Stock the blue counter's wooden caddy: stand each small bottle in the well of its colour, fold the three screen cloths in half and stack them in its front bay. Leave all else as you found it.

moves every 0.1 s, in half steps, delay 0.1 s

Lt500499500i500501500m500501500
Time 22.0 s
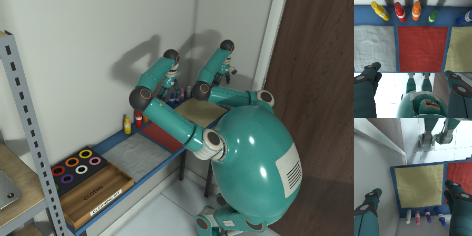C536 R570701614499600500435499424126t500425646i512574647m488574647e537677558 L499694560500600500566500575126t500575645i512426647m488426647e472651492

L498500499500496500500t500491500i500509500m500509500
L496500501500492500500t500488500i500512500m500512500
L492500500502486501500t500489500i500511500m500511500
L488502498502478501500t500492500i500511500m500511500
L484502497502472501500t500493500i500511500m500511500
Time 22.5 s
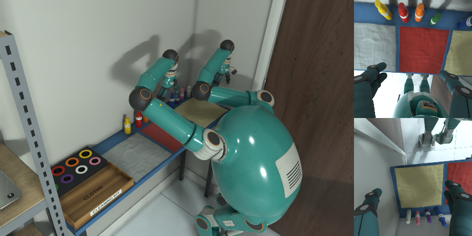C536 R570701614499600500435499424126t500425646i512574647m488574647e537677558 L498694560499600501560499580107t500563646i512438647m488438647e472651491

L482502499502468501500t500494500i500511500m500511500
L482502499502466501500t500494500i500511500m500511500
L482502499502466501500t500494500i500511500m500511500
L480502498502466501500t500493500i500511500m500511500
L480502498502466499500t500492500i500511500m500511500
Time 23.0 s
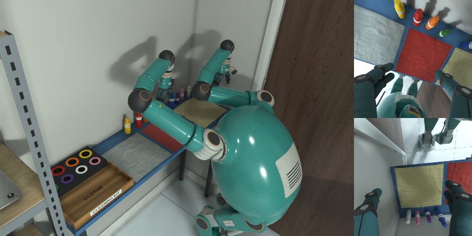C536 R570701614499600500435499424126t500425646i512574647m488574647e537677558 L493694560499600503532498595082t500554646i512455647m488455647e472651489

L482502499502466499500t500491500i500512500m500512500e503494489
L482504499502466501500t500491500i500505500m500505500
L482502499502466501500t500491500i500505500m500505500
L482502499502466501500t500491500i500504500m500504500
L482502499502466501500t500500499i500502499m500502499
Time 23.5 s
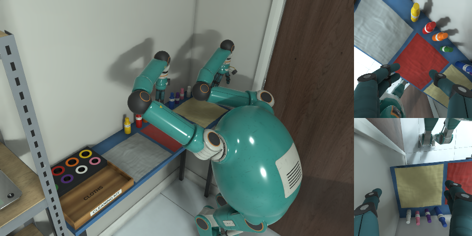C536 R570701614499600500435499424126t500425646i512574647m488574647e537677558 L488695560498600504501496600058t500541646i512466647m488466647e472651486

L482502499502466501500t500491498i500510498m500510498
L480502498502466501500t500496500i500501500m500501500
L482504499502466501500t500495500
L482504499502466501500t500495500i500501500m500501500
L482502499502466501500t500498500i500498500m500498500
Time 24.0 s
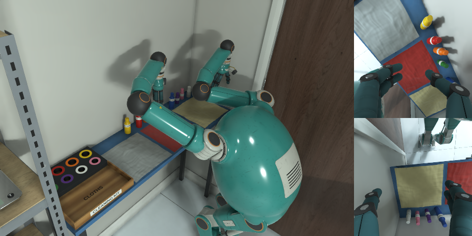C536 R570701614499600500435499424126t500425646i512574647m488574647e537677558 L483696559496600505469494595047t500534645i512470647m488470647e471651484

L482502499502466501500i500499500m500499500e504492495
L482502499502466501500
L482502499502466501500
L480504498502466499500
L480504498502466499500
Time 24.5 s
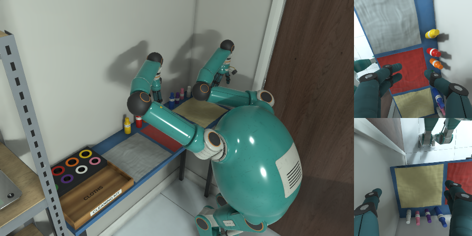C536 R570701614499600499435499424126t500425646i512574647m488574647e537677558 L478696559494600506440492580045t500532645i512470646m488470646e472650482

L482504499502466501500e494510500
L484504499502466501500e493512502
L482506499502466499500
L480506498504466499500
L480504498504466499500
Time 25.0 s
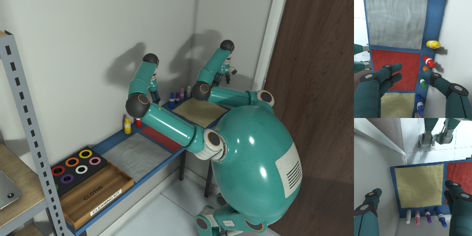C536 R570701614499600500435499424126t500425646i512574647m488574647e537677558 L472698559494600506418491556045t500532645i512470646m488470646e470652481

L481506501504466499500
L481506501504466499500
L482506499505466497500
L482506499505466497500
L482508499502466499500
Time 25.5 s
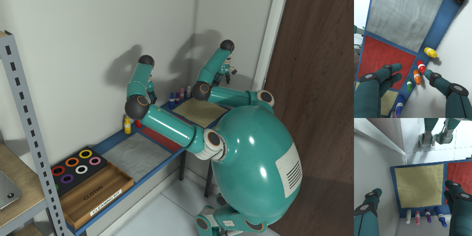C536 R570701614499600500435499424126t500425646i512574647m488574647e537677558 L467699558493599509404491527045t500532645i512470646m488470646e470653480

L481508501502466499500
L481508501504466499500
L482506499504466499500
L482506499504466499500e502496494
L482508499504466499500e504494495
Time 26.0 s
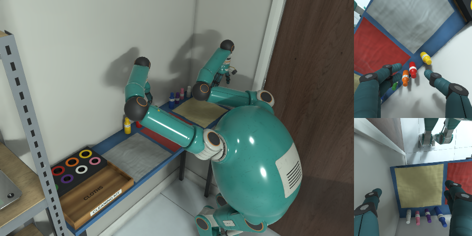C536 R570701614499600500435499424126t500425646i512574647m488574647e537677558 L462701558491599510400492494045t500532645i512470646m488470646e469654479

L482506499504468499500
L482506499505468497500
L481506501505466497500
L481508501504466499500
L481508501504466499500
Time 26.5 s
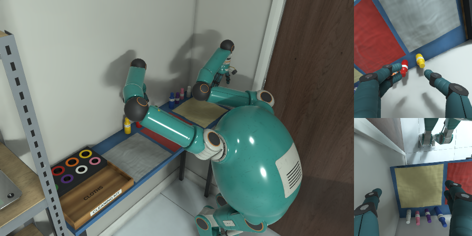C536 R570701614499600500435499424126t500425646i512574647m488574647e537677558 L457703558490599511407495463045t500532645i512470646m488470646e470654478

L482508499504466499500
L482506499504466499500
L482506499504466499500
L484506499502470499500
L487506500502476499500
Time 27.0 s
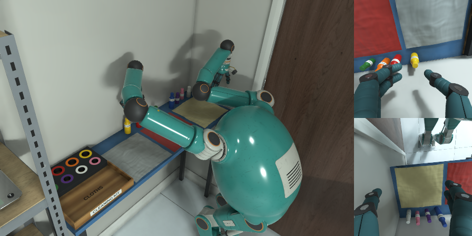C536 R570701614499600500435499424126t500425646i512574647m488574647e537677558 L452705558487599511423498436045t500532645i512470646m488470646e469654478

L491504502502482499500
L494502500502488499500
L496500499500494500500
L498500499
hold
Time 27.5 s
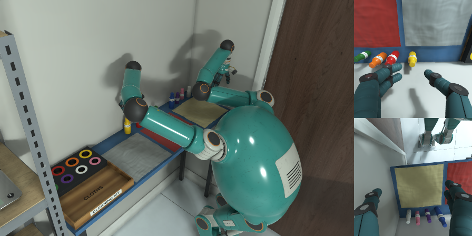C536 R570701614499600500435499424126t500425646i512574647m488574647e537677558 L450705558487599511432499427045t500532645i512470646m488470646e469655478

hold
L498508501
L494518505
L491528508
L489536509e496508507
L486544510502500501500e495508509
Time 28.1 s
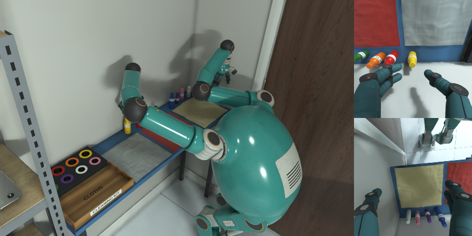C536 R570701614499600500435499424126t500425646i512574647m488574647e537677558 L449709559487599511432499427045t500532645i512470646m488470646e468656479

L486550510
L489554509
L491552508
L494546505
L497536503
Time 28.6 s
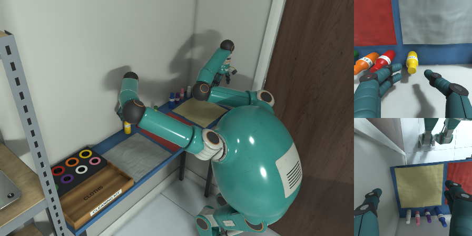C536 R570701614499600500435499424126t500425646i512574647m488574647e537677558 L445722562487598512432499427045t500532645i512470646m488470646e466660482

L498524501
L500516500
L500508500
hold
hold
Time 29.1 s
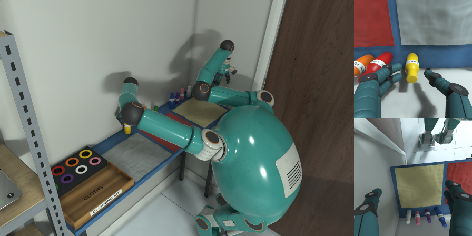C536 R570701614499600500435499424126t500425646i512574647m488574647e537677558 L445729562487598512432499427045t500532645i512470646m488470646e465662482

Lt500496500i500504500m500504500
Lt500495500i500505500m500505500
hold
Lt500495500i500505500m500505500
Lt500495500i500505500m500505500
Li500505500m500505500
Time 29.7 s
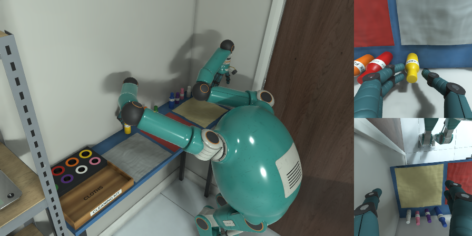C536 R570701614499600500435499424126t500425646i512574647m488574647e537677558 L445728562487598512432499427033t500526645i512475646m488475646e465662482

Lt500495500i500505500m500505500
Lt500496500i500505500m500505500
Lt500496500i500505500m500505500
Lt500496500i500505500m500505500
Lt500496500i500505500m500505500
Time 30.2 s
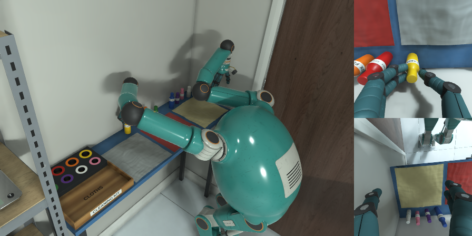C536 R570701614499600500435499424126t500425646i512574647m488574647e537677558 L445728562487598512432499427020t500519645i512482646m488482646e465662482

Lt500496500i500499500m500505500
Lt500501500i500499500m500505500
Lt500498499i500503499m500501499
Lt500494498i500506499m500504498
Li500506498
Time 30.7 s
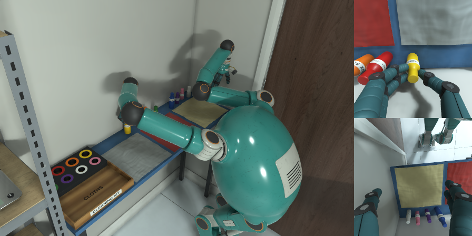C536 R570701614499600500435499424126t500425646i512574647m488574647e537677558 L445728563487598512432499427016t500518645i512484647m488486647e465662482

Li500505499
Lt500494498i500505498m500504498
Lt500493497i500506498m500505498
hold
Li500507498
Lm500506498
L500488500t500493497
L499474498
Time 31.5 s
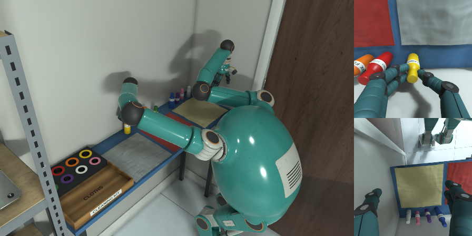C536 R570701614499600500435499424126t500425646i512574647m488574647e537677558 L445728562487598512432500427014t500516645i512485647m488486646e465662482

L499456496t500494498i500504499
L498444491
L487442475
L471452458498500499500t500492497i500505498m500508497
L459474442t500491497m500509497e505496457
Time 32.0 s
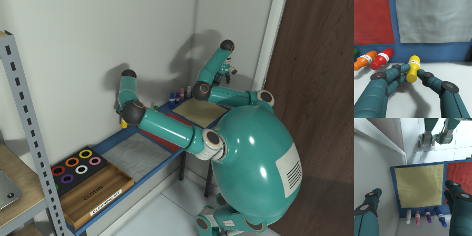C536 R570701614499600499435499424126t500425646i512574647m488574647e537677558 L443716558487598512432499427012t500516645i512487646m488486646e467659479

L452490437
L451498435i500506498
L449500434
L449500434
L451498435
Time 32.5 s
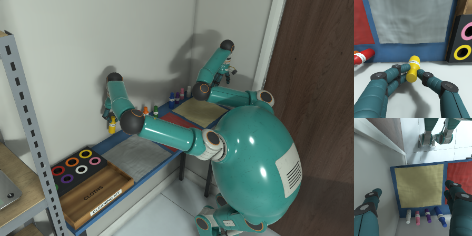C536 R570701614499600499435499424126t500425646i512574647m488574647e537677558 L429713541487599511432500427012t500515645i512487646m488486646e467661467

L451498435
L449498434
L449500434e507506471
L451502435
L450504437
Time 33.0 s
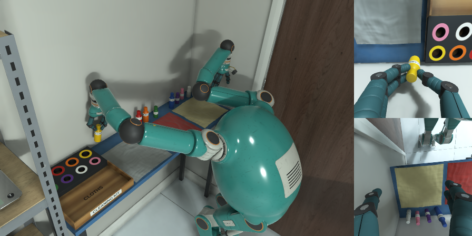C536 R570701614499600500435499424126t500425646i512574647m488574647e537677558 L416713524487599511432500427012t500515645i512487646m488486647e468664458

L452508439
L457510449
L466508460
L475504472
L485502481
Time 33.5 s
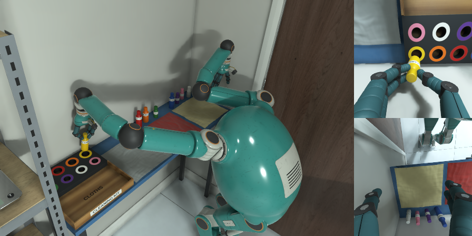C536 R570701614499600500435499424126t500425646i512574647m488574647e537677558 L404715510487599511432500427012t500515645i512487646m488486647e468667455

L492502491
hold
hold
hold
L502500501501500498500
L502504499502500492500
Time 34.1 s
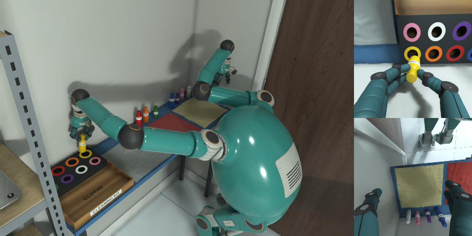C536 R570701614499600500435499424126t500425646i512574647m488574647e537677558 L403716508487599511432499427012t500515645i512487646m488486647e467668454

L501508496503502489500
L501508496502502488500
L502508499501500490500
L502510499502500492500
L501510498502500494500
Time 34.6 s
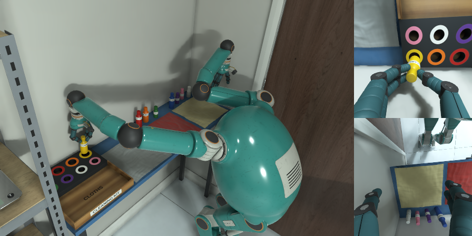C536 R570701614499600500435499424126t500425646i512574647m488574647e537677558 L403717508496599513432507427012t500515645i512487646m488486647e466668457

L501510498
L500512500
L500512500m500510496
L500510500
L500510500
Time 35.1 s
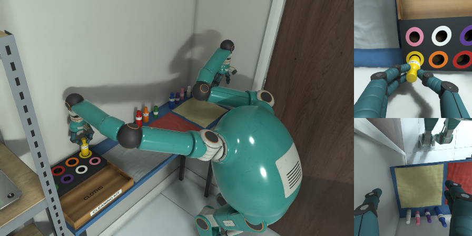C536 R570701614499600500435499424126t500425646i512574647m488574647e537677558 L403720508498599514432509427012t500515645i512487646m488486646e466670457

L500512500
L500512500
L500512500
L500510500
L500510500
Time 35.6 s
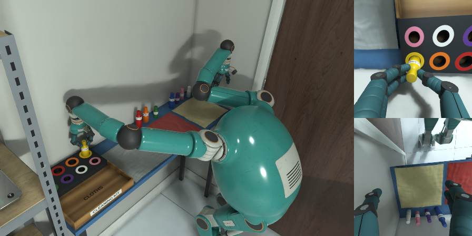C536 R570701614499600500435499424126t500425646i512574647m488574647e537677558 L403724508498599514432509427012t500515645i512487646m488486646e466670457

L500510500
L500512500
L500512500
L500500500
hold
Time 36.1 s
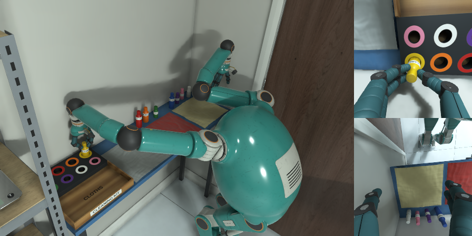C536 R570701614499600500435499424126t500425646i512574647m488574647e537677558 L403726508498599514432509427012t500515645i512487646m488486646e465671456

hold
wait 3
Lt500492497i500505498
Lt500496499i500502499m500505498
Lt500501500i500499500m500499500
Lt500502500i500498500m500498500
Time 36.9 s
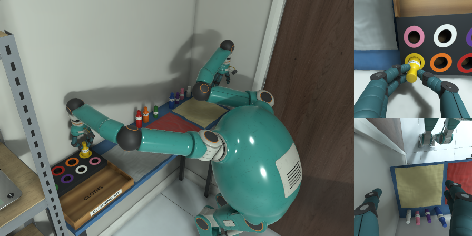C536 R570701614499600500435499424126t500425646i512574647m488574647e537677558 L403726508498599514432509427012t500516645i512487646m488486646e465671456

Lt500503500i500497500m500497500
Lt500504500i500496500m500496500
Lt500509500i500490500m500491500
Lt500512500i500486500m500487500
hold
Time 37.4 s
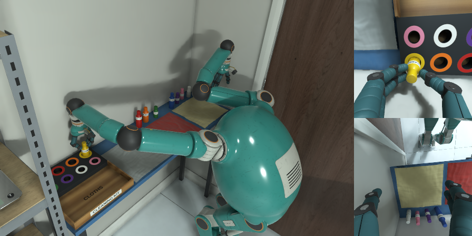C536 R570701614499600500435499424126t500425646i512574647m488574647e537677558 L403726508498599514432509427026t500523645i512480646m488479647e465671456

hold
hold
Li500499501
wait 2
L500492500
L500480500498500501500
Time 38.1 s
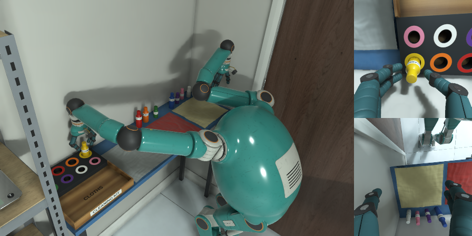C536 R570701614499600500435499424126t500425646i512574647m488574647e537677558 L403726508498599514432509427043t500531645i512470647m488470647e465671456

L502466499494500505500
L504456501494500506500
L510446507493498508500
L519442518493500508500
L534460540494500505500
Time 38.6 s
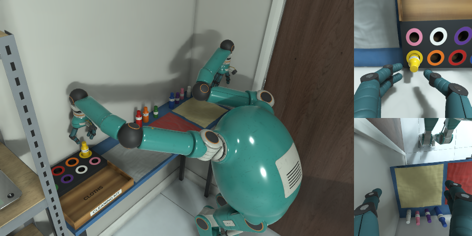C536 R570701614499600500435499424126t500425646i512574647m488574647e537677558 L405715508493599509432502427043t500531645i512470647m488470647e467668456

L547482558
L552496568
L554498569e500484521
L554498571
L554498571
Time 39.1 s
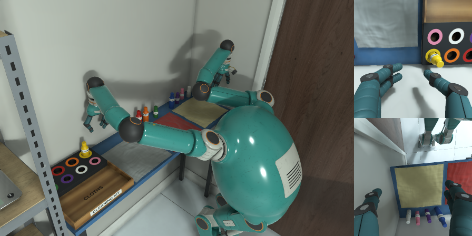C536 R570701614499600500435499424126t500425646i512574647m488574647e537677558 L418710524491599507432499427043t500531645i512470647m488470647e467664460

L554500569
L552500568
L554500571
L554500571e502484542
L552500568e503482545
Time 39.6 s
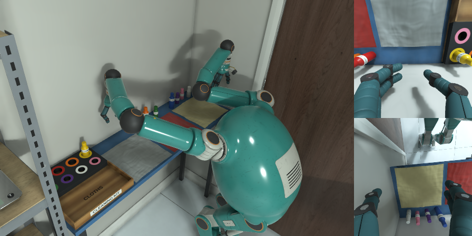C536 R570701614499600500435499424126t500425646i512574647m488574647e537677558 L433710543492599507432499427043t500531645i512470647m488470647e466661469

L552498568e504484547
L554498569
L554498569
L552498568
L552502568
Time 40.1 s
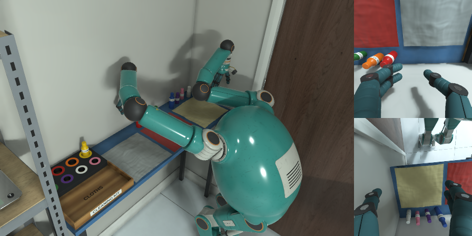C536 R570701614499600500435499424126t500425646i512574647m488574647e537677558 L448710562491599507432499427043t500531645i512470647m488470647e468657483

L551510568
L544520561
L525538541
L510550522e498512520
L500550508e496512507
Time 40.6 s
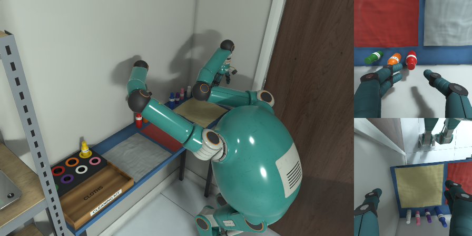C536 R570701614499600500435499424126t500425646i512574647m488574647e537677558 L459716576492599507432499427043t500531645i512470647m488470647e470657497

L497540503
L498530501
L499520502
L500510500
hold
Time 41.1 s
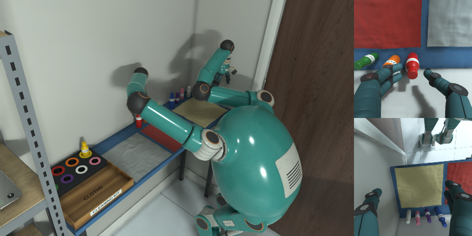C536 R570701614499600500435499424126t500425646i512574647m488574647e537677558 L458724577492599507432499427043t500531645i512470647m488470647e469660499

hold
Lt500497501i500505500m500504500
Lt500496501i500506500m500505500
Lt500496500m500505500
Lt500494500i500506500m500505500
Lt500494500i500506500m500505500
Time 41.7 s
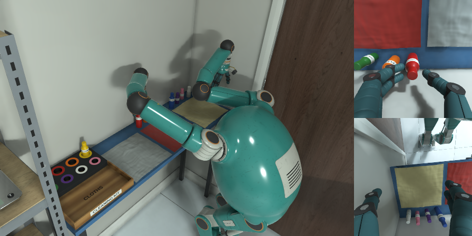C536 R570701614499600500435499424126t500425646i512574647m488574647e537677558 L458725577492599507432499427036t500527646i512475647m488474647e469660499

Lt500495500i500506500m500505500
Lt500495500i500506500m500505500
Lt500494500i500506500m500505500
Li500506500m500505500
Lt500495500i500506500m500505500
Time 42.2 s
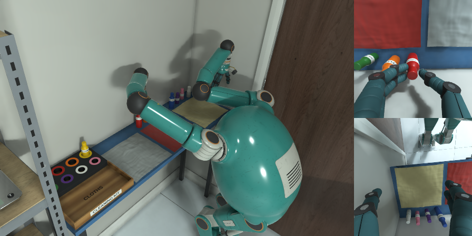C536 R570701614499600500435499424126t500425646i512574647m488574647e537677558 L458725577492599507432499427020t500519646i512483647m488481647e469660499

Lt500494500i500503500m500505500
Lt500499499i500501499m500505500
Lt500500499m500505500
Lt500496498i500505498m500501499
Lt500491497i500507498m500503498
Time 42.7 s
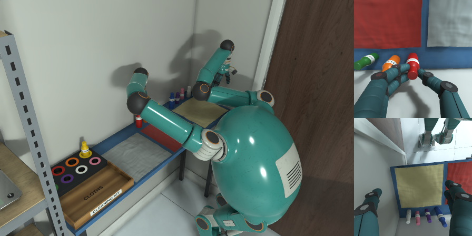C536 R570701614499600500435499424126t500425646i512574647m488574647e537677558 L458724577492599507432499427014t500517646i512485647m488487647e469660499

Lt500488497i500508498m500504498
hold
Lt500491497i500509497m500505498
hold
hold
L501492498
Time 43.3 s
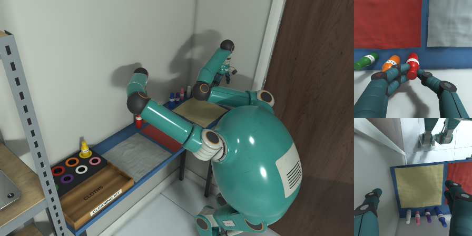C536 R570701614499600500435499424126t500425646i512574647m488574647e537677558 L458724577492599507432499427011t500514646i512486647m488487646e469660499

L501482496502500501500
L502468494
L499458489
L492452477
L485454460t500490496i500511496m500507498
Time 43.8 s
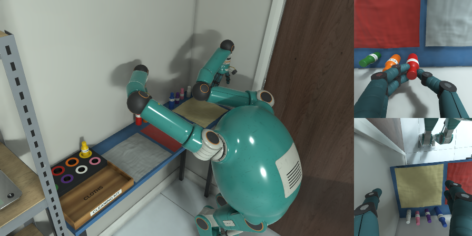C536 R570701614499600500435499424126t500425646i512574647m488574647e537677558 L458718576491599508432500427011t500514646i512486647m488487646e469658497

L474472442t500489496i500512496
L463490428t500489495m500508497
L458498425
L460500425
L460500425e499506433
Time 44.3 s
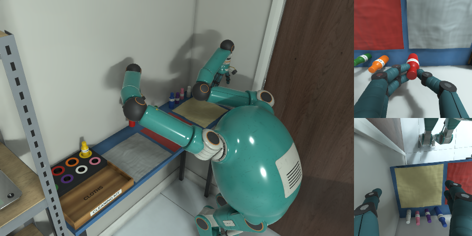C536 R570701614499600499435499424126t500425646i512574647m488574647e537677558 L450712560491599508432500427011t500514646i512486647m488487646e467658481

L461500423e503506434
L461500423
L458500425
L458498425
L460500425
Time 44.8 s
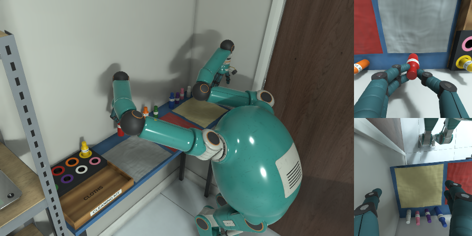C536 R570701614499600499435499424126t500425646i512574647m488574647e537677558 L439712540492599508432500427011t500514646i512486647m488487646e467661464

L460500425
L458500425
L458500425
L458500426
L453500429
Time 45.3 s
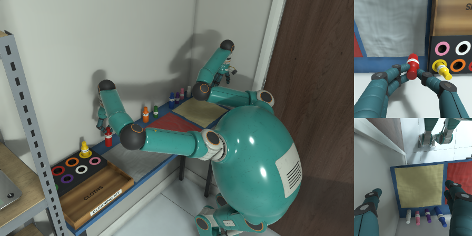C536 R570701614499600499435499424126t500425646i512574647m488574647e537677558 L428712519492599508432500427011t500514646i512486647m488487646e470666450

L448500432
L444500437e503504490
L440500444e499498502
L443500453e498498508
L448500463
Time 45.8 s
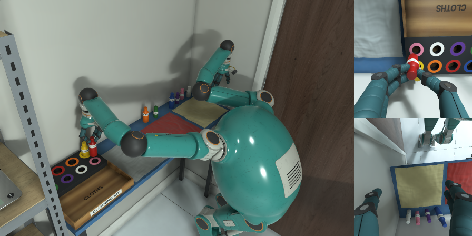C536 R570701614499600500435499424126t500425646i512574647m488574647e537677558 L413712501492599508432501427011t500514646i512486647m488487646e471668446

L457500470
L467500477
L478500483
L485500489
L491500495
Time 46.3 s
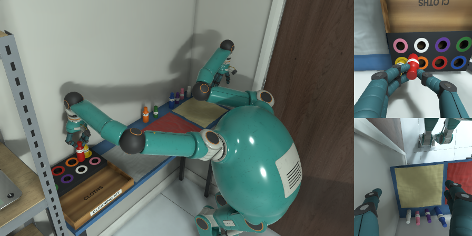C536 R570701614499600500435499424126t500425646i512574647m488574647e537677558 L402712494492599508432501427011t500514646i512486647m488487646e469668449

hold
hold
hold
B501502500
B502507500
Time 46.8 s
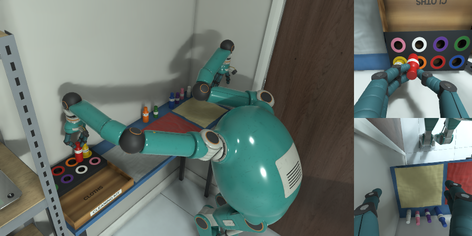C536 R570701614499600500435499424126t500425646i512574647m488574647e537677558 L401712493492599508432500427011t500514646i512486647m488487646e469668450

B504515500
B507523500
B509529500
B510531500
B510531500
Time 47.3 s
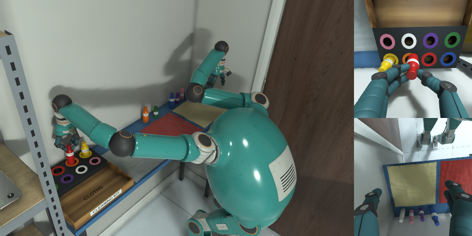C536 R560701608499600499435499424126t500425646i512574647m488574647e529677553 L392713487491599508432500427011t500514646i512486647m488487646e461668445

B509529500
B507525499
B505519499
B503512500
hold
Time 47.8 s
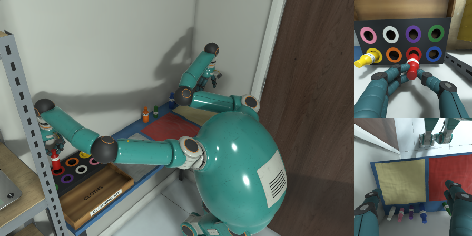C536 R548701600499600500435499424126t500425646i512574647m488574647e516677544 L379713480492599508432500427011t500514646i512486647m488487646e448668437

hold
hold
hold
hold
hold
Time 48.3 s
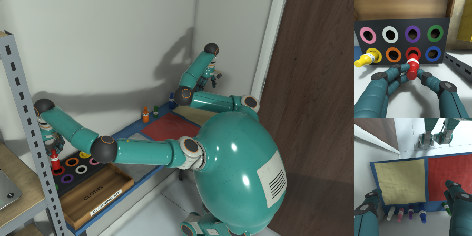C536 R548701600499600500435499424126t500425646i512574647m488574647e515677544 L380712480492599508432500427011t500514646i512486647m488487646e447668436

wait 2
L501502498501500498500t500489496i500512495
L501506496502500494500
L502510494500500494500
L501512496
L501512498501500498500
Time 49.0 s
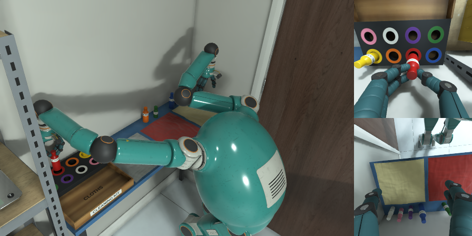C536 R548701600499600500435499424126t500425646i512574647m488574647e515677544 L380714479495599508432502427011t500515646i512486647m488487646e447669437

L501510498
L501510498
L500510500
L500512500
L502512501
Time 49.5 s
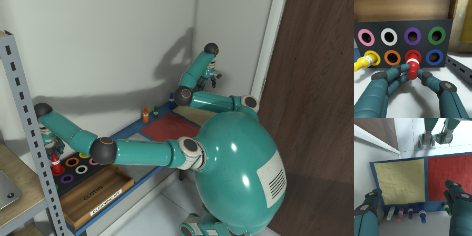C536 R548701600499600500435499424126t500425646i512574647m488574647e515677544 L380717479495600509432503427011t500515646i512486647m488487646e446670436

L500512500
L499510502
L499510502
L500510500
L501512498
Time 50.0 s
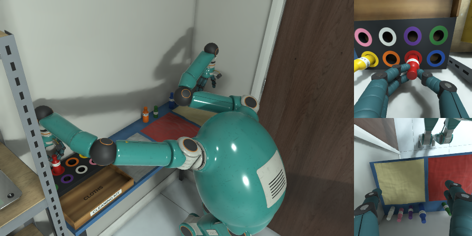C536 R548701600499600500435499424126t500425646i512574647m488574647e515677544 L380720479495600509432503427011t500515646i512486647m488487646e446671436

L500512500
L500510500
hold
L500500500
hold
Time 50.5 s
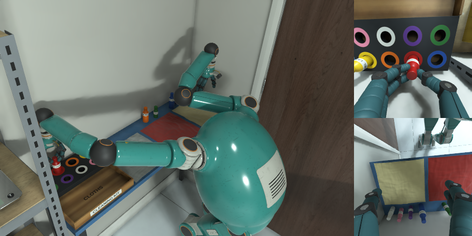C536 R548701600499600500435499424126t500425646i512574647m488574647e515677544 L380722479495600509432503427011t500515646i512486647m488487646e446671435

L500500500
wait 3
Lt500491497i500510497m500506498
Lt500497499i500504499m500502499
Lt500501500i500499500m500499500
Lt500502500i500498500m500498500
Lt500503500i500497500m500497500
Lt500504500i500496500m500496500
Lt500511499i500489499m500488500
Lt500513499i500486499m500485500
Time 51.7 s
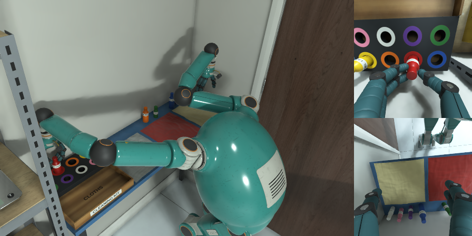C536 R548701600499600500435499424126t500425646i512574647m488574647e515677544 L380722479495600509432503427019t500519646i512482648m488483646e446671435

Li500489499m500488500
hold
Lt500502500m500498500
hold
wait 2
L502490501
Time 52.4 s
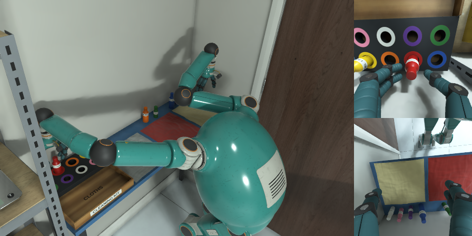C536 R548701600499600500435499424126t500425646i512574647m488574647e515677544 L380722479495600509432503427044t500531645i512470646m488470646e446671435

L502478499499500502500
L502464499499500504500
L506456502499500504500
L516450515499500504500
L530452532499500504500
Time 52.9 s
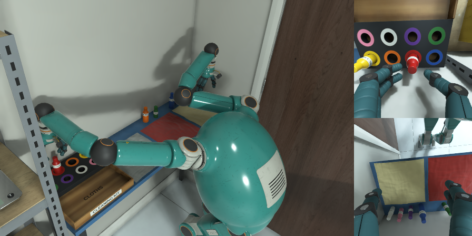C536 R548701600499600500435499424126t500425646i512574647m488574647e515677544 L381715479493599508432501427044t500531645i512470646m488470646e447670435

L544472553
L554492569
L556504576
L556504576500500500500
L558504576e497482522
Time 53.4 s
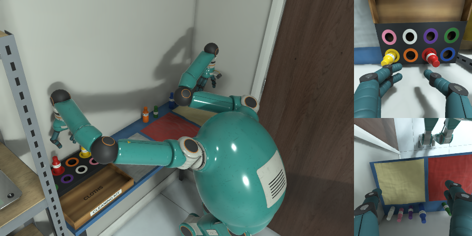C536 R548701600499600500435499424126t500425646i512574647m488574647e515677544 L393709493491599507432499427044t500531645i512470646m488470646e448668435

L558502576
L559502574
L557504574
L556504576
L556502576
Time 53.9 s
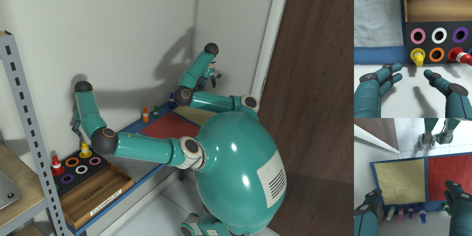C536 R548701600499600500435499424126t500425646i512574647m488574647e515677544 L409710513491599507432499427044t500531645i512470646m488470646e446664443

L558502576
L559502574e498478554
L557502574
L556502576
L556504576
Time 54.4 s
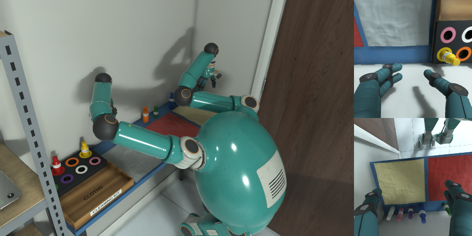C536 R548701600499600500435499424126t500425646i512574647m488574647e515677544 L425710534491599507432499427044t500531645i512470646m488470646e445659457

L556504576
L557502574
L559502574
L556504576e518486572
L556504576
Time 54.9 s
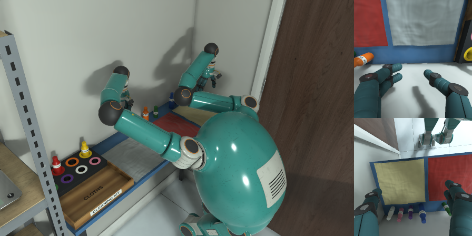C536 R548701600499600500435499424126t500425646i512574647m488574647e515677544 L441711554491599507432499427044t500531645i512470646m488470646e447656475

L557502574
L556502576
L556502576
L559504574
L555510573
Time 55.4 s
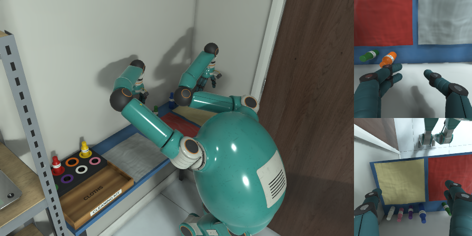C536 R548701600499600500435499424126t500425646i512574647m488574647e515677544 L456712574491599507432499427044t500531645i512470646m488470646e454655496

L549518567
L532538547
L515552527
L500554513
L496546505e494516505
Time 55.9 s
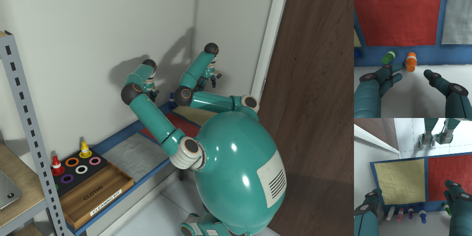C536 R548701600499600500435499424126t500425646i512574647m488574647e515677544 L467720589491599507432499427044t500531645i512470646m488470646e461659511

L498532501e498506501
L500520500
L500510500
hold
hold
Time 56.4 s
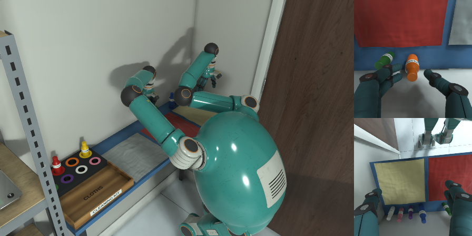C536 R548701600499600500435499424126t500425646i512574647m488574647e515677544 L467728590491599507432499427044t500531645i512470646m488470646e460662512

L498498501t500496500i500504500m500504500
L496498501i500505500m500505500
Lt500496500
Lt500496500i500505500m500505500
Lt500496500i500505500m500505500
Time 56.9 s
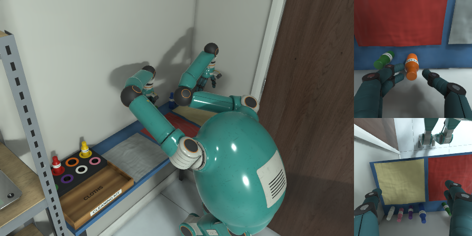C536 R548701600499600500435499424126t500425646i512574647m488574647e515677544 L466727590491599507432499427036t500527645i512474646m488475646e460662512

Lt500496500i500505500
Lt500496500i500505500m500505500
Lt500496500i500505500m500505500
Lt500496500i500505500
Lt500496500i500505500m500505500
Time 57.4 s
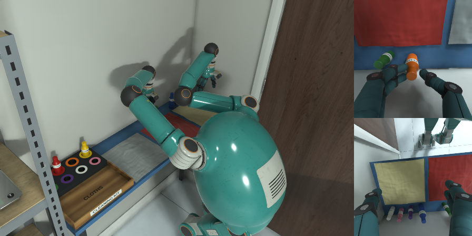C536 R548701600499600500435499424126t500425646i512574647m488574647e515677544 L466727590491599507432499427023t500521645i512481646m488481646e460662512

Lt500496500i500505500m500505500
Lt500496500i500505500
Lt500496500i500505500m500505500
Lt500501500i500501500m500505500
Lt500498499i500502499m500502499
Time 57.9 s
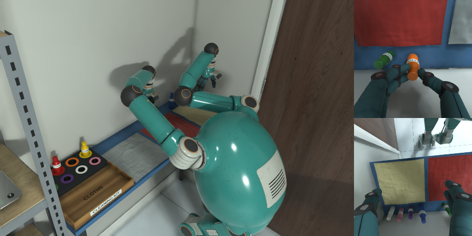C536 R548701600499600500435499424126t500425646i512574647m488574647e515677544 L466727590491599507432499427014t500517646i512486647m488486647e460662512

Lt500493497i500505498m500504498
Lt500489496i500507497m500505497
Lt500492497i500505498m500504498
L500498500i500506498m500505498
L500490500
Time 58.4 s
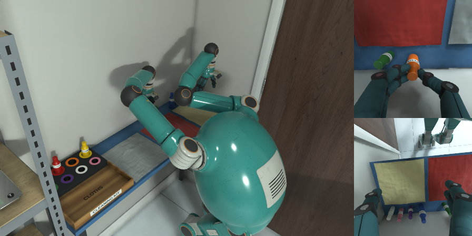C536 R548701600499600500435499424126t500425646i512574647m488574647e515677544 L466727590491599507432499427012t500516645i512487647m488487646e460662512

L501480498
L502466494t500493498
L500456487
L492452472t500492497i500507497
L482456457m500506498
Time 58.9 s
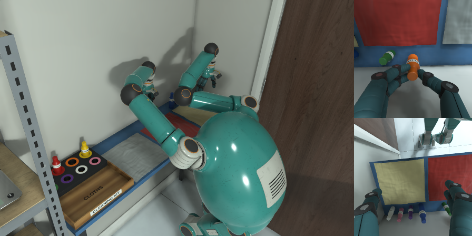C536 R548701600499600499435499424126t500425646i512574647m488574647e515677544 L466719588491599507432499427012t500516645i512487647m488487646e460659510

L469472438501500498500t500491497i500508497m500507498
L459490427t500490496m500507497
L453498421
L452498423
L454498423
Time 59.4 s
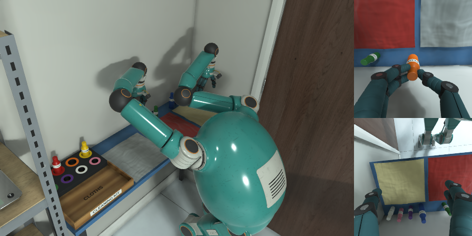C536 R548701600499600499435499424126t500425646i512574647m488574647e515677544 L456714570492599508432500427011t500516645i512487646m488488646e452655493

L455500422
L455500422e484502422
L455498422e490502424
L454498423
L454498423
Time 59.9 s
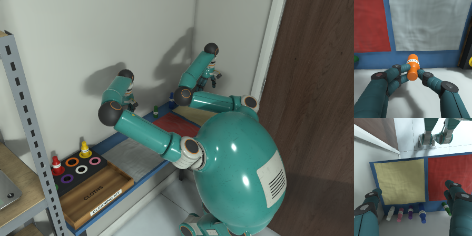C536 R548701600499600499435499424126t500425646i512574647m488574647e515677544 L443714549492599508432500427011t500516645i512487646m488488646e447656471

L455498422
L455498422
L455498422
L454498423
L454498423
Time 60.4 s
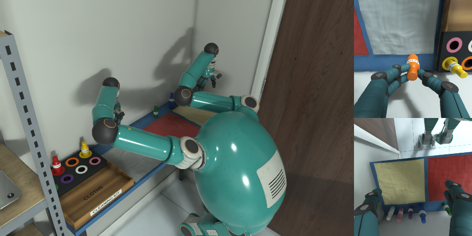C536 R548701600499600499435499424126t500425646i512574647m488574647e515677544 L431714528492599508432500427011t500516645i512487646m488488646e446661451

L454500423e512516439
L455500422e516514442
L455498422
L452498423
L449500428
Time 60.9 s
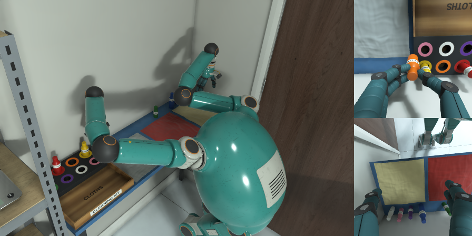C536 R548701600499600499435499424126t500425646i512574647m488574647e515677544 L418714507492599508432500427011t500516645i512487646m488488646e449666434

L439502438
L431502452
L432504471
L438506485
L445506494
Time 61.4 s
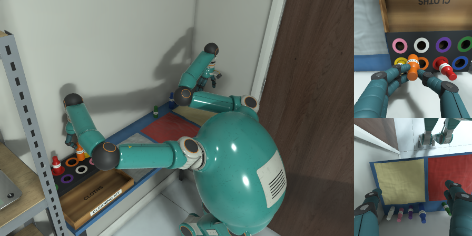C536 R548701600499600500435499424126t500425646i512574647m488574647e515677544 L401714494492599508432501427011t500516645i512487646m488488646e450669429

L457504495
L471502498499500502500
L480502498
hold
hold
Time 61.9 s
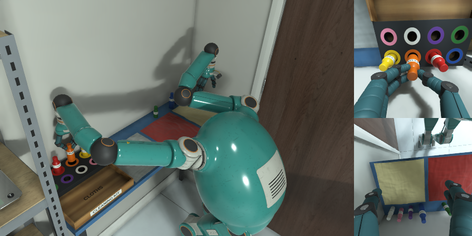C536 R548701600499600500435499424126t500425646i512574647m488574647e515677544 L392715493492599508432500427011t500516645i512487646m488488646e447669435

hold
L499500502
L498506501
L498510501
L500512500
L500510500
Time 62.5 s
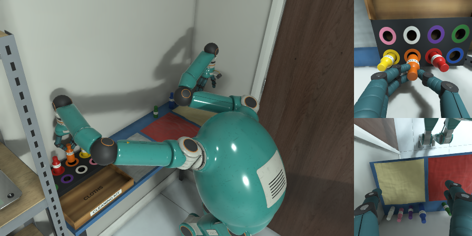C536 R548701600499600500435499424126t500425646i512574647m488574647e515677544 L391717493492599508432500427011t500516645i512487646m488488646e447669435

L500510500
L500512500e499496502
L500512500
L500510500
L500512500
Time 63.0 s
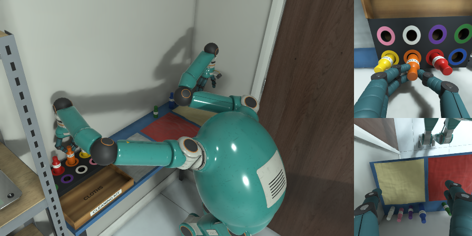C536 R548701600499600500435499424126t500425646i512574647m488574647e515677544 L391720493492599508432500427011t500516645i512487646m488488646e447669435

L498512499
L500510500
L500510500
L500510500
L500512500
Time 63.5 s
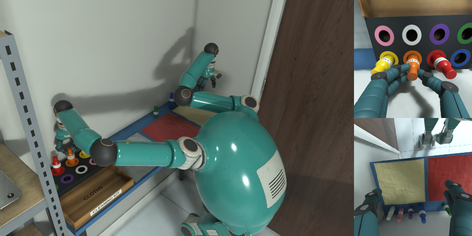C536 R548701600499600500435499424126t500425646i512574647m488574647e515677544 L391723493492599508432500427011t500516645i512487646m488488646e447670434

L500512500
L500510500
L500506500
hold
L500500500
hold
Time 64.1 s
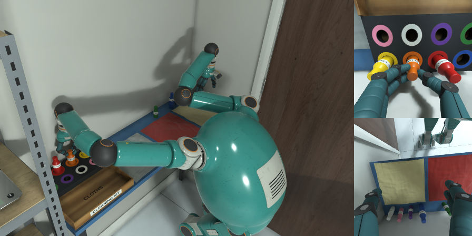C536 R548701600499600500435499424126t500425646i512574647m488574647e515677544 L391725493492599508432500427011t500516645i512487646m488488646e447671434

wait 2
Li500509497m500506498
hold
Lt500495498i500505498m500503499
Lt500501500i500501500m500501500
Lt500502500i500498500m500499500
Lt500502500i500497500m500497500
Lt500503500i500496500m500496500
Lt500508500i500490500m500490500
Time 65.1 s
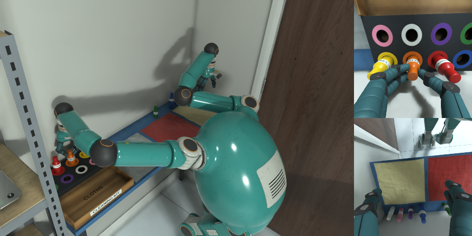C536 R548701600499600500435499424126t500425646i512574647m488574647e515677544 L391725494492599508432500427016t500518645i512485647m488486646e447671434

Lt500512500i500487500m500486500
Lt500509500
hold
hold
hold
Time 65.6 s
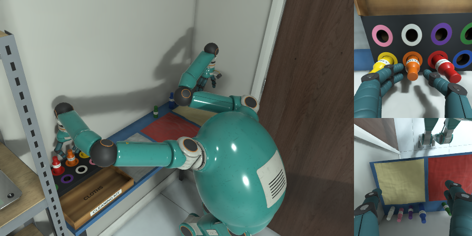C536 R548701600499600500435499424126t500425646i512574647m488574647e515677544 L391725494492599508432500427041t500529645i512472647m488471646e447671434

hold
L501490498
L501478498
L502464499
L506456502
L516450515498500499500
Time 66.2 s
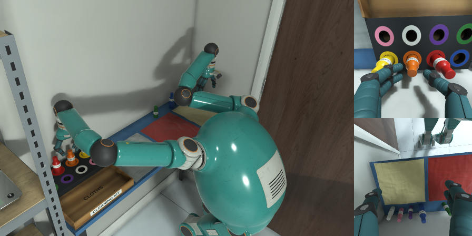C536 R548701600499600500435499424126t500425646i512574647m488574647e515677544 L391721493492599508432500427041t500530645i512471647m488471646e447670434

L530454532
L544472553
L555492567
L560502572
L559506574e495484530
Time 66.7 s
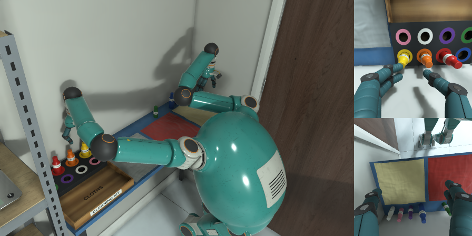C536 R548701600499600500435499424126t500425646i512574647m488574647e515677544 L401712503492599507432499427041t500530645i512471647m488471646e447667438

L559506574e495480536
L559504574
L560504572
L560504572502500499500
L560504572
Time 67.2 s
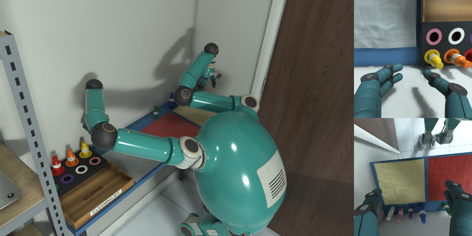C536 R548701600499600500435499424126t500425646i512574647m488574647e515677544 L417713523492599506432499427041t500530645i512471647m488471646e445663448

L559504574e499482558
L559502574e502480561
L558502572e504484564
L558504572e505486566
L558504572
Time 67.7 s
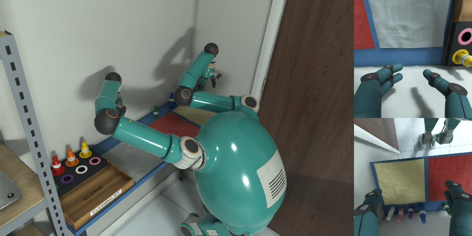C536 R548701600499600500435499424126t500425646i512574647m488574647e515677544 L434714543492599507432500427041t500530645i512471647m488471646e445658464

L559504574
L559504574
L559504574
L560504572
L560502572e530492574
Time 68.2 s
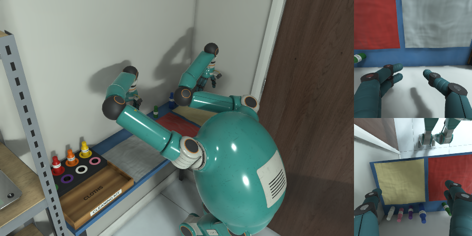C536 R548701600499600500435499424126t500425646i512574647m488574647e515677544 L450715563492599507432500427041t500530645i512471647m488471646e449656484

L558502572
L557504574
L559504574
L560504572
L558504572
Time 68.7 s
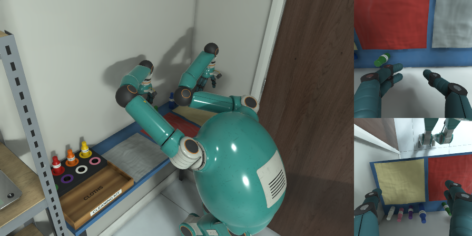C536 R548701600499600500435499424126t500425646i512574647m488574647e515677544 L466716582492599507432500427041t500530645i512471647m488471646e458656505

L556512571
L551520566
L534538548
L515552527
L501554511
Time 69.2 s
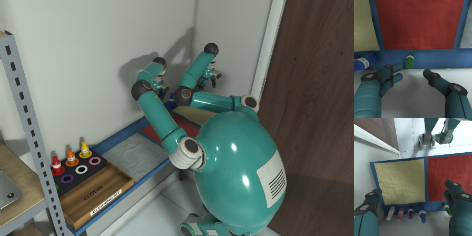C536 R548701600499600500435499424126t500425646i512574647m488574647e515677544 L480721600492599507432500427041t500530645i512471647m488471646e470661522

L497544503
L498532501
L498520501
L500510500
L500504500
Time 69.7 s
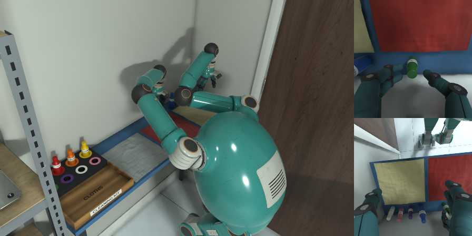C536 R548701600499600500435499424126t500425646i512574647m488574647e515677544 L480731602492599507432500427041t500530645i512471647m488471646e469666524

hold
hold
L500502500t500496500i500504500m500504500
L498502501i500505500
Lt500496500i500505500m500504500
L500500500t500496500i500505500m500504500
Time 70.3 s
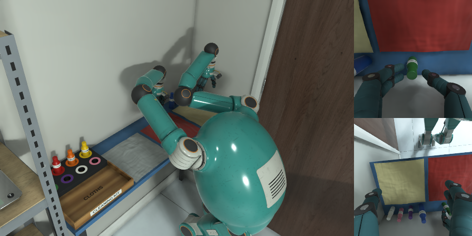C536 R548701600499600500435499424126t500425646i512574647m488574647e515677544 L480732602492599507432500427035t500526645i512475647m488474646e469667524

Lt500496500i500505500m500504500
Lt500496500i500505500m500504500
Lt500496500i500505500m500504500
Lt500496500i500505500m500504500
Lt500496500i500505500m500504500
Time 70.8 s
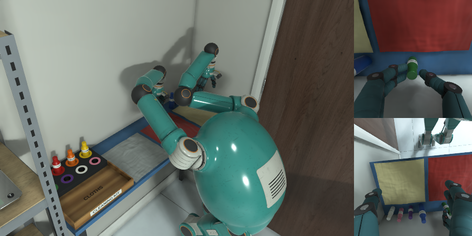C536 R548701600499600500435499424126t500425646i512574647m488574647e515677544 L480732602492599507432500427023t500521645i512482647m488479646e469667524

Lt500496500i500505500m500504500
Lt500496500i500505500m500504500
Lt500499500i500502500m500504500
Lt500501500i500500499m500504500
Li500500499m500504500
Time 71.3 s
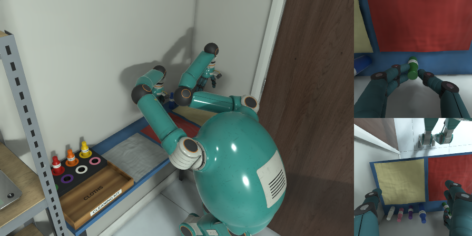C536 R548701600499600500435499424126t500425646i512574647m488574647e515677544 L480732602492599507432500427015t500517645i512485647m488485646e469667524

Lm500504500
Lm500504500
Lm500505500
Lt500497499i500501499m500501499
L500498500t500494498i500503499m500502499
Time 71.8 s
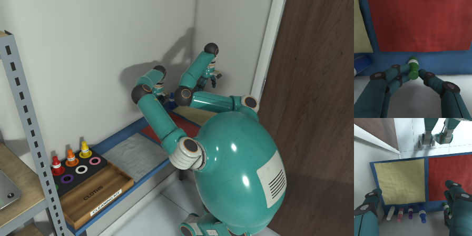C536 R548701600499600500435499424126t500425646i512574647m488574647e515677544 L480732602492599507432500427014t500519646i512485646m488489647e469667524

L501490498
L501480496i500504499m500503498
L502466494t500495498i500505499m500504498
L501452490t500494498m500505498
L491446474
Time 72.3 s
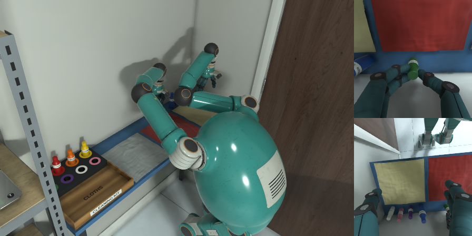C536 R548701600499600500435499424126t500425646i512574647m488574647e515677544 L480727601492599507432500427012t500517645i512486646m488489646e469664523

L482450457i500505498
L467470436e464464439
L457490422
L452498417
L452500417
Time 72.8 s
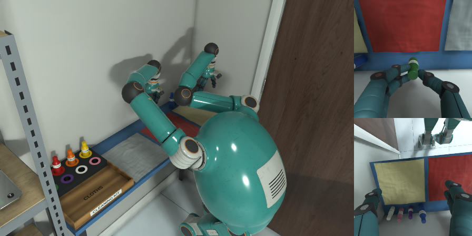C536 R548701600499600499435499424126t500425646i512574647m488574647e515677544 L472718585492599508432500427012t500517645i512487646m488489646e462656510

L452498417
L452498417
L452498417
L452498417
L452498417
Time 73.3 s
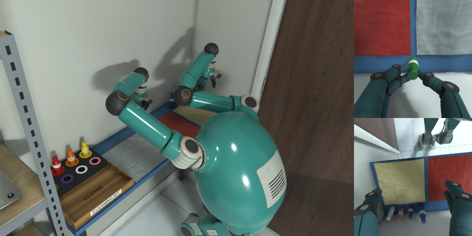C536 R548701600499600499435499424126t500425646i512574647m488574647e515677544 L459718563492599508432500427012t500517645i512487646m488489646e450655487

L452500417
L452500417e490506415
L453498415
L454496417
L452498417
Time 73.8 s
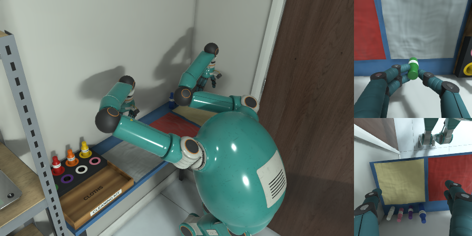C536 R548701600499600499435499424126t500425646i512574647m488574647e515677544 L446717540492599508432500427012t500517645i512487646m488489646e446657463

L452500417
L452500417
L452498418
L450498418
L448500417
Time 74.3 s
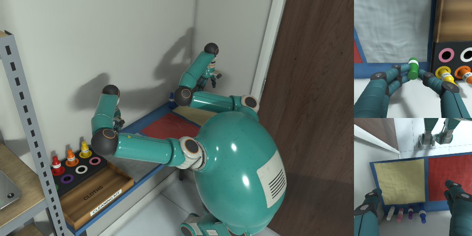C536 R548701600499600499435499424126t500425646i512574647m488574647e515677544 L432717517492599508432500427012t500517645i512487646m488489646e447664441

L447500419
L447500421
L444502422
L444502424498500501500
L441502426
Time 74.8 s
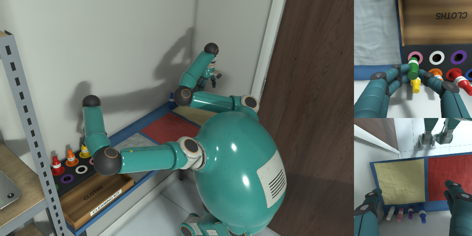C536 R548701600499600499435499424126t500425646i512574647m488574647e515677544 L417718496492599508432500427012t500517645i512487646m488489646e452671425

L439504425
L437504426
L439504427
L439504425
L439504425
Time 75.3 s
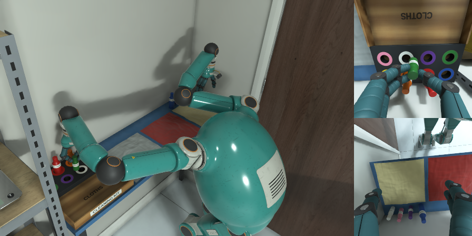C536 R548701600499600499435499424126t500425646i512574647m488574647e515677544 L400719476492599507432500427012t500517645i512487646m488489646e455674418

L442502430i500506498
L448502438
L454502446
L463502455
L471502464
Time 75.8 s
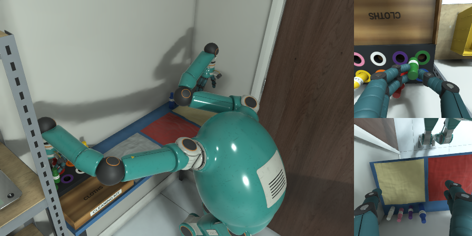C536 R548701600499600500435499424126t500425646i512574647m488574647e515677544 L386719459492599507432500427012t500517645i512487646m488489646e455675418

L478500475
L486500485
L494500494
L499500498
hold
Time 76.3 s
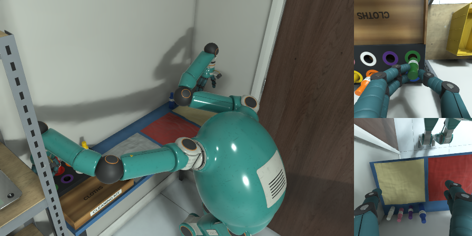C536 R548701600499600500435499424126t500425646i512574647m488574647e515677544 L382720454492599507432500427012t500517645i512487646m488489646e454675420

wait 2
L502504501501500498500
L502510501499500496500
L502512501
L502510501499500498500
L502510501
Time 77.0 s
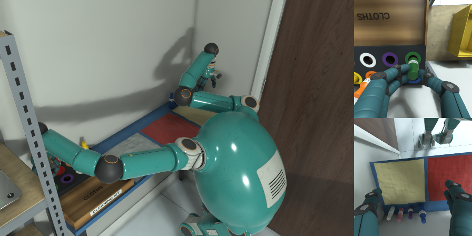C536 R548701600499600500435499424126t500425646i512574647m488574647e515677544 L382721454494600507432501427012t500517645i512487646m488489646e454675420

L500512500501500498500
L500512500
L500512500
L500512500
L500510500
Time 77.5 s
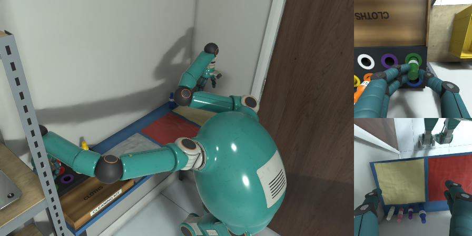C536 R548701600499600500435499424126t500425646i512574647m488574647e515677544 L382724454495600507432502427012t500517645i512487646m488489646e453675420

L500510500
L500512500
L500512500
L500510500
L500510500
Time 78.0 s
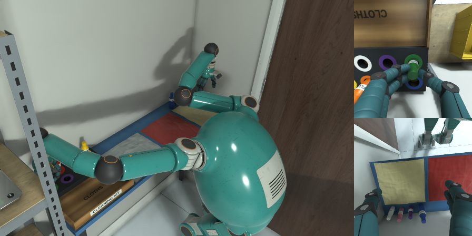C536 R548701600499600500435499424126t500425646i512574647m488574647e515677544 L382728454495600507432502427012t500517645i512487646m488489646e454676420

L500510500
L500510500
L500508500t500495499i500507497m500504499
hold
hold
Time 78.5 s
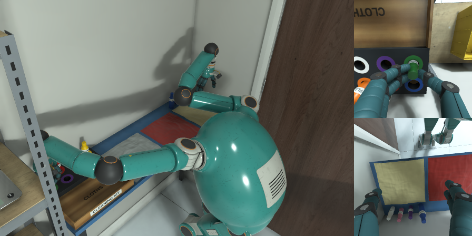C536 R548701600499600500435499424126t500425646i512574647m488574647e515677544 L382730454495600507432502427012t500517645i512487646m488489646e454676420

Lt500496498i500504498m500502499
Lt500499500i500501500m500501500
Lt500501500i500499500m500499500
Lt500502500i500498500m500497500
Lt500503500i500496500m500496500
Lt500505500i500495500m500494500
Lt500512500i500487500m500484500
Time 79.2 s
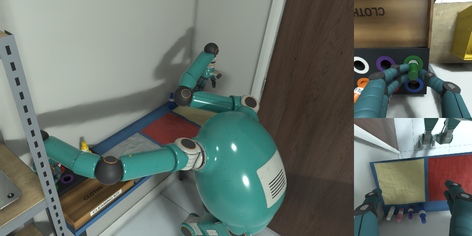C536 R548701600499600500435499424126t500425646i512574647m488574647e515677544 L382730454495600507432502427018t500520645i512484646m488486646e454676420

Lt500509500i500488501
hold
Lt500502500
hold
Li500499500
hold
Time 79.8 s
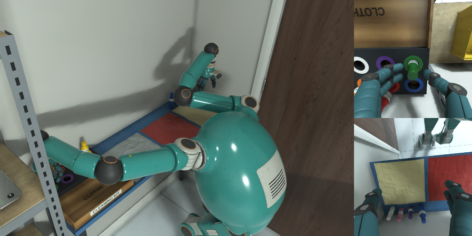C536 R548701600499600500435499424126t500425646i512574647m488574647e515677544 L382730454495600507432502427041t500530646i512471647m488471646e454676420

hold
Rt500505500i500495500m500495500 L502492501
Rt500512500i500488500m500488500 L502480499499500502500
L502464499
Rt500510499i500490499m500490499 L506452502501500502500
Rt500507500i500489500m500489500 L514442510501500504500
Rt500506500i500489500m500489500 L524438524501500504500
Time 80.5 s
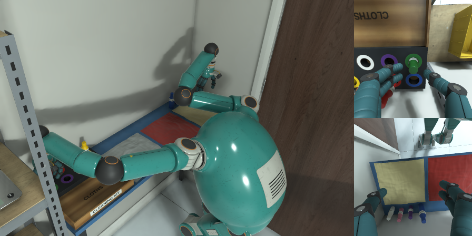C536 R548701600499600500435499424106t500437646i512561647m488561647e515677544 L383723454493600507432501427042t500530646i512471647m488471646e454675419

Rt500505500i500488500m500488500 L538456547
Rt500506500i500489500m500489500 L551480566
Rt500507500i500489500m500489500 L558492576
Rt500508500i500488500m500488500 L560496577
Rt500509500i500488500m500488500 L560498577
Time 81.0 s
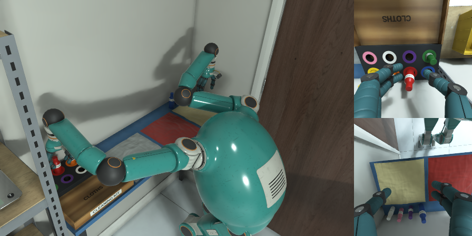C536 R548701600499600500435499424081t500447646i512545647m488545647e515677544 L394713467491599507432499427042t500530646i512471647m488471646e456674417

Rt500509500i500495500m500495500 L558498576
Rt500509500i500495500m500495500 L558498576
Rt500509500 L558498576
Rt500500499i500499500m500499500 L558498576
Rt500509499i500492499m500492499 L558498576e484484533
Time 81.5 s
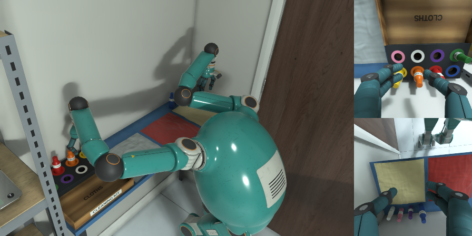C536 R548701600499600500435499424057t500460646i512534647m488534647e515677544 L411713488491599507432499427042t500530646i512471647m488471646e453673421

Rt500504500i500499500m500499500 L558498576e485478537
Rt500505500 L558496578e483480543
Ri500503500m500503500 L558498578
L556498578
L556500578500498500500
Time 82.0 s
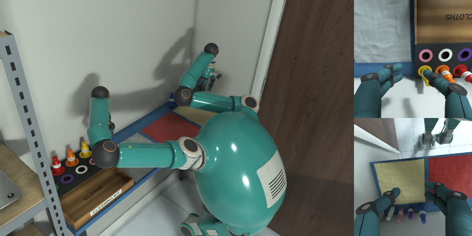C536 R548701600499600500435499424049t500465645i512532647m488532647e515677544 L427712508491599507432499427042t500530646i512471647m488471646e449668433

L556500578
L555500579
L553500579
L553500579502498501500e494478575
L555500579e499476579
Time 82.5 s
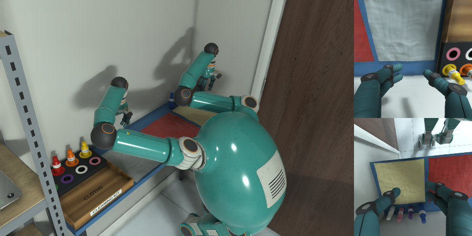C536 R548701600499600500435499424050t500465645i512533647m488533647e515677544 L442712529491599506432498426042t500530646i512471647m488471646e444664452

L555498579e502480582
L554500577501498498500e505486585
L553500579e511486587
L553500579500498500500
L555500579
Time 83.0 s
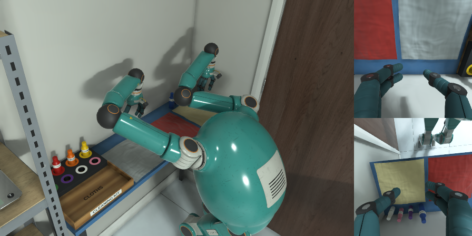C536 R548701600499600500435499424050t500465645i512533647m488533647e515677544 L457712551491599506434499425042t500530646i512471647m488471646e445659474

L555500579
L553500579
L553498579
L554498577500498500500
L552500576
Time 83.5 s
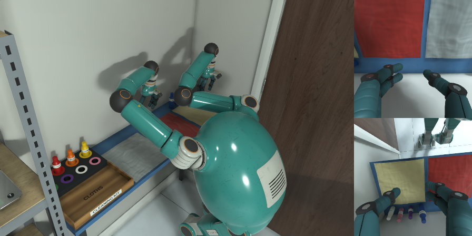C536 R548701600499600500435499424050t500465645i512533647m488533647e515677544 L472712572491599506434498425042t500530646i512471647m488471646e453657498

L546500568
L541500558
L534500548502498501500
L526500537
L517500526
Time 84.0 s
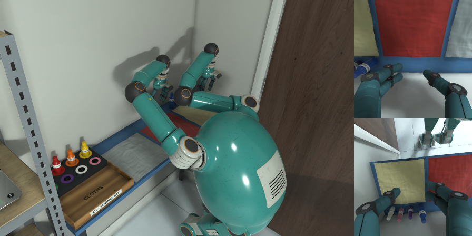C536 R548701600499600500435499424050t500465645i512533647m488533647e515677544 L485712589491599505436498424042t500530646i512471647m488471646e465658516

L512500516
L506500508
hold
hold
hold
R504496501
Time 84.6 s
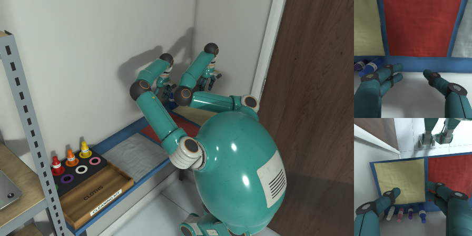C536 R548701600499600500435499424050t500465645i512533646m488533647e515677544 L488712593490599506436498423042t500530646i512471647m488471646e468659520

R513484504504502499500
R524468509509504497500
R538452512512508495500e504476520
R555436511514510494500e505472533 Le504494499
R572424505517514493500e507464538
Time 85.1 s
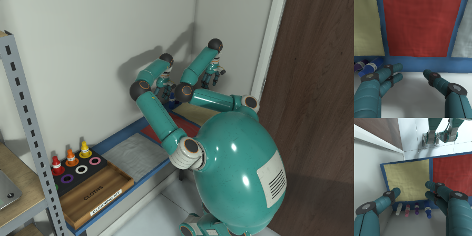C536 R555693602502600506432506427050t500465645i512533646m488533646e516673546 L488712593491599506436498423042t500530646i512471647m488471646e468659520

R585414496518518489500e514454538
R597410483517522486500e518450539
R608410468515526486500e522448546
R614412449513530485500e527446550
R614420428508534486500e532446547
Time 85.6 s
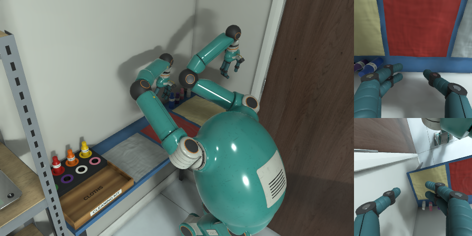C536 R580669598515597521421524444050t500465645i512533646m488533646e520661557 L488712593490599506436498423042t500530646i512471647m488471646e469658519

R609428410504540487500e536448546
R597438394500542487500e540450548
R582450383495542488500e540454546
R564460377492542491500e542458542
R543470379489540495500e542462540
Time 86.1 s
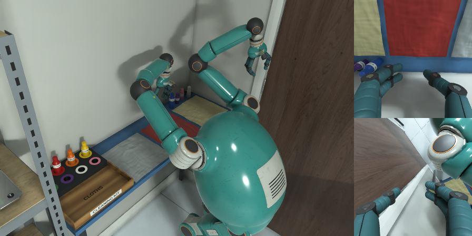C536 R606652571532594514409534476050t500465645i512533646m488533646e530646569 L488712593490599506436498423042t500530646i512471647m488471646e469658519

R524478386488538498500e541468537
R509484400487534500500e536474532
R500488416487530502500e532480526
R493490433489524503500e527484521
R492494452493518504500e520488517
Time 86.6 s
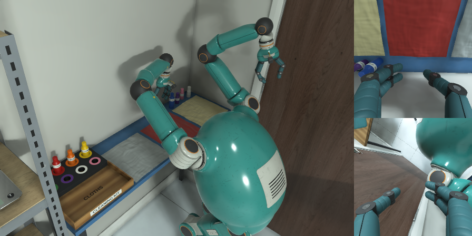C536 R610647543533594495406533502050t500465645i512533646m488533646e541638577 L488712593490599506436498423042t500530646i512471647m488471646e469658519

R492496470495510503500e514492510
hold
R499500498498502499500
hold
hold
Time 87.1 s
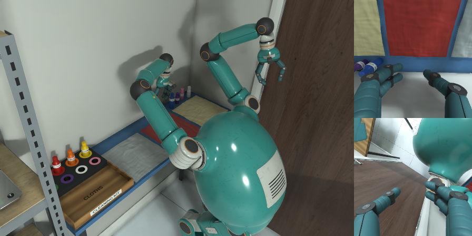C536 R609647538531594490406532508050t500465645i512533646m488533646e544636580 L488712593490599506436498423042t500530646i512471647m488471646e469658519

hold
B504497493
B511491477
R500500506 B519485460
B525480449
B526479448
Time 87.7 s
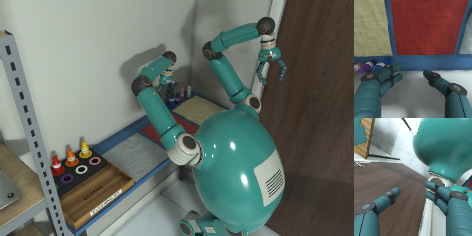C536 R611646540531594488406532514050t500465645i512533646m488533646e548636587 L493711603491599507431498428042t500530646i512471647m488471646e470658531

B521483456
B513490473
hold
hold
hold
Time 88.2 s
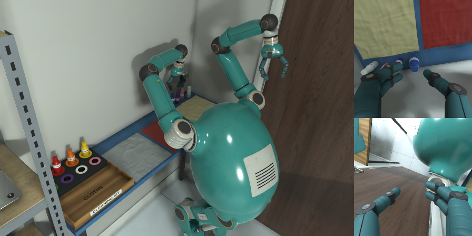C536 R615647548529594484409532526050t500465645i512533646m488533646e559636601 L506712626492599507422498437042t500530646i512471647m488471646e474658557

hold
hold
hold
hold
L495508503
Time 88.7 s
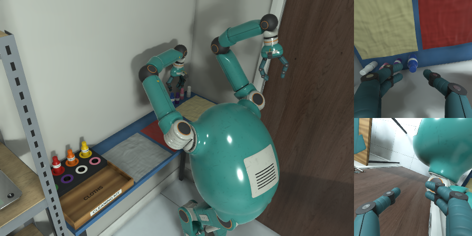C536 R615646547529594484409532525050t500465645i512533646m488533646e559636601 L506712625492599507422498437042t500530646i512471647m488471646e473658556

L491516510
L486530512
L483542514
L489544509
L494540506
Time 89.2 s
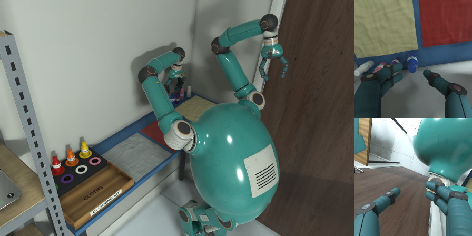C536 R615646547529594484409532526050t500465645i512533646m488533646e559636601 L503718627492599507422498437042t500530646i512471647m488471646e472662557

L497530503
L498520501
hold
L500502500
L500500500
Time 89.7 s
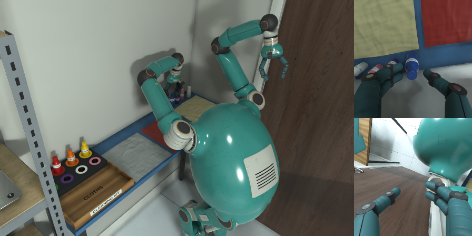C536 R615646547529594484409532526050t500465645i512533646m488533646e559636601 L502725628492599507422498437042t500530646i512471647m488471646e471665558

hold
Lt500496500i500504500m500504500
L500500500t500495500i500505500
Lt500495500i500505500m500504500
Lt500495500i500505500m500504500
Lt500495500i500505500m500504500
Lt500495500i500505500m500504500
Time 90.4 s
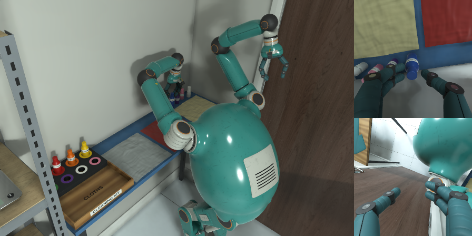C536 R615646547529594484409532526050t500465645i512533646m488533646e559636601 L502725628492599507422498437032t500525645i512476647m488475646e471665558

Lt500495500i500505500m500504500
Lt500495500i500505500m500504500
Lt500495500i500505500m500504500
Lt500495500i500505500m500504500
Lt500495500i500505500m500504500
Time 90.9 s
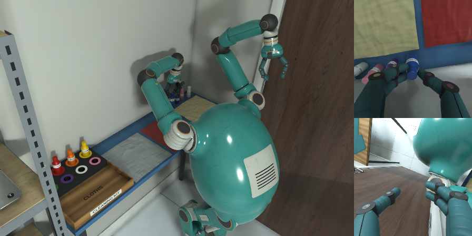C536 R615646547529594484409532526050t500465645i512533646m488533646e559636601 L502725628492599507422498437018t500517645i512483647m488481646e471665558

Lt500501500i500501500m500504501
Li500500499m500504500
Lt500501499m500505500
Lm500506500
Lt500497499i500502499m500501499
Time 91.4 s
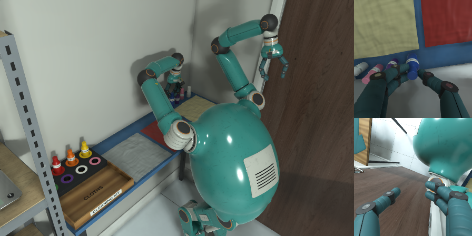C536 R615646547529594484409532526050t500465645i512533646m488533646e559636601 L502725628492599507422498437015t500517646i512484647m488486647e471665558

Lt500493498i500504499m500502499
Lt500492498i500505499m500503498
Li500505499m500505498
Lt500493497i500506498
Lm500506498
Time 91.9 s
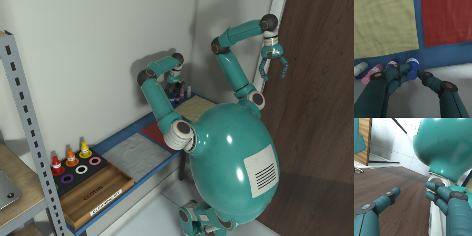C536 R615646547529594484409532526050t500465645i512533646m488533646e559636601 L502725628492599507422498437012t500515645i512485646m488487647e471665558

hold
Lt500494498i500506498
hold
hold
hold
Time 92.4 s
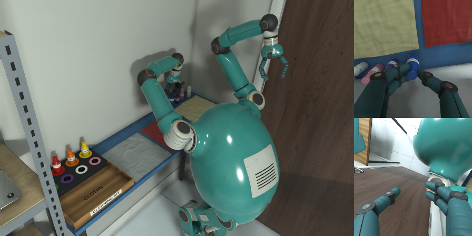C536 R615646547529594484409532526050t500465645i512533646m488533646e559636601 L502725628492599507422498437012t500515645i512485646m488488646e471665558

hold
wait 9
L501490498
L501478496
L500464492
L500456487
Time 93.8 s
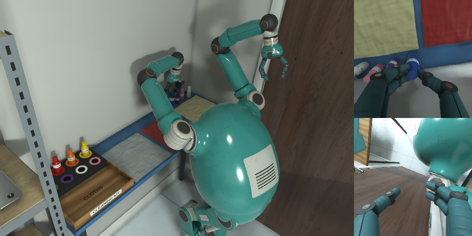C536 R615646547529594484409532526050t500465645i512533646m488533646e559636601 L502723628492599507422498437012t500515645i512486646m488488646e471664558

L490452470t500492497i500507497
L477456451t500491497i500508497m500506498
L462474434t500490496i500509497m500507497
L452490423
L449498420
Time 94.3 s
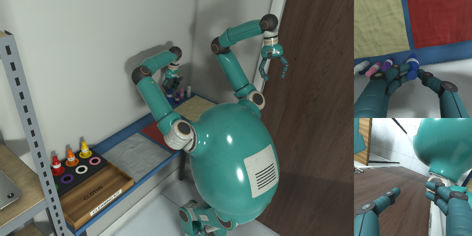C536 R615646547529594484409532526050t500465645i512533646m488533646e559636601 L498712618491599508422498437011t500515645i512486646m488488646e464657549

L449498420
L451498420
L452498418
L452498418e459496416
L449498420
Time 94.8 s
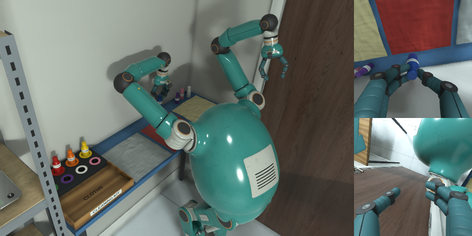C536 R615646547529594484409532526050t500465645i512533646m488533646e559636601 L484712596492599508422499437011t500515645i512486646m488488646e448656528

L449498420
L449498420
L449496420
L451498420t500492497i500508497m500505498
L451498420t500491497i500509497m500506498
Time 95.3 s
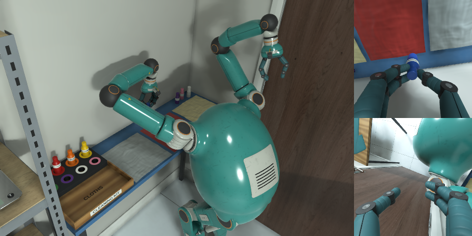C536 R615646547529594484409532526050t500465645i512533646m488533646e559636601 L469711574492599508422499437011t500515645i512486646m488488646e439659503

L449498420
L449498420
L449498420
L451496420
L451496420
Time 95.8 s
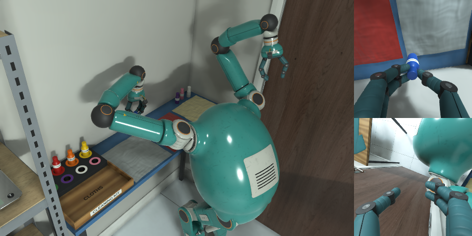C536 R615646547529594484409532526050t500465645i512533646m488533646e559636601 L456711552492599508422499437011t500515645i512486646m488488646e437666477

L449498420
L449498420
L451498420
L451498420e531534432
L449498420e531538438
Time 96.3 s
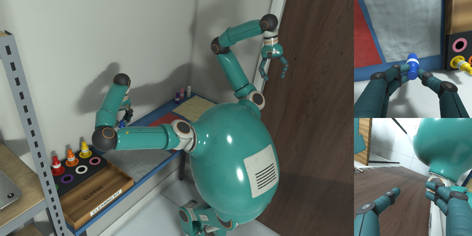C536 R615646547529594484409532526050t500465645i512533646m488533646e559636601 L442710531492599508422499437011t500515645i512486646m488488646e444674454

L447498421e534532443
L447498421e539518447
L447498421e536516457
L444498422e537506461
L444498424499500502500e540492464
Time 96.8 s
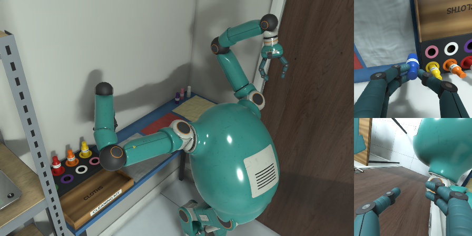C536 R615646547529594484409532526050t500465645i512533646m488533646e559636601 L427710509492599508422499437011t500515645i512486646m488488646e453681439

L441498426e536488471
L441498426e529486480
L440498428
L439500427
L439500427
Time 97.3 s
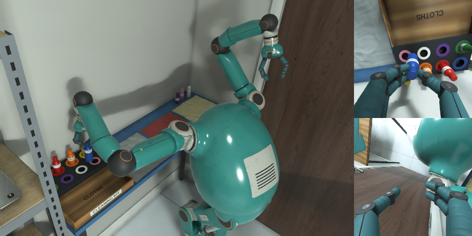C536 R615646547529594484409532526050t500465645i512533646m488533646e559636601 L411710489492599508422499437011t500515645i512486646m488488646e462679432

L440500428e498502501
L437500431e489504507
L431502437
L422504453498500501500
L416506473
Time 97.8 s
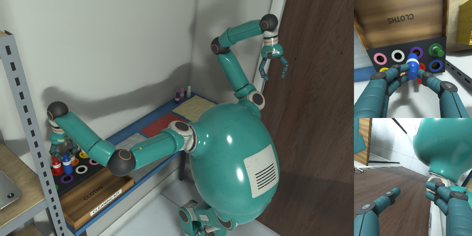C536 R615646547529594484409532526050t500465645i512533646m488533646e559636601 L393710470492599508422499437011t500515645i512486646m488488646e460678433

L421508486
L430508491
L444506493
L456504495i500510496
L468504496
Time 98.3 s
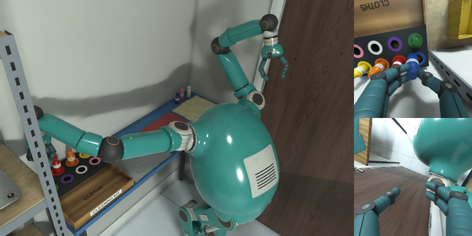C536 R615646547529594484409532526050t500465645i512533646m488533646e559636601 L374712465492599508422499437011t500515645i512486646m488488646e449676446

L477502499
hold
hold
hold
L500500500
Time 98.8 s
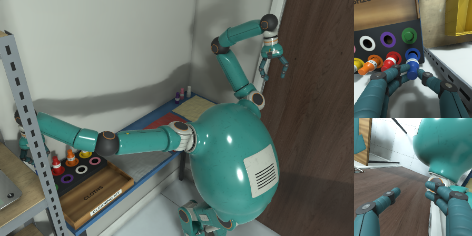C536 R615646547529594484409532526050t500465645i512533646m488533646e559636601 L369713465492599508422498437011t500515645i512486646m488488646e445675451

L498504499
L496510499501500498500
L498512499
L498510499
L501510498
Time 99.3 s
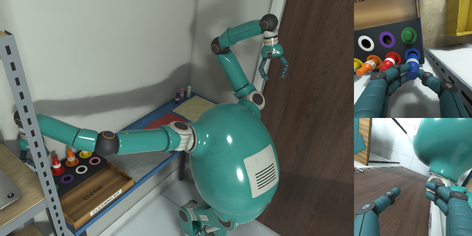C536 R615646547529594484409532526050t500465645i512533646m488533646e559636601 L368714465492599508422499437011t500515645i512486646m488488646e445675452

L500512500
L500512500
L500510500
L500510500
L500512500
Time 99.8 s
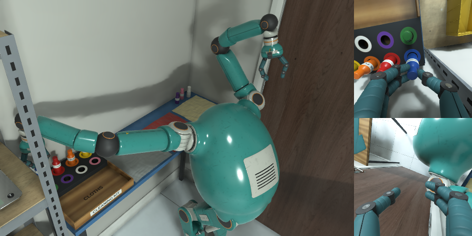C536 R615646547529594484409532526050t500465645i512533646m488533646e559636601 L368717465492599508422499437011t500515645i512486646m488488646e445676451

L500512500
L500510500
L500510500
L500512500
L500512500
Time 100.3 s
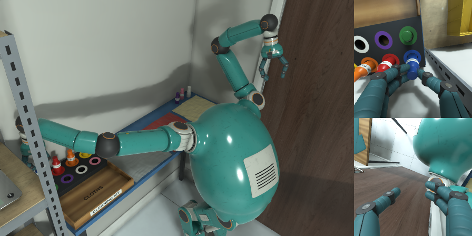C536 R615646547529594484409532526050t500465645i512533646m488533646e559636601 L368720465492599508422499437011t500515645i512486646m488488646e446676450

L500510500
L500508500
hold
hold
hold
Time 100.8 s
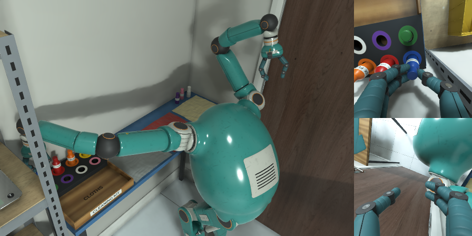C536 R615646547529594484409532526050t500465645i512533646m488533646e559636601 L368723465492599508422499437011t500515646i512486646m488488646e446676450

L500500500t500494498i500506498m500503499
Lt500499500i500501500m500501500
Lt500501500i500499500m500499500
Lt500503500i500497500m500497500
Lt500504500i500496500m500496500
Lt500506500i500494500m500492500
Lt500511500i500489500m500487500
hold
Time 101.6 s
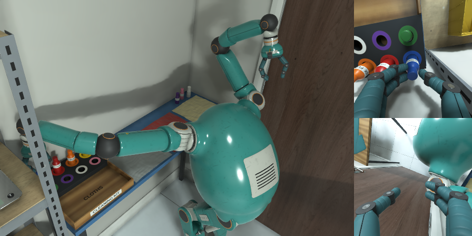C536 R615646547529594484409532526050t500465645i512533646m488533646e559636601 L368723465492599508422499437023t500521646i512481647m488482647e446676450

Li500493500m500492500
hold
hold
hold
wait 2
L502490501
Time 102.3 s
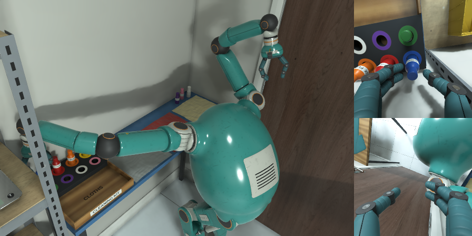C536 R615646547529594484409532526050t500465645i512533646m488533646e559636601 L368723465492599508422499437040t500529646i512472647m488472647e446676450

L502478499
L504462499
L509454505
L525454522
L540462541e518504476
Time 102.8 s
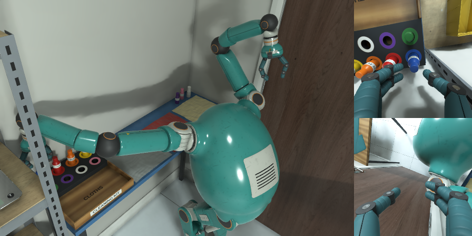C536 R615646547529594484409532526050t500465645i512533646m488533646e559636601 L370714466492599508422499437040t500529646i512472647m488472647e446675450

L553478558e524508468
L562494571500500500500e524508468
L567502577
L567502577
L565502576
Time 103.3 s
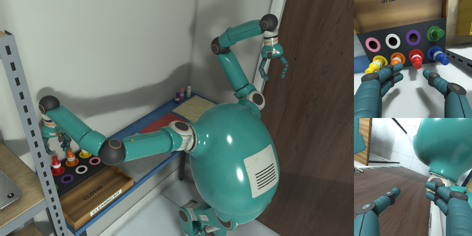C536 R615646547529594484409532526050t500465645i512533646m488533646e559636601 L386710483491599507422498437040t500529646i512472647m488472647e451676442

L565502576
L567502577e498504501
L567502575e494504505
L565500576502500499500e490500512
L565500576e487496517
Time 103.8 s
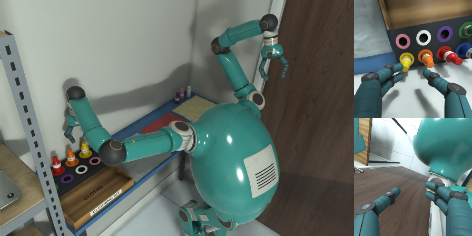C536 R615646547529594484409532526050t500465645i512533646m488533646e559636601 L404711503491599507422498437040t500529646i512472647m488472647e452677442

L565500576e480498523
L565500574
L565502574
L565502574
L565502576
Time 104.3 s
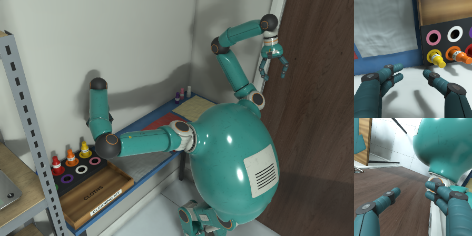C536 R615646547529594484409532526050t500465645i512533646m488533646e559636601 L422711523491599507422498437040t500529646i512472647m488472647e447675448

L565500576
L565500574
L565502574
L565502576
L565502576e478484581
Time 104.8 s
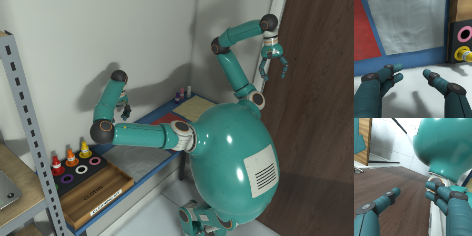C536 R615646547529594484409532526050t500465645i512533646m488533646e559636601 L440711543491599507422498437040t500529646i512472647m488472647e439672464

L565502576
L563502575
L562502577
L560502579
L559504581e504486595
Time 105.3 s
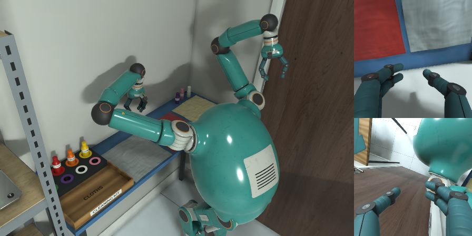C536 R615646547529594484409532526050t500465645i512533646m488533646e559636601 L458712564491599507423498437040t500529646i512472647m488472647e435669489

L559506581e513484596
L557506580
L555506579
L557508582
L557508582
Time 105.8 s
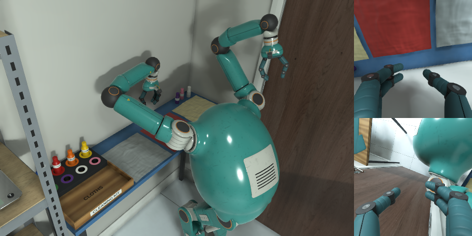C536 R615646547529594484409532526050t500465645i512533646m488533646e559636601 L474713586492599507422498437040t500529646i512472647m488472647e439666516

L557508582
L555506581
L555506581
L557506582
L557508582e564498572
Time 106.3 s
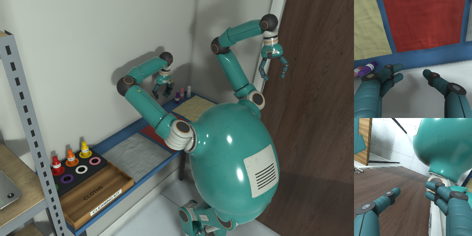C536 R615646547529594484409532526050t500465645i512533646m488533646e559636601 L489715608492599507423498437040t500529646i512472647m488472647e451666540

L557508582
L555506581
L555506581
L555510581
L550516576
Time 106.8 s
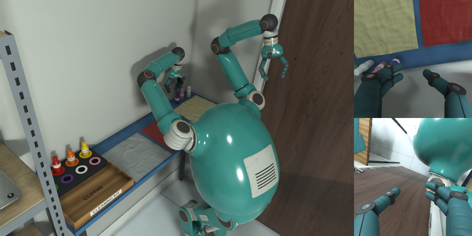C536 R615646547529594484409532526050t500465645i512533646m488533646e559636601 L505717630492599507422498437040t500529646i512472647m488472647e471667559

L534532559
L518548539
L502552521
L495546511
L494534505
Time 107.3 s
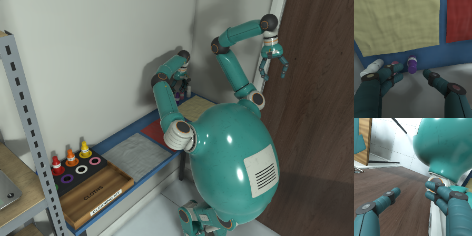C536 R615646547529594484409532525050t500465645i512533646m488533646e559636601 L511727642492599507422498437040t500529646i512472647m488472647e487675569

L498522501
L500510500
hold
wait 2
L500502500t500494500i500505500m500505500
L500504500
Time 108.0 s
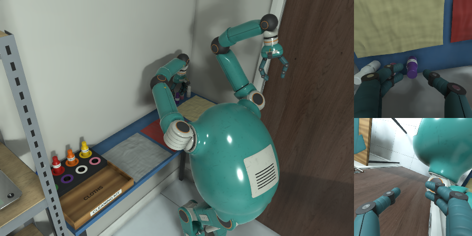C536 R615646547529594484409532526050t500465645i512533646m488533646e559636601 L511731642492599507422498437040t500529646i512472647m488472647e486678569

L500504500t500494500i500505500m500505500
Lt500494500i500505500m500505500
Lt500494500i500505500m500505500
Lt500494500i500505500m500505500
Lt500494500i500505500m500505500
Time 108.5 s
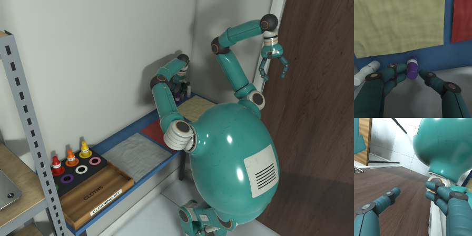C536 R615646547529594484409532526050t500465645i512533646m488533646e559636601 L511732642492599507422498437024t500520646i512479647m488479647e486678569

Lt500494500i500505500m500505500
Lt500494500i500505500m500505500
Lt500499500i500501500m500505500
Lt500500499m500505500
Lt500495498i500504499m500502499
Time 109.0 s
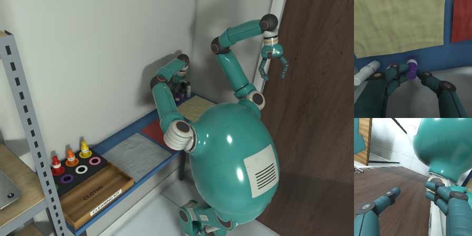C536 R615646547529594484409532526050t500465645i512533646m488533646e559636601 L511732642492599507422498437013t500515647i512483647m488485647e486678569

Lt500489496i500507498m500504498
hold
Li500507498m500505498
Li500508497
Lm500506497
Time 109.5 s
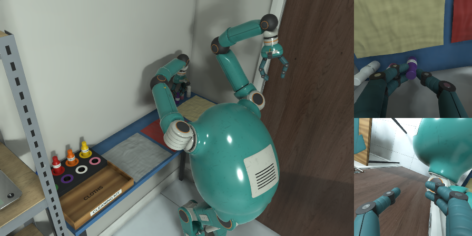C536 R615646547529594484409532526050t500465645i512533646m488533646e559636601 L511732642492599507422498437011t500513646i512483647m488486647e486678569

hold
Lt500491496
Li500508497m500506498
Lt500490496
Li500509497
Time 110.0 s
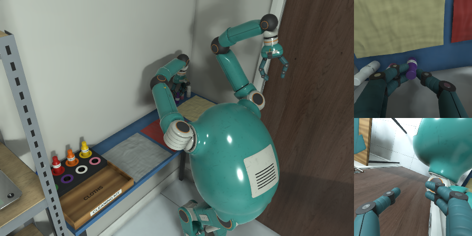C536 R615646547529594484409532526050t500465645i512533646m488533646e559636601 L511732642492599507422498437011t500513646i512484647m488486646e486678569

L500498500m500507498
L501490498
L500480494t500490496
L498466491i500510497
L496454484t500489496
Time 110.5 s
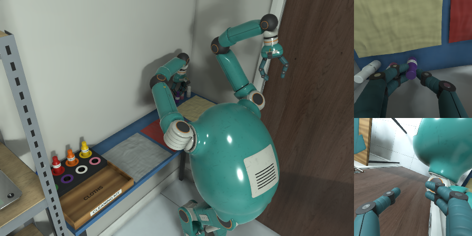C536 R615646547529594484409532526050t500465645i512533646m488533646e559636601 L511729641492599507423498437011t500513646i512484647m488486646e485677569

L489452467m500508497
L475458451i500510496
L462474434
L454490423
L450500418
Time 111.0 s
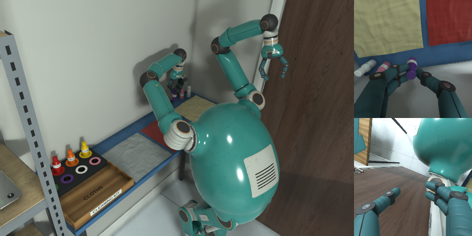C536 R615646547529594484409532526050t500465645i512533646m488533646e559636601 L504719629491599508422498437011t500513646i512484647m488486646e474669561

L450500418
L452498418
L452498418
L450498418
L450498418
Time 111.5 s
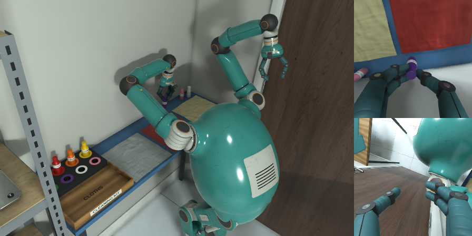C536 R615646547529594484409532526050t500465645i512533646m488533646e559636601 L490719607492599508422499437011t500513646i512484647m488486646e453667543

L450498418
L450500418
L450498418e462498411
L451498420e469496409
L451498420
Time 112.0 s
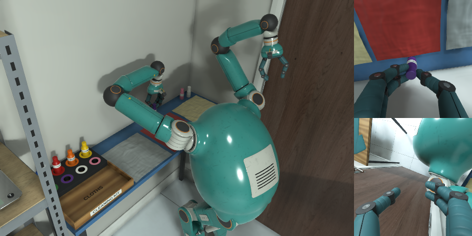C536 R615646547529594484409532526050t500465645i512533646m488533646e559636601 L476719584492599508422499437011t500513646i512484647m488486646e440667521

L450498418
L450498418
L449498420
L451498420
L452498418
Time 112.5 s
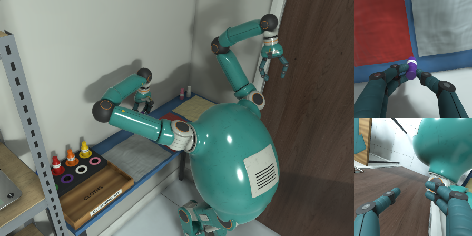C536 R615646547529594484409532526050t500465645i512533646m488533646e559636601 L462718563492599508422499437011t500513646i512484647m488486646e434669494

L450498418
L449498420
L449498420
L449498420
L450498418
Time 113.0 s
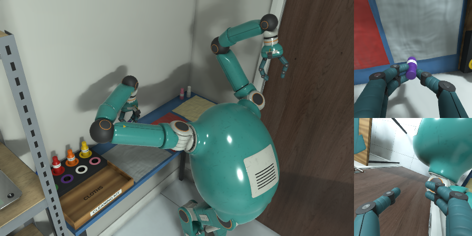C536 R615646547529594484409532526050t500465645i512533646m488533646e559636601 L448718541492599508422499437011t500513646i512484647m488486646e439672466

L452498418
L449498420e545514426
L449498422e543522434
L447500421
L445500421
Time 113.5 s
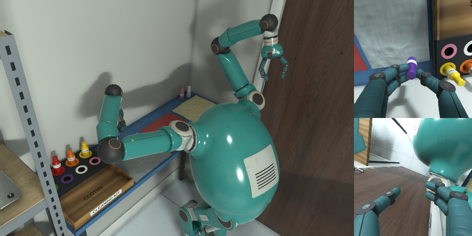C536 R615647547529594484409532526050t500465645i512533646m488533646e559636601 L435718519492599508422499437011t500513646i512484647m488486646e450676444

L444500422
L444502424
L441504426e530512471
L439504425499500502500e523512478
L439504427e520508483
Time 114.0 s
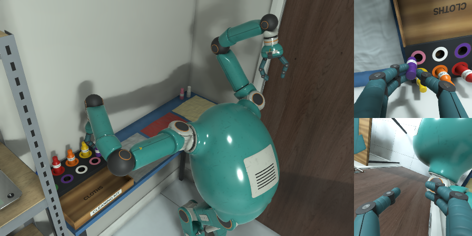C536 R615646547529594484409532526050t500465645i512533646m488533646e559636601 L419718498492599508422499437011t500513646i512484647m488486646e461679432

L440504428e514504490
L440502428e508502494
L442502428e506500495
L448504436
L454504446
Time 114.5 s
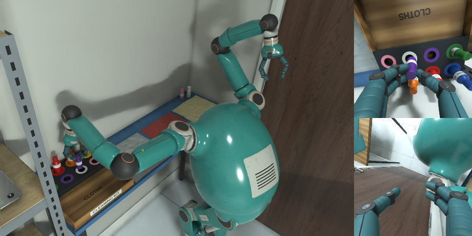C536 R615646547529594484409532526050t500465645i512533646m488533646e559636601 L402719478492599508422499437011t500513646i512484647m488486646e465680429

L463502457
L471502466e494500505
L480500475e495504503
L486500483e495502503
Le498500501
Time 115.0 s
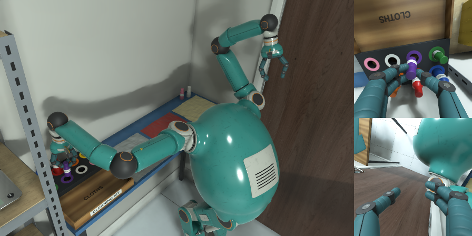C536 R615646547529594484409532526050t500465645i512533646m488533646e559636601 L394720469492599508422499437011t500513646i512484647m488486646e463680430

L499500498
hold
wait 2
L498504499498500499500
L499510498499500498500
L499512498
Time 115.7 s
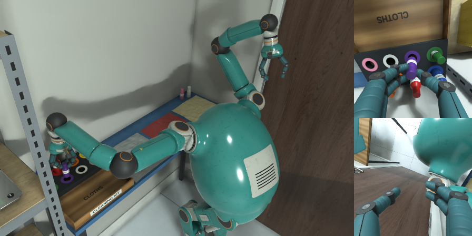C536 R615646547529594484409532526050t500465645i512533646m488533646e559636601 L393720468492599508422498437011t500513646i512484647m488486646e463680431

L499512498
L501512498
L501510498
L500510500
L500512500
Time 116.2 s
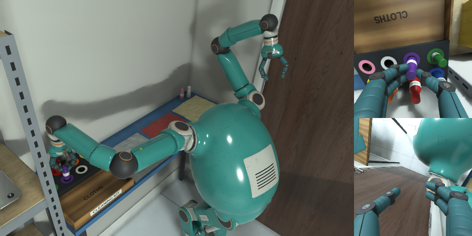C536 R615646547529594484409532526050t500465645i512533646m488533646e559636601 L393723467493599507422499437011t500513646i512484647m488486646e463680430

L500512500
L500512500
L500510500
L500510500
L500512500
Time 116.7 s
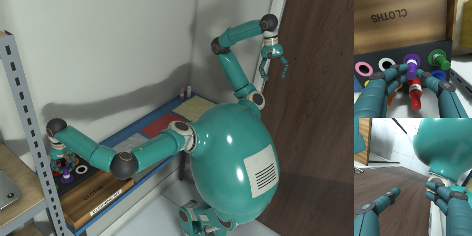C536 R615646547529594484409532526050t500465645i512533646m488533646e559636601 L393727468493599507422499437011t500513646i512484647m488486646e464680430

L500512500
L500512500
L500510500
L500510500
L500508500
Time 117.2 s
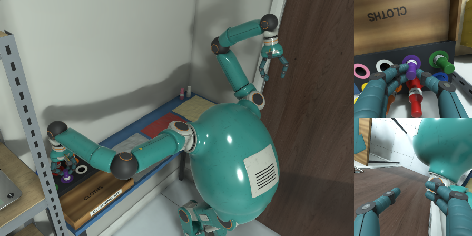C536 R615646547529594484409532526050t500465645i512533646m488533646e559636601 L393730468493599507422499437011t500513646i512484647m488486646e464680430

hold
L500500500
hold
hold
hold
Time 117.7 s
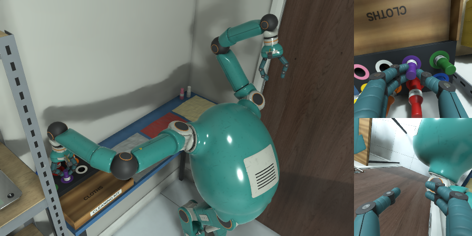C536 R615646547529594484409532526050t500465645i512533646m488533646e559636601 L393730468493599507422499437011t500513646i512484647m488486646e464680430

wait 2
Lt500493497i500507498m500505498
Lt500498500i500502500m500501500
Lt500501500i500499500m500499500
Lt500502500i500498500m500497500
Lt500503500i500496500m500496500
Lt500507500i500495500m500494500
Lt500514499i500488499m500488500
Lt500511499i500492499m500491500
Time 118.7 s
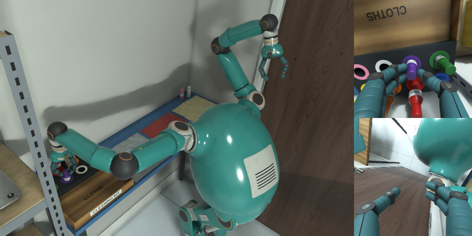C536 R615646547529594484409532526050t500465645i512533646m488533646e559636601 L393730468493599507422499437019t500517646i512480647m488482647e464680430

Li500496500
hold
hold
hold
L501490498
L502478499
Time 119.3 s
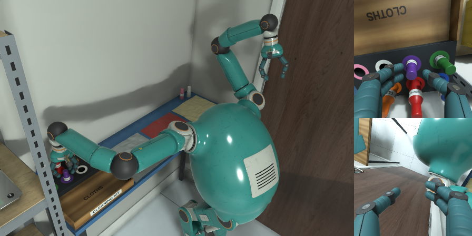C536 R615646547529594484409532526050t500465645i512533646m488533646e559636601 L393730468493599507422499437038t500528645i512473647m488473647e464680430

L504462501
L507452504
L519450520499500502500
L532454539e502500499
L545470560e500500500
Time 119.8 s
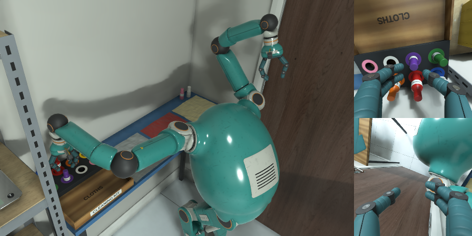C536 R615646547529594484409532526050t500465645i512533646m488533646e559636601 L395720469492599507422498437038t500528645i512473647m488473647e464678430

L553488574e498502501
L559500581e495500503
L559500581e492498506
L559498581502500499500e486496512
L559500581e480496517
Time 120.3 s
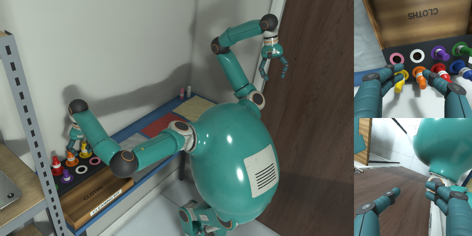C536 R615646547529594484409532526050t500465645i512533646m488533646e559636601 L410716488491599507422497437038t500528645i512473647m488473647e464678431

L557500580e475494522
L557498580e468492528
L557500582e464490535
L557500582e460490542
L559502581e456494549
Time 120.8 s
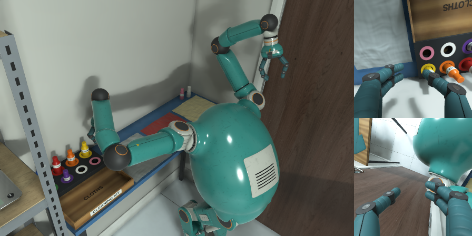C536 R615646547529594484409532526050t500465645i512533646m488533646e559636601 L426716510491599507422498437038t500528645i512473647m488473647e456676437

L557500582
L557502582502502499500
L557502582
L555502581
L554502583
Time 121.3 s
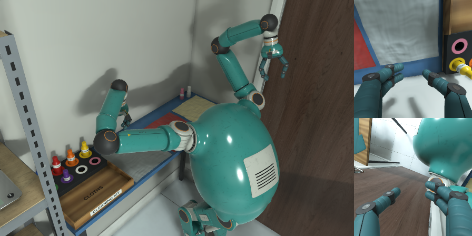C536 R615646547529594484409532526050t500465645i512533646m488533646e559636601 L442716532492599508422498437038t500528645i512473647m488473647e444674454

L554502583502502501500
L555504581
L557504582e478488600
L557502582e486486602
L554502583502502499500e493490605
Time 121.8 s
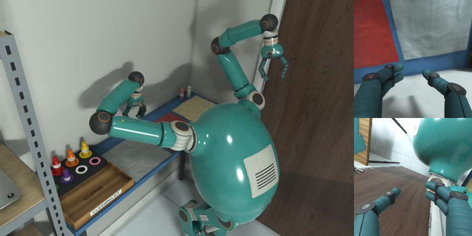C536 R615646547529594484409532525050t500465645i512533646m488533646e559636601 L457717554491599508421498438038t500528645i512473647m488473647e435671480

L554504583e500490602
L555504581
L555502581
L554502583502502501500
L554502583
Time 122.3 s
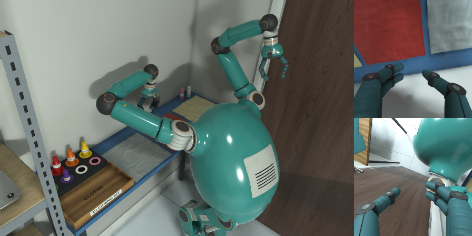C536 R615646547529594484409532526050t500465645i512533646m488533646e559636601 L472718576492599509421499439038t500528645i512473647m488473647e436669509

L555502581
L555502581
L557504582502502501500
L556504584
L554502583e556498576
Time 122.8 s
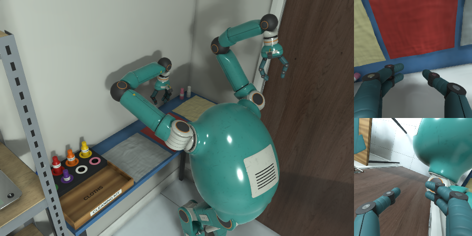C536 R615646547529594484409532526050t500465645i512533646m488533646e559636601 L488718599491599509420499440038t500528645i512473647m488473647e446669535

L555502581e561496569
L555502581504502499500
L553502581
L547502571502502501500
L540502560
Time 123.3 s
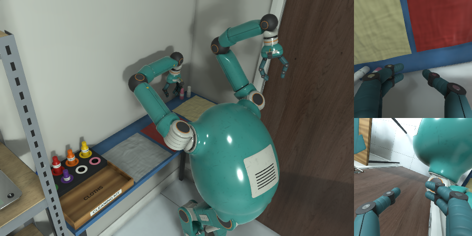C536 R615646547529594484409532526050t500465645i512533646m488533646e559636601 L503719621492599511420500441038t500528645i512473647m488473647e464669554

L533502550
L526502539
L518502529
L511500518
L506500508502500501500
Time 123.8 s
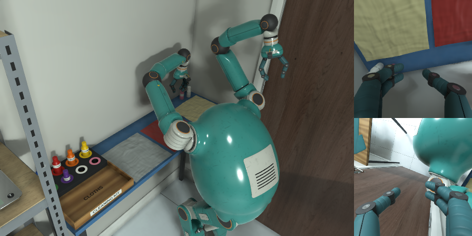C536 R615646547529594484409532526050t500465645i512533646m488533646e559636601 L511719633492599511419499441038t500528645i512473647m488473647e478671564

L501500502
hold
hold
B502498499
B507491496
B513482493
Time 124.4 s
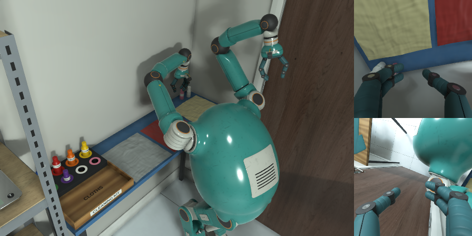C536 R615646547529594484409532526050t500465645i512533646m488533646e559636601 L512719635491599511419500441038t500528645i512473647m488473647e479671565

B517476491
B518475490
B516480491
B510488495
hold
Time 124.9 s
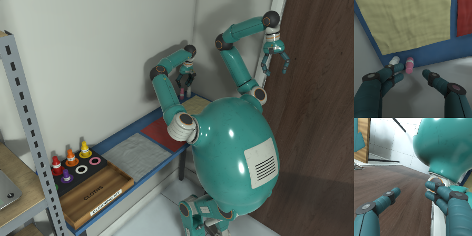C536 R620647560528594483410532528050t500465645i512533646m488533646e565636615 L520720651492599511417500444038t500528645i512473647m488473647e484671581

hold
hold
hold
hold
hold
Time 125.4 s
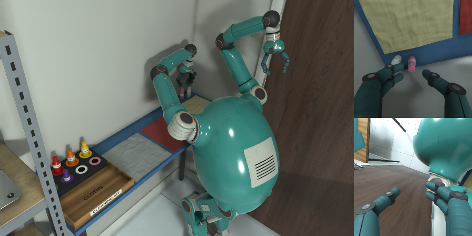C536 R620646560528594483410532529050t500465645i512533646m488533646e566636616 L521719651492599512417500444038t500528645i512473647m488473647e485671582

hold
L498504501
L496510505
L495516509
L493520510
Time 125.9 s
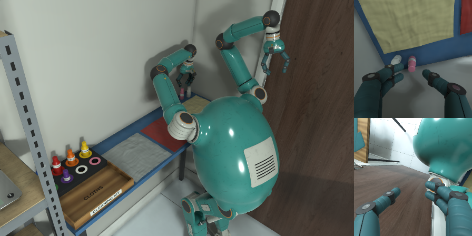C536 R620646561528594483410532529050t500465645i512533646m488533646e566636616 L520720652492599512417500444038t500528645i512473647m488473647e485671582

L493524510
L493526510
L493530508
L494530506
L497526503
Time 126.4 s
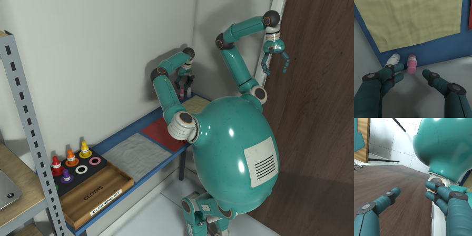C536 R620646561528594483410532529050t500465645i512533646m488533646e566636616 L518727655492599512417500444038t500528645i512473647m488473647e485675583

L499522502
L499516502
L499508502
hold
L500502500
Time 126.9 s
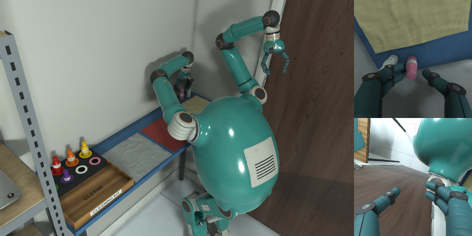C536 R620646561528594483410532529050t500465645i512533646m488533646e566636616 L518732655492599512417500444038t500528645i512473647m488473647e484678584

hold
hold
Lt500496500i500505500m500504500
Lt500495500m500505500
Li500506500m500505500
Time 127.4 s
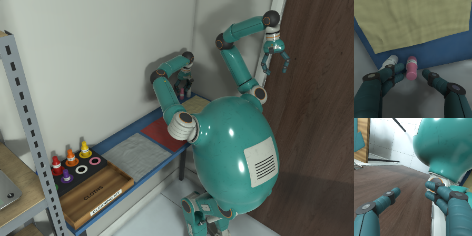C536 R620646561528594483410532529050t500465645i512533646m488533646e566636616 L518732655492599512417500444034t500526645i512475647m488474647e484678584

Lt500495500i500506500m500505500
Lt500496500i500506500m500505500
Lt500495500i500506500m500505500
Lt500496500i500506500m500505500
L499500502t500496500i500506500m500505500
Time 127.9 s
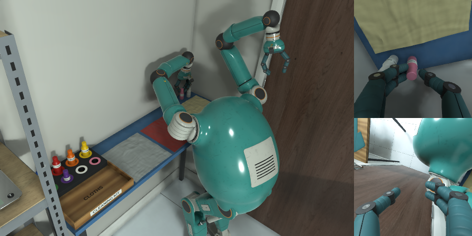C536 R620646561528594483410532529050t500465645i512533646m488533646e566636616 L518732655492599512417500444019t500519645i512484647m488482647e484678584

Lt500496500i500506500m500505500
Lt500498500i500501499m500505500
Lt500501500m500505500
Lt500497499i500504499m500502499
Lt500492497i500507498m500504498
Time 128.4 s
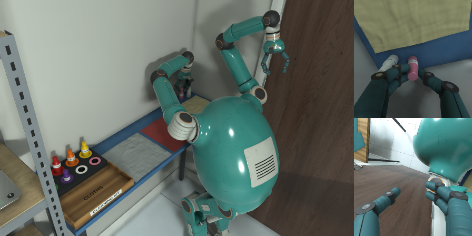C536 R620646561528594483410532529050t500465645i512533646m488533646e566636616 L518732656492599512417500444014t500518646i512487647m488487647e484678584

Lt500490497i500508498
Lm500504498
Lt500492497m500505498
hold
Lm500506498
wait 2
Lt500492497
hold
Li500508497
Lm500507497
Lt500491496
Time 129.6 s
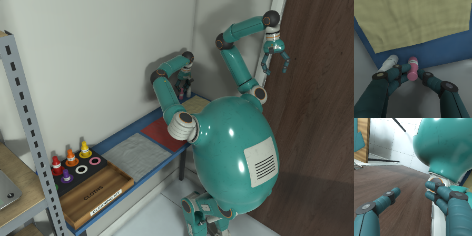C536 R620646561528594483410532529050t500465645i512533646m488533646e566636616 L518732656492599512417500444012t500516645i512488647m488487646e484678584

hold
hold
hold
hold
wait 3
L501490496
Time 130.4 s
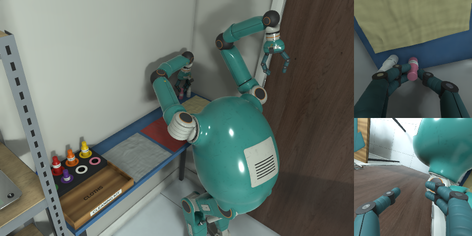C536 R620646561528594483410532529050t500465645i512533646m488533646e566636616 L518732656492599512417500444011t500516645i512488647m488487646e484678584

L500480492
L500466487
L498458480
L488454463500502500500
L476458447
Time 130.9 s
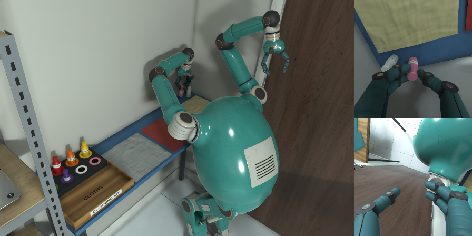C536 R620646561528594483410532529050t500465645i512533646m488533646e566636616 L517725652492599512417500444011t500516645i512488647m488487646e483674582

L462474432
L454492423i500509497
L449500420t500490496m500508497
L449498420
L449498420
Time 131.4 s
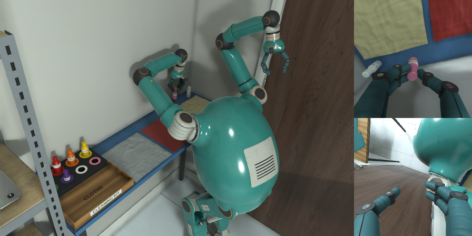C536 R620646561528594483410532529050t500465645i512533646m488533646e566636616 L506720632492599513417500445011t500516645i512488647m488487646e465669569

L451498420
L449498420
L449498420
L449498420
L451498420e461496415
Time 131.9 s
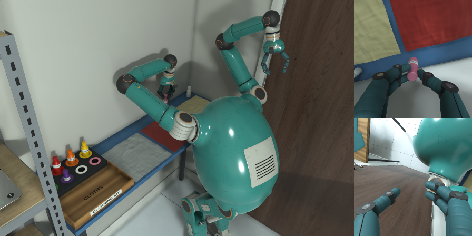C536 R620646561528594483410532529050t500465645i512533646m488533646e566636616 L492719611492599513417500445011t500516645i512488647m488487646e448669550

L451498420e468496413
L449498420e470500405
L449498420
L451498420
L451498420
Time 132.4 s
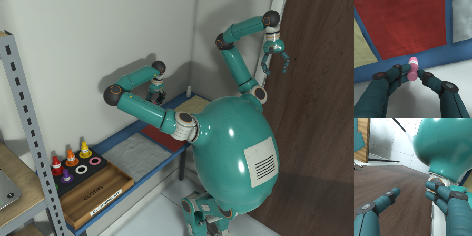C536 R620646561528594483410532529050t500465645i512533646m488533646e566636616 L478719589492599513417500445011t500516645i512488647m488487646e439669524

L449496420
L449498420
L449498420
L449498420
L451498420
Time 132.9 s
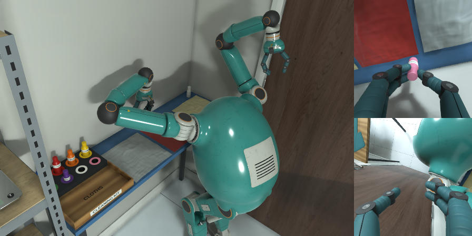C536 R620646561528594483410532529050t500465645i512533646m488533646e566636616 L464719567492599512417500445011t500516645i512488647m488487646e439672495

L451498420
L449496420
L449498420
L451498420e551516421
L449498420e551520430
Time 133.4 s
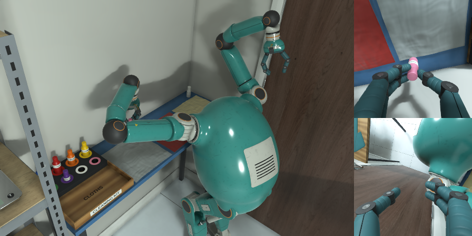C536 R620646561528594483410532529050t500465645i512533646m488533646e566636616 L450718546492599512417500445011t500516645i512488647m488487646e450674467

L449498422
L449498420
L449500420
L447500421498500501500e543514461
L446502423e536516469
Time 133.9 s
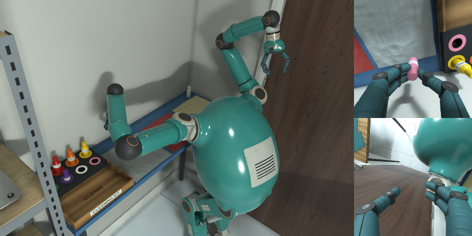C536 R620646561528594483410532529050t500465645i512533646m488533646e566636616 L436718524492599512417500445011t500516645i512488647m488487646e465678450

L447504426e533514474
L447504426e530510478
L451502433e522506484
L459504442e516504490
L466504454e511504493
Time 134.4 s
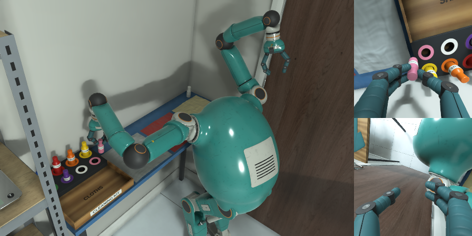C536 R620646561528594483410532529050t500465645i512533646m488533646e566636616 L422719505492599512417500445011t500516645i512488647m488487646e473681443

L473502465
L482500476
L488502484
L494500492
hold
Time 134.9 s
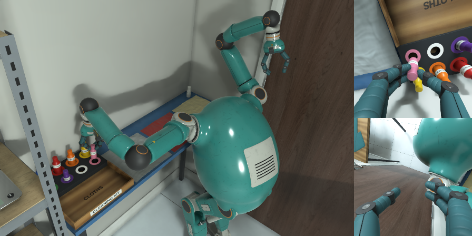C536 R620646561528594483410532529050t500465645i512533646m488533646e566636616 L416720497492599512417500445011t500516645i512488647m488487646e475681442

L500500500
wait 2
L501504498
L503508497499500498500
L503510497499500496500
L502510499499500496500
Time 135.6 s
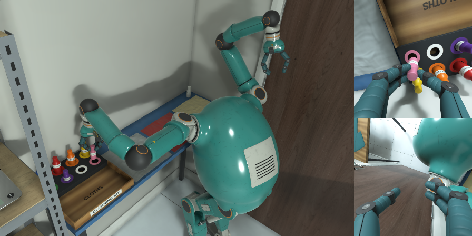C536 R620646561528594483410532529050t500465645i512533646m488533646e566636616 L416720497492599511417500445011t500516645i512488647m488487646e475681442

L502510499
L502512501499500498500
L500512500
L500512500
L500510500
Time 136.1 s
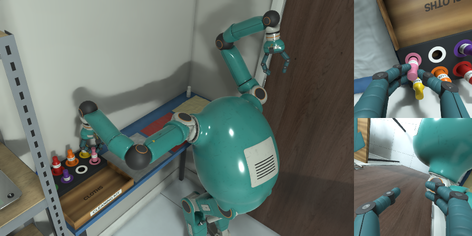C536 R620646561528594483410532529050t500465645i512533646m488533646e566636616 L417724496495599510417502445011t500516645i512488647m488487646e475681442

L500510500
L500512500
L500512500e501508498
L500512500
L500510500
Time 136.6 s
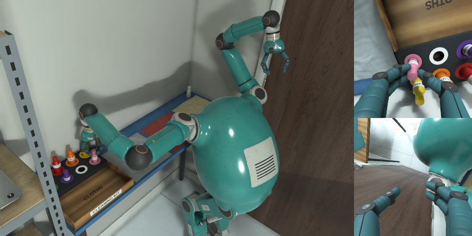C536 R620646561528594483410532529050t500465645i512533646m488533646e566636616 L417727496495599510417502445011t500516645i512488647m488487646e475682442

L500510500
L500512500
L500512500
L500512500
L500510500
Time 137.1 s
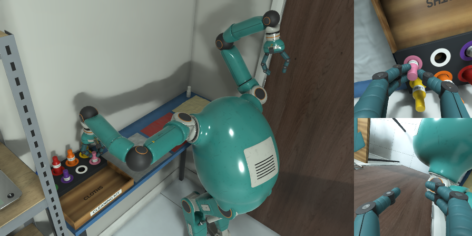C536 R620646561528594483410532529050t500465645i512533646m488533646e566636616 L417730496495599510417502445011t500516645i512488647m488487646e475682441

hold
L500500500
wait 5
Lt500493498i500507498m500505498
Lt500498499i500502499m500502499
Lt500501500i500499500m500499500
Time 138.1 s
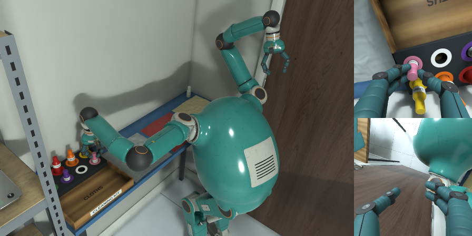C536 R620646561528594483410532529050t500465645i512533646m488533646e566636616 L417731497495599510417502445011t500516645i512488647m488487646e475682441

Lt500502500i500498500m500498500
Lt500503500i500496500m500496500
Lt500504500i500494500m500495500
Lt500511500i500486500m500488500
Lt500508500i500489500m500490500
hold
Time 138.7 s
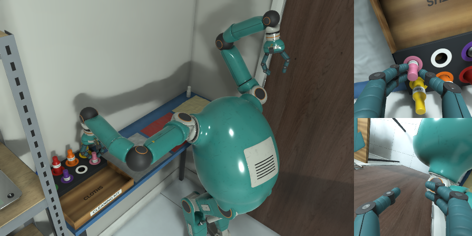C536 R620646561528594483410532529050t500465645i512533646m488533646e566636616 L417731497495599510417502445024t500522645i512481647m488481646e475682441

hold
hold
hold
L502490501
L502478501
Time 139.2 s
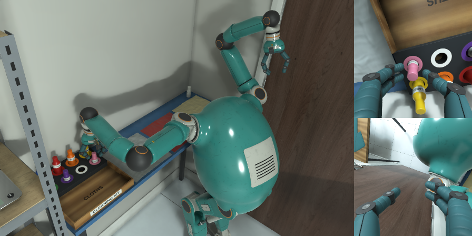C536 R620646561528594483410532529050t500465645i512533646m488533646e566636616 L417731497495599510417502445037t500527645i512474647m488473646e475682441

L504464501
L508456507
L522458525
L535468548e488498507
L545482566502500499500e480504511
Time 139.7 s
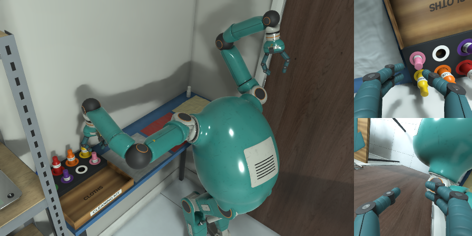C536 R620646561528594483410532529050t500465645i512533646m488533646e566636616 L420721500495599510417502445037t500528645i512474647m488473646e475680442

L552494576503502497500
L555500581
L553498581
L553498579502502499500e462494530
L553500579503502497500e456496535
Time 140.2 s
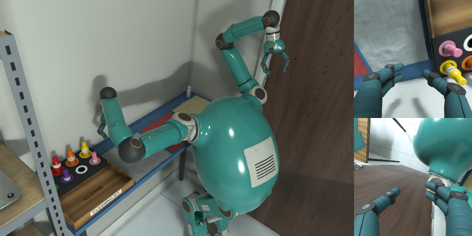C536 R620646561528594483410532529050t500465645i512533646m488533646e566636616 L435719521496599511416503445037t500527645i512474647m488473646e468678447

L553500579e454490542
L553498581503502497500e451488550
L553498579e449490558
L555498579
L555500579502502499500
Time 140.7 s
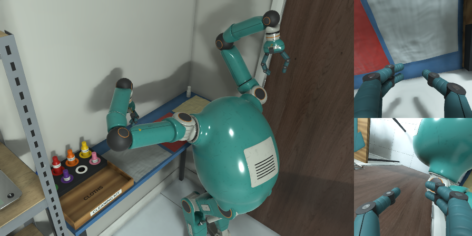C536 R620646561528594483410532529050t500465645i512533646m488533646e566636616 L450718542498599513416505447037t500527645i512474647m488473646e455676459

L553500581
L553498581503502497500
L553498579
L553500579
L551500580502502499500e472490600
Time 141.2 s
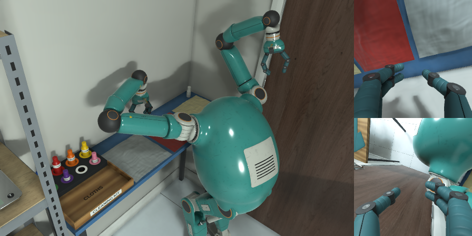C536 R620646561528594483410532529050t500465645i512533646m488533646e566636616 L465718564500599514415507448037t500527645i512474647m488473646e442673483

L551500580503502497500e482488601
L553500581e489490605
L553502581e495494607
L553502581e503494607
L551502580e510494603
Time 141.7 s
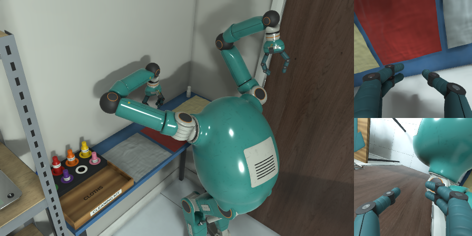C536 R620646561528594483410532529050t500465645i512533646m488533646e566636616 L479718586501599515415509449037t500527645i512474647m488473646e438670512

L551504580e518494599
L551504580
L551504580
L550504582
L550504582
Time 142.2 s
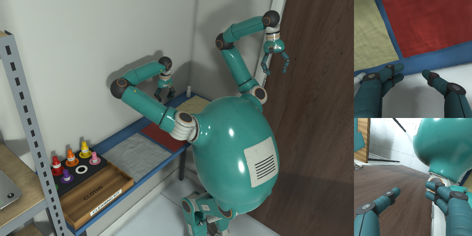C536 R620646561528594483410532529050t500465645i512533646m488533646e566636616 L493719608501599515415508449037t500527645i512474647m488473646e443669539

L550504582
L551504580
L551504580
L550504582
L550504582
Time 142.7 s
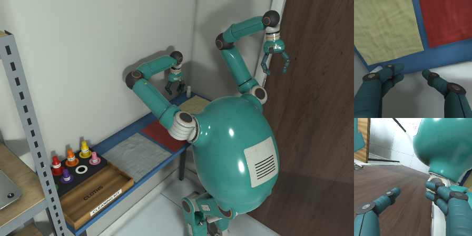C536 R620646561528594483410532529050t500465645i512533646m488533646e566636616 L508720630501599515415508449037t500527645i512474647m488473646e457670562

L551504580
L551504580
L548504577
L543504572
L536506561
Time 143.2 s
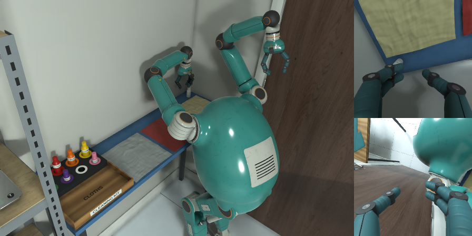C536 R620646561528594483410532529050t500465645i512533646m488533646e566636616 L521721651501599514415509449037t500527645i512474647m488473646e477672579

L530512547
L521516536
L513514525
L508510515
L504506507
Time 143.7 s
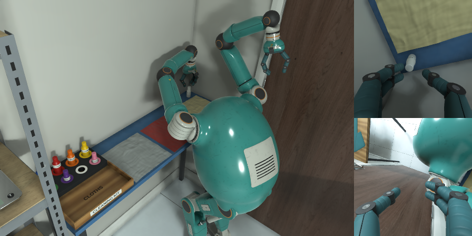C536 R620646561528594483410532529050t500465645i512533646m488533646e566636616 L528724661501599515415509449037t500527645i512474647m488473646e492676586

hold
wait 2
L502502501
L502508501
L501512502
L501512502
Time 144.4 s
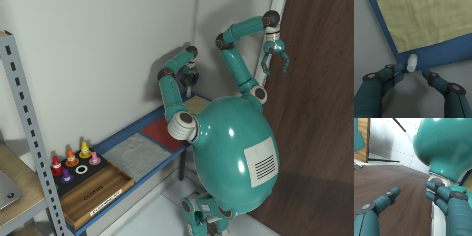C536 R620646561528594483410532529050t500465645i512533646m488533646e566636616 L528726662501599515415509449037t500527645i512474647m488473646e493677587

L501510502
L502510501
L500512500
L502512501500502500500
L501512502
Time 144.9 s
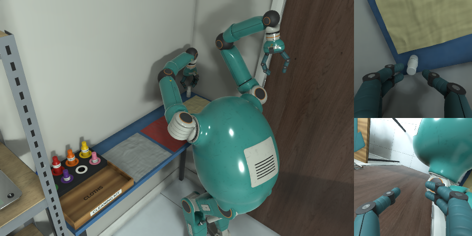C536 R620646561528594483410532529050t500465645i512533646m488533646e566636616 L529729662501599515415509449037t500527645i512474647m488473646e494678587

L501512502
L499510502
L502510501
L502510501
hold
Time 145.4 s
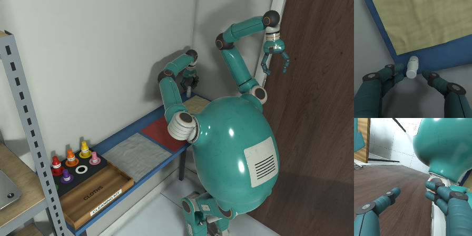C536 R620646561528594483410532529050t500465645i512533646m488533646e566636616 L529732663501599515414509450037t500527645i512474647m488473646e494680588

hold
hold
Lt500495500i500506499m500504500
hold
Lm500504500
Lt500495500i500505500m500504500
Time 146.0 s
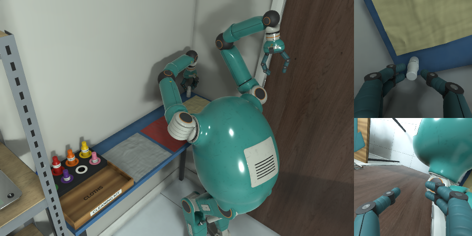C536 R620646561528594483410532529050t500465645i512533646m488533646e566636616 L529732663501599515414509450029t500524645i512478646m488476646e494680588

Lt500496500i500504500m500504500
Lt500496500i500504500m500504500
Lt500496500i500504500m500504500
Lt500496500i500504500m500504500
Lt500496500i500504500m500504500
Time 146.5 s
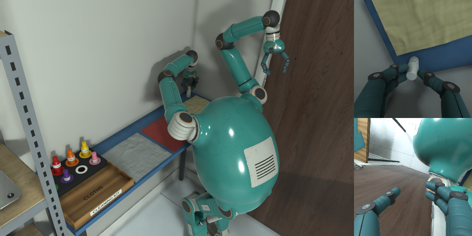C536 R620646561528594483410532529050t500465645i512533646m488533646e566636616 L529732663501599515414509450018t500518645i512484646m488482646e494680588

Lt500496500i500504500m500504500
Lt500501500i500499500m500504500
Lt500501500i500499500m500504500
Lt500496499i500503499m500501500
Lt500491497i500506498m500503498
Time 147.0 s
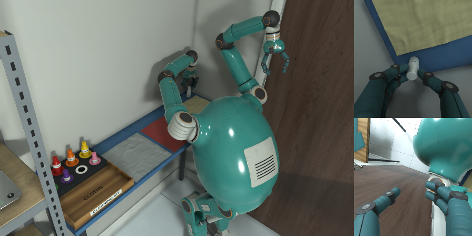C536 R620646561528594483410532529050t500465645i512533646m488533646e566636616 L529732663501599515414509450015t500517646i512484647m488486647e494680588

hold
Li500506498m500504498
Li500507498
Lm500505499
Lt500493498
Lt500492497
Lm500505498
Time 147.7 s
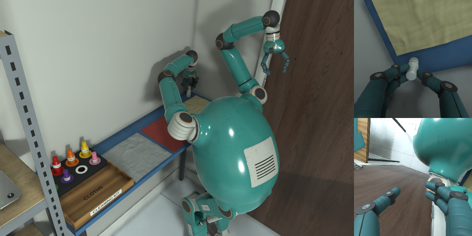C536 R620646561528594483410532529050t500465645i512533646m488533646e566636616 L529732663501599515414509450012t500514645i512485647m488486646e494680588

hold
Li500508497
L499496498
L498488493t500491496
L496474486m500505498
L494462479
L485458468m500506498
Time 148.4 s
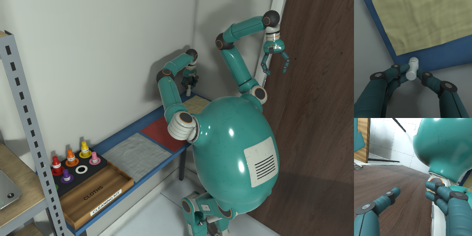C536 R620646561528594483410532529050t500465645i512533646m488533646e566636616 L528728661501599515414509450011t500514645i512485646m488486646e492678587

L475458453498500499500i500509497
L463466436
L454478425t500491496e419474450
L447490419
L447492419
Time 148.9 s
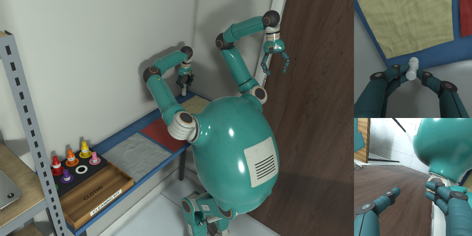C536 R620646561528594483410532529050t500465645i512533646m488533646e566636616 L519720645501599515414509449011t500514645i512486646m488486646e476671578

L447494419
L447494419
L447494419
L447492419
L447492419
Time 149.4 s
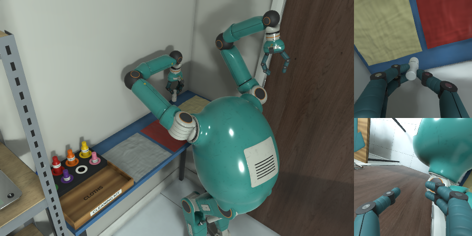C536 R620646561528594483410532529050t500465645i512533646m488533646e566636616 L504718623501599515414509450011t500514645i512486646m488486646e456669560

L447492419
L447492419
L445492419
L445492419e469494403
L447492419
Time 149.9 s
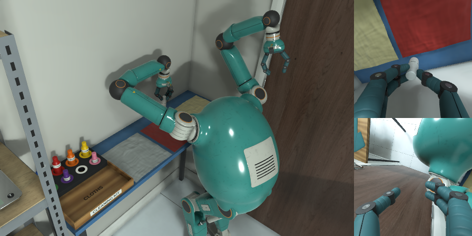C536 R620646561528594483410532529050t500465645i512533646m488533646e566636616 L489716601501599515414509450011t500514645i512486646m488486646e442669537

L447492419
L447492419
L447494421
L447492419
L445492419
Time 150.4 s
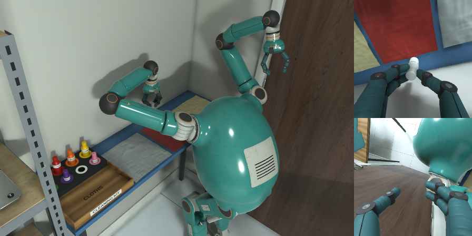C536 R620646561528594483410532529050t500465645i512533646m488533646e566636616 L475714580501599515414509450011t500514645i512486646m488486646e438670509

L445492419
L447492419498498499500
L447492419
L447492419
L447492421
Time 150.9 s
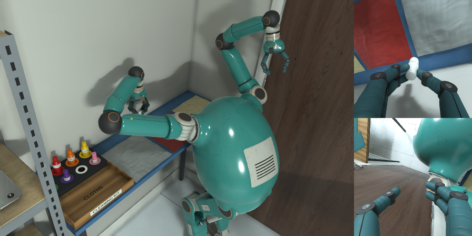C536 R620646561528594483410532529050t500465645i512533646m488533646e566636616 L460712557502599515415509449011t500514645i512486646m488486646e443672480

L447492421e545514420
L445494419e547516429
L445492419e546516437
L447492419e546514445
L447492421e544512453
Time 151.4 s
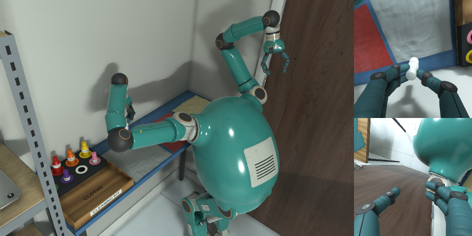C536 R620646561528594483410532529050t500465645i512533646m488533646e566636616 L445710536502599515415510449011t500514645i512486646m488486646e456676459

L445494421e539512460
L445494419e533514468
L445494421
L444494422
L443496420e519506485
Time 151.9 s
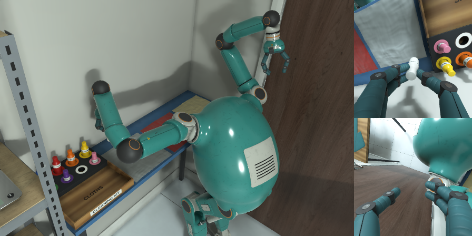C536 R620646561528594483410532529050t500465645i512533646m488533646e566636616 L430708514502599515414510449011t500514645i512486646m488486646e466679448

L442496422e518496489
L442496424e517484493
L442498424e509488497
L444502424e504488501
L449516434e506482502
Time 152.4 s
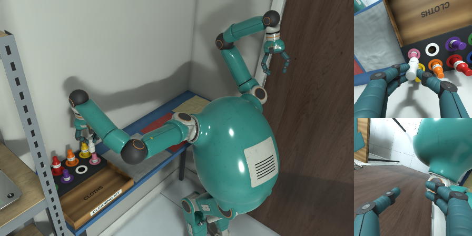C536 R620646561528594483410532529050t500465645i512533646m488533646e566636616 L414708493502599515415510449011t500514645i512486646m488486646e470678445

L463532449
L477542466
L487544481
L493538489t500492497i500510496m500507497
L497526495
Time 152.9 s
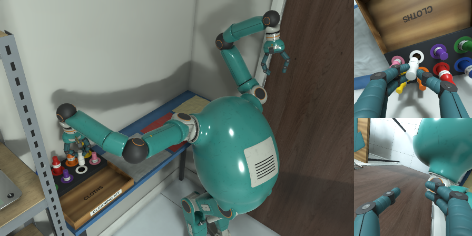C536 R620646561528594483410532529050t500465645i512533646m488533646e566636616 L406717483502599515415510449011t500514645i512486646m488486646e472676445

L499514498
L501506498
hold
hold
hold
L498502501498500501500
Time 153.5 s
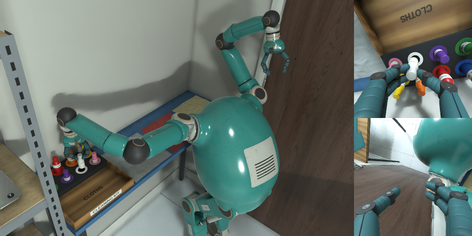C536 R620646561528594483410532529050t500465645i512533646m488533646e566636616 L406720482502599515415509449011t500514645i512486646m488487646e472677444

L496506501
L496510501498500501500
L498510501498500501500
L499512502t500491497m500505499
L500512500
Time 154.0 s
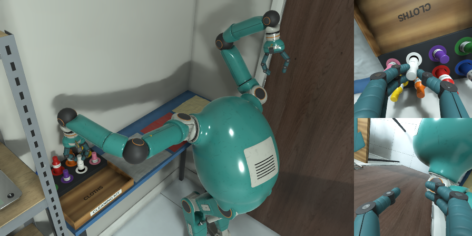C536 R620646561528594483410532529050t500465645i512533646m488533646e566636616 L405722482501599513414507449011t500514645i512486646m488487646e472676445

L500512500e498508499
L500510500
L500510500
L500512500
L500512500
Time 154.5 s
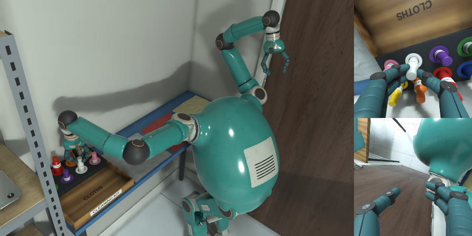C536 R620646561528594483410532529050t500465645i512533646m488533646e566636616 L405725482501599513414507449011t500515645i512486646m488486646e472678444

L500512500
L500510500
L500510500
L500512500
L500512500
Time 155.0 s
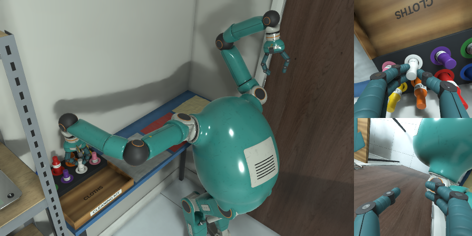C536 R620646561528594483410532529050t500465645i512533646m488533646e566636616 L405729482501599513414507449011t500515645i512486646m488486646e472678444

L500510500
L500510500
hold
hold
L500500500
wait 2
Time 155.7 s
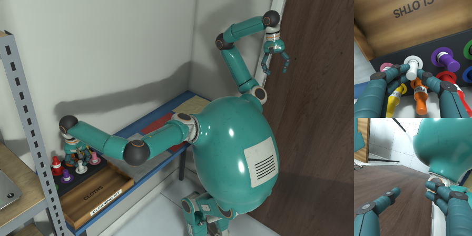C536 R620646561528594483410532529050t500465645i512533646m488533646e566636616 L405731482501599513414507449013t500515646i512485646m488486646e472678444

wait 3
Lt500494498i500505498m500504499
Lt500499500i500501500m500501500
Lt500501500i500499500m500499500
Lt500503500i500498500m500497500
Lt500504500i500496500m500496500
Lt500507500i500493500m500493500
Lt500510500i500489500m500490500
Li500492500
hold
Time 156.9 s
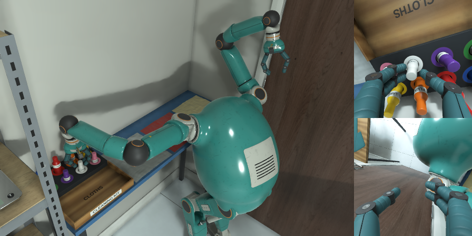C536 R620646561528594483410532529050t500465645i512533646m488533646e566636616 L405731482501599513414507449030t500524646i512477646m488478646e472678444

hold
hold
hold
L501488498
L501474498
L503458497
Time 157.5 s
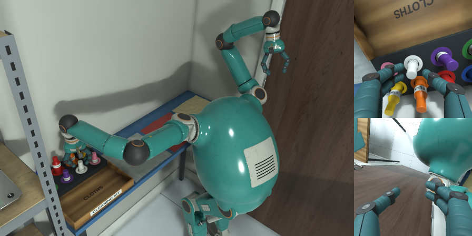C536 R620646561528594483410532529050t500465645i512533646m488533646e566636616 L405729482501599513414507449036t500527646i512474646m488474646e473678444

L506446500500502500500
L520446508498512501500
L537452515495520503500e512498493
L542464519494522505500e518504489
L540476519496522505500
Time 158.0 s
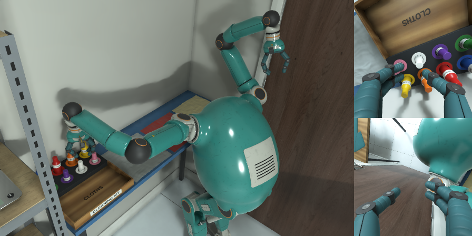C536 R620646561528594483410532529050t500465645i512533646m488533646e566636616 L410716484500599510410504457036t500527646i512474646m488474646e474675444

L529486515497518503500
L518490510498510501500
L509496505
L504498501
hold
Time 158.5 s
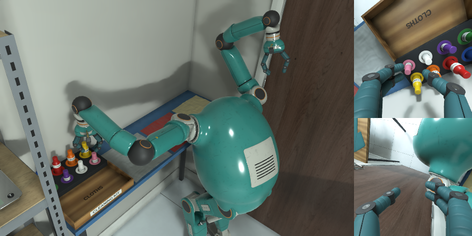C536 R620646561528594483410532529050t500465645i512533646m488533646e566636616 L416713486498600508406501467036t500527646i512474646m488474646e477675442

hold
hold
L499500502500502500500
L500500506 B500501502
L501500511 B500502503
L500502515500502500500 B499502504
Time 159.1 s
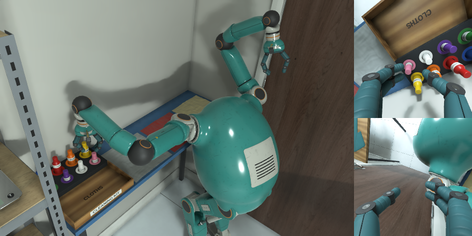C536 R620646561528594483410532528050t500465645i512533646m488533646e566636616 L416713487498600508405501468036t500527646i512474646m488474646e477675442

L499502516 B499502505
L501500519500502500500 B499503507
L499500523500504500500 B499504508
L498500527 B498505509
L499500531500504500500 B498505510
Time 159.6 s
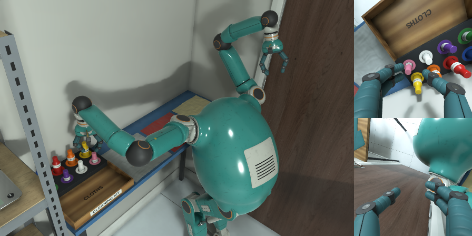C536 R618646560529594484409532526050t500465645i512533646m488533646e563636614 L416713487498600508405501468036t500527646i512474646m488474646e476675440

L502500534502504501500e481504509 B498505511
L501500538502506501500 B498506512
L500500540500506500500 B498507513
L499502544501506498500 B498507514
L501502546501506498500 B498507515
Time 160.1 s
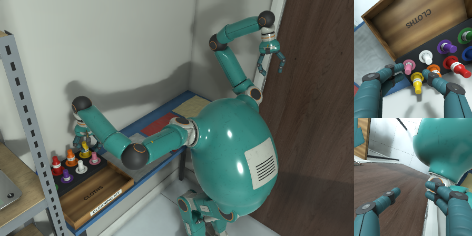C536 R614646559529594485408532522050t500465645i512533646m488533646e557636611 L416713487498600508405501468036t500527646i512474646m488474646e473674436

L501500551500506500500 B498508517
L501500552500506500500 B497509518
L500500554500508500500 B497509518
L502500557500508500500 B497509518
L503500559500508500500e463504524 B497509519
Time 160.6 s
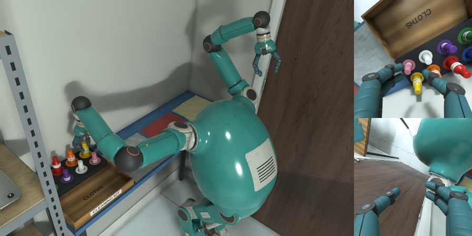C536 R609646558530594487407532516050t500465645i512533646m488533646e549636606 L416713487499600508405501468036t500527646i512474646m488474646e468673431

L502500561502508501500e463506526 B497510520
L502500563502508501500 B497511521
L501502565500508500500 B496511522
L501502567500510500500 B496511523
L502500570500510500500 B496511523
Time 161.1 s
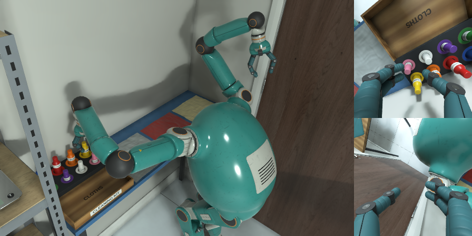C536 R603646555531594489406532509050t500465645i512533646m488533646e540636599 L416713487499600508405501468036t500527646i512474646m488474646e462674425

L501500571500508500500 B496511523
L501502571500510500500 B496512524
L503500572502510501500 B497512524
L503500574502510499500 B497512524
L502500576501510498500 B496512525
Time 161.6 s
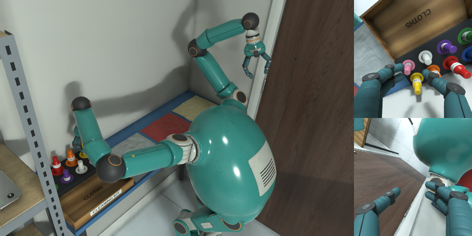C536 R597646552532594492405532500050t500465645i512533646m488533646e529636590 L416713486498600508405501468036t500527646i512474646m488474646e455674420

L502500576500510500500 B495512525
L503500574500510500500 B496512525
L502500576502510501500 B496512525
L500502577502510501500e463498554 B496512525
L502502576500510500500e464496556 B496513525
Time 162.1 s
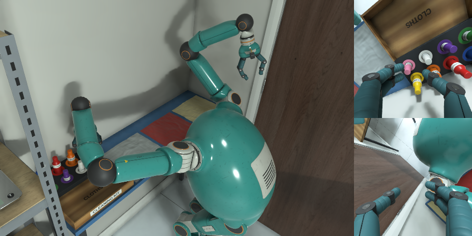C536 R590646549533594495406532491050t500465645i512533646m488533646e520636579 L416713487499600509405502468036t500527646i512474646m488474646e448675417

L505498575500510500500 B496513525
L501500573500510500500 B496512525
L500500575500510500500 B496512525
L502500576502510501500 B496512524
L503500572502510501500 B496512523
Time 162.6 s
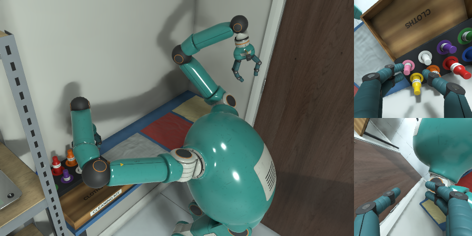C536 R584646544533594498407532482050t500465645i512533646m488533646e511636568 L415713486499600508405502468036t500527646i512474646m488474646e445675415

L502500570500508500500 B496511523
L502500570500508500500 B496511523
L502502570500510500500 B497511523
L502500568502510501500e483492557 B497511522
L501500565502508501500 B497511522
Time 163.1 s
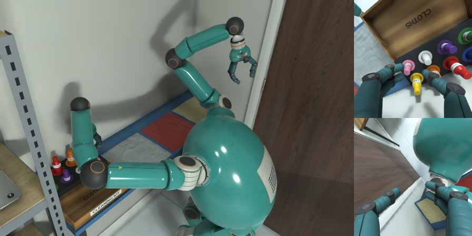C536 R579646539533594501409532474050t500465645i512533646m488533646e504636557 L416713486499600508405502468036t500527646i512474646m488474646e443676415

L502500561499508502500 B496510521
L501500559499508502500 B496510520
L501500559500508500500 B497510519
L502500557500506500500 B497509518
L501502552500506500500 B497508518
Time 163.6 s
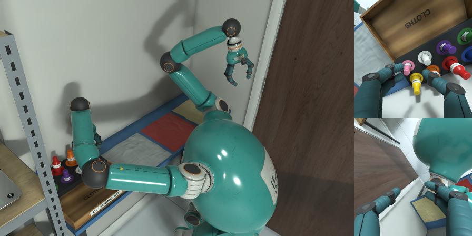C536 R574646535533594504411532467050t500465645i512533646m488533646e498636546 L415713486499600508405502468036t500527646i512474646m488474646e445675414

L501500551502506501500 B498508517
L502500549502506501500 B498508516
L499502544500506500500 B498507515
L500500540500506500500 B498507514
L500498540500506500500 B498507513
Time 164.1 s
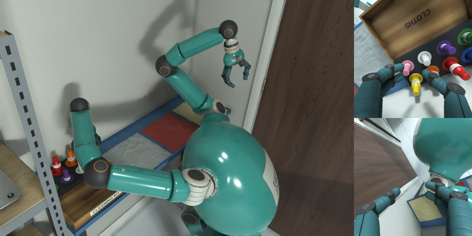C536 R571646531533594506413532462050t500465645i512533646m488533646e494636538 L415713485499600508405502467036t500527646i512474646m488474646e447675415

L502500536500506500500 B498506511
L501500532 B498505510
L500500529500504500500 B498504510
L501500525 B499504509
L502500521500502500500 B499504507
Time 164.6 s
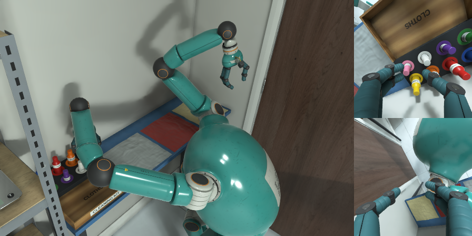C536 R569646529532594507415532458050t500465645i512533646m488533646e492636531 L415713485499600508405502468036t500527646i512474646m488474646e449675416

L499500518502502501500 B499503506
L500500515 B499502505
L500500513499502502500 B499502504
L500500508
hold
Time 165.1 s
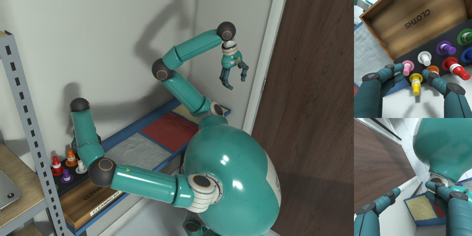C536 R568646527532594508416532457050t500465645i512533646m488533646e491636528 L415713485498600508405501468036t500527646i512474646m488474646e450675416

hold
hold
R501500498500502500500
R500502492500508500500
R498504480502520501500
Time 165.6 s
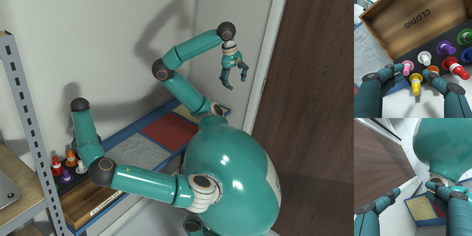C536 R568646527532594507415532458050t500465645i512533646m488533646e491636528 L415713485498600508405501468036t500527646i512474646m488474646e450675416

R495508469504534501500
R492512458505548504500e496502526
R485514445505562504500e496504532
R474516434506574502500e495508543
R461520428506584500500e495510551
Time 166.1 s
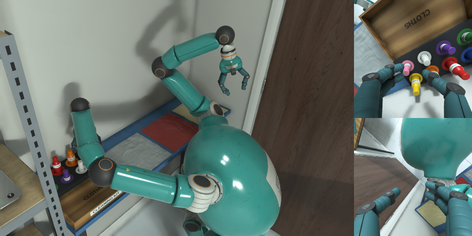C536 R566649515531595498405531498050t500465645i512533646m488533646e490637534 L415713485498600508405501468036t500527646i512474646m488474646e450674416

R448524424509594498500e497510558
R430528422509604497500e500514563
R411532427509612497500e502516568
R392540436510618495500e506518571
R380544449511622491500e507522573
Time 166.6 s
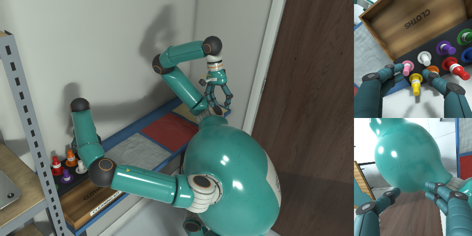C536 R547657495522596481445528579050t500465645i512533646m488533646e490640549 L415713485498600508405501468036t500527646i512474646m488474646e450675416

R366552466512624489500
R358558486512626489500
R353566508512626489500
R357572530512622489500
R364578549512618489500
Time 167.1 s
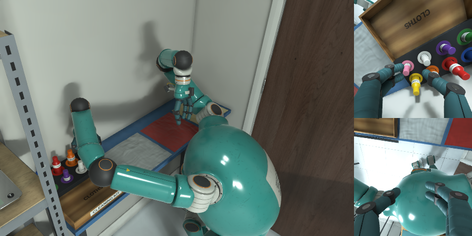C536 R510673491505597477554516583050t500465645i512533646m488533646e493647569 L415713485498600508405501468036t500527646i512474646m488474646e450675416

R378582563510614488500e533530569
R394586574512608489500e539526564
R412584584511600491500e538528555
R430582587511592491500e537528551
R445576584511582491500e533524543
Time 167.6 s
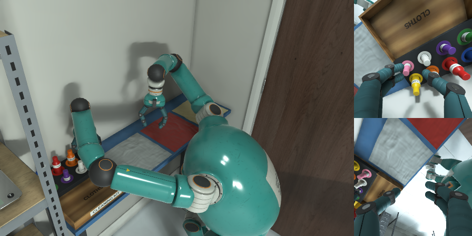C536 R482696510497599488600503499050t500465645i512533646m488533646e501656586 L415713485498600508405501468036t500527646i512474646m488474646e450675416

R462570578511570493500e529524536
R473562569510560495500e528520532
R483550557507548496500e525514522
R490538545507538496500e519510518
R495528532505526497500
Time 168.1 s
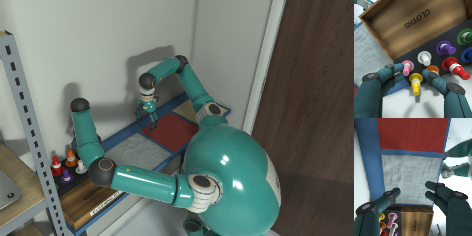C536 R474713529499600498583500445050t500465645i512533646m488533646e509662596 L415713485498600508405501468036t500527646i512474646m488474646e450675416

R499516518502514499500
R500506508
hold
hold
R501504498t500504500i500497500m500497500 L505502504500504500500t500504500i500496500m500496500
R501508498t500506499i500495499m500495499 L512506508500510500500
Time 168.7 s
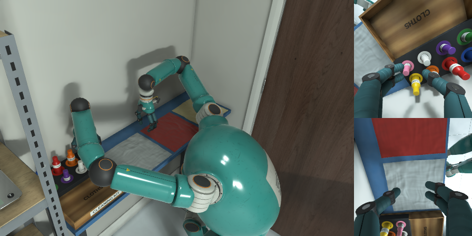C536 R474716533500600500578500437050t500465645i512533646m488533646e511663598 L415713485498600508405501468036t500527646i512474646m488474646e450674416

R500514500t500503500i500497500m500497500 L521510513498518499500
R500520500501500498500t500507499i500494499m500494499 L527514514498524499500
R502524501t500499501i500500501m500500501 L534516519498530499500
R502526501501498498500 L538518520498534501500
R502526501 L539520522498534501500
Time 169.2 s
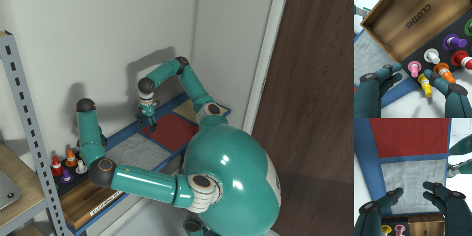C536 R474720532501600500578499437038t500472645i512528646m488528646e511665598 L421716489500600507401501485044t500531646i512470647m488470647e450676417

R500528500i500501500m500501500 L537520522496534499500
R500528500500498500500 L537518522496534499500
R500528500501498498500 L539518522498534499500
R500528500 L538518520498532499500
R501528498 L538518520498532499500
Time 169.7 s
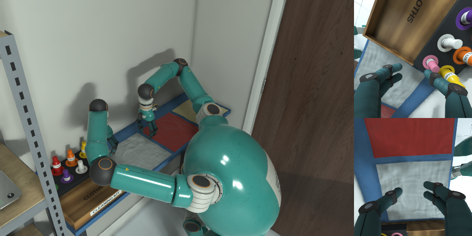C536 R474727533502600500579499439043t500469646i512530647m488530647e509667598 L432721494501600504402500518044t500531646i512470647m488470647e449678421

R502528501 L539518522498534499500
R502526501 L539518522498534499500
R500526500e498502499 L535520521498534501500
R500528500 L532522518498532501500
R500528500500498500500 L531524516496532499500
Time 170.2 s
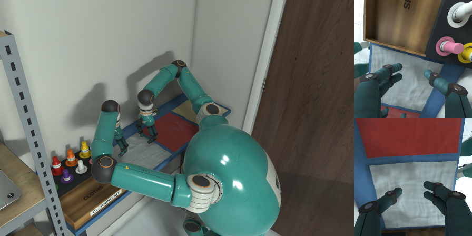C536 R475735532503600500579498439043t500469646i512530647m488530647e508670598 L442726500501600501412501547044t500531646i512470647m488470647e449681426

R500528500 L529528515498528499500
R498526499 L525540514500516500500
R498526499 L522552511
R499522502 L514550508
R499518502 L507540504
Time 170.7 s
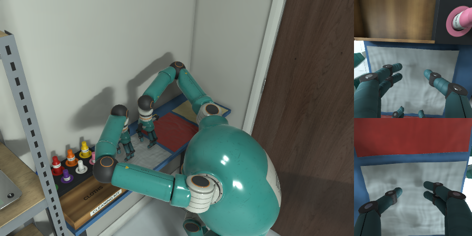C536 R474742532503600500579498439043t500469646i512530647m488530647e507672599 L450736504501600499423502563044t500531646i512470647m488470647e449686429

R500514500 L504530501
R500508500 L504520501
hold
L500502500
R500500500
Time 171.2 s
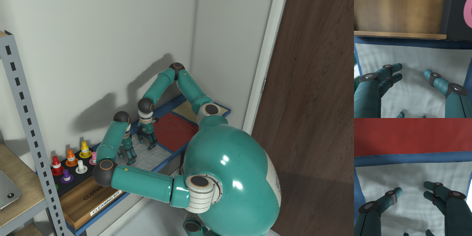C536 R474745533503600500579498439043t500469646i512530647m488530647e506673599 L451743504501600499422502563044t500531646i512470647m488470647e448690430

hold
L500502500
R503504497 L499506502
R506508495 L499510502
R503508497 L500510500
R501506498 L500508500
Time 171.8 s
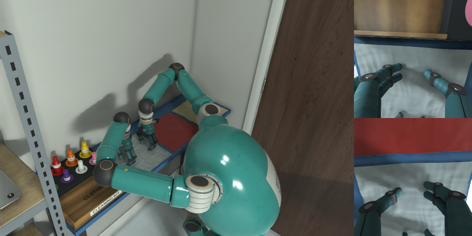C536 R475746532503600500579498439043t500469646i512530647m488530647e506674599 L451744505501600499422502563044t500531646i512470647m488470647e448690430

R500506500 L500506500
R500506500 L500508500
R500506500
R500506500
R500506500
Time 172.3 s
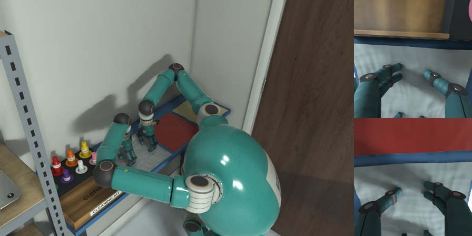C536 R475748532503600500579498439043t500469646i512530647m488530647e505674598 L451746505501600500422501563044t500531645i512470647m488470647e448691430

L501508498
hold
hold
Ri500501500m500501500
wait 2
L500508500498500499500
R500506500502500501500 L500506500501500502500
Rt500500499 L501506498503500503500
R500504500
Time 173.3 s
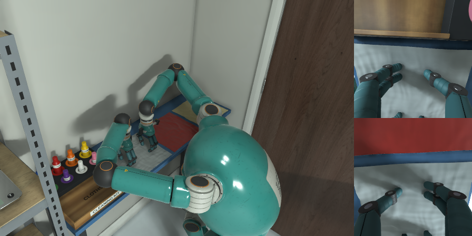C536 R475748532502600501579499439043t500469646i512530646m488530646e505675598 L451746505499600500422499563044t500531645i512470646m488470646e448691429

Ri500501501 L500508500
R499504502m500501501 Li500499501
Rt500500501 L500506500m500499501
R499506502
Rm500501501
Li500499501
Ri500502501
Rm500502501 Lm500498501
Li500498501
Rt500505500i500495500m500495500 Lt500495500i500505501m500505501
L500506500498500499500i500505500m500505500
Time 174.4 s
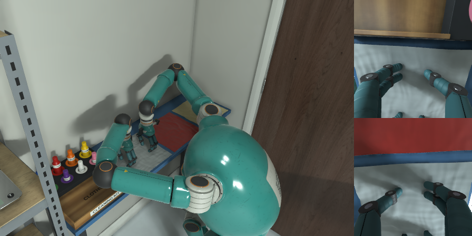C536 R475748532502600501579499439043t500469646i512530647m488530647e505675598 L451745504499600501422499563044t500531646i512471647m488471647e448691429

R500506500500500500500t500505500 Lt500494500i500505500m500505500
R499504502t500506500i500495500m500495500 Lt500494500i500506500m500506500
Ri500494500m500495500 Lt500494500
R499506502t500506500m500495500 Lt500494500
Rt500507500m500495500 Lt500494500i500507499m500501499
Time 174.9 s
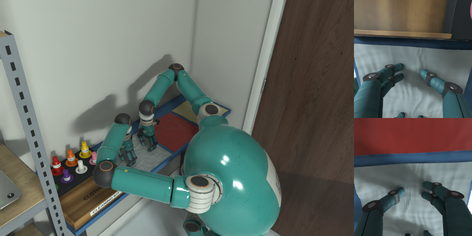C536 R475748532502600500579499439034t500475646i512528647m488524647e505675598 L451745504500600500422500563032t500523646i512474647m488473647e448691429

Ri500499500m500495500 L495506503t500494500i500507499
Rt500502499i500499499m500495500 Lt500494500i500507499
R500506500m500495500 L498506501t500494500i500502500
Rm500495500 Lt500494499
Ri500499500m500494500 Lt500498499i500502499
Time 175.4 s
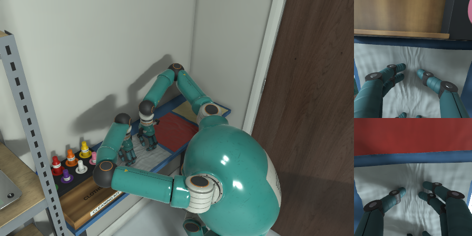C536 R475748532502600501579499439029t500477646i512527647m488518647e505675598 L451745505499600500422499563024t500516646i512477647m488474646e448691429

Lt500486494i500513496m500511497
Rm500499500 L500508500t500476487i500522492m500521493
Rt500514496i500490498m500490496 Lt500470481i500528489m500526490
Rt500503500i500497500m500499500 Lt500478486i500521491m500520492
R500500500500500500500t500504500i500495500 Lt500512509i500494505m500493505
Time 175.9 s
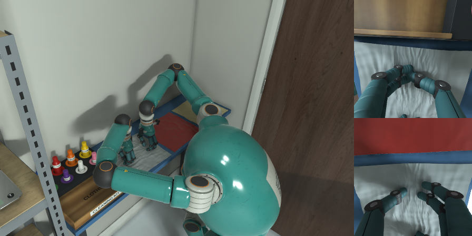C536 R475748532502600500580498439018t500483644i512524646m488513646e505675598 L451746504499600500422499563000t500495636i512494642m488492641e448691429

Rt500501502i500501501 Lt500512510i500495505m500494506
Lt500510508i500497504m500496504
Rt500504500 Lt500504504i500500502m500500502
Rt500505500m500501500 Lt500499502i500501502m500502502
Rt500503500i500497500m500502500 Lt500501502i500499502
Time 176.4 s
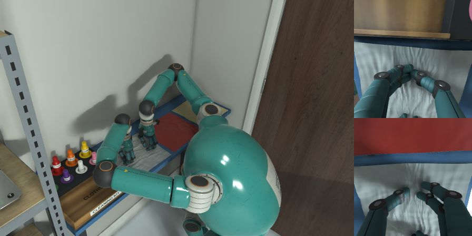C536 R476748532502600500580499439016t500486646i512524647m488515647e505675599 L451746505499600501422499563000t500503644i512493645m488489645e448691429

R500496500t500487500i500501500m500511500 L500500500t500519501i500488501m500492501
R500488500t500477500i500511500m500519500 L500494500t500531499i500476500m500480500
R498486499t500471500i500520500m500525500 L500490500t500542497i500465498m500468499
R500492500t500471500i500525500m500527500 Lt500534498i500469499m500470499
Rt500478500i500521500m500522500 Lt500525500i500474500m500473500
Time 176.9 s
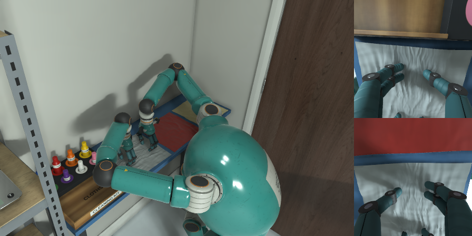C536 R475745531502600500580499439054t500464646i512536647m488535647e506674598 L451744505500600500422499563051t500536644i512468646m488469647e448690429

Rt500486499 Li500484500m500483500
Rm500507499 Li500491500
Lt500502501
hold
hold
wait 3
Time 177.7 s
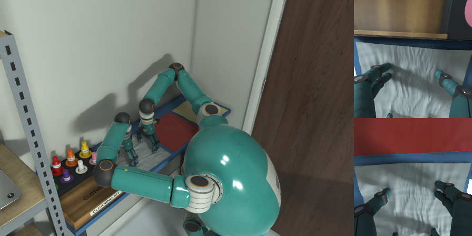C536 R476745532502600500580498439089t500446645i512552647m488553646e506674599 L451744505499600500422499563090t500555646i512447646m488447647e448690429

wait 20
R499502502
R498508501 L498504501
R497512503 L497510503
R498510501 L498510501
R499506502 L500508500
R500506500 L500508500
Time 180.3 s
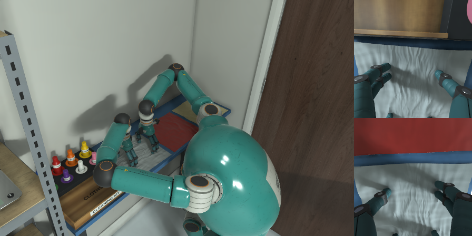C536 R475747532502600500580498439089t500446645i512552647m488553646e505675599 L450746505500600500422499563090t500555646i512447646m488447646e448691430

R500506500
R500508500 Li500500501
Ri500501500
R500506500i500501500
hold
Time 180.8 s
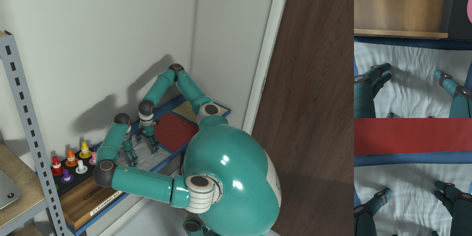C536 R475748532503600500580498440090t500446645i512553647m488553646e505675599 L450746505500600500422500563090t500554646i512447646m488447646e448691430

R501504498501500502500 Lm500500501
Lt500499500
hold
hold
Rt500506500i500495500m500494500 Lt500495500i500505500m500504500
R500506500500500500500t500513500i500488500m500487500 L501508498500500500500t500488500i500512500m500511500
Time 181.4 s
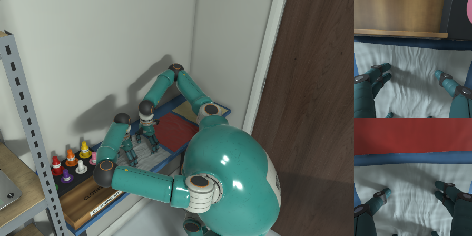C536 R475748532502600500580498440090t500446645i512552646m488553646e505675599 L450746505500600500422500563090t500554646i512447647m488447647e448691430

Ri500487500 L500506500
Ri500487500m500487500 Lt500497500i500512500m500512500
Rt500507500i500487500m500487500 L498508499t500504500i500512500m500512500
Rt500506500i500487500 Li500512500m500512500
Rt500506500m500495500 Lt500501500i500501500m500501500
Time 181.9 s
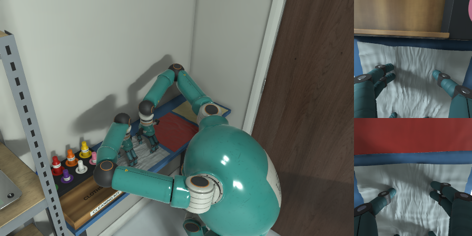C536 R475748532503600500580498440068t500457645i512543646m488541646e505675599 L451746505500600500422500563077t500550646i512456647m488456647e448691430

Ri500500501m500495500 L495506503t500483499i500512499m500511499
Rt500505500i500501500m500495500 Lt500467495i500523496m500522496
Rt500505500 Lt500460491i500531494m500530494
Rt500505500m500495500 Lt500464488i500529492m500529492
R499504502t500501500i500499500m500499500 L501504498t500478492i500521495m500522495
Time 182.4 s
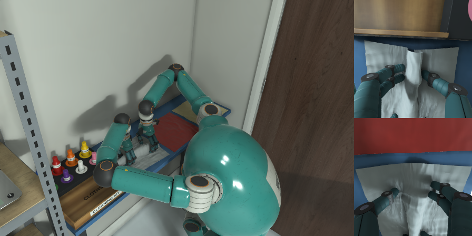C536 R475748532503600500580498440062t500462645i512543646m488539646e505675599 L450746505500600500422500563021t500518640i512481643m488480643e448691430

Rt500514498i500488500m500488499 Lt500518507i500485505m500486505
Rt500527492i500477497m500478496 L498502499t500528510i500475507m500476507
R500500500500500500500t500535487i500469494m500469493 L500500500t500529509i500475506m500474506
Rt500530487i500469492m500473492 Li500481503m500481503
Rt500520491i500477493m500479493 Lt500512502i500486502m500485502
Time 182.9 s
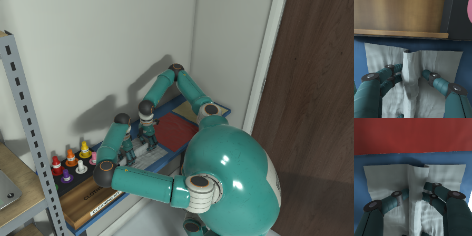C536 R475748532503600500580497440009t500492637i512520643m488516642e505675599 L450746505500600500422500563040t500530645i512472646m488472646e448691430

Rt500512497i500484496m500485496 Lt500510501i500488501m500488501
Rt500509498m500486496
Rt500508499i500491498m500488497
Rt500505500i500493498m500490497
Rt500501502i500496500m500493499 Lt500503500
Rt500496504i500500501m500497500 Lt500502500i500495501m500495501
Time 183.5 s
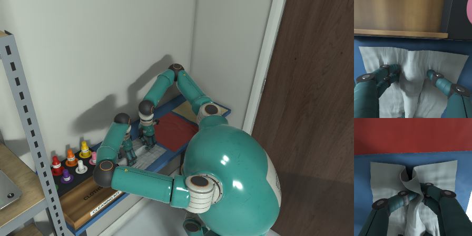C536 R475748532503600500580498440000t500500638i512510643m488509644e505675599 L450746505500600500422500563056t500537646i512464646m488464647e448691430

Rt500494504i500501501m500498500 Li500496501m500496501
Rt500494505i500502501m500499500 Lt500501500m500497501
Rt500495504m500500501 Lt500499500i500497501
Rt500496503i500503502m500501501 Lm500498501
Lt500498500i500498501
Lm500499501
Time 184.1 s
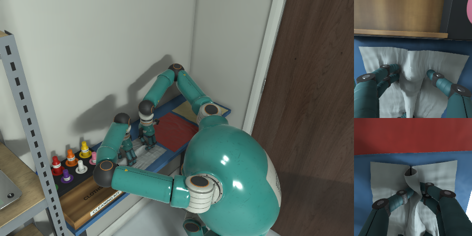C536 R475748532502600500580498440001t500493644i512512645m488509645e505675599 L450746505500600500422500563056t500537646i512464647m488464647e448691430

Rt500491501i500503500m500507501 Lt500497500
Rt500483501i500512500m500515501 Li500499501
Rt500476501i500520500m500522501 Lt500497500m500500501
Rt500479501i500517501 Lt500497500
Rt500483500m500514500 L500508500t500497500i500500501m500501500
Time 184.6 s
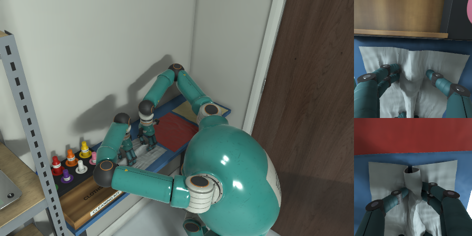C536 R475748532503600500580498440027t500478645i512523646m488521646e505675599 L450745505500600500422500563054t500536646i512465647m488465647e448691430

Rt500488499 L500506500
Rt500492499m500503500
Rt500501500m500500501 L500504500i500501500
Rt500505501m500499500 Lm500502499
Ri500502500
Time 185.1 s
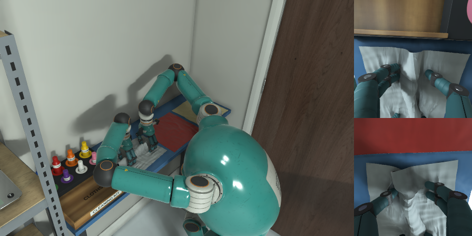C536 R475748532503600500580498440055t500460645i512532647m488534647e505675599 L450745505500600500422501563051t500534646i512465647m488465647e448691430

Li500501499
Ri500502500
Lt500499499i500502499
Rt500502500
L500504500
L500504500i500502500
hold
L500506500
Lm500499501
L500504500t500500501
Rt500502499 Li500502501
hold
Ri500500501
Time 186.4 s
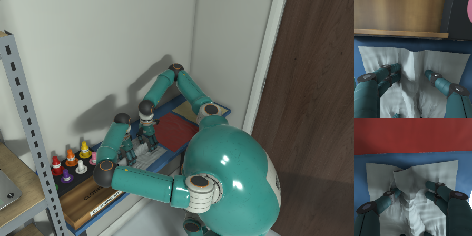C536 R475748532502600500580498440050t500466646i512533647m488533646e505675599 L450746505500600500422500563049t500533645i512467646m488467647e448691430

Rt500499500i500500501 Lt500501500i500502500
Ri500501500
Ri500501500
R498502501 L500504500m500498500
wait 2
Li500501500
Rt500499501
hold
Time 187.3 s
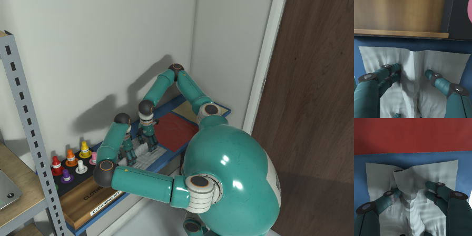C536 R475748532503600500580498440049t500467646i512534647m488533646e505675599 L451746505500600500422500563050t500534646i512467647m488467647e448691430

hold
L500506500t500501500
Ri500499499
R500502500t500498500
Ri500499500 L498504499
hold
Li500499500
hold
Ri500501500
Rt500498500 L500506500
hold
hold
L500504500
hold
hold
Lm500498501
hold
hold
L500506500i500499501
Ri500501501
Rt500499501
L500504500
hold
hold
Rt500499500
hold
Li500498500
Ri500502500 Lm500497500
L500506500
hold
L500504500
hold
Lm500498500
hold
L500506500
Rt500500499i500501499
L500504500
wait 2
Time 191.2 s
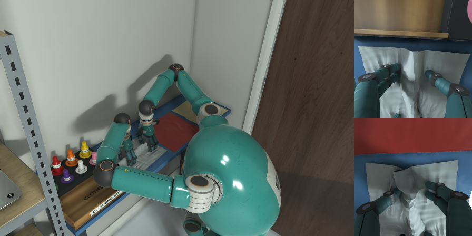C536 R475748532503600500580498440050t500466645i512534646m488533646e505675599 L450746505500600500422500563050t500534645i512467646m488466646e448691430

Ri500500501
Rt500500501i500499501 Lm500499501
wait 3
Rt500505500i500495500m500495500
Lm500499500
Rt500505500
Rt500506500i500495500m500495500
Rt500506500i500495500m500495500 L500502500t500501501
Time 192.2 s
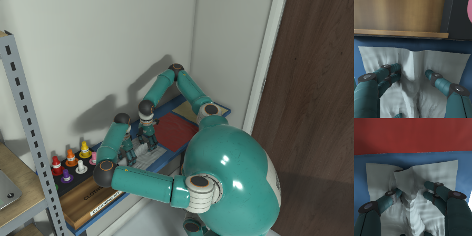C536 R475748532502600500580498440043t500469646i512531647m488528646e506675599 L450746505500600500422500563050t500534645i512467647m488466647e448691430

Rt500506500i500494500 Lm500500501
Rt500506499i500494499m500496500
Rt500507499i500494499m500496500
Ri500494499m500496500 Li500500501
Rt500505500i500496500m500496500 Lt500501500i500501500
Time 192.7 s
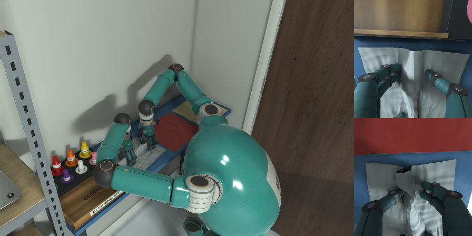C536 R475748532502600500580498440030t500475646i512523646m488522646e505675599 L451745505500600500422500563050t500534646i512466647m488467647e448691430

Rt500505500i500496500m500496500 Lm500500499
Rt500505500i500496500m500496500
Rt500501499i500496500m500496500
Ri500496500m500496500
Ri500496500m500496500 Lt500501499
Ri500496500m500496500
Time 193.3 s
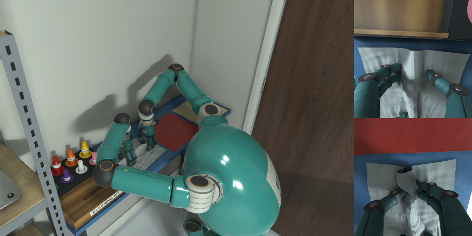C536 R475748532502600500580498440022t500477645i512517646m488516646e505675599 L451745505500600500422500563050t500534646i512466647m488467646e448691430

Rt500499500i500496500m500495500
Ri500496500m500495500
Ri500496500m500495500 Lt500499500
Ri500496500m500494499 Li500501499
Ri500496500m500499499
Ri500496500
Ri500496500 Li500501500
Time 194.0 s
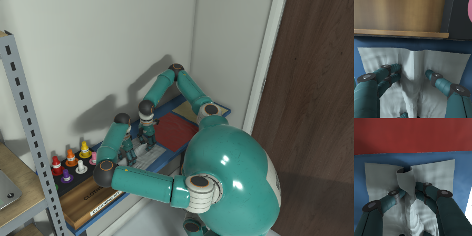C536 R475748532503600499580497440017t500476645i512509646m488512647e506675599 L451746505500600500422500563050t500534645i512467646m488467646e448691430

Ri500495500 Li500500501
L500504500t500500501m500500501
Rt500506499i500494498m500496499
Rt500520493i500485492m500486494
R498502501t500531485i500477486m500477488 L500502500i500499500
Rt500529484i500478487m500477488
Rt500523487
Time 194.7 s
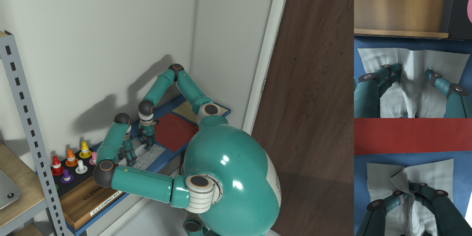C536 R475748532503600500580498440000t500489642i512500643m488502642e505675599 L450745505500600500422500563050t500534646i512468647m488467647e448691430

R500500500m500483492
R500502500i500481489
Rm500483491
R500504500i500480489m500483490
Rt500523487
Lt500500499
Rm500482490
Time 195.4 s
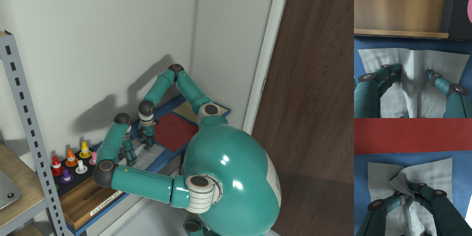C536 R475748532502600500580498440000t500489642i512498644m488501643e505675599 L451745505500600500422500563050t500534645i512467646m488467647e448691430

Lm500500499
hold
Rt500524486i500480488
hold
Lt500500501
Lm500500501
L498504499
R499504502
L500502500
R500502500
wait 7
Lt500500499
hold
hold
hold
Lm500499499
hold
Lt500500501m500499500
hold
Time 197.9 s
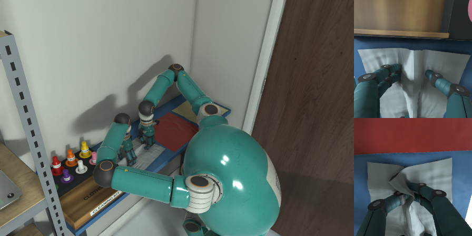C536 R475748532502600500580498440000t500489642i512498644m488501643e505675599 L451746505500600500422500563050t500534645i512467646m488466646e448691430

hold
hold
hold
Lm500501500
hold
Lt500501500
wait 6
Lm500501501
hold
hold
hold
hold
hold
L498504501
hold
hold
Lm500500499
hold
hold
Lm500501500
hold
hold
hold
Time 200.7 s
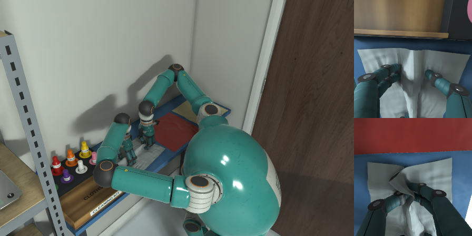C536 R475748532502600500580498440000t500489642i512498644m488501643e505675599 L450746505500600500422500563050t500534645i512467647m488467646e448691430

hold
hold
hold
hold
hold
hold
hold
Li500501501
hold
hold
hold
hold
hold
hold
L500500500t500501500
hold
hold
hold
Lt500499500i500500499
hold
Li500499499
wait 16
Lt500503500i500497500m500497500
hold
Lm500497500
hold
hold
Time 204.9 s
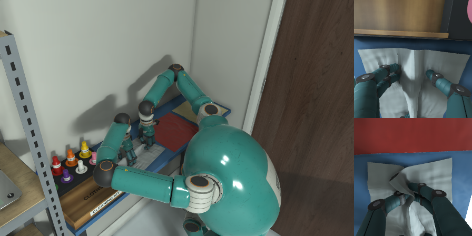C536 R475748532502600500580498440000t500489642i512498644m488501643e505675599 L451745505500600500422500563055t500537645i512464646m488465646e448691430

hold
Lt500495500i500505500m500505500
L500502500
L500504500t500495500
Lt500495500i500504500m500505500
L500506500t500495500i500504500m500505500
L500504500t500495500i500504500
Lt500494500i500504500m500505500
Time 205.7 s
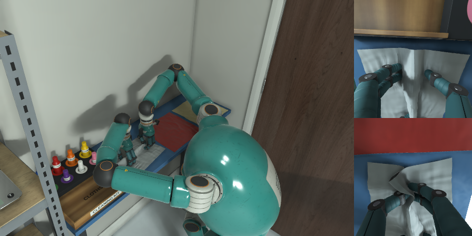C536 R475748532502600500580498440000t500489642i512498644m488501643e505675599 L450746505500600500422500563046t500532646i512470646m488469647e448691430

Lt500494500i500504501m500505500
Lt500497499i500504500m500505500
L501504498t500499499i500505500m500505500
Li500505500m500505500
L500502500i500505500m500505500
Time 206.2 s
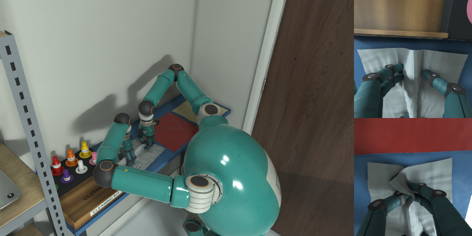C536 R475748532502600500580498440000t500489642i512498644m488501643e505675599 L451746505500600500422500563037t500529645i512474647m488475647e448691430

Li500505500m500505500
Li500506500m500505500
Lm500505500
L498504501i500506500m500506500
Li500502499m500506500
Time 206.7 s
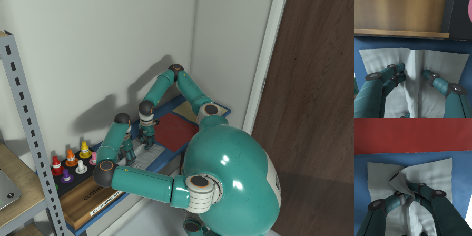C536 R475748532502600500580498440000t500489642i512498644m488501643e505675599 L451745505500600500422500563033t500529645i512478647m488481647e448691430

L498502501m500506500
Lm500506499
Lm500502499
Lt500487497i500510497m500510496
Lt500497500i500503500m500504500
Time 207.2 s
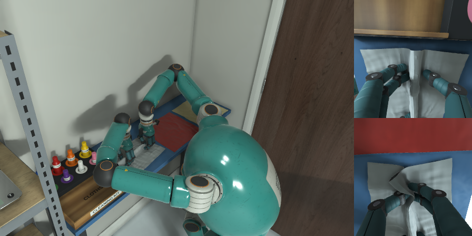C536 R475748532502600500580498440000t500489642i512498644m488501643e505675599 L451745505500600500422500563029t500529645i512479646m488487647e448691430

Lt500497501i500504501m500504501
L500502500t500498502i500502502m500502502
Li500504501m500504501
Lt500495500i500505500m500505500
Lt500494499i500506499m500506499
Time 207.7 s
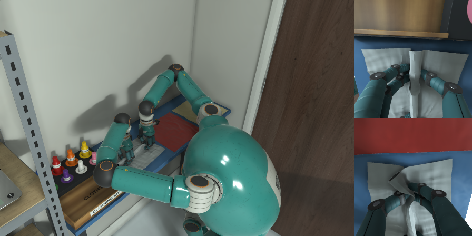C536 R475748532502600500580498440000t500489642i512498644m488501643e505675599 L451745505500600500422500563017t500523646i512485647m488492647e448691430

Lt500494499i500506499m500504499
L498504501t500495500i500506500m500502499
Lt500496500
Lt500496500i500505500
Lt500495500i500506500
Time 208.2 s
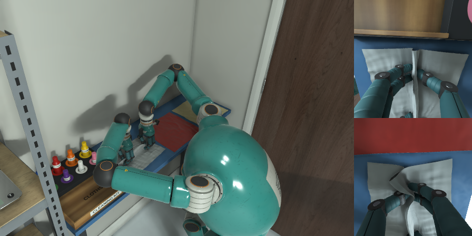C536 R475748532502600500580498440000t500489642i512498644m488501643e505675599 L451745505500600500422500563005t500515645i512492647m488494647e448691430

Lt500495500
Lt500495500i500501499
L498504501t500495500
L498502501t500495500
Lt500494500
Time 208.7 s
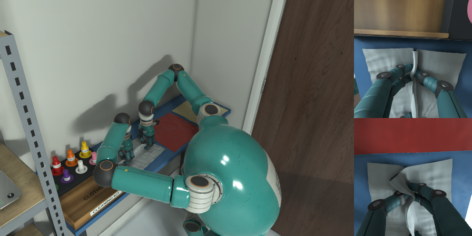C536 R475748532502600500580498440000t500489642i512498644m488501643e505675599 L451745505500600500422500563000t500509646i512493647m488495647e448691430

L500502500t500494500
L500504500t500489495i500509497m500509497
Lt500477486i500519491m500519490
Lt500467476i500528484m500528483
L501502498i500528484m500528483
hold
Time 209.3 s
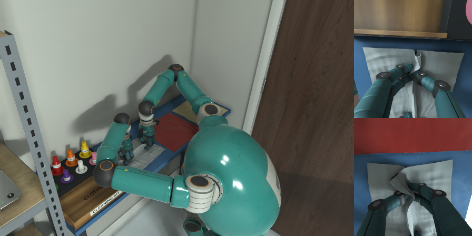C536 R475748532502600500580498440000t500489642i512498644m488501643e505675599 L450745505500600500422500563000t500505645i512494647m488495647e448691430

L500502500m500527484
hold
hold
L500504500
hold
L500502500
hold
hold
hold
L500504500
hold
L500502500
hold
hold
hold
hold
L500504500
hold
L500502500
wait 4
R499498502 L500500500
R499494502 L500494500
R500488500 L500488500
R500482500 L500482500
R500474500 L498476499
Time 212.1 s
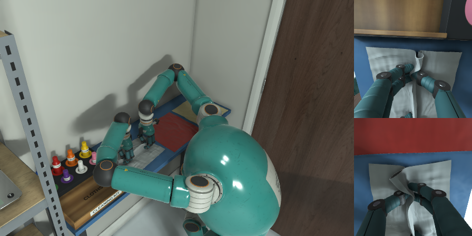C536 R475747532503600500580498440000t500489642i512498644m488501643e506675599 L451744505500600500422500563000t500505645i512494647m488495647e448690430

R500470500 L498470499
R500466500 L500466500
R502466501 L500464500
R500464500 L500464500
R500464500 L500466500
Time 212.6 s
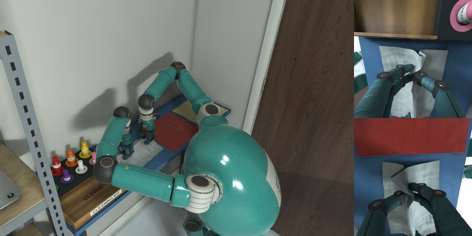C536 R475739532502600500580498440000t500489642i512498644m488501643e507672599 L450736505500600500422500563000t500505645i512494647m488495647e449686430

R500464500 L498464499
R502464501 L498464499
R502464501 L500464500
R500464500 L500464500
R500464500 L500466500
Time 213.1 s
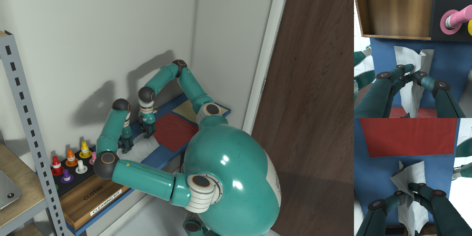C536 R475729532502600500580498440000t500489642i512498644m488501643e509669599 L450726505500600500422500563000t500505645i512494647m488495647e450681431

R502464501e507482496 L500466500
R500464500 L500464500
R500466500 L500466500
R500470500 L498470499e506476500
R500474500498500499500 L498474499e508470500
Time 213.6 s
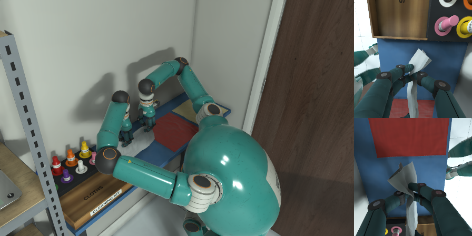C536 R475719532502600500580498440000t500489642i512498644m488501643e510665598 L451717505500600500422500563000t500505645i512494647m488495647e451676432

R502478501 L500478500e508472500
R502484501 L500484500e506480500
R500488500 L498488499
R500492500 L498492499
hold
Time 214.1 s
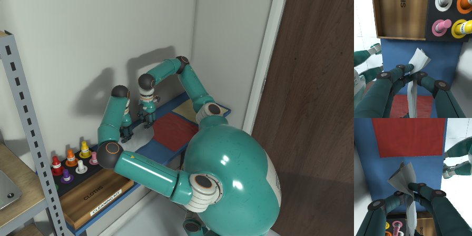C536 R475714532502600499580498440000t500489642i512498644m488501643e511663597 L450711505500600500422500563000t500505645i512494647m488495647e453670432

hold
hold
hold
hold
R500500500
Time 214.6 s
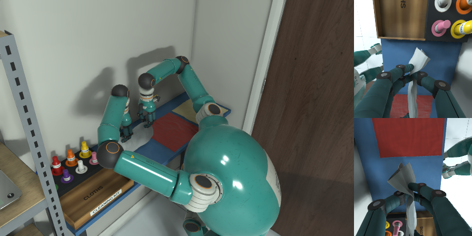C536 R475714532503600499580498440000t500489642i512498644m488501643e511663597 L450711505500600500422500563000t500505645i512494647m488495647e453670432

hold
hold
R495500496 L495500494
R490500491502500501500 L491500489
R484500483 L484500483501500502500
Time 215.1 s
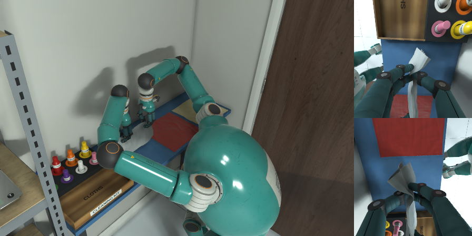C536 R474714531502600499580498440000t500489642i512498644m488501643e510663597 L450711504500600500422500563000t500505645i512494647m488495647e453670431

R480500477501500502500 L478500477
R472500468503500505500 L472500468501500502500
R467500463 L468502461503500503500
R462500459503500503500 L463502457503500503500
R459502456503502505500 L460500454503500505500
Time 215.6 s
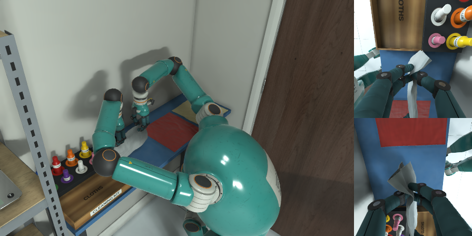C536 R467714524500600502580501440000t500489642i512498644m488501643e502662591 L443711496498600502423497563000t500505645i512494647m488495647e451671424

R459502456503500505500 L458500454503500505500
R459500456503500505500e462490453 L460500454503500503500
R457500456505500506500e463488449 L460500454503500503500
R458498454505500506500e465490450 L460502454503498505500
R460500454503500505500 L460502454503498505500
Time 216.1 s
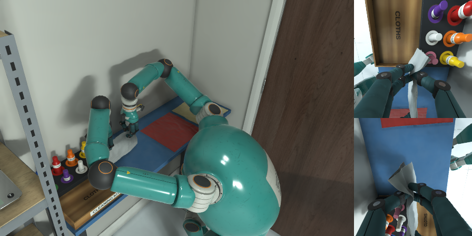C536 R455714512496600505580507440000t500489642i512498644m488501643e490660578 L431711484494600505423492563000t500505645i512494647m488495647e451672412

R459500456503500505500 L460500454503500505500
R457500456503500505500 L458500452503500505500
R457500456503500505500 L458502452503500505500
R459500456503502505500 L460500454503500503500
R459500456503502505500 L460500454503500503500
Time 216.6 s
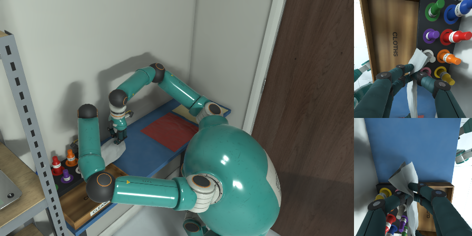C536 R444714499492599508579511440000t500489642i512498644m488501643e482659564 L420711472490599508423487562000t500505645i512494647m488495647e452674401

R459500456505500506500 L458500454503500505500
R457500456505500506500 L458500454503500505500
R459498456503500505500 L460500454503500505500
R460498459503500505500 L461502455503498505500
R463500464503500505500 L466502460
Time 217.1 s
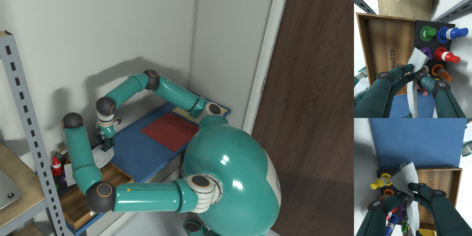C536 R433714487488599511579516440000t500489642i512498644m488501643e476660548 L409711460486598511423482562000t500505645i512494647m488495647e454676393

R468500467503500505500 L469500465501500502500
R474500475 L473500471501500502500
R481498480501500502500 L480500477501500502500
R487498488501500502500 L486500483501500502500
R490498493 L491500489
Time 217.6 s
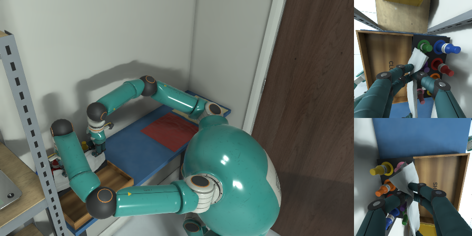C536 R425715480486598514578519441000t500489642i512498644m488501643e473662536 L401711452484598513424480561000t500505645i512494647m488495647e455677389

R495500496
hold
hold
hold
hold
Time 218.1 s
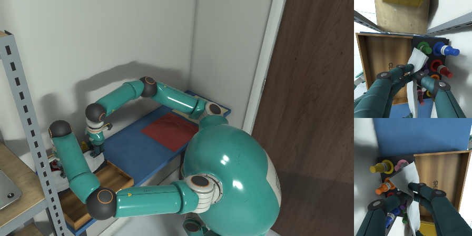C536 R424715479485598514578520441000t500489642i512498644m488501643e473662534 L401711451484598513424479561000t500505645i512494647m488495647e455678388

hold
R502502501 L501504498501500502500
R502508501501500502500 L501508498
R502514499503500505500 L501514496503500503500
R502518499505500506500 L503520497505500506500
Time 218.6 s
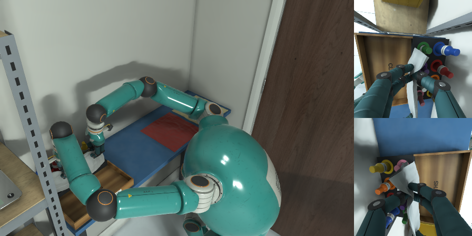C536 R424716479484598514578521441000t500489642i512498644m488501643e473662534 L401712451483597514424478561000t500505645i512494647m488495647e455678387

R503520497505500506500 L504524495504498507500
R504524495504500507500 L504524495506500508500
R506526495504500507500 L506526495506500508500
R506524495506500508500 L506526495506500508500
R506524495506500508500 L508526494506500508500e515506471
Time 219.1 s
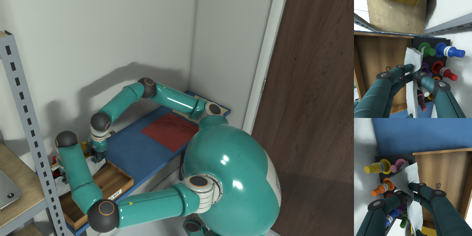C536 R425722478478596518577529442000t500489642i512498644m488501643e473663534 L402719450476595518426470560000t500505645i512494647m488495647e458681380

R506524494506500508500 L509526492506500508500
R509524492506500508500e503496490 L511526493506500508500
R511522493506500508500 L511524491508500509500
R511520491506500508500 L514520490508500509500
R511520491506500508500 L514520490508500509500
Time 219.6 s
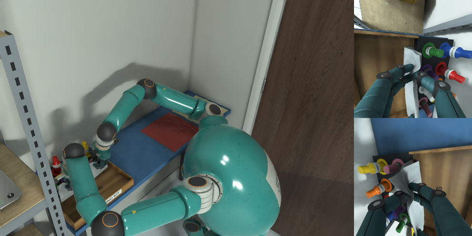C536 R427728476470593523574538444000t500489642i512498644m488501643e473663532 L404725448469592524429460558000t500505645i512494647m488495647e462684372

R512520489506500508500 L514520490506500506500
R514520490506500508500 L514520490506500506500
R514520490506500508500 L514520488506500508500
R514520490504502507500 L516520488504500507500
R514518488505500506500 L516518488505500506500
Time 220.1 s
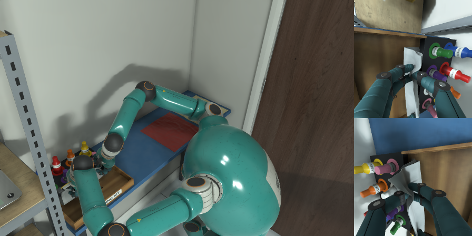C536 R430733473463589528571546447000t500489642i512498644m488501643e473664528 L408731445462588529432452555000t500505645i512494647m488495647e468686364

R514518488506500506500 L516518488505500506500
R514518488506500506500 L517518486505500506500
R516516488504500507500 L517518486505500506500
R517514486505500506500 L517516486505500506500
R517514486505500506500 L516514488505502506500
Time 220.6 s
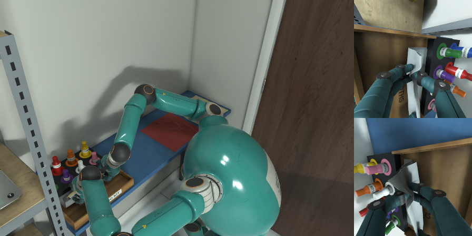C536 R434738470458585533568553449000t500489642i512498644m488501643e473665522 L412736442457584533434446553000t500505645i512494647m488495647e474687358

R514512490 L514512490
R511510491501500502500 L511508491503500503500
R508506494501500502500 L508506494
R506504495 L506504495
hold
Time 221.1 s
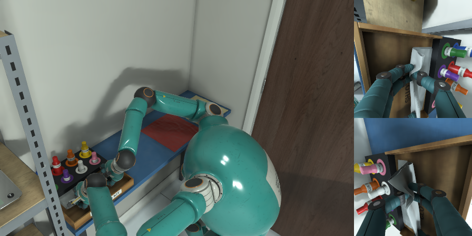C536 R437740468455582535566557450000t500489642i512498644m488501643e473666518 L415738439455582536436443551000t500505645i512494647m488495647e479687354

hold
hold
R503502497 L502502499
R506506494502500501500 L506504495
R509508492 L506504494
R509508492 L507504492
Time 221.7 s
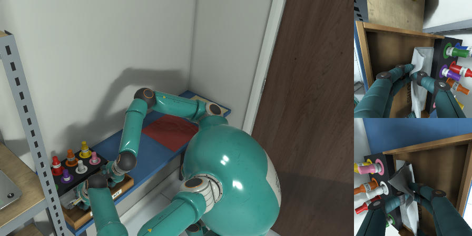C536 R438741467455582535566557451000t500489642i512498644m488501643e473666516 L416739439455582536436443552000t500505645i512494647m488495647e480686353

R508506494 L506504494
R506504495500502500500 L506502495
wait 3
R500500500t500521489i500484490m500485492 Lt500473481i500523487m500524486
Rt500508496i500499497m500499498 Lt500490492i500508494m500508494
Rt500493503i500518502m500516503 Lt500511499i500490499m500489499
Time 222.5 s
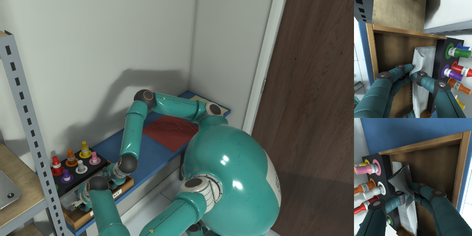C536 R440742466455582536565557450000t500489642i512498644m488501643e473667515 L417739437455582536436443551000t500505645i512494647m488495647e481686352

Rt500487503i500524502m500521503 Lt500519501i500483500m500482500
Rt500484504i500525502m500523503 Lt500521502i500481501m500480501
Rt500490502i500514501m500512501 L500502500501500498500t500513501
Rt500496501i500509501m500507501 L502504499501500498500t500505500i500489501m500489501
Rm500504501 Li500491501m500491501
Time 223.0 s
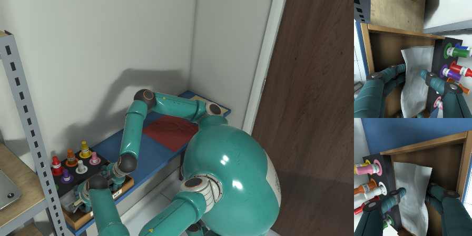C536 R439742466455582536565557450028t500476645i512521646m488522646e473667515 L416739438455582536436443552027t500524645i512480646m488480646e481686352

Rt500501500i500505501 L506506495t500499501
Rt500501500 Li500494501
Lt500499500
Li500496501
Rm500500499
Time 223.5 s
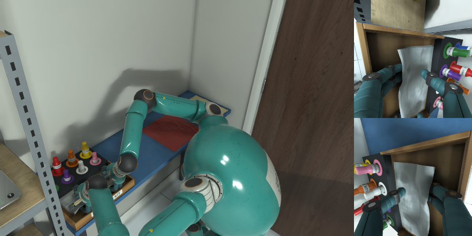C536 R440742466456582535566557450031t500476645i512524647m488525647e473667515 L417739438456582536436443552032t500524646i512475647m488475647e481686352

Rm500499499 Li500498501m500497501
Rm500498500 Li500499500m500498500
R503500497i500501500m500498500 L504504495m500499500
R506496495 L506500494i500501500
R506492494i500500499 L509496492i500501500m500500501
R509488492i500499500 L511490493i500501500
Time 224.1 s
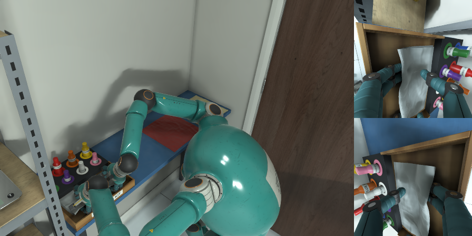C536 R440742466456582535566557450031t500476645i512525647m488523647e473666515 L417738437456582536436443551032t500524645i512474647m488475647e481686352

R511484493500498500500i500498500 L511486491i500501500
R511482491 L511482491i500501500m500501500
R511480491 L511480491i500502499m500502499
R512480489i500499500 L511480491
R514480490501500498500 L511480491501500498500
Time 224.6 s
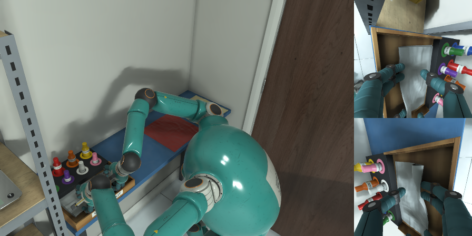C536 R443738463455582535566557451030t500476645i512524647m488523647e475664513 L420735435455582536436443551031t500524645i512476647m488475647e485683350

R511480491499500498500 L511480491499500498500m500501500
R511480491497500495500 L512478489497500495500
R511478491495500494500 L511478491497500495500
R511478491495500494500 L511478491495500494500
R511480491497500495500 L511478491
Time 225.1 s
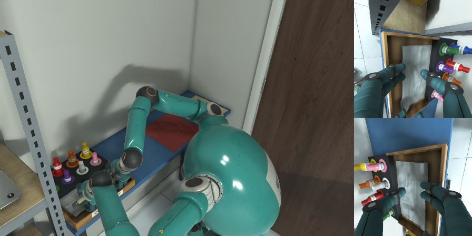C536 R446732461458584534568554450030t500476645i512523647m488523647e476661513 L423729432458584535434445552030t500524645i512477646m488477647e488681349

R511480491497500497500 L509478490497500497500
R513480491497500497500 L511480491495500494500
R511478493497500495500 L511480493
R509480492497500495500 L509482492497500495500
R509484492497500497500 L509484492
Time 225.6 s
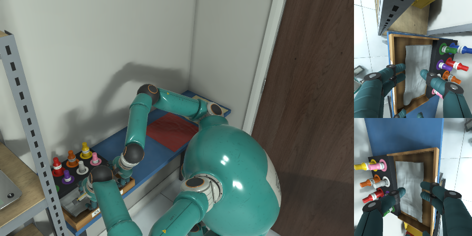C536 R449726458461587531570550449030t500476645i512523647m488523647e477659513 L427723430461586532432450554030t500524645i512477646m488477647e490679348

R508486494497500497500 L508486494497502497500
R506488495 L506488495
R506492495499500498500 L503492497499500498500
R505496497 L503494497
R502498499
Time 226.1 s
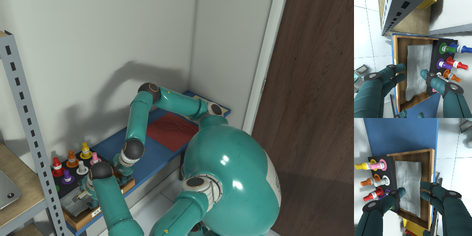C536 R451723456464588529571547447030t500476645i512523647m488523647e478658513 L428720428464588530431453555030t500524645i512477646m488477647e490678348

hold
hold
R502500509t500496500i500504500m500504500 L502500509498498499500t500505501i500495501m500496500
R504500520499500498500t500487500i500513500m500513500 L505500518499498498500t500513501i500487501m500487500
R507500533497498495500t500479500i500520500m500521500 L511500533497498497500t500521500i500479500m500479500e472496517
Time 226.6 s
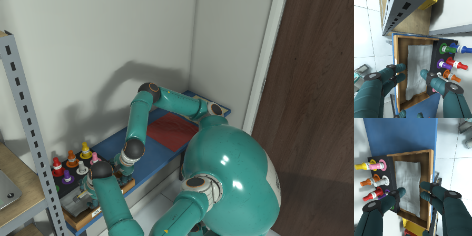C536 R452722457464589529571546447031t500476645i512524647m488523647e478657514 L429719428464588530431453555031t500524645i512476646m488477647e490678348

R509498545497496495500t500474500i500526500m500526500 L514500544497496495500t500526500i500474500m500474500e461496526
R513498560498494493500 L518498558496496493500t500519499e445502536
R516498572496494493500 L521500569496494493500e433506549
R515498580495494490500e503490593 L522498578496492493500e425506561
R518500587495494490500 L525500583495492490500e424504573
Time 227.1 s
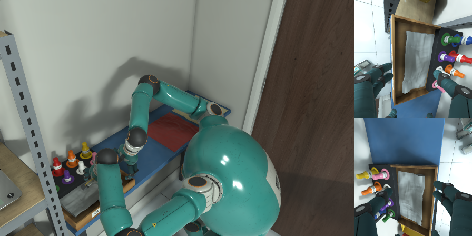C536 R455722470467591525576541449086t500447646i512551647m488551647e476656530 L433719441467591526427459554087t500552646i512449647m488449647e478678357

R519498589495494490500 L526500585495494490500t500501500e429496581
R519498587495492488500 L526500585495494490500e437492583
R521500588497492489500 L527500583495492490500e443492591
R519500589497494491500 L527502583495492490500
R519504589497494491500 L525504583495492490500
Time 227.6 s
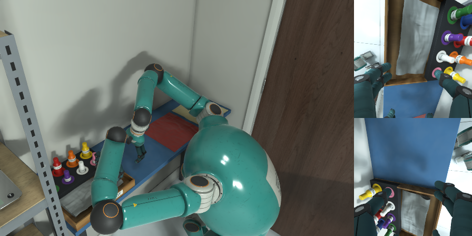C536 R460722494475595518582531453089t500446646i512552647m488552647e481656558 L441719464474595519419468550089t500554645i512447647m488448647e459677379

R519504589495494490500 L524504585495492490500
R519506587495492488500 L527508583495494490500
R519508587497492491500 L527508583497494491500
R519510587497494491500e565520580 L525510583496492493500
R519512589497494489500e572518574 L525512583494492492500
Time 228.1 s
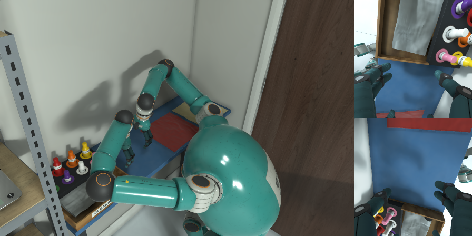C536 R466723518483598512588521457089t500446646i512552647m488552647e494662584 L448721486482598512414479546089t500554645i512447647m488448647e451676406

R519514589497494491500 L525514583495494490500
R518516587497494491500 L525516583497494491500
R518516587497492491500 L526518581497492491500
R519518587497492491500 L526518581495492490500
R519518587497494491500 L526518581494492492500
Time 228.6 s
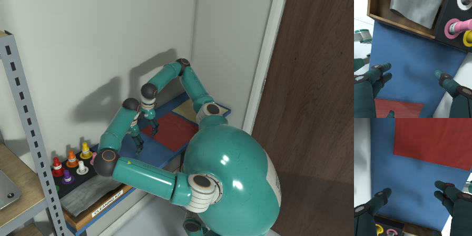C536 R472727541491599507592511462089t500446646i512552647m488552647e515669602 L456725509490599506409489540089t500554645i512447647m488448647e451677431

R518516585497494491500 L524518578496494493500
R517514576497494491500 L522516572498494493500
R514514565498494493500 L519514562498494493500
R511510553497496495500 L515510548497496495500
R510508543499496496500 L512508537499498496500
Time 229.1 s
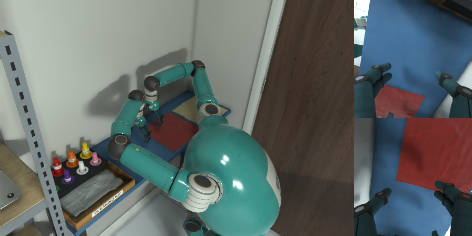C536 R477731562500600502595501467089t500446646i512552647m488552647e534674609 L462729528498600501406498535089t500554645i512447647m488448647e458680454

R508506530499498496500 L508506528501498498500
R503504518 L505504518501498498500
R502502509 L502502509
L501500502500500500500
L500500500
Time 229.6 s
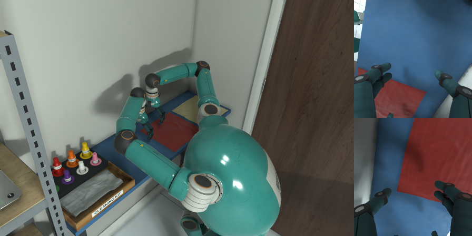C536 R478733569502600501595498469089t500446646i512552647m488552647e540674610 L465731535501600500406501533089t500554645i512447647m488448647e461681461

hold
B500500499
B499501491
B498503475
B498505458
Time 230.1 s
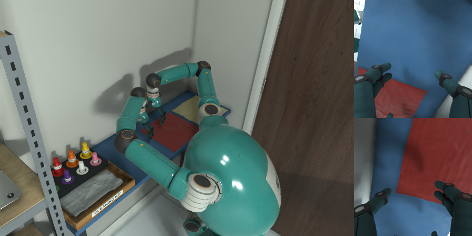C536 R480733570502600501594498467089t500446646i512552647m488552647e541674610 L466731537501600500406501535089t500554645i512447647m488448647e461681461

B497507445
B496508437
B496509435
B496508437
B497507445
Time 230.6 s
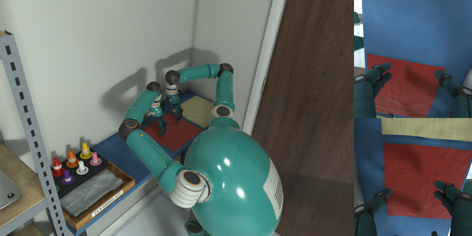C536 R505733581502600500585498447089t500446646i512552647m488552647e571674607 L484731551500600499416501554089t500554645i512447647m488448647e463681478

B498505458
B499503475
hold
hold
R500508500 L500508500 B500500500
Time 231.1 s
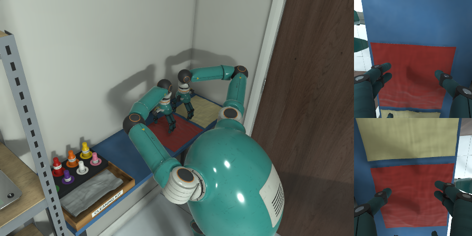C536 R518733585502600500579498438089t500446646i512552647m488552647e590674602 L493731557500600499422501563089t500554645i512447647m488448647e465681489

R500518500 L500518500
R498532499 L501532498
R496542501500498500500 L499540498
R496542499 L499540498
R498536499 L499536498
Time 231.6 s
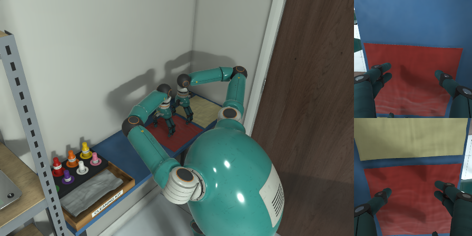C536 R517740585503600500579498439089t500446646i512552647m488552647e589675603 L493738557500600499422501563089t500554645i512447647m488448647e464684488

R498526499 L501526498
R498518499 L500516500
L500508500
hold
hold
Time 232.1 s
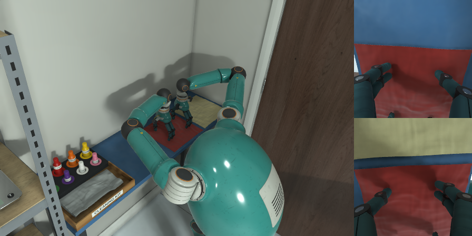C536 R517745584503600500579498439089t500446646i512552647m488552647e588676603 L493743557500600500422501563089t500554645i512447647m488448647e463687488

R500502500 L500502500
R502510501 L500510500
R502516501 L502516499
R502512501 L502514499
R501508498 L500508500
R501506498 L500506500
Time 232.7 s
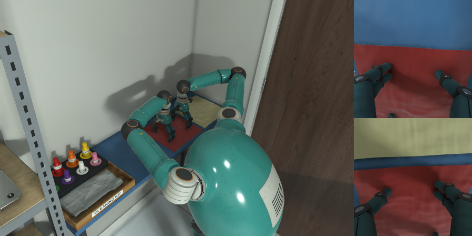C536 R517748584502600500579498439089t500446646i512552647m488552647e588677603 L493746557500600500422501563090t500554645i512447647m488448647e463689488

Ri500501500m500501500 L500506500
hold
hold
Ri500502500m500502500 Lm500499499
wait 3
Rm500502500 Lm500500501
Ri500502500m500503500
hold
Ri500503500
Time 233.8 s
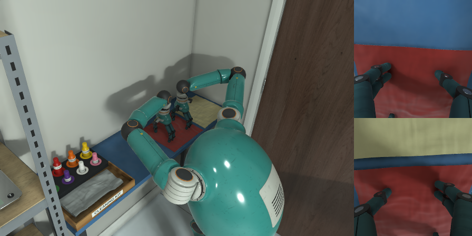C536 R517748584503600500579497439089t500446646i512552647m488552646e587677604 L493746557500600500422501563090t500554645i512447647m488447647e463689488

Lt500500501
R500504500500500500500t500499500
Rm500503500
Rm500503500 L500504500i500500499
R502504499500500500500 Lm500501500
hold
Rm500503500 Li500500501
R500506500 L498506499i500500501
Lt500500499
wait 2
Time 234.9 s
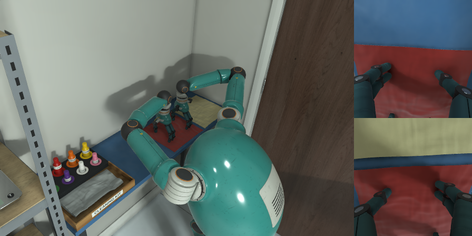C536 R517748584503600499579497439090t500446646i512553647m488553647e587677604 L493746557500600500422500563090t500554646i512447647m488447647e463689488

Rt500504500i500496500m500496500 Lt500495500i500505500m500505500
Rt500505500m500495500
Ri500495500
Ri500495500m500495500 Li500505500m500505500
Ri500495500m500494500 Lt500495500i500506500m500505500
Rt500499500i500494500 Lt500500501m500506500
Rm500494500 Li500506500
R500504500i500494500m500494500 Li500506500m500506500
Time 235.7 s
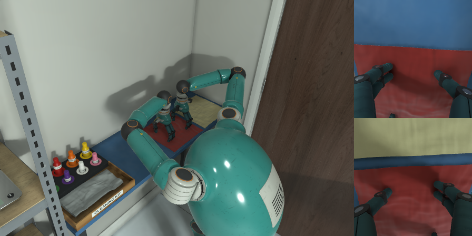C536 R517748584503600499579497439086t500447645i512550646m488551646e587677604 L493746557500600500422500563084t500553645i512451646m488451646e463689488

Ri500494500m500494500 Li500506500m500506500
Ri500494500m500494500 Li500506501
Ri500494501m500494501 Li500506501m500506501
Ri500494501m500494501 Lm500506500
Li500505500m500505500
Ri500495500 Lm500505500
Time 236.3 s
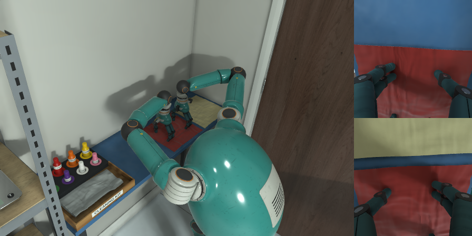C536 R518748584503600499579497439083t500446645i512546646m488546646e587677604 L493746556500600500423500563079t500553646i512456647m488458647e463689488

Rm500495500 Lm500505500
L498506501i500505500m500505500
Ri500495500 Li500505500
Ri500495500m500499500 Li500505500m500505500
Lm500505500
Ri500495500 Li500505500m500505500
Li500505500m500505500
Li500501500m500505500
Rt500505500i500499500 Lm500505500
Rt500519500i500489500m500488500 Li500499500m500505500
Rt500533496i500478497m500477498
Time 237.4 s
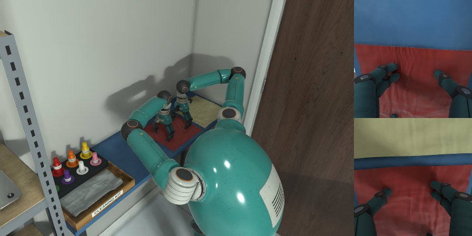C536 R518748584503600499579497439081t500447645i512544646m488546646e587677604 L494746556500600500423501563074t500553646i512460647m488464647e463689488

Rt500541491i500469494m500469495
Rt500537489i500470493m500470493
Rt500527489i500474492m500472492 Lt500483499i500510499m500510498
Rt500517493i500479494m500479494 Lt500469496i500521496m500520495
Rt500511497i500484496m500484496 Lt500457491i500530493m500529492
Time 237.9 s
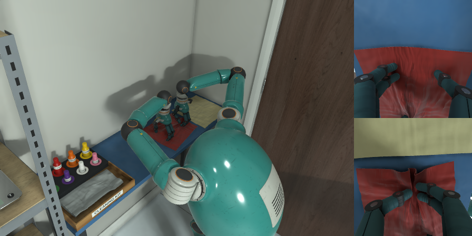C536 R517748584503600499579497439000t500494636i512510640m488512640e587677604 L493746557500600500422501563071t500551646i512461647m488465647e463689488

Rt500508499i500488498m500489498 Lt500462489i500528492m500526492
Rt500509498i500489497m500489497 Lt500471489i500524493m500523493
Rt500511496i500488496m500487495 Lt500483493i500519495m500519495
Rt500514494i500484494m500484494 Lt500515509i500490507m500486508
Rt500516493i500483493m500483493 Lt500504505i500494505m500495504
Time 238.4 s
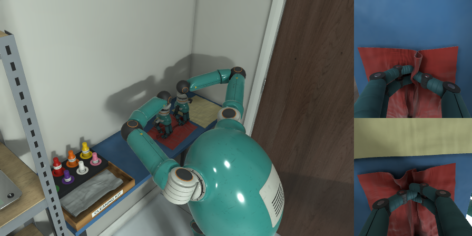C536 R517748584503600500579497439000t500500637i512501641m488502641e587677604 L493746557500600500423500563000t500509637i512494640m488496640e463689488

Rt500516491i500483492m500482492 Lt500490498i500504500m500505499
Rt500517490i500482491m500481491 Lt500474486i500519491m500519490
Rt500518488m500481490 Lt500475487i500519491m500520491
Li500518491m500518491
Ri500482490 Li500518492
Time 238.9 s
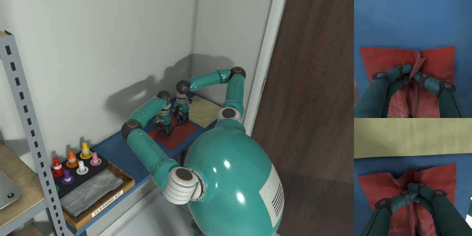C536 R517748584503600499579497439000t500501640i512497642m488500643e587677604 L493746557500600500422501563000t500506640i512493643m488495643e463689488

Lt500481489m500519491
Lt500480488
Rt500519487 Li500519491
Rm500482490 Lm500519490
Lt500479487
Li500519490
hold
L500500500m500520489
R500500500
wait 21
R499494502 L498496499
R500488500 L498490499
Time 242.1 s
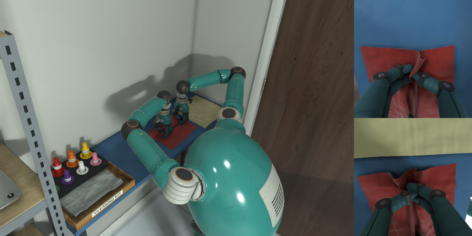C536 R517748584503600499579497439000t500501640i512496643m488498643e587677604 L493746557500600500422501563000t500505640i512493644m488495644e463689488

R500482500m500483489 L499480502
R500476500t500519487 L499474502
R500470500 L500470500
R500478500 L500480500
R500492500
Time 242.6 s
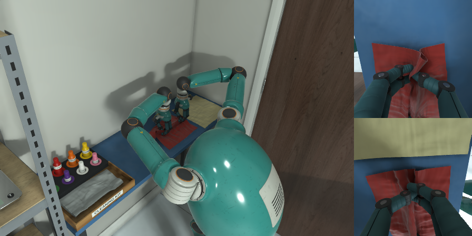C536 R517742584503600500579497439000t500501640i512496643m488498643e588676603 L493740557500600500422500563000t500505640i512493644m488495644e463686488

hold
R500500500
hold
Rt500511493i500492495m500492495
Rt500483505i500520505m500519504
Rt500456507i500541506m500543505
R498500501500498500500t500449506i500546504m500548503
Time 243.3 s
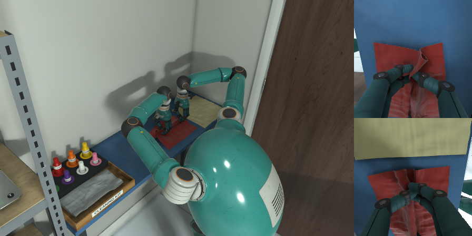C536 R517742584503600500579497439000t500498640i512502644m488504644e588676603 L493740557500600500422501563000t500505640i512493644m488495644e463685488

hold
R498500501500498500500i500523498m500520498
R498500501500498500500
R498500501500496500500
R499500504
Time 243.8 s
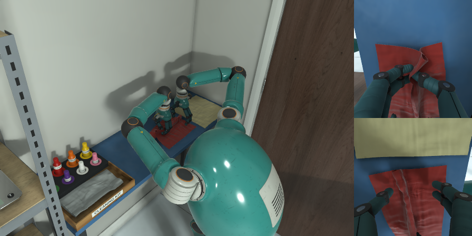C536 R517742585503600500581497441082t500450646i512548647m488549647e587676603 L493740557500600500422501563000t500505640i512493644m488495644e463686488

R499500504500498500500
R497500503500498500500
R498500501500496500500
R498500501
R498500501500498500500
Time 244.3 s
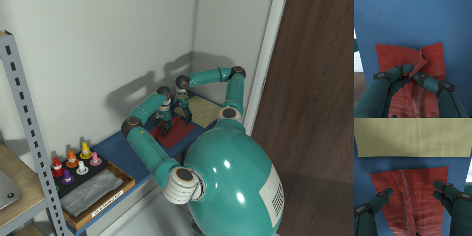C536 R516742585503600500582497443083t500449646i512550647m488550647e587676603 L493740557500600500422501563000t500505640i512493644m488495644e463686488

R498500501500498500500
R498500501500498500500
hold
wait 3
R500502500
hold
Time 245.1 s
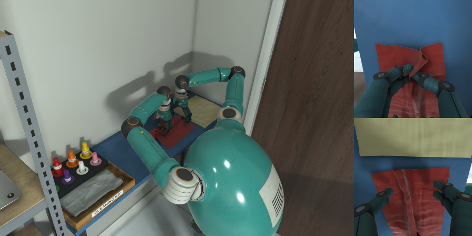C536 R516742586503600500583497444083t500449646i512550647m488550647e586676604 L493740557500600500422501563000t500505640i512493644m488495644e463686488

R500504500
R500506500
R500508500
R500510500
R500510500
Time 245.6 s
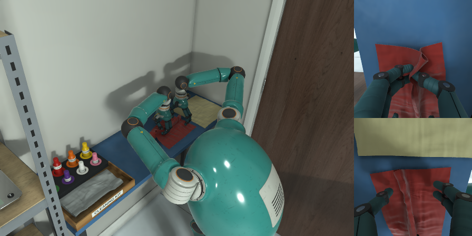C536 R516743586503600500583497444083t500449646i512550647m488550647e586676604 L493740557500600500422501563000t500505640i512493644m488495644e463686488

R500510500
R500512500
R500512500
R500508500
R500506500
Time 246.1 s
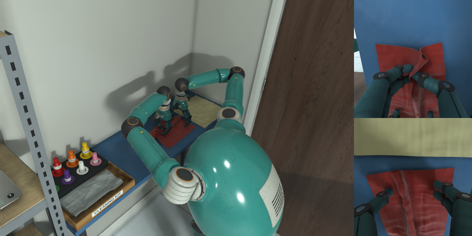C536 R516746586503600499583497444083t500449646i512550647m488550647e586677604 L493740557500600500422501563000t500505640i512493644m488495644e463686488

R500506500
hold
R500502500
hold
hold
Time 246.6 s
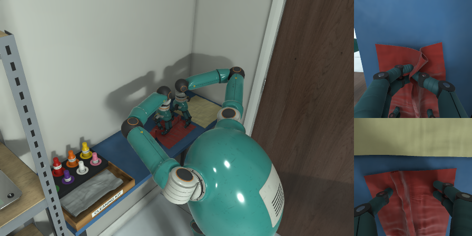C536 R516747586503600499583497444083t500449646i512550647m488550647e586677604 L493740557500600500422501563000t500505640i512493644m488495644e463686488

hold
R500502500
R500504500
R500504500
R500504500
R500506500
R500506500
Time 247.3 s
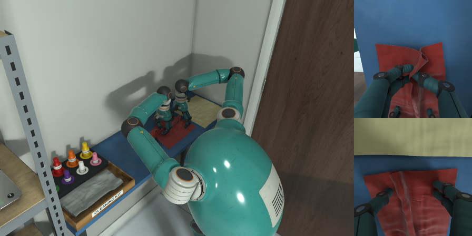C536 R516748586503600500583497444083t500449646i512550647m488550646e586677604 L493740557500600500422501563000t500505640i512493644m488495644e463686488

hold
hold
Rt500499499
hold
hold
R500504500t500499500
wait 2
Rt500506500i500494500m500493500
R497504503t500512500i500488500m500487500
R494504505
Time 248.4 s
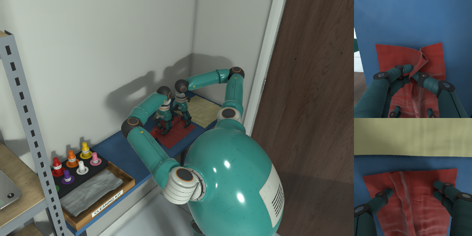C536 R516748586503600499583497444082t500450645i512549646m488549646e586677604 L493740557500600500422501563000t500505640i512493644m488495644e463686488

R494504505t500510500i500490500m500494500
R494504505i500495500m500495500
R493506504t500504500i500495500m500495500
R493504504t500502500i500497500m500497500
R494504506t500516498i500486499m500486499
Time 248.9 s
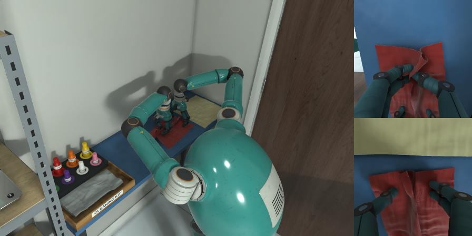C536 R514748587503600499583497444064t500460645i512541647m488542646e584677604 L493740557500600500422500563000t500505640i512493644m488495644e463686488

R494504505t500528493i500476496m500476496
Rt500529492i500474495m500474495
R498504501t500494502i500500501m500500501
Rt500478505i500515503m500514503
Ri500517503m500517503
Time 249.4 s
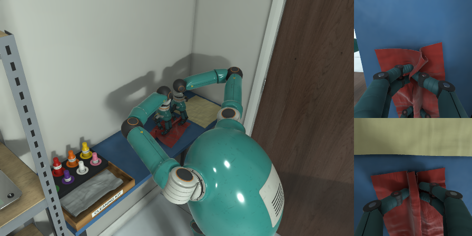C536 R513748588503600499583497444025t500479642i512522644m488522644e583678605 L493740557500600500422501563000t500505640i512493644m488495644e463686488

R502502499t500486502i500516502m500516502
Rt500491501i500512501m500513501
Ri500511501m500511501
Rt500495501m500509501
Ri500507501m500507501
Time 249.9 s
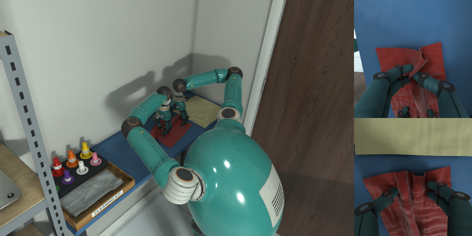C536 R513748588503600499583497444060t500461645i512537646m488538646e583678605 L493740557500600500422501563000t500505640i512493644m488495644e463686488

hold
Rt500498500
Rt500499500m500504501
Ri500503500
R502506499499500498500t500501500i500502500
Rm500503501
R502508499i500499500
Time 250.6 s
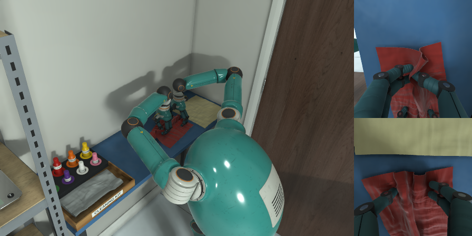C536 R513748588504600499583496444063t500460646i512541647m488539647e583678605 L493740557500600500422501563000t500505640i512493644m488495644e463686488

Rt500502500i500497500m500502500
Ri500496500
R502506499m500501500
Rt500503500i500497500
Ri500497499
Rt500504499i500496499
Rm500501500
Rt500504499i500499500m500499500
Rt500503500i500501500
Rt500499500i500505500m500503500
R500506500t500488500i500513500m500513500
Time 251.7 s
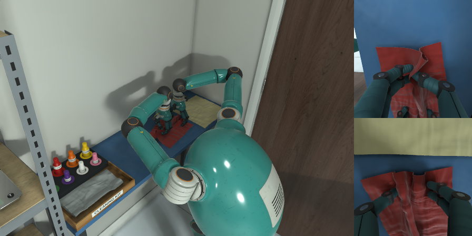C536 R513748587504600499583496444057t500462645i512536646m488538646e583678605 L493740557500600500422501563000t500505640i512493644m488495644e463686488

Rt500476500i500520500m500525499
R502508501t500473499i500519500m500529498
Rt500475498i500514500m500528498
R499506502t500479497i500505500m500513498
Rt500484497m500497501
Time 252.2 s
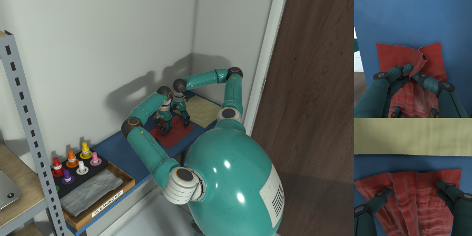C536 R513748587503600499583497444100t500444645i512557646m488564645e584678605 L493740557500600500422500563000t500505640i512493644m488495644e463686488

R499506502m500490502
Rt500496499
Rt500503501i500499500m500498501
R500506500t500515503i500495501m500496501
Rt500525504i500488501m500489502
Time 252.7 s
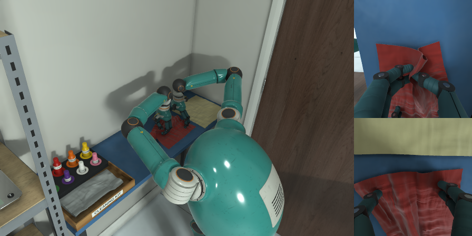C536 R513748587504600499583496444114t500429643i512558646m488562646e583678605 L493740557500600500422501563000t500505640i512493644m488495644e463686488

R502508501t500534502i500480501m500481502
R502508501t500534501i500478501m500478502
Rt500524500i500485500m500483501
R504510499t500512500i500494500m500489500
R504508501t500503500i500500499m500493500
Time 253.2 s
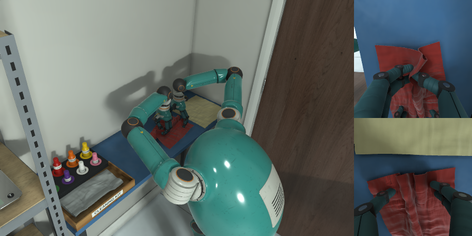C536 R513748587503600499583497444072t500457646i512542647m488552648e583678605 L493740557500600500422500563000t500505640i512493644m488495644e463686488

R502508501t500501500
Rt500501499m500496499
R502506501t500503499i500497500m500493499
Rt500502499i500498500
R502506501t500502500m500495500
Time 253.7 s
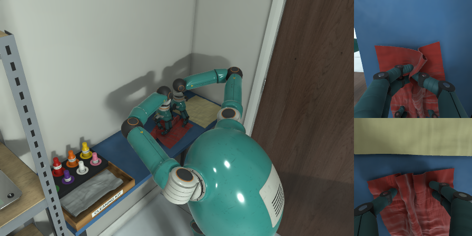C536 R513748587504600499583496444068t500458645i512541646m488547647e583678605 L493740557500600500422501563000t500505640i512493644m488495644e463686488

Ri500498500
R502508501
Rt500501500
hold
Rm500498500
Ri500499500
hold
R500500500
R499502502t500499500i500501500m500499500
R499504502t500496500i500505500m500502500
R502502501t500493500i500507500m500503500
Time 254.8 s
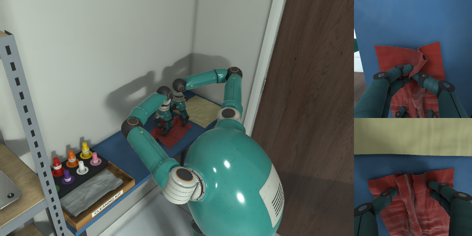C536 R513748587504600499583496444066t500459645i512540646m488544646e583678605 L493740557500600500422501563000t500505640i512493644m488495644e463686488

R502498501t500492500i500508500m500504500
R500494500t500493500i500507500
R500492500i500503500
R500490500t500499500
R500490500i500499500
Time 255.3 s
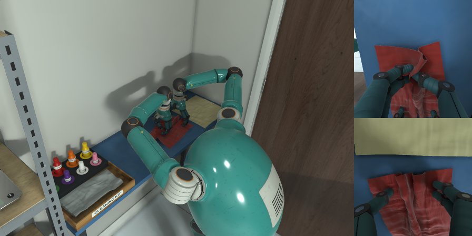C536 R513747587504600499583496444081t500450645i512549646m488548646e583678605 L493740557500600500422501563000t500505640i512493644m488495644e463685488

R500492500
R500492500
hold
hold
hold
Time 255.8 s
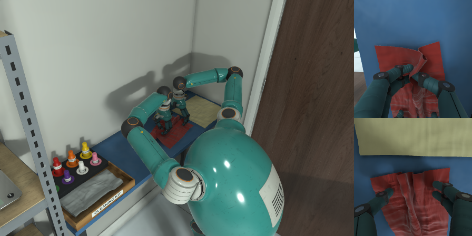C536 R513745587504600499583496444080t500450645i512548646m488548646e584677604 L493740557500600500422501563000t500505640i512493644m488495644e463685488

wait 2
R500504500
R500510500
R500514500
R500514500
R500512500
R500508500
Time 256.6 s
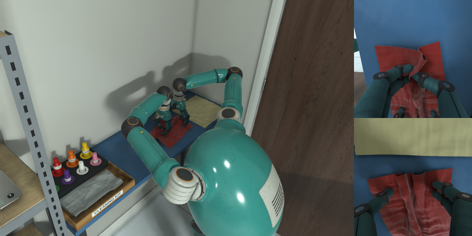C536 R513747587504600499583496444080t500450645i512548646m488548646e583678605 L493740557500600500422501563000t500505640i512493644m488495644e463686488

R500506500
R500506500500500500500t500500501
R500504500
hold
Rm500499500
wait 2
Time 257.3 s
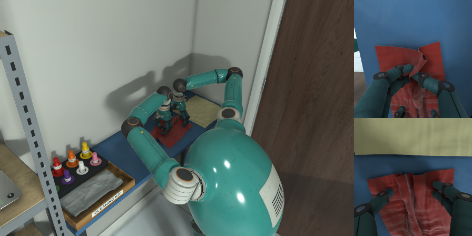C536 R513748587503600499583497444080t500451646i512548646m488548647e584678605 L493740557500600500422501563000t500505640i512493644m488495644e463686488

R500504500
Rm500499501
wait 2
Rt500491500i500508500m500508500
Rt500480499i500516500m500518500
R500504500t500472498i500521500m500526499
Rt500475496i500516500m500529496
R502502499m500524494
R500502500t500493498i500503500m500506498
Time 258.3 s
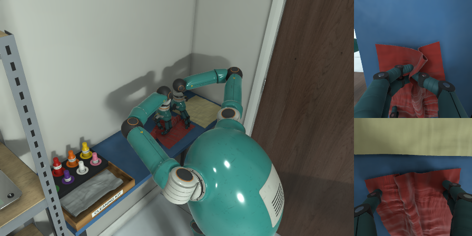C536 R513748587504600499583497444126t500425644i512570647m488575646e583678605 L493740557500600500422501563000t500505640i512493644m488495644e463686488

Rt500501501m500495502
R500502500t500506503m500491503
R500502500t500507503m500493502
R500504500m500498501
Rt500508503i500496501m500497502
R502504499t500511504i500493502m500494503
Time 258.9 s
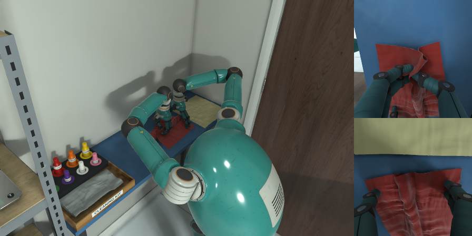C536 R513748588503600499583497444126t500424644i512572647m488573646e583678605 L493740557500600500422501563000t500505640i512493644m488495644e463685488

Rt500512504i500492502m500492502
Rm500493502
hold
R500504500t500507502i500497501
Rt500505501i500499500m500498500
R502504499t500503501i500501500m500499500
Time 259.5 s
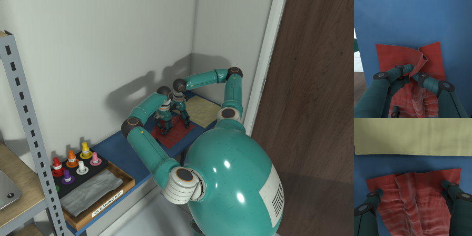C536 R513748588503600499583497444120t500430646i512566648m488569648e583678605 L493740557500600500422501563000t500505640i512493644m488495644e463686488

R502504499t500502500
hold
Rt500502500i500501499m500501499
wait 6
R502504499
hold
hold
R500498500
R500494500
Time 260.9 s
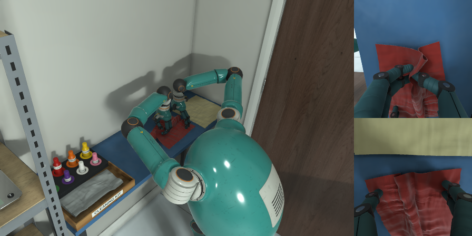C536 R513748587503600499583497444122t500429645i512567647m488569647e584678605 L493740557500600500422501563000t500505640i512493644m488495644e463685488

R500490500t500499500i500504500m500502500
R500488500
R500492500
R500496500
hold
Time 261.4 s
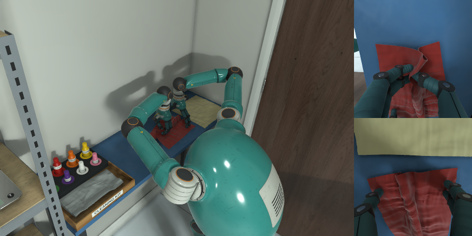C536 R513746587504600499583496444125t500428645i512571647m488571647e584678605 L493740557500600500422501563000t500505640i512493644m488495644e463686488

hold
Rt500505500i500496500m500496500
Rt500513500i500489500m500488500
R498500499i500489500
Rt500509500i500490500m500489500
R496500501501500502500t500505500i500490500m500489500
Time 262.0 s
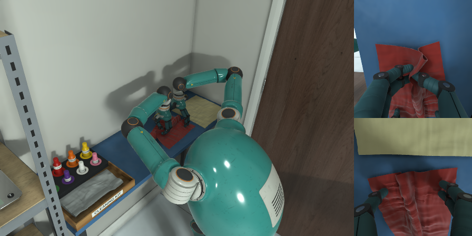C536 R513746587504600499583496444103t500440646i512561647m488560647e583678605 L493740557500600500422501563000t500505640i512493644m488495644e463685488

Rt500504500i500489500m500489500
R496500501t500505500i500490500m500489500
R496500501502500501500t500506500i500490500m500489500
R495500503t500508500i500489500m500489500
R496500501501500502500t500508500i500489500m500489500
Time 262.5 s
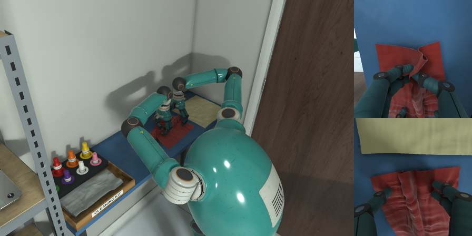C536 R512746588502600500583498444080t500448646i512546647m488544647e583678605 L493740557500600500422501563000t500505640i512493644m488495644e463686488

R494500500t500508500i500489500m500488500
R496500501t500508500i500488500m500489500
R496500501502500501500t500508500i500494500m500495500
R496500501501500502500t500510500i500494500m500495500
R496500501t500512500i500496500
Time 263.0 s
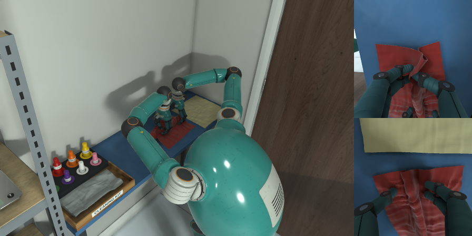C536 R510746588501600501583500444054t500460646i512532647m488531647e582678605 L493740557500600500422501563000t500505640i512493644m488495644e463686488

Rt500503499i500495499m500495499
Rt500513497i500486497m500486497
R498500499502500501500t500503499i500497499m500498499
Rt500512497i500493498m500493498
Rt500499501i500507501m500507501
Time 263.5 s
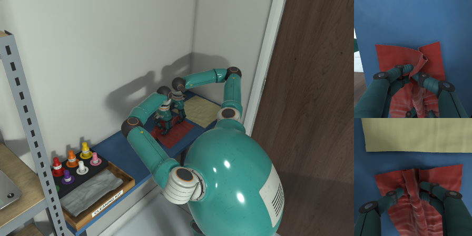C536 R510746588500600502583501444033t500472644i512523646m488522645e582678605 L493740557500600500422501563000t500505640i512493644m488495644e463686488

Ri500506501
hold
hold
Ri500501500
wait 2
R500502500
hold
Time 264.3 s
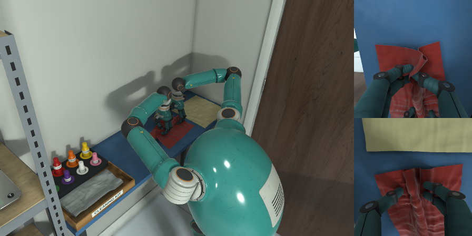C536 R509746588500600502583501444039t500472645i512528646m488528646e582678605 L493740557500600500422501563000t500505640i512493644m488495644e463686488

R500504500
R500504500
R500504500
R500504500
R500504500
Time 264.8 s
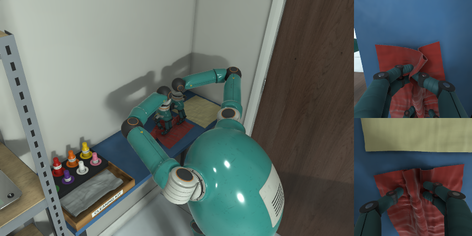C536 R509747588500600502583501444039t500472645i512528646m488528646e582678605 L493740557500600500422501563000t500505640i512493644m488495644e463686488

R500504500i500499500
hold
hold
hold
R500502500t500504500i500495500m500496500
hold
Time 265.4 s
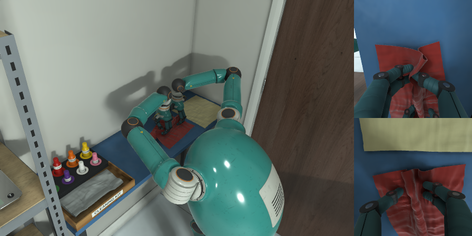C536 R509747588500600502583501444039t500472645i512528646m488528646e582678605 L493740557500600500422501563000t500505640i512493644m488495644e463686488

R502502501t500504500m500496500
Rt500504500i500496500m500496500
R502500499t500504500i500496500m500496500
R503500497t500504500i500496500m500496500
R505500497t500504500i500496500m500496500
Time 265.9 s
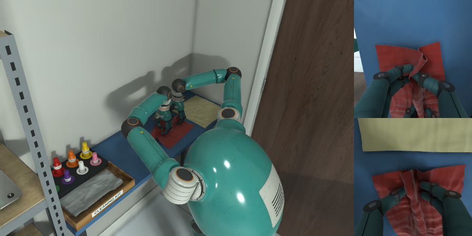C536 R510748588500600502583501444026t500478645i512521646m488522646e582678605 L493740557500600500422501563000t500505640i512493644m488495644e463686488

R505500497t500504500i500496500m500496500
R505500497t500504500i500496500m500496500
R505500497t500504500i500496500m500496500
R505500497t500504500i500496500m500496500
R503500497t500504500i500496500m500496500
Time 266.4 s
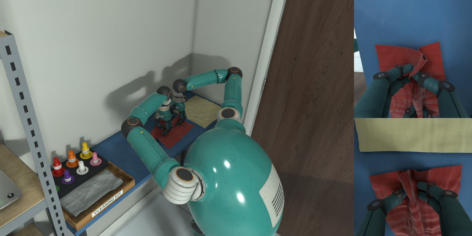C536 R511748587500600502583501444015t500484645i512516646m488516646e583678605 L493740557500600500422501563000t500505640i512493644m488495644e463686488

R504500495t500504500i500496500m500496500
R506500495t500504500i500496500m500496500
R505500497t500504500i500496500m500496500
R504500499t500504500i500496500m500496500
R503500497t500504500i500495500m500496500
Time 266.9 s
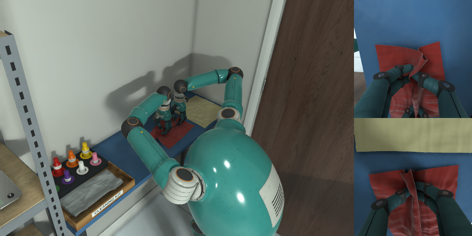C536 R512748586500600502583501444003t500490645i512510646m488511646e584678604 L493740557500600500422501563000t500505640i512493644m488495644e463686488

R503500497t500504500i500495500m500496500
Rt500504500i500495500m500495500
Rt500505500i500495500m500495500
Rt500502500i500494500m500495500
Rt500501499i500493499m500494499
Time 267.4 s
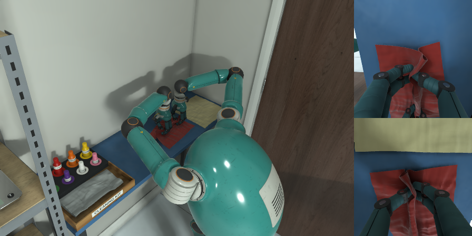C536 R513747586500600502583501444000t500492647i512507648m488507647e585678604 L493740557500600500422501563000t500505640i512493644m488495644e463686488

Rt500509496i500492496m500494497
Rt500522488i500483491m500485492
Rt500533479i500475485m500477486
Rt500536476i500472483m500474484
Rt500535476
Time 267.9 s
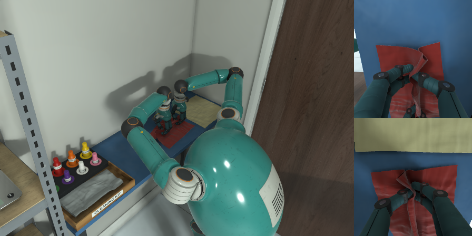C536 R513747586500600502583501444000t500493646i512505647m488504646e585678604 L493740557500600500422501563000t500505640i512493644m488495644e463686488

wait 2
R502498501 L500498500
R502494501 L500494500
R500488500 L500490500
R500484500 L500486500
R500478500 L500482500
R502474501 L500478500
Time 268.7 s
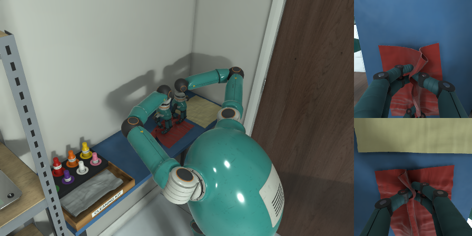C536 R513745586500600502583501444000t500493646i512505647m488503646e585677604 L493738557500600500423501563000t500505640i512493644m488495644e463684488

R502470499 L498476499
R501468498 L498474499
R502468499t500533477 L500472500
R502468501498500499500 L500474500
R502468501 L499474502
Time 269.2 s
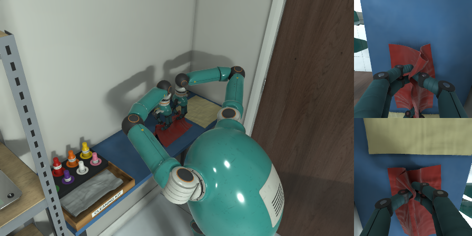C536 R514737585500600502583501444000t500494646i512505647m488503646e586676604 L493731557500600500423501563000t500505640i512493644m488495644e464681488

R502470499 L499474502
R505470497500502500500 L500474500
R505468497500504500500 L500474500
R505468497498504499500 L500472500
R505468497499504498500 L500472500
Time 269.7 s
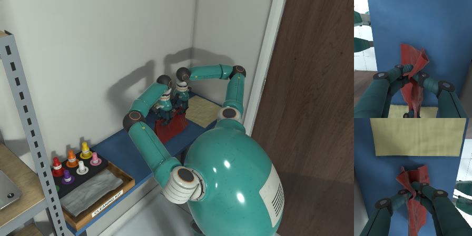C536 R514729585500600502582501443000t500494646i512505647m488503646e587675603 L493724557500600500423501563000t500505640i512493644m488495644e465677488

R505468497 L500474500
R505468497500502500500 L500474500
R505470497500504500500 L500474500
R507472498 L500474500
R504472499498502499500 L500478500
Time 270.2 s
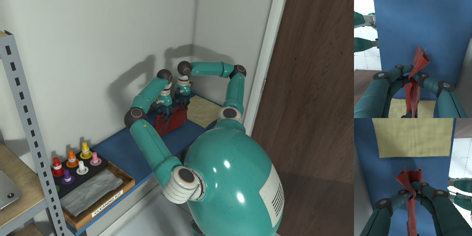C536 R516720584501600501581500441000t500494646i512505647m488503646e587674603 L493717557500600500422501563000t500505640i512493644m488495644e467673488

R504476499498502499500 L500480500
R502482499 L498484499
R502486499500502500500 L498488499
R502490499 L500492500
R502492501 L500494500
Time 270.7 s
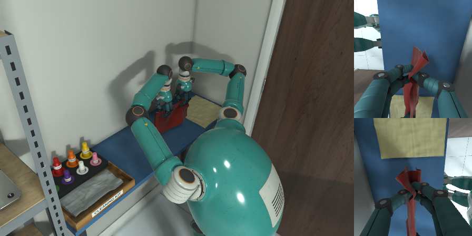C536 R517714584501600501580500439000t500494646i512505647m488503646e587673602 L493712557500600500423501563000t500505640i512493644m488495644e468670488

hold
hold
hold
hold
hold
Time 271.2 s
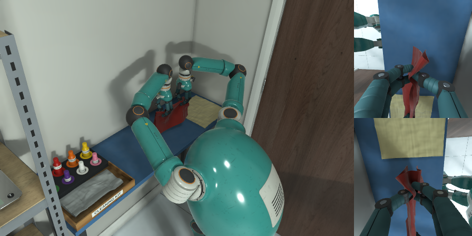C536 R517713584501600501579500439000t500494646i512505647m488503646e587673602 L493711557500600500423501563000t500505640i512493644m488495644e469670488

hold
hold
hold
hold
hold
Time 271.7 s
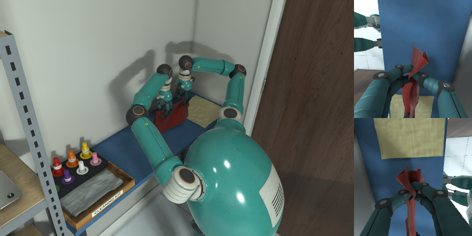C536 R517713584501600501579500439000t500494646i512505647m488503646e587673602 L493711557500600500423501563000t500505640i512493644m488495644e469670488

hold
hold
B500500503
B501498513
B502495529
B503493546
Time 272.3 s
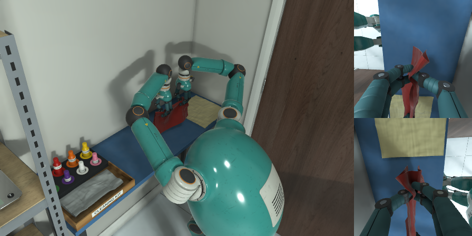C536 R515713584501600501580500440000t500494646i512505647m488503646e585673603 L492711556500600500422501562000t500505640i512493644m488495644e468670487

B504491558
B504490565
B504490567
B504491562
B504493552
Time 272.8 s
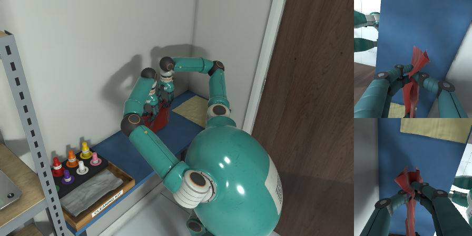C536 R491713576501600501591500459000t500494646i512505647m488503646e555673610 L474711544501600500410501544000t500505640i512493644m488495644e466670471

B503495539
B502497522
hold
hold
hold
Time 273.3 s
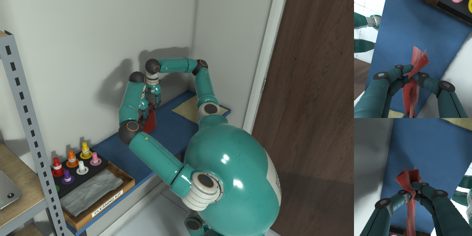C536 R478713569501600501596499470000t500494646i512505647m488503646e537673611 L465711535501600500405501533000t500505640i512493644m488495644e466670462

hold
hold
hold
hold
hold
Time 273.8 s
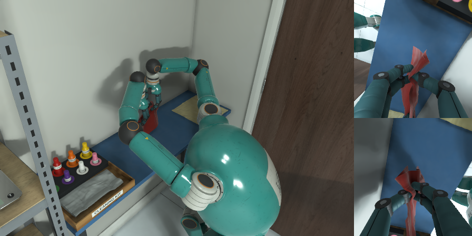C536 R478713569501600501595500470000t500494646i512505647m488503646e538673611 L465711535501600500406501533000t500505640i512493644m488495644e466670463

R500500500 L500500500
hold
hold
hold
hold
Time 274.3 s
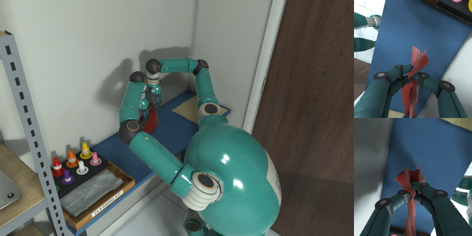C536 R478713569501600501595500470000t500494646i512505647m488503646e537673611 L465711536501600500406501533000t500505640i512493644m488495644e466670463

hold
hold
hold
R499500496 L497500495
R497500489500502500500 L495500488500502500500
R495498482 L491498481
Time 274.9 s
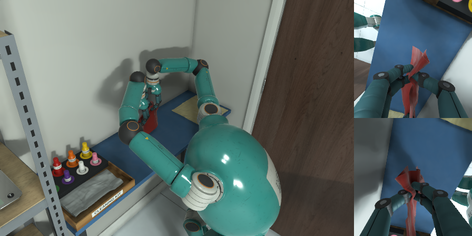C536 R478713569501600501595500470000t500494646i512505647m488503646e537673610 L465711535500600500406501533000t500505640i512493644m488495644e466670462

R493498475499502502500 L489498476501502502500
R491498466501504502500 L486498469501504502500
R489498459501506502500 L482498463501506502500
R485496452501506502500 L478496456501506502500
R483496445499506502500 L476496449501506502500
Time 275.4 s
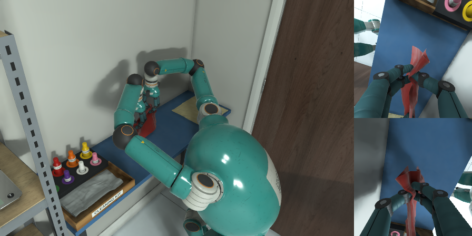C536 R476713561499600502594501467000t500494646i512505647m488503646e531672609 L461711528499600501407499536000t500505640i512493644m488495644e461670455

R483496438499508502500 L475496444501508502500
R482498436501508504500 L471498443501508502500
R479498437501508504500e442490472 L469498443501508504500i500519490
R477496437501508504500e443486468 L469498443501508504500e489482438
R475496438501508502500e442486464 L469496445501508504500e494480438
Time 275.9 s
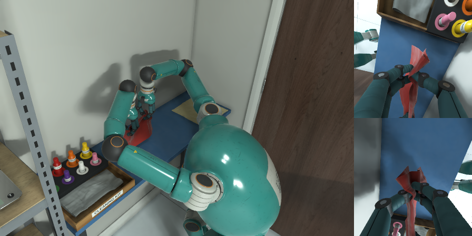C536 R471712545496600503592505460000t500494646i512505647m488503646e515671604 L454710513496600502410495542000t500505640i512493644m488495644e455671439

R475498438501508502500 L469496445501508502500e492494443
R474500442501508504500 L466500446501508502500
R471498443499508504500 L464498447501506504500
R469500443499508504500 L466498448501506504500
R467500442501506504500 L463500449501508502500
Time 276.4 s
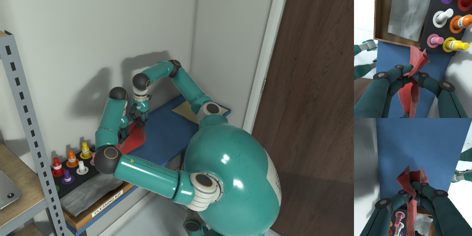C536 R464712529493600505588508454000t500494645i512505647m488503646e500668593 L445709499492600504413491549000t500505640i512493644m488495644e453669423

R467500444501506502500 L461500449501506502500
R466500446501506502500 L459500448501504502500
R466500448501504504500 L461500450501504502500
R466498448503504505500 L461500450501504504500
R466498448 L461500450503504505500
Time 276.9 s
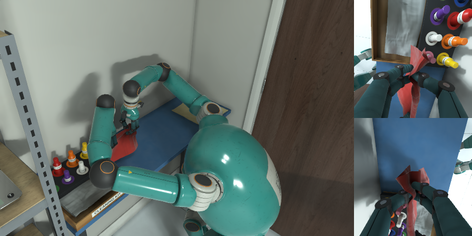C536 R454712514491599507585512449000t500494645i512505647m488503646e487666579 L434709485490599506416488553000t500505640i512493644m488495644e452671410

R464500445501504502500 L459500448503504503500
R464502445501504502500 L459500450501504502500
R464500447501504504500 L459502450501504502500
R463500449501504504500 L459500450501506504500
R464500447503504505500 L459500450501504504500
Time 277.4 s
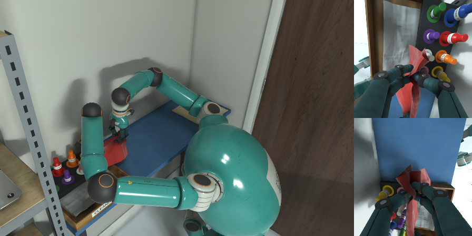C536 R445712500488599509583515446000t500494645i512505647m488503646e478666564 L423709471487599509419485556000t500505640i512493644m488495644e454674398

R464500447503504503500 L459500450501504502500
R463500449501504502500 L461502450503504503500
R465500456501504504500 L463502455503504503500
R470500460501504504500 L466500460501504502500
R473500465 L471500466
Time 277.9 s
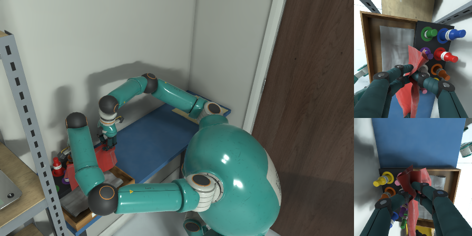C536 R435712486486598511580518443000t500494645i512505647m488503646e473665547 L412709458485598512421481559000t500505640i512493644m488495644e456676390

R476502470501502502500 L475502472499502502500
R480502477 L480502477501502502500
R485500481 L485500481501502502500
R490500486499502502500 L490500486
R494500492 L492500491
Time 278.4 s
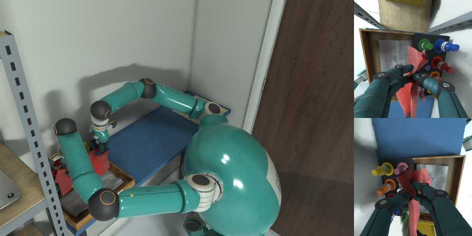C536 R428712479485598512579520442000t500494645i512505647m488503646e472666537 L405709451484598513423479561000t500505640i512493644m488495644e457677387

R497500497 L495500496
hold
hold
hold
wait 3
R498502501502500501500 L498502501
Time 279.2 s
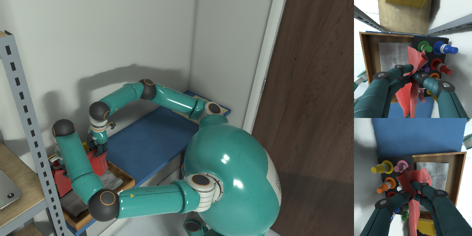C536 R428712477484598512578520441000t500494645i512505647m488503646e472666536 L404709450484598513423479561000t500505640i512493644m488495644e457677386

R495504503 L495504503501500502500
R493506504503500503500 L493508504503500503500
R490508505505500506500 L492510506505502506500
R489510507505500506500 L490512505505502506500e502502494
R489514507505500506500 L489514507505500506500e505502491
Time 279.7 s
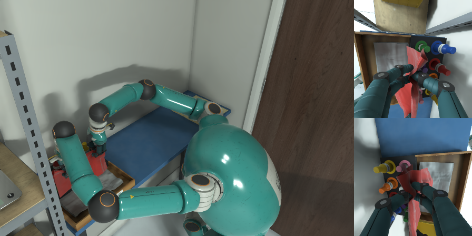C536 R426713478481597515578524442000t500494645i512505647m488503646e472666535 L402711451481597515424475561000t500505640i512493644m488495644e457678386

R489516507506500506500e502498501 L489514507506500506500
R489514507506500508500 L492516506506500508500
R492514506506500508500 L492516506506500508500
R494518506506500508500 L492516506506500508500
R494518506506500508500 L494518505506500506500
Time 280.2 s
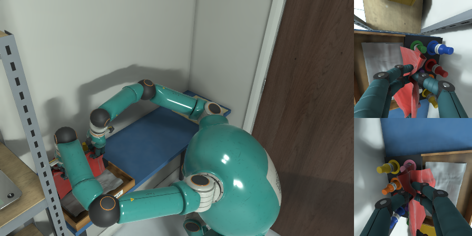C536 R423718480475595520576532444000t500494645i512505647m488503646e472666536 L399715453474595520426467559000t500505640i512493644m488495644e458680383

R494518505506502506500 L497518503506500506500
R498518499505500506500 L499518502506500508500
R503518497505500506500 L501518498504500507500
R505516497505500506500 L505516497505500506500
R506512495503500505500 L506512495
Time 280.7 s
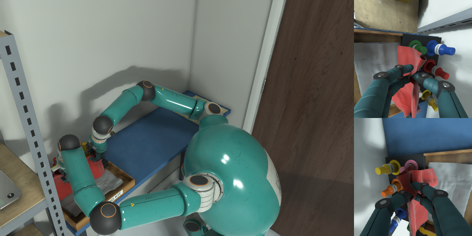C536 R423723481470592525574539445000t500495645i512505647m488503646e471668535 L399720454469592525428460557000t500505640i512493644m488495644e459683380

R503508497501500502500 L506508495501500502500
R502506499501500502500 L503506497501500502500
hold
hold
hold
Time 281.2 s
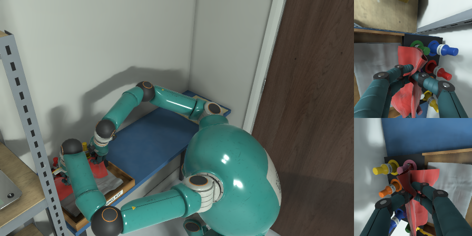C536 R423724480467591526573542446000t500495645i512505647m488503646e471668535 L400722453467591526429458557000t500505640i512493644m488495644e461684377

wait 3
R500496500501500498500 L500496500
R500492500499500498500 L500492500499500498500
R501486498497500497500 L499488502497500497500
R500482500497500497500 L499484502497500495500
R499480502495500494500 L499482502497500495500
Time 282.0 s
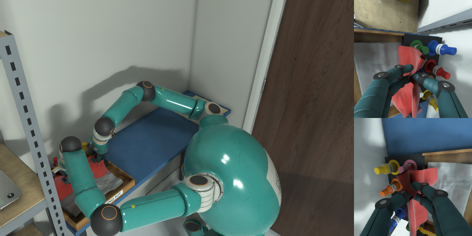C536 R423722480469592525574540445000t500495645i512505647m488503646e471668535 L400720453468592525428460557000t500505640i512493644m488495644e460683378

R498480501495500494500 L498480501495500494500
R498482501495500494500 L498482501495500494500
R498484501495500494500 L497482503495500494500
R494484505495502494500 L494484505495500494500
R492484506497500495500 L492486506
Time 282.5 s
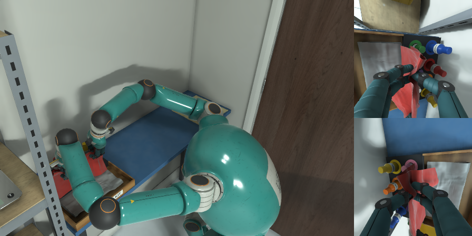C536 R423717481474594521575534444000t500494645i512505647m488503646e472666536 L399715453473594521426466559000t500505640i512493644m488495644e458681382

R489486509497500495500 L487488509497500497500
R486490510 L486490512497500497500
R483496514 L484496512
R485500514 L484498510
R488502511 L487500509
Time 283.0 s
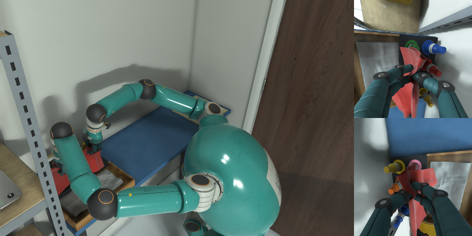C536 R419714483477595519576530443000t500494645i512505647m488503646e472666536 L396713456476595519426469559000t500505640i512493644m488495644e456679389

R489502507 L489502509
R492502506 L492502506
R494502505 L495502503
hold
L499502502
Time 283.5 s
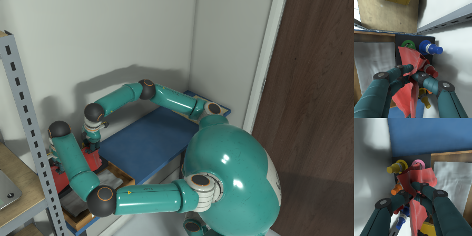C536 R417715485476595519576530443000t500494645i512505647m488503646e472667536 L394713458476595519426469559000t500505640i512493644m488495644e454679392

hold
L500500500
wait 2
R500504500 L500504500
R500508500 L500508500
R500514500 L501512498
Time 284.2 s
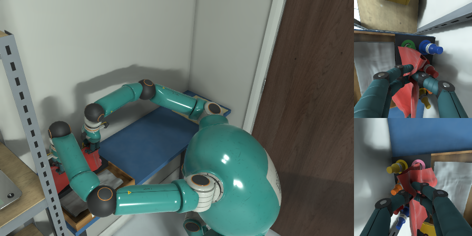C536 R417716485476595519576531443000t500494645i512505647m488503646e472667537 L394713458476595519426469559000t500505640i512493644m488495644e454680392

R501516498 L501516496
R502520499 L503520497
R503522497501500502500 L503522497501500502500
R503524497 L503522497
R506524495501500502500 L504522495503500503500
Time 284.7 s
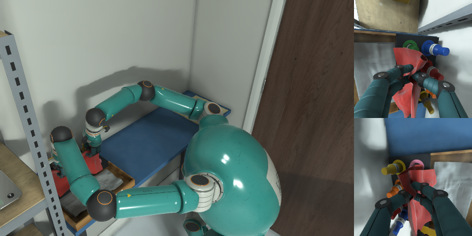C536 R418721485475595520576532443000t500494645i512505647m488503646e471669537 L394718457475595520426468559000t500505640i512493644m488495644e455682390

R507522496503500503500 L506522495503500503500
R508518494503500505500 L509520492503500503500
R511514491503500505500 L511512491505500506500
R514508488503500503500 L516508488
R517504484503500503500 L519504485503500503500
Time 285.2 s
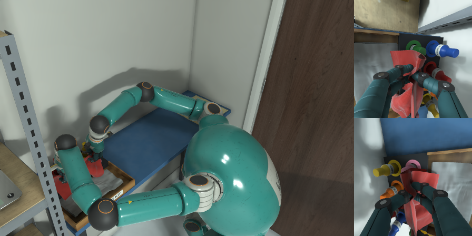C536 R420726483472593522575536444000t500494645i512505647m488503646e470671537 L396723455471593523427463558000t500505640i512493644m488495644e457685384

R519502485503500505500 L521502486503500503500
R520500483503500503500 L519500485503500503500
R519498485503500503500 L519498487503500503500
R519498485503500503500 L519498487503502503500
R519498487503500503500 L519498487503502503500
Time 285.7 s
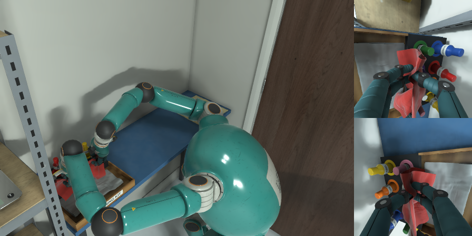C536 R425726479469592525573540445000t500495645i512505647m488503646e471669535 L401723451468591525428459557000t500505640i512493644m488495644e461685376

R519498485503500503500 L519498485503500503500
R517498484 L519498485
R517500484501500502500 L517500484501500502500
R519502487501500502500 L517502486501500502500
R519504487501500502500 L517504486503500503500
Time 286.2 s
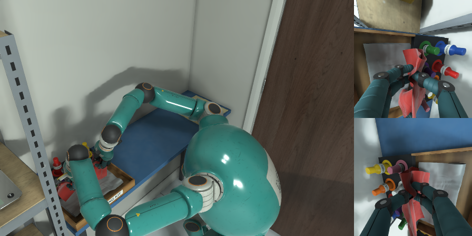C536 R430725475466590527572543446000t500495645i512505647m488503646e471668532 L406723447466590527430456556000t500505640i512493644m488495644e465685370

R517504486501500502500 L517504486
R514506488 L516504490
R511506491502500501500 L511504491501500502500e515492486
R508504494502500501500 L508504494
R506502495 L506502495
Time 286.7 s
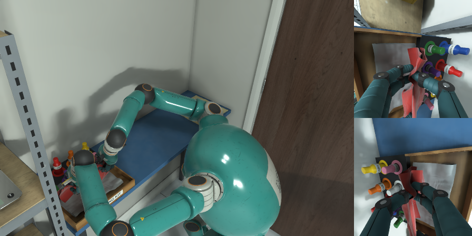C536 R434727472464589528571545447000t500495645i512505647m488503646e471668529 L410724444463588529431453555000t500505640i512493644m488495644e470684364

hold
hold
hold
hold
hold
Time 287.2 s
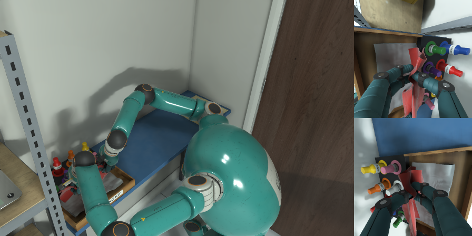C536 R434727472464589528571546447000t500495645i512505647m488503646e471668528 L410724444464588529431453555000t500505640i512493644m488495644e471684364

hold
R502496499 L502496499
R506492495 L503492497
R508486494498500499500 L506486494499500498500
R508482494 L508482494
R506478495497500497500 L506476495497500497500
R503474497497500495500 L502474499497500497500
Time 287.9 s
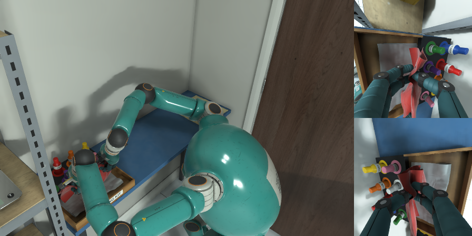C536 R435724471464589528571545446000t500495645i512505647m488503646e472667528 L412722443465589529430455555000t500505640i512493644m488495644e471682363

R498472501495500494500 L497474503495500494500
R494472505495500494500 L494474505494500494500
R494474506496500493500 L492474506494500492500
R491476508496500493500 L489474507496500493500
R489478509495500494500 L487476509495500494500
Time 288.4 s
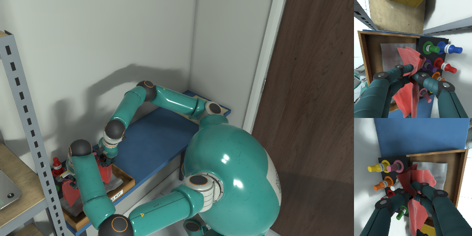C536 R435717471469592524574539445000t500495645i512505647m488503646e473664529 L411715443469592524428461557000t500505640i512493644m488495644e468680368

R486478510495500494500 L486478510495500496500
R486480512495500494500 L486482512495500496500
R485482514 L484482512497500495500
R486486512497500497500 L484486512497500495500
R487488509497500497500 L486490510
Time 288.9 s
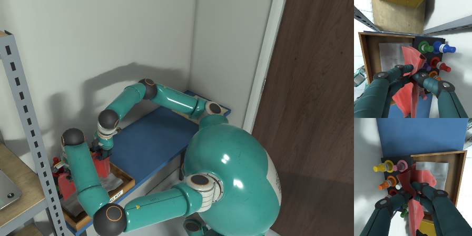C536 R431711474474594521575533443000t500494645i512505647m488503646e473663532 L408709446474594521426467559000t500505640i512493644m488495644e463678375

R489494507 L491494508498500499500
R494496505 L494496505
R497498503500500500500
hold
hold
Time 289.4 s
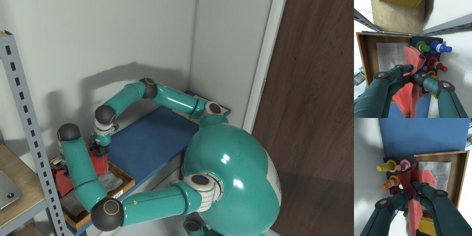C536 R429710475476595519576531443000t500494645i512505647m488503646e473663533 L406707448476595520426469559000t500505640i512493644m488495644e461677379

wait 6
L498500499
R498496501 L496496501
R494494505 L494494505
R494492506 L494492506
R494492506 L494492506
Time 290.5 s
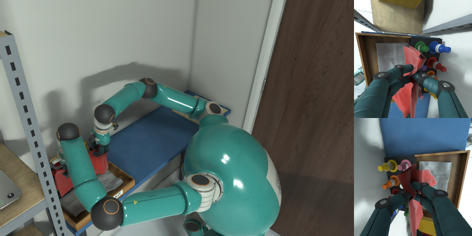C536 R429709476476595519576531443000t500494645i512505647m488503646e473663533 L405707448475595520426468559000t500505640i512493644m488495644e460677380

R493492504 L492492506
R493494504502500501500 L493494504
R492494506 L493494504
R494492506 L493494504501498502500
R494492506 L492494506
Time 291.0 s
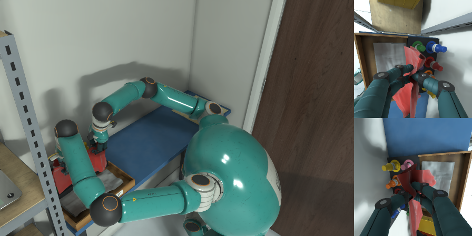C536 R427707477475595520576532443000t500494645i512505647m488503646e473662533 L403705450476595520426469559000t500505640i512493644m488495644e459676382

R492494506 L492494506
R491496508502500501500 L492494506
R491496508 L492496506
R494494506 L492496506502500501500
R494494506499500502500 L492494506
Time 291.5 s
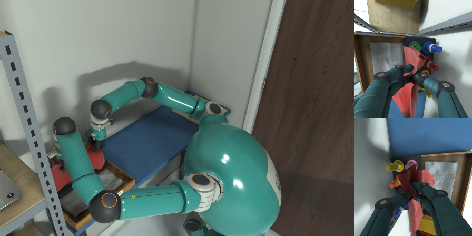C536 R424706479475595521576532443000t500494645i512505647m488503646e474662533 L401703452474595520426467559000t500505640i512493644m488495644e458676384

R492496506 L492494506
R491498508502500501500 L492496506499500502500
R491498508 L490498505
R492496506 L490498505
R492498506 L489498507502500501500
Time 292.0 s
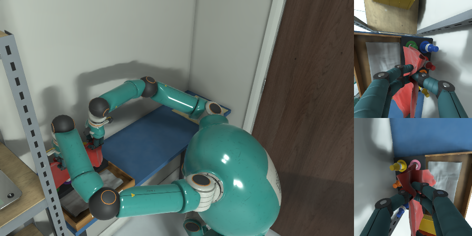C536 R422704481474594521576533444000t500494645i512505647m488503646e474661533 L399702453474594521426466558000t500505640i512493644m488495644e457675387

R491498508501500502500 L491498508
R491498508 L492498506
R491498508 L492498506499500502500
R491498508 L490498505
R491498508 L489498507
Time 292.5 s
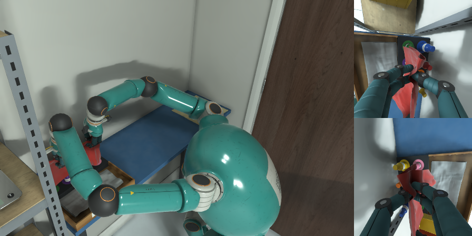C536 R420704483473594522575534444000t500494645i512505647m488503646e474661534 L396701455473594521426466558000t500505640i512493644m488495644e456675389

R491498508 L491500508502500501500
R491500508 L492500506
R491500508501500502500 L490498505
R491498508 L489498507
R491498508 L491498508499500502500
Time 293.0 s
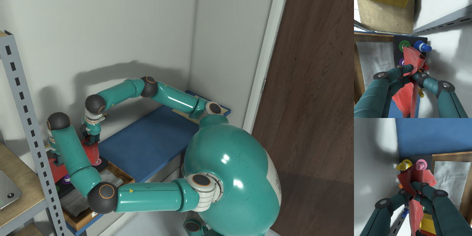C536 R417704485473594522575535444000t500494645i512505647m488503646e474661534 L394701457473594522426465558000t500505640i512493644m488495644e455675392

R491498508 L490498505
R491500508 L490500505
R491500508 L490500505502500501500
R491500508502500501500 L490500505
R491498508 L492500506
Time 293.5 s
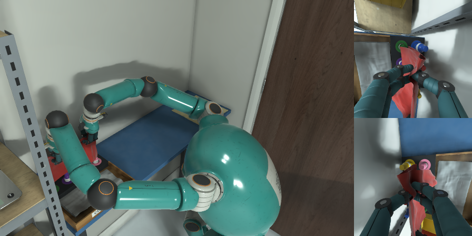C536 R415703487472594522575535444000t500494645i512505647m488503646e474662534 L391701459472593522427464558000t500505640i512493644m488495644e454675395

R491498508 L491500508499500502500
R491498508 L489500507
R491500508501500502500 L490500505501500502500
R492500506 L490500505
R494500506 L490500505
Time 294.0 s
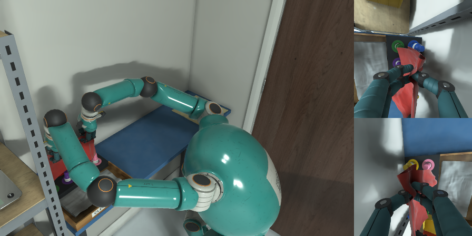C536 R412703489472593523575537445000t500495645i512505647m488503646e473662534 L389701461471593523427463558000t500505640i512493644m488495644e454675397

R493500508 L491500508
R491500510 L492500506
R491500508 L490500505
R492500506501500502500 L490500505501500502500
R491500508 L490502505
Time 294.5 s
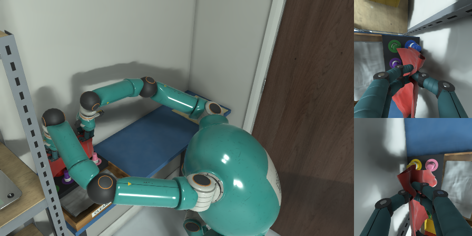C536 R410703490471593523575537445000t500495645i512505647m488503646e473662535 L387701463471593523427463558000t500505640i512493644m488495644e453675400

R491500508 L490502505
R491502508 L489502507
R491502508502502501500 L489500507
R493500508 L490500505
R493500508 L490500505501500502500
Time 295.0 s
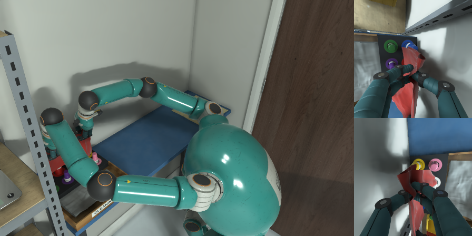C536 R408703492470592524574538445000t500495645i512505647m488503646e473663534 L384701465470592524428462558000t500505640i512493644m488495644e452675403

R491502508 L492502506
R491502508 L492502506
R491502508501500502500 L490502505
R493502508 L490502505502498501500
R493502508 L490502505
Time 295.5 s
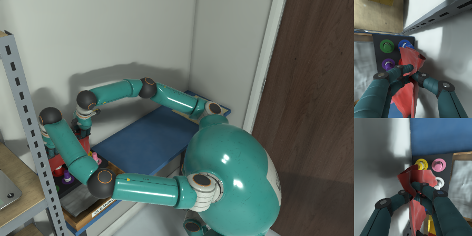C536 R405704494470592525574539445000t500495645i512505647m488503646e473663534 L382701467469592524428461557000t500505640i512493644m488495644e452675406

R494502506 L493502504
R496502505
L498500499
hold
hold
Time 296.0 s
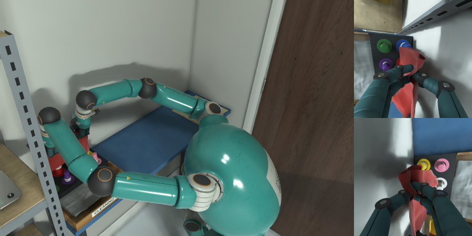C536 R404704495469592525574540445000t500495645i512505647m488503646e473664535 L380702468469592525428460556000t500505640i512493644m488495644e451676407

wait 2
R502504501 L500504500499500502500
R501508502 L500510500
R503514503501500502500 L502518501501500502500
R505520504 L504520501
R505524504501500502500 L506522500503500503500
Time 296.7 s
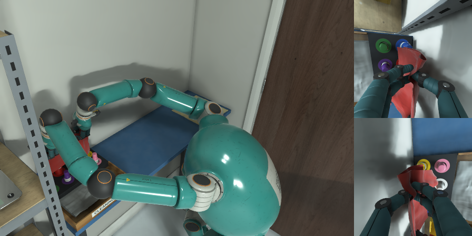C536 R404706496468591525573541446000t500495645i512505647m488503646e472664536 L381704469467591525429459556000t500505640i512493644m488495644e451677406

R505522504503500503500 L506524500
R506522500503500503500 L507524498503502503500
R507520496503500503500 L507520496503502505500
R513518491503502505500 L511518491503500505500
R518514489503500505500 L517516486503500503500
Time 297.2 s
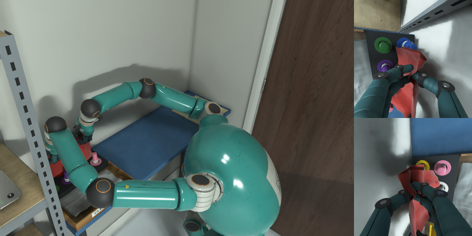C536 R406712496465590528572544447000t500495645i512505647m488503646e472666539 L382710468464589528431455556000t500505640i512493644m488495644e452681400

R519512487503500503500 L519512485503500503500e512502462
R517508484503500503500e504492495 L519508485503500503500
R520506483 L520506483503500503500
R519504485501500502500 L522506484
R521504486501500502500 L521504486501500502500
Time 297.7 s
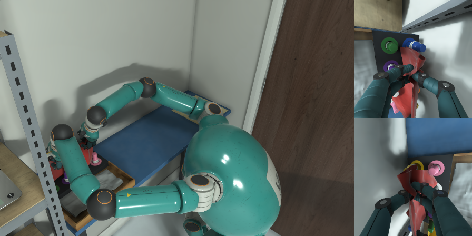C536 R411715492462588530570548448000t500495645i512505647m488503646e472665539 L387712464461587530432451555000t500505640i512493644m488495644e454682391

R522504484501500502500 L521504486503500503500
R520502483501500502500 L522504484
R520504483501500502500 L520504483502500501500
R520504483501500502500 L519504485501500502500
R520506483503500503500 L521504486503500503500
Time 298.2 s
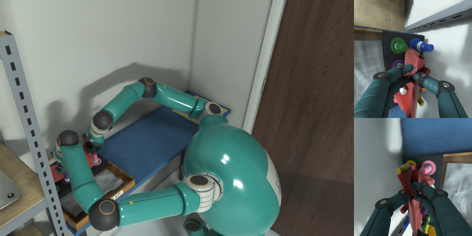C536 R417716488460586531569551449000t500495645i512505647m488503646e472665538 L393713460460586532433449553000t500505640i512493644m488495644e458683382

R520506483 L519506485
R519508485502502501500 L519506485501500502500
R519508485501500502500 L519508485501502502500
R517510484503500503500 L519510485503502503500
R517512484 L517512484
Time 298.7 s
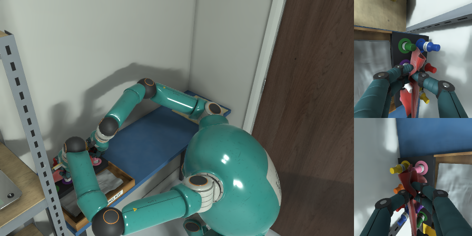C536 R422718483457584533568554450000t500495645i512505647m488503646e472664535 L398715456457584534435446553000t500505640i512493644m488495644e462684375

R517514484501500502500 L517514486503500503500
R517514486501500502500 L517514486
R517514486503500503500 L517514486501500502500
R517516486 L517514486
R515516486 L515514486502500501500
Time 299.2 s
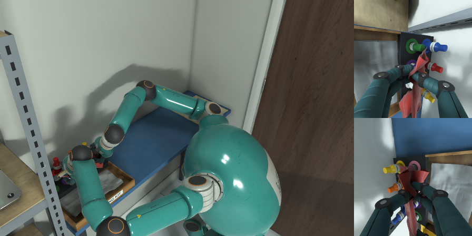C536 R426721479455582535566557451000t500495645i512505647m488503646e472665532 L402719452455582535436443552000t500505640i512493644m488495644e466685368

R514516488 L514516488
R514516488 L514518488
R512518487 L514516488
R512518487 L514516488
R512518487 L514518488
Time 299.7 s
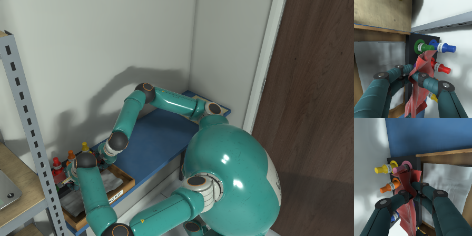C536 R430726476455582535566557451000t500495645i512505647m488503646e472667529 L406723448455582536436442551000t500505640i512493644m488495644e470686364

R514516488 L514518488
R515516486 L514516488
R514514488 L514514488
R512512489 L512512489
R509510490 L509510490
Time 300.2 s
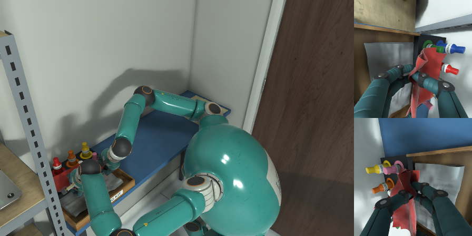C536 R434730473455582535566557451000t500495645i512505647m488503646e471669526 L410728445455582536436442551000t500505640i512493644m488495644e474686360

R506508494 L506506494
R503504497 L504504495
R501502498
hold
hold
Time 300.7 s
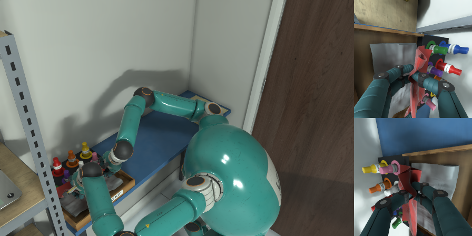C536 R435731471455582535566557451000t500495645i512505647m488503646e471670524 L411729444455582536436442551000t500505640i512493644m488495644e476686358

R502502499 L502502499
R505504497 L505504497
R506504494 L506504495498500499500
R509506492 L508506494
R509508490498500499500 L511508493499500498500
R511510491 L513508491
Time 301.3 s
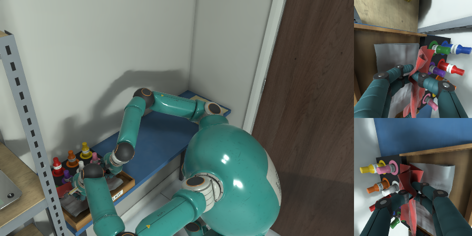C536 R436733470455582535566557451000t500495645i512505647m488503646e471670523 L413730443455582535436443552000t500505640i512493644m488495644e477686357

R511510491499500498500 L513508491
R512510489 L511508491498500499500
R512510489 L511510491499500498500
R511510491499500498500 L511510491499500498500
R509510490497500497500 L511510491499500498500
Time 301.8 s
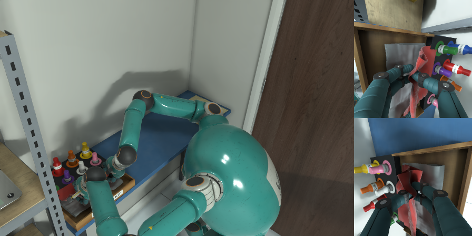C536 R440735467456583534567555450000t500495645i512505647m488503646e471672521 L416733440457583534435445552000t500505640i512493644m488495644e479686355

R509508490 L509510490497500497500
R509508492499500498500 L509508492
R506506494 L508506494499500498500
R503504497 L506504495
R502504499498500499500
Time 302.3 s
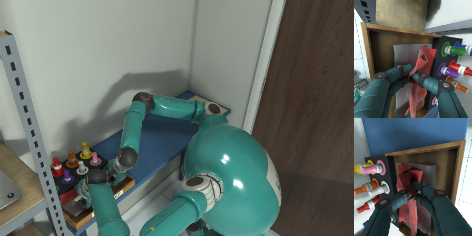C536 R442737465458585533568553449000t500495645i512505647m488503646e471673520 L418735438459585533434447553000t500505640i512493644m488495644e481685354

L500502500
hold
L500500500
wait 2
R501500498499500498500 L502498499499500498500
R501500498497500495500 L503498497497500495500
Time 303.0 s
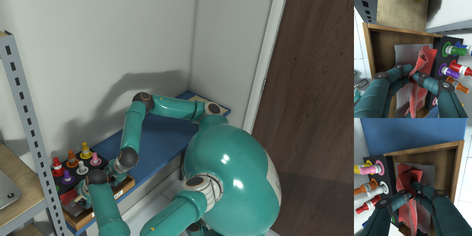C536 R442738465459585532568552449000t500495645i512505647m488503646e471673520 L419735438459585533433447553000t500505640i512493644m488495644e481685354

R500500500496500493500 L503498497494500494500
R500500500494500492500 L506498495494500492500e491494510
R500498500492500491500 L506498495494500492500
R502498499494500492500 L506498495494500492500
R502500499496500493500 L505500497494500494500
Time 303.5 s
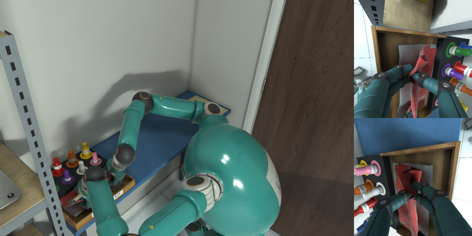C536 R442738464465589528571545446000t500495645i512505647m488503646e470674522 L420735436464589528430455555000t500505640i512493644m488495644e480684355

R500500500497500495500
L501498498499500498500
hold
L500500500
hold
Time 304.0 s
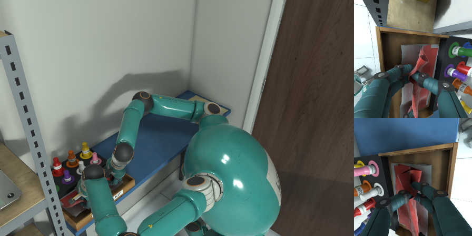C536 R442738464467591526573542446000t500495645i512505647m488503646e470675523 L421735436467591526429458557000t500505640i512493644m488495644e478684356

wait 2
Rt500528481i500476486m500480488 Lt500483490i500517492m500517491
Rt500512491i500492493m500495495 Lt500496498i500504497m500504497
Rt500490499i500510498m500513500 Lt500512504i500490502m500489502
Rt500482500i500516499m500519501 Lt500518505i500485502m500483502
Rt500480502i500518501m500520502 Lt500521506i500484503m500482503
Rt500487501i500512501m500513501 Lt500512503i500491502m500489502
Rt500496501i500505501m500505501 Lt500504501m500496501
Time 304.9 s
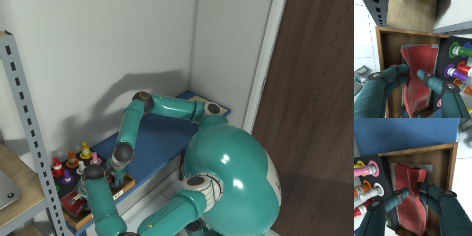C536 R443738464467591526573542446020t500480645i512518646m488518646e470675523 L421735436467591526429458557021t500520645i512481646m488482646e478684356

Rm500500501
Ri500499500m500499500 Lt500499500
Rt500501500i500499500
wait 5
R502498499 L501496498
R503494497 L503494497
R506490495 L506490495501500502500
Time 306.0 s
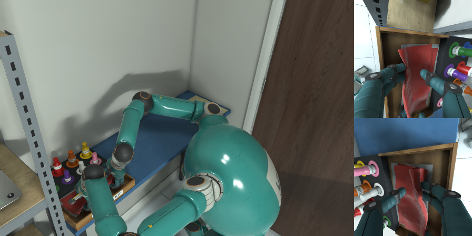C536 R443738464467591526573542446028t500477646i512522647m488522647e470675523 L421734436467591526429458557029t500523646i512478647m488478647e478684356

R508486494 L507488496
R509484492 L508486494
R509482492 L511482493
R511482493501500502500 L511480493502500501500
R513480491 L511480493
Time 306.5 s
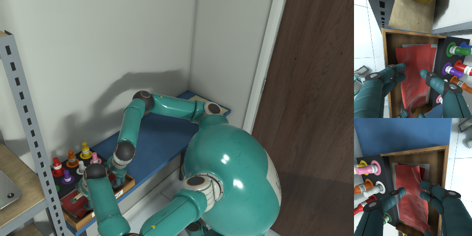C536 R444734463467591526573542446028t500477646i512522647m488522647e470673522 L423731434466590527429457556029t500523646i512478647m488478647e481683354

R511480491 L511480491
R511478491 L511478491
R511480491499500498500 L511478491
R511480491 L511480493498500499500
R511480491 L509480490
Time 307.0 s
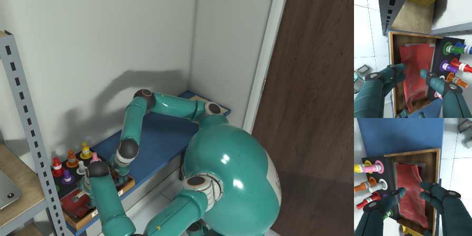C536 R448728460467590526572543446028t500477646i512522647m488522647e472669520 L426725432466590528430456556029t500523646i512478647m488478647e485680352

R511478491499500498500 L511480491
R511480491 L511480491499500498500
R511480493e508482494 L511480493
R511480491e512474493 L509480492
R511480491498500499500e512474495 L511482491
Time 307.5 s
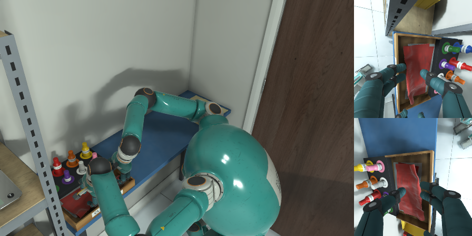C536 R451723458468591526573541446028t500477646i512522647m488522647e473666518 L429720430467591526429458556029t500523646i512478647m488478647e487678351

R509484492e512476495 L509484492499500498500
R506486495e509482497 L506486495
R506488495e505490497 L505488497
R506492495e503494497 L505490497
R503494497499500498500 L503494497
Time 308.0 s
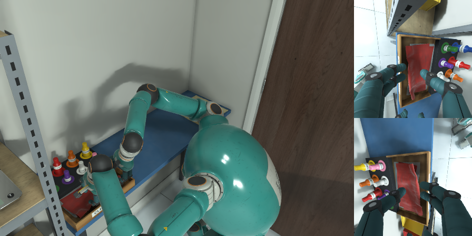C536 R453718456468591525573541445028t500477646i512522647m488522647e476661516 L431716428468591526429459557029t500523646i512478647m488478647e489677351

hold
R500498500500500500500
L500500500
hold
hold
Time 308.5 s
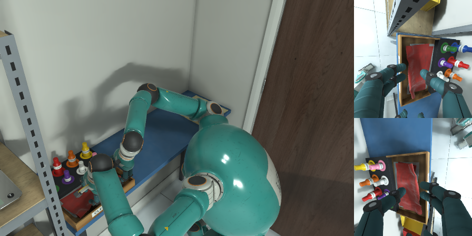C536 R453718456469592525573540445028t500477646i512522647m488522647e476660516 L431715427468591526429459557029t500523646i512478647m488478647e490677350

R499502504 L498502501t500494500i500506500m500506500
R496504507499500498500 L495504503
R493508510 L492506506498500499500t500494500i500506500m500506500
R490510514499500498500 L489508509t500494500i500506500m500506500
R488512517497500497500 L486508510499500498500t500496499i500503499m500503499
R488512519497500497500 L484510510t500487494i500510496m500510496
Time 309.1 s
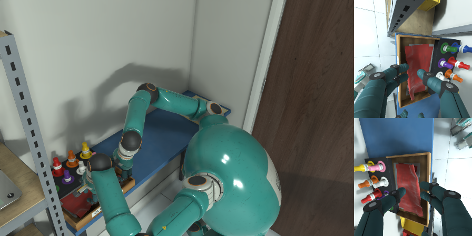C536 R452719458470592524574538445028t500477646i512522647m488522647e475661519 L430716429468591525429459557015t500517646i512484647m488484647e487677352

R486512519497500497500 L482510511t500495498i500504499m500504499
R486512519497500495500 L482510511498500499500t500490496i500508497m500508497
R486512519497500495500 L484510512t500488495i500510496m500510496
R486512519497500497500 L484510512t500502502i500499501m500499501
R488514519497500497500 L484510510499500498500t500509504i500494503m500494503
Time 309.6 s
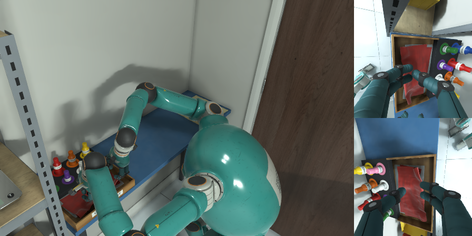C536 R448722463474594521575534444028t500477646i512522647m488522647e473664525 L425718432470592524428461557000t500504641i512494644m488494644e482679355

R487512521497500497500 L483510509
R486512519497500495500 L484510512e483502514
R486512519497500495500 L484510510498500499500e486498512
R488512519 L484508510
R488514519497500497500 L484508512499500498500
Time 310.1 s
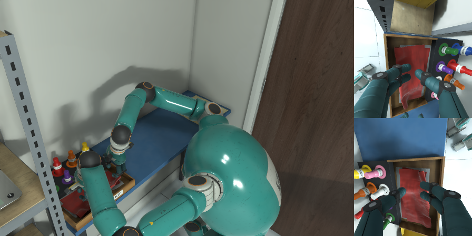C536 R445726468477596519577529443028t500477646i512522647m488522647e471667531 L421721435471593523427463558007t500513645i512488646m488488646e477680358

R486516519497500495500 L483512509
R486514519497500495500 L483512509
R488516517497500497500 L484510510498500499500
R489518515497500497500 L486510510
R489518515497500495500 L484512510499500498500
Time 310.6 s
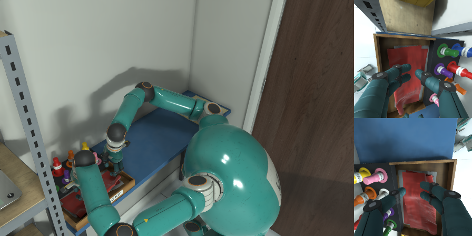C536 R442730473481597516577525442028t500477646i512522647m488522647e470670537 L417724437472594522427465558007t500513645i512488646m488488646e472682362

R490520514495500494500 L484516510
R491522510495500494500 L487516509
R494524506495500494500 L489516509498500499500
R496526505497500495500 L489516507
R496524505497500495500 L489518507499500498500
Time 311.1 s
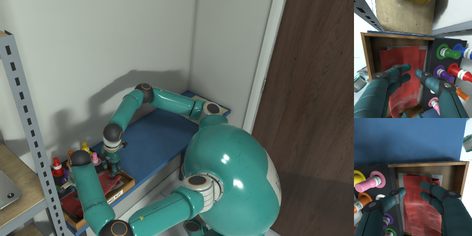C536 R440736476486598512579519441028t500477646i512522647m488522647e469675541 L413728440474594521426467559007t500513645i512488646m488488646e469684366

R502520499497500497500 L490518505499500498500
R511512491497500497500 L490518505
R519506485 L489518507498500499500
R522504484 L490520505499500498500
R522502484 L490520505499500498500
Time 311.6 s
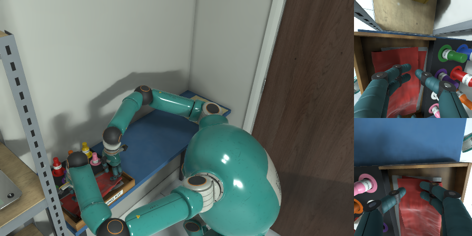C536 R442740475489599510579515441028t500477646i512522647m488522647e469678541 L410733442475595519426469559007t500513645i512488646m488488646e466687368

R519500485 L492518506
R517500486 L492514506498500499500
R514500490 L493512504
R509500492 L495508503
R506500495 L498506501
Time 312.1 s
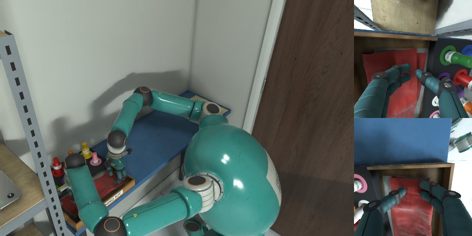C536 R446740471489599510579515441028t500477646i512522647m488522647e469677538 L408737443477596518425471560007t500513645i512488646m488488646e464689371

R503500497
hold
hold
hold
L500504500
L500508500
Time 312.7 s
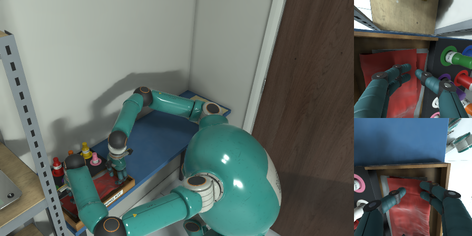C536 R447740470489599510579515441028t500477646i512522647m488522647e469677538 L407738443477596518425470560007t500513645i512488646m488488646e463689371

L500510500
L500508500
hold
L500502500
L500502500
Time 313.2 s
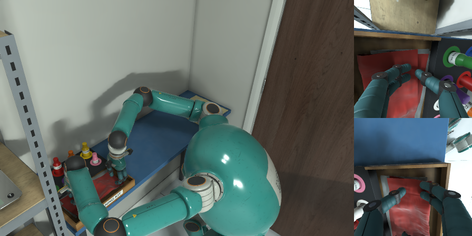C536 R447740470489599510579515441028t500477646i512522647m488522647e468677538 L407740443477596518425470560007t500513645i512488646m488488646e463690371

hold
hold
L500502500
hold
hold
hold
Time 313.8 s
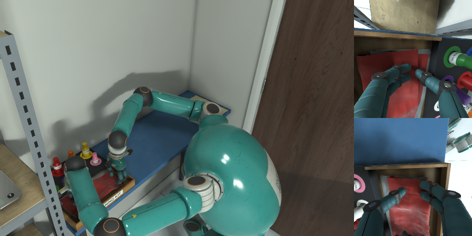C536 R447740470489599510579515441028t500477646i512522647m488522647e469677538 L407740443477596518425470560007t500513645i512488646m488488646e463690371

L500502500
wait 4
L500502500
hold
L500502500
hold
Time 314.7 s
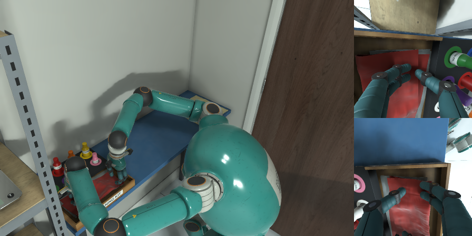C536 R447740470489599510579515441028t500477646i512522647m488522647e469677538 L407741443477596518425470560007t500513645i512488646m488488646e463690371

L500502500
hold
L499502504
L496502505
L496500505
L496500505
L496502505
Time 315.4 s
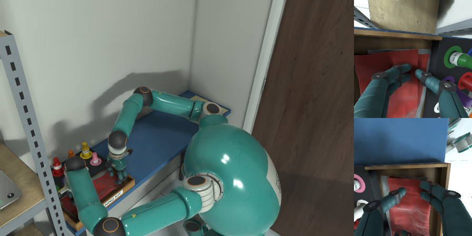C536 R447740470489599510579515441028t500477646i512522647m488522647e469677538 L407741444477596518425470560007t500513645i512488646m488488646e463691372

L496502505
L496500505
L496500505
L496502505
L496502505
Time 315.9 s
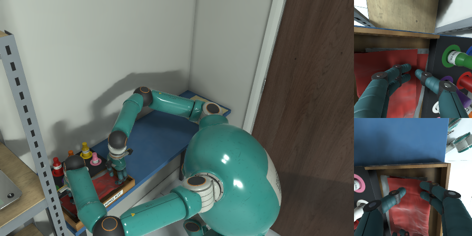C536 R447740470489599510579515441028t500477646i512522647m488522647e469677538 L406742446477596518425471560007t500513645i512488646m488488646e462691373

L496502505
L494502505
L494500505
L496500505
hold
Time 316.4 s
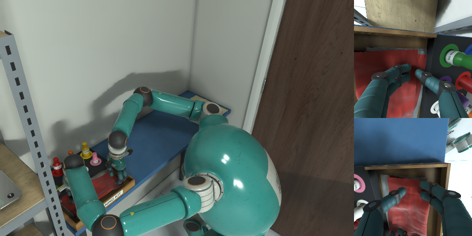C536 R447740470489599510579515441028t500477646i512522647m488522647e469677538 L405742447477596518425471560008t500513645i512488646m488488646e461691375

hold
hold
L501502498
L503502497i500499501
L504500495
L504500495
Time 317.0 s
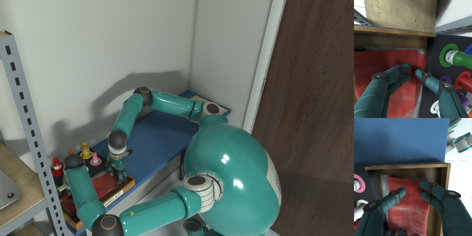C536 R447740470489599510579515441028t500477646i512522647m488522647e469677538 L405742447477596518425470560007t500513645i512488646m488488646e461691375

L504502495
L504502495
L504500495
hold
hold
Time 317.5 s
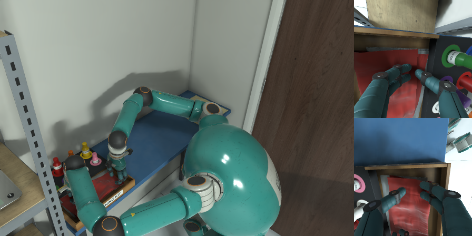C536 R447740470489599510579515441028t500477646i512522647m488522647e469677538 L406742446477596518425470560007t500513645i512489647m488488646e462691373

hold
R500496500t500492500i500508500m500508500 L500494500t500509500i500489500m500491500
R500490500t500489500i500511500m500511500 L500488500499500498500t500517500i500478499m500483500
R500484500 L501478498t500520500i500475499m500480500
R500478500 L502470501i500485500
R501474498 L505464497499500498500i500495500
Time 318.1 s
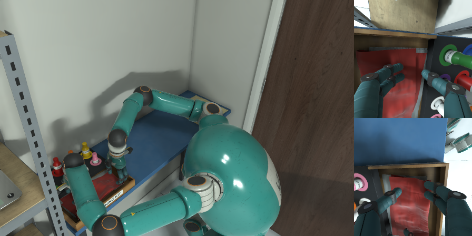C536 R447738470489599510579515441048t500467646i512532647m488532647e469676538 L406738445478596518425472560042t500530645i512468646m488472647e462690374

R501470496 L510462495
R499470496 L513462491497500495500
R499470496498500499500 L517466491495500494500
R498470493 L519466491495500494500
R498470493499500498500 L522468490495500494500
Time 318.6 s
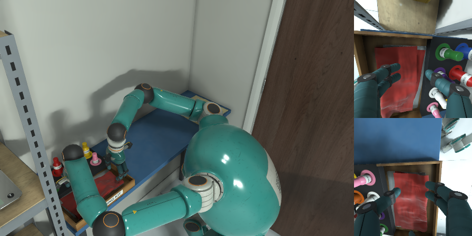C536 R447730469489599509579514441050t500466646i512533647m488533647e470672537 L410729443481597515424476560050t500534645i512466646m488467646e462686374

R498470493499500498500 L522468488496500493500
R498472493499500498500 L522468488496500493500
R498472491499500498500 L520468489494500494500
R498472493499500498500 L520470489495500494500
R497476495 L517476491497500495500
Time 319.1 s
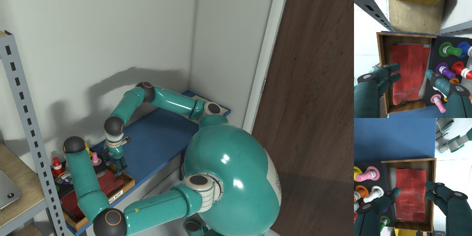C536 R446722467491599508579512440050t500466646i512533647m488533647e471669535 L416720440487599511423483562050t500534645i512467646m488467646e463682373

R497482495498500499500 L514480494497500497500
R497486495 L511486497497500497500
R499490498 L507490498
hold
hold
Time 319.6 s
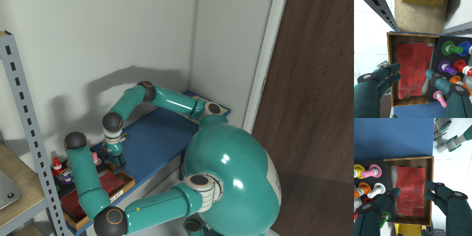C536 R446718466492599507579511440050t500466646i512533647m488533647e471667534 L419716439489599509422486562050t500534645i512467646m488467646e464680373

L500500500
hold
R501500502t500504500i500496500m500496500 Lt500505500i500496500m500495500
R505502512t500512500i500488500m500488500 L505502506t500513500i500487500m500487500
R509504526501498498500t500512500i500488500m500488500 L508502515498498499500t500519500i500481500m500481500
R514506544500496500500t500513500i500488500m500488500 L513504525499496498500m500484500
R519508560500494500500t500509500i500491500m500491500 L517504532499494498500
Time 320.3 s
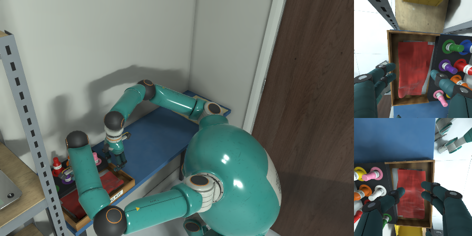C536 R447718470492599507580511441030t500476646i512523647m488523647e471667537 L420716441490599508422487561078t500548646i512453647m488453647e463680374

R524508572500494500500t500509497i500493498m500493498 L522506538499494498500
R526508579500494500500t500503500i500497500m500497500 L525506543499494498500e486494525
R527510583502494501500t500506498i500495499m500495499e523500584 L526506545499492498500e486492525
R527510583502492501500t500516494i500487496m500488496e527500583 L526506545499492498500
R528510582502492501500t500501500i500499500m500499500e530504580 L525506543501494498500
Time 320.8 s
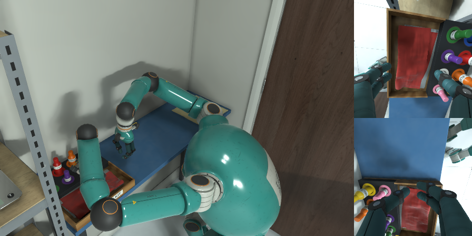C536 R454721490490599507583512446010t500487644i512514646m488514646e475668557 L427717451491599506418489556089t500554645i512448646m488447647e460679380

R527512583502494501500t500508497i500492498m500493498 L525508543501494498500
R527510583502494501500t500492504i500505502m500504502 L526508545499492498500
R529508584502492501500m500503502 L526506545499492498500
R529510584502492501500 L525506543499494498500
R527510583502494501500i500502501 L525506543499494498500
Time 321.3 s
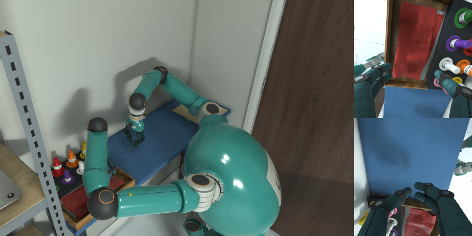C536 R462723513489599507587513452007t500488645i512512646m488512646e485670579 L434719463493600505414491550089t500554645i512448646m488447647e456678388

R528510582502494501500 L524506545499492498500
R527510583502494501500 L526506545499492498500
R527510583500492500500e581504562 L526506544499494498500
R527510583502492501500 L525506543499494498500
R529510584502494501500 L525506543499494498500
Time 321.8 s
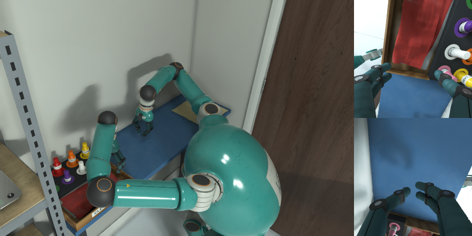C536 R469726535488599506590514458009t500486645i512513646m488513647e505673599 L441721475495600503411494545089t500554645i512448646m488447647e452678399

R527508583502494501500 L524506545499492498500
R527510583502492501500 L524506545501492498500
R528510586502492501500 L526506544501494498500
R529508584502494501500 L526508544499494498500
R527508583502494501500 L526508545499492498500
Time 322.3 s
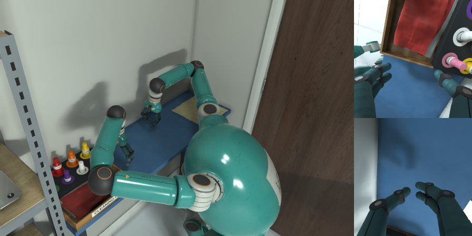C536 R477729558487599506592515464009t500486645i512513646m488513647e532674610 L448723487497600502408496539089t500554645i512448646m488447647e450678411

R527510583502492501500 L524506545499492498500
R528510586502492501500 L525506543499494498500
R529510584502494501500e590500494 L525506541499494498500
R528510580501494502500 L523506540499494498500
R523508568501494502500 L520506537501494498500
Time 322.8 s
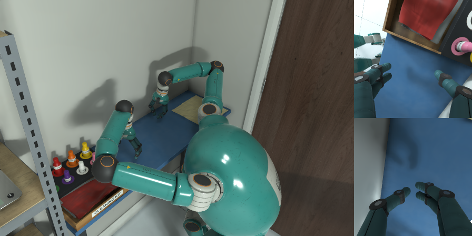C536 R485731580485599506594516470009t500486645i512513646m488513647e558673611 L455725499499600500406499533089t500554645i512448646m488447647e450678423

R519506556502496501500 L516504530501496498500e504496528
R513504540502496499500 L511502520e504492520
R507502525 L507502512500498500500
R505502512 L505502506500498500500
hold
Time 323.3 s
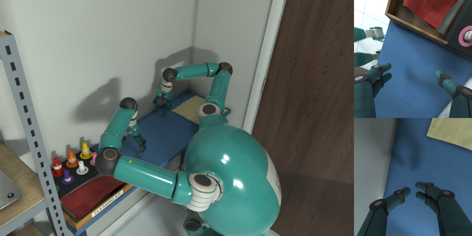C536 R488733592485599506595516474009t500486645i512513646m488513647e570673608 L458726505500600500405500530089t500554645i512448646m488447647e451677431

hold
hold
B500501496
B501504484
B502508468
B504512452
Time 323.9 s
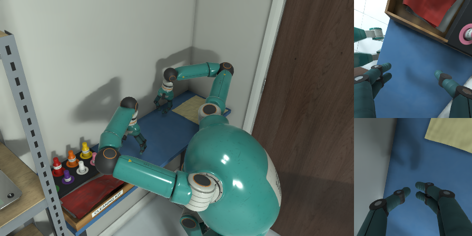C536 R491733593485599506595516472009t500486645i512513646m488513647e572673607 L459726506500600500405500531089t500554645i512448646m488447647e450677432

B505514441
B505516435
B505516432
B505516435
B505514443
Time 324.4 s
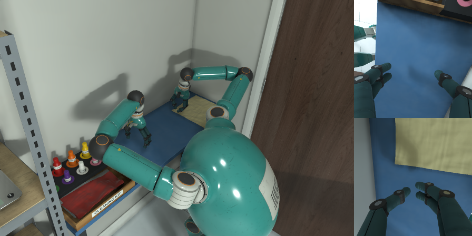C536 R515733598487599509586516452009t500486645i512513646m488513647e598673595 L465726521500600500414500551089t500554645i512448646m488447647e440677451

B504511455
B502507471
B501503487
hold
L499500502
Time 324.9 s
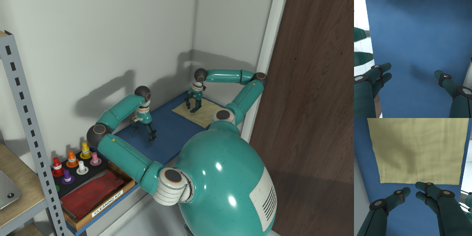C536 R531733599488599511578516440009t500486645i512513646m488513647e612673583 L470725530500600500423500563089t500554645i512448646m488447647e436677464

hold
hold
R501504502
R502508507
R502512513
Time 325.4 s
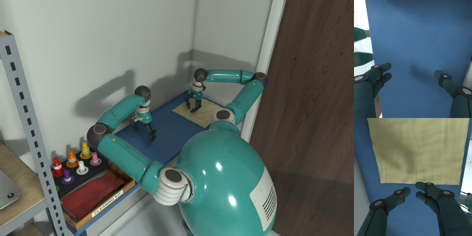C536 R530733599488599511578516440009t500486645i512513646m488513647e612673584 L470725530500600500422500563089t500554645i512448646m488447647e436677464

R503516518
R502518520
R504522520502500501500
R504522520
R504522522
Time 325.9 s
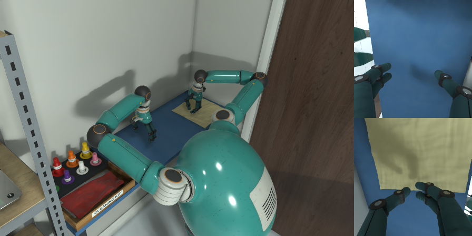C536 R531738604488599511578516440009t500486645i512513646m488513647e612673584 L470725530500600500423500563089t500554645i512448646m488447647e436677464

R502524520
R502524515
R501522511
R501520504
R502514501
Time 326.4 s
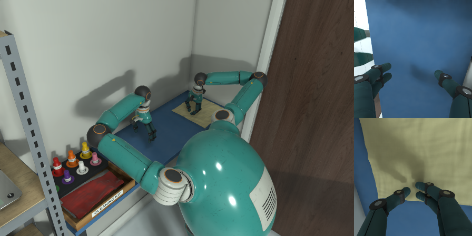C536 R532744608488599511578517440009t500486645i512513646m488513647e611673584 L470725530500600500423500563089t500554645i512448646m488447647e436677464

R500508500
R500504500
hold
hold
hold
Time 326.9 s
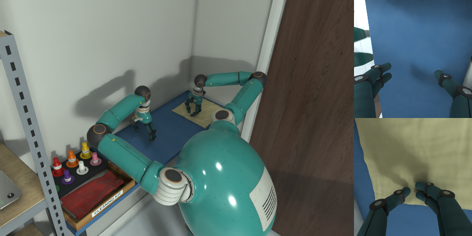C536 R532746608488599512578517440009t500486645i512513646m488513647e611673584 L470725530500600500423500563089t500554645i512448646m488447647e436677464

R500502500
R500504500
R500506500
hold
R500504500
hold
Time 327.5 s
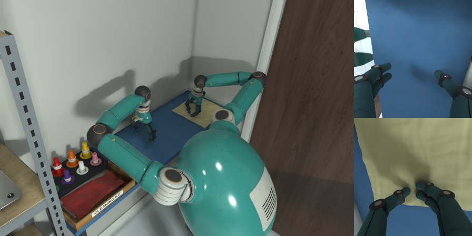C536 R532747608488599512578517440009t500486645i512513646m488513647e611673584 L470725530500600500423500563089t500554645i512448646m488447647e436677464

R500502500
R500502500
R500504500
hold
hold
R498504501
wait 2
R498502499i500501500
R497502497
R494502494
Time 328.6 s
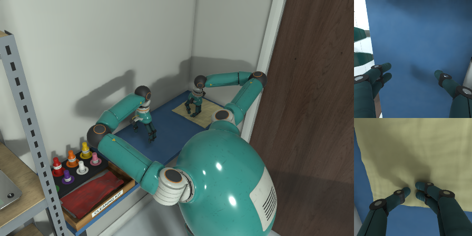C536 R532747608488599512578517440009t500486645i512513646m488513646e610673585 L470725530500600500423500563089t500554645i512448646m488447647e436677464

R490502491m500501501
R489502488
R486502483i500500501m500502501
R483502480
R482502478
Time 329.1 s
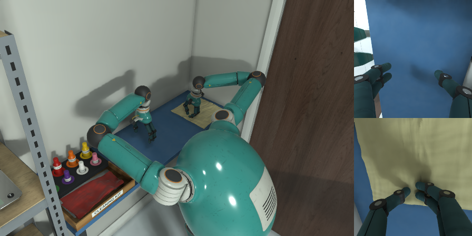C536 R529747605488599512578517440009t500486645i512513646m488512646e609673586 L470725530500600500423500563089t500554645i512448646m488447647e436677464

R480502475m500503501
R477502472499500502500
R475502472i500502500
R477502472
R478502470
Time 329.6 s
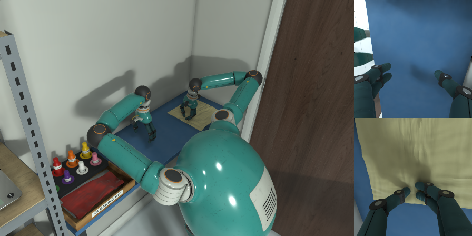C536 R524747599487598512578517440009t500486645i512512647m488513646e605673588 L470725530500600500423500563089t500554645i512448646m488447647e436677464

R476502470
R475502472m500503501
R477502472
R477502472i500501501
R476502470
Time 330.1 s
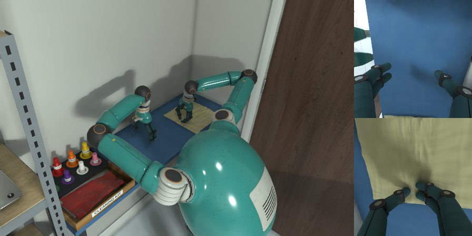C536 R518747592487598512578517440009t500486645i512513646m488513646e600674592 L470725530500600500423500563089t500554645i512448646m488447647e436677464

R476502470
R477502472
R477502472
R476502470
R476502470
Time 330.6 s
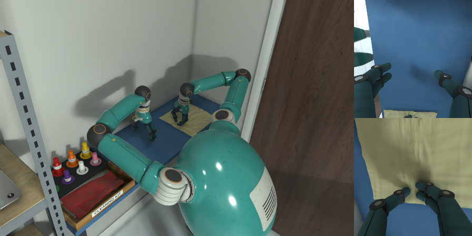C536 R513747585487598512578517440010t500486645i512513647m488513646e592676596 L470725530500600500423500563089t500554645i512448646m488447647e436677464

R475502472
R477502472
R477502472m500502502
R477502472i500501500
R478502470
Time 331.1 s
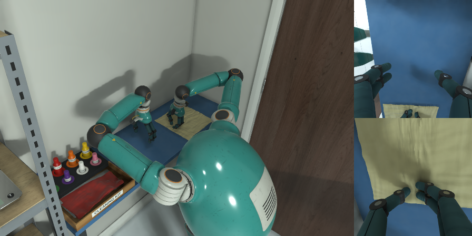C536 R507747578487598513578518440010t500486645i512513647m488513647e583678600 L470725530500600500423500563089t500554645i512448646m488447647e436677464

R478502470m500503501
R475502472
R475502472i500499500
R477502472
R477502472
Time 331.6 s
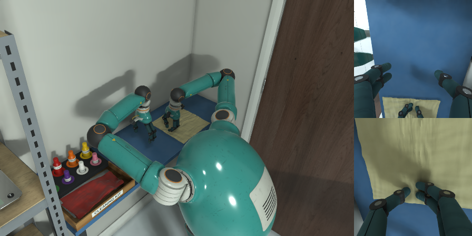C536 R501747571487598513578518440009t500486645i512513647m488513647e573680602 L470725530500600500423500563089t500554645i512448646m488447647e436677464

R477502472498500499500m500504501
R477502472
R477502472
R479502473
R480502475
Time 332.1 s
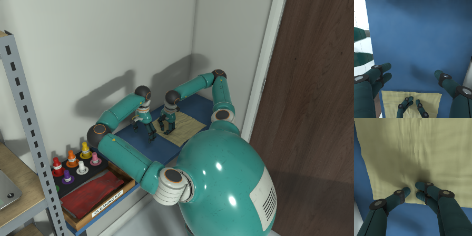C536 R495747564488599512578517440009t500486645i512513647m488513647e562682603 L470725530500600500423500563089t500554645i512448646m488447647e436677464

R482502478i500501500
R485502481
R486502483
R490502486
R492502491
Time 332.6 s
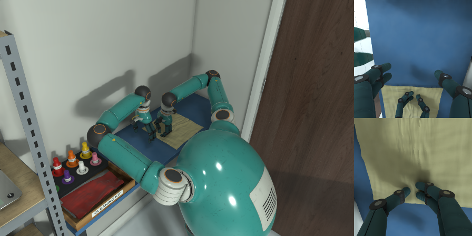C536 R492747559488599512578517440010t500486645i512513647m488513647e554684603 L470725530500600500423500563089t500554645i512448646m488447647e436677464

R494502494
R495502494
hold
hold
hold
R500496500t500491500i500509500m500512501 L501502502
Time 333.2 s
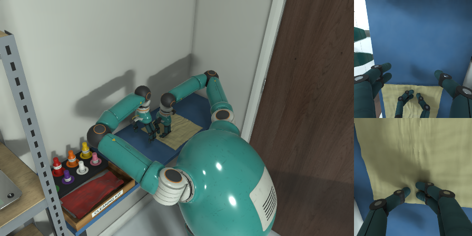C536 R491747558488598512578517440010t500486645i512513647m488513647e552684603 L470725530500600500423500563089t500554645i512448646m488447647e436677464

R500492500t500483500i500520499m500523500 L505502506
R502484501t500476500i500526500m500532499 L507504511
R503478503t500473500i500527500m500527499 L510506514
R506476508t500474500i500524500m500521499 L514508517
R510478514498500499500 L515510519
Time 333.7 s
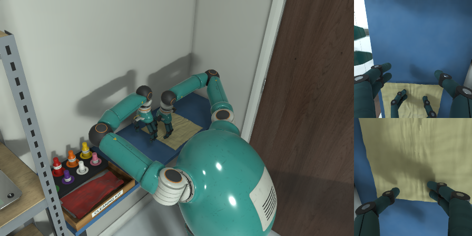C536 R491744559488598512578517440066t500459646i512541647m488545647e553683603 L472727532500600500422500563089t500554645i512448646m488447647e437677466

R515486519m500506500 L513510519
R519494520497500497500 L515508519
R520498523497500495500 L515508519
R520500525497500495500 L515510519
R520500523497500497500 L513510519
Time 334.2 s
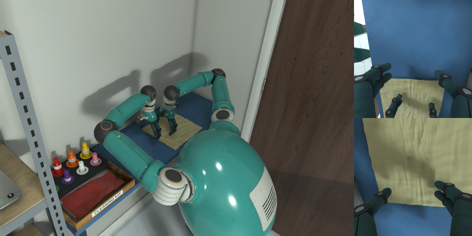C536 R496741564490599510579514440089t500446646i512552646m488553647e561681603 L476729538500600500423500563089t500554645i512448646m488447647e440679471

R520500523497500497500 L514508521
R522500523497500497500 L514508521
R520500525497500497500 L515510519
R520500525499500496500 L513510519
R520502523499500496500 L513508519
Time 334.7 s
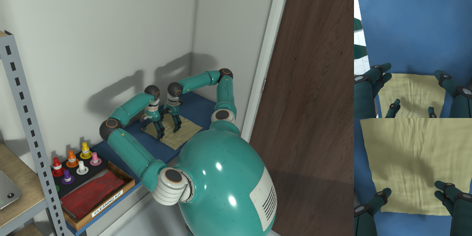C536 R501741570493600507579510440090t500446646i512552646m488553647e570680602 L480732543500600500423500563089t500554645i512448646m488447647e444680476

R520502523497500497500 L513508519
R520500523497500497500 L515510519
R520500523497500495500 L515510519
R520500525 L515510519
R520500525497500497500 L515508519
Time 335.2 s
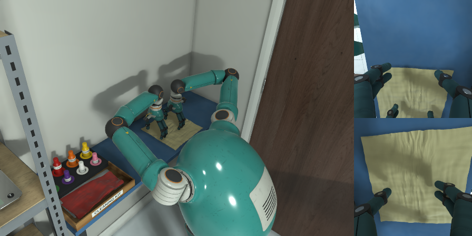C536 R507741576497600504579505439090t500446646i512552646m488553647e578678601 L484734548500600500422500563089t500554645i512448646m488447647e449681481

R520500523497500497500 L515508519
R520500523497500495500 L515508519501500498500
R520500523 L513510519
R520500523499500498500 L513510519
R520502523497500497500 L513512519
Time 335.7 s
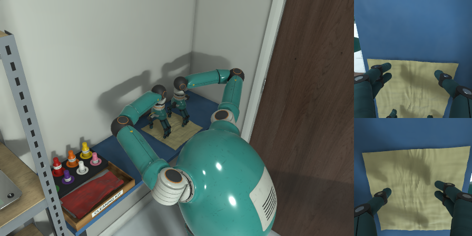C536 R512741582500600502580501439090t500446646i512552646m488553647e585677599 L488737553501600500423501563089t500554645i512448646m488447647e453683486

R520502525497500495500 L514512517
R520506523497500495500 L512514516
R519510520 L512518514
R515514519 L511518512
R512514514 L510516509
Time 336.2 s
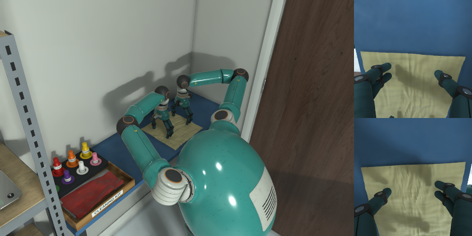C536 R517743588503600499580497439090t500446646i512552646m488553647e590676597 L491740558501600500422501563089t500554645i512448646m488447647e458685490

R509514511 L506514508
R506512506 L503510505
R503508505 L503506503
L501504502
hold
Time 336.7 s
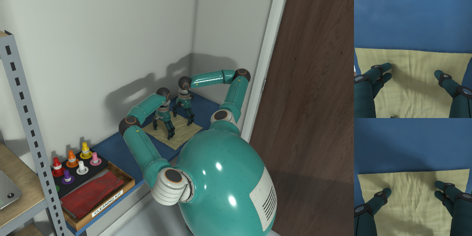C536 R519746590503600499579497439090t500446646i512552646m488553647e592676596 L493743559501600500422501563089t500554645i512448646m488447647e460687491

hold
hold
R502504499 L500504500
R503512497 L500510500
R502514499 L500514500
R502510499 L500510500
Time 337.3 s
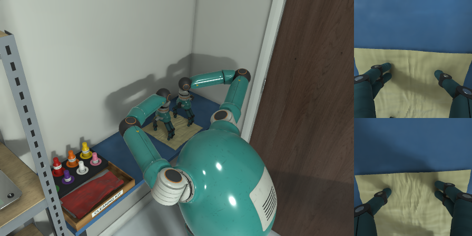C536 R520747590503600499579497439090t500446646i512552646m488553647e592676596 L493745559501600500422501563089t500554645i512448646m488447647e460687491

R500504500 L500506500
R500504500i500501500 L500504500
L500504500
L500506500
Lt500501500
Li500499500
L500504500
Rt500501499i500502500
Lm500499500
hold
Lt500501501
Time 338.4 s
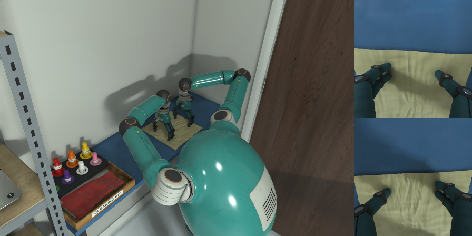C536 R520748590503600499579497439089t500446645i512552646m488553646e592676596 L492746559501600500422501563090t500554645i512447646m488447647e460688491

Rt500499500
Li500498501
Rt500499501
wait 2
R500504500500500500500
Ri500502501 Lt500501499
L500504500i500498499
hold
R500504500
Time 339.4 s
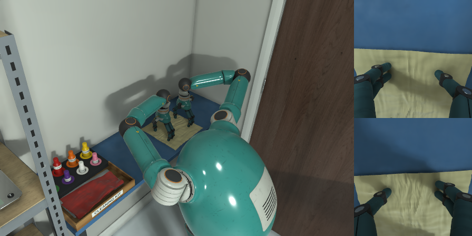C536 R520748590503600499579497439090t500446646i512553647m488553647e592676596 L493746559501600500422501563090t500554645i512447647m488447647e460688491

Ri500501500 L500504500
hold
R500502500
Ri500501499
Rt500500499 Lm500501500
L500504500
hold
R500504500t500508500i500491500m500492500 Lt500491500i500509500m500509500
Rt500512500i500487500m500488500 Lt500488500i500513500m500512500
Ri500487500m500488500 Lm500513500
Rt500509500i500487500m500488500 L500506500t500491500i500513500m500513500
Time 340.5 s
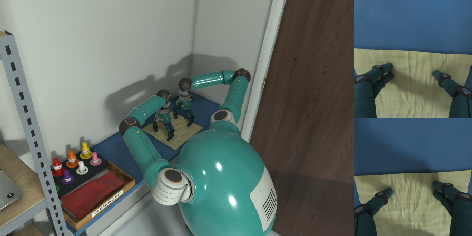C536 R520748590503600499579497439079t500451645i512546646m488549646e592676596 L493746559501600500422501563078t500548645i512453646m488453646e460688491

R500504500501500498500t500507500i500488500m500488500 Li500513500m500512500
Ri500494500m500488500 L498506501t500494500i500512500m500511500
R498506501t500507500i500495500m500489500 Lt500493500i500505500m500505500
Rt500511500i500496500m500495500 Lt500490500i500505500m500505500
R499504502t500507500i500495500m500495500 L498504501t500495500i500505500m500505500
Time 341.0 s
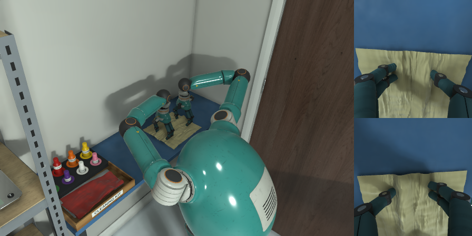C536 R520748590504600499579496439063t500457645i512536646m488540647e592676596 L493746559501600500423501563062t500541645i512461646m488462647e460688491

Rt500521497i500484497m500484498 Lt500495500
Rt500533491i500474493m500472494 Lt500495500i500505500m500505500
Rt500535487i500472491m500470492 Li500505500
Rt500523492i500479494m500478494 Li500505500
R498502499t500507500i500490500m500490499 Lt500487497i500510498m500510498
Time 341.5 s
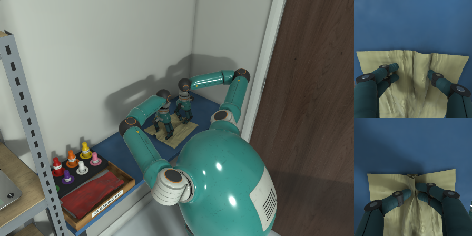C536 R520748590504600499579496439001t500492636i512510640m488513641e592676596 L493746559501600500422501563055t500536645i512464647m488464647e460688491

R498504499t500496506i500498504m500499503 Lt500475493i500520496m500520496
R499504502t500493506i500501503m500503504 Lt500471490i500525494m500524494
R499504502i500501502m500503503 Lt500482494i500518496m500517496
R499506502t500495503i500501502m500503503 L499504502t500495500i500508499m500508499
Rt500496503i500502503m500504503 L499504502t500504505i500500502m500501502
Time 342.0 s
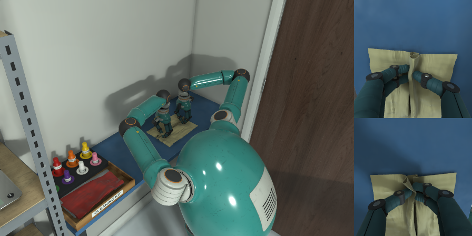C536 R520749590504600499579497439001t500489642i512507643m488509643e591676597 L493746559501600500422501563003t500507637i512487642m488487642e460688491

Rt500495503 L499504502t500506505i500497503m500498503
R500506500 L500506500t500506504i500497503m500497503
R500506500 L500506500
Lt500504503m500496503
R499506502m500504502
R499504502i500503502 Lt500504502i500496502
L500506500t500504502
hold
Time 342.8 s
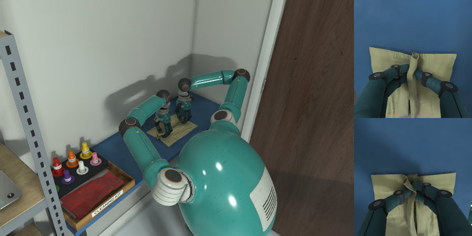C536 R520748590504600499579497439004t500487644i512507645m488510644e591676597 L493746559501600500422501563008t500512643i512486644m488488644e460688491

R502506501 L500506500t500504502i500497502
L500504500
hold
R500504500
hold
Rm500503502
R502506501t500497501
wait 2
R500504500
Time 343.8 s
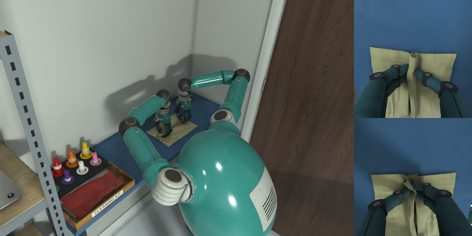C536 R520748590504600499579497439006t500485644i512507645m488510645e591676596 L493746559501600500422501563010t500513644i512486645m488486645e460688491

L500506500
hold
R502506501
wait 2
Rt500497501i500505502m500506502 Lt500506502i500495501m500496501
R500504500t500488501i500515502m500515502 Lt500514503i500487502m500487502
Rt500479501i500527502m500525502 Lt500524503i500478502m500478502
Rt500478501i500529501m500526501 Lt500526502i500477501m500476501
Rt500481500i500527500m500525500 Lt500525500i500478500m500478500
Rt500487500i500522500m500521500 Lt500522500i500482500m500482500
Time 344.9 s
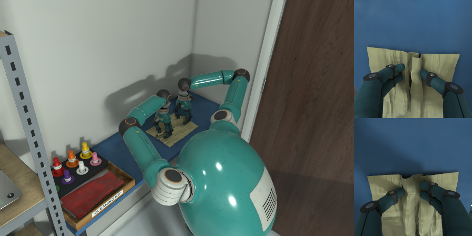C536 R519748590503600499579497439038t500469645i512524646m488524646e591676597 L493746559501600500422501563036t500526645i512472646m488472647e460688491

Rt500491499i500518499m500517499 Lt500518499i500486499m500486499
Rm500513500 L500506500t500513500i500489500
Rt500497500i500505500m500505500 Lt500508500i500491500
Rt500509500i500493501m500491501 L502504499t500493501i500503501m500504501
R504502499t500522497i500482499m500481499 Lt500477498i500515499m500517499
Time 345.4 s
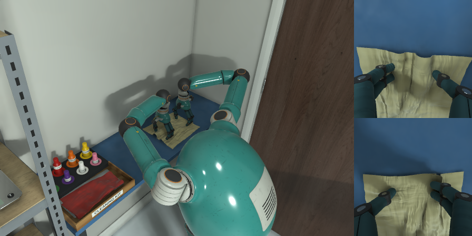C536 R519748590504600499579497439070t500456645i512543645m488544645e591676597 L492746559501600500422501563075t500549645i512458646m488455646e460688491

Rt500533492i500474496m500472496 Lt500464494i500525497m500528497
Rt500529492i500475495m500474495 L500502500t500463490i500529494m500530494
Rt500488503i500507502m500506502 Lt500475492i500523495m500523495
Rt500476507i500518504m500518504 Lt500490498i500514498m500513498
R500502500t500476506 L500502500t500502504i500504502m500504502
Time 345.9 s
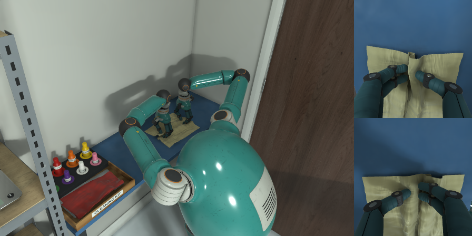C536 R520748590504600499579496439017t500485640i512519643m488519643e591676596 L492746559501600500422501563008t500510637i512485641m488485641e460688491

Rt500486502i500511501m500513501 L500504500t500508506i500498503m500498503
Rt500489500i500508500m500510500 Lt500507505i500497503m500497503
Rt500490500i500507500m500510500 L500504500t500505504i500497503
R501504498t500491500i500507500m500509500 Lt500504503i500496503m500497503
Rt500494501m500509501
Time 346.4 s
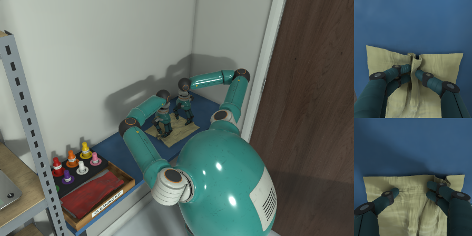C536 R520748590503600499579497439058t500461645i512537646m488536646e591676596 L492746559501600500422501563007t500513642i512489643m488488643e460688491

Ri500505501 L500504500i500497502
Rt500499501
Rt500502500i500502501 L500504500
R502502499t500503500 Li500497502
Rt500503500 L502502501
Rt500503500i500501500m500504500
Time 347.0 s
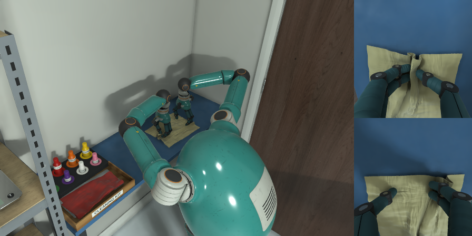C536 R520748590504600499579497439065t500458646i512540647m488540647e591676597 L492746559501600500422501563009t500514644i512489645m488488645e460688491

hold
Ri500499500m500502500 Lt500502501
Rt500502499
Ri500499500m500501500
R500500500t500499500i500501500m500503501 L500502500t500504501i500495501m500495501
R500496500m500503500 L500498500t500513502i500485502m500486502
R500490500m500502500 L500492500t500523502i500475502m500476502
R500484500i500500499m500499500 L500484500t500523501i500474501m500475501
R501484498i500499500m500498500 L500482500
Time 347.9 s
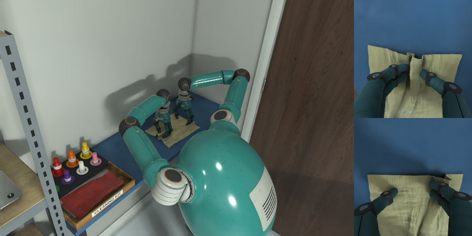C536 R520747590504600499579496439065t500460646i512540647m488543647e592676596 L492745559501600500422501563032t500526646i512477647m488477647e460688491

R502486499m500497500 L500486500t500508499
R505490497 L500492500
R506496495 L500496500
R508500494
R509500490
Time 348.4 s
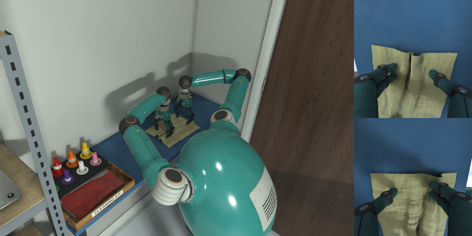C536 R521744589504600499579497439063t500459646i512540647m488540647e593675596 L492742559501600500422501563066t500542645i512460647m488460647e460686491

R512500489 L500500500
R512500489 L500498500
R514500490
R514500490
R514500490 L502500499
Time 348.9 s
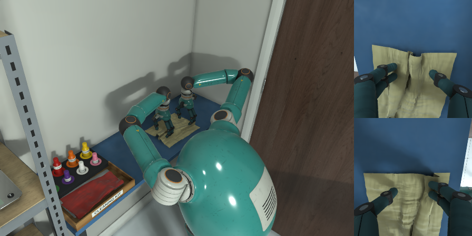C536 R524744587504600499579496439063t500459646i512539647m488540647e596674594 L492742559501600500422501563066t500542645i512459647m488459647e460686491

R512500489
R512498489 L500498500
R512498489
R511500491
R508500494
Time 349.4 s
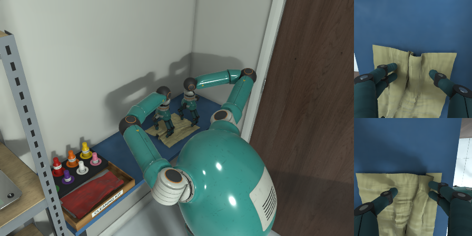C536 R527743584504600499579496439063t500459646i512539647m488540647e599672592 L493741559501600500422501563066t500542645i512459647m488459647e460686491

R506500495
R506500495
R503504497 L500504500
R500510500 L502510499
R500514500 L502514499
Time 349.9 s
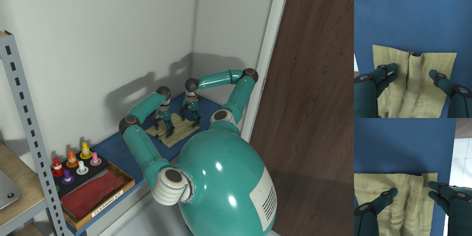C536 R529744582504600499579496439063t500459646i512539647m488540647e600672591 L493742559501600500422501563066t500542645i512459647m488459647e460686491

R500516500 L500516500
R500514500 L500514500
R500510500 L500510500
R500506500 L500506500
hold
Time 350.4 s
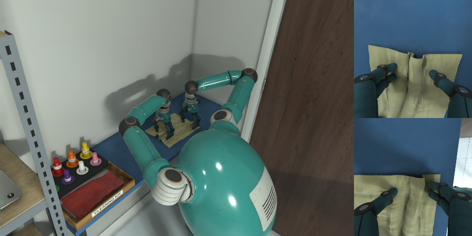C536 R529747582504600499579496439063t500459646i512539647m488540647e599672591 L493745559501600500422501563066t500542645i512459647m488459647e460688491

hold
hold
R500502500
L500502500
R500504500 L500504500
L500504500
R500502500 L500504500
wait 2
Ri500501500
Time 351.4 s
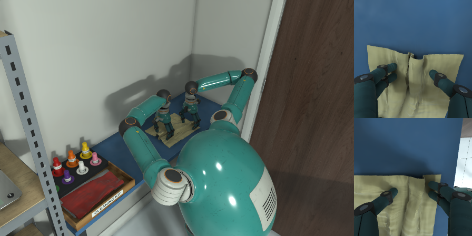C536 R529748582504600499579496439063t500459646i512540647m488540647e599672592 L493746559501600500422501563066t500542645i512459647m488459646e460688491

Li500499500
hold
Rt500499500 Lm500499499
Lt500499500
hold
Rt500490500i500510500m500509500 Lt500509500i500490500m500491500
Rt500479499i500521499m500520499 L500502500t500520500i500478499m500483501
Rt500471498i500529498m500529498 Lt500529498i500466497m500477500
Rt500476497i500527497m500528497 Lt500535495i500466496m500477500
Rt500488498i500510499 Lt500523495i500480497
Rt500499500i500497501m500501500 Lt500509498i500497501
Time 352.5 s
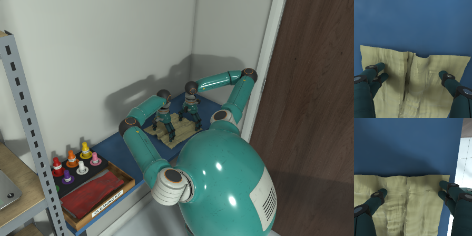C536 R529748582504600499579496439115t500434644i512566646m488565646e599672592 L493746559501600500422501563119t500569645i512430645m488437647e460688491

Rt500506502m500492502 L500502500t500496502i500505503
R500502500t500506502i500494501 Lt500493503i500507502
L500502500t500494503i500504501
R500504500
Rt500511503i500493502m500492502 L500504500t500496502
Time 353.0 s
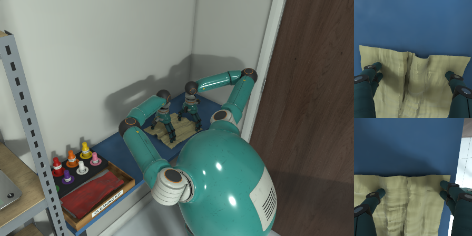C536 R529748582504600499579497439112t500434645i512563646m488564646e599672592 L493746559501600500422501563126t500575644i512429646m488429647e460688491

Rt500519503i500487502m500485502 Lm500501500
R500502500498500499500t500522502i500484502m500483502 Lt500495502
Rt500518501i500488501m500487501 L500502500
Rt500511500i500494500m500493500 Lt500494502i500501501
R502504499t500504500i500498500m500498500
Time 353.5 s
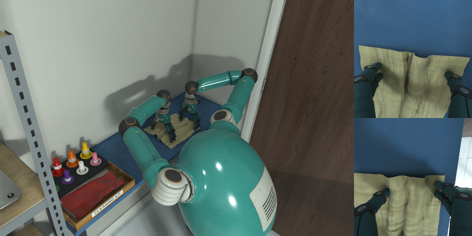C536 R529747582503600499579497439087t500447647i512551648m488552648e600672591 L493746559500600500422500563126t500574645i512428646m488429646e460688491

Ri500499499m500499499 Lt500494502
R502502501t500501499 Li500501500
Ri500499499m500499499
Rm500498499
R500502500t500501500i500499500m500498500 L502502499t500494502
Ri500499500
hold
R500502500t500501500
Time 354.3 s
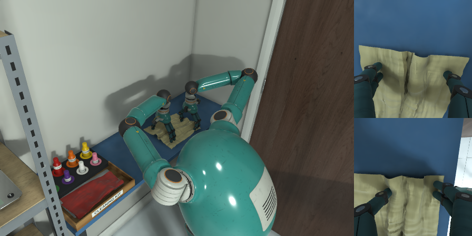C536 R529748582504600499579496439083t500449646i512549647m488549647e600672591 L493746559500600500422500563125t500572646i512429646m488429646e460688491

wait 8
Lt500496501
hold
hold
R500500500t500509500i500493500m500493500 L502498499t500491500i500509500m500509500
R500496500t500523498i500483499m500483499 L502496499t500488500i500512500m500513500
R500490500t500536494i500473497m500473497 L500492500t500489500i500512500m500512500
R500484500t500535491i500472495m500472495 L500486500t500493500i500511500m500512500
R500480500t500532487i500470492m500470492 L500482500t500495500i500512500m500512500
R500480500t500494504i500502502m500502502 L500480500t500496500i500512500m500512500
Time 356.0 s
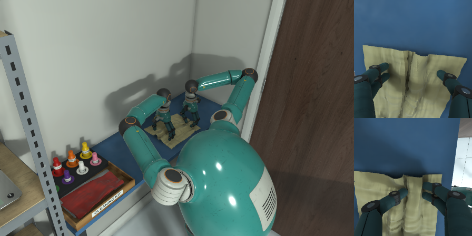C536 R529745582504600499579496439019t500485640i512522644m488521644e600672591 L493744559501600500422501563096t500558646i512444647m488445647e460687491

R500488500t500494508i500501504m500502504 Lt500494500i500512500m500512500
Rt500490509i500499505m500499505 Lt500493500i500512500m500512500
Lt500491500i500512500m500512500
R500500500t500504500i500496500m500496500 L500500500t500491500i500512500m500512500
Rt500506498i500496499m500496499 Lt500491500i500512500m500512500
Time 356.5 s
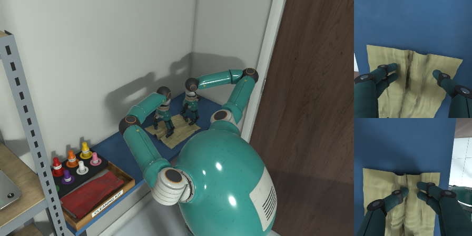C536 R529743582504600499579496439015t500483646i512515647m488514647e600672591 L493742559501600500422501563069t500549646i512462647m488463647e460686491

Rt500518492i500488495m500488495 Lt500491500i500512500m500512500
Rt500502499i500498499m500498499 Lt500491500i500512500m500512500
Rt500507498i500493498m500494498 Lt500488500i500512500m500512500
Rt500492505i500505503m500505503 Lt500488500i500512500m500512500
Rt500494503i500504502 Lt500487500i500506500m500505500
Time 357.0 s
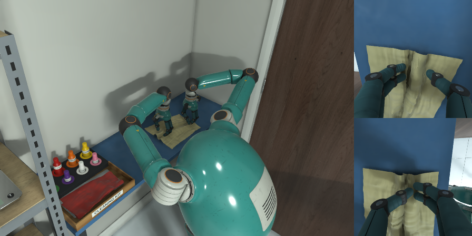C536 R529743582504600499579496439000t500493642i512508644m488508644e600672591 L493742559501600500422501563037t500534646i512479647m488480647e460686491

Lt500487500i500506500m500506500
Lt500486500i500504500
Lt500492497i500507498m500507498
Lt500481491i500517493m500517493
R500498500 L500498500t500497499i500502499m500502499
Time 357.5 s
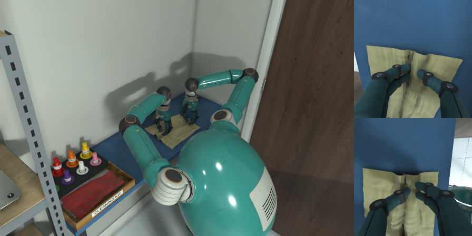C536 R529743582504600499579496439008t500486645i512512646m488512647e600672591 L493742559501600500422501563010t500516645i512489646m488489646e460686491

R500494500 L500494500t500491497i500505498m500505498
R498490501 L502488499t500507505i500492504m500491504
R497484503 L503482497t500504503
R494480505 L507478496
R489480509 L516480494501500502500
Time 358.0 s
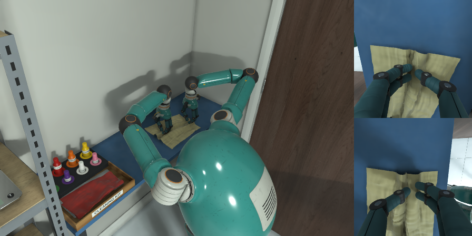C536 R528740583504600499579496439009t500486645i512512646m488512647e600672591 L493739559501600500422501563006t500513645i512490646m488489646e460684491

R485484514501500502500 L524484490503500505500m500499500
R482492519503500503500 L526490489505500506500i500499500
R479496521503500503500 L528492490505500506500
R479500521 L530496490505500506500
R482500519501500502500 L531498493506500506500
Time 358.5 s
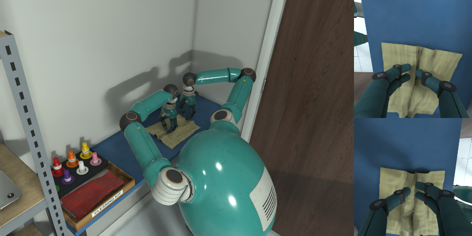C536 R524737587502600500579499439009t500486645i512512646m488512647e598672592 L500735556496600503423495563009t500514645i512488647m488488647e461681491

R482500519503500503500 L531498495506500506500
R479500521503500503500 L533496495504500507500
R479500521503500503500 L532498499504500507500
R479500521503500503500 L530500505505500506500
R480500519503500503500 L531502509505502506500
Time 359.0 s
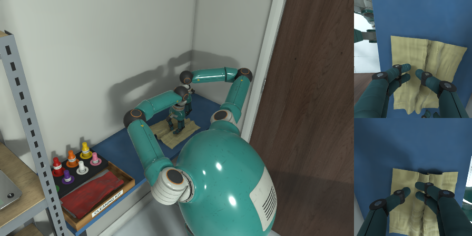C536 R518737593499600503579502439009t500486645i512512646m488512647e594674595 L508735555490599508423487563009t500514645i512488647m488487647e465678493

R478502518503500505500 L529502513505502506500
R476502516503500505500 L527502514505502506500
R475502513505500504500 L524502518505502506500
R473502506503502503500 L523504520505502504500
R472504502501502502500 L523506520503502503500
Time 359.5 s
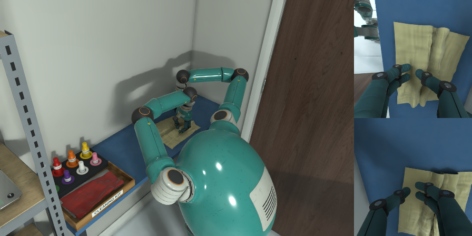C536 R512738597496600506579507439009t500486645i512512646m488512647e590676597 L516735559485598513425480563009t500514645i512488647m488487647e473677496

R475506494503502503500 L523504520503502505500
R477508487503504503500 L523506520505502506500
R478510483501504502500 L521510519505502504500
R479514485501502502500 L520514517503500503500
R485520487 L515520513
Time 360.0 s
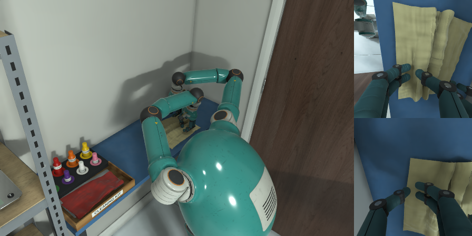C536 R505740595494600508577510437009t500486645i512512646m488512647e584678600 L522737564481597516427475564009t500514645i512488647m488487647e481678499

R490522491 L510522509502500501500
R494520494 L505522506
R497516497 L501518502
R498512499 L502514501
R500508500 L502508501
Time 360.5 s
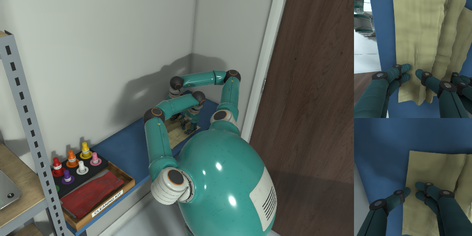C536 R503745593493599508577510437009t500486645i512512646m488512647e581680601 L523743566481597517427474563009t500514645i512488647m488487647e484681501

hold
hold
L500500500
R500504500 L500504500
R500508500 L500508500
R498508499 L500508500
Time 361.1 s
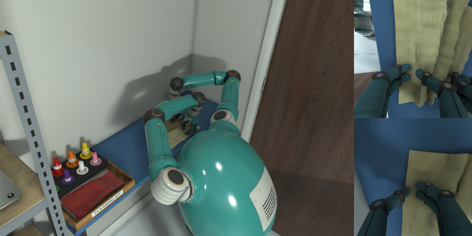C536 R503746593493599508577510437009t500486645i512512646m488512647e581681601 L524744566481597517427474563009t500514645i512488647m488487647e485681501

R498506499 L498506501
R500504500
L500502500
R500504500 L500502500
L500504500
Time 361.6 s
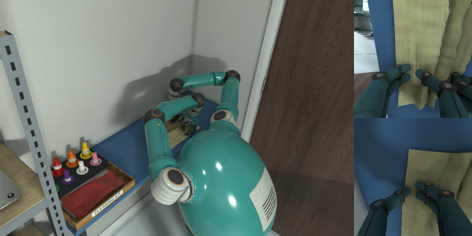C536 R503748593493599508577510437009t500486645i512512646m488512647e580681601 L524745566481597517427474563009t500514645i512488647m488488647e485682501

R499504502
R499504502m500501500 L498504501
hold
Li500499500
hold
Rm500502501
hold
Ri500501501 Li500499501
Li500498501m500499501
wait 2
Rm500502501 L498502501
R497504503
R496504505
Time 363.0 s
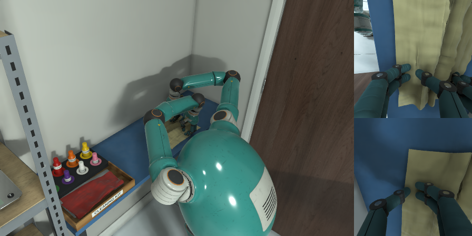C536 R503748593493599508577510437009t500486645i512512647m488512646e580681601 L524745566481597517427474563009t500514645i512488646m488488647e484682501

R494502506m500502501 Lm500499500
R491504508
R491504510i500499500
R488504511m500498500
R488502513m500496500
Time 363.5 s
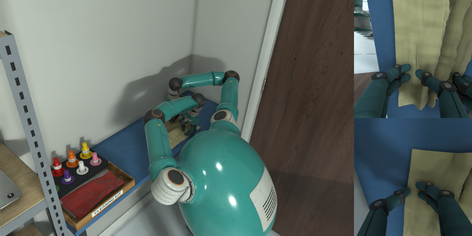C536 R501747594493600507577510437012t500486645i512513647m488518648e579682601 L523745566481597517427474563009t500514645i512488646m488488646e484682501

R488502513m500494499 Lm500499501
R488502513m500494499 L500504500i500498501
R486500510m500494499
R488500511
R489500509 L498502501
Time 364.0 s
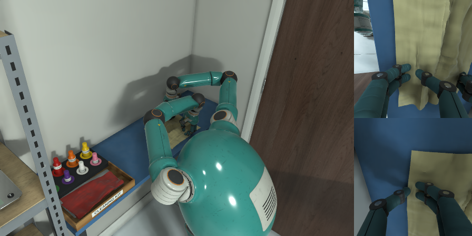C536 R498747597493599508577510437009t500486645i512513647m488511647e577683602 L524745566481597517427474563009t500514645i512488646m488488647e484682501

R489502509m500501500
R489502509m500502500
R488504511i500499499
R488504511 L500502500
R488502511
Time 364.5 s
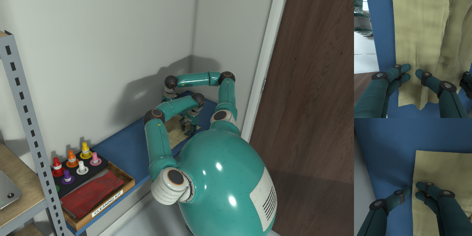C536 R495748599493599508577510437009t500486645i512514647m488512647e574684603 L523745566481597517427474563009t500514645i512488647m488487647e484682501

R488502511
R491502510 L500504500
R491502510
R491502508 Lm500498500
R492502506m500498499 L498502501
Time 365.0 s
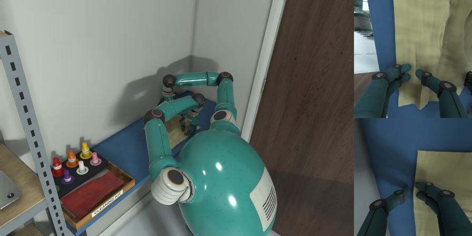C536 R493747602493599508577510437010t500486645i512512646m488514647e572685603 L524745566481597517427474563009t500514645i512488647m488488647e485682501

R494502506 Li500497501
R494502505m500497499
R497502503 L500502500
Rm500498500
hold
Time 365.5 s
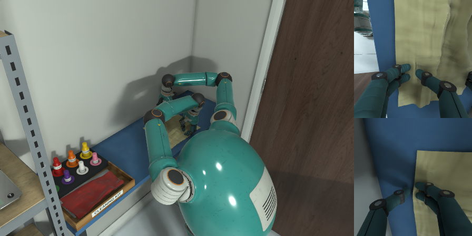C536 R492748603493599508577510437009t500486645i512512646m488512646e570686604 L523745566481597517427474563009t500514645i512487647m488487646e485682501

Lm500499501
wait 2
R499504502 Lm500499501
hold
L500504500
Rm500500501 Lm500499500
Li500498501
R499506502 L501504498
L503502497
R499504502 L506504495i500497501
Rm500501500 L508504494m500498501
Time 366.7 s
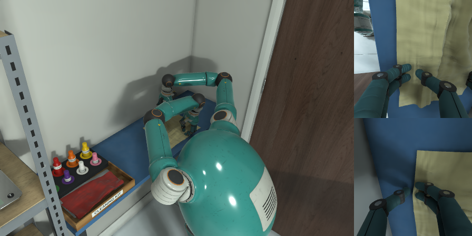C536 R492748603493599508577510437008t500486645i512512646m488512647e571686604 L524745566481597517427474563008t500514645i512489646m488488646e484682501

L509504492i500496501
L511504493
R500504500 L511504493i500494502m500496502
L511504493m500495502
L511504493i500493502m500494502
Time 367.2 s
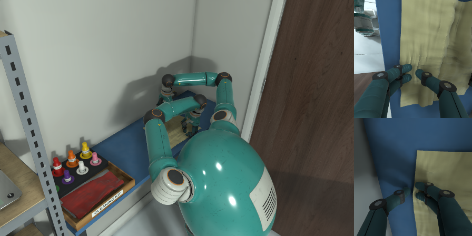C536 R491748603493599508577510437009t500486645i512512646m488512646e571686604 L526746564480597517427474563006t500514645i512490646m488490646e485682501

Ri500500501 L511506493i500492503m500493502
L511506493
Li500491503m500492503
Rm500501501 L507504496m500491503
Ri500501500 Li500490504
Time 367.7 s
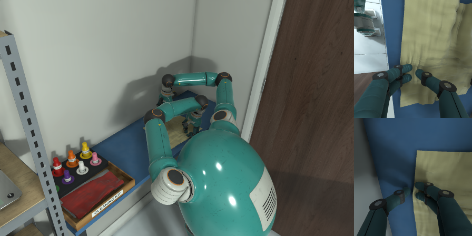C536 R492748603493599508577510437009t500486645i512512647m488512646e571686604 L527746563480596517427474563006t500514645i512490645m488491645e485682501

L505506497i500489504m500490503
hold
Li500489504m500490504
L505506497i500488504m500490504
R500500500 L505502497m500489504
R500494500m500501501 L505496497i500487504
R500486500 L505488497m500489503
R500480500 L503482497
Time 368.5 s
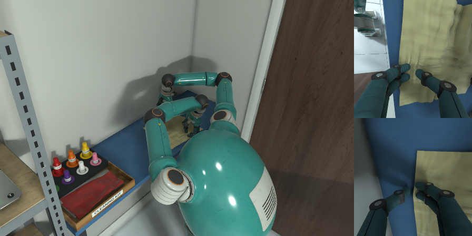C536 R491747603493599508577510437009t500486645i512513646m488513647e570686604 L527745563480597517427474563012t500514645i512484648m488485648e485681501

R500484500m500499499 L500486500i500496501m500498500
Li500506498m500506498
Li500509497m500508497
Li500509497m500507498
Rt500497500i500503500m500503500 Lt500503500i500502498m500501499
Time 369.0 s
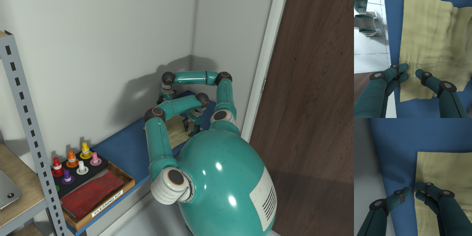C536 R491744603493599508577510437009t500486645i512513646m488512646e570685603 L528743563481597517427474563012t500514645i512484648m488485647e485680501

R504498501t500489500i500511500m500512500 L499498498t500512500i500491499m500490499
R508496502t500481500i500519500m500520500 L494498494498500499500t500519500i500481500m500481500
R511494503499500498500t500482500i500518500m500519500 L486496490497500497500t500518500i500482500m500482500
R515492505497500497500i500513500 L482494484497500495500
R520490508497500497500 L478492483497500495500
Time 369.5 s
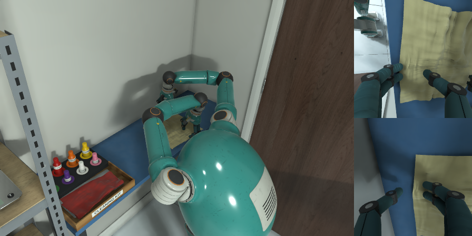C536 R493743603494600507577509437045t500468646i512530647m488530647e572685603 L526742561482597516427476564045t500532646i512470647m488470647e483680500

R525488508497502495500 L477490480495500496500
R526488504497502495500 L475490478493500496500m500499500
R525490499495500496500 L475490480494500494500
R527494494 L474492482496500493500
R526496489497500495500 L472492481495500494500
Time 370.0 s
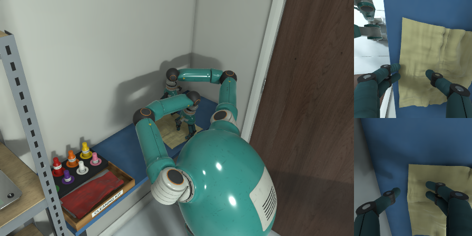C536 R500740604497600504577504436051t500465646i512534647m488534646e576682602 L519739556487598511426483565051t500535646i512466646m488466647e474679497

R525498487 L469492484494500494500
R523498486497500497500 L468494488494500494500
R524500484 L467496492494500494500
R522500482499500498500 L468496496495500494500
R522500482499500498500 L466498502495500494500
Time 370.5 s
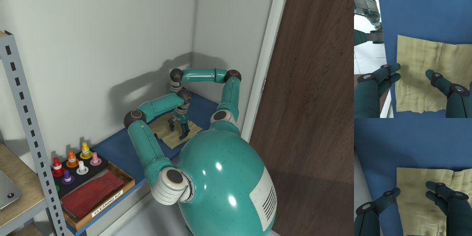C536 R507740600500600502577501436052t500465646i512534647m488534646e581680601 L511737552493600506425490565051t500535646i512466646m488466647e465679493

R520502483 L465500504
R520502481499500498500 L466500509497500497500
R522502482497500497500 L467500511495500496500
R522502482 L467502511495500496500
R520502481499500498500 L467504513497500497500
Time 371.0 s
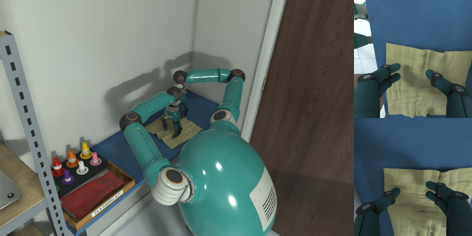C536 R513740595502600500577499436052t500465646i512534647m488534646e586678599 L502737554497600502425496566051t500535646i512466646m488466647e461681491

R520502481499500498500 L469504514497500495500
R520506483 L469506514497500495500
R519512485498500499500 L471512512
R515518486 L478518512498500499500
R511520491 L484520510
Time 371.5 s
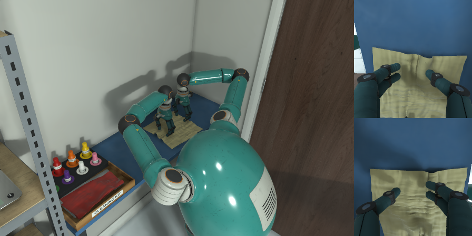C536 R518742590503600499577497436052t500465646i512534647m488534646e590676597 L494739558500600500425500566051t500535646i512466646m488466647e460684491

R507518496 L489518507
R505512497 L494514505
R503508497 L497510503
L499506502
R500502500
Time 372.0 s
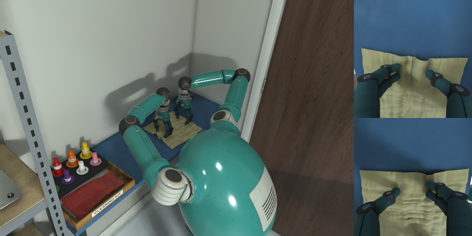C536 R520746589504600499577497436052t500465646i512534647m488534646e592675596 L492743559500600499425501566051t500535646i512466646m488466647e460686491

hold
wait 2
R501504496 L501504504
R504510495 L502510509
R503514497 L502514507
R501514498 L501514502
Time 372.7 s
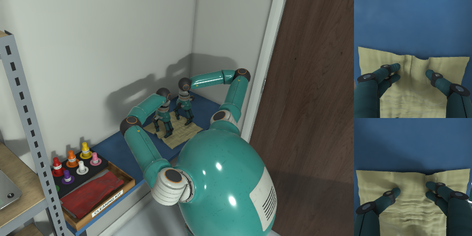C536 R520747588504600499577497436052t500465646i512534647m488534646e592675596 L492745560500600499425501566051t500535646i512466646m488466647e461687492

R500510500 L500512500
R501510498 L500510500
R500508500
R500506500 L500508500
Rm500500501 L500506500
Lm500499500
hold
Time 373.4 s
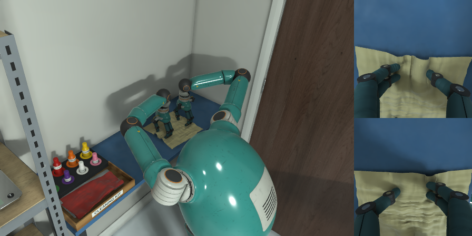C536 R520748588503600499577497436052t500465645i512534646m488534646e592675596 L492746560500600500425500566051t500535645i512466646m488466646e461688492

R500504500 L500504500i500499501
hold
Rt500499500 Lm500499501
R500506500 L500506500
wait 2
Rt500505500i500495500m500495500 Lt500495500i500505500m500505500
R500504500501500498500
Ri500495500 L500504500499500498500
R498506501500500500500t500505500i500495500m500495500 Lt500495500i500505500m500505500
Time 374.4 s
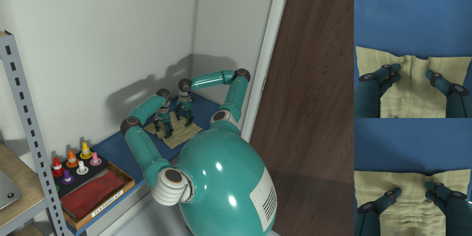C536 R520748588504600499577496436046t500468645i512531647m488532647e592676596 L492746560500600499425501566048t500533646i512468647m488468647e461688492

Ri500495500m500499500 L500506500t500495500i500505500m500506500
Rt500505500i500495500m500499500 Lt500495500i500505500m500506500
R500504500t500505500i500495500 Lt500499500i500506500m500506500
Rt500505500i500495500m500499500 Li500506500m500506500
R500506500t500505500i500495500 Li500506500m500506500
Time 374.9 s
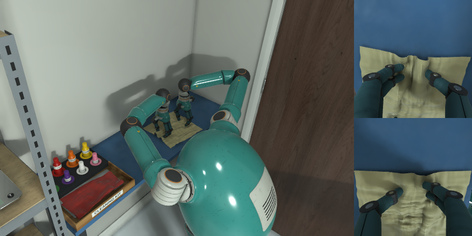C536 R520748588504600499577496436040t500471646i512524647m488534647e591676596 L492746561501600500425501566040t500532646i512475647m488475647e461688492

Rt500506500i500495500 Li500506500m500506500
Ri500495500m500499500 L500504500t500499500i500506500m500506500
Rt500506500i500495500 Li500507499m500507499
Rt500507499i500494500 L500506500i500507499m500507499
R502506499t500507499i500494500 Li500507499m500506499
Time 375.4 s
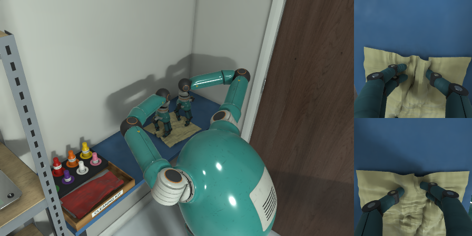C536 R520748589503600499577497436036t500474646i512519647m488534647e592675596 L492745561501600499425501566034t500533646i512481647m488483647e461688492

Rt500507499i500493499 Li500506500m500505500
R500504500t500506500 Li500505500m500505500
Rt500505500i500499500 Li500505500m500505500
Rt500505500m500501500 Lt500499500i500506500m500505500
R500506500t500506500 Lm500505500
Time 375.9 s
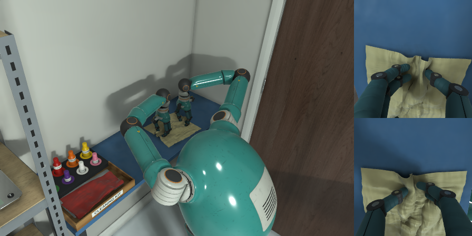C536 R520748588504600499577496436025t500482646i512515647m488533647e591676596 L492745560501600499425501566028t500533646i512486647m488491647e461688492

Rt500506500 Li500502499m500505500
Rt500506500 Lm500505500
Rt500507499 Lm500505500
Rt500508499 Lt500498499i500503499m500501499
R503506497t500508499 L500504500t500495499i500506498m500503498
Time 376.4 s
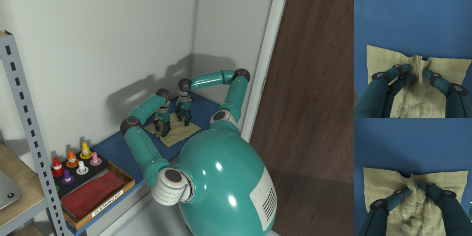C536 R520748589503600500577497436022t500486647i512516647m488533647e592675596 L492746560501600499425502566023t500532646i512488647m488496647e461688492

Rt500508499 Lt500491498i500508498m500505497
Rt500508499 L500504500i500506498
Rt500508499 Li500504499
Rt500507499 L502504499t500495499i500503499m500503499
Rt500503498i500497499m500498500
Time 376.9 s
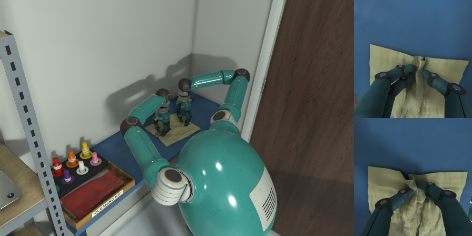C536 R520748589503600499577497436014t500493646i512516647m488533647e592676596 L492746561501600499425501566011t500526644i512495645m488501644e461688492

Rt500506497i500494498m500495499 Lt500496500m500502500
Rt500508496i500492498m500492499 L502504499i500502500
Ri500493498 Lt500496500m500501500
Lt500495499i500502500m500502500
Rt500504498i500494498
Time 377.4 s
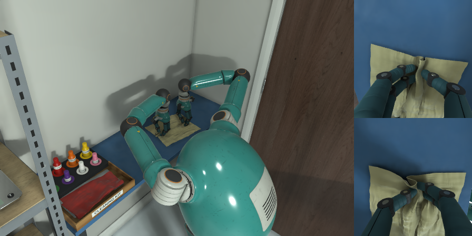C536 R520748588504600499577496436003t500499644i512513646m488527646e591676596 L492746561501600499425501566008t500525644i512497645m488503644e461688492

Ri500493498 Lt500495499i500502500
Rm500498500 Lm500501500
Lt500495500i500502500m500501500
R500502500t500510495i500489496m500494498 L500504500t500489497i500506497m500506497
R502502499t500520488i500480492m500486496 L498504501t500478491i500514492m500513492
Rt500527480i500473487m500479492 L497504503t500470485i500520488m500519487
Rt500527480
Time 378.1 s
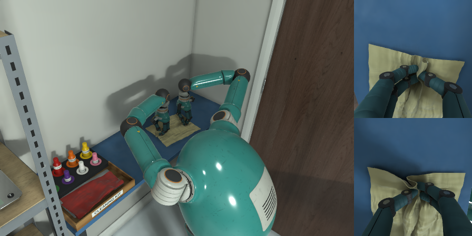C536 R520748588504600499577496436000t500502643i512513646m488519644e592676596 L491746561501600499425501566000t500518643i512503643m488506643e461688492

Ri500472486m500484494
Li500518489
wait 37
R500498500 L500498500
R500496500 L500496500
R500492500 L499492502
R500488500 L499488502
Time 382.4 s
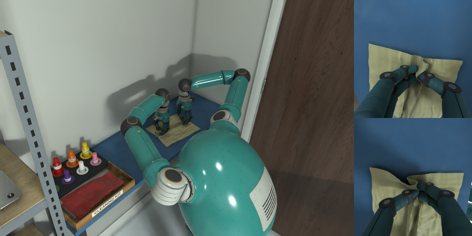C536 R521747588504600499577496436000t500503642i512513646m488517643e592675596 L491746561501600499425502566000t500517643i512503643m488506643e462688492

R500484500 L500484500
R500482500 L500482500
R500478500 L500478500
R500476500 L500476500
R501474498 L500474500
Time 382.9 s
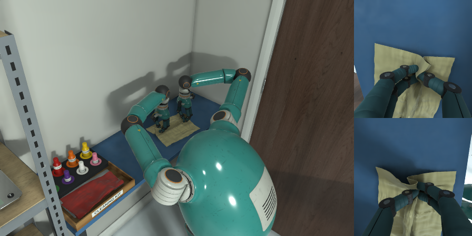C536 R521742588504600499577496436000t500503642i512513646m488516643e592675596 L491741561501600499425502566000t500517643i512503643m488506643e462686492

R501472498 L500472500
R502472501 L500470500
R500472500 L500470500
R500472500 L498472499
R500472500 L498472499
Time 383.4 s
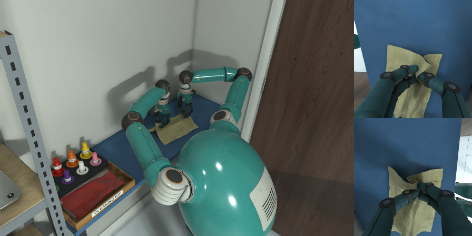C536 R521735588504600499577496436000t500503642i512513646m488516643e593674595 L492733561501600499425502566000t500517643i512503643m488506643e463682492

R500472500 L500472500
R500472500 L500472500
R501472498498500499500 L499472502
R501472498 L499472502
R500472500 L500470500
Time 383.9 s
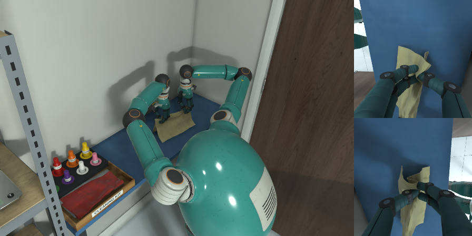C536 R521727588504600498577496436000t500503642i512513646m488516643e593673595 L491725561501600499425502566000t500517643i512503643m488506643e464678492

R500472500 L500470500
R500472500 L500472500
R500472500 L500472500
R500472500 L500472500
R500472500 L500472500
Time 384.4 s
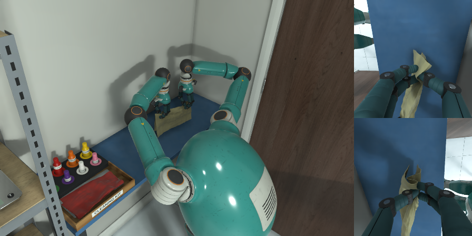C536 R521720588504600499577496436000t500503642i512513646m488516643e592673595 L491717561501600499425502566000t500517643i512503643m488506643e466674492

R500474500 L500474500
R501478498 L500478500
R500480500 L500482500
R500484500 L500484500
R500488500 L500486500
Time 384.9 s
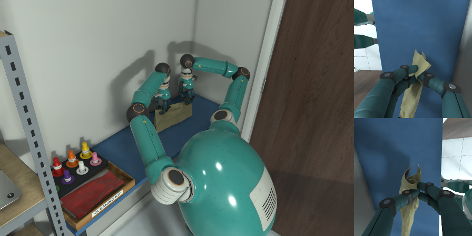C536 R521713588504600499577496437000t500503642i512513646m488516643e591673596 L491711561501600499425502566000t500517643i512503643m488506643e468670492

R500490500 L500488500
R500492500 L500492500
R500494500 L500496500
hold
hold
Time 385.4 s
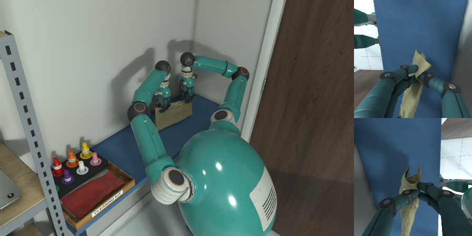C536 R521711588504600499577496437000t500503642i512513646m488516643e590673596 L491709561501600499425502566000t500517643i512503643m488506643e469669492

hold
hold
hold
hold
hold
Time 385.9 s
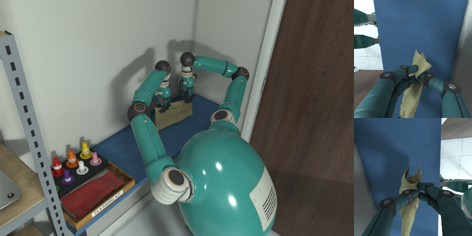C536 R521711588504600499577496436000t500503642i512513646m488516643e590673596 L491709561501600499425502566000t500517643i512503643m488506643e470669492

hold
hold
hold
hold
hold
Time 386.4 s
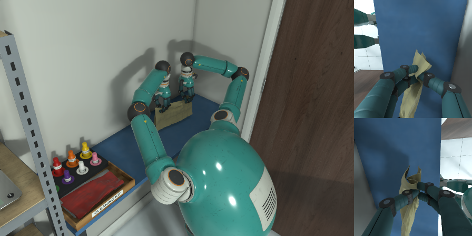C536 R521711588504600499577496437000t500503642i512513646m488516643e590673596 L491709561501600499425502566000t500517643i512503643m488506643e470669492

hold
hold
hold
hold
B500499503
B499497513
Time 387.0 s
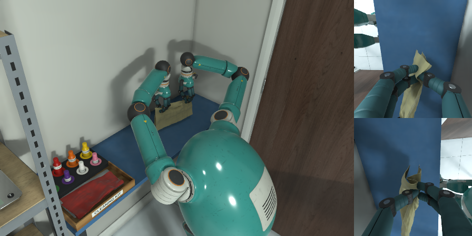C536 R521711588504600499577496437000t500503642i512513646m488516643e590673596 L491709561501600499425502566000t500517643i512503643m488506643e470669492

B499493529
B498489545
L499500502 B498486557
B498484564
B498484567
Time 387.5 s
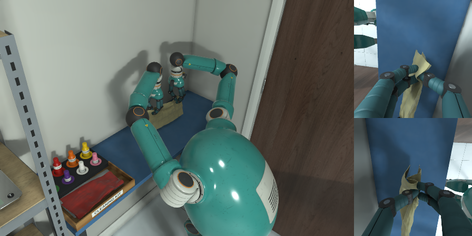C536 R505711586505600499586496449000t500503642i512513646m488516643e575673603 L480709555502600499416502554000t500517643i512503643m488506643e469669485

B497484565
B498486558
L502500501499500502500 B498489547
L500500500 B499492532
B499496515
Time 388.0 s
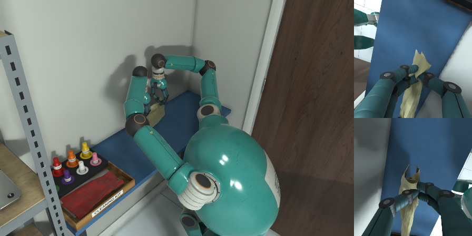C536 R484711579505600500595496468000t500503642i512512646m488516643e547673611 L467709543501600499406501535000t500517643i512503643m488506643e471669471

hold
hold
hold
hold
hold
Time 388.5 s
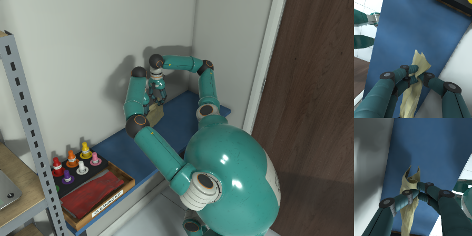C536 R483711578505600500595496469000t500503642i512512646m488516643e544673611 L466709542501600499406501534000t500517643i512503643m488506643e471669470

hold
hold
hold
hold
hold
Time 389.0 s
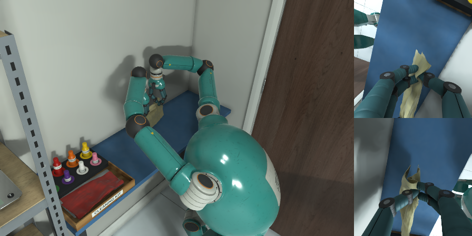C536 R483711578505600500595496469000t500503642i512512646m488516643e544673611 L466709542501600499406501534000t500517643i512503643m488506643e471669470

hold
hold
hold
hold
hold
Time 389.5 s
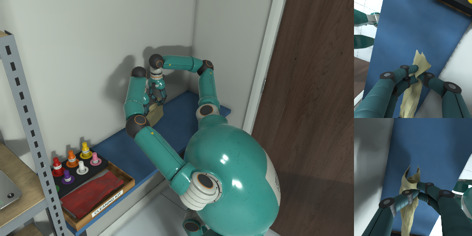C536 R483711578505600500595496469000t500503642i512512646m488516643e544673611 L466709542501600499406501534000t500517643i512503643m488506643e471669470

hold
hold
hold
hold
hold
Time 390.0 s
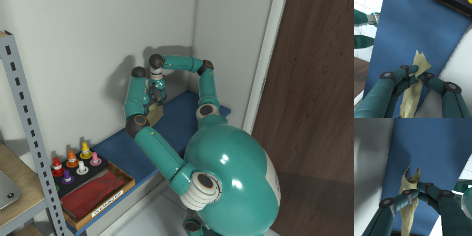C536 R483711578505600500595496469000t500503642i512512646m488516643e544673611 L466709542501600499406501534000t500517643i512503643m488506643e471669470

hold
hold
R497498497 L497498497
R494496492500502500500 L494498492500502500500
R491496487501504502500 L487496488501504502500
R487494481 L484494483
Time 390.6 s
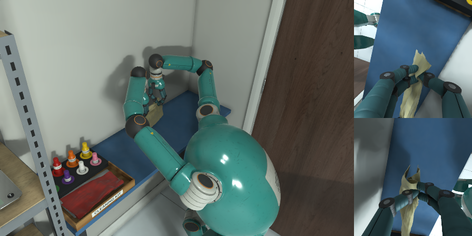C536 R483710577505600500595496469000t500503642i512512646m488516643e543674611 L465709542501600499406501534000t500517643i512503643m488506643e471668469

R482492476501504502500 L480492477501504504500
R480490471501506504500 L475490473501506504500
R477486466501508504500 L468488469501508504500
R472486460503508505500 L465488464501508504500
R469486457503508505500 L462488459500508506500
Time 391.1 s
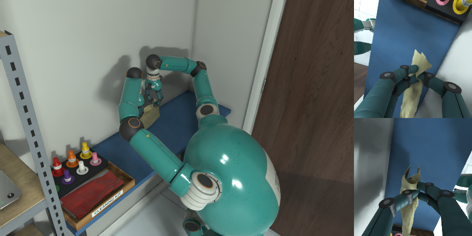C536 R478708571501600502593500464000t500503642i512512646m488516643e534676611 L459706535497600500408497539000t500517643i512503643m488506643e466667463

R468486455502510507500 L461486457500508506500
R466486454502510507500e445494481 L460486459500510506500
R466486454502510507500e453480477 L458486458500510506500
R466486454502510507500e459472475 L459488456502510507500
R465486456503508505500e462470474 L461490457502510507500
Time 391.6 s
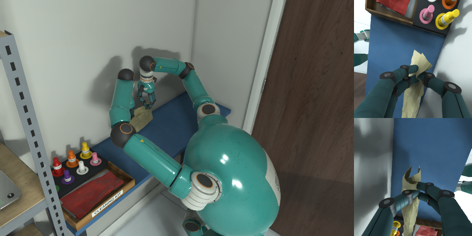C536 R468704559495600505590506456000t500503642i512512646m488516643e518676606 L448702524491600502412492546000t500517643i512503643m488506643e460665452

R465488456503508505500e463470472 L461490457500510506500
R465488456502510507500e461474469 L461490457500508506500
R465490456502510507500e466472469 L459492456502508507500
R463492455502510507500e464474466 L459492456502510507500
R463492455504510507500e463476464 L461492457500510506500
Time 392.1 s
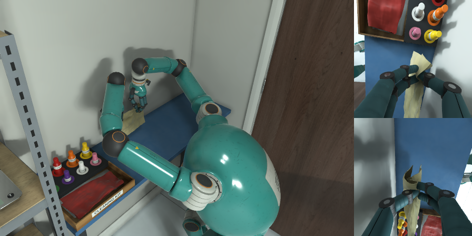C536 R459701547491599508585512449000t500503642i512513646m488516643e507668598 L437700513485599504417485554000t500517643i512503643m488506643e456665439

R463494455502510507500e467474463 L461494457500510506500
R463494455502510507500e468476461 L461496457502510507500
R463494455502508507500 L461498457502508507500
R463496455502504507500 L461500455501504504500
R461498457503502505500 L461498455501502504500
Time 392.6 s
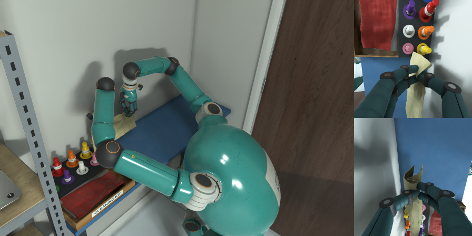C536 R449699535486598512579519442000t500503642i512513646m488516643e497662588 L426698501480598507423480561000t500517643i512503643m488506643e453666427

R461498455503502505500e472478454 L461498457500502506500
R461498455503500505500e477474453 L461500455500500506500
R461496455503500505500e473484452 L461500455500500506500
R459498456503500505500e469494451 L459500456502500507500
R459500456503500505500e470496449 L459500456
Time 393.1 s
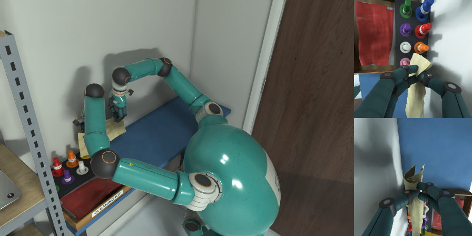C536 R438699523482597515578524442000t500503642i512513646m488516643e489658576 L415698489475596508425475561000t500517643i512503643m488506643e452667417

R459500456503500505500 L460500454501500504500
R459498456503500505500 L459500456500500506500
R458498458503500505500 L459500456500500506500
R460500459503500505500 L459500456500500506500
R460500461503500505500 L458500458502500507500
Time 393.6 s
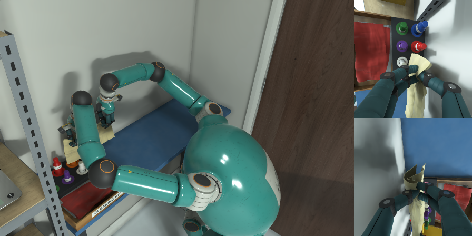C536 R426698511478596518576528442000t500503642i512513646m488516643e481657561 L403698477470595509426471561000t500517643i512503643m488506643e452669409

R460498461503500505500 L460500461502500507500
R461498463505500504500 L461500463
R464500466503500503500 L462500466501498504500
R467500471503500505500 L467502471501500504500
R470502481503500505500 L468504480501500504500
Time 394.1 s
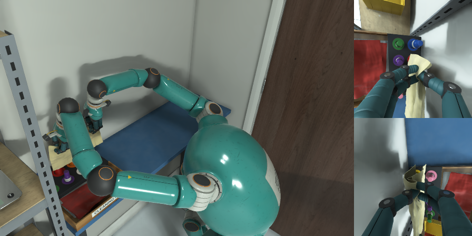C536 R416698501475595521576533443000t500503642i512513646m488516643e476658546 L392698467466593511428467560000t500517643i512503643m488506643e453670403

R471502487503498505500 L471504487503500505500
R473504494 L474504490
R478504496501500502500 L478504491501500502500
R484504497 L484504497501500502500
R490502497501500502500 L490502499
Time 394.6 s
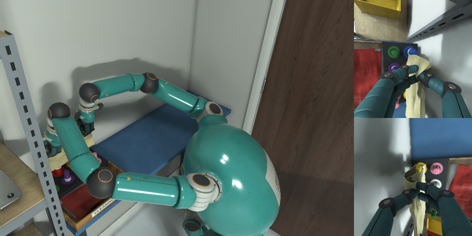C536 R408699497472593522575536444000t500503642i512513646m488516643e474659538 L385699463463592512429464560000t500517643i512503643m488506643e452672403

hold
hold
hold
hold
R500500500
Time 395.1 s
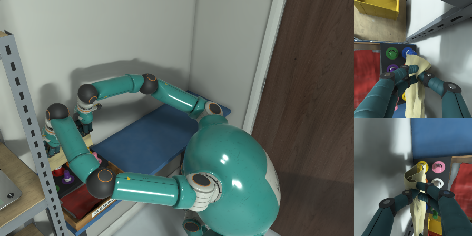C536 R407699497471593523574537444000t500503642i512513646m488516643e474660537 L383699463462592513429463560000t500517643i512503643m488506643e452672403

hold
hold
hold
hold
hold
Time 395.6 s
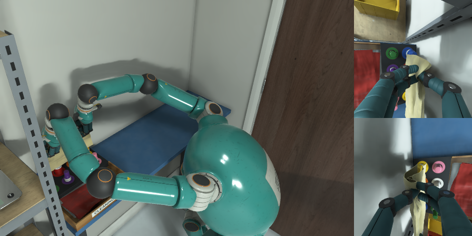C536 R407699497471593523574537444000t500503642i512513646m488516643e474660537 L383699463462592513429463560000t500517643i512503643m488506643e452672403

hold
R500504500 L499506498
R499508498502500501500 L499510498499500502500
R499514496 L499516496499500504500
R500518492501500502500 L500520492500500506500
R500522492503500505500 L503522490500500506500
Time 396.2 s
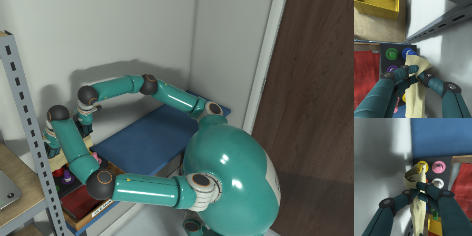C536 R407701496471593524574538445000t500503642i512513646m488516643e474660537 L383701462461591512430462560000t500517643i512503643m488506643e452673402

R503522490 L505522491500500506500
R507520492503500503500 L505520491500498506500
R509518490503500503500 L509518490500500506500
R512514489503500505500 L512514489501500504500
R517512486503500505500 L517514486503500505500
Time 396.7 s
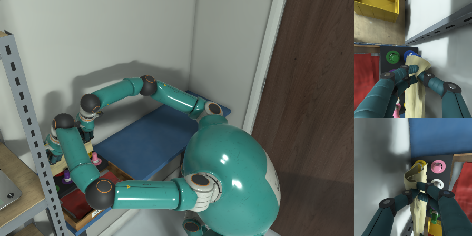C536 R408707494467591526573542446000t500503642i512513646m488516643e473662537 L384707460455589512432458560000t500517643i512503643m488506643e453676395

R519510485503500505500 L519512485
R519510485503500503500 L519512485503500503500
R519510485503500503500 L519510487505502504500
R519510485503500503500 L519510485503502503500
R520508483503500505500 L519510485503500503500
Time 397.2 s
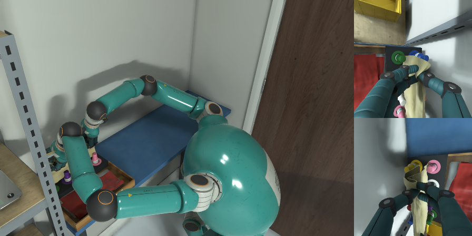C536 R413710490464589529571546447000t500503642i512513646m488516643e473662538 L389710456452586515434453559000t500517643i512503643m488506643e456678386

R517508484503500505500 L519508487503500505500
R517508484503500503500 L519508485503500505500
R519508485503500503500 L519508485503500503500
R519508485503500503500 L519510487503502503500
R519510485503502503500 L519510487503502503500
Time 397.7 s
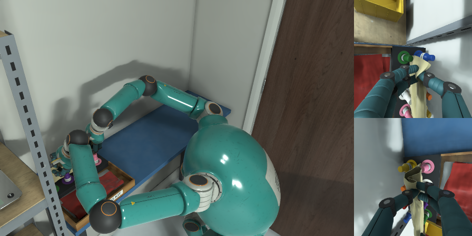C536 R418712486460586531569551449000t500503642i512513646m488516643e473661536 L394712452449584517436449557000t500516643i512503643m488506643e460680378

R517512484 L517512486
R517512486501500502500 L517512486501500502500
R517512486501500502500 L517512486
R517514486e503494490 L517514486502500501500
R517514486501500502500e502496488 L517514486502500501500
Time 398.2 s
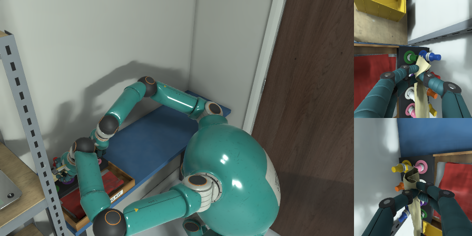C536 R422715482458585533568553449000t500503642i512513646m488516643e473661533 L399715448446582519438446557000t500516643i512504643m488506643e464681371

R517514486 L516514488501500502500
R517514486502500501500 L516514488
R516514488 L516514488e516496482
R516516488 L516514488
R514516488 L516516488
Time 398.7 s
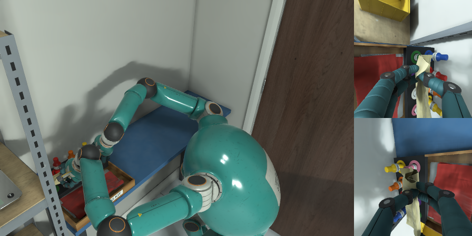C536 R427718479457583534567555450000t500503642i512513646m488516643e473661531 L403719445445581520438445556000t500516643i512504643m488506643e468681366

R514516488 L514516488
R514516488 L516516488
R514516488 L516516488
R514516488 L516516490
R516516488 L514516488
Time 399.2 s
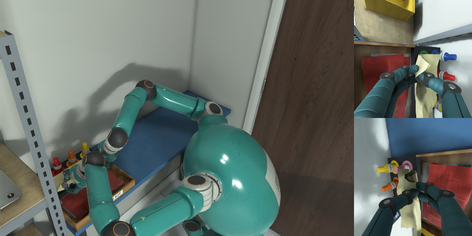C536 R431723475457583534567555450000t500503642i512513646m488516643e473663528 L407724442445581520438445556000t500516642i512504643m488506643e471682362

R516516488499500498500 L514516488
R514514488 L516514488499500498500
R514514488497500497500 L516512488
R514512490 L514510490499500498500
R511510493 L511510493499500498500
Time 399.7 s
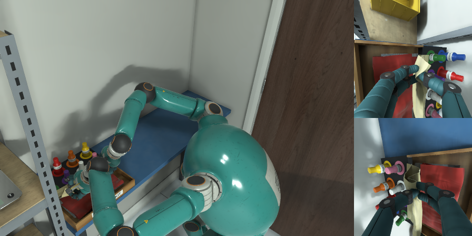C536 R435727472458585533568553449000t500503642i512513646m488516643e472665526 L411728438446582519438446556000t500516643i512504643m488506643e475682359

R506506495499500498500 L506506494499500498500
R503504497 L504504495
hold
hold
hold
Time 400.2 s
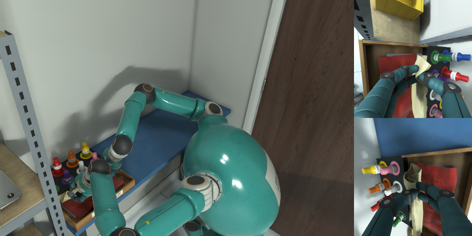C536 R437729471459585532568552449000t500503642i512513646m488516643e472666525 L413729437447583519437447557000t500516643i512504643m488506643e476682358

hold
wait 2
R502502499 L502502501498500499500
R506504495 L505502497
R506506494499500498500 L506504495499500498500
R509508492497500497500 L508504494497498495500
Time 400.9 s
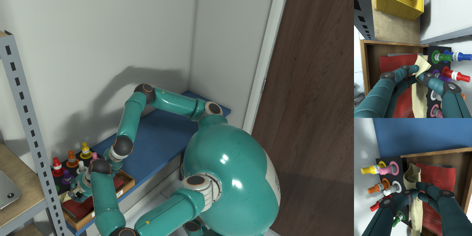C536 R437729470459586532569552449000t500503642i512513646m488516643e472666525 L414729437448583518437448557000t500516643i512504643m488506643e476682358

R511510493497500497500 L509506492495498494500
R511512491497498497500 L511508493495500494500
R511512491495498494500 L511508491495500494500
R511514491494500494500 L511508491495500494500
R511514491494500494500 L511506491496498493500
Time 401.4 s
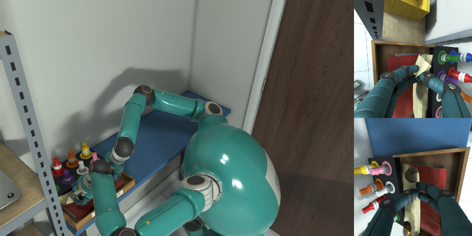C536 R440732468463588529571547447000t500503642i512513646m488516643e471667525 L416731434452586514434453559000t500516643i512504643m488506643e476682358

R511512493496500493500 L511506493494498492500
R508510494496500493500 L508506494494500494500
R506510495495500494500 L506506495495500494500
R506508495495500494500 L503506497497500495500
R503506497 L502504499497500495500
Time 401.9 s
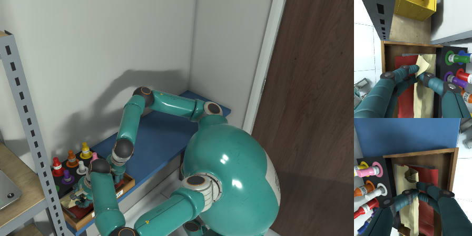C536 R443735466468591525573540445000t500503642i512513646m488516643e470670525 L419733433457590510431460560000t500516643i512504642m488506643e476682358

hold
hold
hold
R499500502 L498500501
R497500503
R494500505 L495502503501500502500
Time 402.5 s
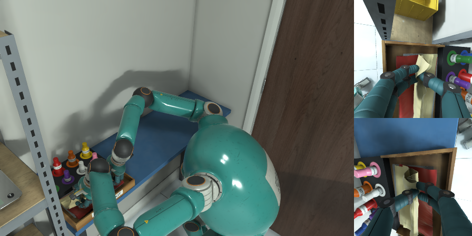C536 R443736466469592524574539445000t500503642i512513646m488516643e470671526 L419733433458590509430462560000t500516643i512504642m488506643e475682359

R492500506 L494502505
R489500507 L494502505
R489500509 L492500506501500502500
R491498508502502501500 L493500504
R494498506 L495500503
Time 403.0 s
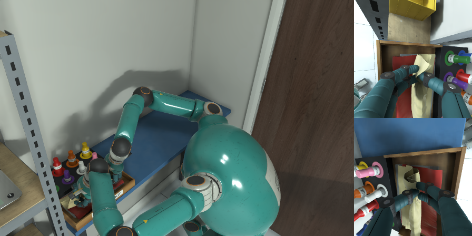C536 R441736468469592524574539445000t500503642i512513646m488516643e470671527 L417734434457589511431460560000t500516643i512504642m488506643e474683360

R495500503 L497500503
R497500503499500502500
hold
R500500500 L498500499
hold
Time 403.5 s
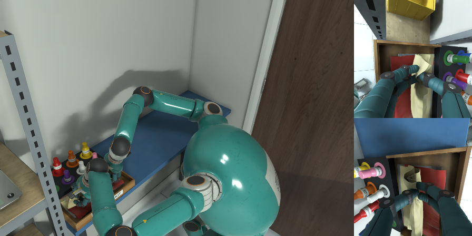C536 R440736469468592525573540445000t500503642i512513646m488516643e470671528 L416734434457589511431459560000t500516643i512504642m488506643e473683360

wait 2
R498498501 L499498502
R494496505 L497494503502500501500
R494492506 L492490506
R491488508502500501500 L489486509501500502500
R489486509503500503500 L486484510501500502500
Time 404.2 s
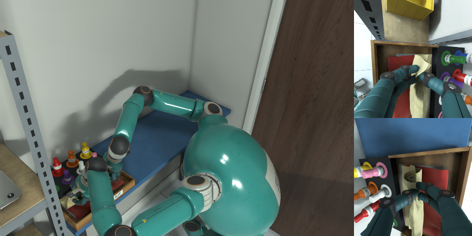C536 R439734469468592525573540445000t500503642i512513646m488516643e470670528 L415732435456589511431459560000t500516643i512504642m488506643e473683360

R487486509 L486484512501500502500e493488508
R487486509501500502500 L486482512501500502500e493490508
R489484509 L486480512501500502500
R489484509501500502500 L486482512
R489484509 L484480512501500502500
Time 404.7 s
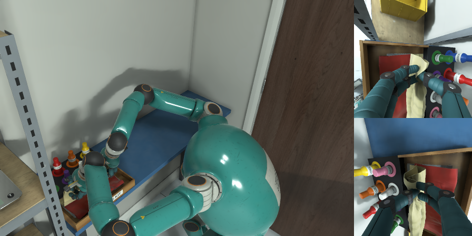C536 R435730472467590526572543446000t500503642i512513646m488516643e470669529 L411727438454588513432456559000t500516643i512504642m488506643e471681363

R488484511502500501500 L486482512
R489484509502500501500 L486482510
R489486507 L489486509502500501500
R493490504 L489488507
R495492503 L492492506
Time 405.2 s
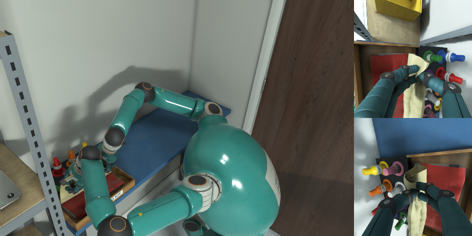C536 R432726474466590528572544446000t500503642i512513646m488516643e471667531 L408723441453587514433455559000t500516643i512504642m488506643e468681366

R497496503 L494494505
R498498501
hold
hold
hold
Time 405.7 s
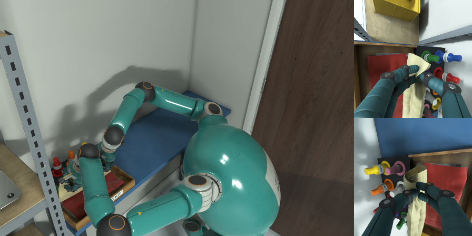C536 R432726475466590528572544446000t500503642i512513646m488516643e471666531 L407722442453587514433455559000t500516643i512504642m488506643e467681367

hold
hold
hold
R502502499501500502500 L502502499501500502500
R502502499503500505500 L503504497503500505500
R506502495504500507500 L504506495505500506500
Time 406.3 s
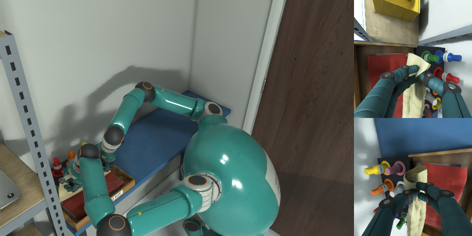C536 R432726475465589528572545446000t500503642i512513646m488516643e471666531 L407722442453587514433454558000t500516643i512504642m488506643e467681367

R508504494506500508500 L506506495504502507500
R508506494508500509500 L508508494506502508500
R508506494507500511500 L508510494507502511500
R509506492509500511500 L508512494507502511500
R509506492509498511500 L508510494507502511500
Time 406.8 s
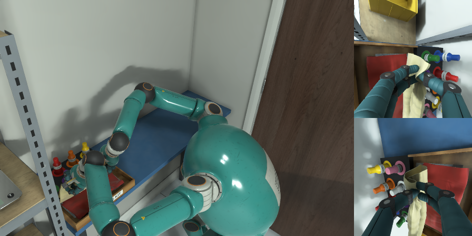C536 R433727473458585532568553449000t500503642i512513646m488516643e472666527 L408724441447582519437446557000t500516643i512504642m488506643e472682362

R509508492507500511500 L509510492507502511500
R508508494507500511500 L509510492507500511500
R511508493508500509500e506492479 L508512494508500509500
R508506494506500508500 L507512496508502509500
R509506492506500508500 L508512494506502508500
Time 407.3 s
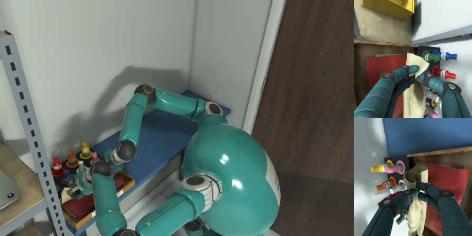C536 R435729472450577539562563454000t500503642i512513646m488516643e473665522 L410727439439575525443437553000t500516642i512504642m488506643e477683357

R508508494506500508500 L508512494506502508500
R508508494506500508500 L506510494506500508500
R508508494506500508500 L506510494506500506500
R506508495505500506500 L507508496505502506500
R506506495505500506500 L505508497503502505500
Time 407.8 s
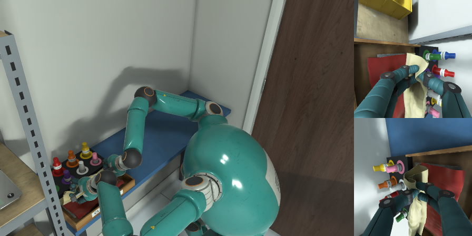C536 R437730470444571542557570458000t500503642i512513646m488516643e474665517 L412729438434569530449430550000t500516642i512504642m488506643e482683353

L502506499503500503500
R502502499501500502500 L502504499503500503500
hold
L501500498
hold
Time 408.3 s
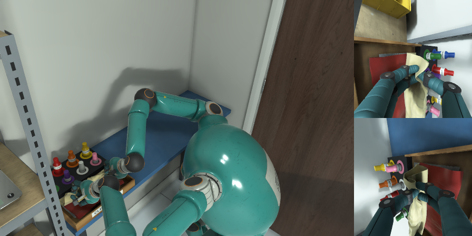C536 R438731469442568544555573459000t500503642i512513646m488516643e474665514 L413731437432566532452427548000t500516642i512504642m488506643e484683351

hold
hold
R498496501 L497496503499500498500
R494492505499500498500 L494492505497500497500
R489486509495500494500 L489488507495498496500
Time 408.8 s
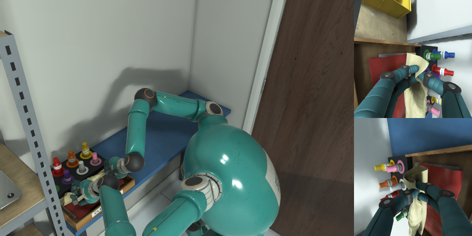C536 R438731470442569544555573460000t500503642i512513646m488516643e474665515 L412730438433567532451428549000t500516642i512504642m488506643e484683351

R486482512494500492500 L486484510495498494500
R483478516494502492500 L483476514494498492500
R480472517493502489500 L479472513493498489500
R478466516491500489500 L479468514491498487500
R478464518491500489500 L478466516490500486500
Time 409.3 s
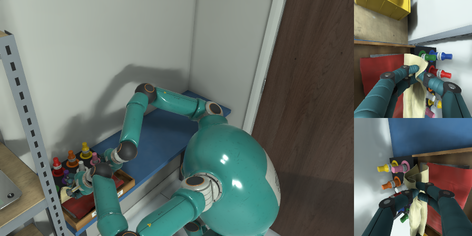C536 R434725473449576540561565455000t500503642i512513646m488516643e473663521 L408725440438573527445434552000t500516642i512504642m488506643e478683356

R480462519491500489500 L481462515489500488500
R480460517493500489500 L483460514491498489500e471480533
R481458515493500489500 L484460512493498489500
R483456514493500489500 L484458510493498489500
R483456514493500489500 L486460510493498489500
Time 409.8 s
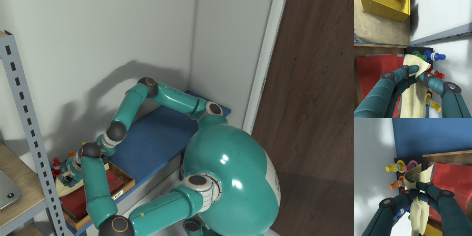C536 R428714477457584534567555450000t500503642i512513646m488516643e474660529 L404714444446582520438446556000t500516642i512504642m488506643e469679365

R483458516493500489500 L486460512492498491500
R480460517492500491500 L481462513492498491500
R478464518492500491500 L479464514492498491500
R475466520494500492500 L476464518494498492500
R475466522494500492500 L473466521494500494500
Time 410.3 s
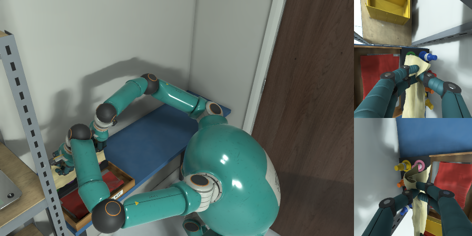C536 R423704482465590528572544446000t500503642i512513646m488516643e475657533 L400704448454588513432456559000t500516643i512504642m488506643e462675376

R472474523495500494500 L470474522494500494500
R469484526495500494500 L470482524495498494500
R469492526 L468492524497498497500
R469498526499500498500 L468498524
R470502522 L470500522498500499500
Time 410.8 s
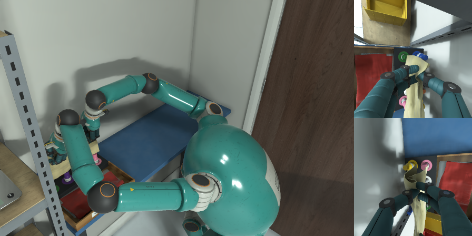C536 R415699488470592524574538445000t500503642i512513646m488517643e475658535 L392699454459591509430462560000t500516643i512504642m488506643e456672389

R475502522 L473502519
R478502518500500500500 L478504516
R483502516 L481504513500500500500
R488502511 L486502510
R491502508 L492502506
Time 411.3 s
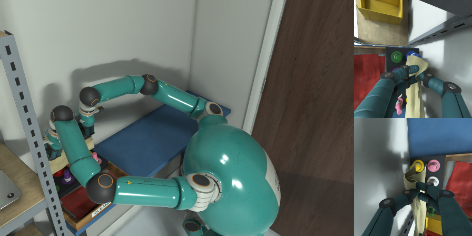C536 R409699493471593524574537444000t500503642i512513646m488517643e474659535 L386699459459591508430463561000t500516643i512504642m488506643e453672398

L495500503
hold
hold
hold
hold
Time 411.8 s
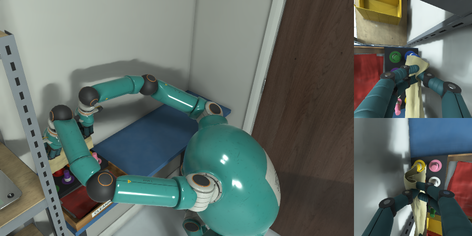C536 R408700493471593524574538444000t500503642i512513646m488517643e474660535 L385699459459591508430463561000t500516643i512504642m488506643e453672400

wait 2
R500502500 L501504498
R500506500 L501508498
R500510500 L500510500
R500512500501500502500 L500512500501500502500
R500516500 L501516498
R500518500501500502500 L503518497503500503500
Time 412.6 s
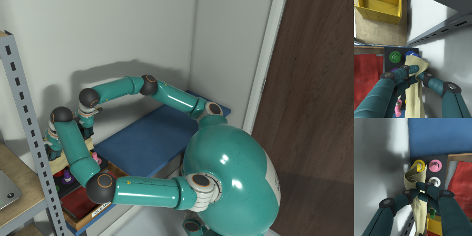C536 R408701493470592524574538445000t500503642i512513646m488517643e474660536 L385701459458591509430462560000t500516643i512504642m488506643e453673398

R501518498503500503500 L502520499503500503500
R502518499503500503500 L503520497503500503500
R506518495503500505500 L506518495503502505500
R508516494503500505500 L508516494503502505500
R511514491503500503500 L511514491503500505500
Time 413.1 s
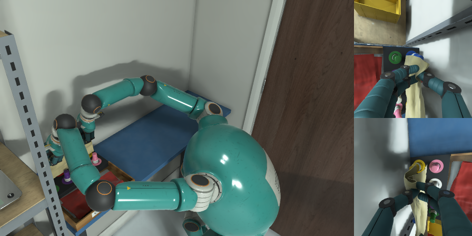C536 R409706493467591526573542446000t500503642i512513646m488517643e473662537 L386706459455589511432458560000t500516643i512504642m488506643e453676393

R514512488503500503500 L514512488505500504500
R517512486503500505500 L517512486505500504500
R517510486503500505500 L516512488503500503500
R517508486503500503500 L516510488503500503500
R517508486503500503500 L517508486503502503500e515498471
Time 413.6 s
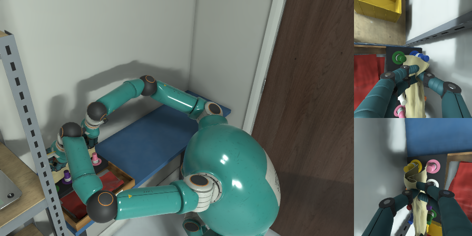C536 R413710490463588529571547447000t500503642i512513646m488517643e473662537 L389710456452586514434453558000t500516642i512504642m488506643e456679386

R517506484503500503500 L519508487503502503500
R517506484503500503500 L518506489503500503500
R517506486503500503500 L516508488501500502500
R516508488501500502500 L517508486501500502500
R516508488501500502500e504492495 L517510486503500503500
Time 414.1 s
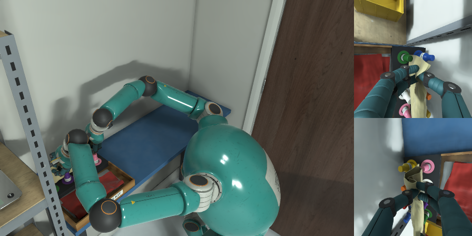C536 R417712486460586531569550449000t500503642i512513646m488517643e473662535 L394712452449584517436450557000t500516642i512504642m488506643e460679378

R517510486501500502500 L516510488503500503500
R517510486501500502500 L514510488501502502500
R514512488501500502500 L514510488
R514512488 L516512490502500501500
R514512488502500501500 L516512488
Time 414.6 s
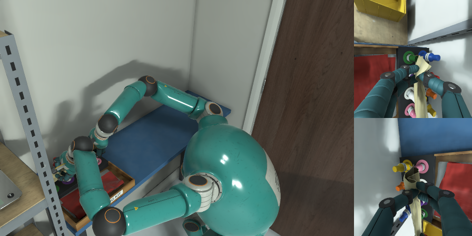C536 R421714483458585532568553449000t500503642i512513646m488517643e473661534 L398715449447583519437447557000t500516642i512504642m488506643e463680372

R514512490 L516512488501500502500
R514512490501500502500 L514512488
R514512490 L514512490
R512512489 L514512490
R512514489 L516514488
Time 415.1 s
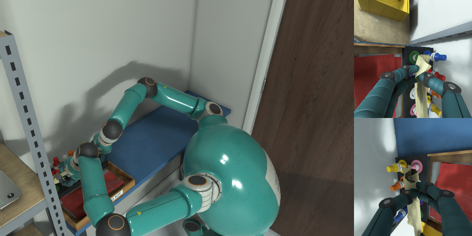C536 R425717480457584533567555450000t500503642i512513646m488516643e473661532 L402718446446582520438445556000t500516642i512504642m488506643e467681368

R512516489 L516516488502500501500
R511514491 L514514490
R511514491 L514514490
R511514491 L516514490
R511516491 L516514488
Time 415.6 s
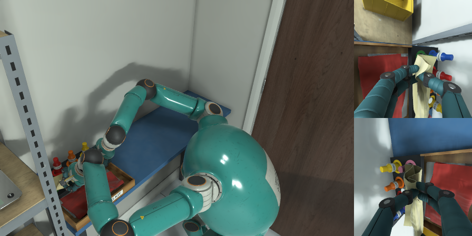C536 R428721477457584533567555450000t500503642i512513646m488517643e473663530 L406722443446581520438445556000t500516642i512504642m488506643e470682364

R511516491 L514514490
R511516491 L514516490498500499500
R509516490499502498500 L514516490497500497500
R509516492 L512514489
R509514492499500498500 L511512491499500498500
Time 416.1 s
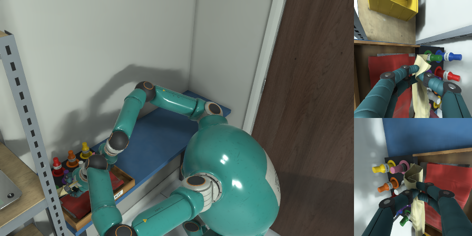C536 R431725475457584533567554450000t500503642i512513646m488516643e472665528 L410726440446582519438446556000t500516642i512504642m488506643e473682361

R509512492 L511510493
R508510494499500498500 L508508494499500498500
R506510495 L506506495
R503506497 L503504497
R502504499 L502504499
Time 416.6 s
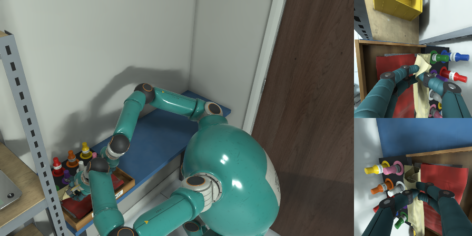C536 R433729473459585533568552449000t500503642i512513646m488516643e471666527 L412728438448583519437447557000t500516642i512504642m488506643e475683359

hold
hold
hold
hold
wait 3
R499498502 L499496502
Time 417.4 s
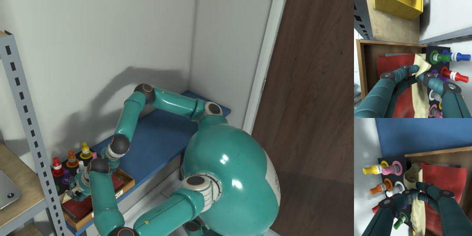C536 R434729473459585533568552449000t500503642i512513646m488516643e471667527 L412729438448583519437448557000t500516642i512504642m488506643e475683359

R498494501 L498494501
R498490501 L495490503
R497488503 L494488505
R496486505 L494484505
R494484505499498502500 L494482506499500502500
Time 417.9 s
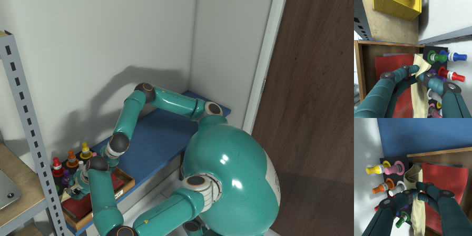C536 R433727473459585533568552449000t500503642i512513646m488516643e472666527 L411727438448583519437448557000t500516642i512504642m488506643e474682360

R494482505 L492482506
R494482505 L492482506
R494484505 L492482506502500501500
R497484503502500501500 L494482506e499490502
R497486503 L494484505
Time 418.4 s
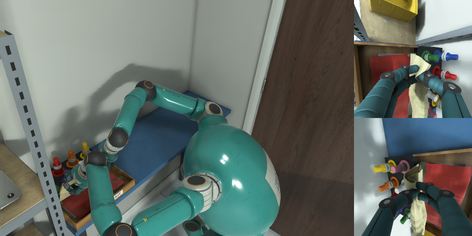C536 R432723475458585532568553449000t500503642i512513646m488516643e472664529 L409722440447583519437447557000t500516642i512504642m488506643e473681361

R497490503 L495488503499500502500
R497492503 L497494503
L497494503
R500498500499500502500
hold
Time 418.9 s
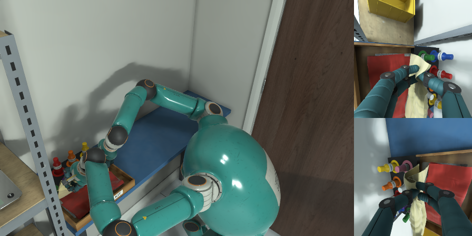C536 R431720475458585533568553450000t500503642i512513646m488516643e473662529 L408719441446582519438446557000t500516642i512504642m488506643e472680362

hold
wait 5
R501502498 L501502498
R501504498 L501504498
R502506499 L500508500
R505510497502500501500 L502512501502502501500
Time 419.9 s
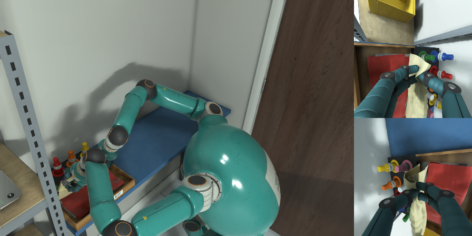C536 R431721475457584532568554450000t500503642i512513646m488516643e473663529 L408719441446582519438446557000t500516642i512504642m488506643e472680362

R506512495 L502514499
R506512495 L503514497501500502500
R506512495502502501500 L505514497
R506514495 L505514497
R506514494 L506514495
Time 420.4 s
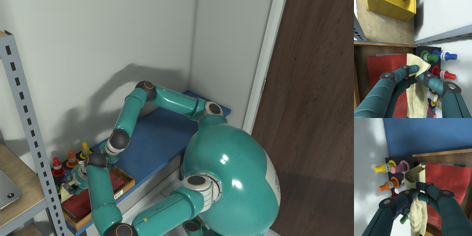C536 R432724474457584534567555450000t500503642i512513646m488516643e472664527 L409723440445581520439445556000t500516642i512504642m488506643e473681361

R506514495 L506514494
R506512495 L506512494
R506512495 L506512495502500501500
R506512495 L508512494
R506512495 L511510493
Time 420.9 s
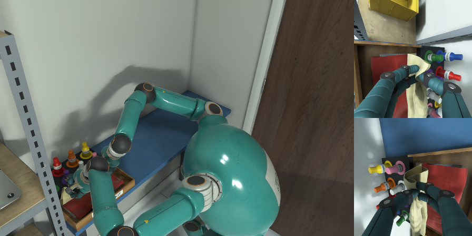C536 R434727473457584534567555450000t500503642i512513646m488516643e472665526 L411726439445581521439444556000t500516642i512504642m488506643e475682359

R506510495 L508508494
R505508497 L506506495
R502504499 L505504497
R501502498 L502504499
R501502498
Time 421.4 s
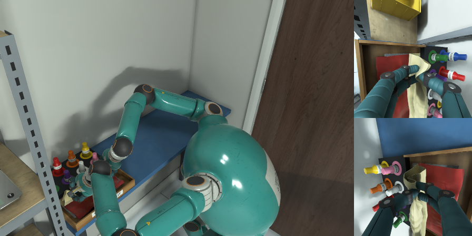C536 R435729472457584534567555450000t500503642i512513646m488516643e472666525 L413729437445581521439444556000t500516642i512504642m488506643e477682357

hold
hold
hold
R499500502501500502500
R499498502503500505500 L500500500501502502500
R498498501505500506500 L499500502505502506500
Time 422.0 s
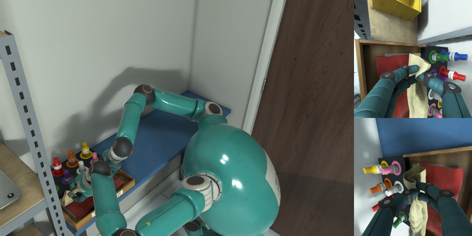C536 R435730472456583535567556450000t500503642i512513646m488516643e472667525 L413729437445581521439444556000t500516642i512504642m488506643e477682357

R495498503505498506500 L498500501506500508500
R494498505506498508500 L498500501506500508500
R496498505507500511500 L497500503506502508500
R497498503507500511500 L497502503507502511500
R495498503507500511500 L497502503507500511500
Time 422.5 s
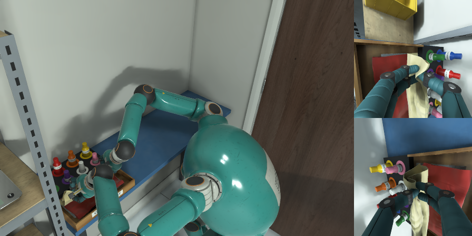C536 R434729473451578538563563454000t500503642i512513646m488517643e472666523 L412729438440576525443438554000t500516642i512504642m488506643e479683355

R494500505507500511500 L497502503508500509500
R494500505507500511500 L498502501508502509500
R495498503506500508500 L498502501506502508500
R497498503505500506500 L499500502505500506500
R497500503503500505500 L499500502503500505500
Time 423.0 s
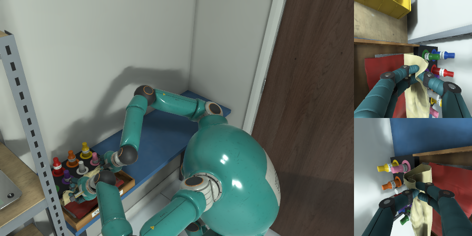C536 R433729474444571543557571458000t500503642i512513646m488517643e473665520 L411729439434569531449430550000t500516642i512504642m488506643e482684353

R498500501503500503500
L498500499
L498500499502500501500
hold
L500500500500500500500
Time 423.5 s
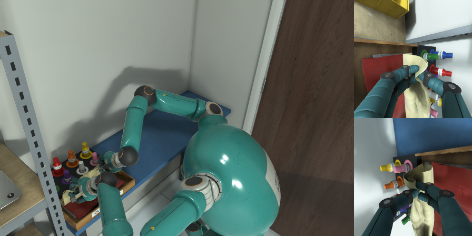C536 R432728474442568544555573460000t500503642i512513646m488517643e473665520 L410729439433567532451427548000t500516642i512504642m488506643e482684353

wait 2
R502502501 L500502500
R502504501 L502504499
R502508499 L502506499
R503510497 L502508499
R503510497 L505510497
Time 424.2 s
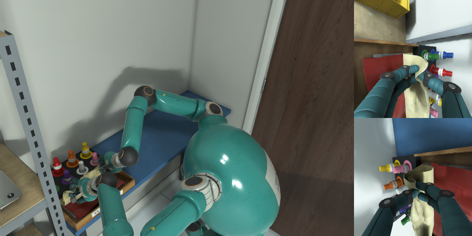C536 R432729474442568544555573460000t500503642i512513646m488517643e473665519 L411730439433567532451427548000t500516642i512504642m488506643e482684353

R506508495 L506508495
R508506494 L506506495
R508506494 L507506496
R508506494 L508506494
R509506492 L509504492
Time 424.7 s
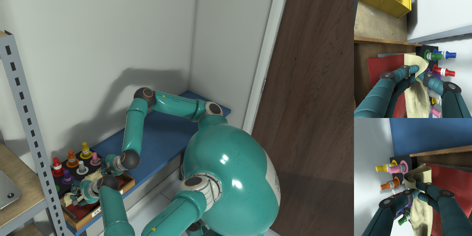C536 R434731473442568544555573460000t500503642i512513646m488517643e473667518 L412732438433567532451427548000t500516642i512504642m488506643e484684352

R509506492498500499500e503496490 L509504492
R509506492 L508506494
R509506492499500498500 L507506496499500498500
R508508494 L506506495497500495500
R506506495497500497500 L506504495
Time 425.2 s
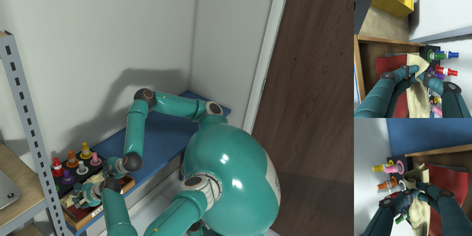C536 R437733471443569544556572459000t500503642i512513646m488517643e473667516 L414733436433567532451428549000t500516642i512504642m488506643e486683351

R506506495 L504502495498500499500
L503502497498500499500
R502502499
hold
R501500498499500498500
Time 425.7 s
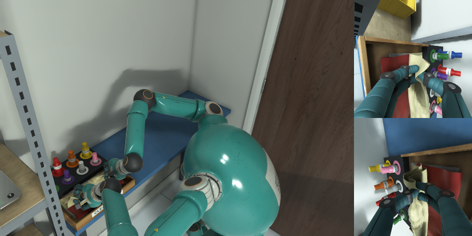C536 R438734470444571543557571458000t500503642i512513646m488517643e473667516 L415734435434569531449430550000t500516642i512504642m488506643e486683350

hold
R500500500500502500500 L500500500
hold
hold
R499498502
R497496503
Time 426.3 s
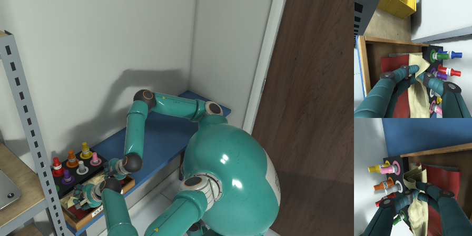C536 R438734470444571543557570457000t500503642i512513646m488517643e473667516 L415734435434569530449430550000t500516642i512504642m488506643e486683350

R494492505 L499500502
R493490504 L499498502501500498500
R490492505 L498498501
R489494507500498500500 L498498501
R489496509 L497498503
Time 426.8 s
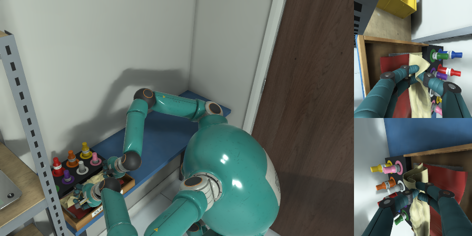C536 R436733471444571543557570457000t500503642i512513646m488517643e473667517 L415734435435569531449430550000t500516642i512504642m488506643e486683350

R489498509
R487498509 L497500503
R487498509 L497500503
R487500509
R487500509 L497500503
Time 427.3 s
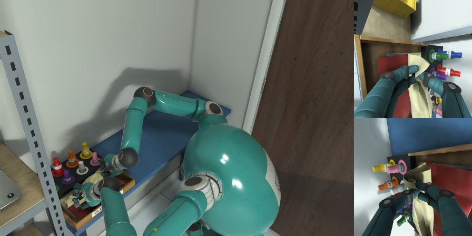C536 R433732473444571542557570458000t500503642i512513646m488517643e472666519 L414734436435569531449430550000t500516642i512504642m488506643e485684351

R489500507
R492500506
R493500504 L499498502
hold
hold
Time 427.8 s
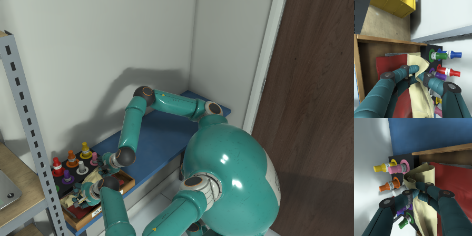C536 R430732475444571542558570458000t500503642i512513646m488517643e472667521 L414734437435569531449430550000t500516642i512504642m488506643e484684351

L498502499
hold
hold
R500498500
R500496500 L500498500
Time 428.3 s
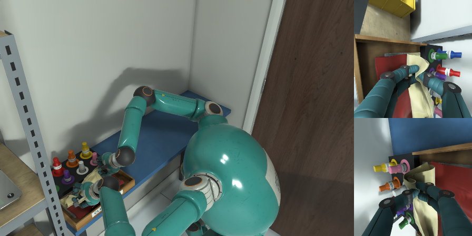C536 R430732475444571542558570458000t500503642i512513646m488517643e472667521 L414734437435569531449430550000t500516642i512504642m488506643e484684352

R500492500
R500490500
R500488500 L500498500500498500500
R501486498502502501500 L498496499
R499486498
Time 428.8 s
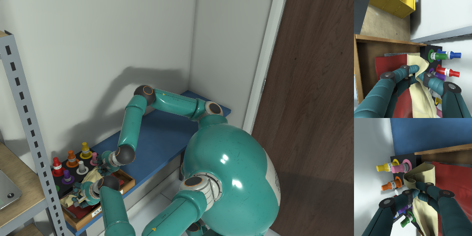C536 R430729475444571543557570458000t500503642i512513646m488517643e472665521 L414733437435569530449430549000t500516642i512504642m488506643e484684352

R501486498 L500498500
R501486498 L500498500
R500486500
R500488500 L498498499499500502500
R500492500
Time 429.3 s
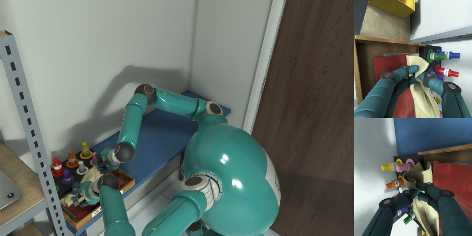C536 R430726474444571543557571458000t500503642i512513646m488517643e473664521 L413733437434569530449430549000t500516642i512504642m488506643e484684352

R499494498 L500498500
hold
R500498500
hold
hold
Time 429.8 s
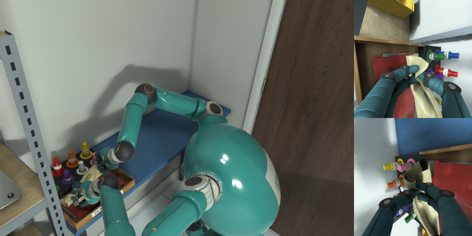C536 R430725474444571544557571458000t500503642i512513646m488517643e473663521 L413732437434569530449430549000t500516642i512504642m488506643e484684352

hold
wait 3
R502502499
R505502497 L500502500
R507504496
R510506495 L502504499
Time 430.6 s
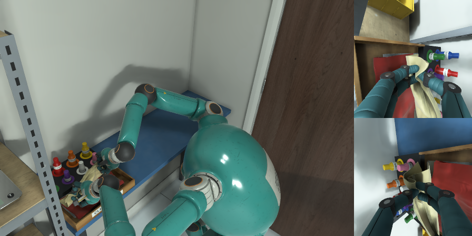C536 R430725474444571544557571458000t500503642i512513646m488517643e473663520 L413732437434569530449430549000t500516642i512504642m488506643e484684352

R510510495498500499500 L502504499
R510510495 L501504498
R511510493 L501504498
R512510493 L502504499
R512512493 L502502499
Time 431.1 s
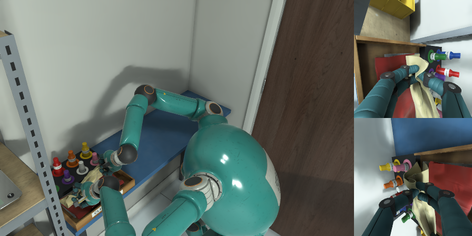C536 R433727473444571543557570457000t500503642i512513646m488517643e473664519 L414733436434569530449430549000t500516642i512504642m488506643e484684351

R510512495 L503502497
R508512494 L503504497
R508512494 L504504499
R508512494 L504502499
R507512496 L502502499
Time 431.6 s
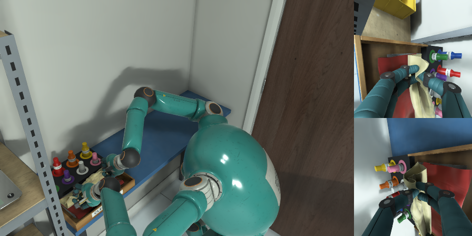C536 R436730471444571543557570457000t500503642i512513646m488517643e473666517 L414734436434569530449430549000t500516642i512504642m488506643e485684351

R507512496 L502502499
R505510497 L502502499
R503506497
R502504499 L501500498
hold
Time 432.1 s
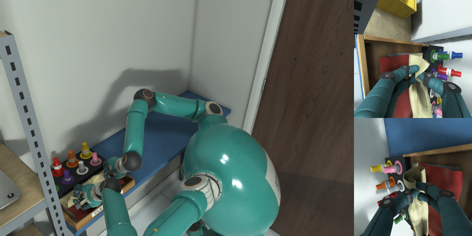C536 R437733470444571543557570458000t500503642i512513646m488517643e473667516 L415735435434569530449430549000t500516642i512504642m488506643e485684351

hold
hold
R498502499 L500500500499500498500
hold
R500506500499500498500 L500500500499500498500
R499508502 L500502500497500497500
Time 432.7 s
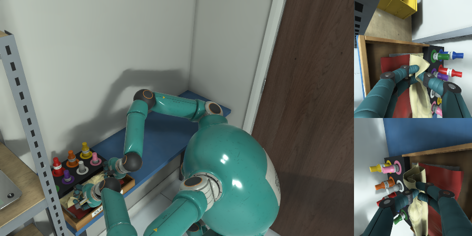C536 R437733470444571543557570457000t500503642i512513646m488517643e473667516 L415735435435570530448430550000t500516642i512504642m488506643e485684351

R498510501499500498500 L500502500497500495500
R498512501497500497500 L502502501497500495500
R498512499 L501500498497500495500
R500510500499500498500 L500500500495500494500
R500508500499500498500
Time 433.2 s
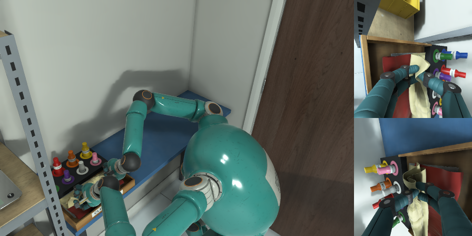C536 R437736470446573541559568456000t500503642i512513646m488517643e472669517 L416735435438573528446434552000t500516642i512504642m488506643e484684351

R498506501 L500502500497500497500
R498506499
hold
R500502500499500498500
hold
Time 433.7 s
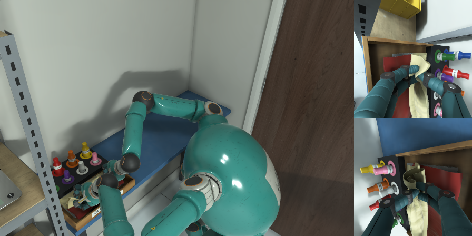C536 R437738470447574541560567456000t500503642i512513646m488517643e471670517 L416735435439575526444437553000t500516642i512504642m488506643e483684352

R500500500500500500500 L502500501
hold
hold
hold
R499496502
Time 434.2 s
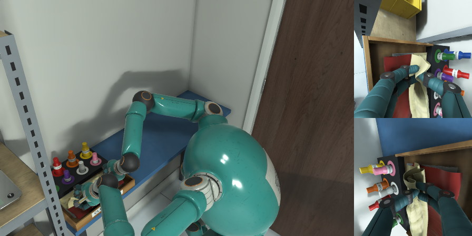C536 R437738470448575541560566455000t500503642i512513646m488517643e471670517 L416735435439575526444437553000t500516642i512504642m488506643e483684352

R499492502 L498498499
R499488502 L498498499502500501500
R499486502501498502500 L498496501501500502500
R497482503 L499496502503500503500
R495480503501500502500 L499496502503500503500
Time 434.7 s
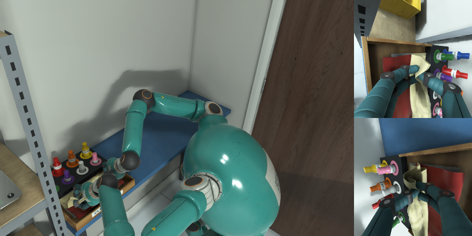C536 R437735470447574541560567456000t500503642i512513646m488517643e472669518 L415735435439574527445436553000t500516642i512504642m488506643e483684352

R494480505501500502500 L498496501503500503500
R494482505503500503500 L496496501503500503500
R493482504 L498498501501500502500
R493484504501500502500 L497498503501500504500
R490486505 L497498503
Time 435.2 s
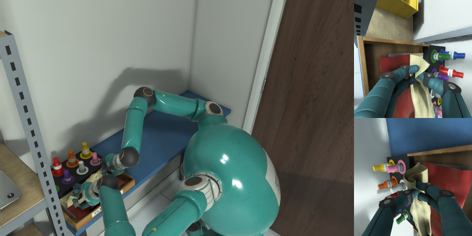C536 R435730472445572542558569457000t500503642i512513646m488517643e473666519 L415734436437572529446433551000t500516642i512504642m488506643e484684352

R489486507 L497496503501500502500
R488486507 L495496503
R486488506502500501500 L497498503502500501500
R483488507501500502500 L497498503501500502500
R485490508 L498498501501500502500
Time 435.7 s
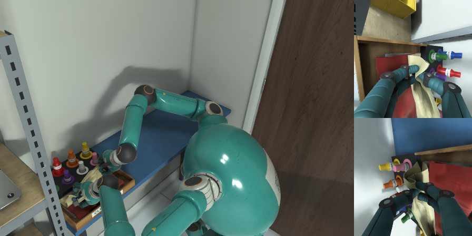C536 R432727473444571543558570458000t500503642i512513646m488517643e473664520 L414733436435570529448431550000t500516642i512504642m488506643e483684352

R487492509 L498498501
R488494507 L498498501502500501500
R491496503 L498498501e499494504
R493498502
Re503494497 L500500500
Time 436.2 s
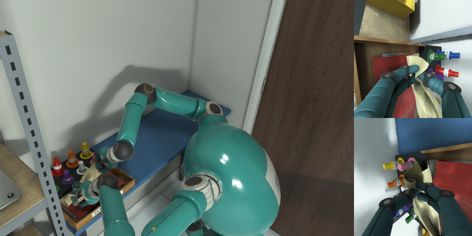C536 R428725475444571542557570458000t500503642i512513646m488517643e473664522 L413733437435569530449430550000t500516642i512504642m488506643e483684352

hold
hold
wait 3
R502502501
R504504499
R504506499 L500502500
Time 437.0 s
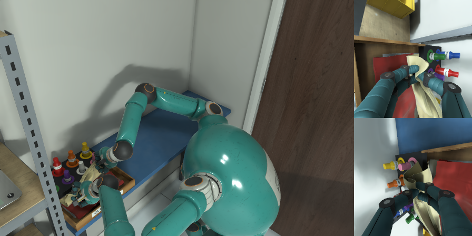C536 R428725475444571542557570458000t500503642i512513646m488517643e473663522 L413733437435569530449430550000t500516642i512504642m488506643e483684352

R505508497 L501504498499500502500
R507510498 L502504499
R507512498502502501500 L502502499
R507512498 L501502498
R507512498 L501504498
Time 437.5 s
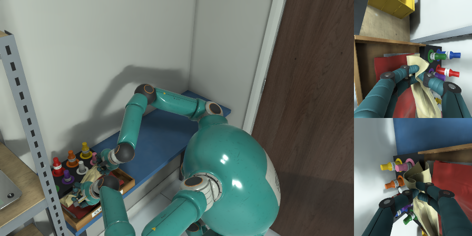C536 R430727475444571543557571458000t500503642i512513646m488517643e473664521 L413733437434569530449430550000t500516642i512504642m488506643e484684352

R507512498 L502502499
R507514498 L502502499
R506514495 L502502499
R506512495 L502504499
R503510497
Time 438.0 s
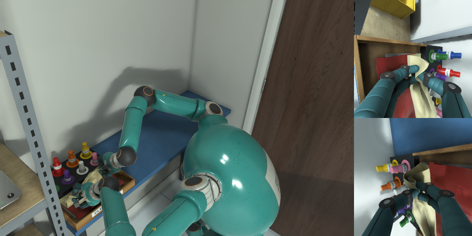C536 R432731474444571543557571458000t500503642i512513646m488517643e472666520 L414734436434569530449430550000t500516642i512504642m488506643e484684351

R502508499 L502502499
R502506499
R502504501
hold
hold
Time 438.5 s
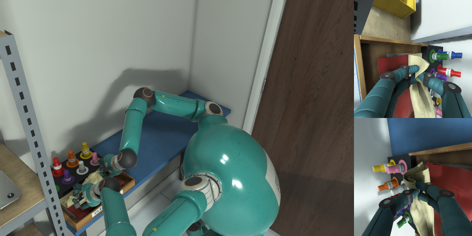C536 R432733473444571543557571458000t500503642i512513646m488517643e472667519 L414734436434569530449430550000t500516642i512504642m488506643e485684351

hold
R500504500498500499500
R498508499 L501502498
R496512499499500498500 L501502498499500498500
R496514499
R498514499497500497500 L500502500499500498500
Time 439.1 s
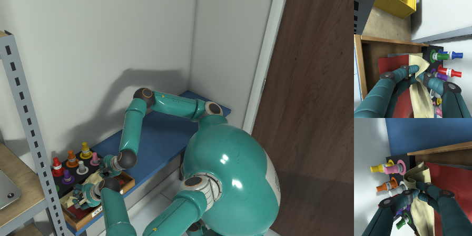C536 R432734473445572543557570457000t500503642i512513646m488517643e472668519 L414735436435569530449430550000t500516642i512504642m488506643e485684351

R500514500497500497500 L502502501497500497500
R500512500497500495500 L502500501497500497500
R502510499497500495500 L501500498497500495500
R507508496495500494500
R513506491495500494500 L501500498497500497500
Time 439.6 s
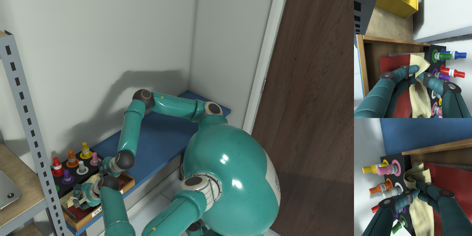C536 R432738473447575541560567456000t500503642i512513646m488517643e471670520 L415735436437572528447433552000t500516642i512504642m488506643e484684352

R514504490495500494500 L502500499497500497500
R513502491495498494500 L502500499497498495500
R512500493495500494500 L502500499497498495500
R512500493495500494500 L502500499497500497500
R511500493495500494500 L501500498497500497500
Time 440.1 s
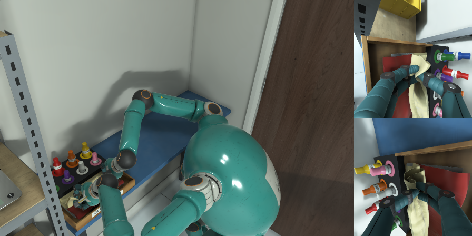C536 R436739471451579538563561453000t500503642i512513646m488517643e471671521 L415735435439575526444436553000t500516642i512504642m488506643e483684352

R508500494
R506500495499500498500 L500500500499500498500
R505500497499500498500
R502500499
hold
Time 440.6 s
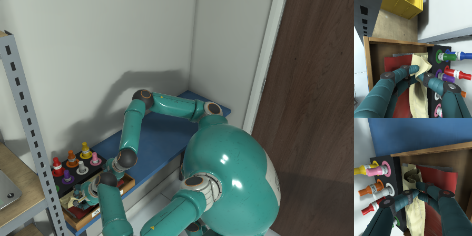C536 R438739470454581536565558452000t500503642i512513646m488517643e471671521 L416735435441577525442439554000t500516642i512504642m488506643e482683353

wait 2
R501500498 L500500500498500499500
R501500498498500499500 L502500501499500498500
R503500497497500497500 L502500499497500495500
R505500497497500495500
R505500497497500495500 L502500499495498494500
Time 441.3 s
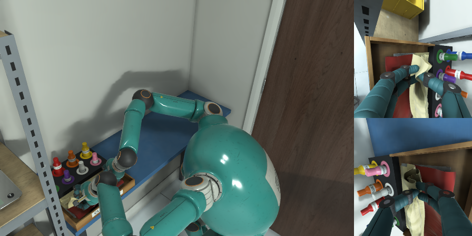C536 R438739469455582534566557451000t500503642i512513646m488517643e470671521 L416735435443578523441441555000t500516642i512504642m488506643e481683353

R505500497497500497500 L502500499495498494500
R506500495497500497500 L502498499495500494500
R506500495497500495500 L502498499495500494500
R506500495495500494500 L502500499495498494500
R506500495495500494500 L502500499496498493500
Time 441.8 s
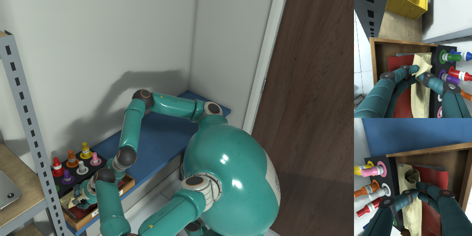C536 R440739468458585532568553449000t500503642i512513646m488517643e470671522 L417735434446582520438446557000t500516642i512504642m488506643e480683355

R506498495497500495500 L501500498496500493500
R504498495497500495500 L502500499495500494500
R503500497497500497500 L502500499495500496500
R502500499497500497500 L501500498495498496500
R502500499
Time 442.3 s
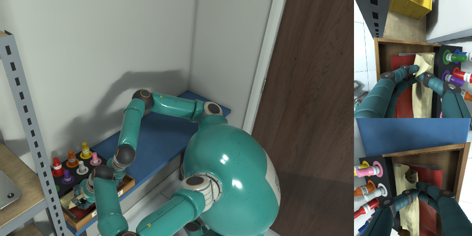C536 R441739467462588529571548448000t500503642i512513646m488517643e470672523 L417735434451586516435452558000t500516642i512504642m488506643e478683356

R502500499 L500500500499500498500
hold
R501500498
hold
hold
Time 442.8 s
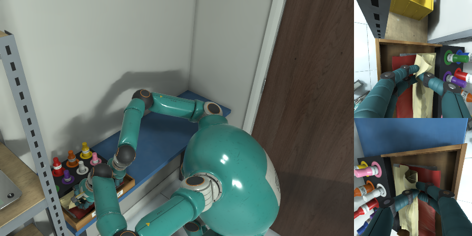C536 R442739466463588529571547447000t500503642i512513646m488517643e470672523 L417735434452587514434454559000t500516642i512504642m488506643e477683357

Lt500475487i500517490m500518488
Rt500514489i500480491m500490497 Lt500482492i500507495m500508494
Rt500492500i500496498m500499501 Lt500495499i500489502m500488501
Rt500476503i500508500m500505503 Lt500506503i500476504m500474503
Rt500473503i500511500m500507503 Lt500509503i500474504m500473503
Rt500477503i500512501 Lt500510503m500477502
Rt500491501i500506501m500503501 Lt500505501i500491501m500490501
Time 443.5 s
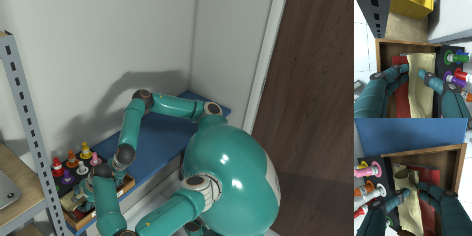C536 R442739466463588529571547447021t500481645i512519646m488520646e470672523 L417735434452587514434454559021t500521645i512482646m488483646e477683357

Lt500501500i500498500m500497500
Rt500501500
Rt500501500i500499500 Lm500501500
Rt500501500
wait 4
R500498500 L502498499
R502496499499500498500 L502496499
R503492497 L502494499
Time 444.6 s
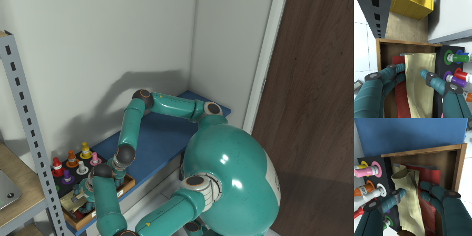C536 R442739466463589528571547447028t500477645i512522647m488522647e470672523 L418735433452587514434454559028t500523645i512478646m488478646e477683357

R503490497499502498500 L503492497499500498500
R505488497499502498500 L506488495
R507486496499500498500 L506486495499498498500
R507484496499500498500 L506486495
R506482495497500497500 L506484495499500498500
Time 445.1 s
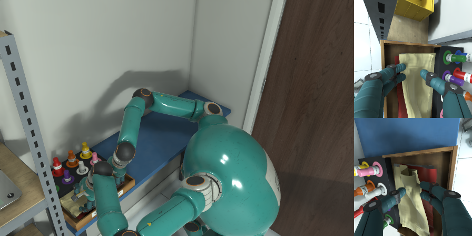C536 R443735465465590527572544446028t500477645i512522647m488522647e470671523 L419732432454588513432455559028t500523645i512478646m488478646e478682356

R506480495497500497500 L506484494499500498500
R506480495 L508484494499500498500
R506480495499500498500 L506484495499500498500
R506480495 L505484497499500498500
R503484497499500498500 L505486497e504488501
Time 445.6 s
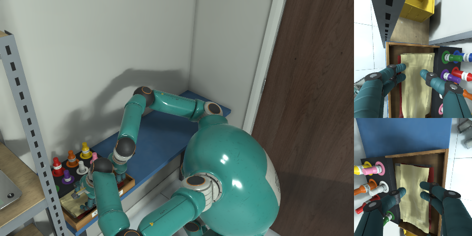C536 R445730464468591526573541445028t500477645i512522647m488522647e471668523 L421728431455589512432457559028t500523645i512478646m488478646e479681356

R502486499 L504488495499500498500
R502488499 L503488497
R502490499498500499500 L502490499498500499500
R502494499 L502494499
R501496498
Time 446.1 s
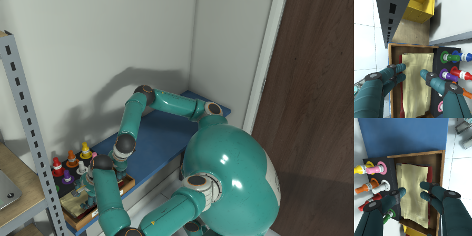C536 R445727463469592525573540445028t500477645i512522647m488522647e472667523 L422725430456589511431459560028t500523645i512478646m488478646e479679356

hold
R500500500
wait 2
R499502502499500498500t500496500i500504500m500504500
R497502503497500495500t500487500i500513500m500512500
R494504506494500492500t500483500i500518500m500517500
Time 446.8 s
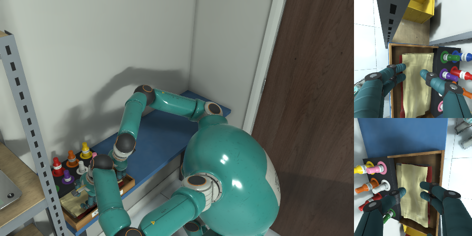C536 R446727463469592524573539445029t500476646i512522647m488523647e472667524 L422725430457589511431459560028t500523645i512478646m488478646e479679356

R493508508491500489500t500486500
R492510512490500486500
R492512514488500484500
R492514512487500481500
R492516512488500484500
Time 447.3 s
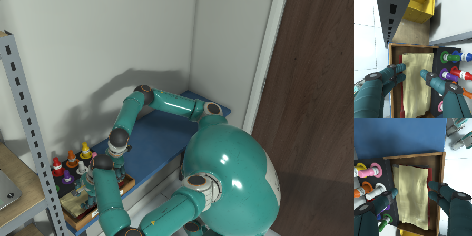C536 R444729466480597516577526442063t500459646i512540647m488539647e470670530 L422725430457589511431459560028t500523645i512478646m488478646e479679356

R491518510490500486500
R494520506493500489500
R494518505494500492500
R497516503495500494500
R497514503495500494500 L500498500
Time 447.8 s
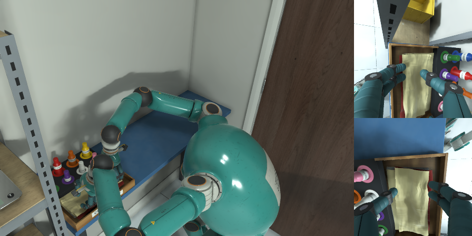C536 R443734468492599508579511440063t500459646i512540647m488539647e468676535 L422725430457589511431459560028t500523645i512478646m488478646e479679356

R497512503497500495500
R498508501497500497500
R500504500
hold
hold
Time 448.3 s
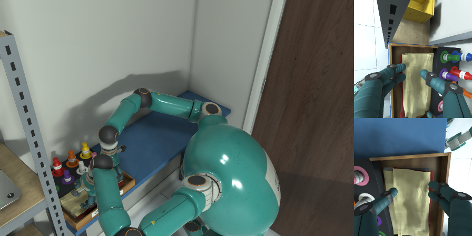C536 R442736468495600505580506440063t500459646i512540647m488539647e467679537 L422725430457589511431459560028t500523645i512478646m488478646e479679356

R500502500
R501504498501500498500
R502508499499500498500
R502510499
R502510499
R503512497
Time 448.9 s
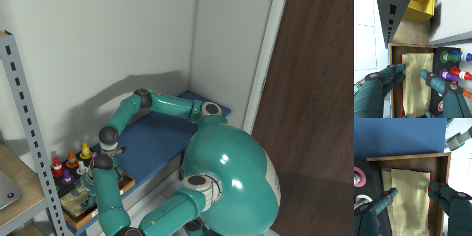C536 R443738468496600504580505440063t500459646i512540647m488539647e467680537 L422725430457589511431459560028t500523645i512478646m488478646e479679356

R502512499
R500512500
R500510500498500499500
R500510500
R500510500
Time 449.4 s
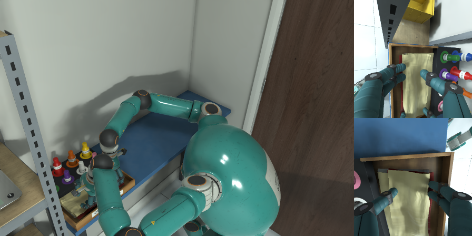C536 R443741467497600504580505440063t500459646i512540647m488539647e467681537 L422725430457589511431459560028t500523645i512478646m488478646e479679356

R500510500
R500508500
R500506500
R500506500
R500506500
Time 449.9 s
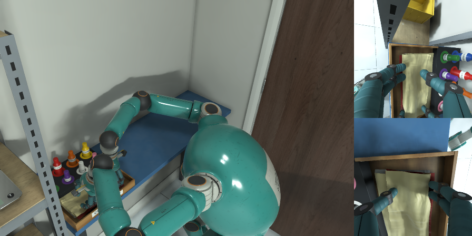C536 R443743468497600503580504440063t500459646i512540647m488539647e467683538 L422725430457589511431459560028t500523645i512478646m488478646e479679356

R500506500
R500506500
R500506500
hold
R500504500
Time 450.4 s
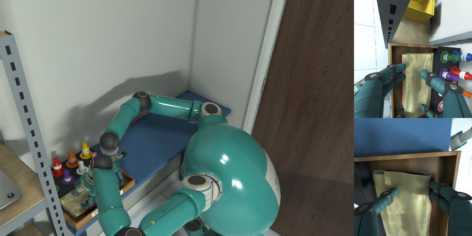C536 R443745468497600503580504440063t500459646i512540647m488540647e467684538 L422725430457589511431459560028t500523645i512478646m488478646e479679356

R500506500e501494498
R500506500
R500500500e499504498
hold
hold
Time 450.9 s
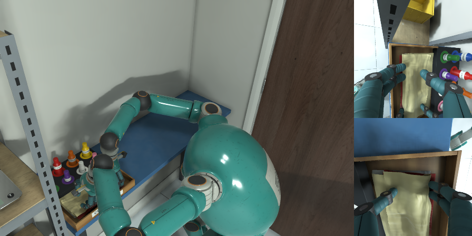C536 R443745467497600503580504440063t500459646i512540646m488539647e467683538 L422725430457589511431459560028t500523645i512478646m488478646e479679356

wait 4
R500502500i500501500
hold
hold
hold
R498504499
hold
hold
Ri500501501
R500504500501500498500m500501500
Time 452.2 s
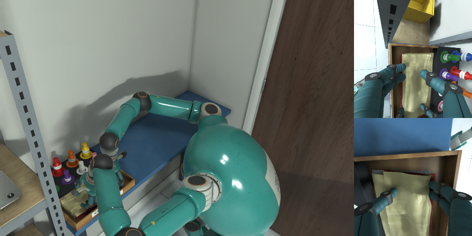C536 R443745467497600503580504440063t500459646i512540646m488540647e467684538 L422725430457589511431459560028t500523645i512478646m488478646e479679356

hold
R499504502499500498500
hold
Ri500502500
hold
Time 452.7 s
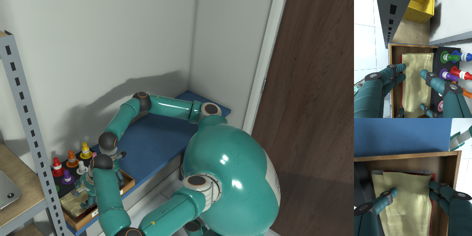C536 R443745468499600502580502440064t500459646i512540647m488540646e467684538 L422725430457589511431459560028t500523645i512478646m488478646e479679356

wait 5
Rt500495499i500506500m500504500
R498504501t500494499
R495504503t500494500i500507500
R495502503t500496500
hold
R499504502
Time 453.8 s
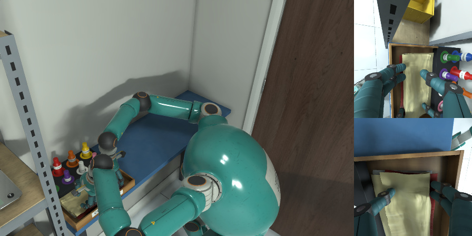C536 R442745468499600502580502440073t500454645i512545646m488544646e467684538 L422725430457589511431459560028t500523645i512478646m488478646e479679356

hold
hold
Rt500499500i500501500
Rt500500501
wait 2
R498504501t500492500i500508500m500507500
R497504503t500491500i500509500m500508500
R497504503t500491500i500509500m500509500
R497504503t500494500i500507500m500505500
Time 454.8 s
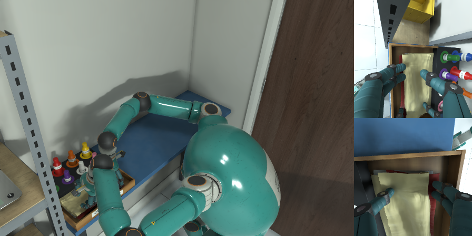C536 R442745468499600502580502440082t500450646i512549646m488549647e467684538 L422725430457589511431459560028t500523645i512478646m488478646e479679356

R495504503m500501500
R494504505m500498500
hold
Rt500500499i500502500
Rt500501499i500501500
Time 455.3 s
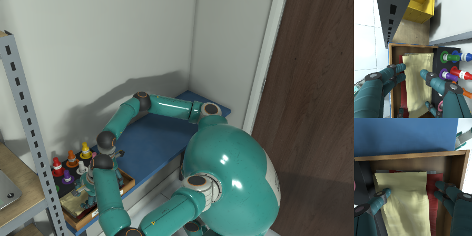C536 R441745469499600502580502440090t500445645i512554646m488552647e467685539 L422725430457589511431459560028t500523645i512478646m488478646e479679356

Ri500500501
Rt500502500i500499500m500498500
Ri500498500
Rt500502500m500499500
Rt500502500i500497500
hold
R499500502t500502501i500496501 Lt500509500i500491500m500491500
R499498502 L500498500t500517500i500483500m500483500
R500494500t500502501 L501496498t500525500i500476500m500475500
R500488500i500498500 L502494499t500523500i500477500m500477500
R500482500 L502492499
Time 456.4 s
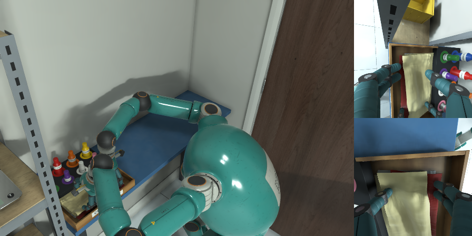C536 R441745469499600502580502440085t500449646i512550647m488551646e467684539 L422724430457589511431459560057t500538646i512464647m488464647e480679356

R500478500t500500499i500501499 L502490499
R502474499 L503486497
R505470497t500499500i500501500 L505486497498500499500
R508468494501500502500t500499500 L505484497499500498500
R512468493505500506500 L505484497499500498500
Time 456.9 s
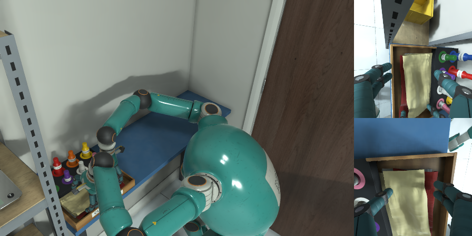C536 R441738469499600502580502440084t500449645i512550646m488551646e467681538 L423721429457589511431459560087t500553645i512448647m488449647e480678356

R515468492506500508500 L506482495499500498500
R517468493506500508500 L506482494499500498500
R517466493506500508500 L506482495
R517468493506500506500 L507484496498500499500
R517468491505500506500 L507484496
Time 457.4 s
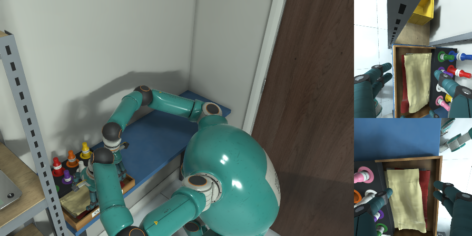C536 R445729467492599507579511440085t500448645i512550647m488551646e469674536 L425716428458590510430461561088t500553645i512448647m488448647e481676356

R519468491505500506500 L506484495499500498500
R519470491505500506500 L506484494
R519470491505500506500 L508484494499498498500
R519470493503500505500 L508484494
R521470494503500505500 L507484496
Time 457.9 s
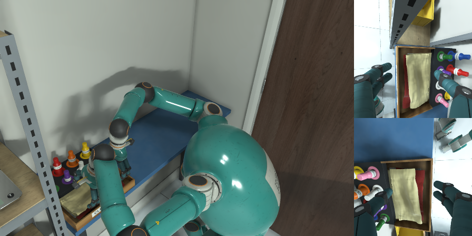C536 R450721465486598512579518441085t500448645i512550647m488551646e471668532 L427712427460591508430463561088t500553645i512448647m488448647e482675356

R521470494503500503500 L506484495498500499500
R519470491505500504500 L506484494
R517472491503500505500 L508484494499500498500
R517474493503500505500 L508486494
R516478494503500503500 L505488497
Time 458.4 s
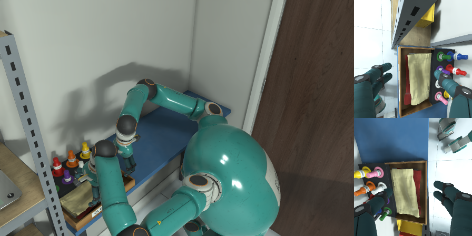C536 R455713463482597515578523442085t500448645i512550647m488551646e473662529 L429708425461592507429465561088t500553645i512448647m488448647e482674355

R514482496 L505490497
R509484497501500502500 L503492497
R507486496 L502494499498500499500
R507490496502500501500 L502494499
R504494499502500501500
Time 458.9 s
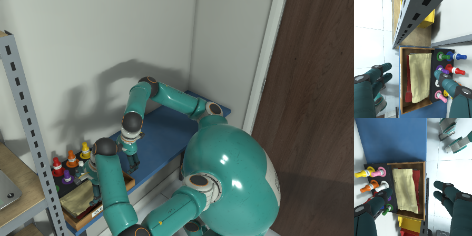C536 R458708462479596517577527442085t500448645i512550647m488551646e475658527 L430705424461592507429466561088t500553645i512448647m488448647e483674355

R502496499 L501498498
hold
R500500500
hold
hold
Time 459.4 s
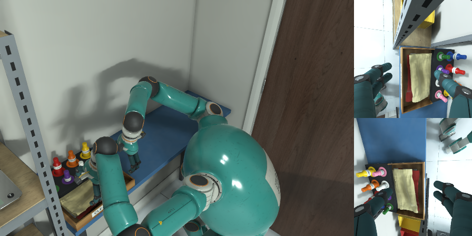C536 R459707462479596517577527442085t500448645i512550647m488551646e476657526 L430705424461592506429466561088t500553645i512448647m488448647e483673355

hold
hold
hold
hold
hold
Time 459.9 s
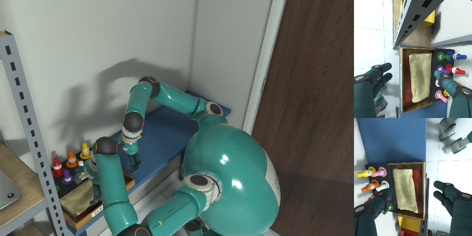C536 R459707462479596517577527442085t500448645i512550647m488551646e475657526 L430705424461592506429466561088t500553645i512448647m488448647e483673355

done
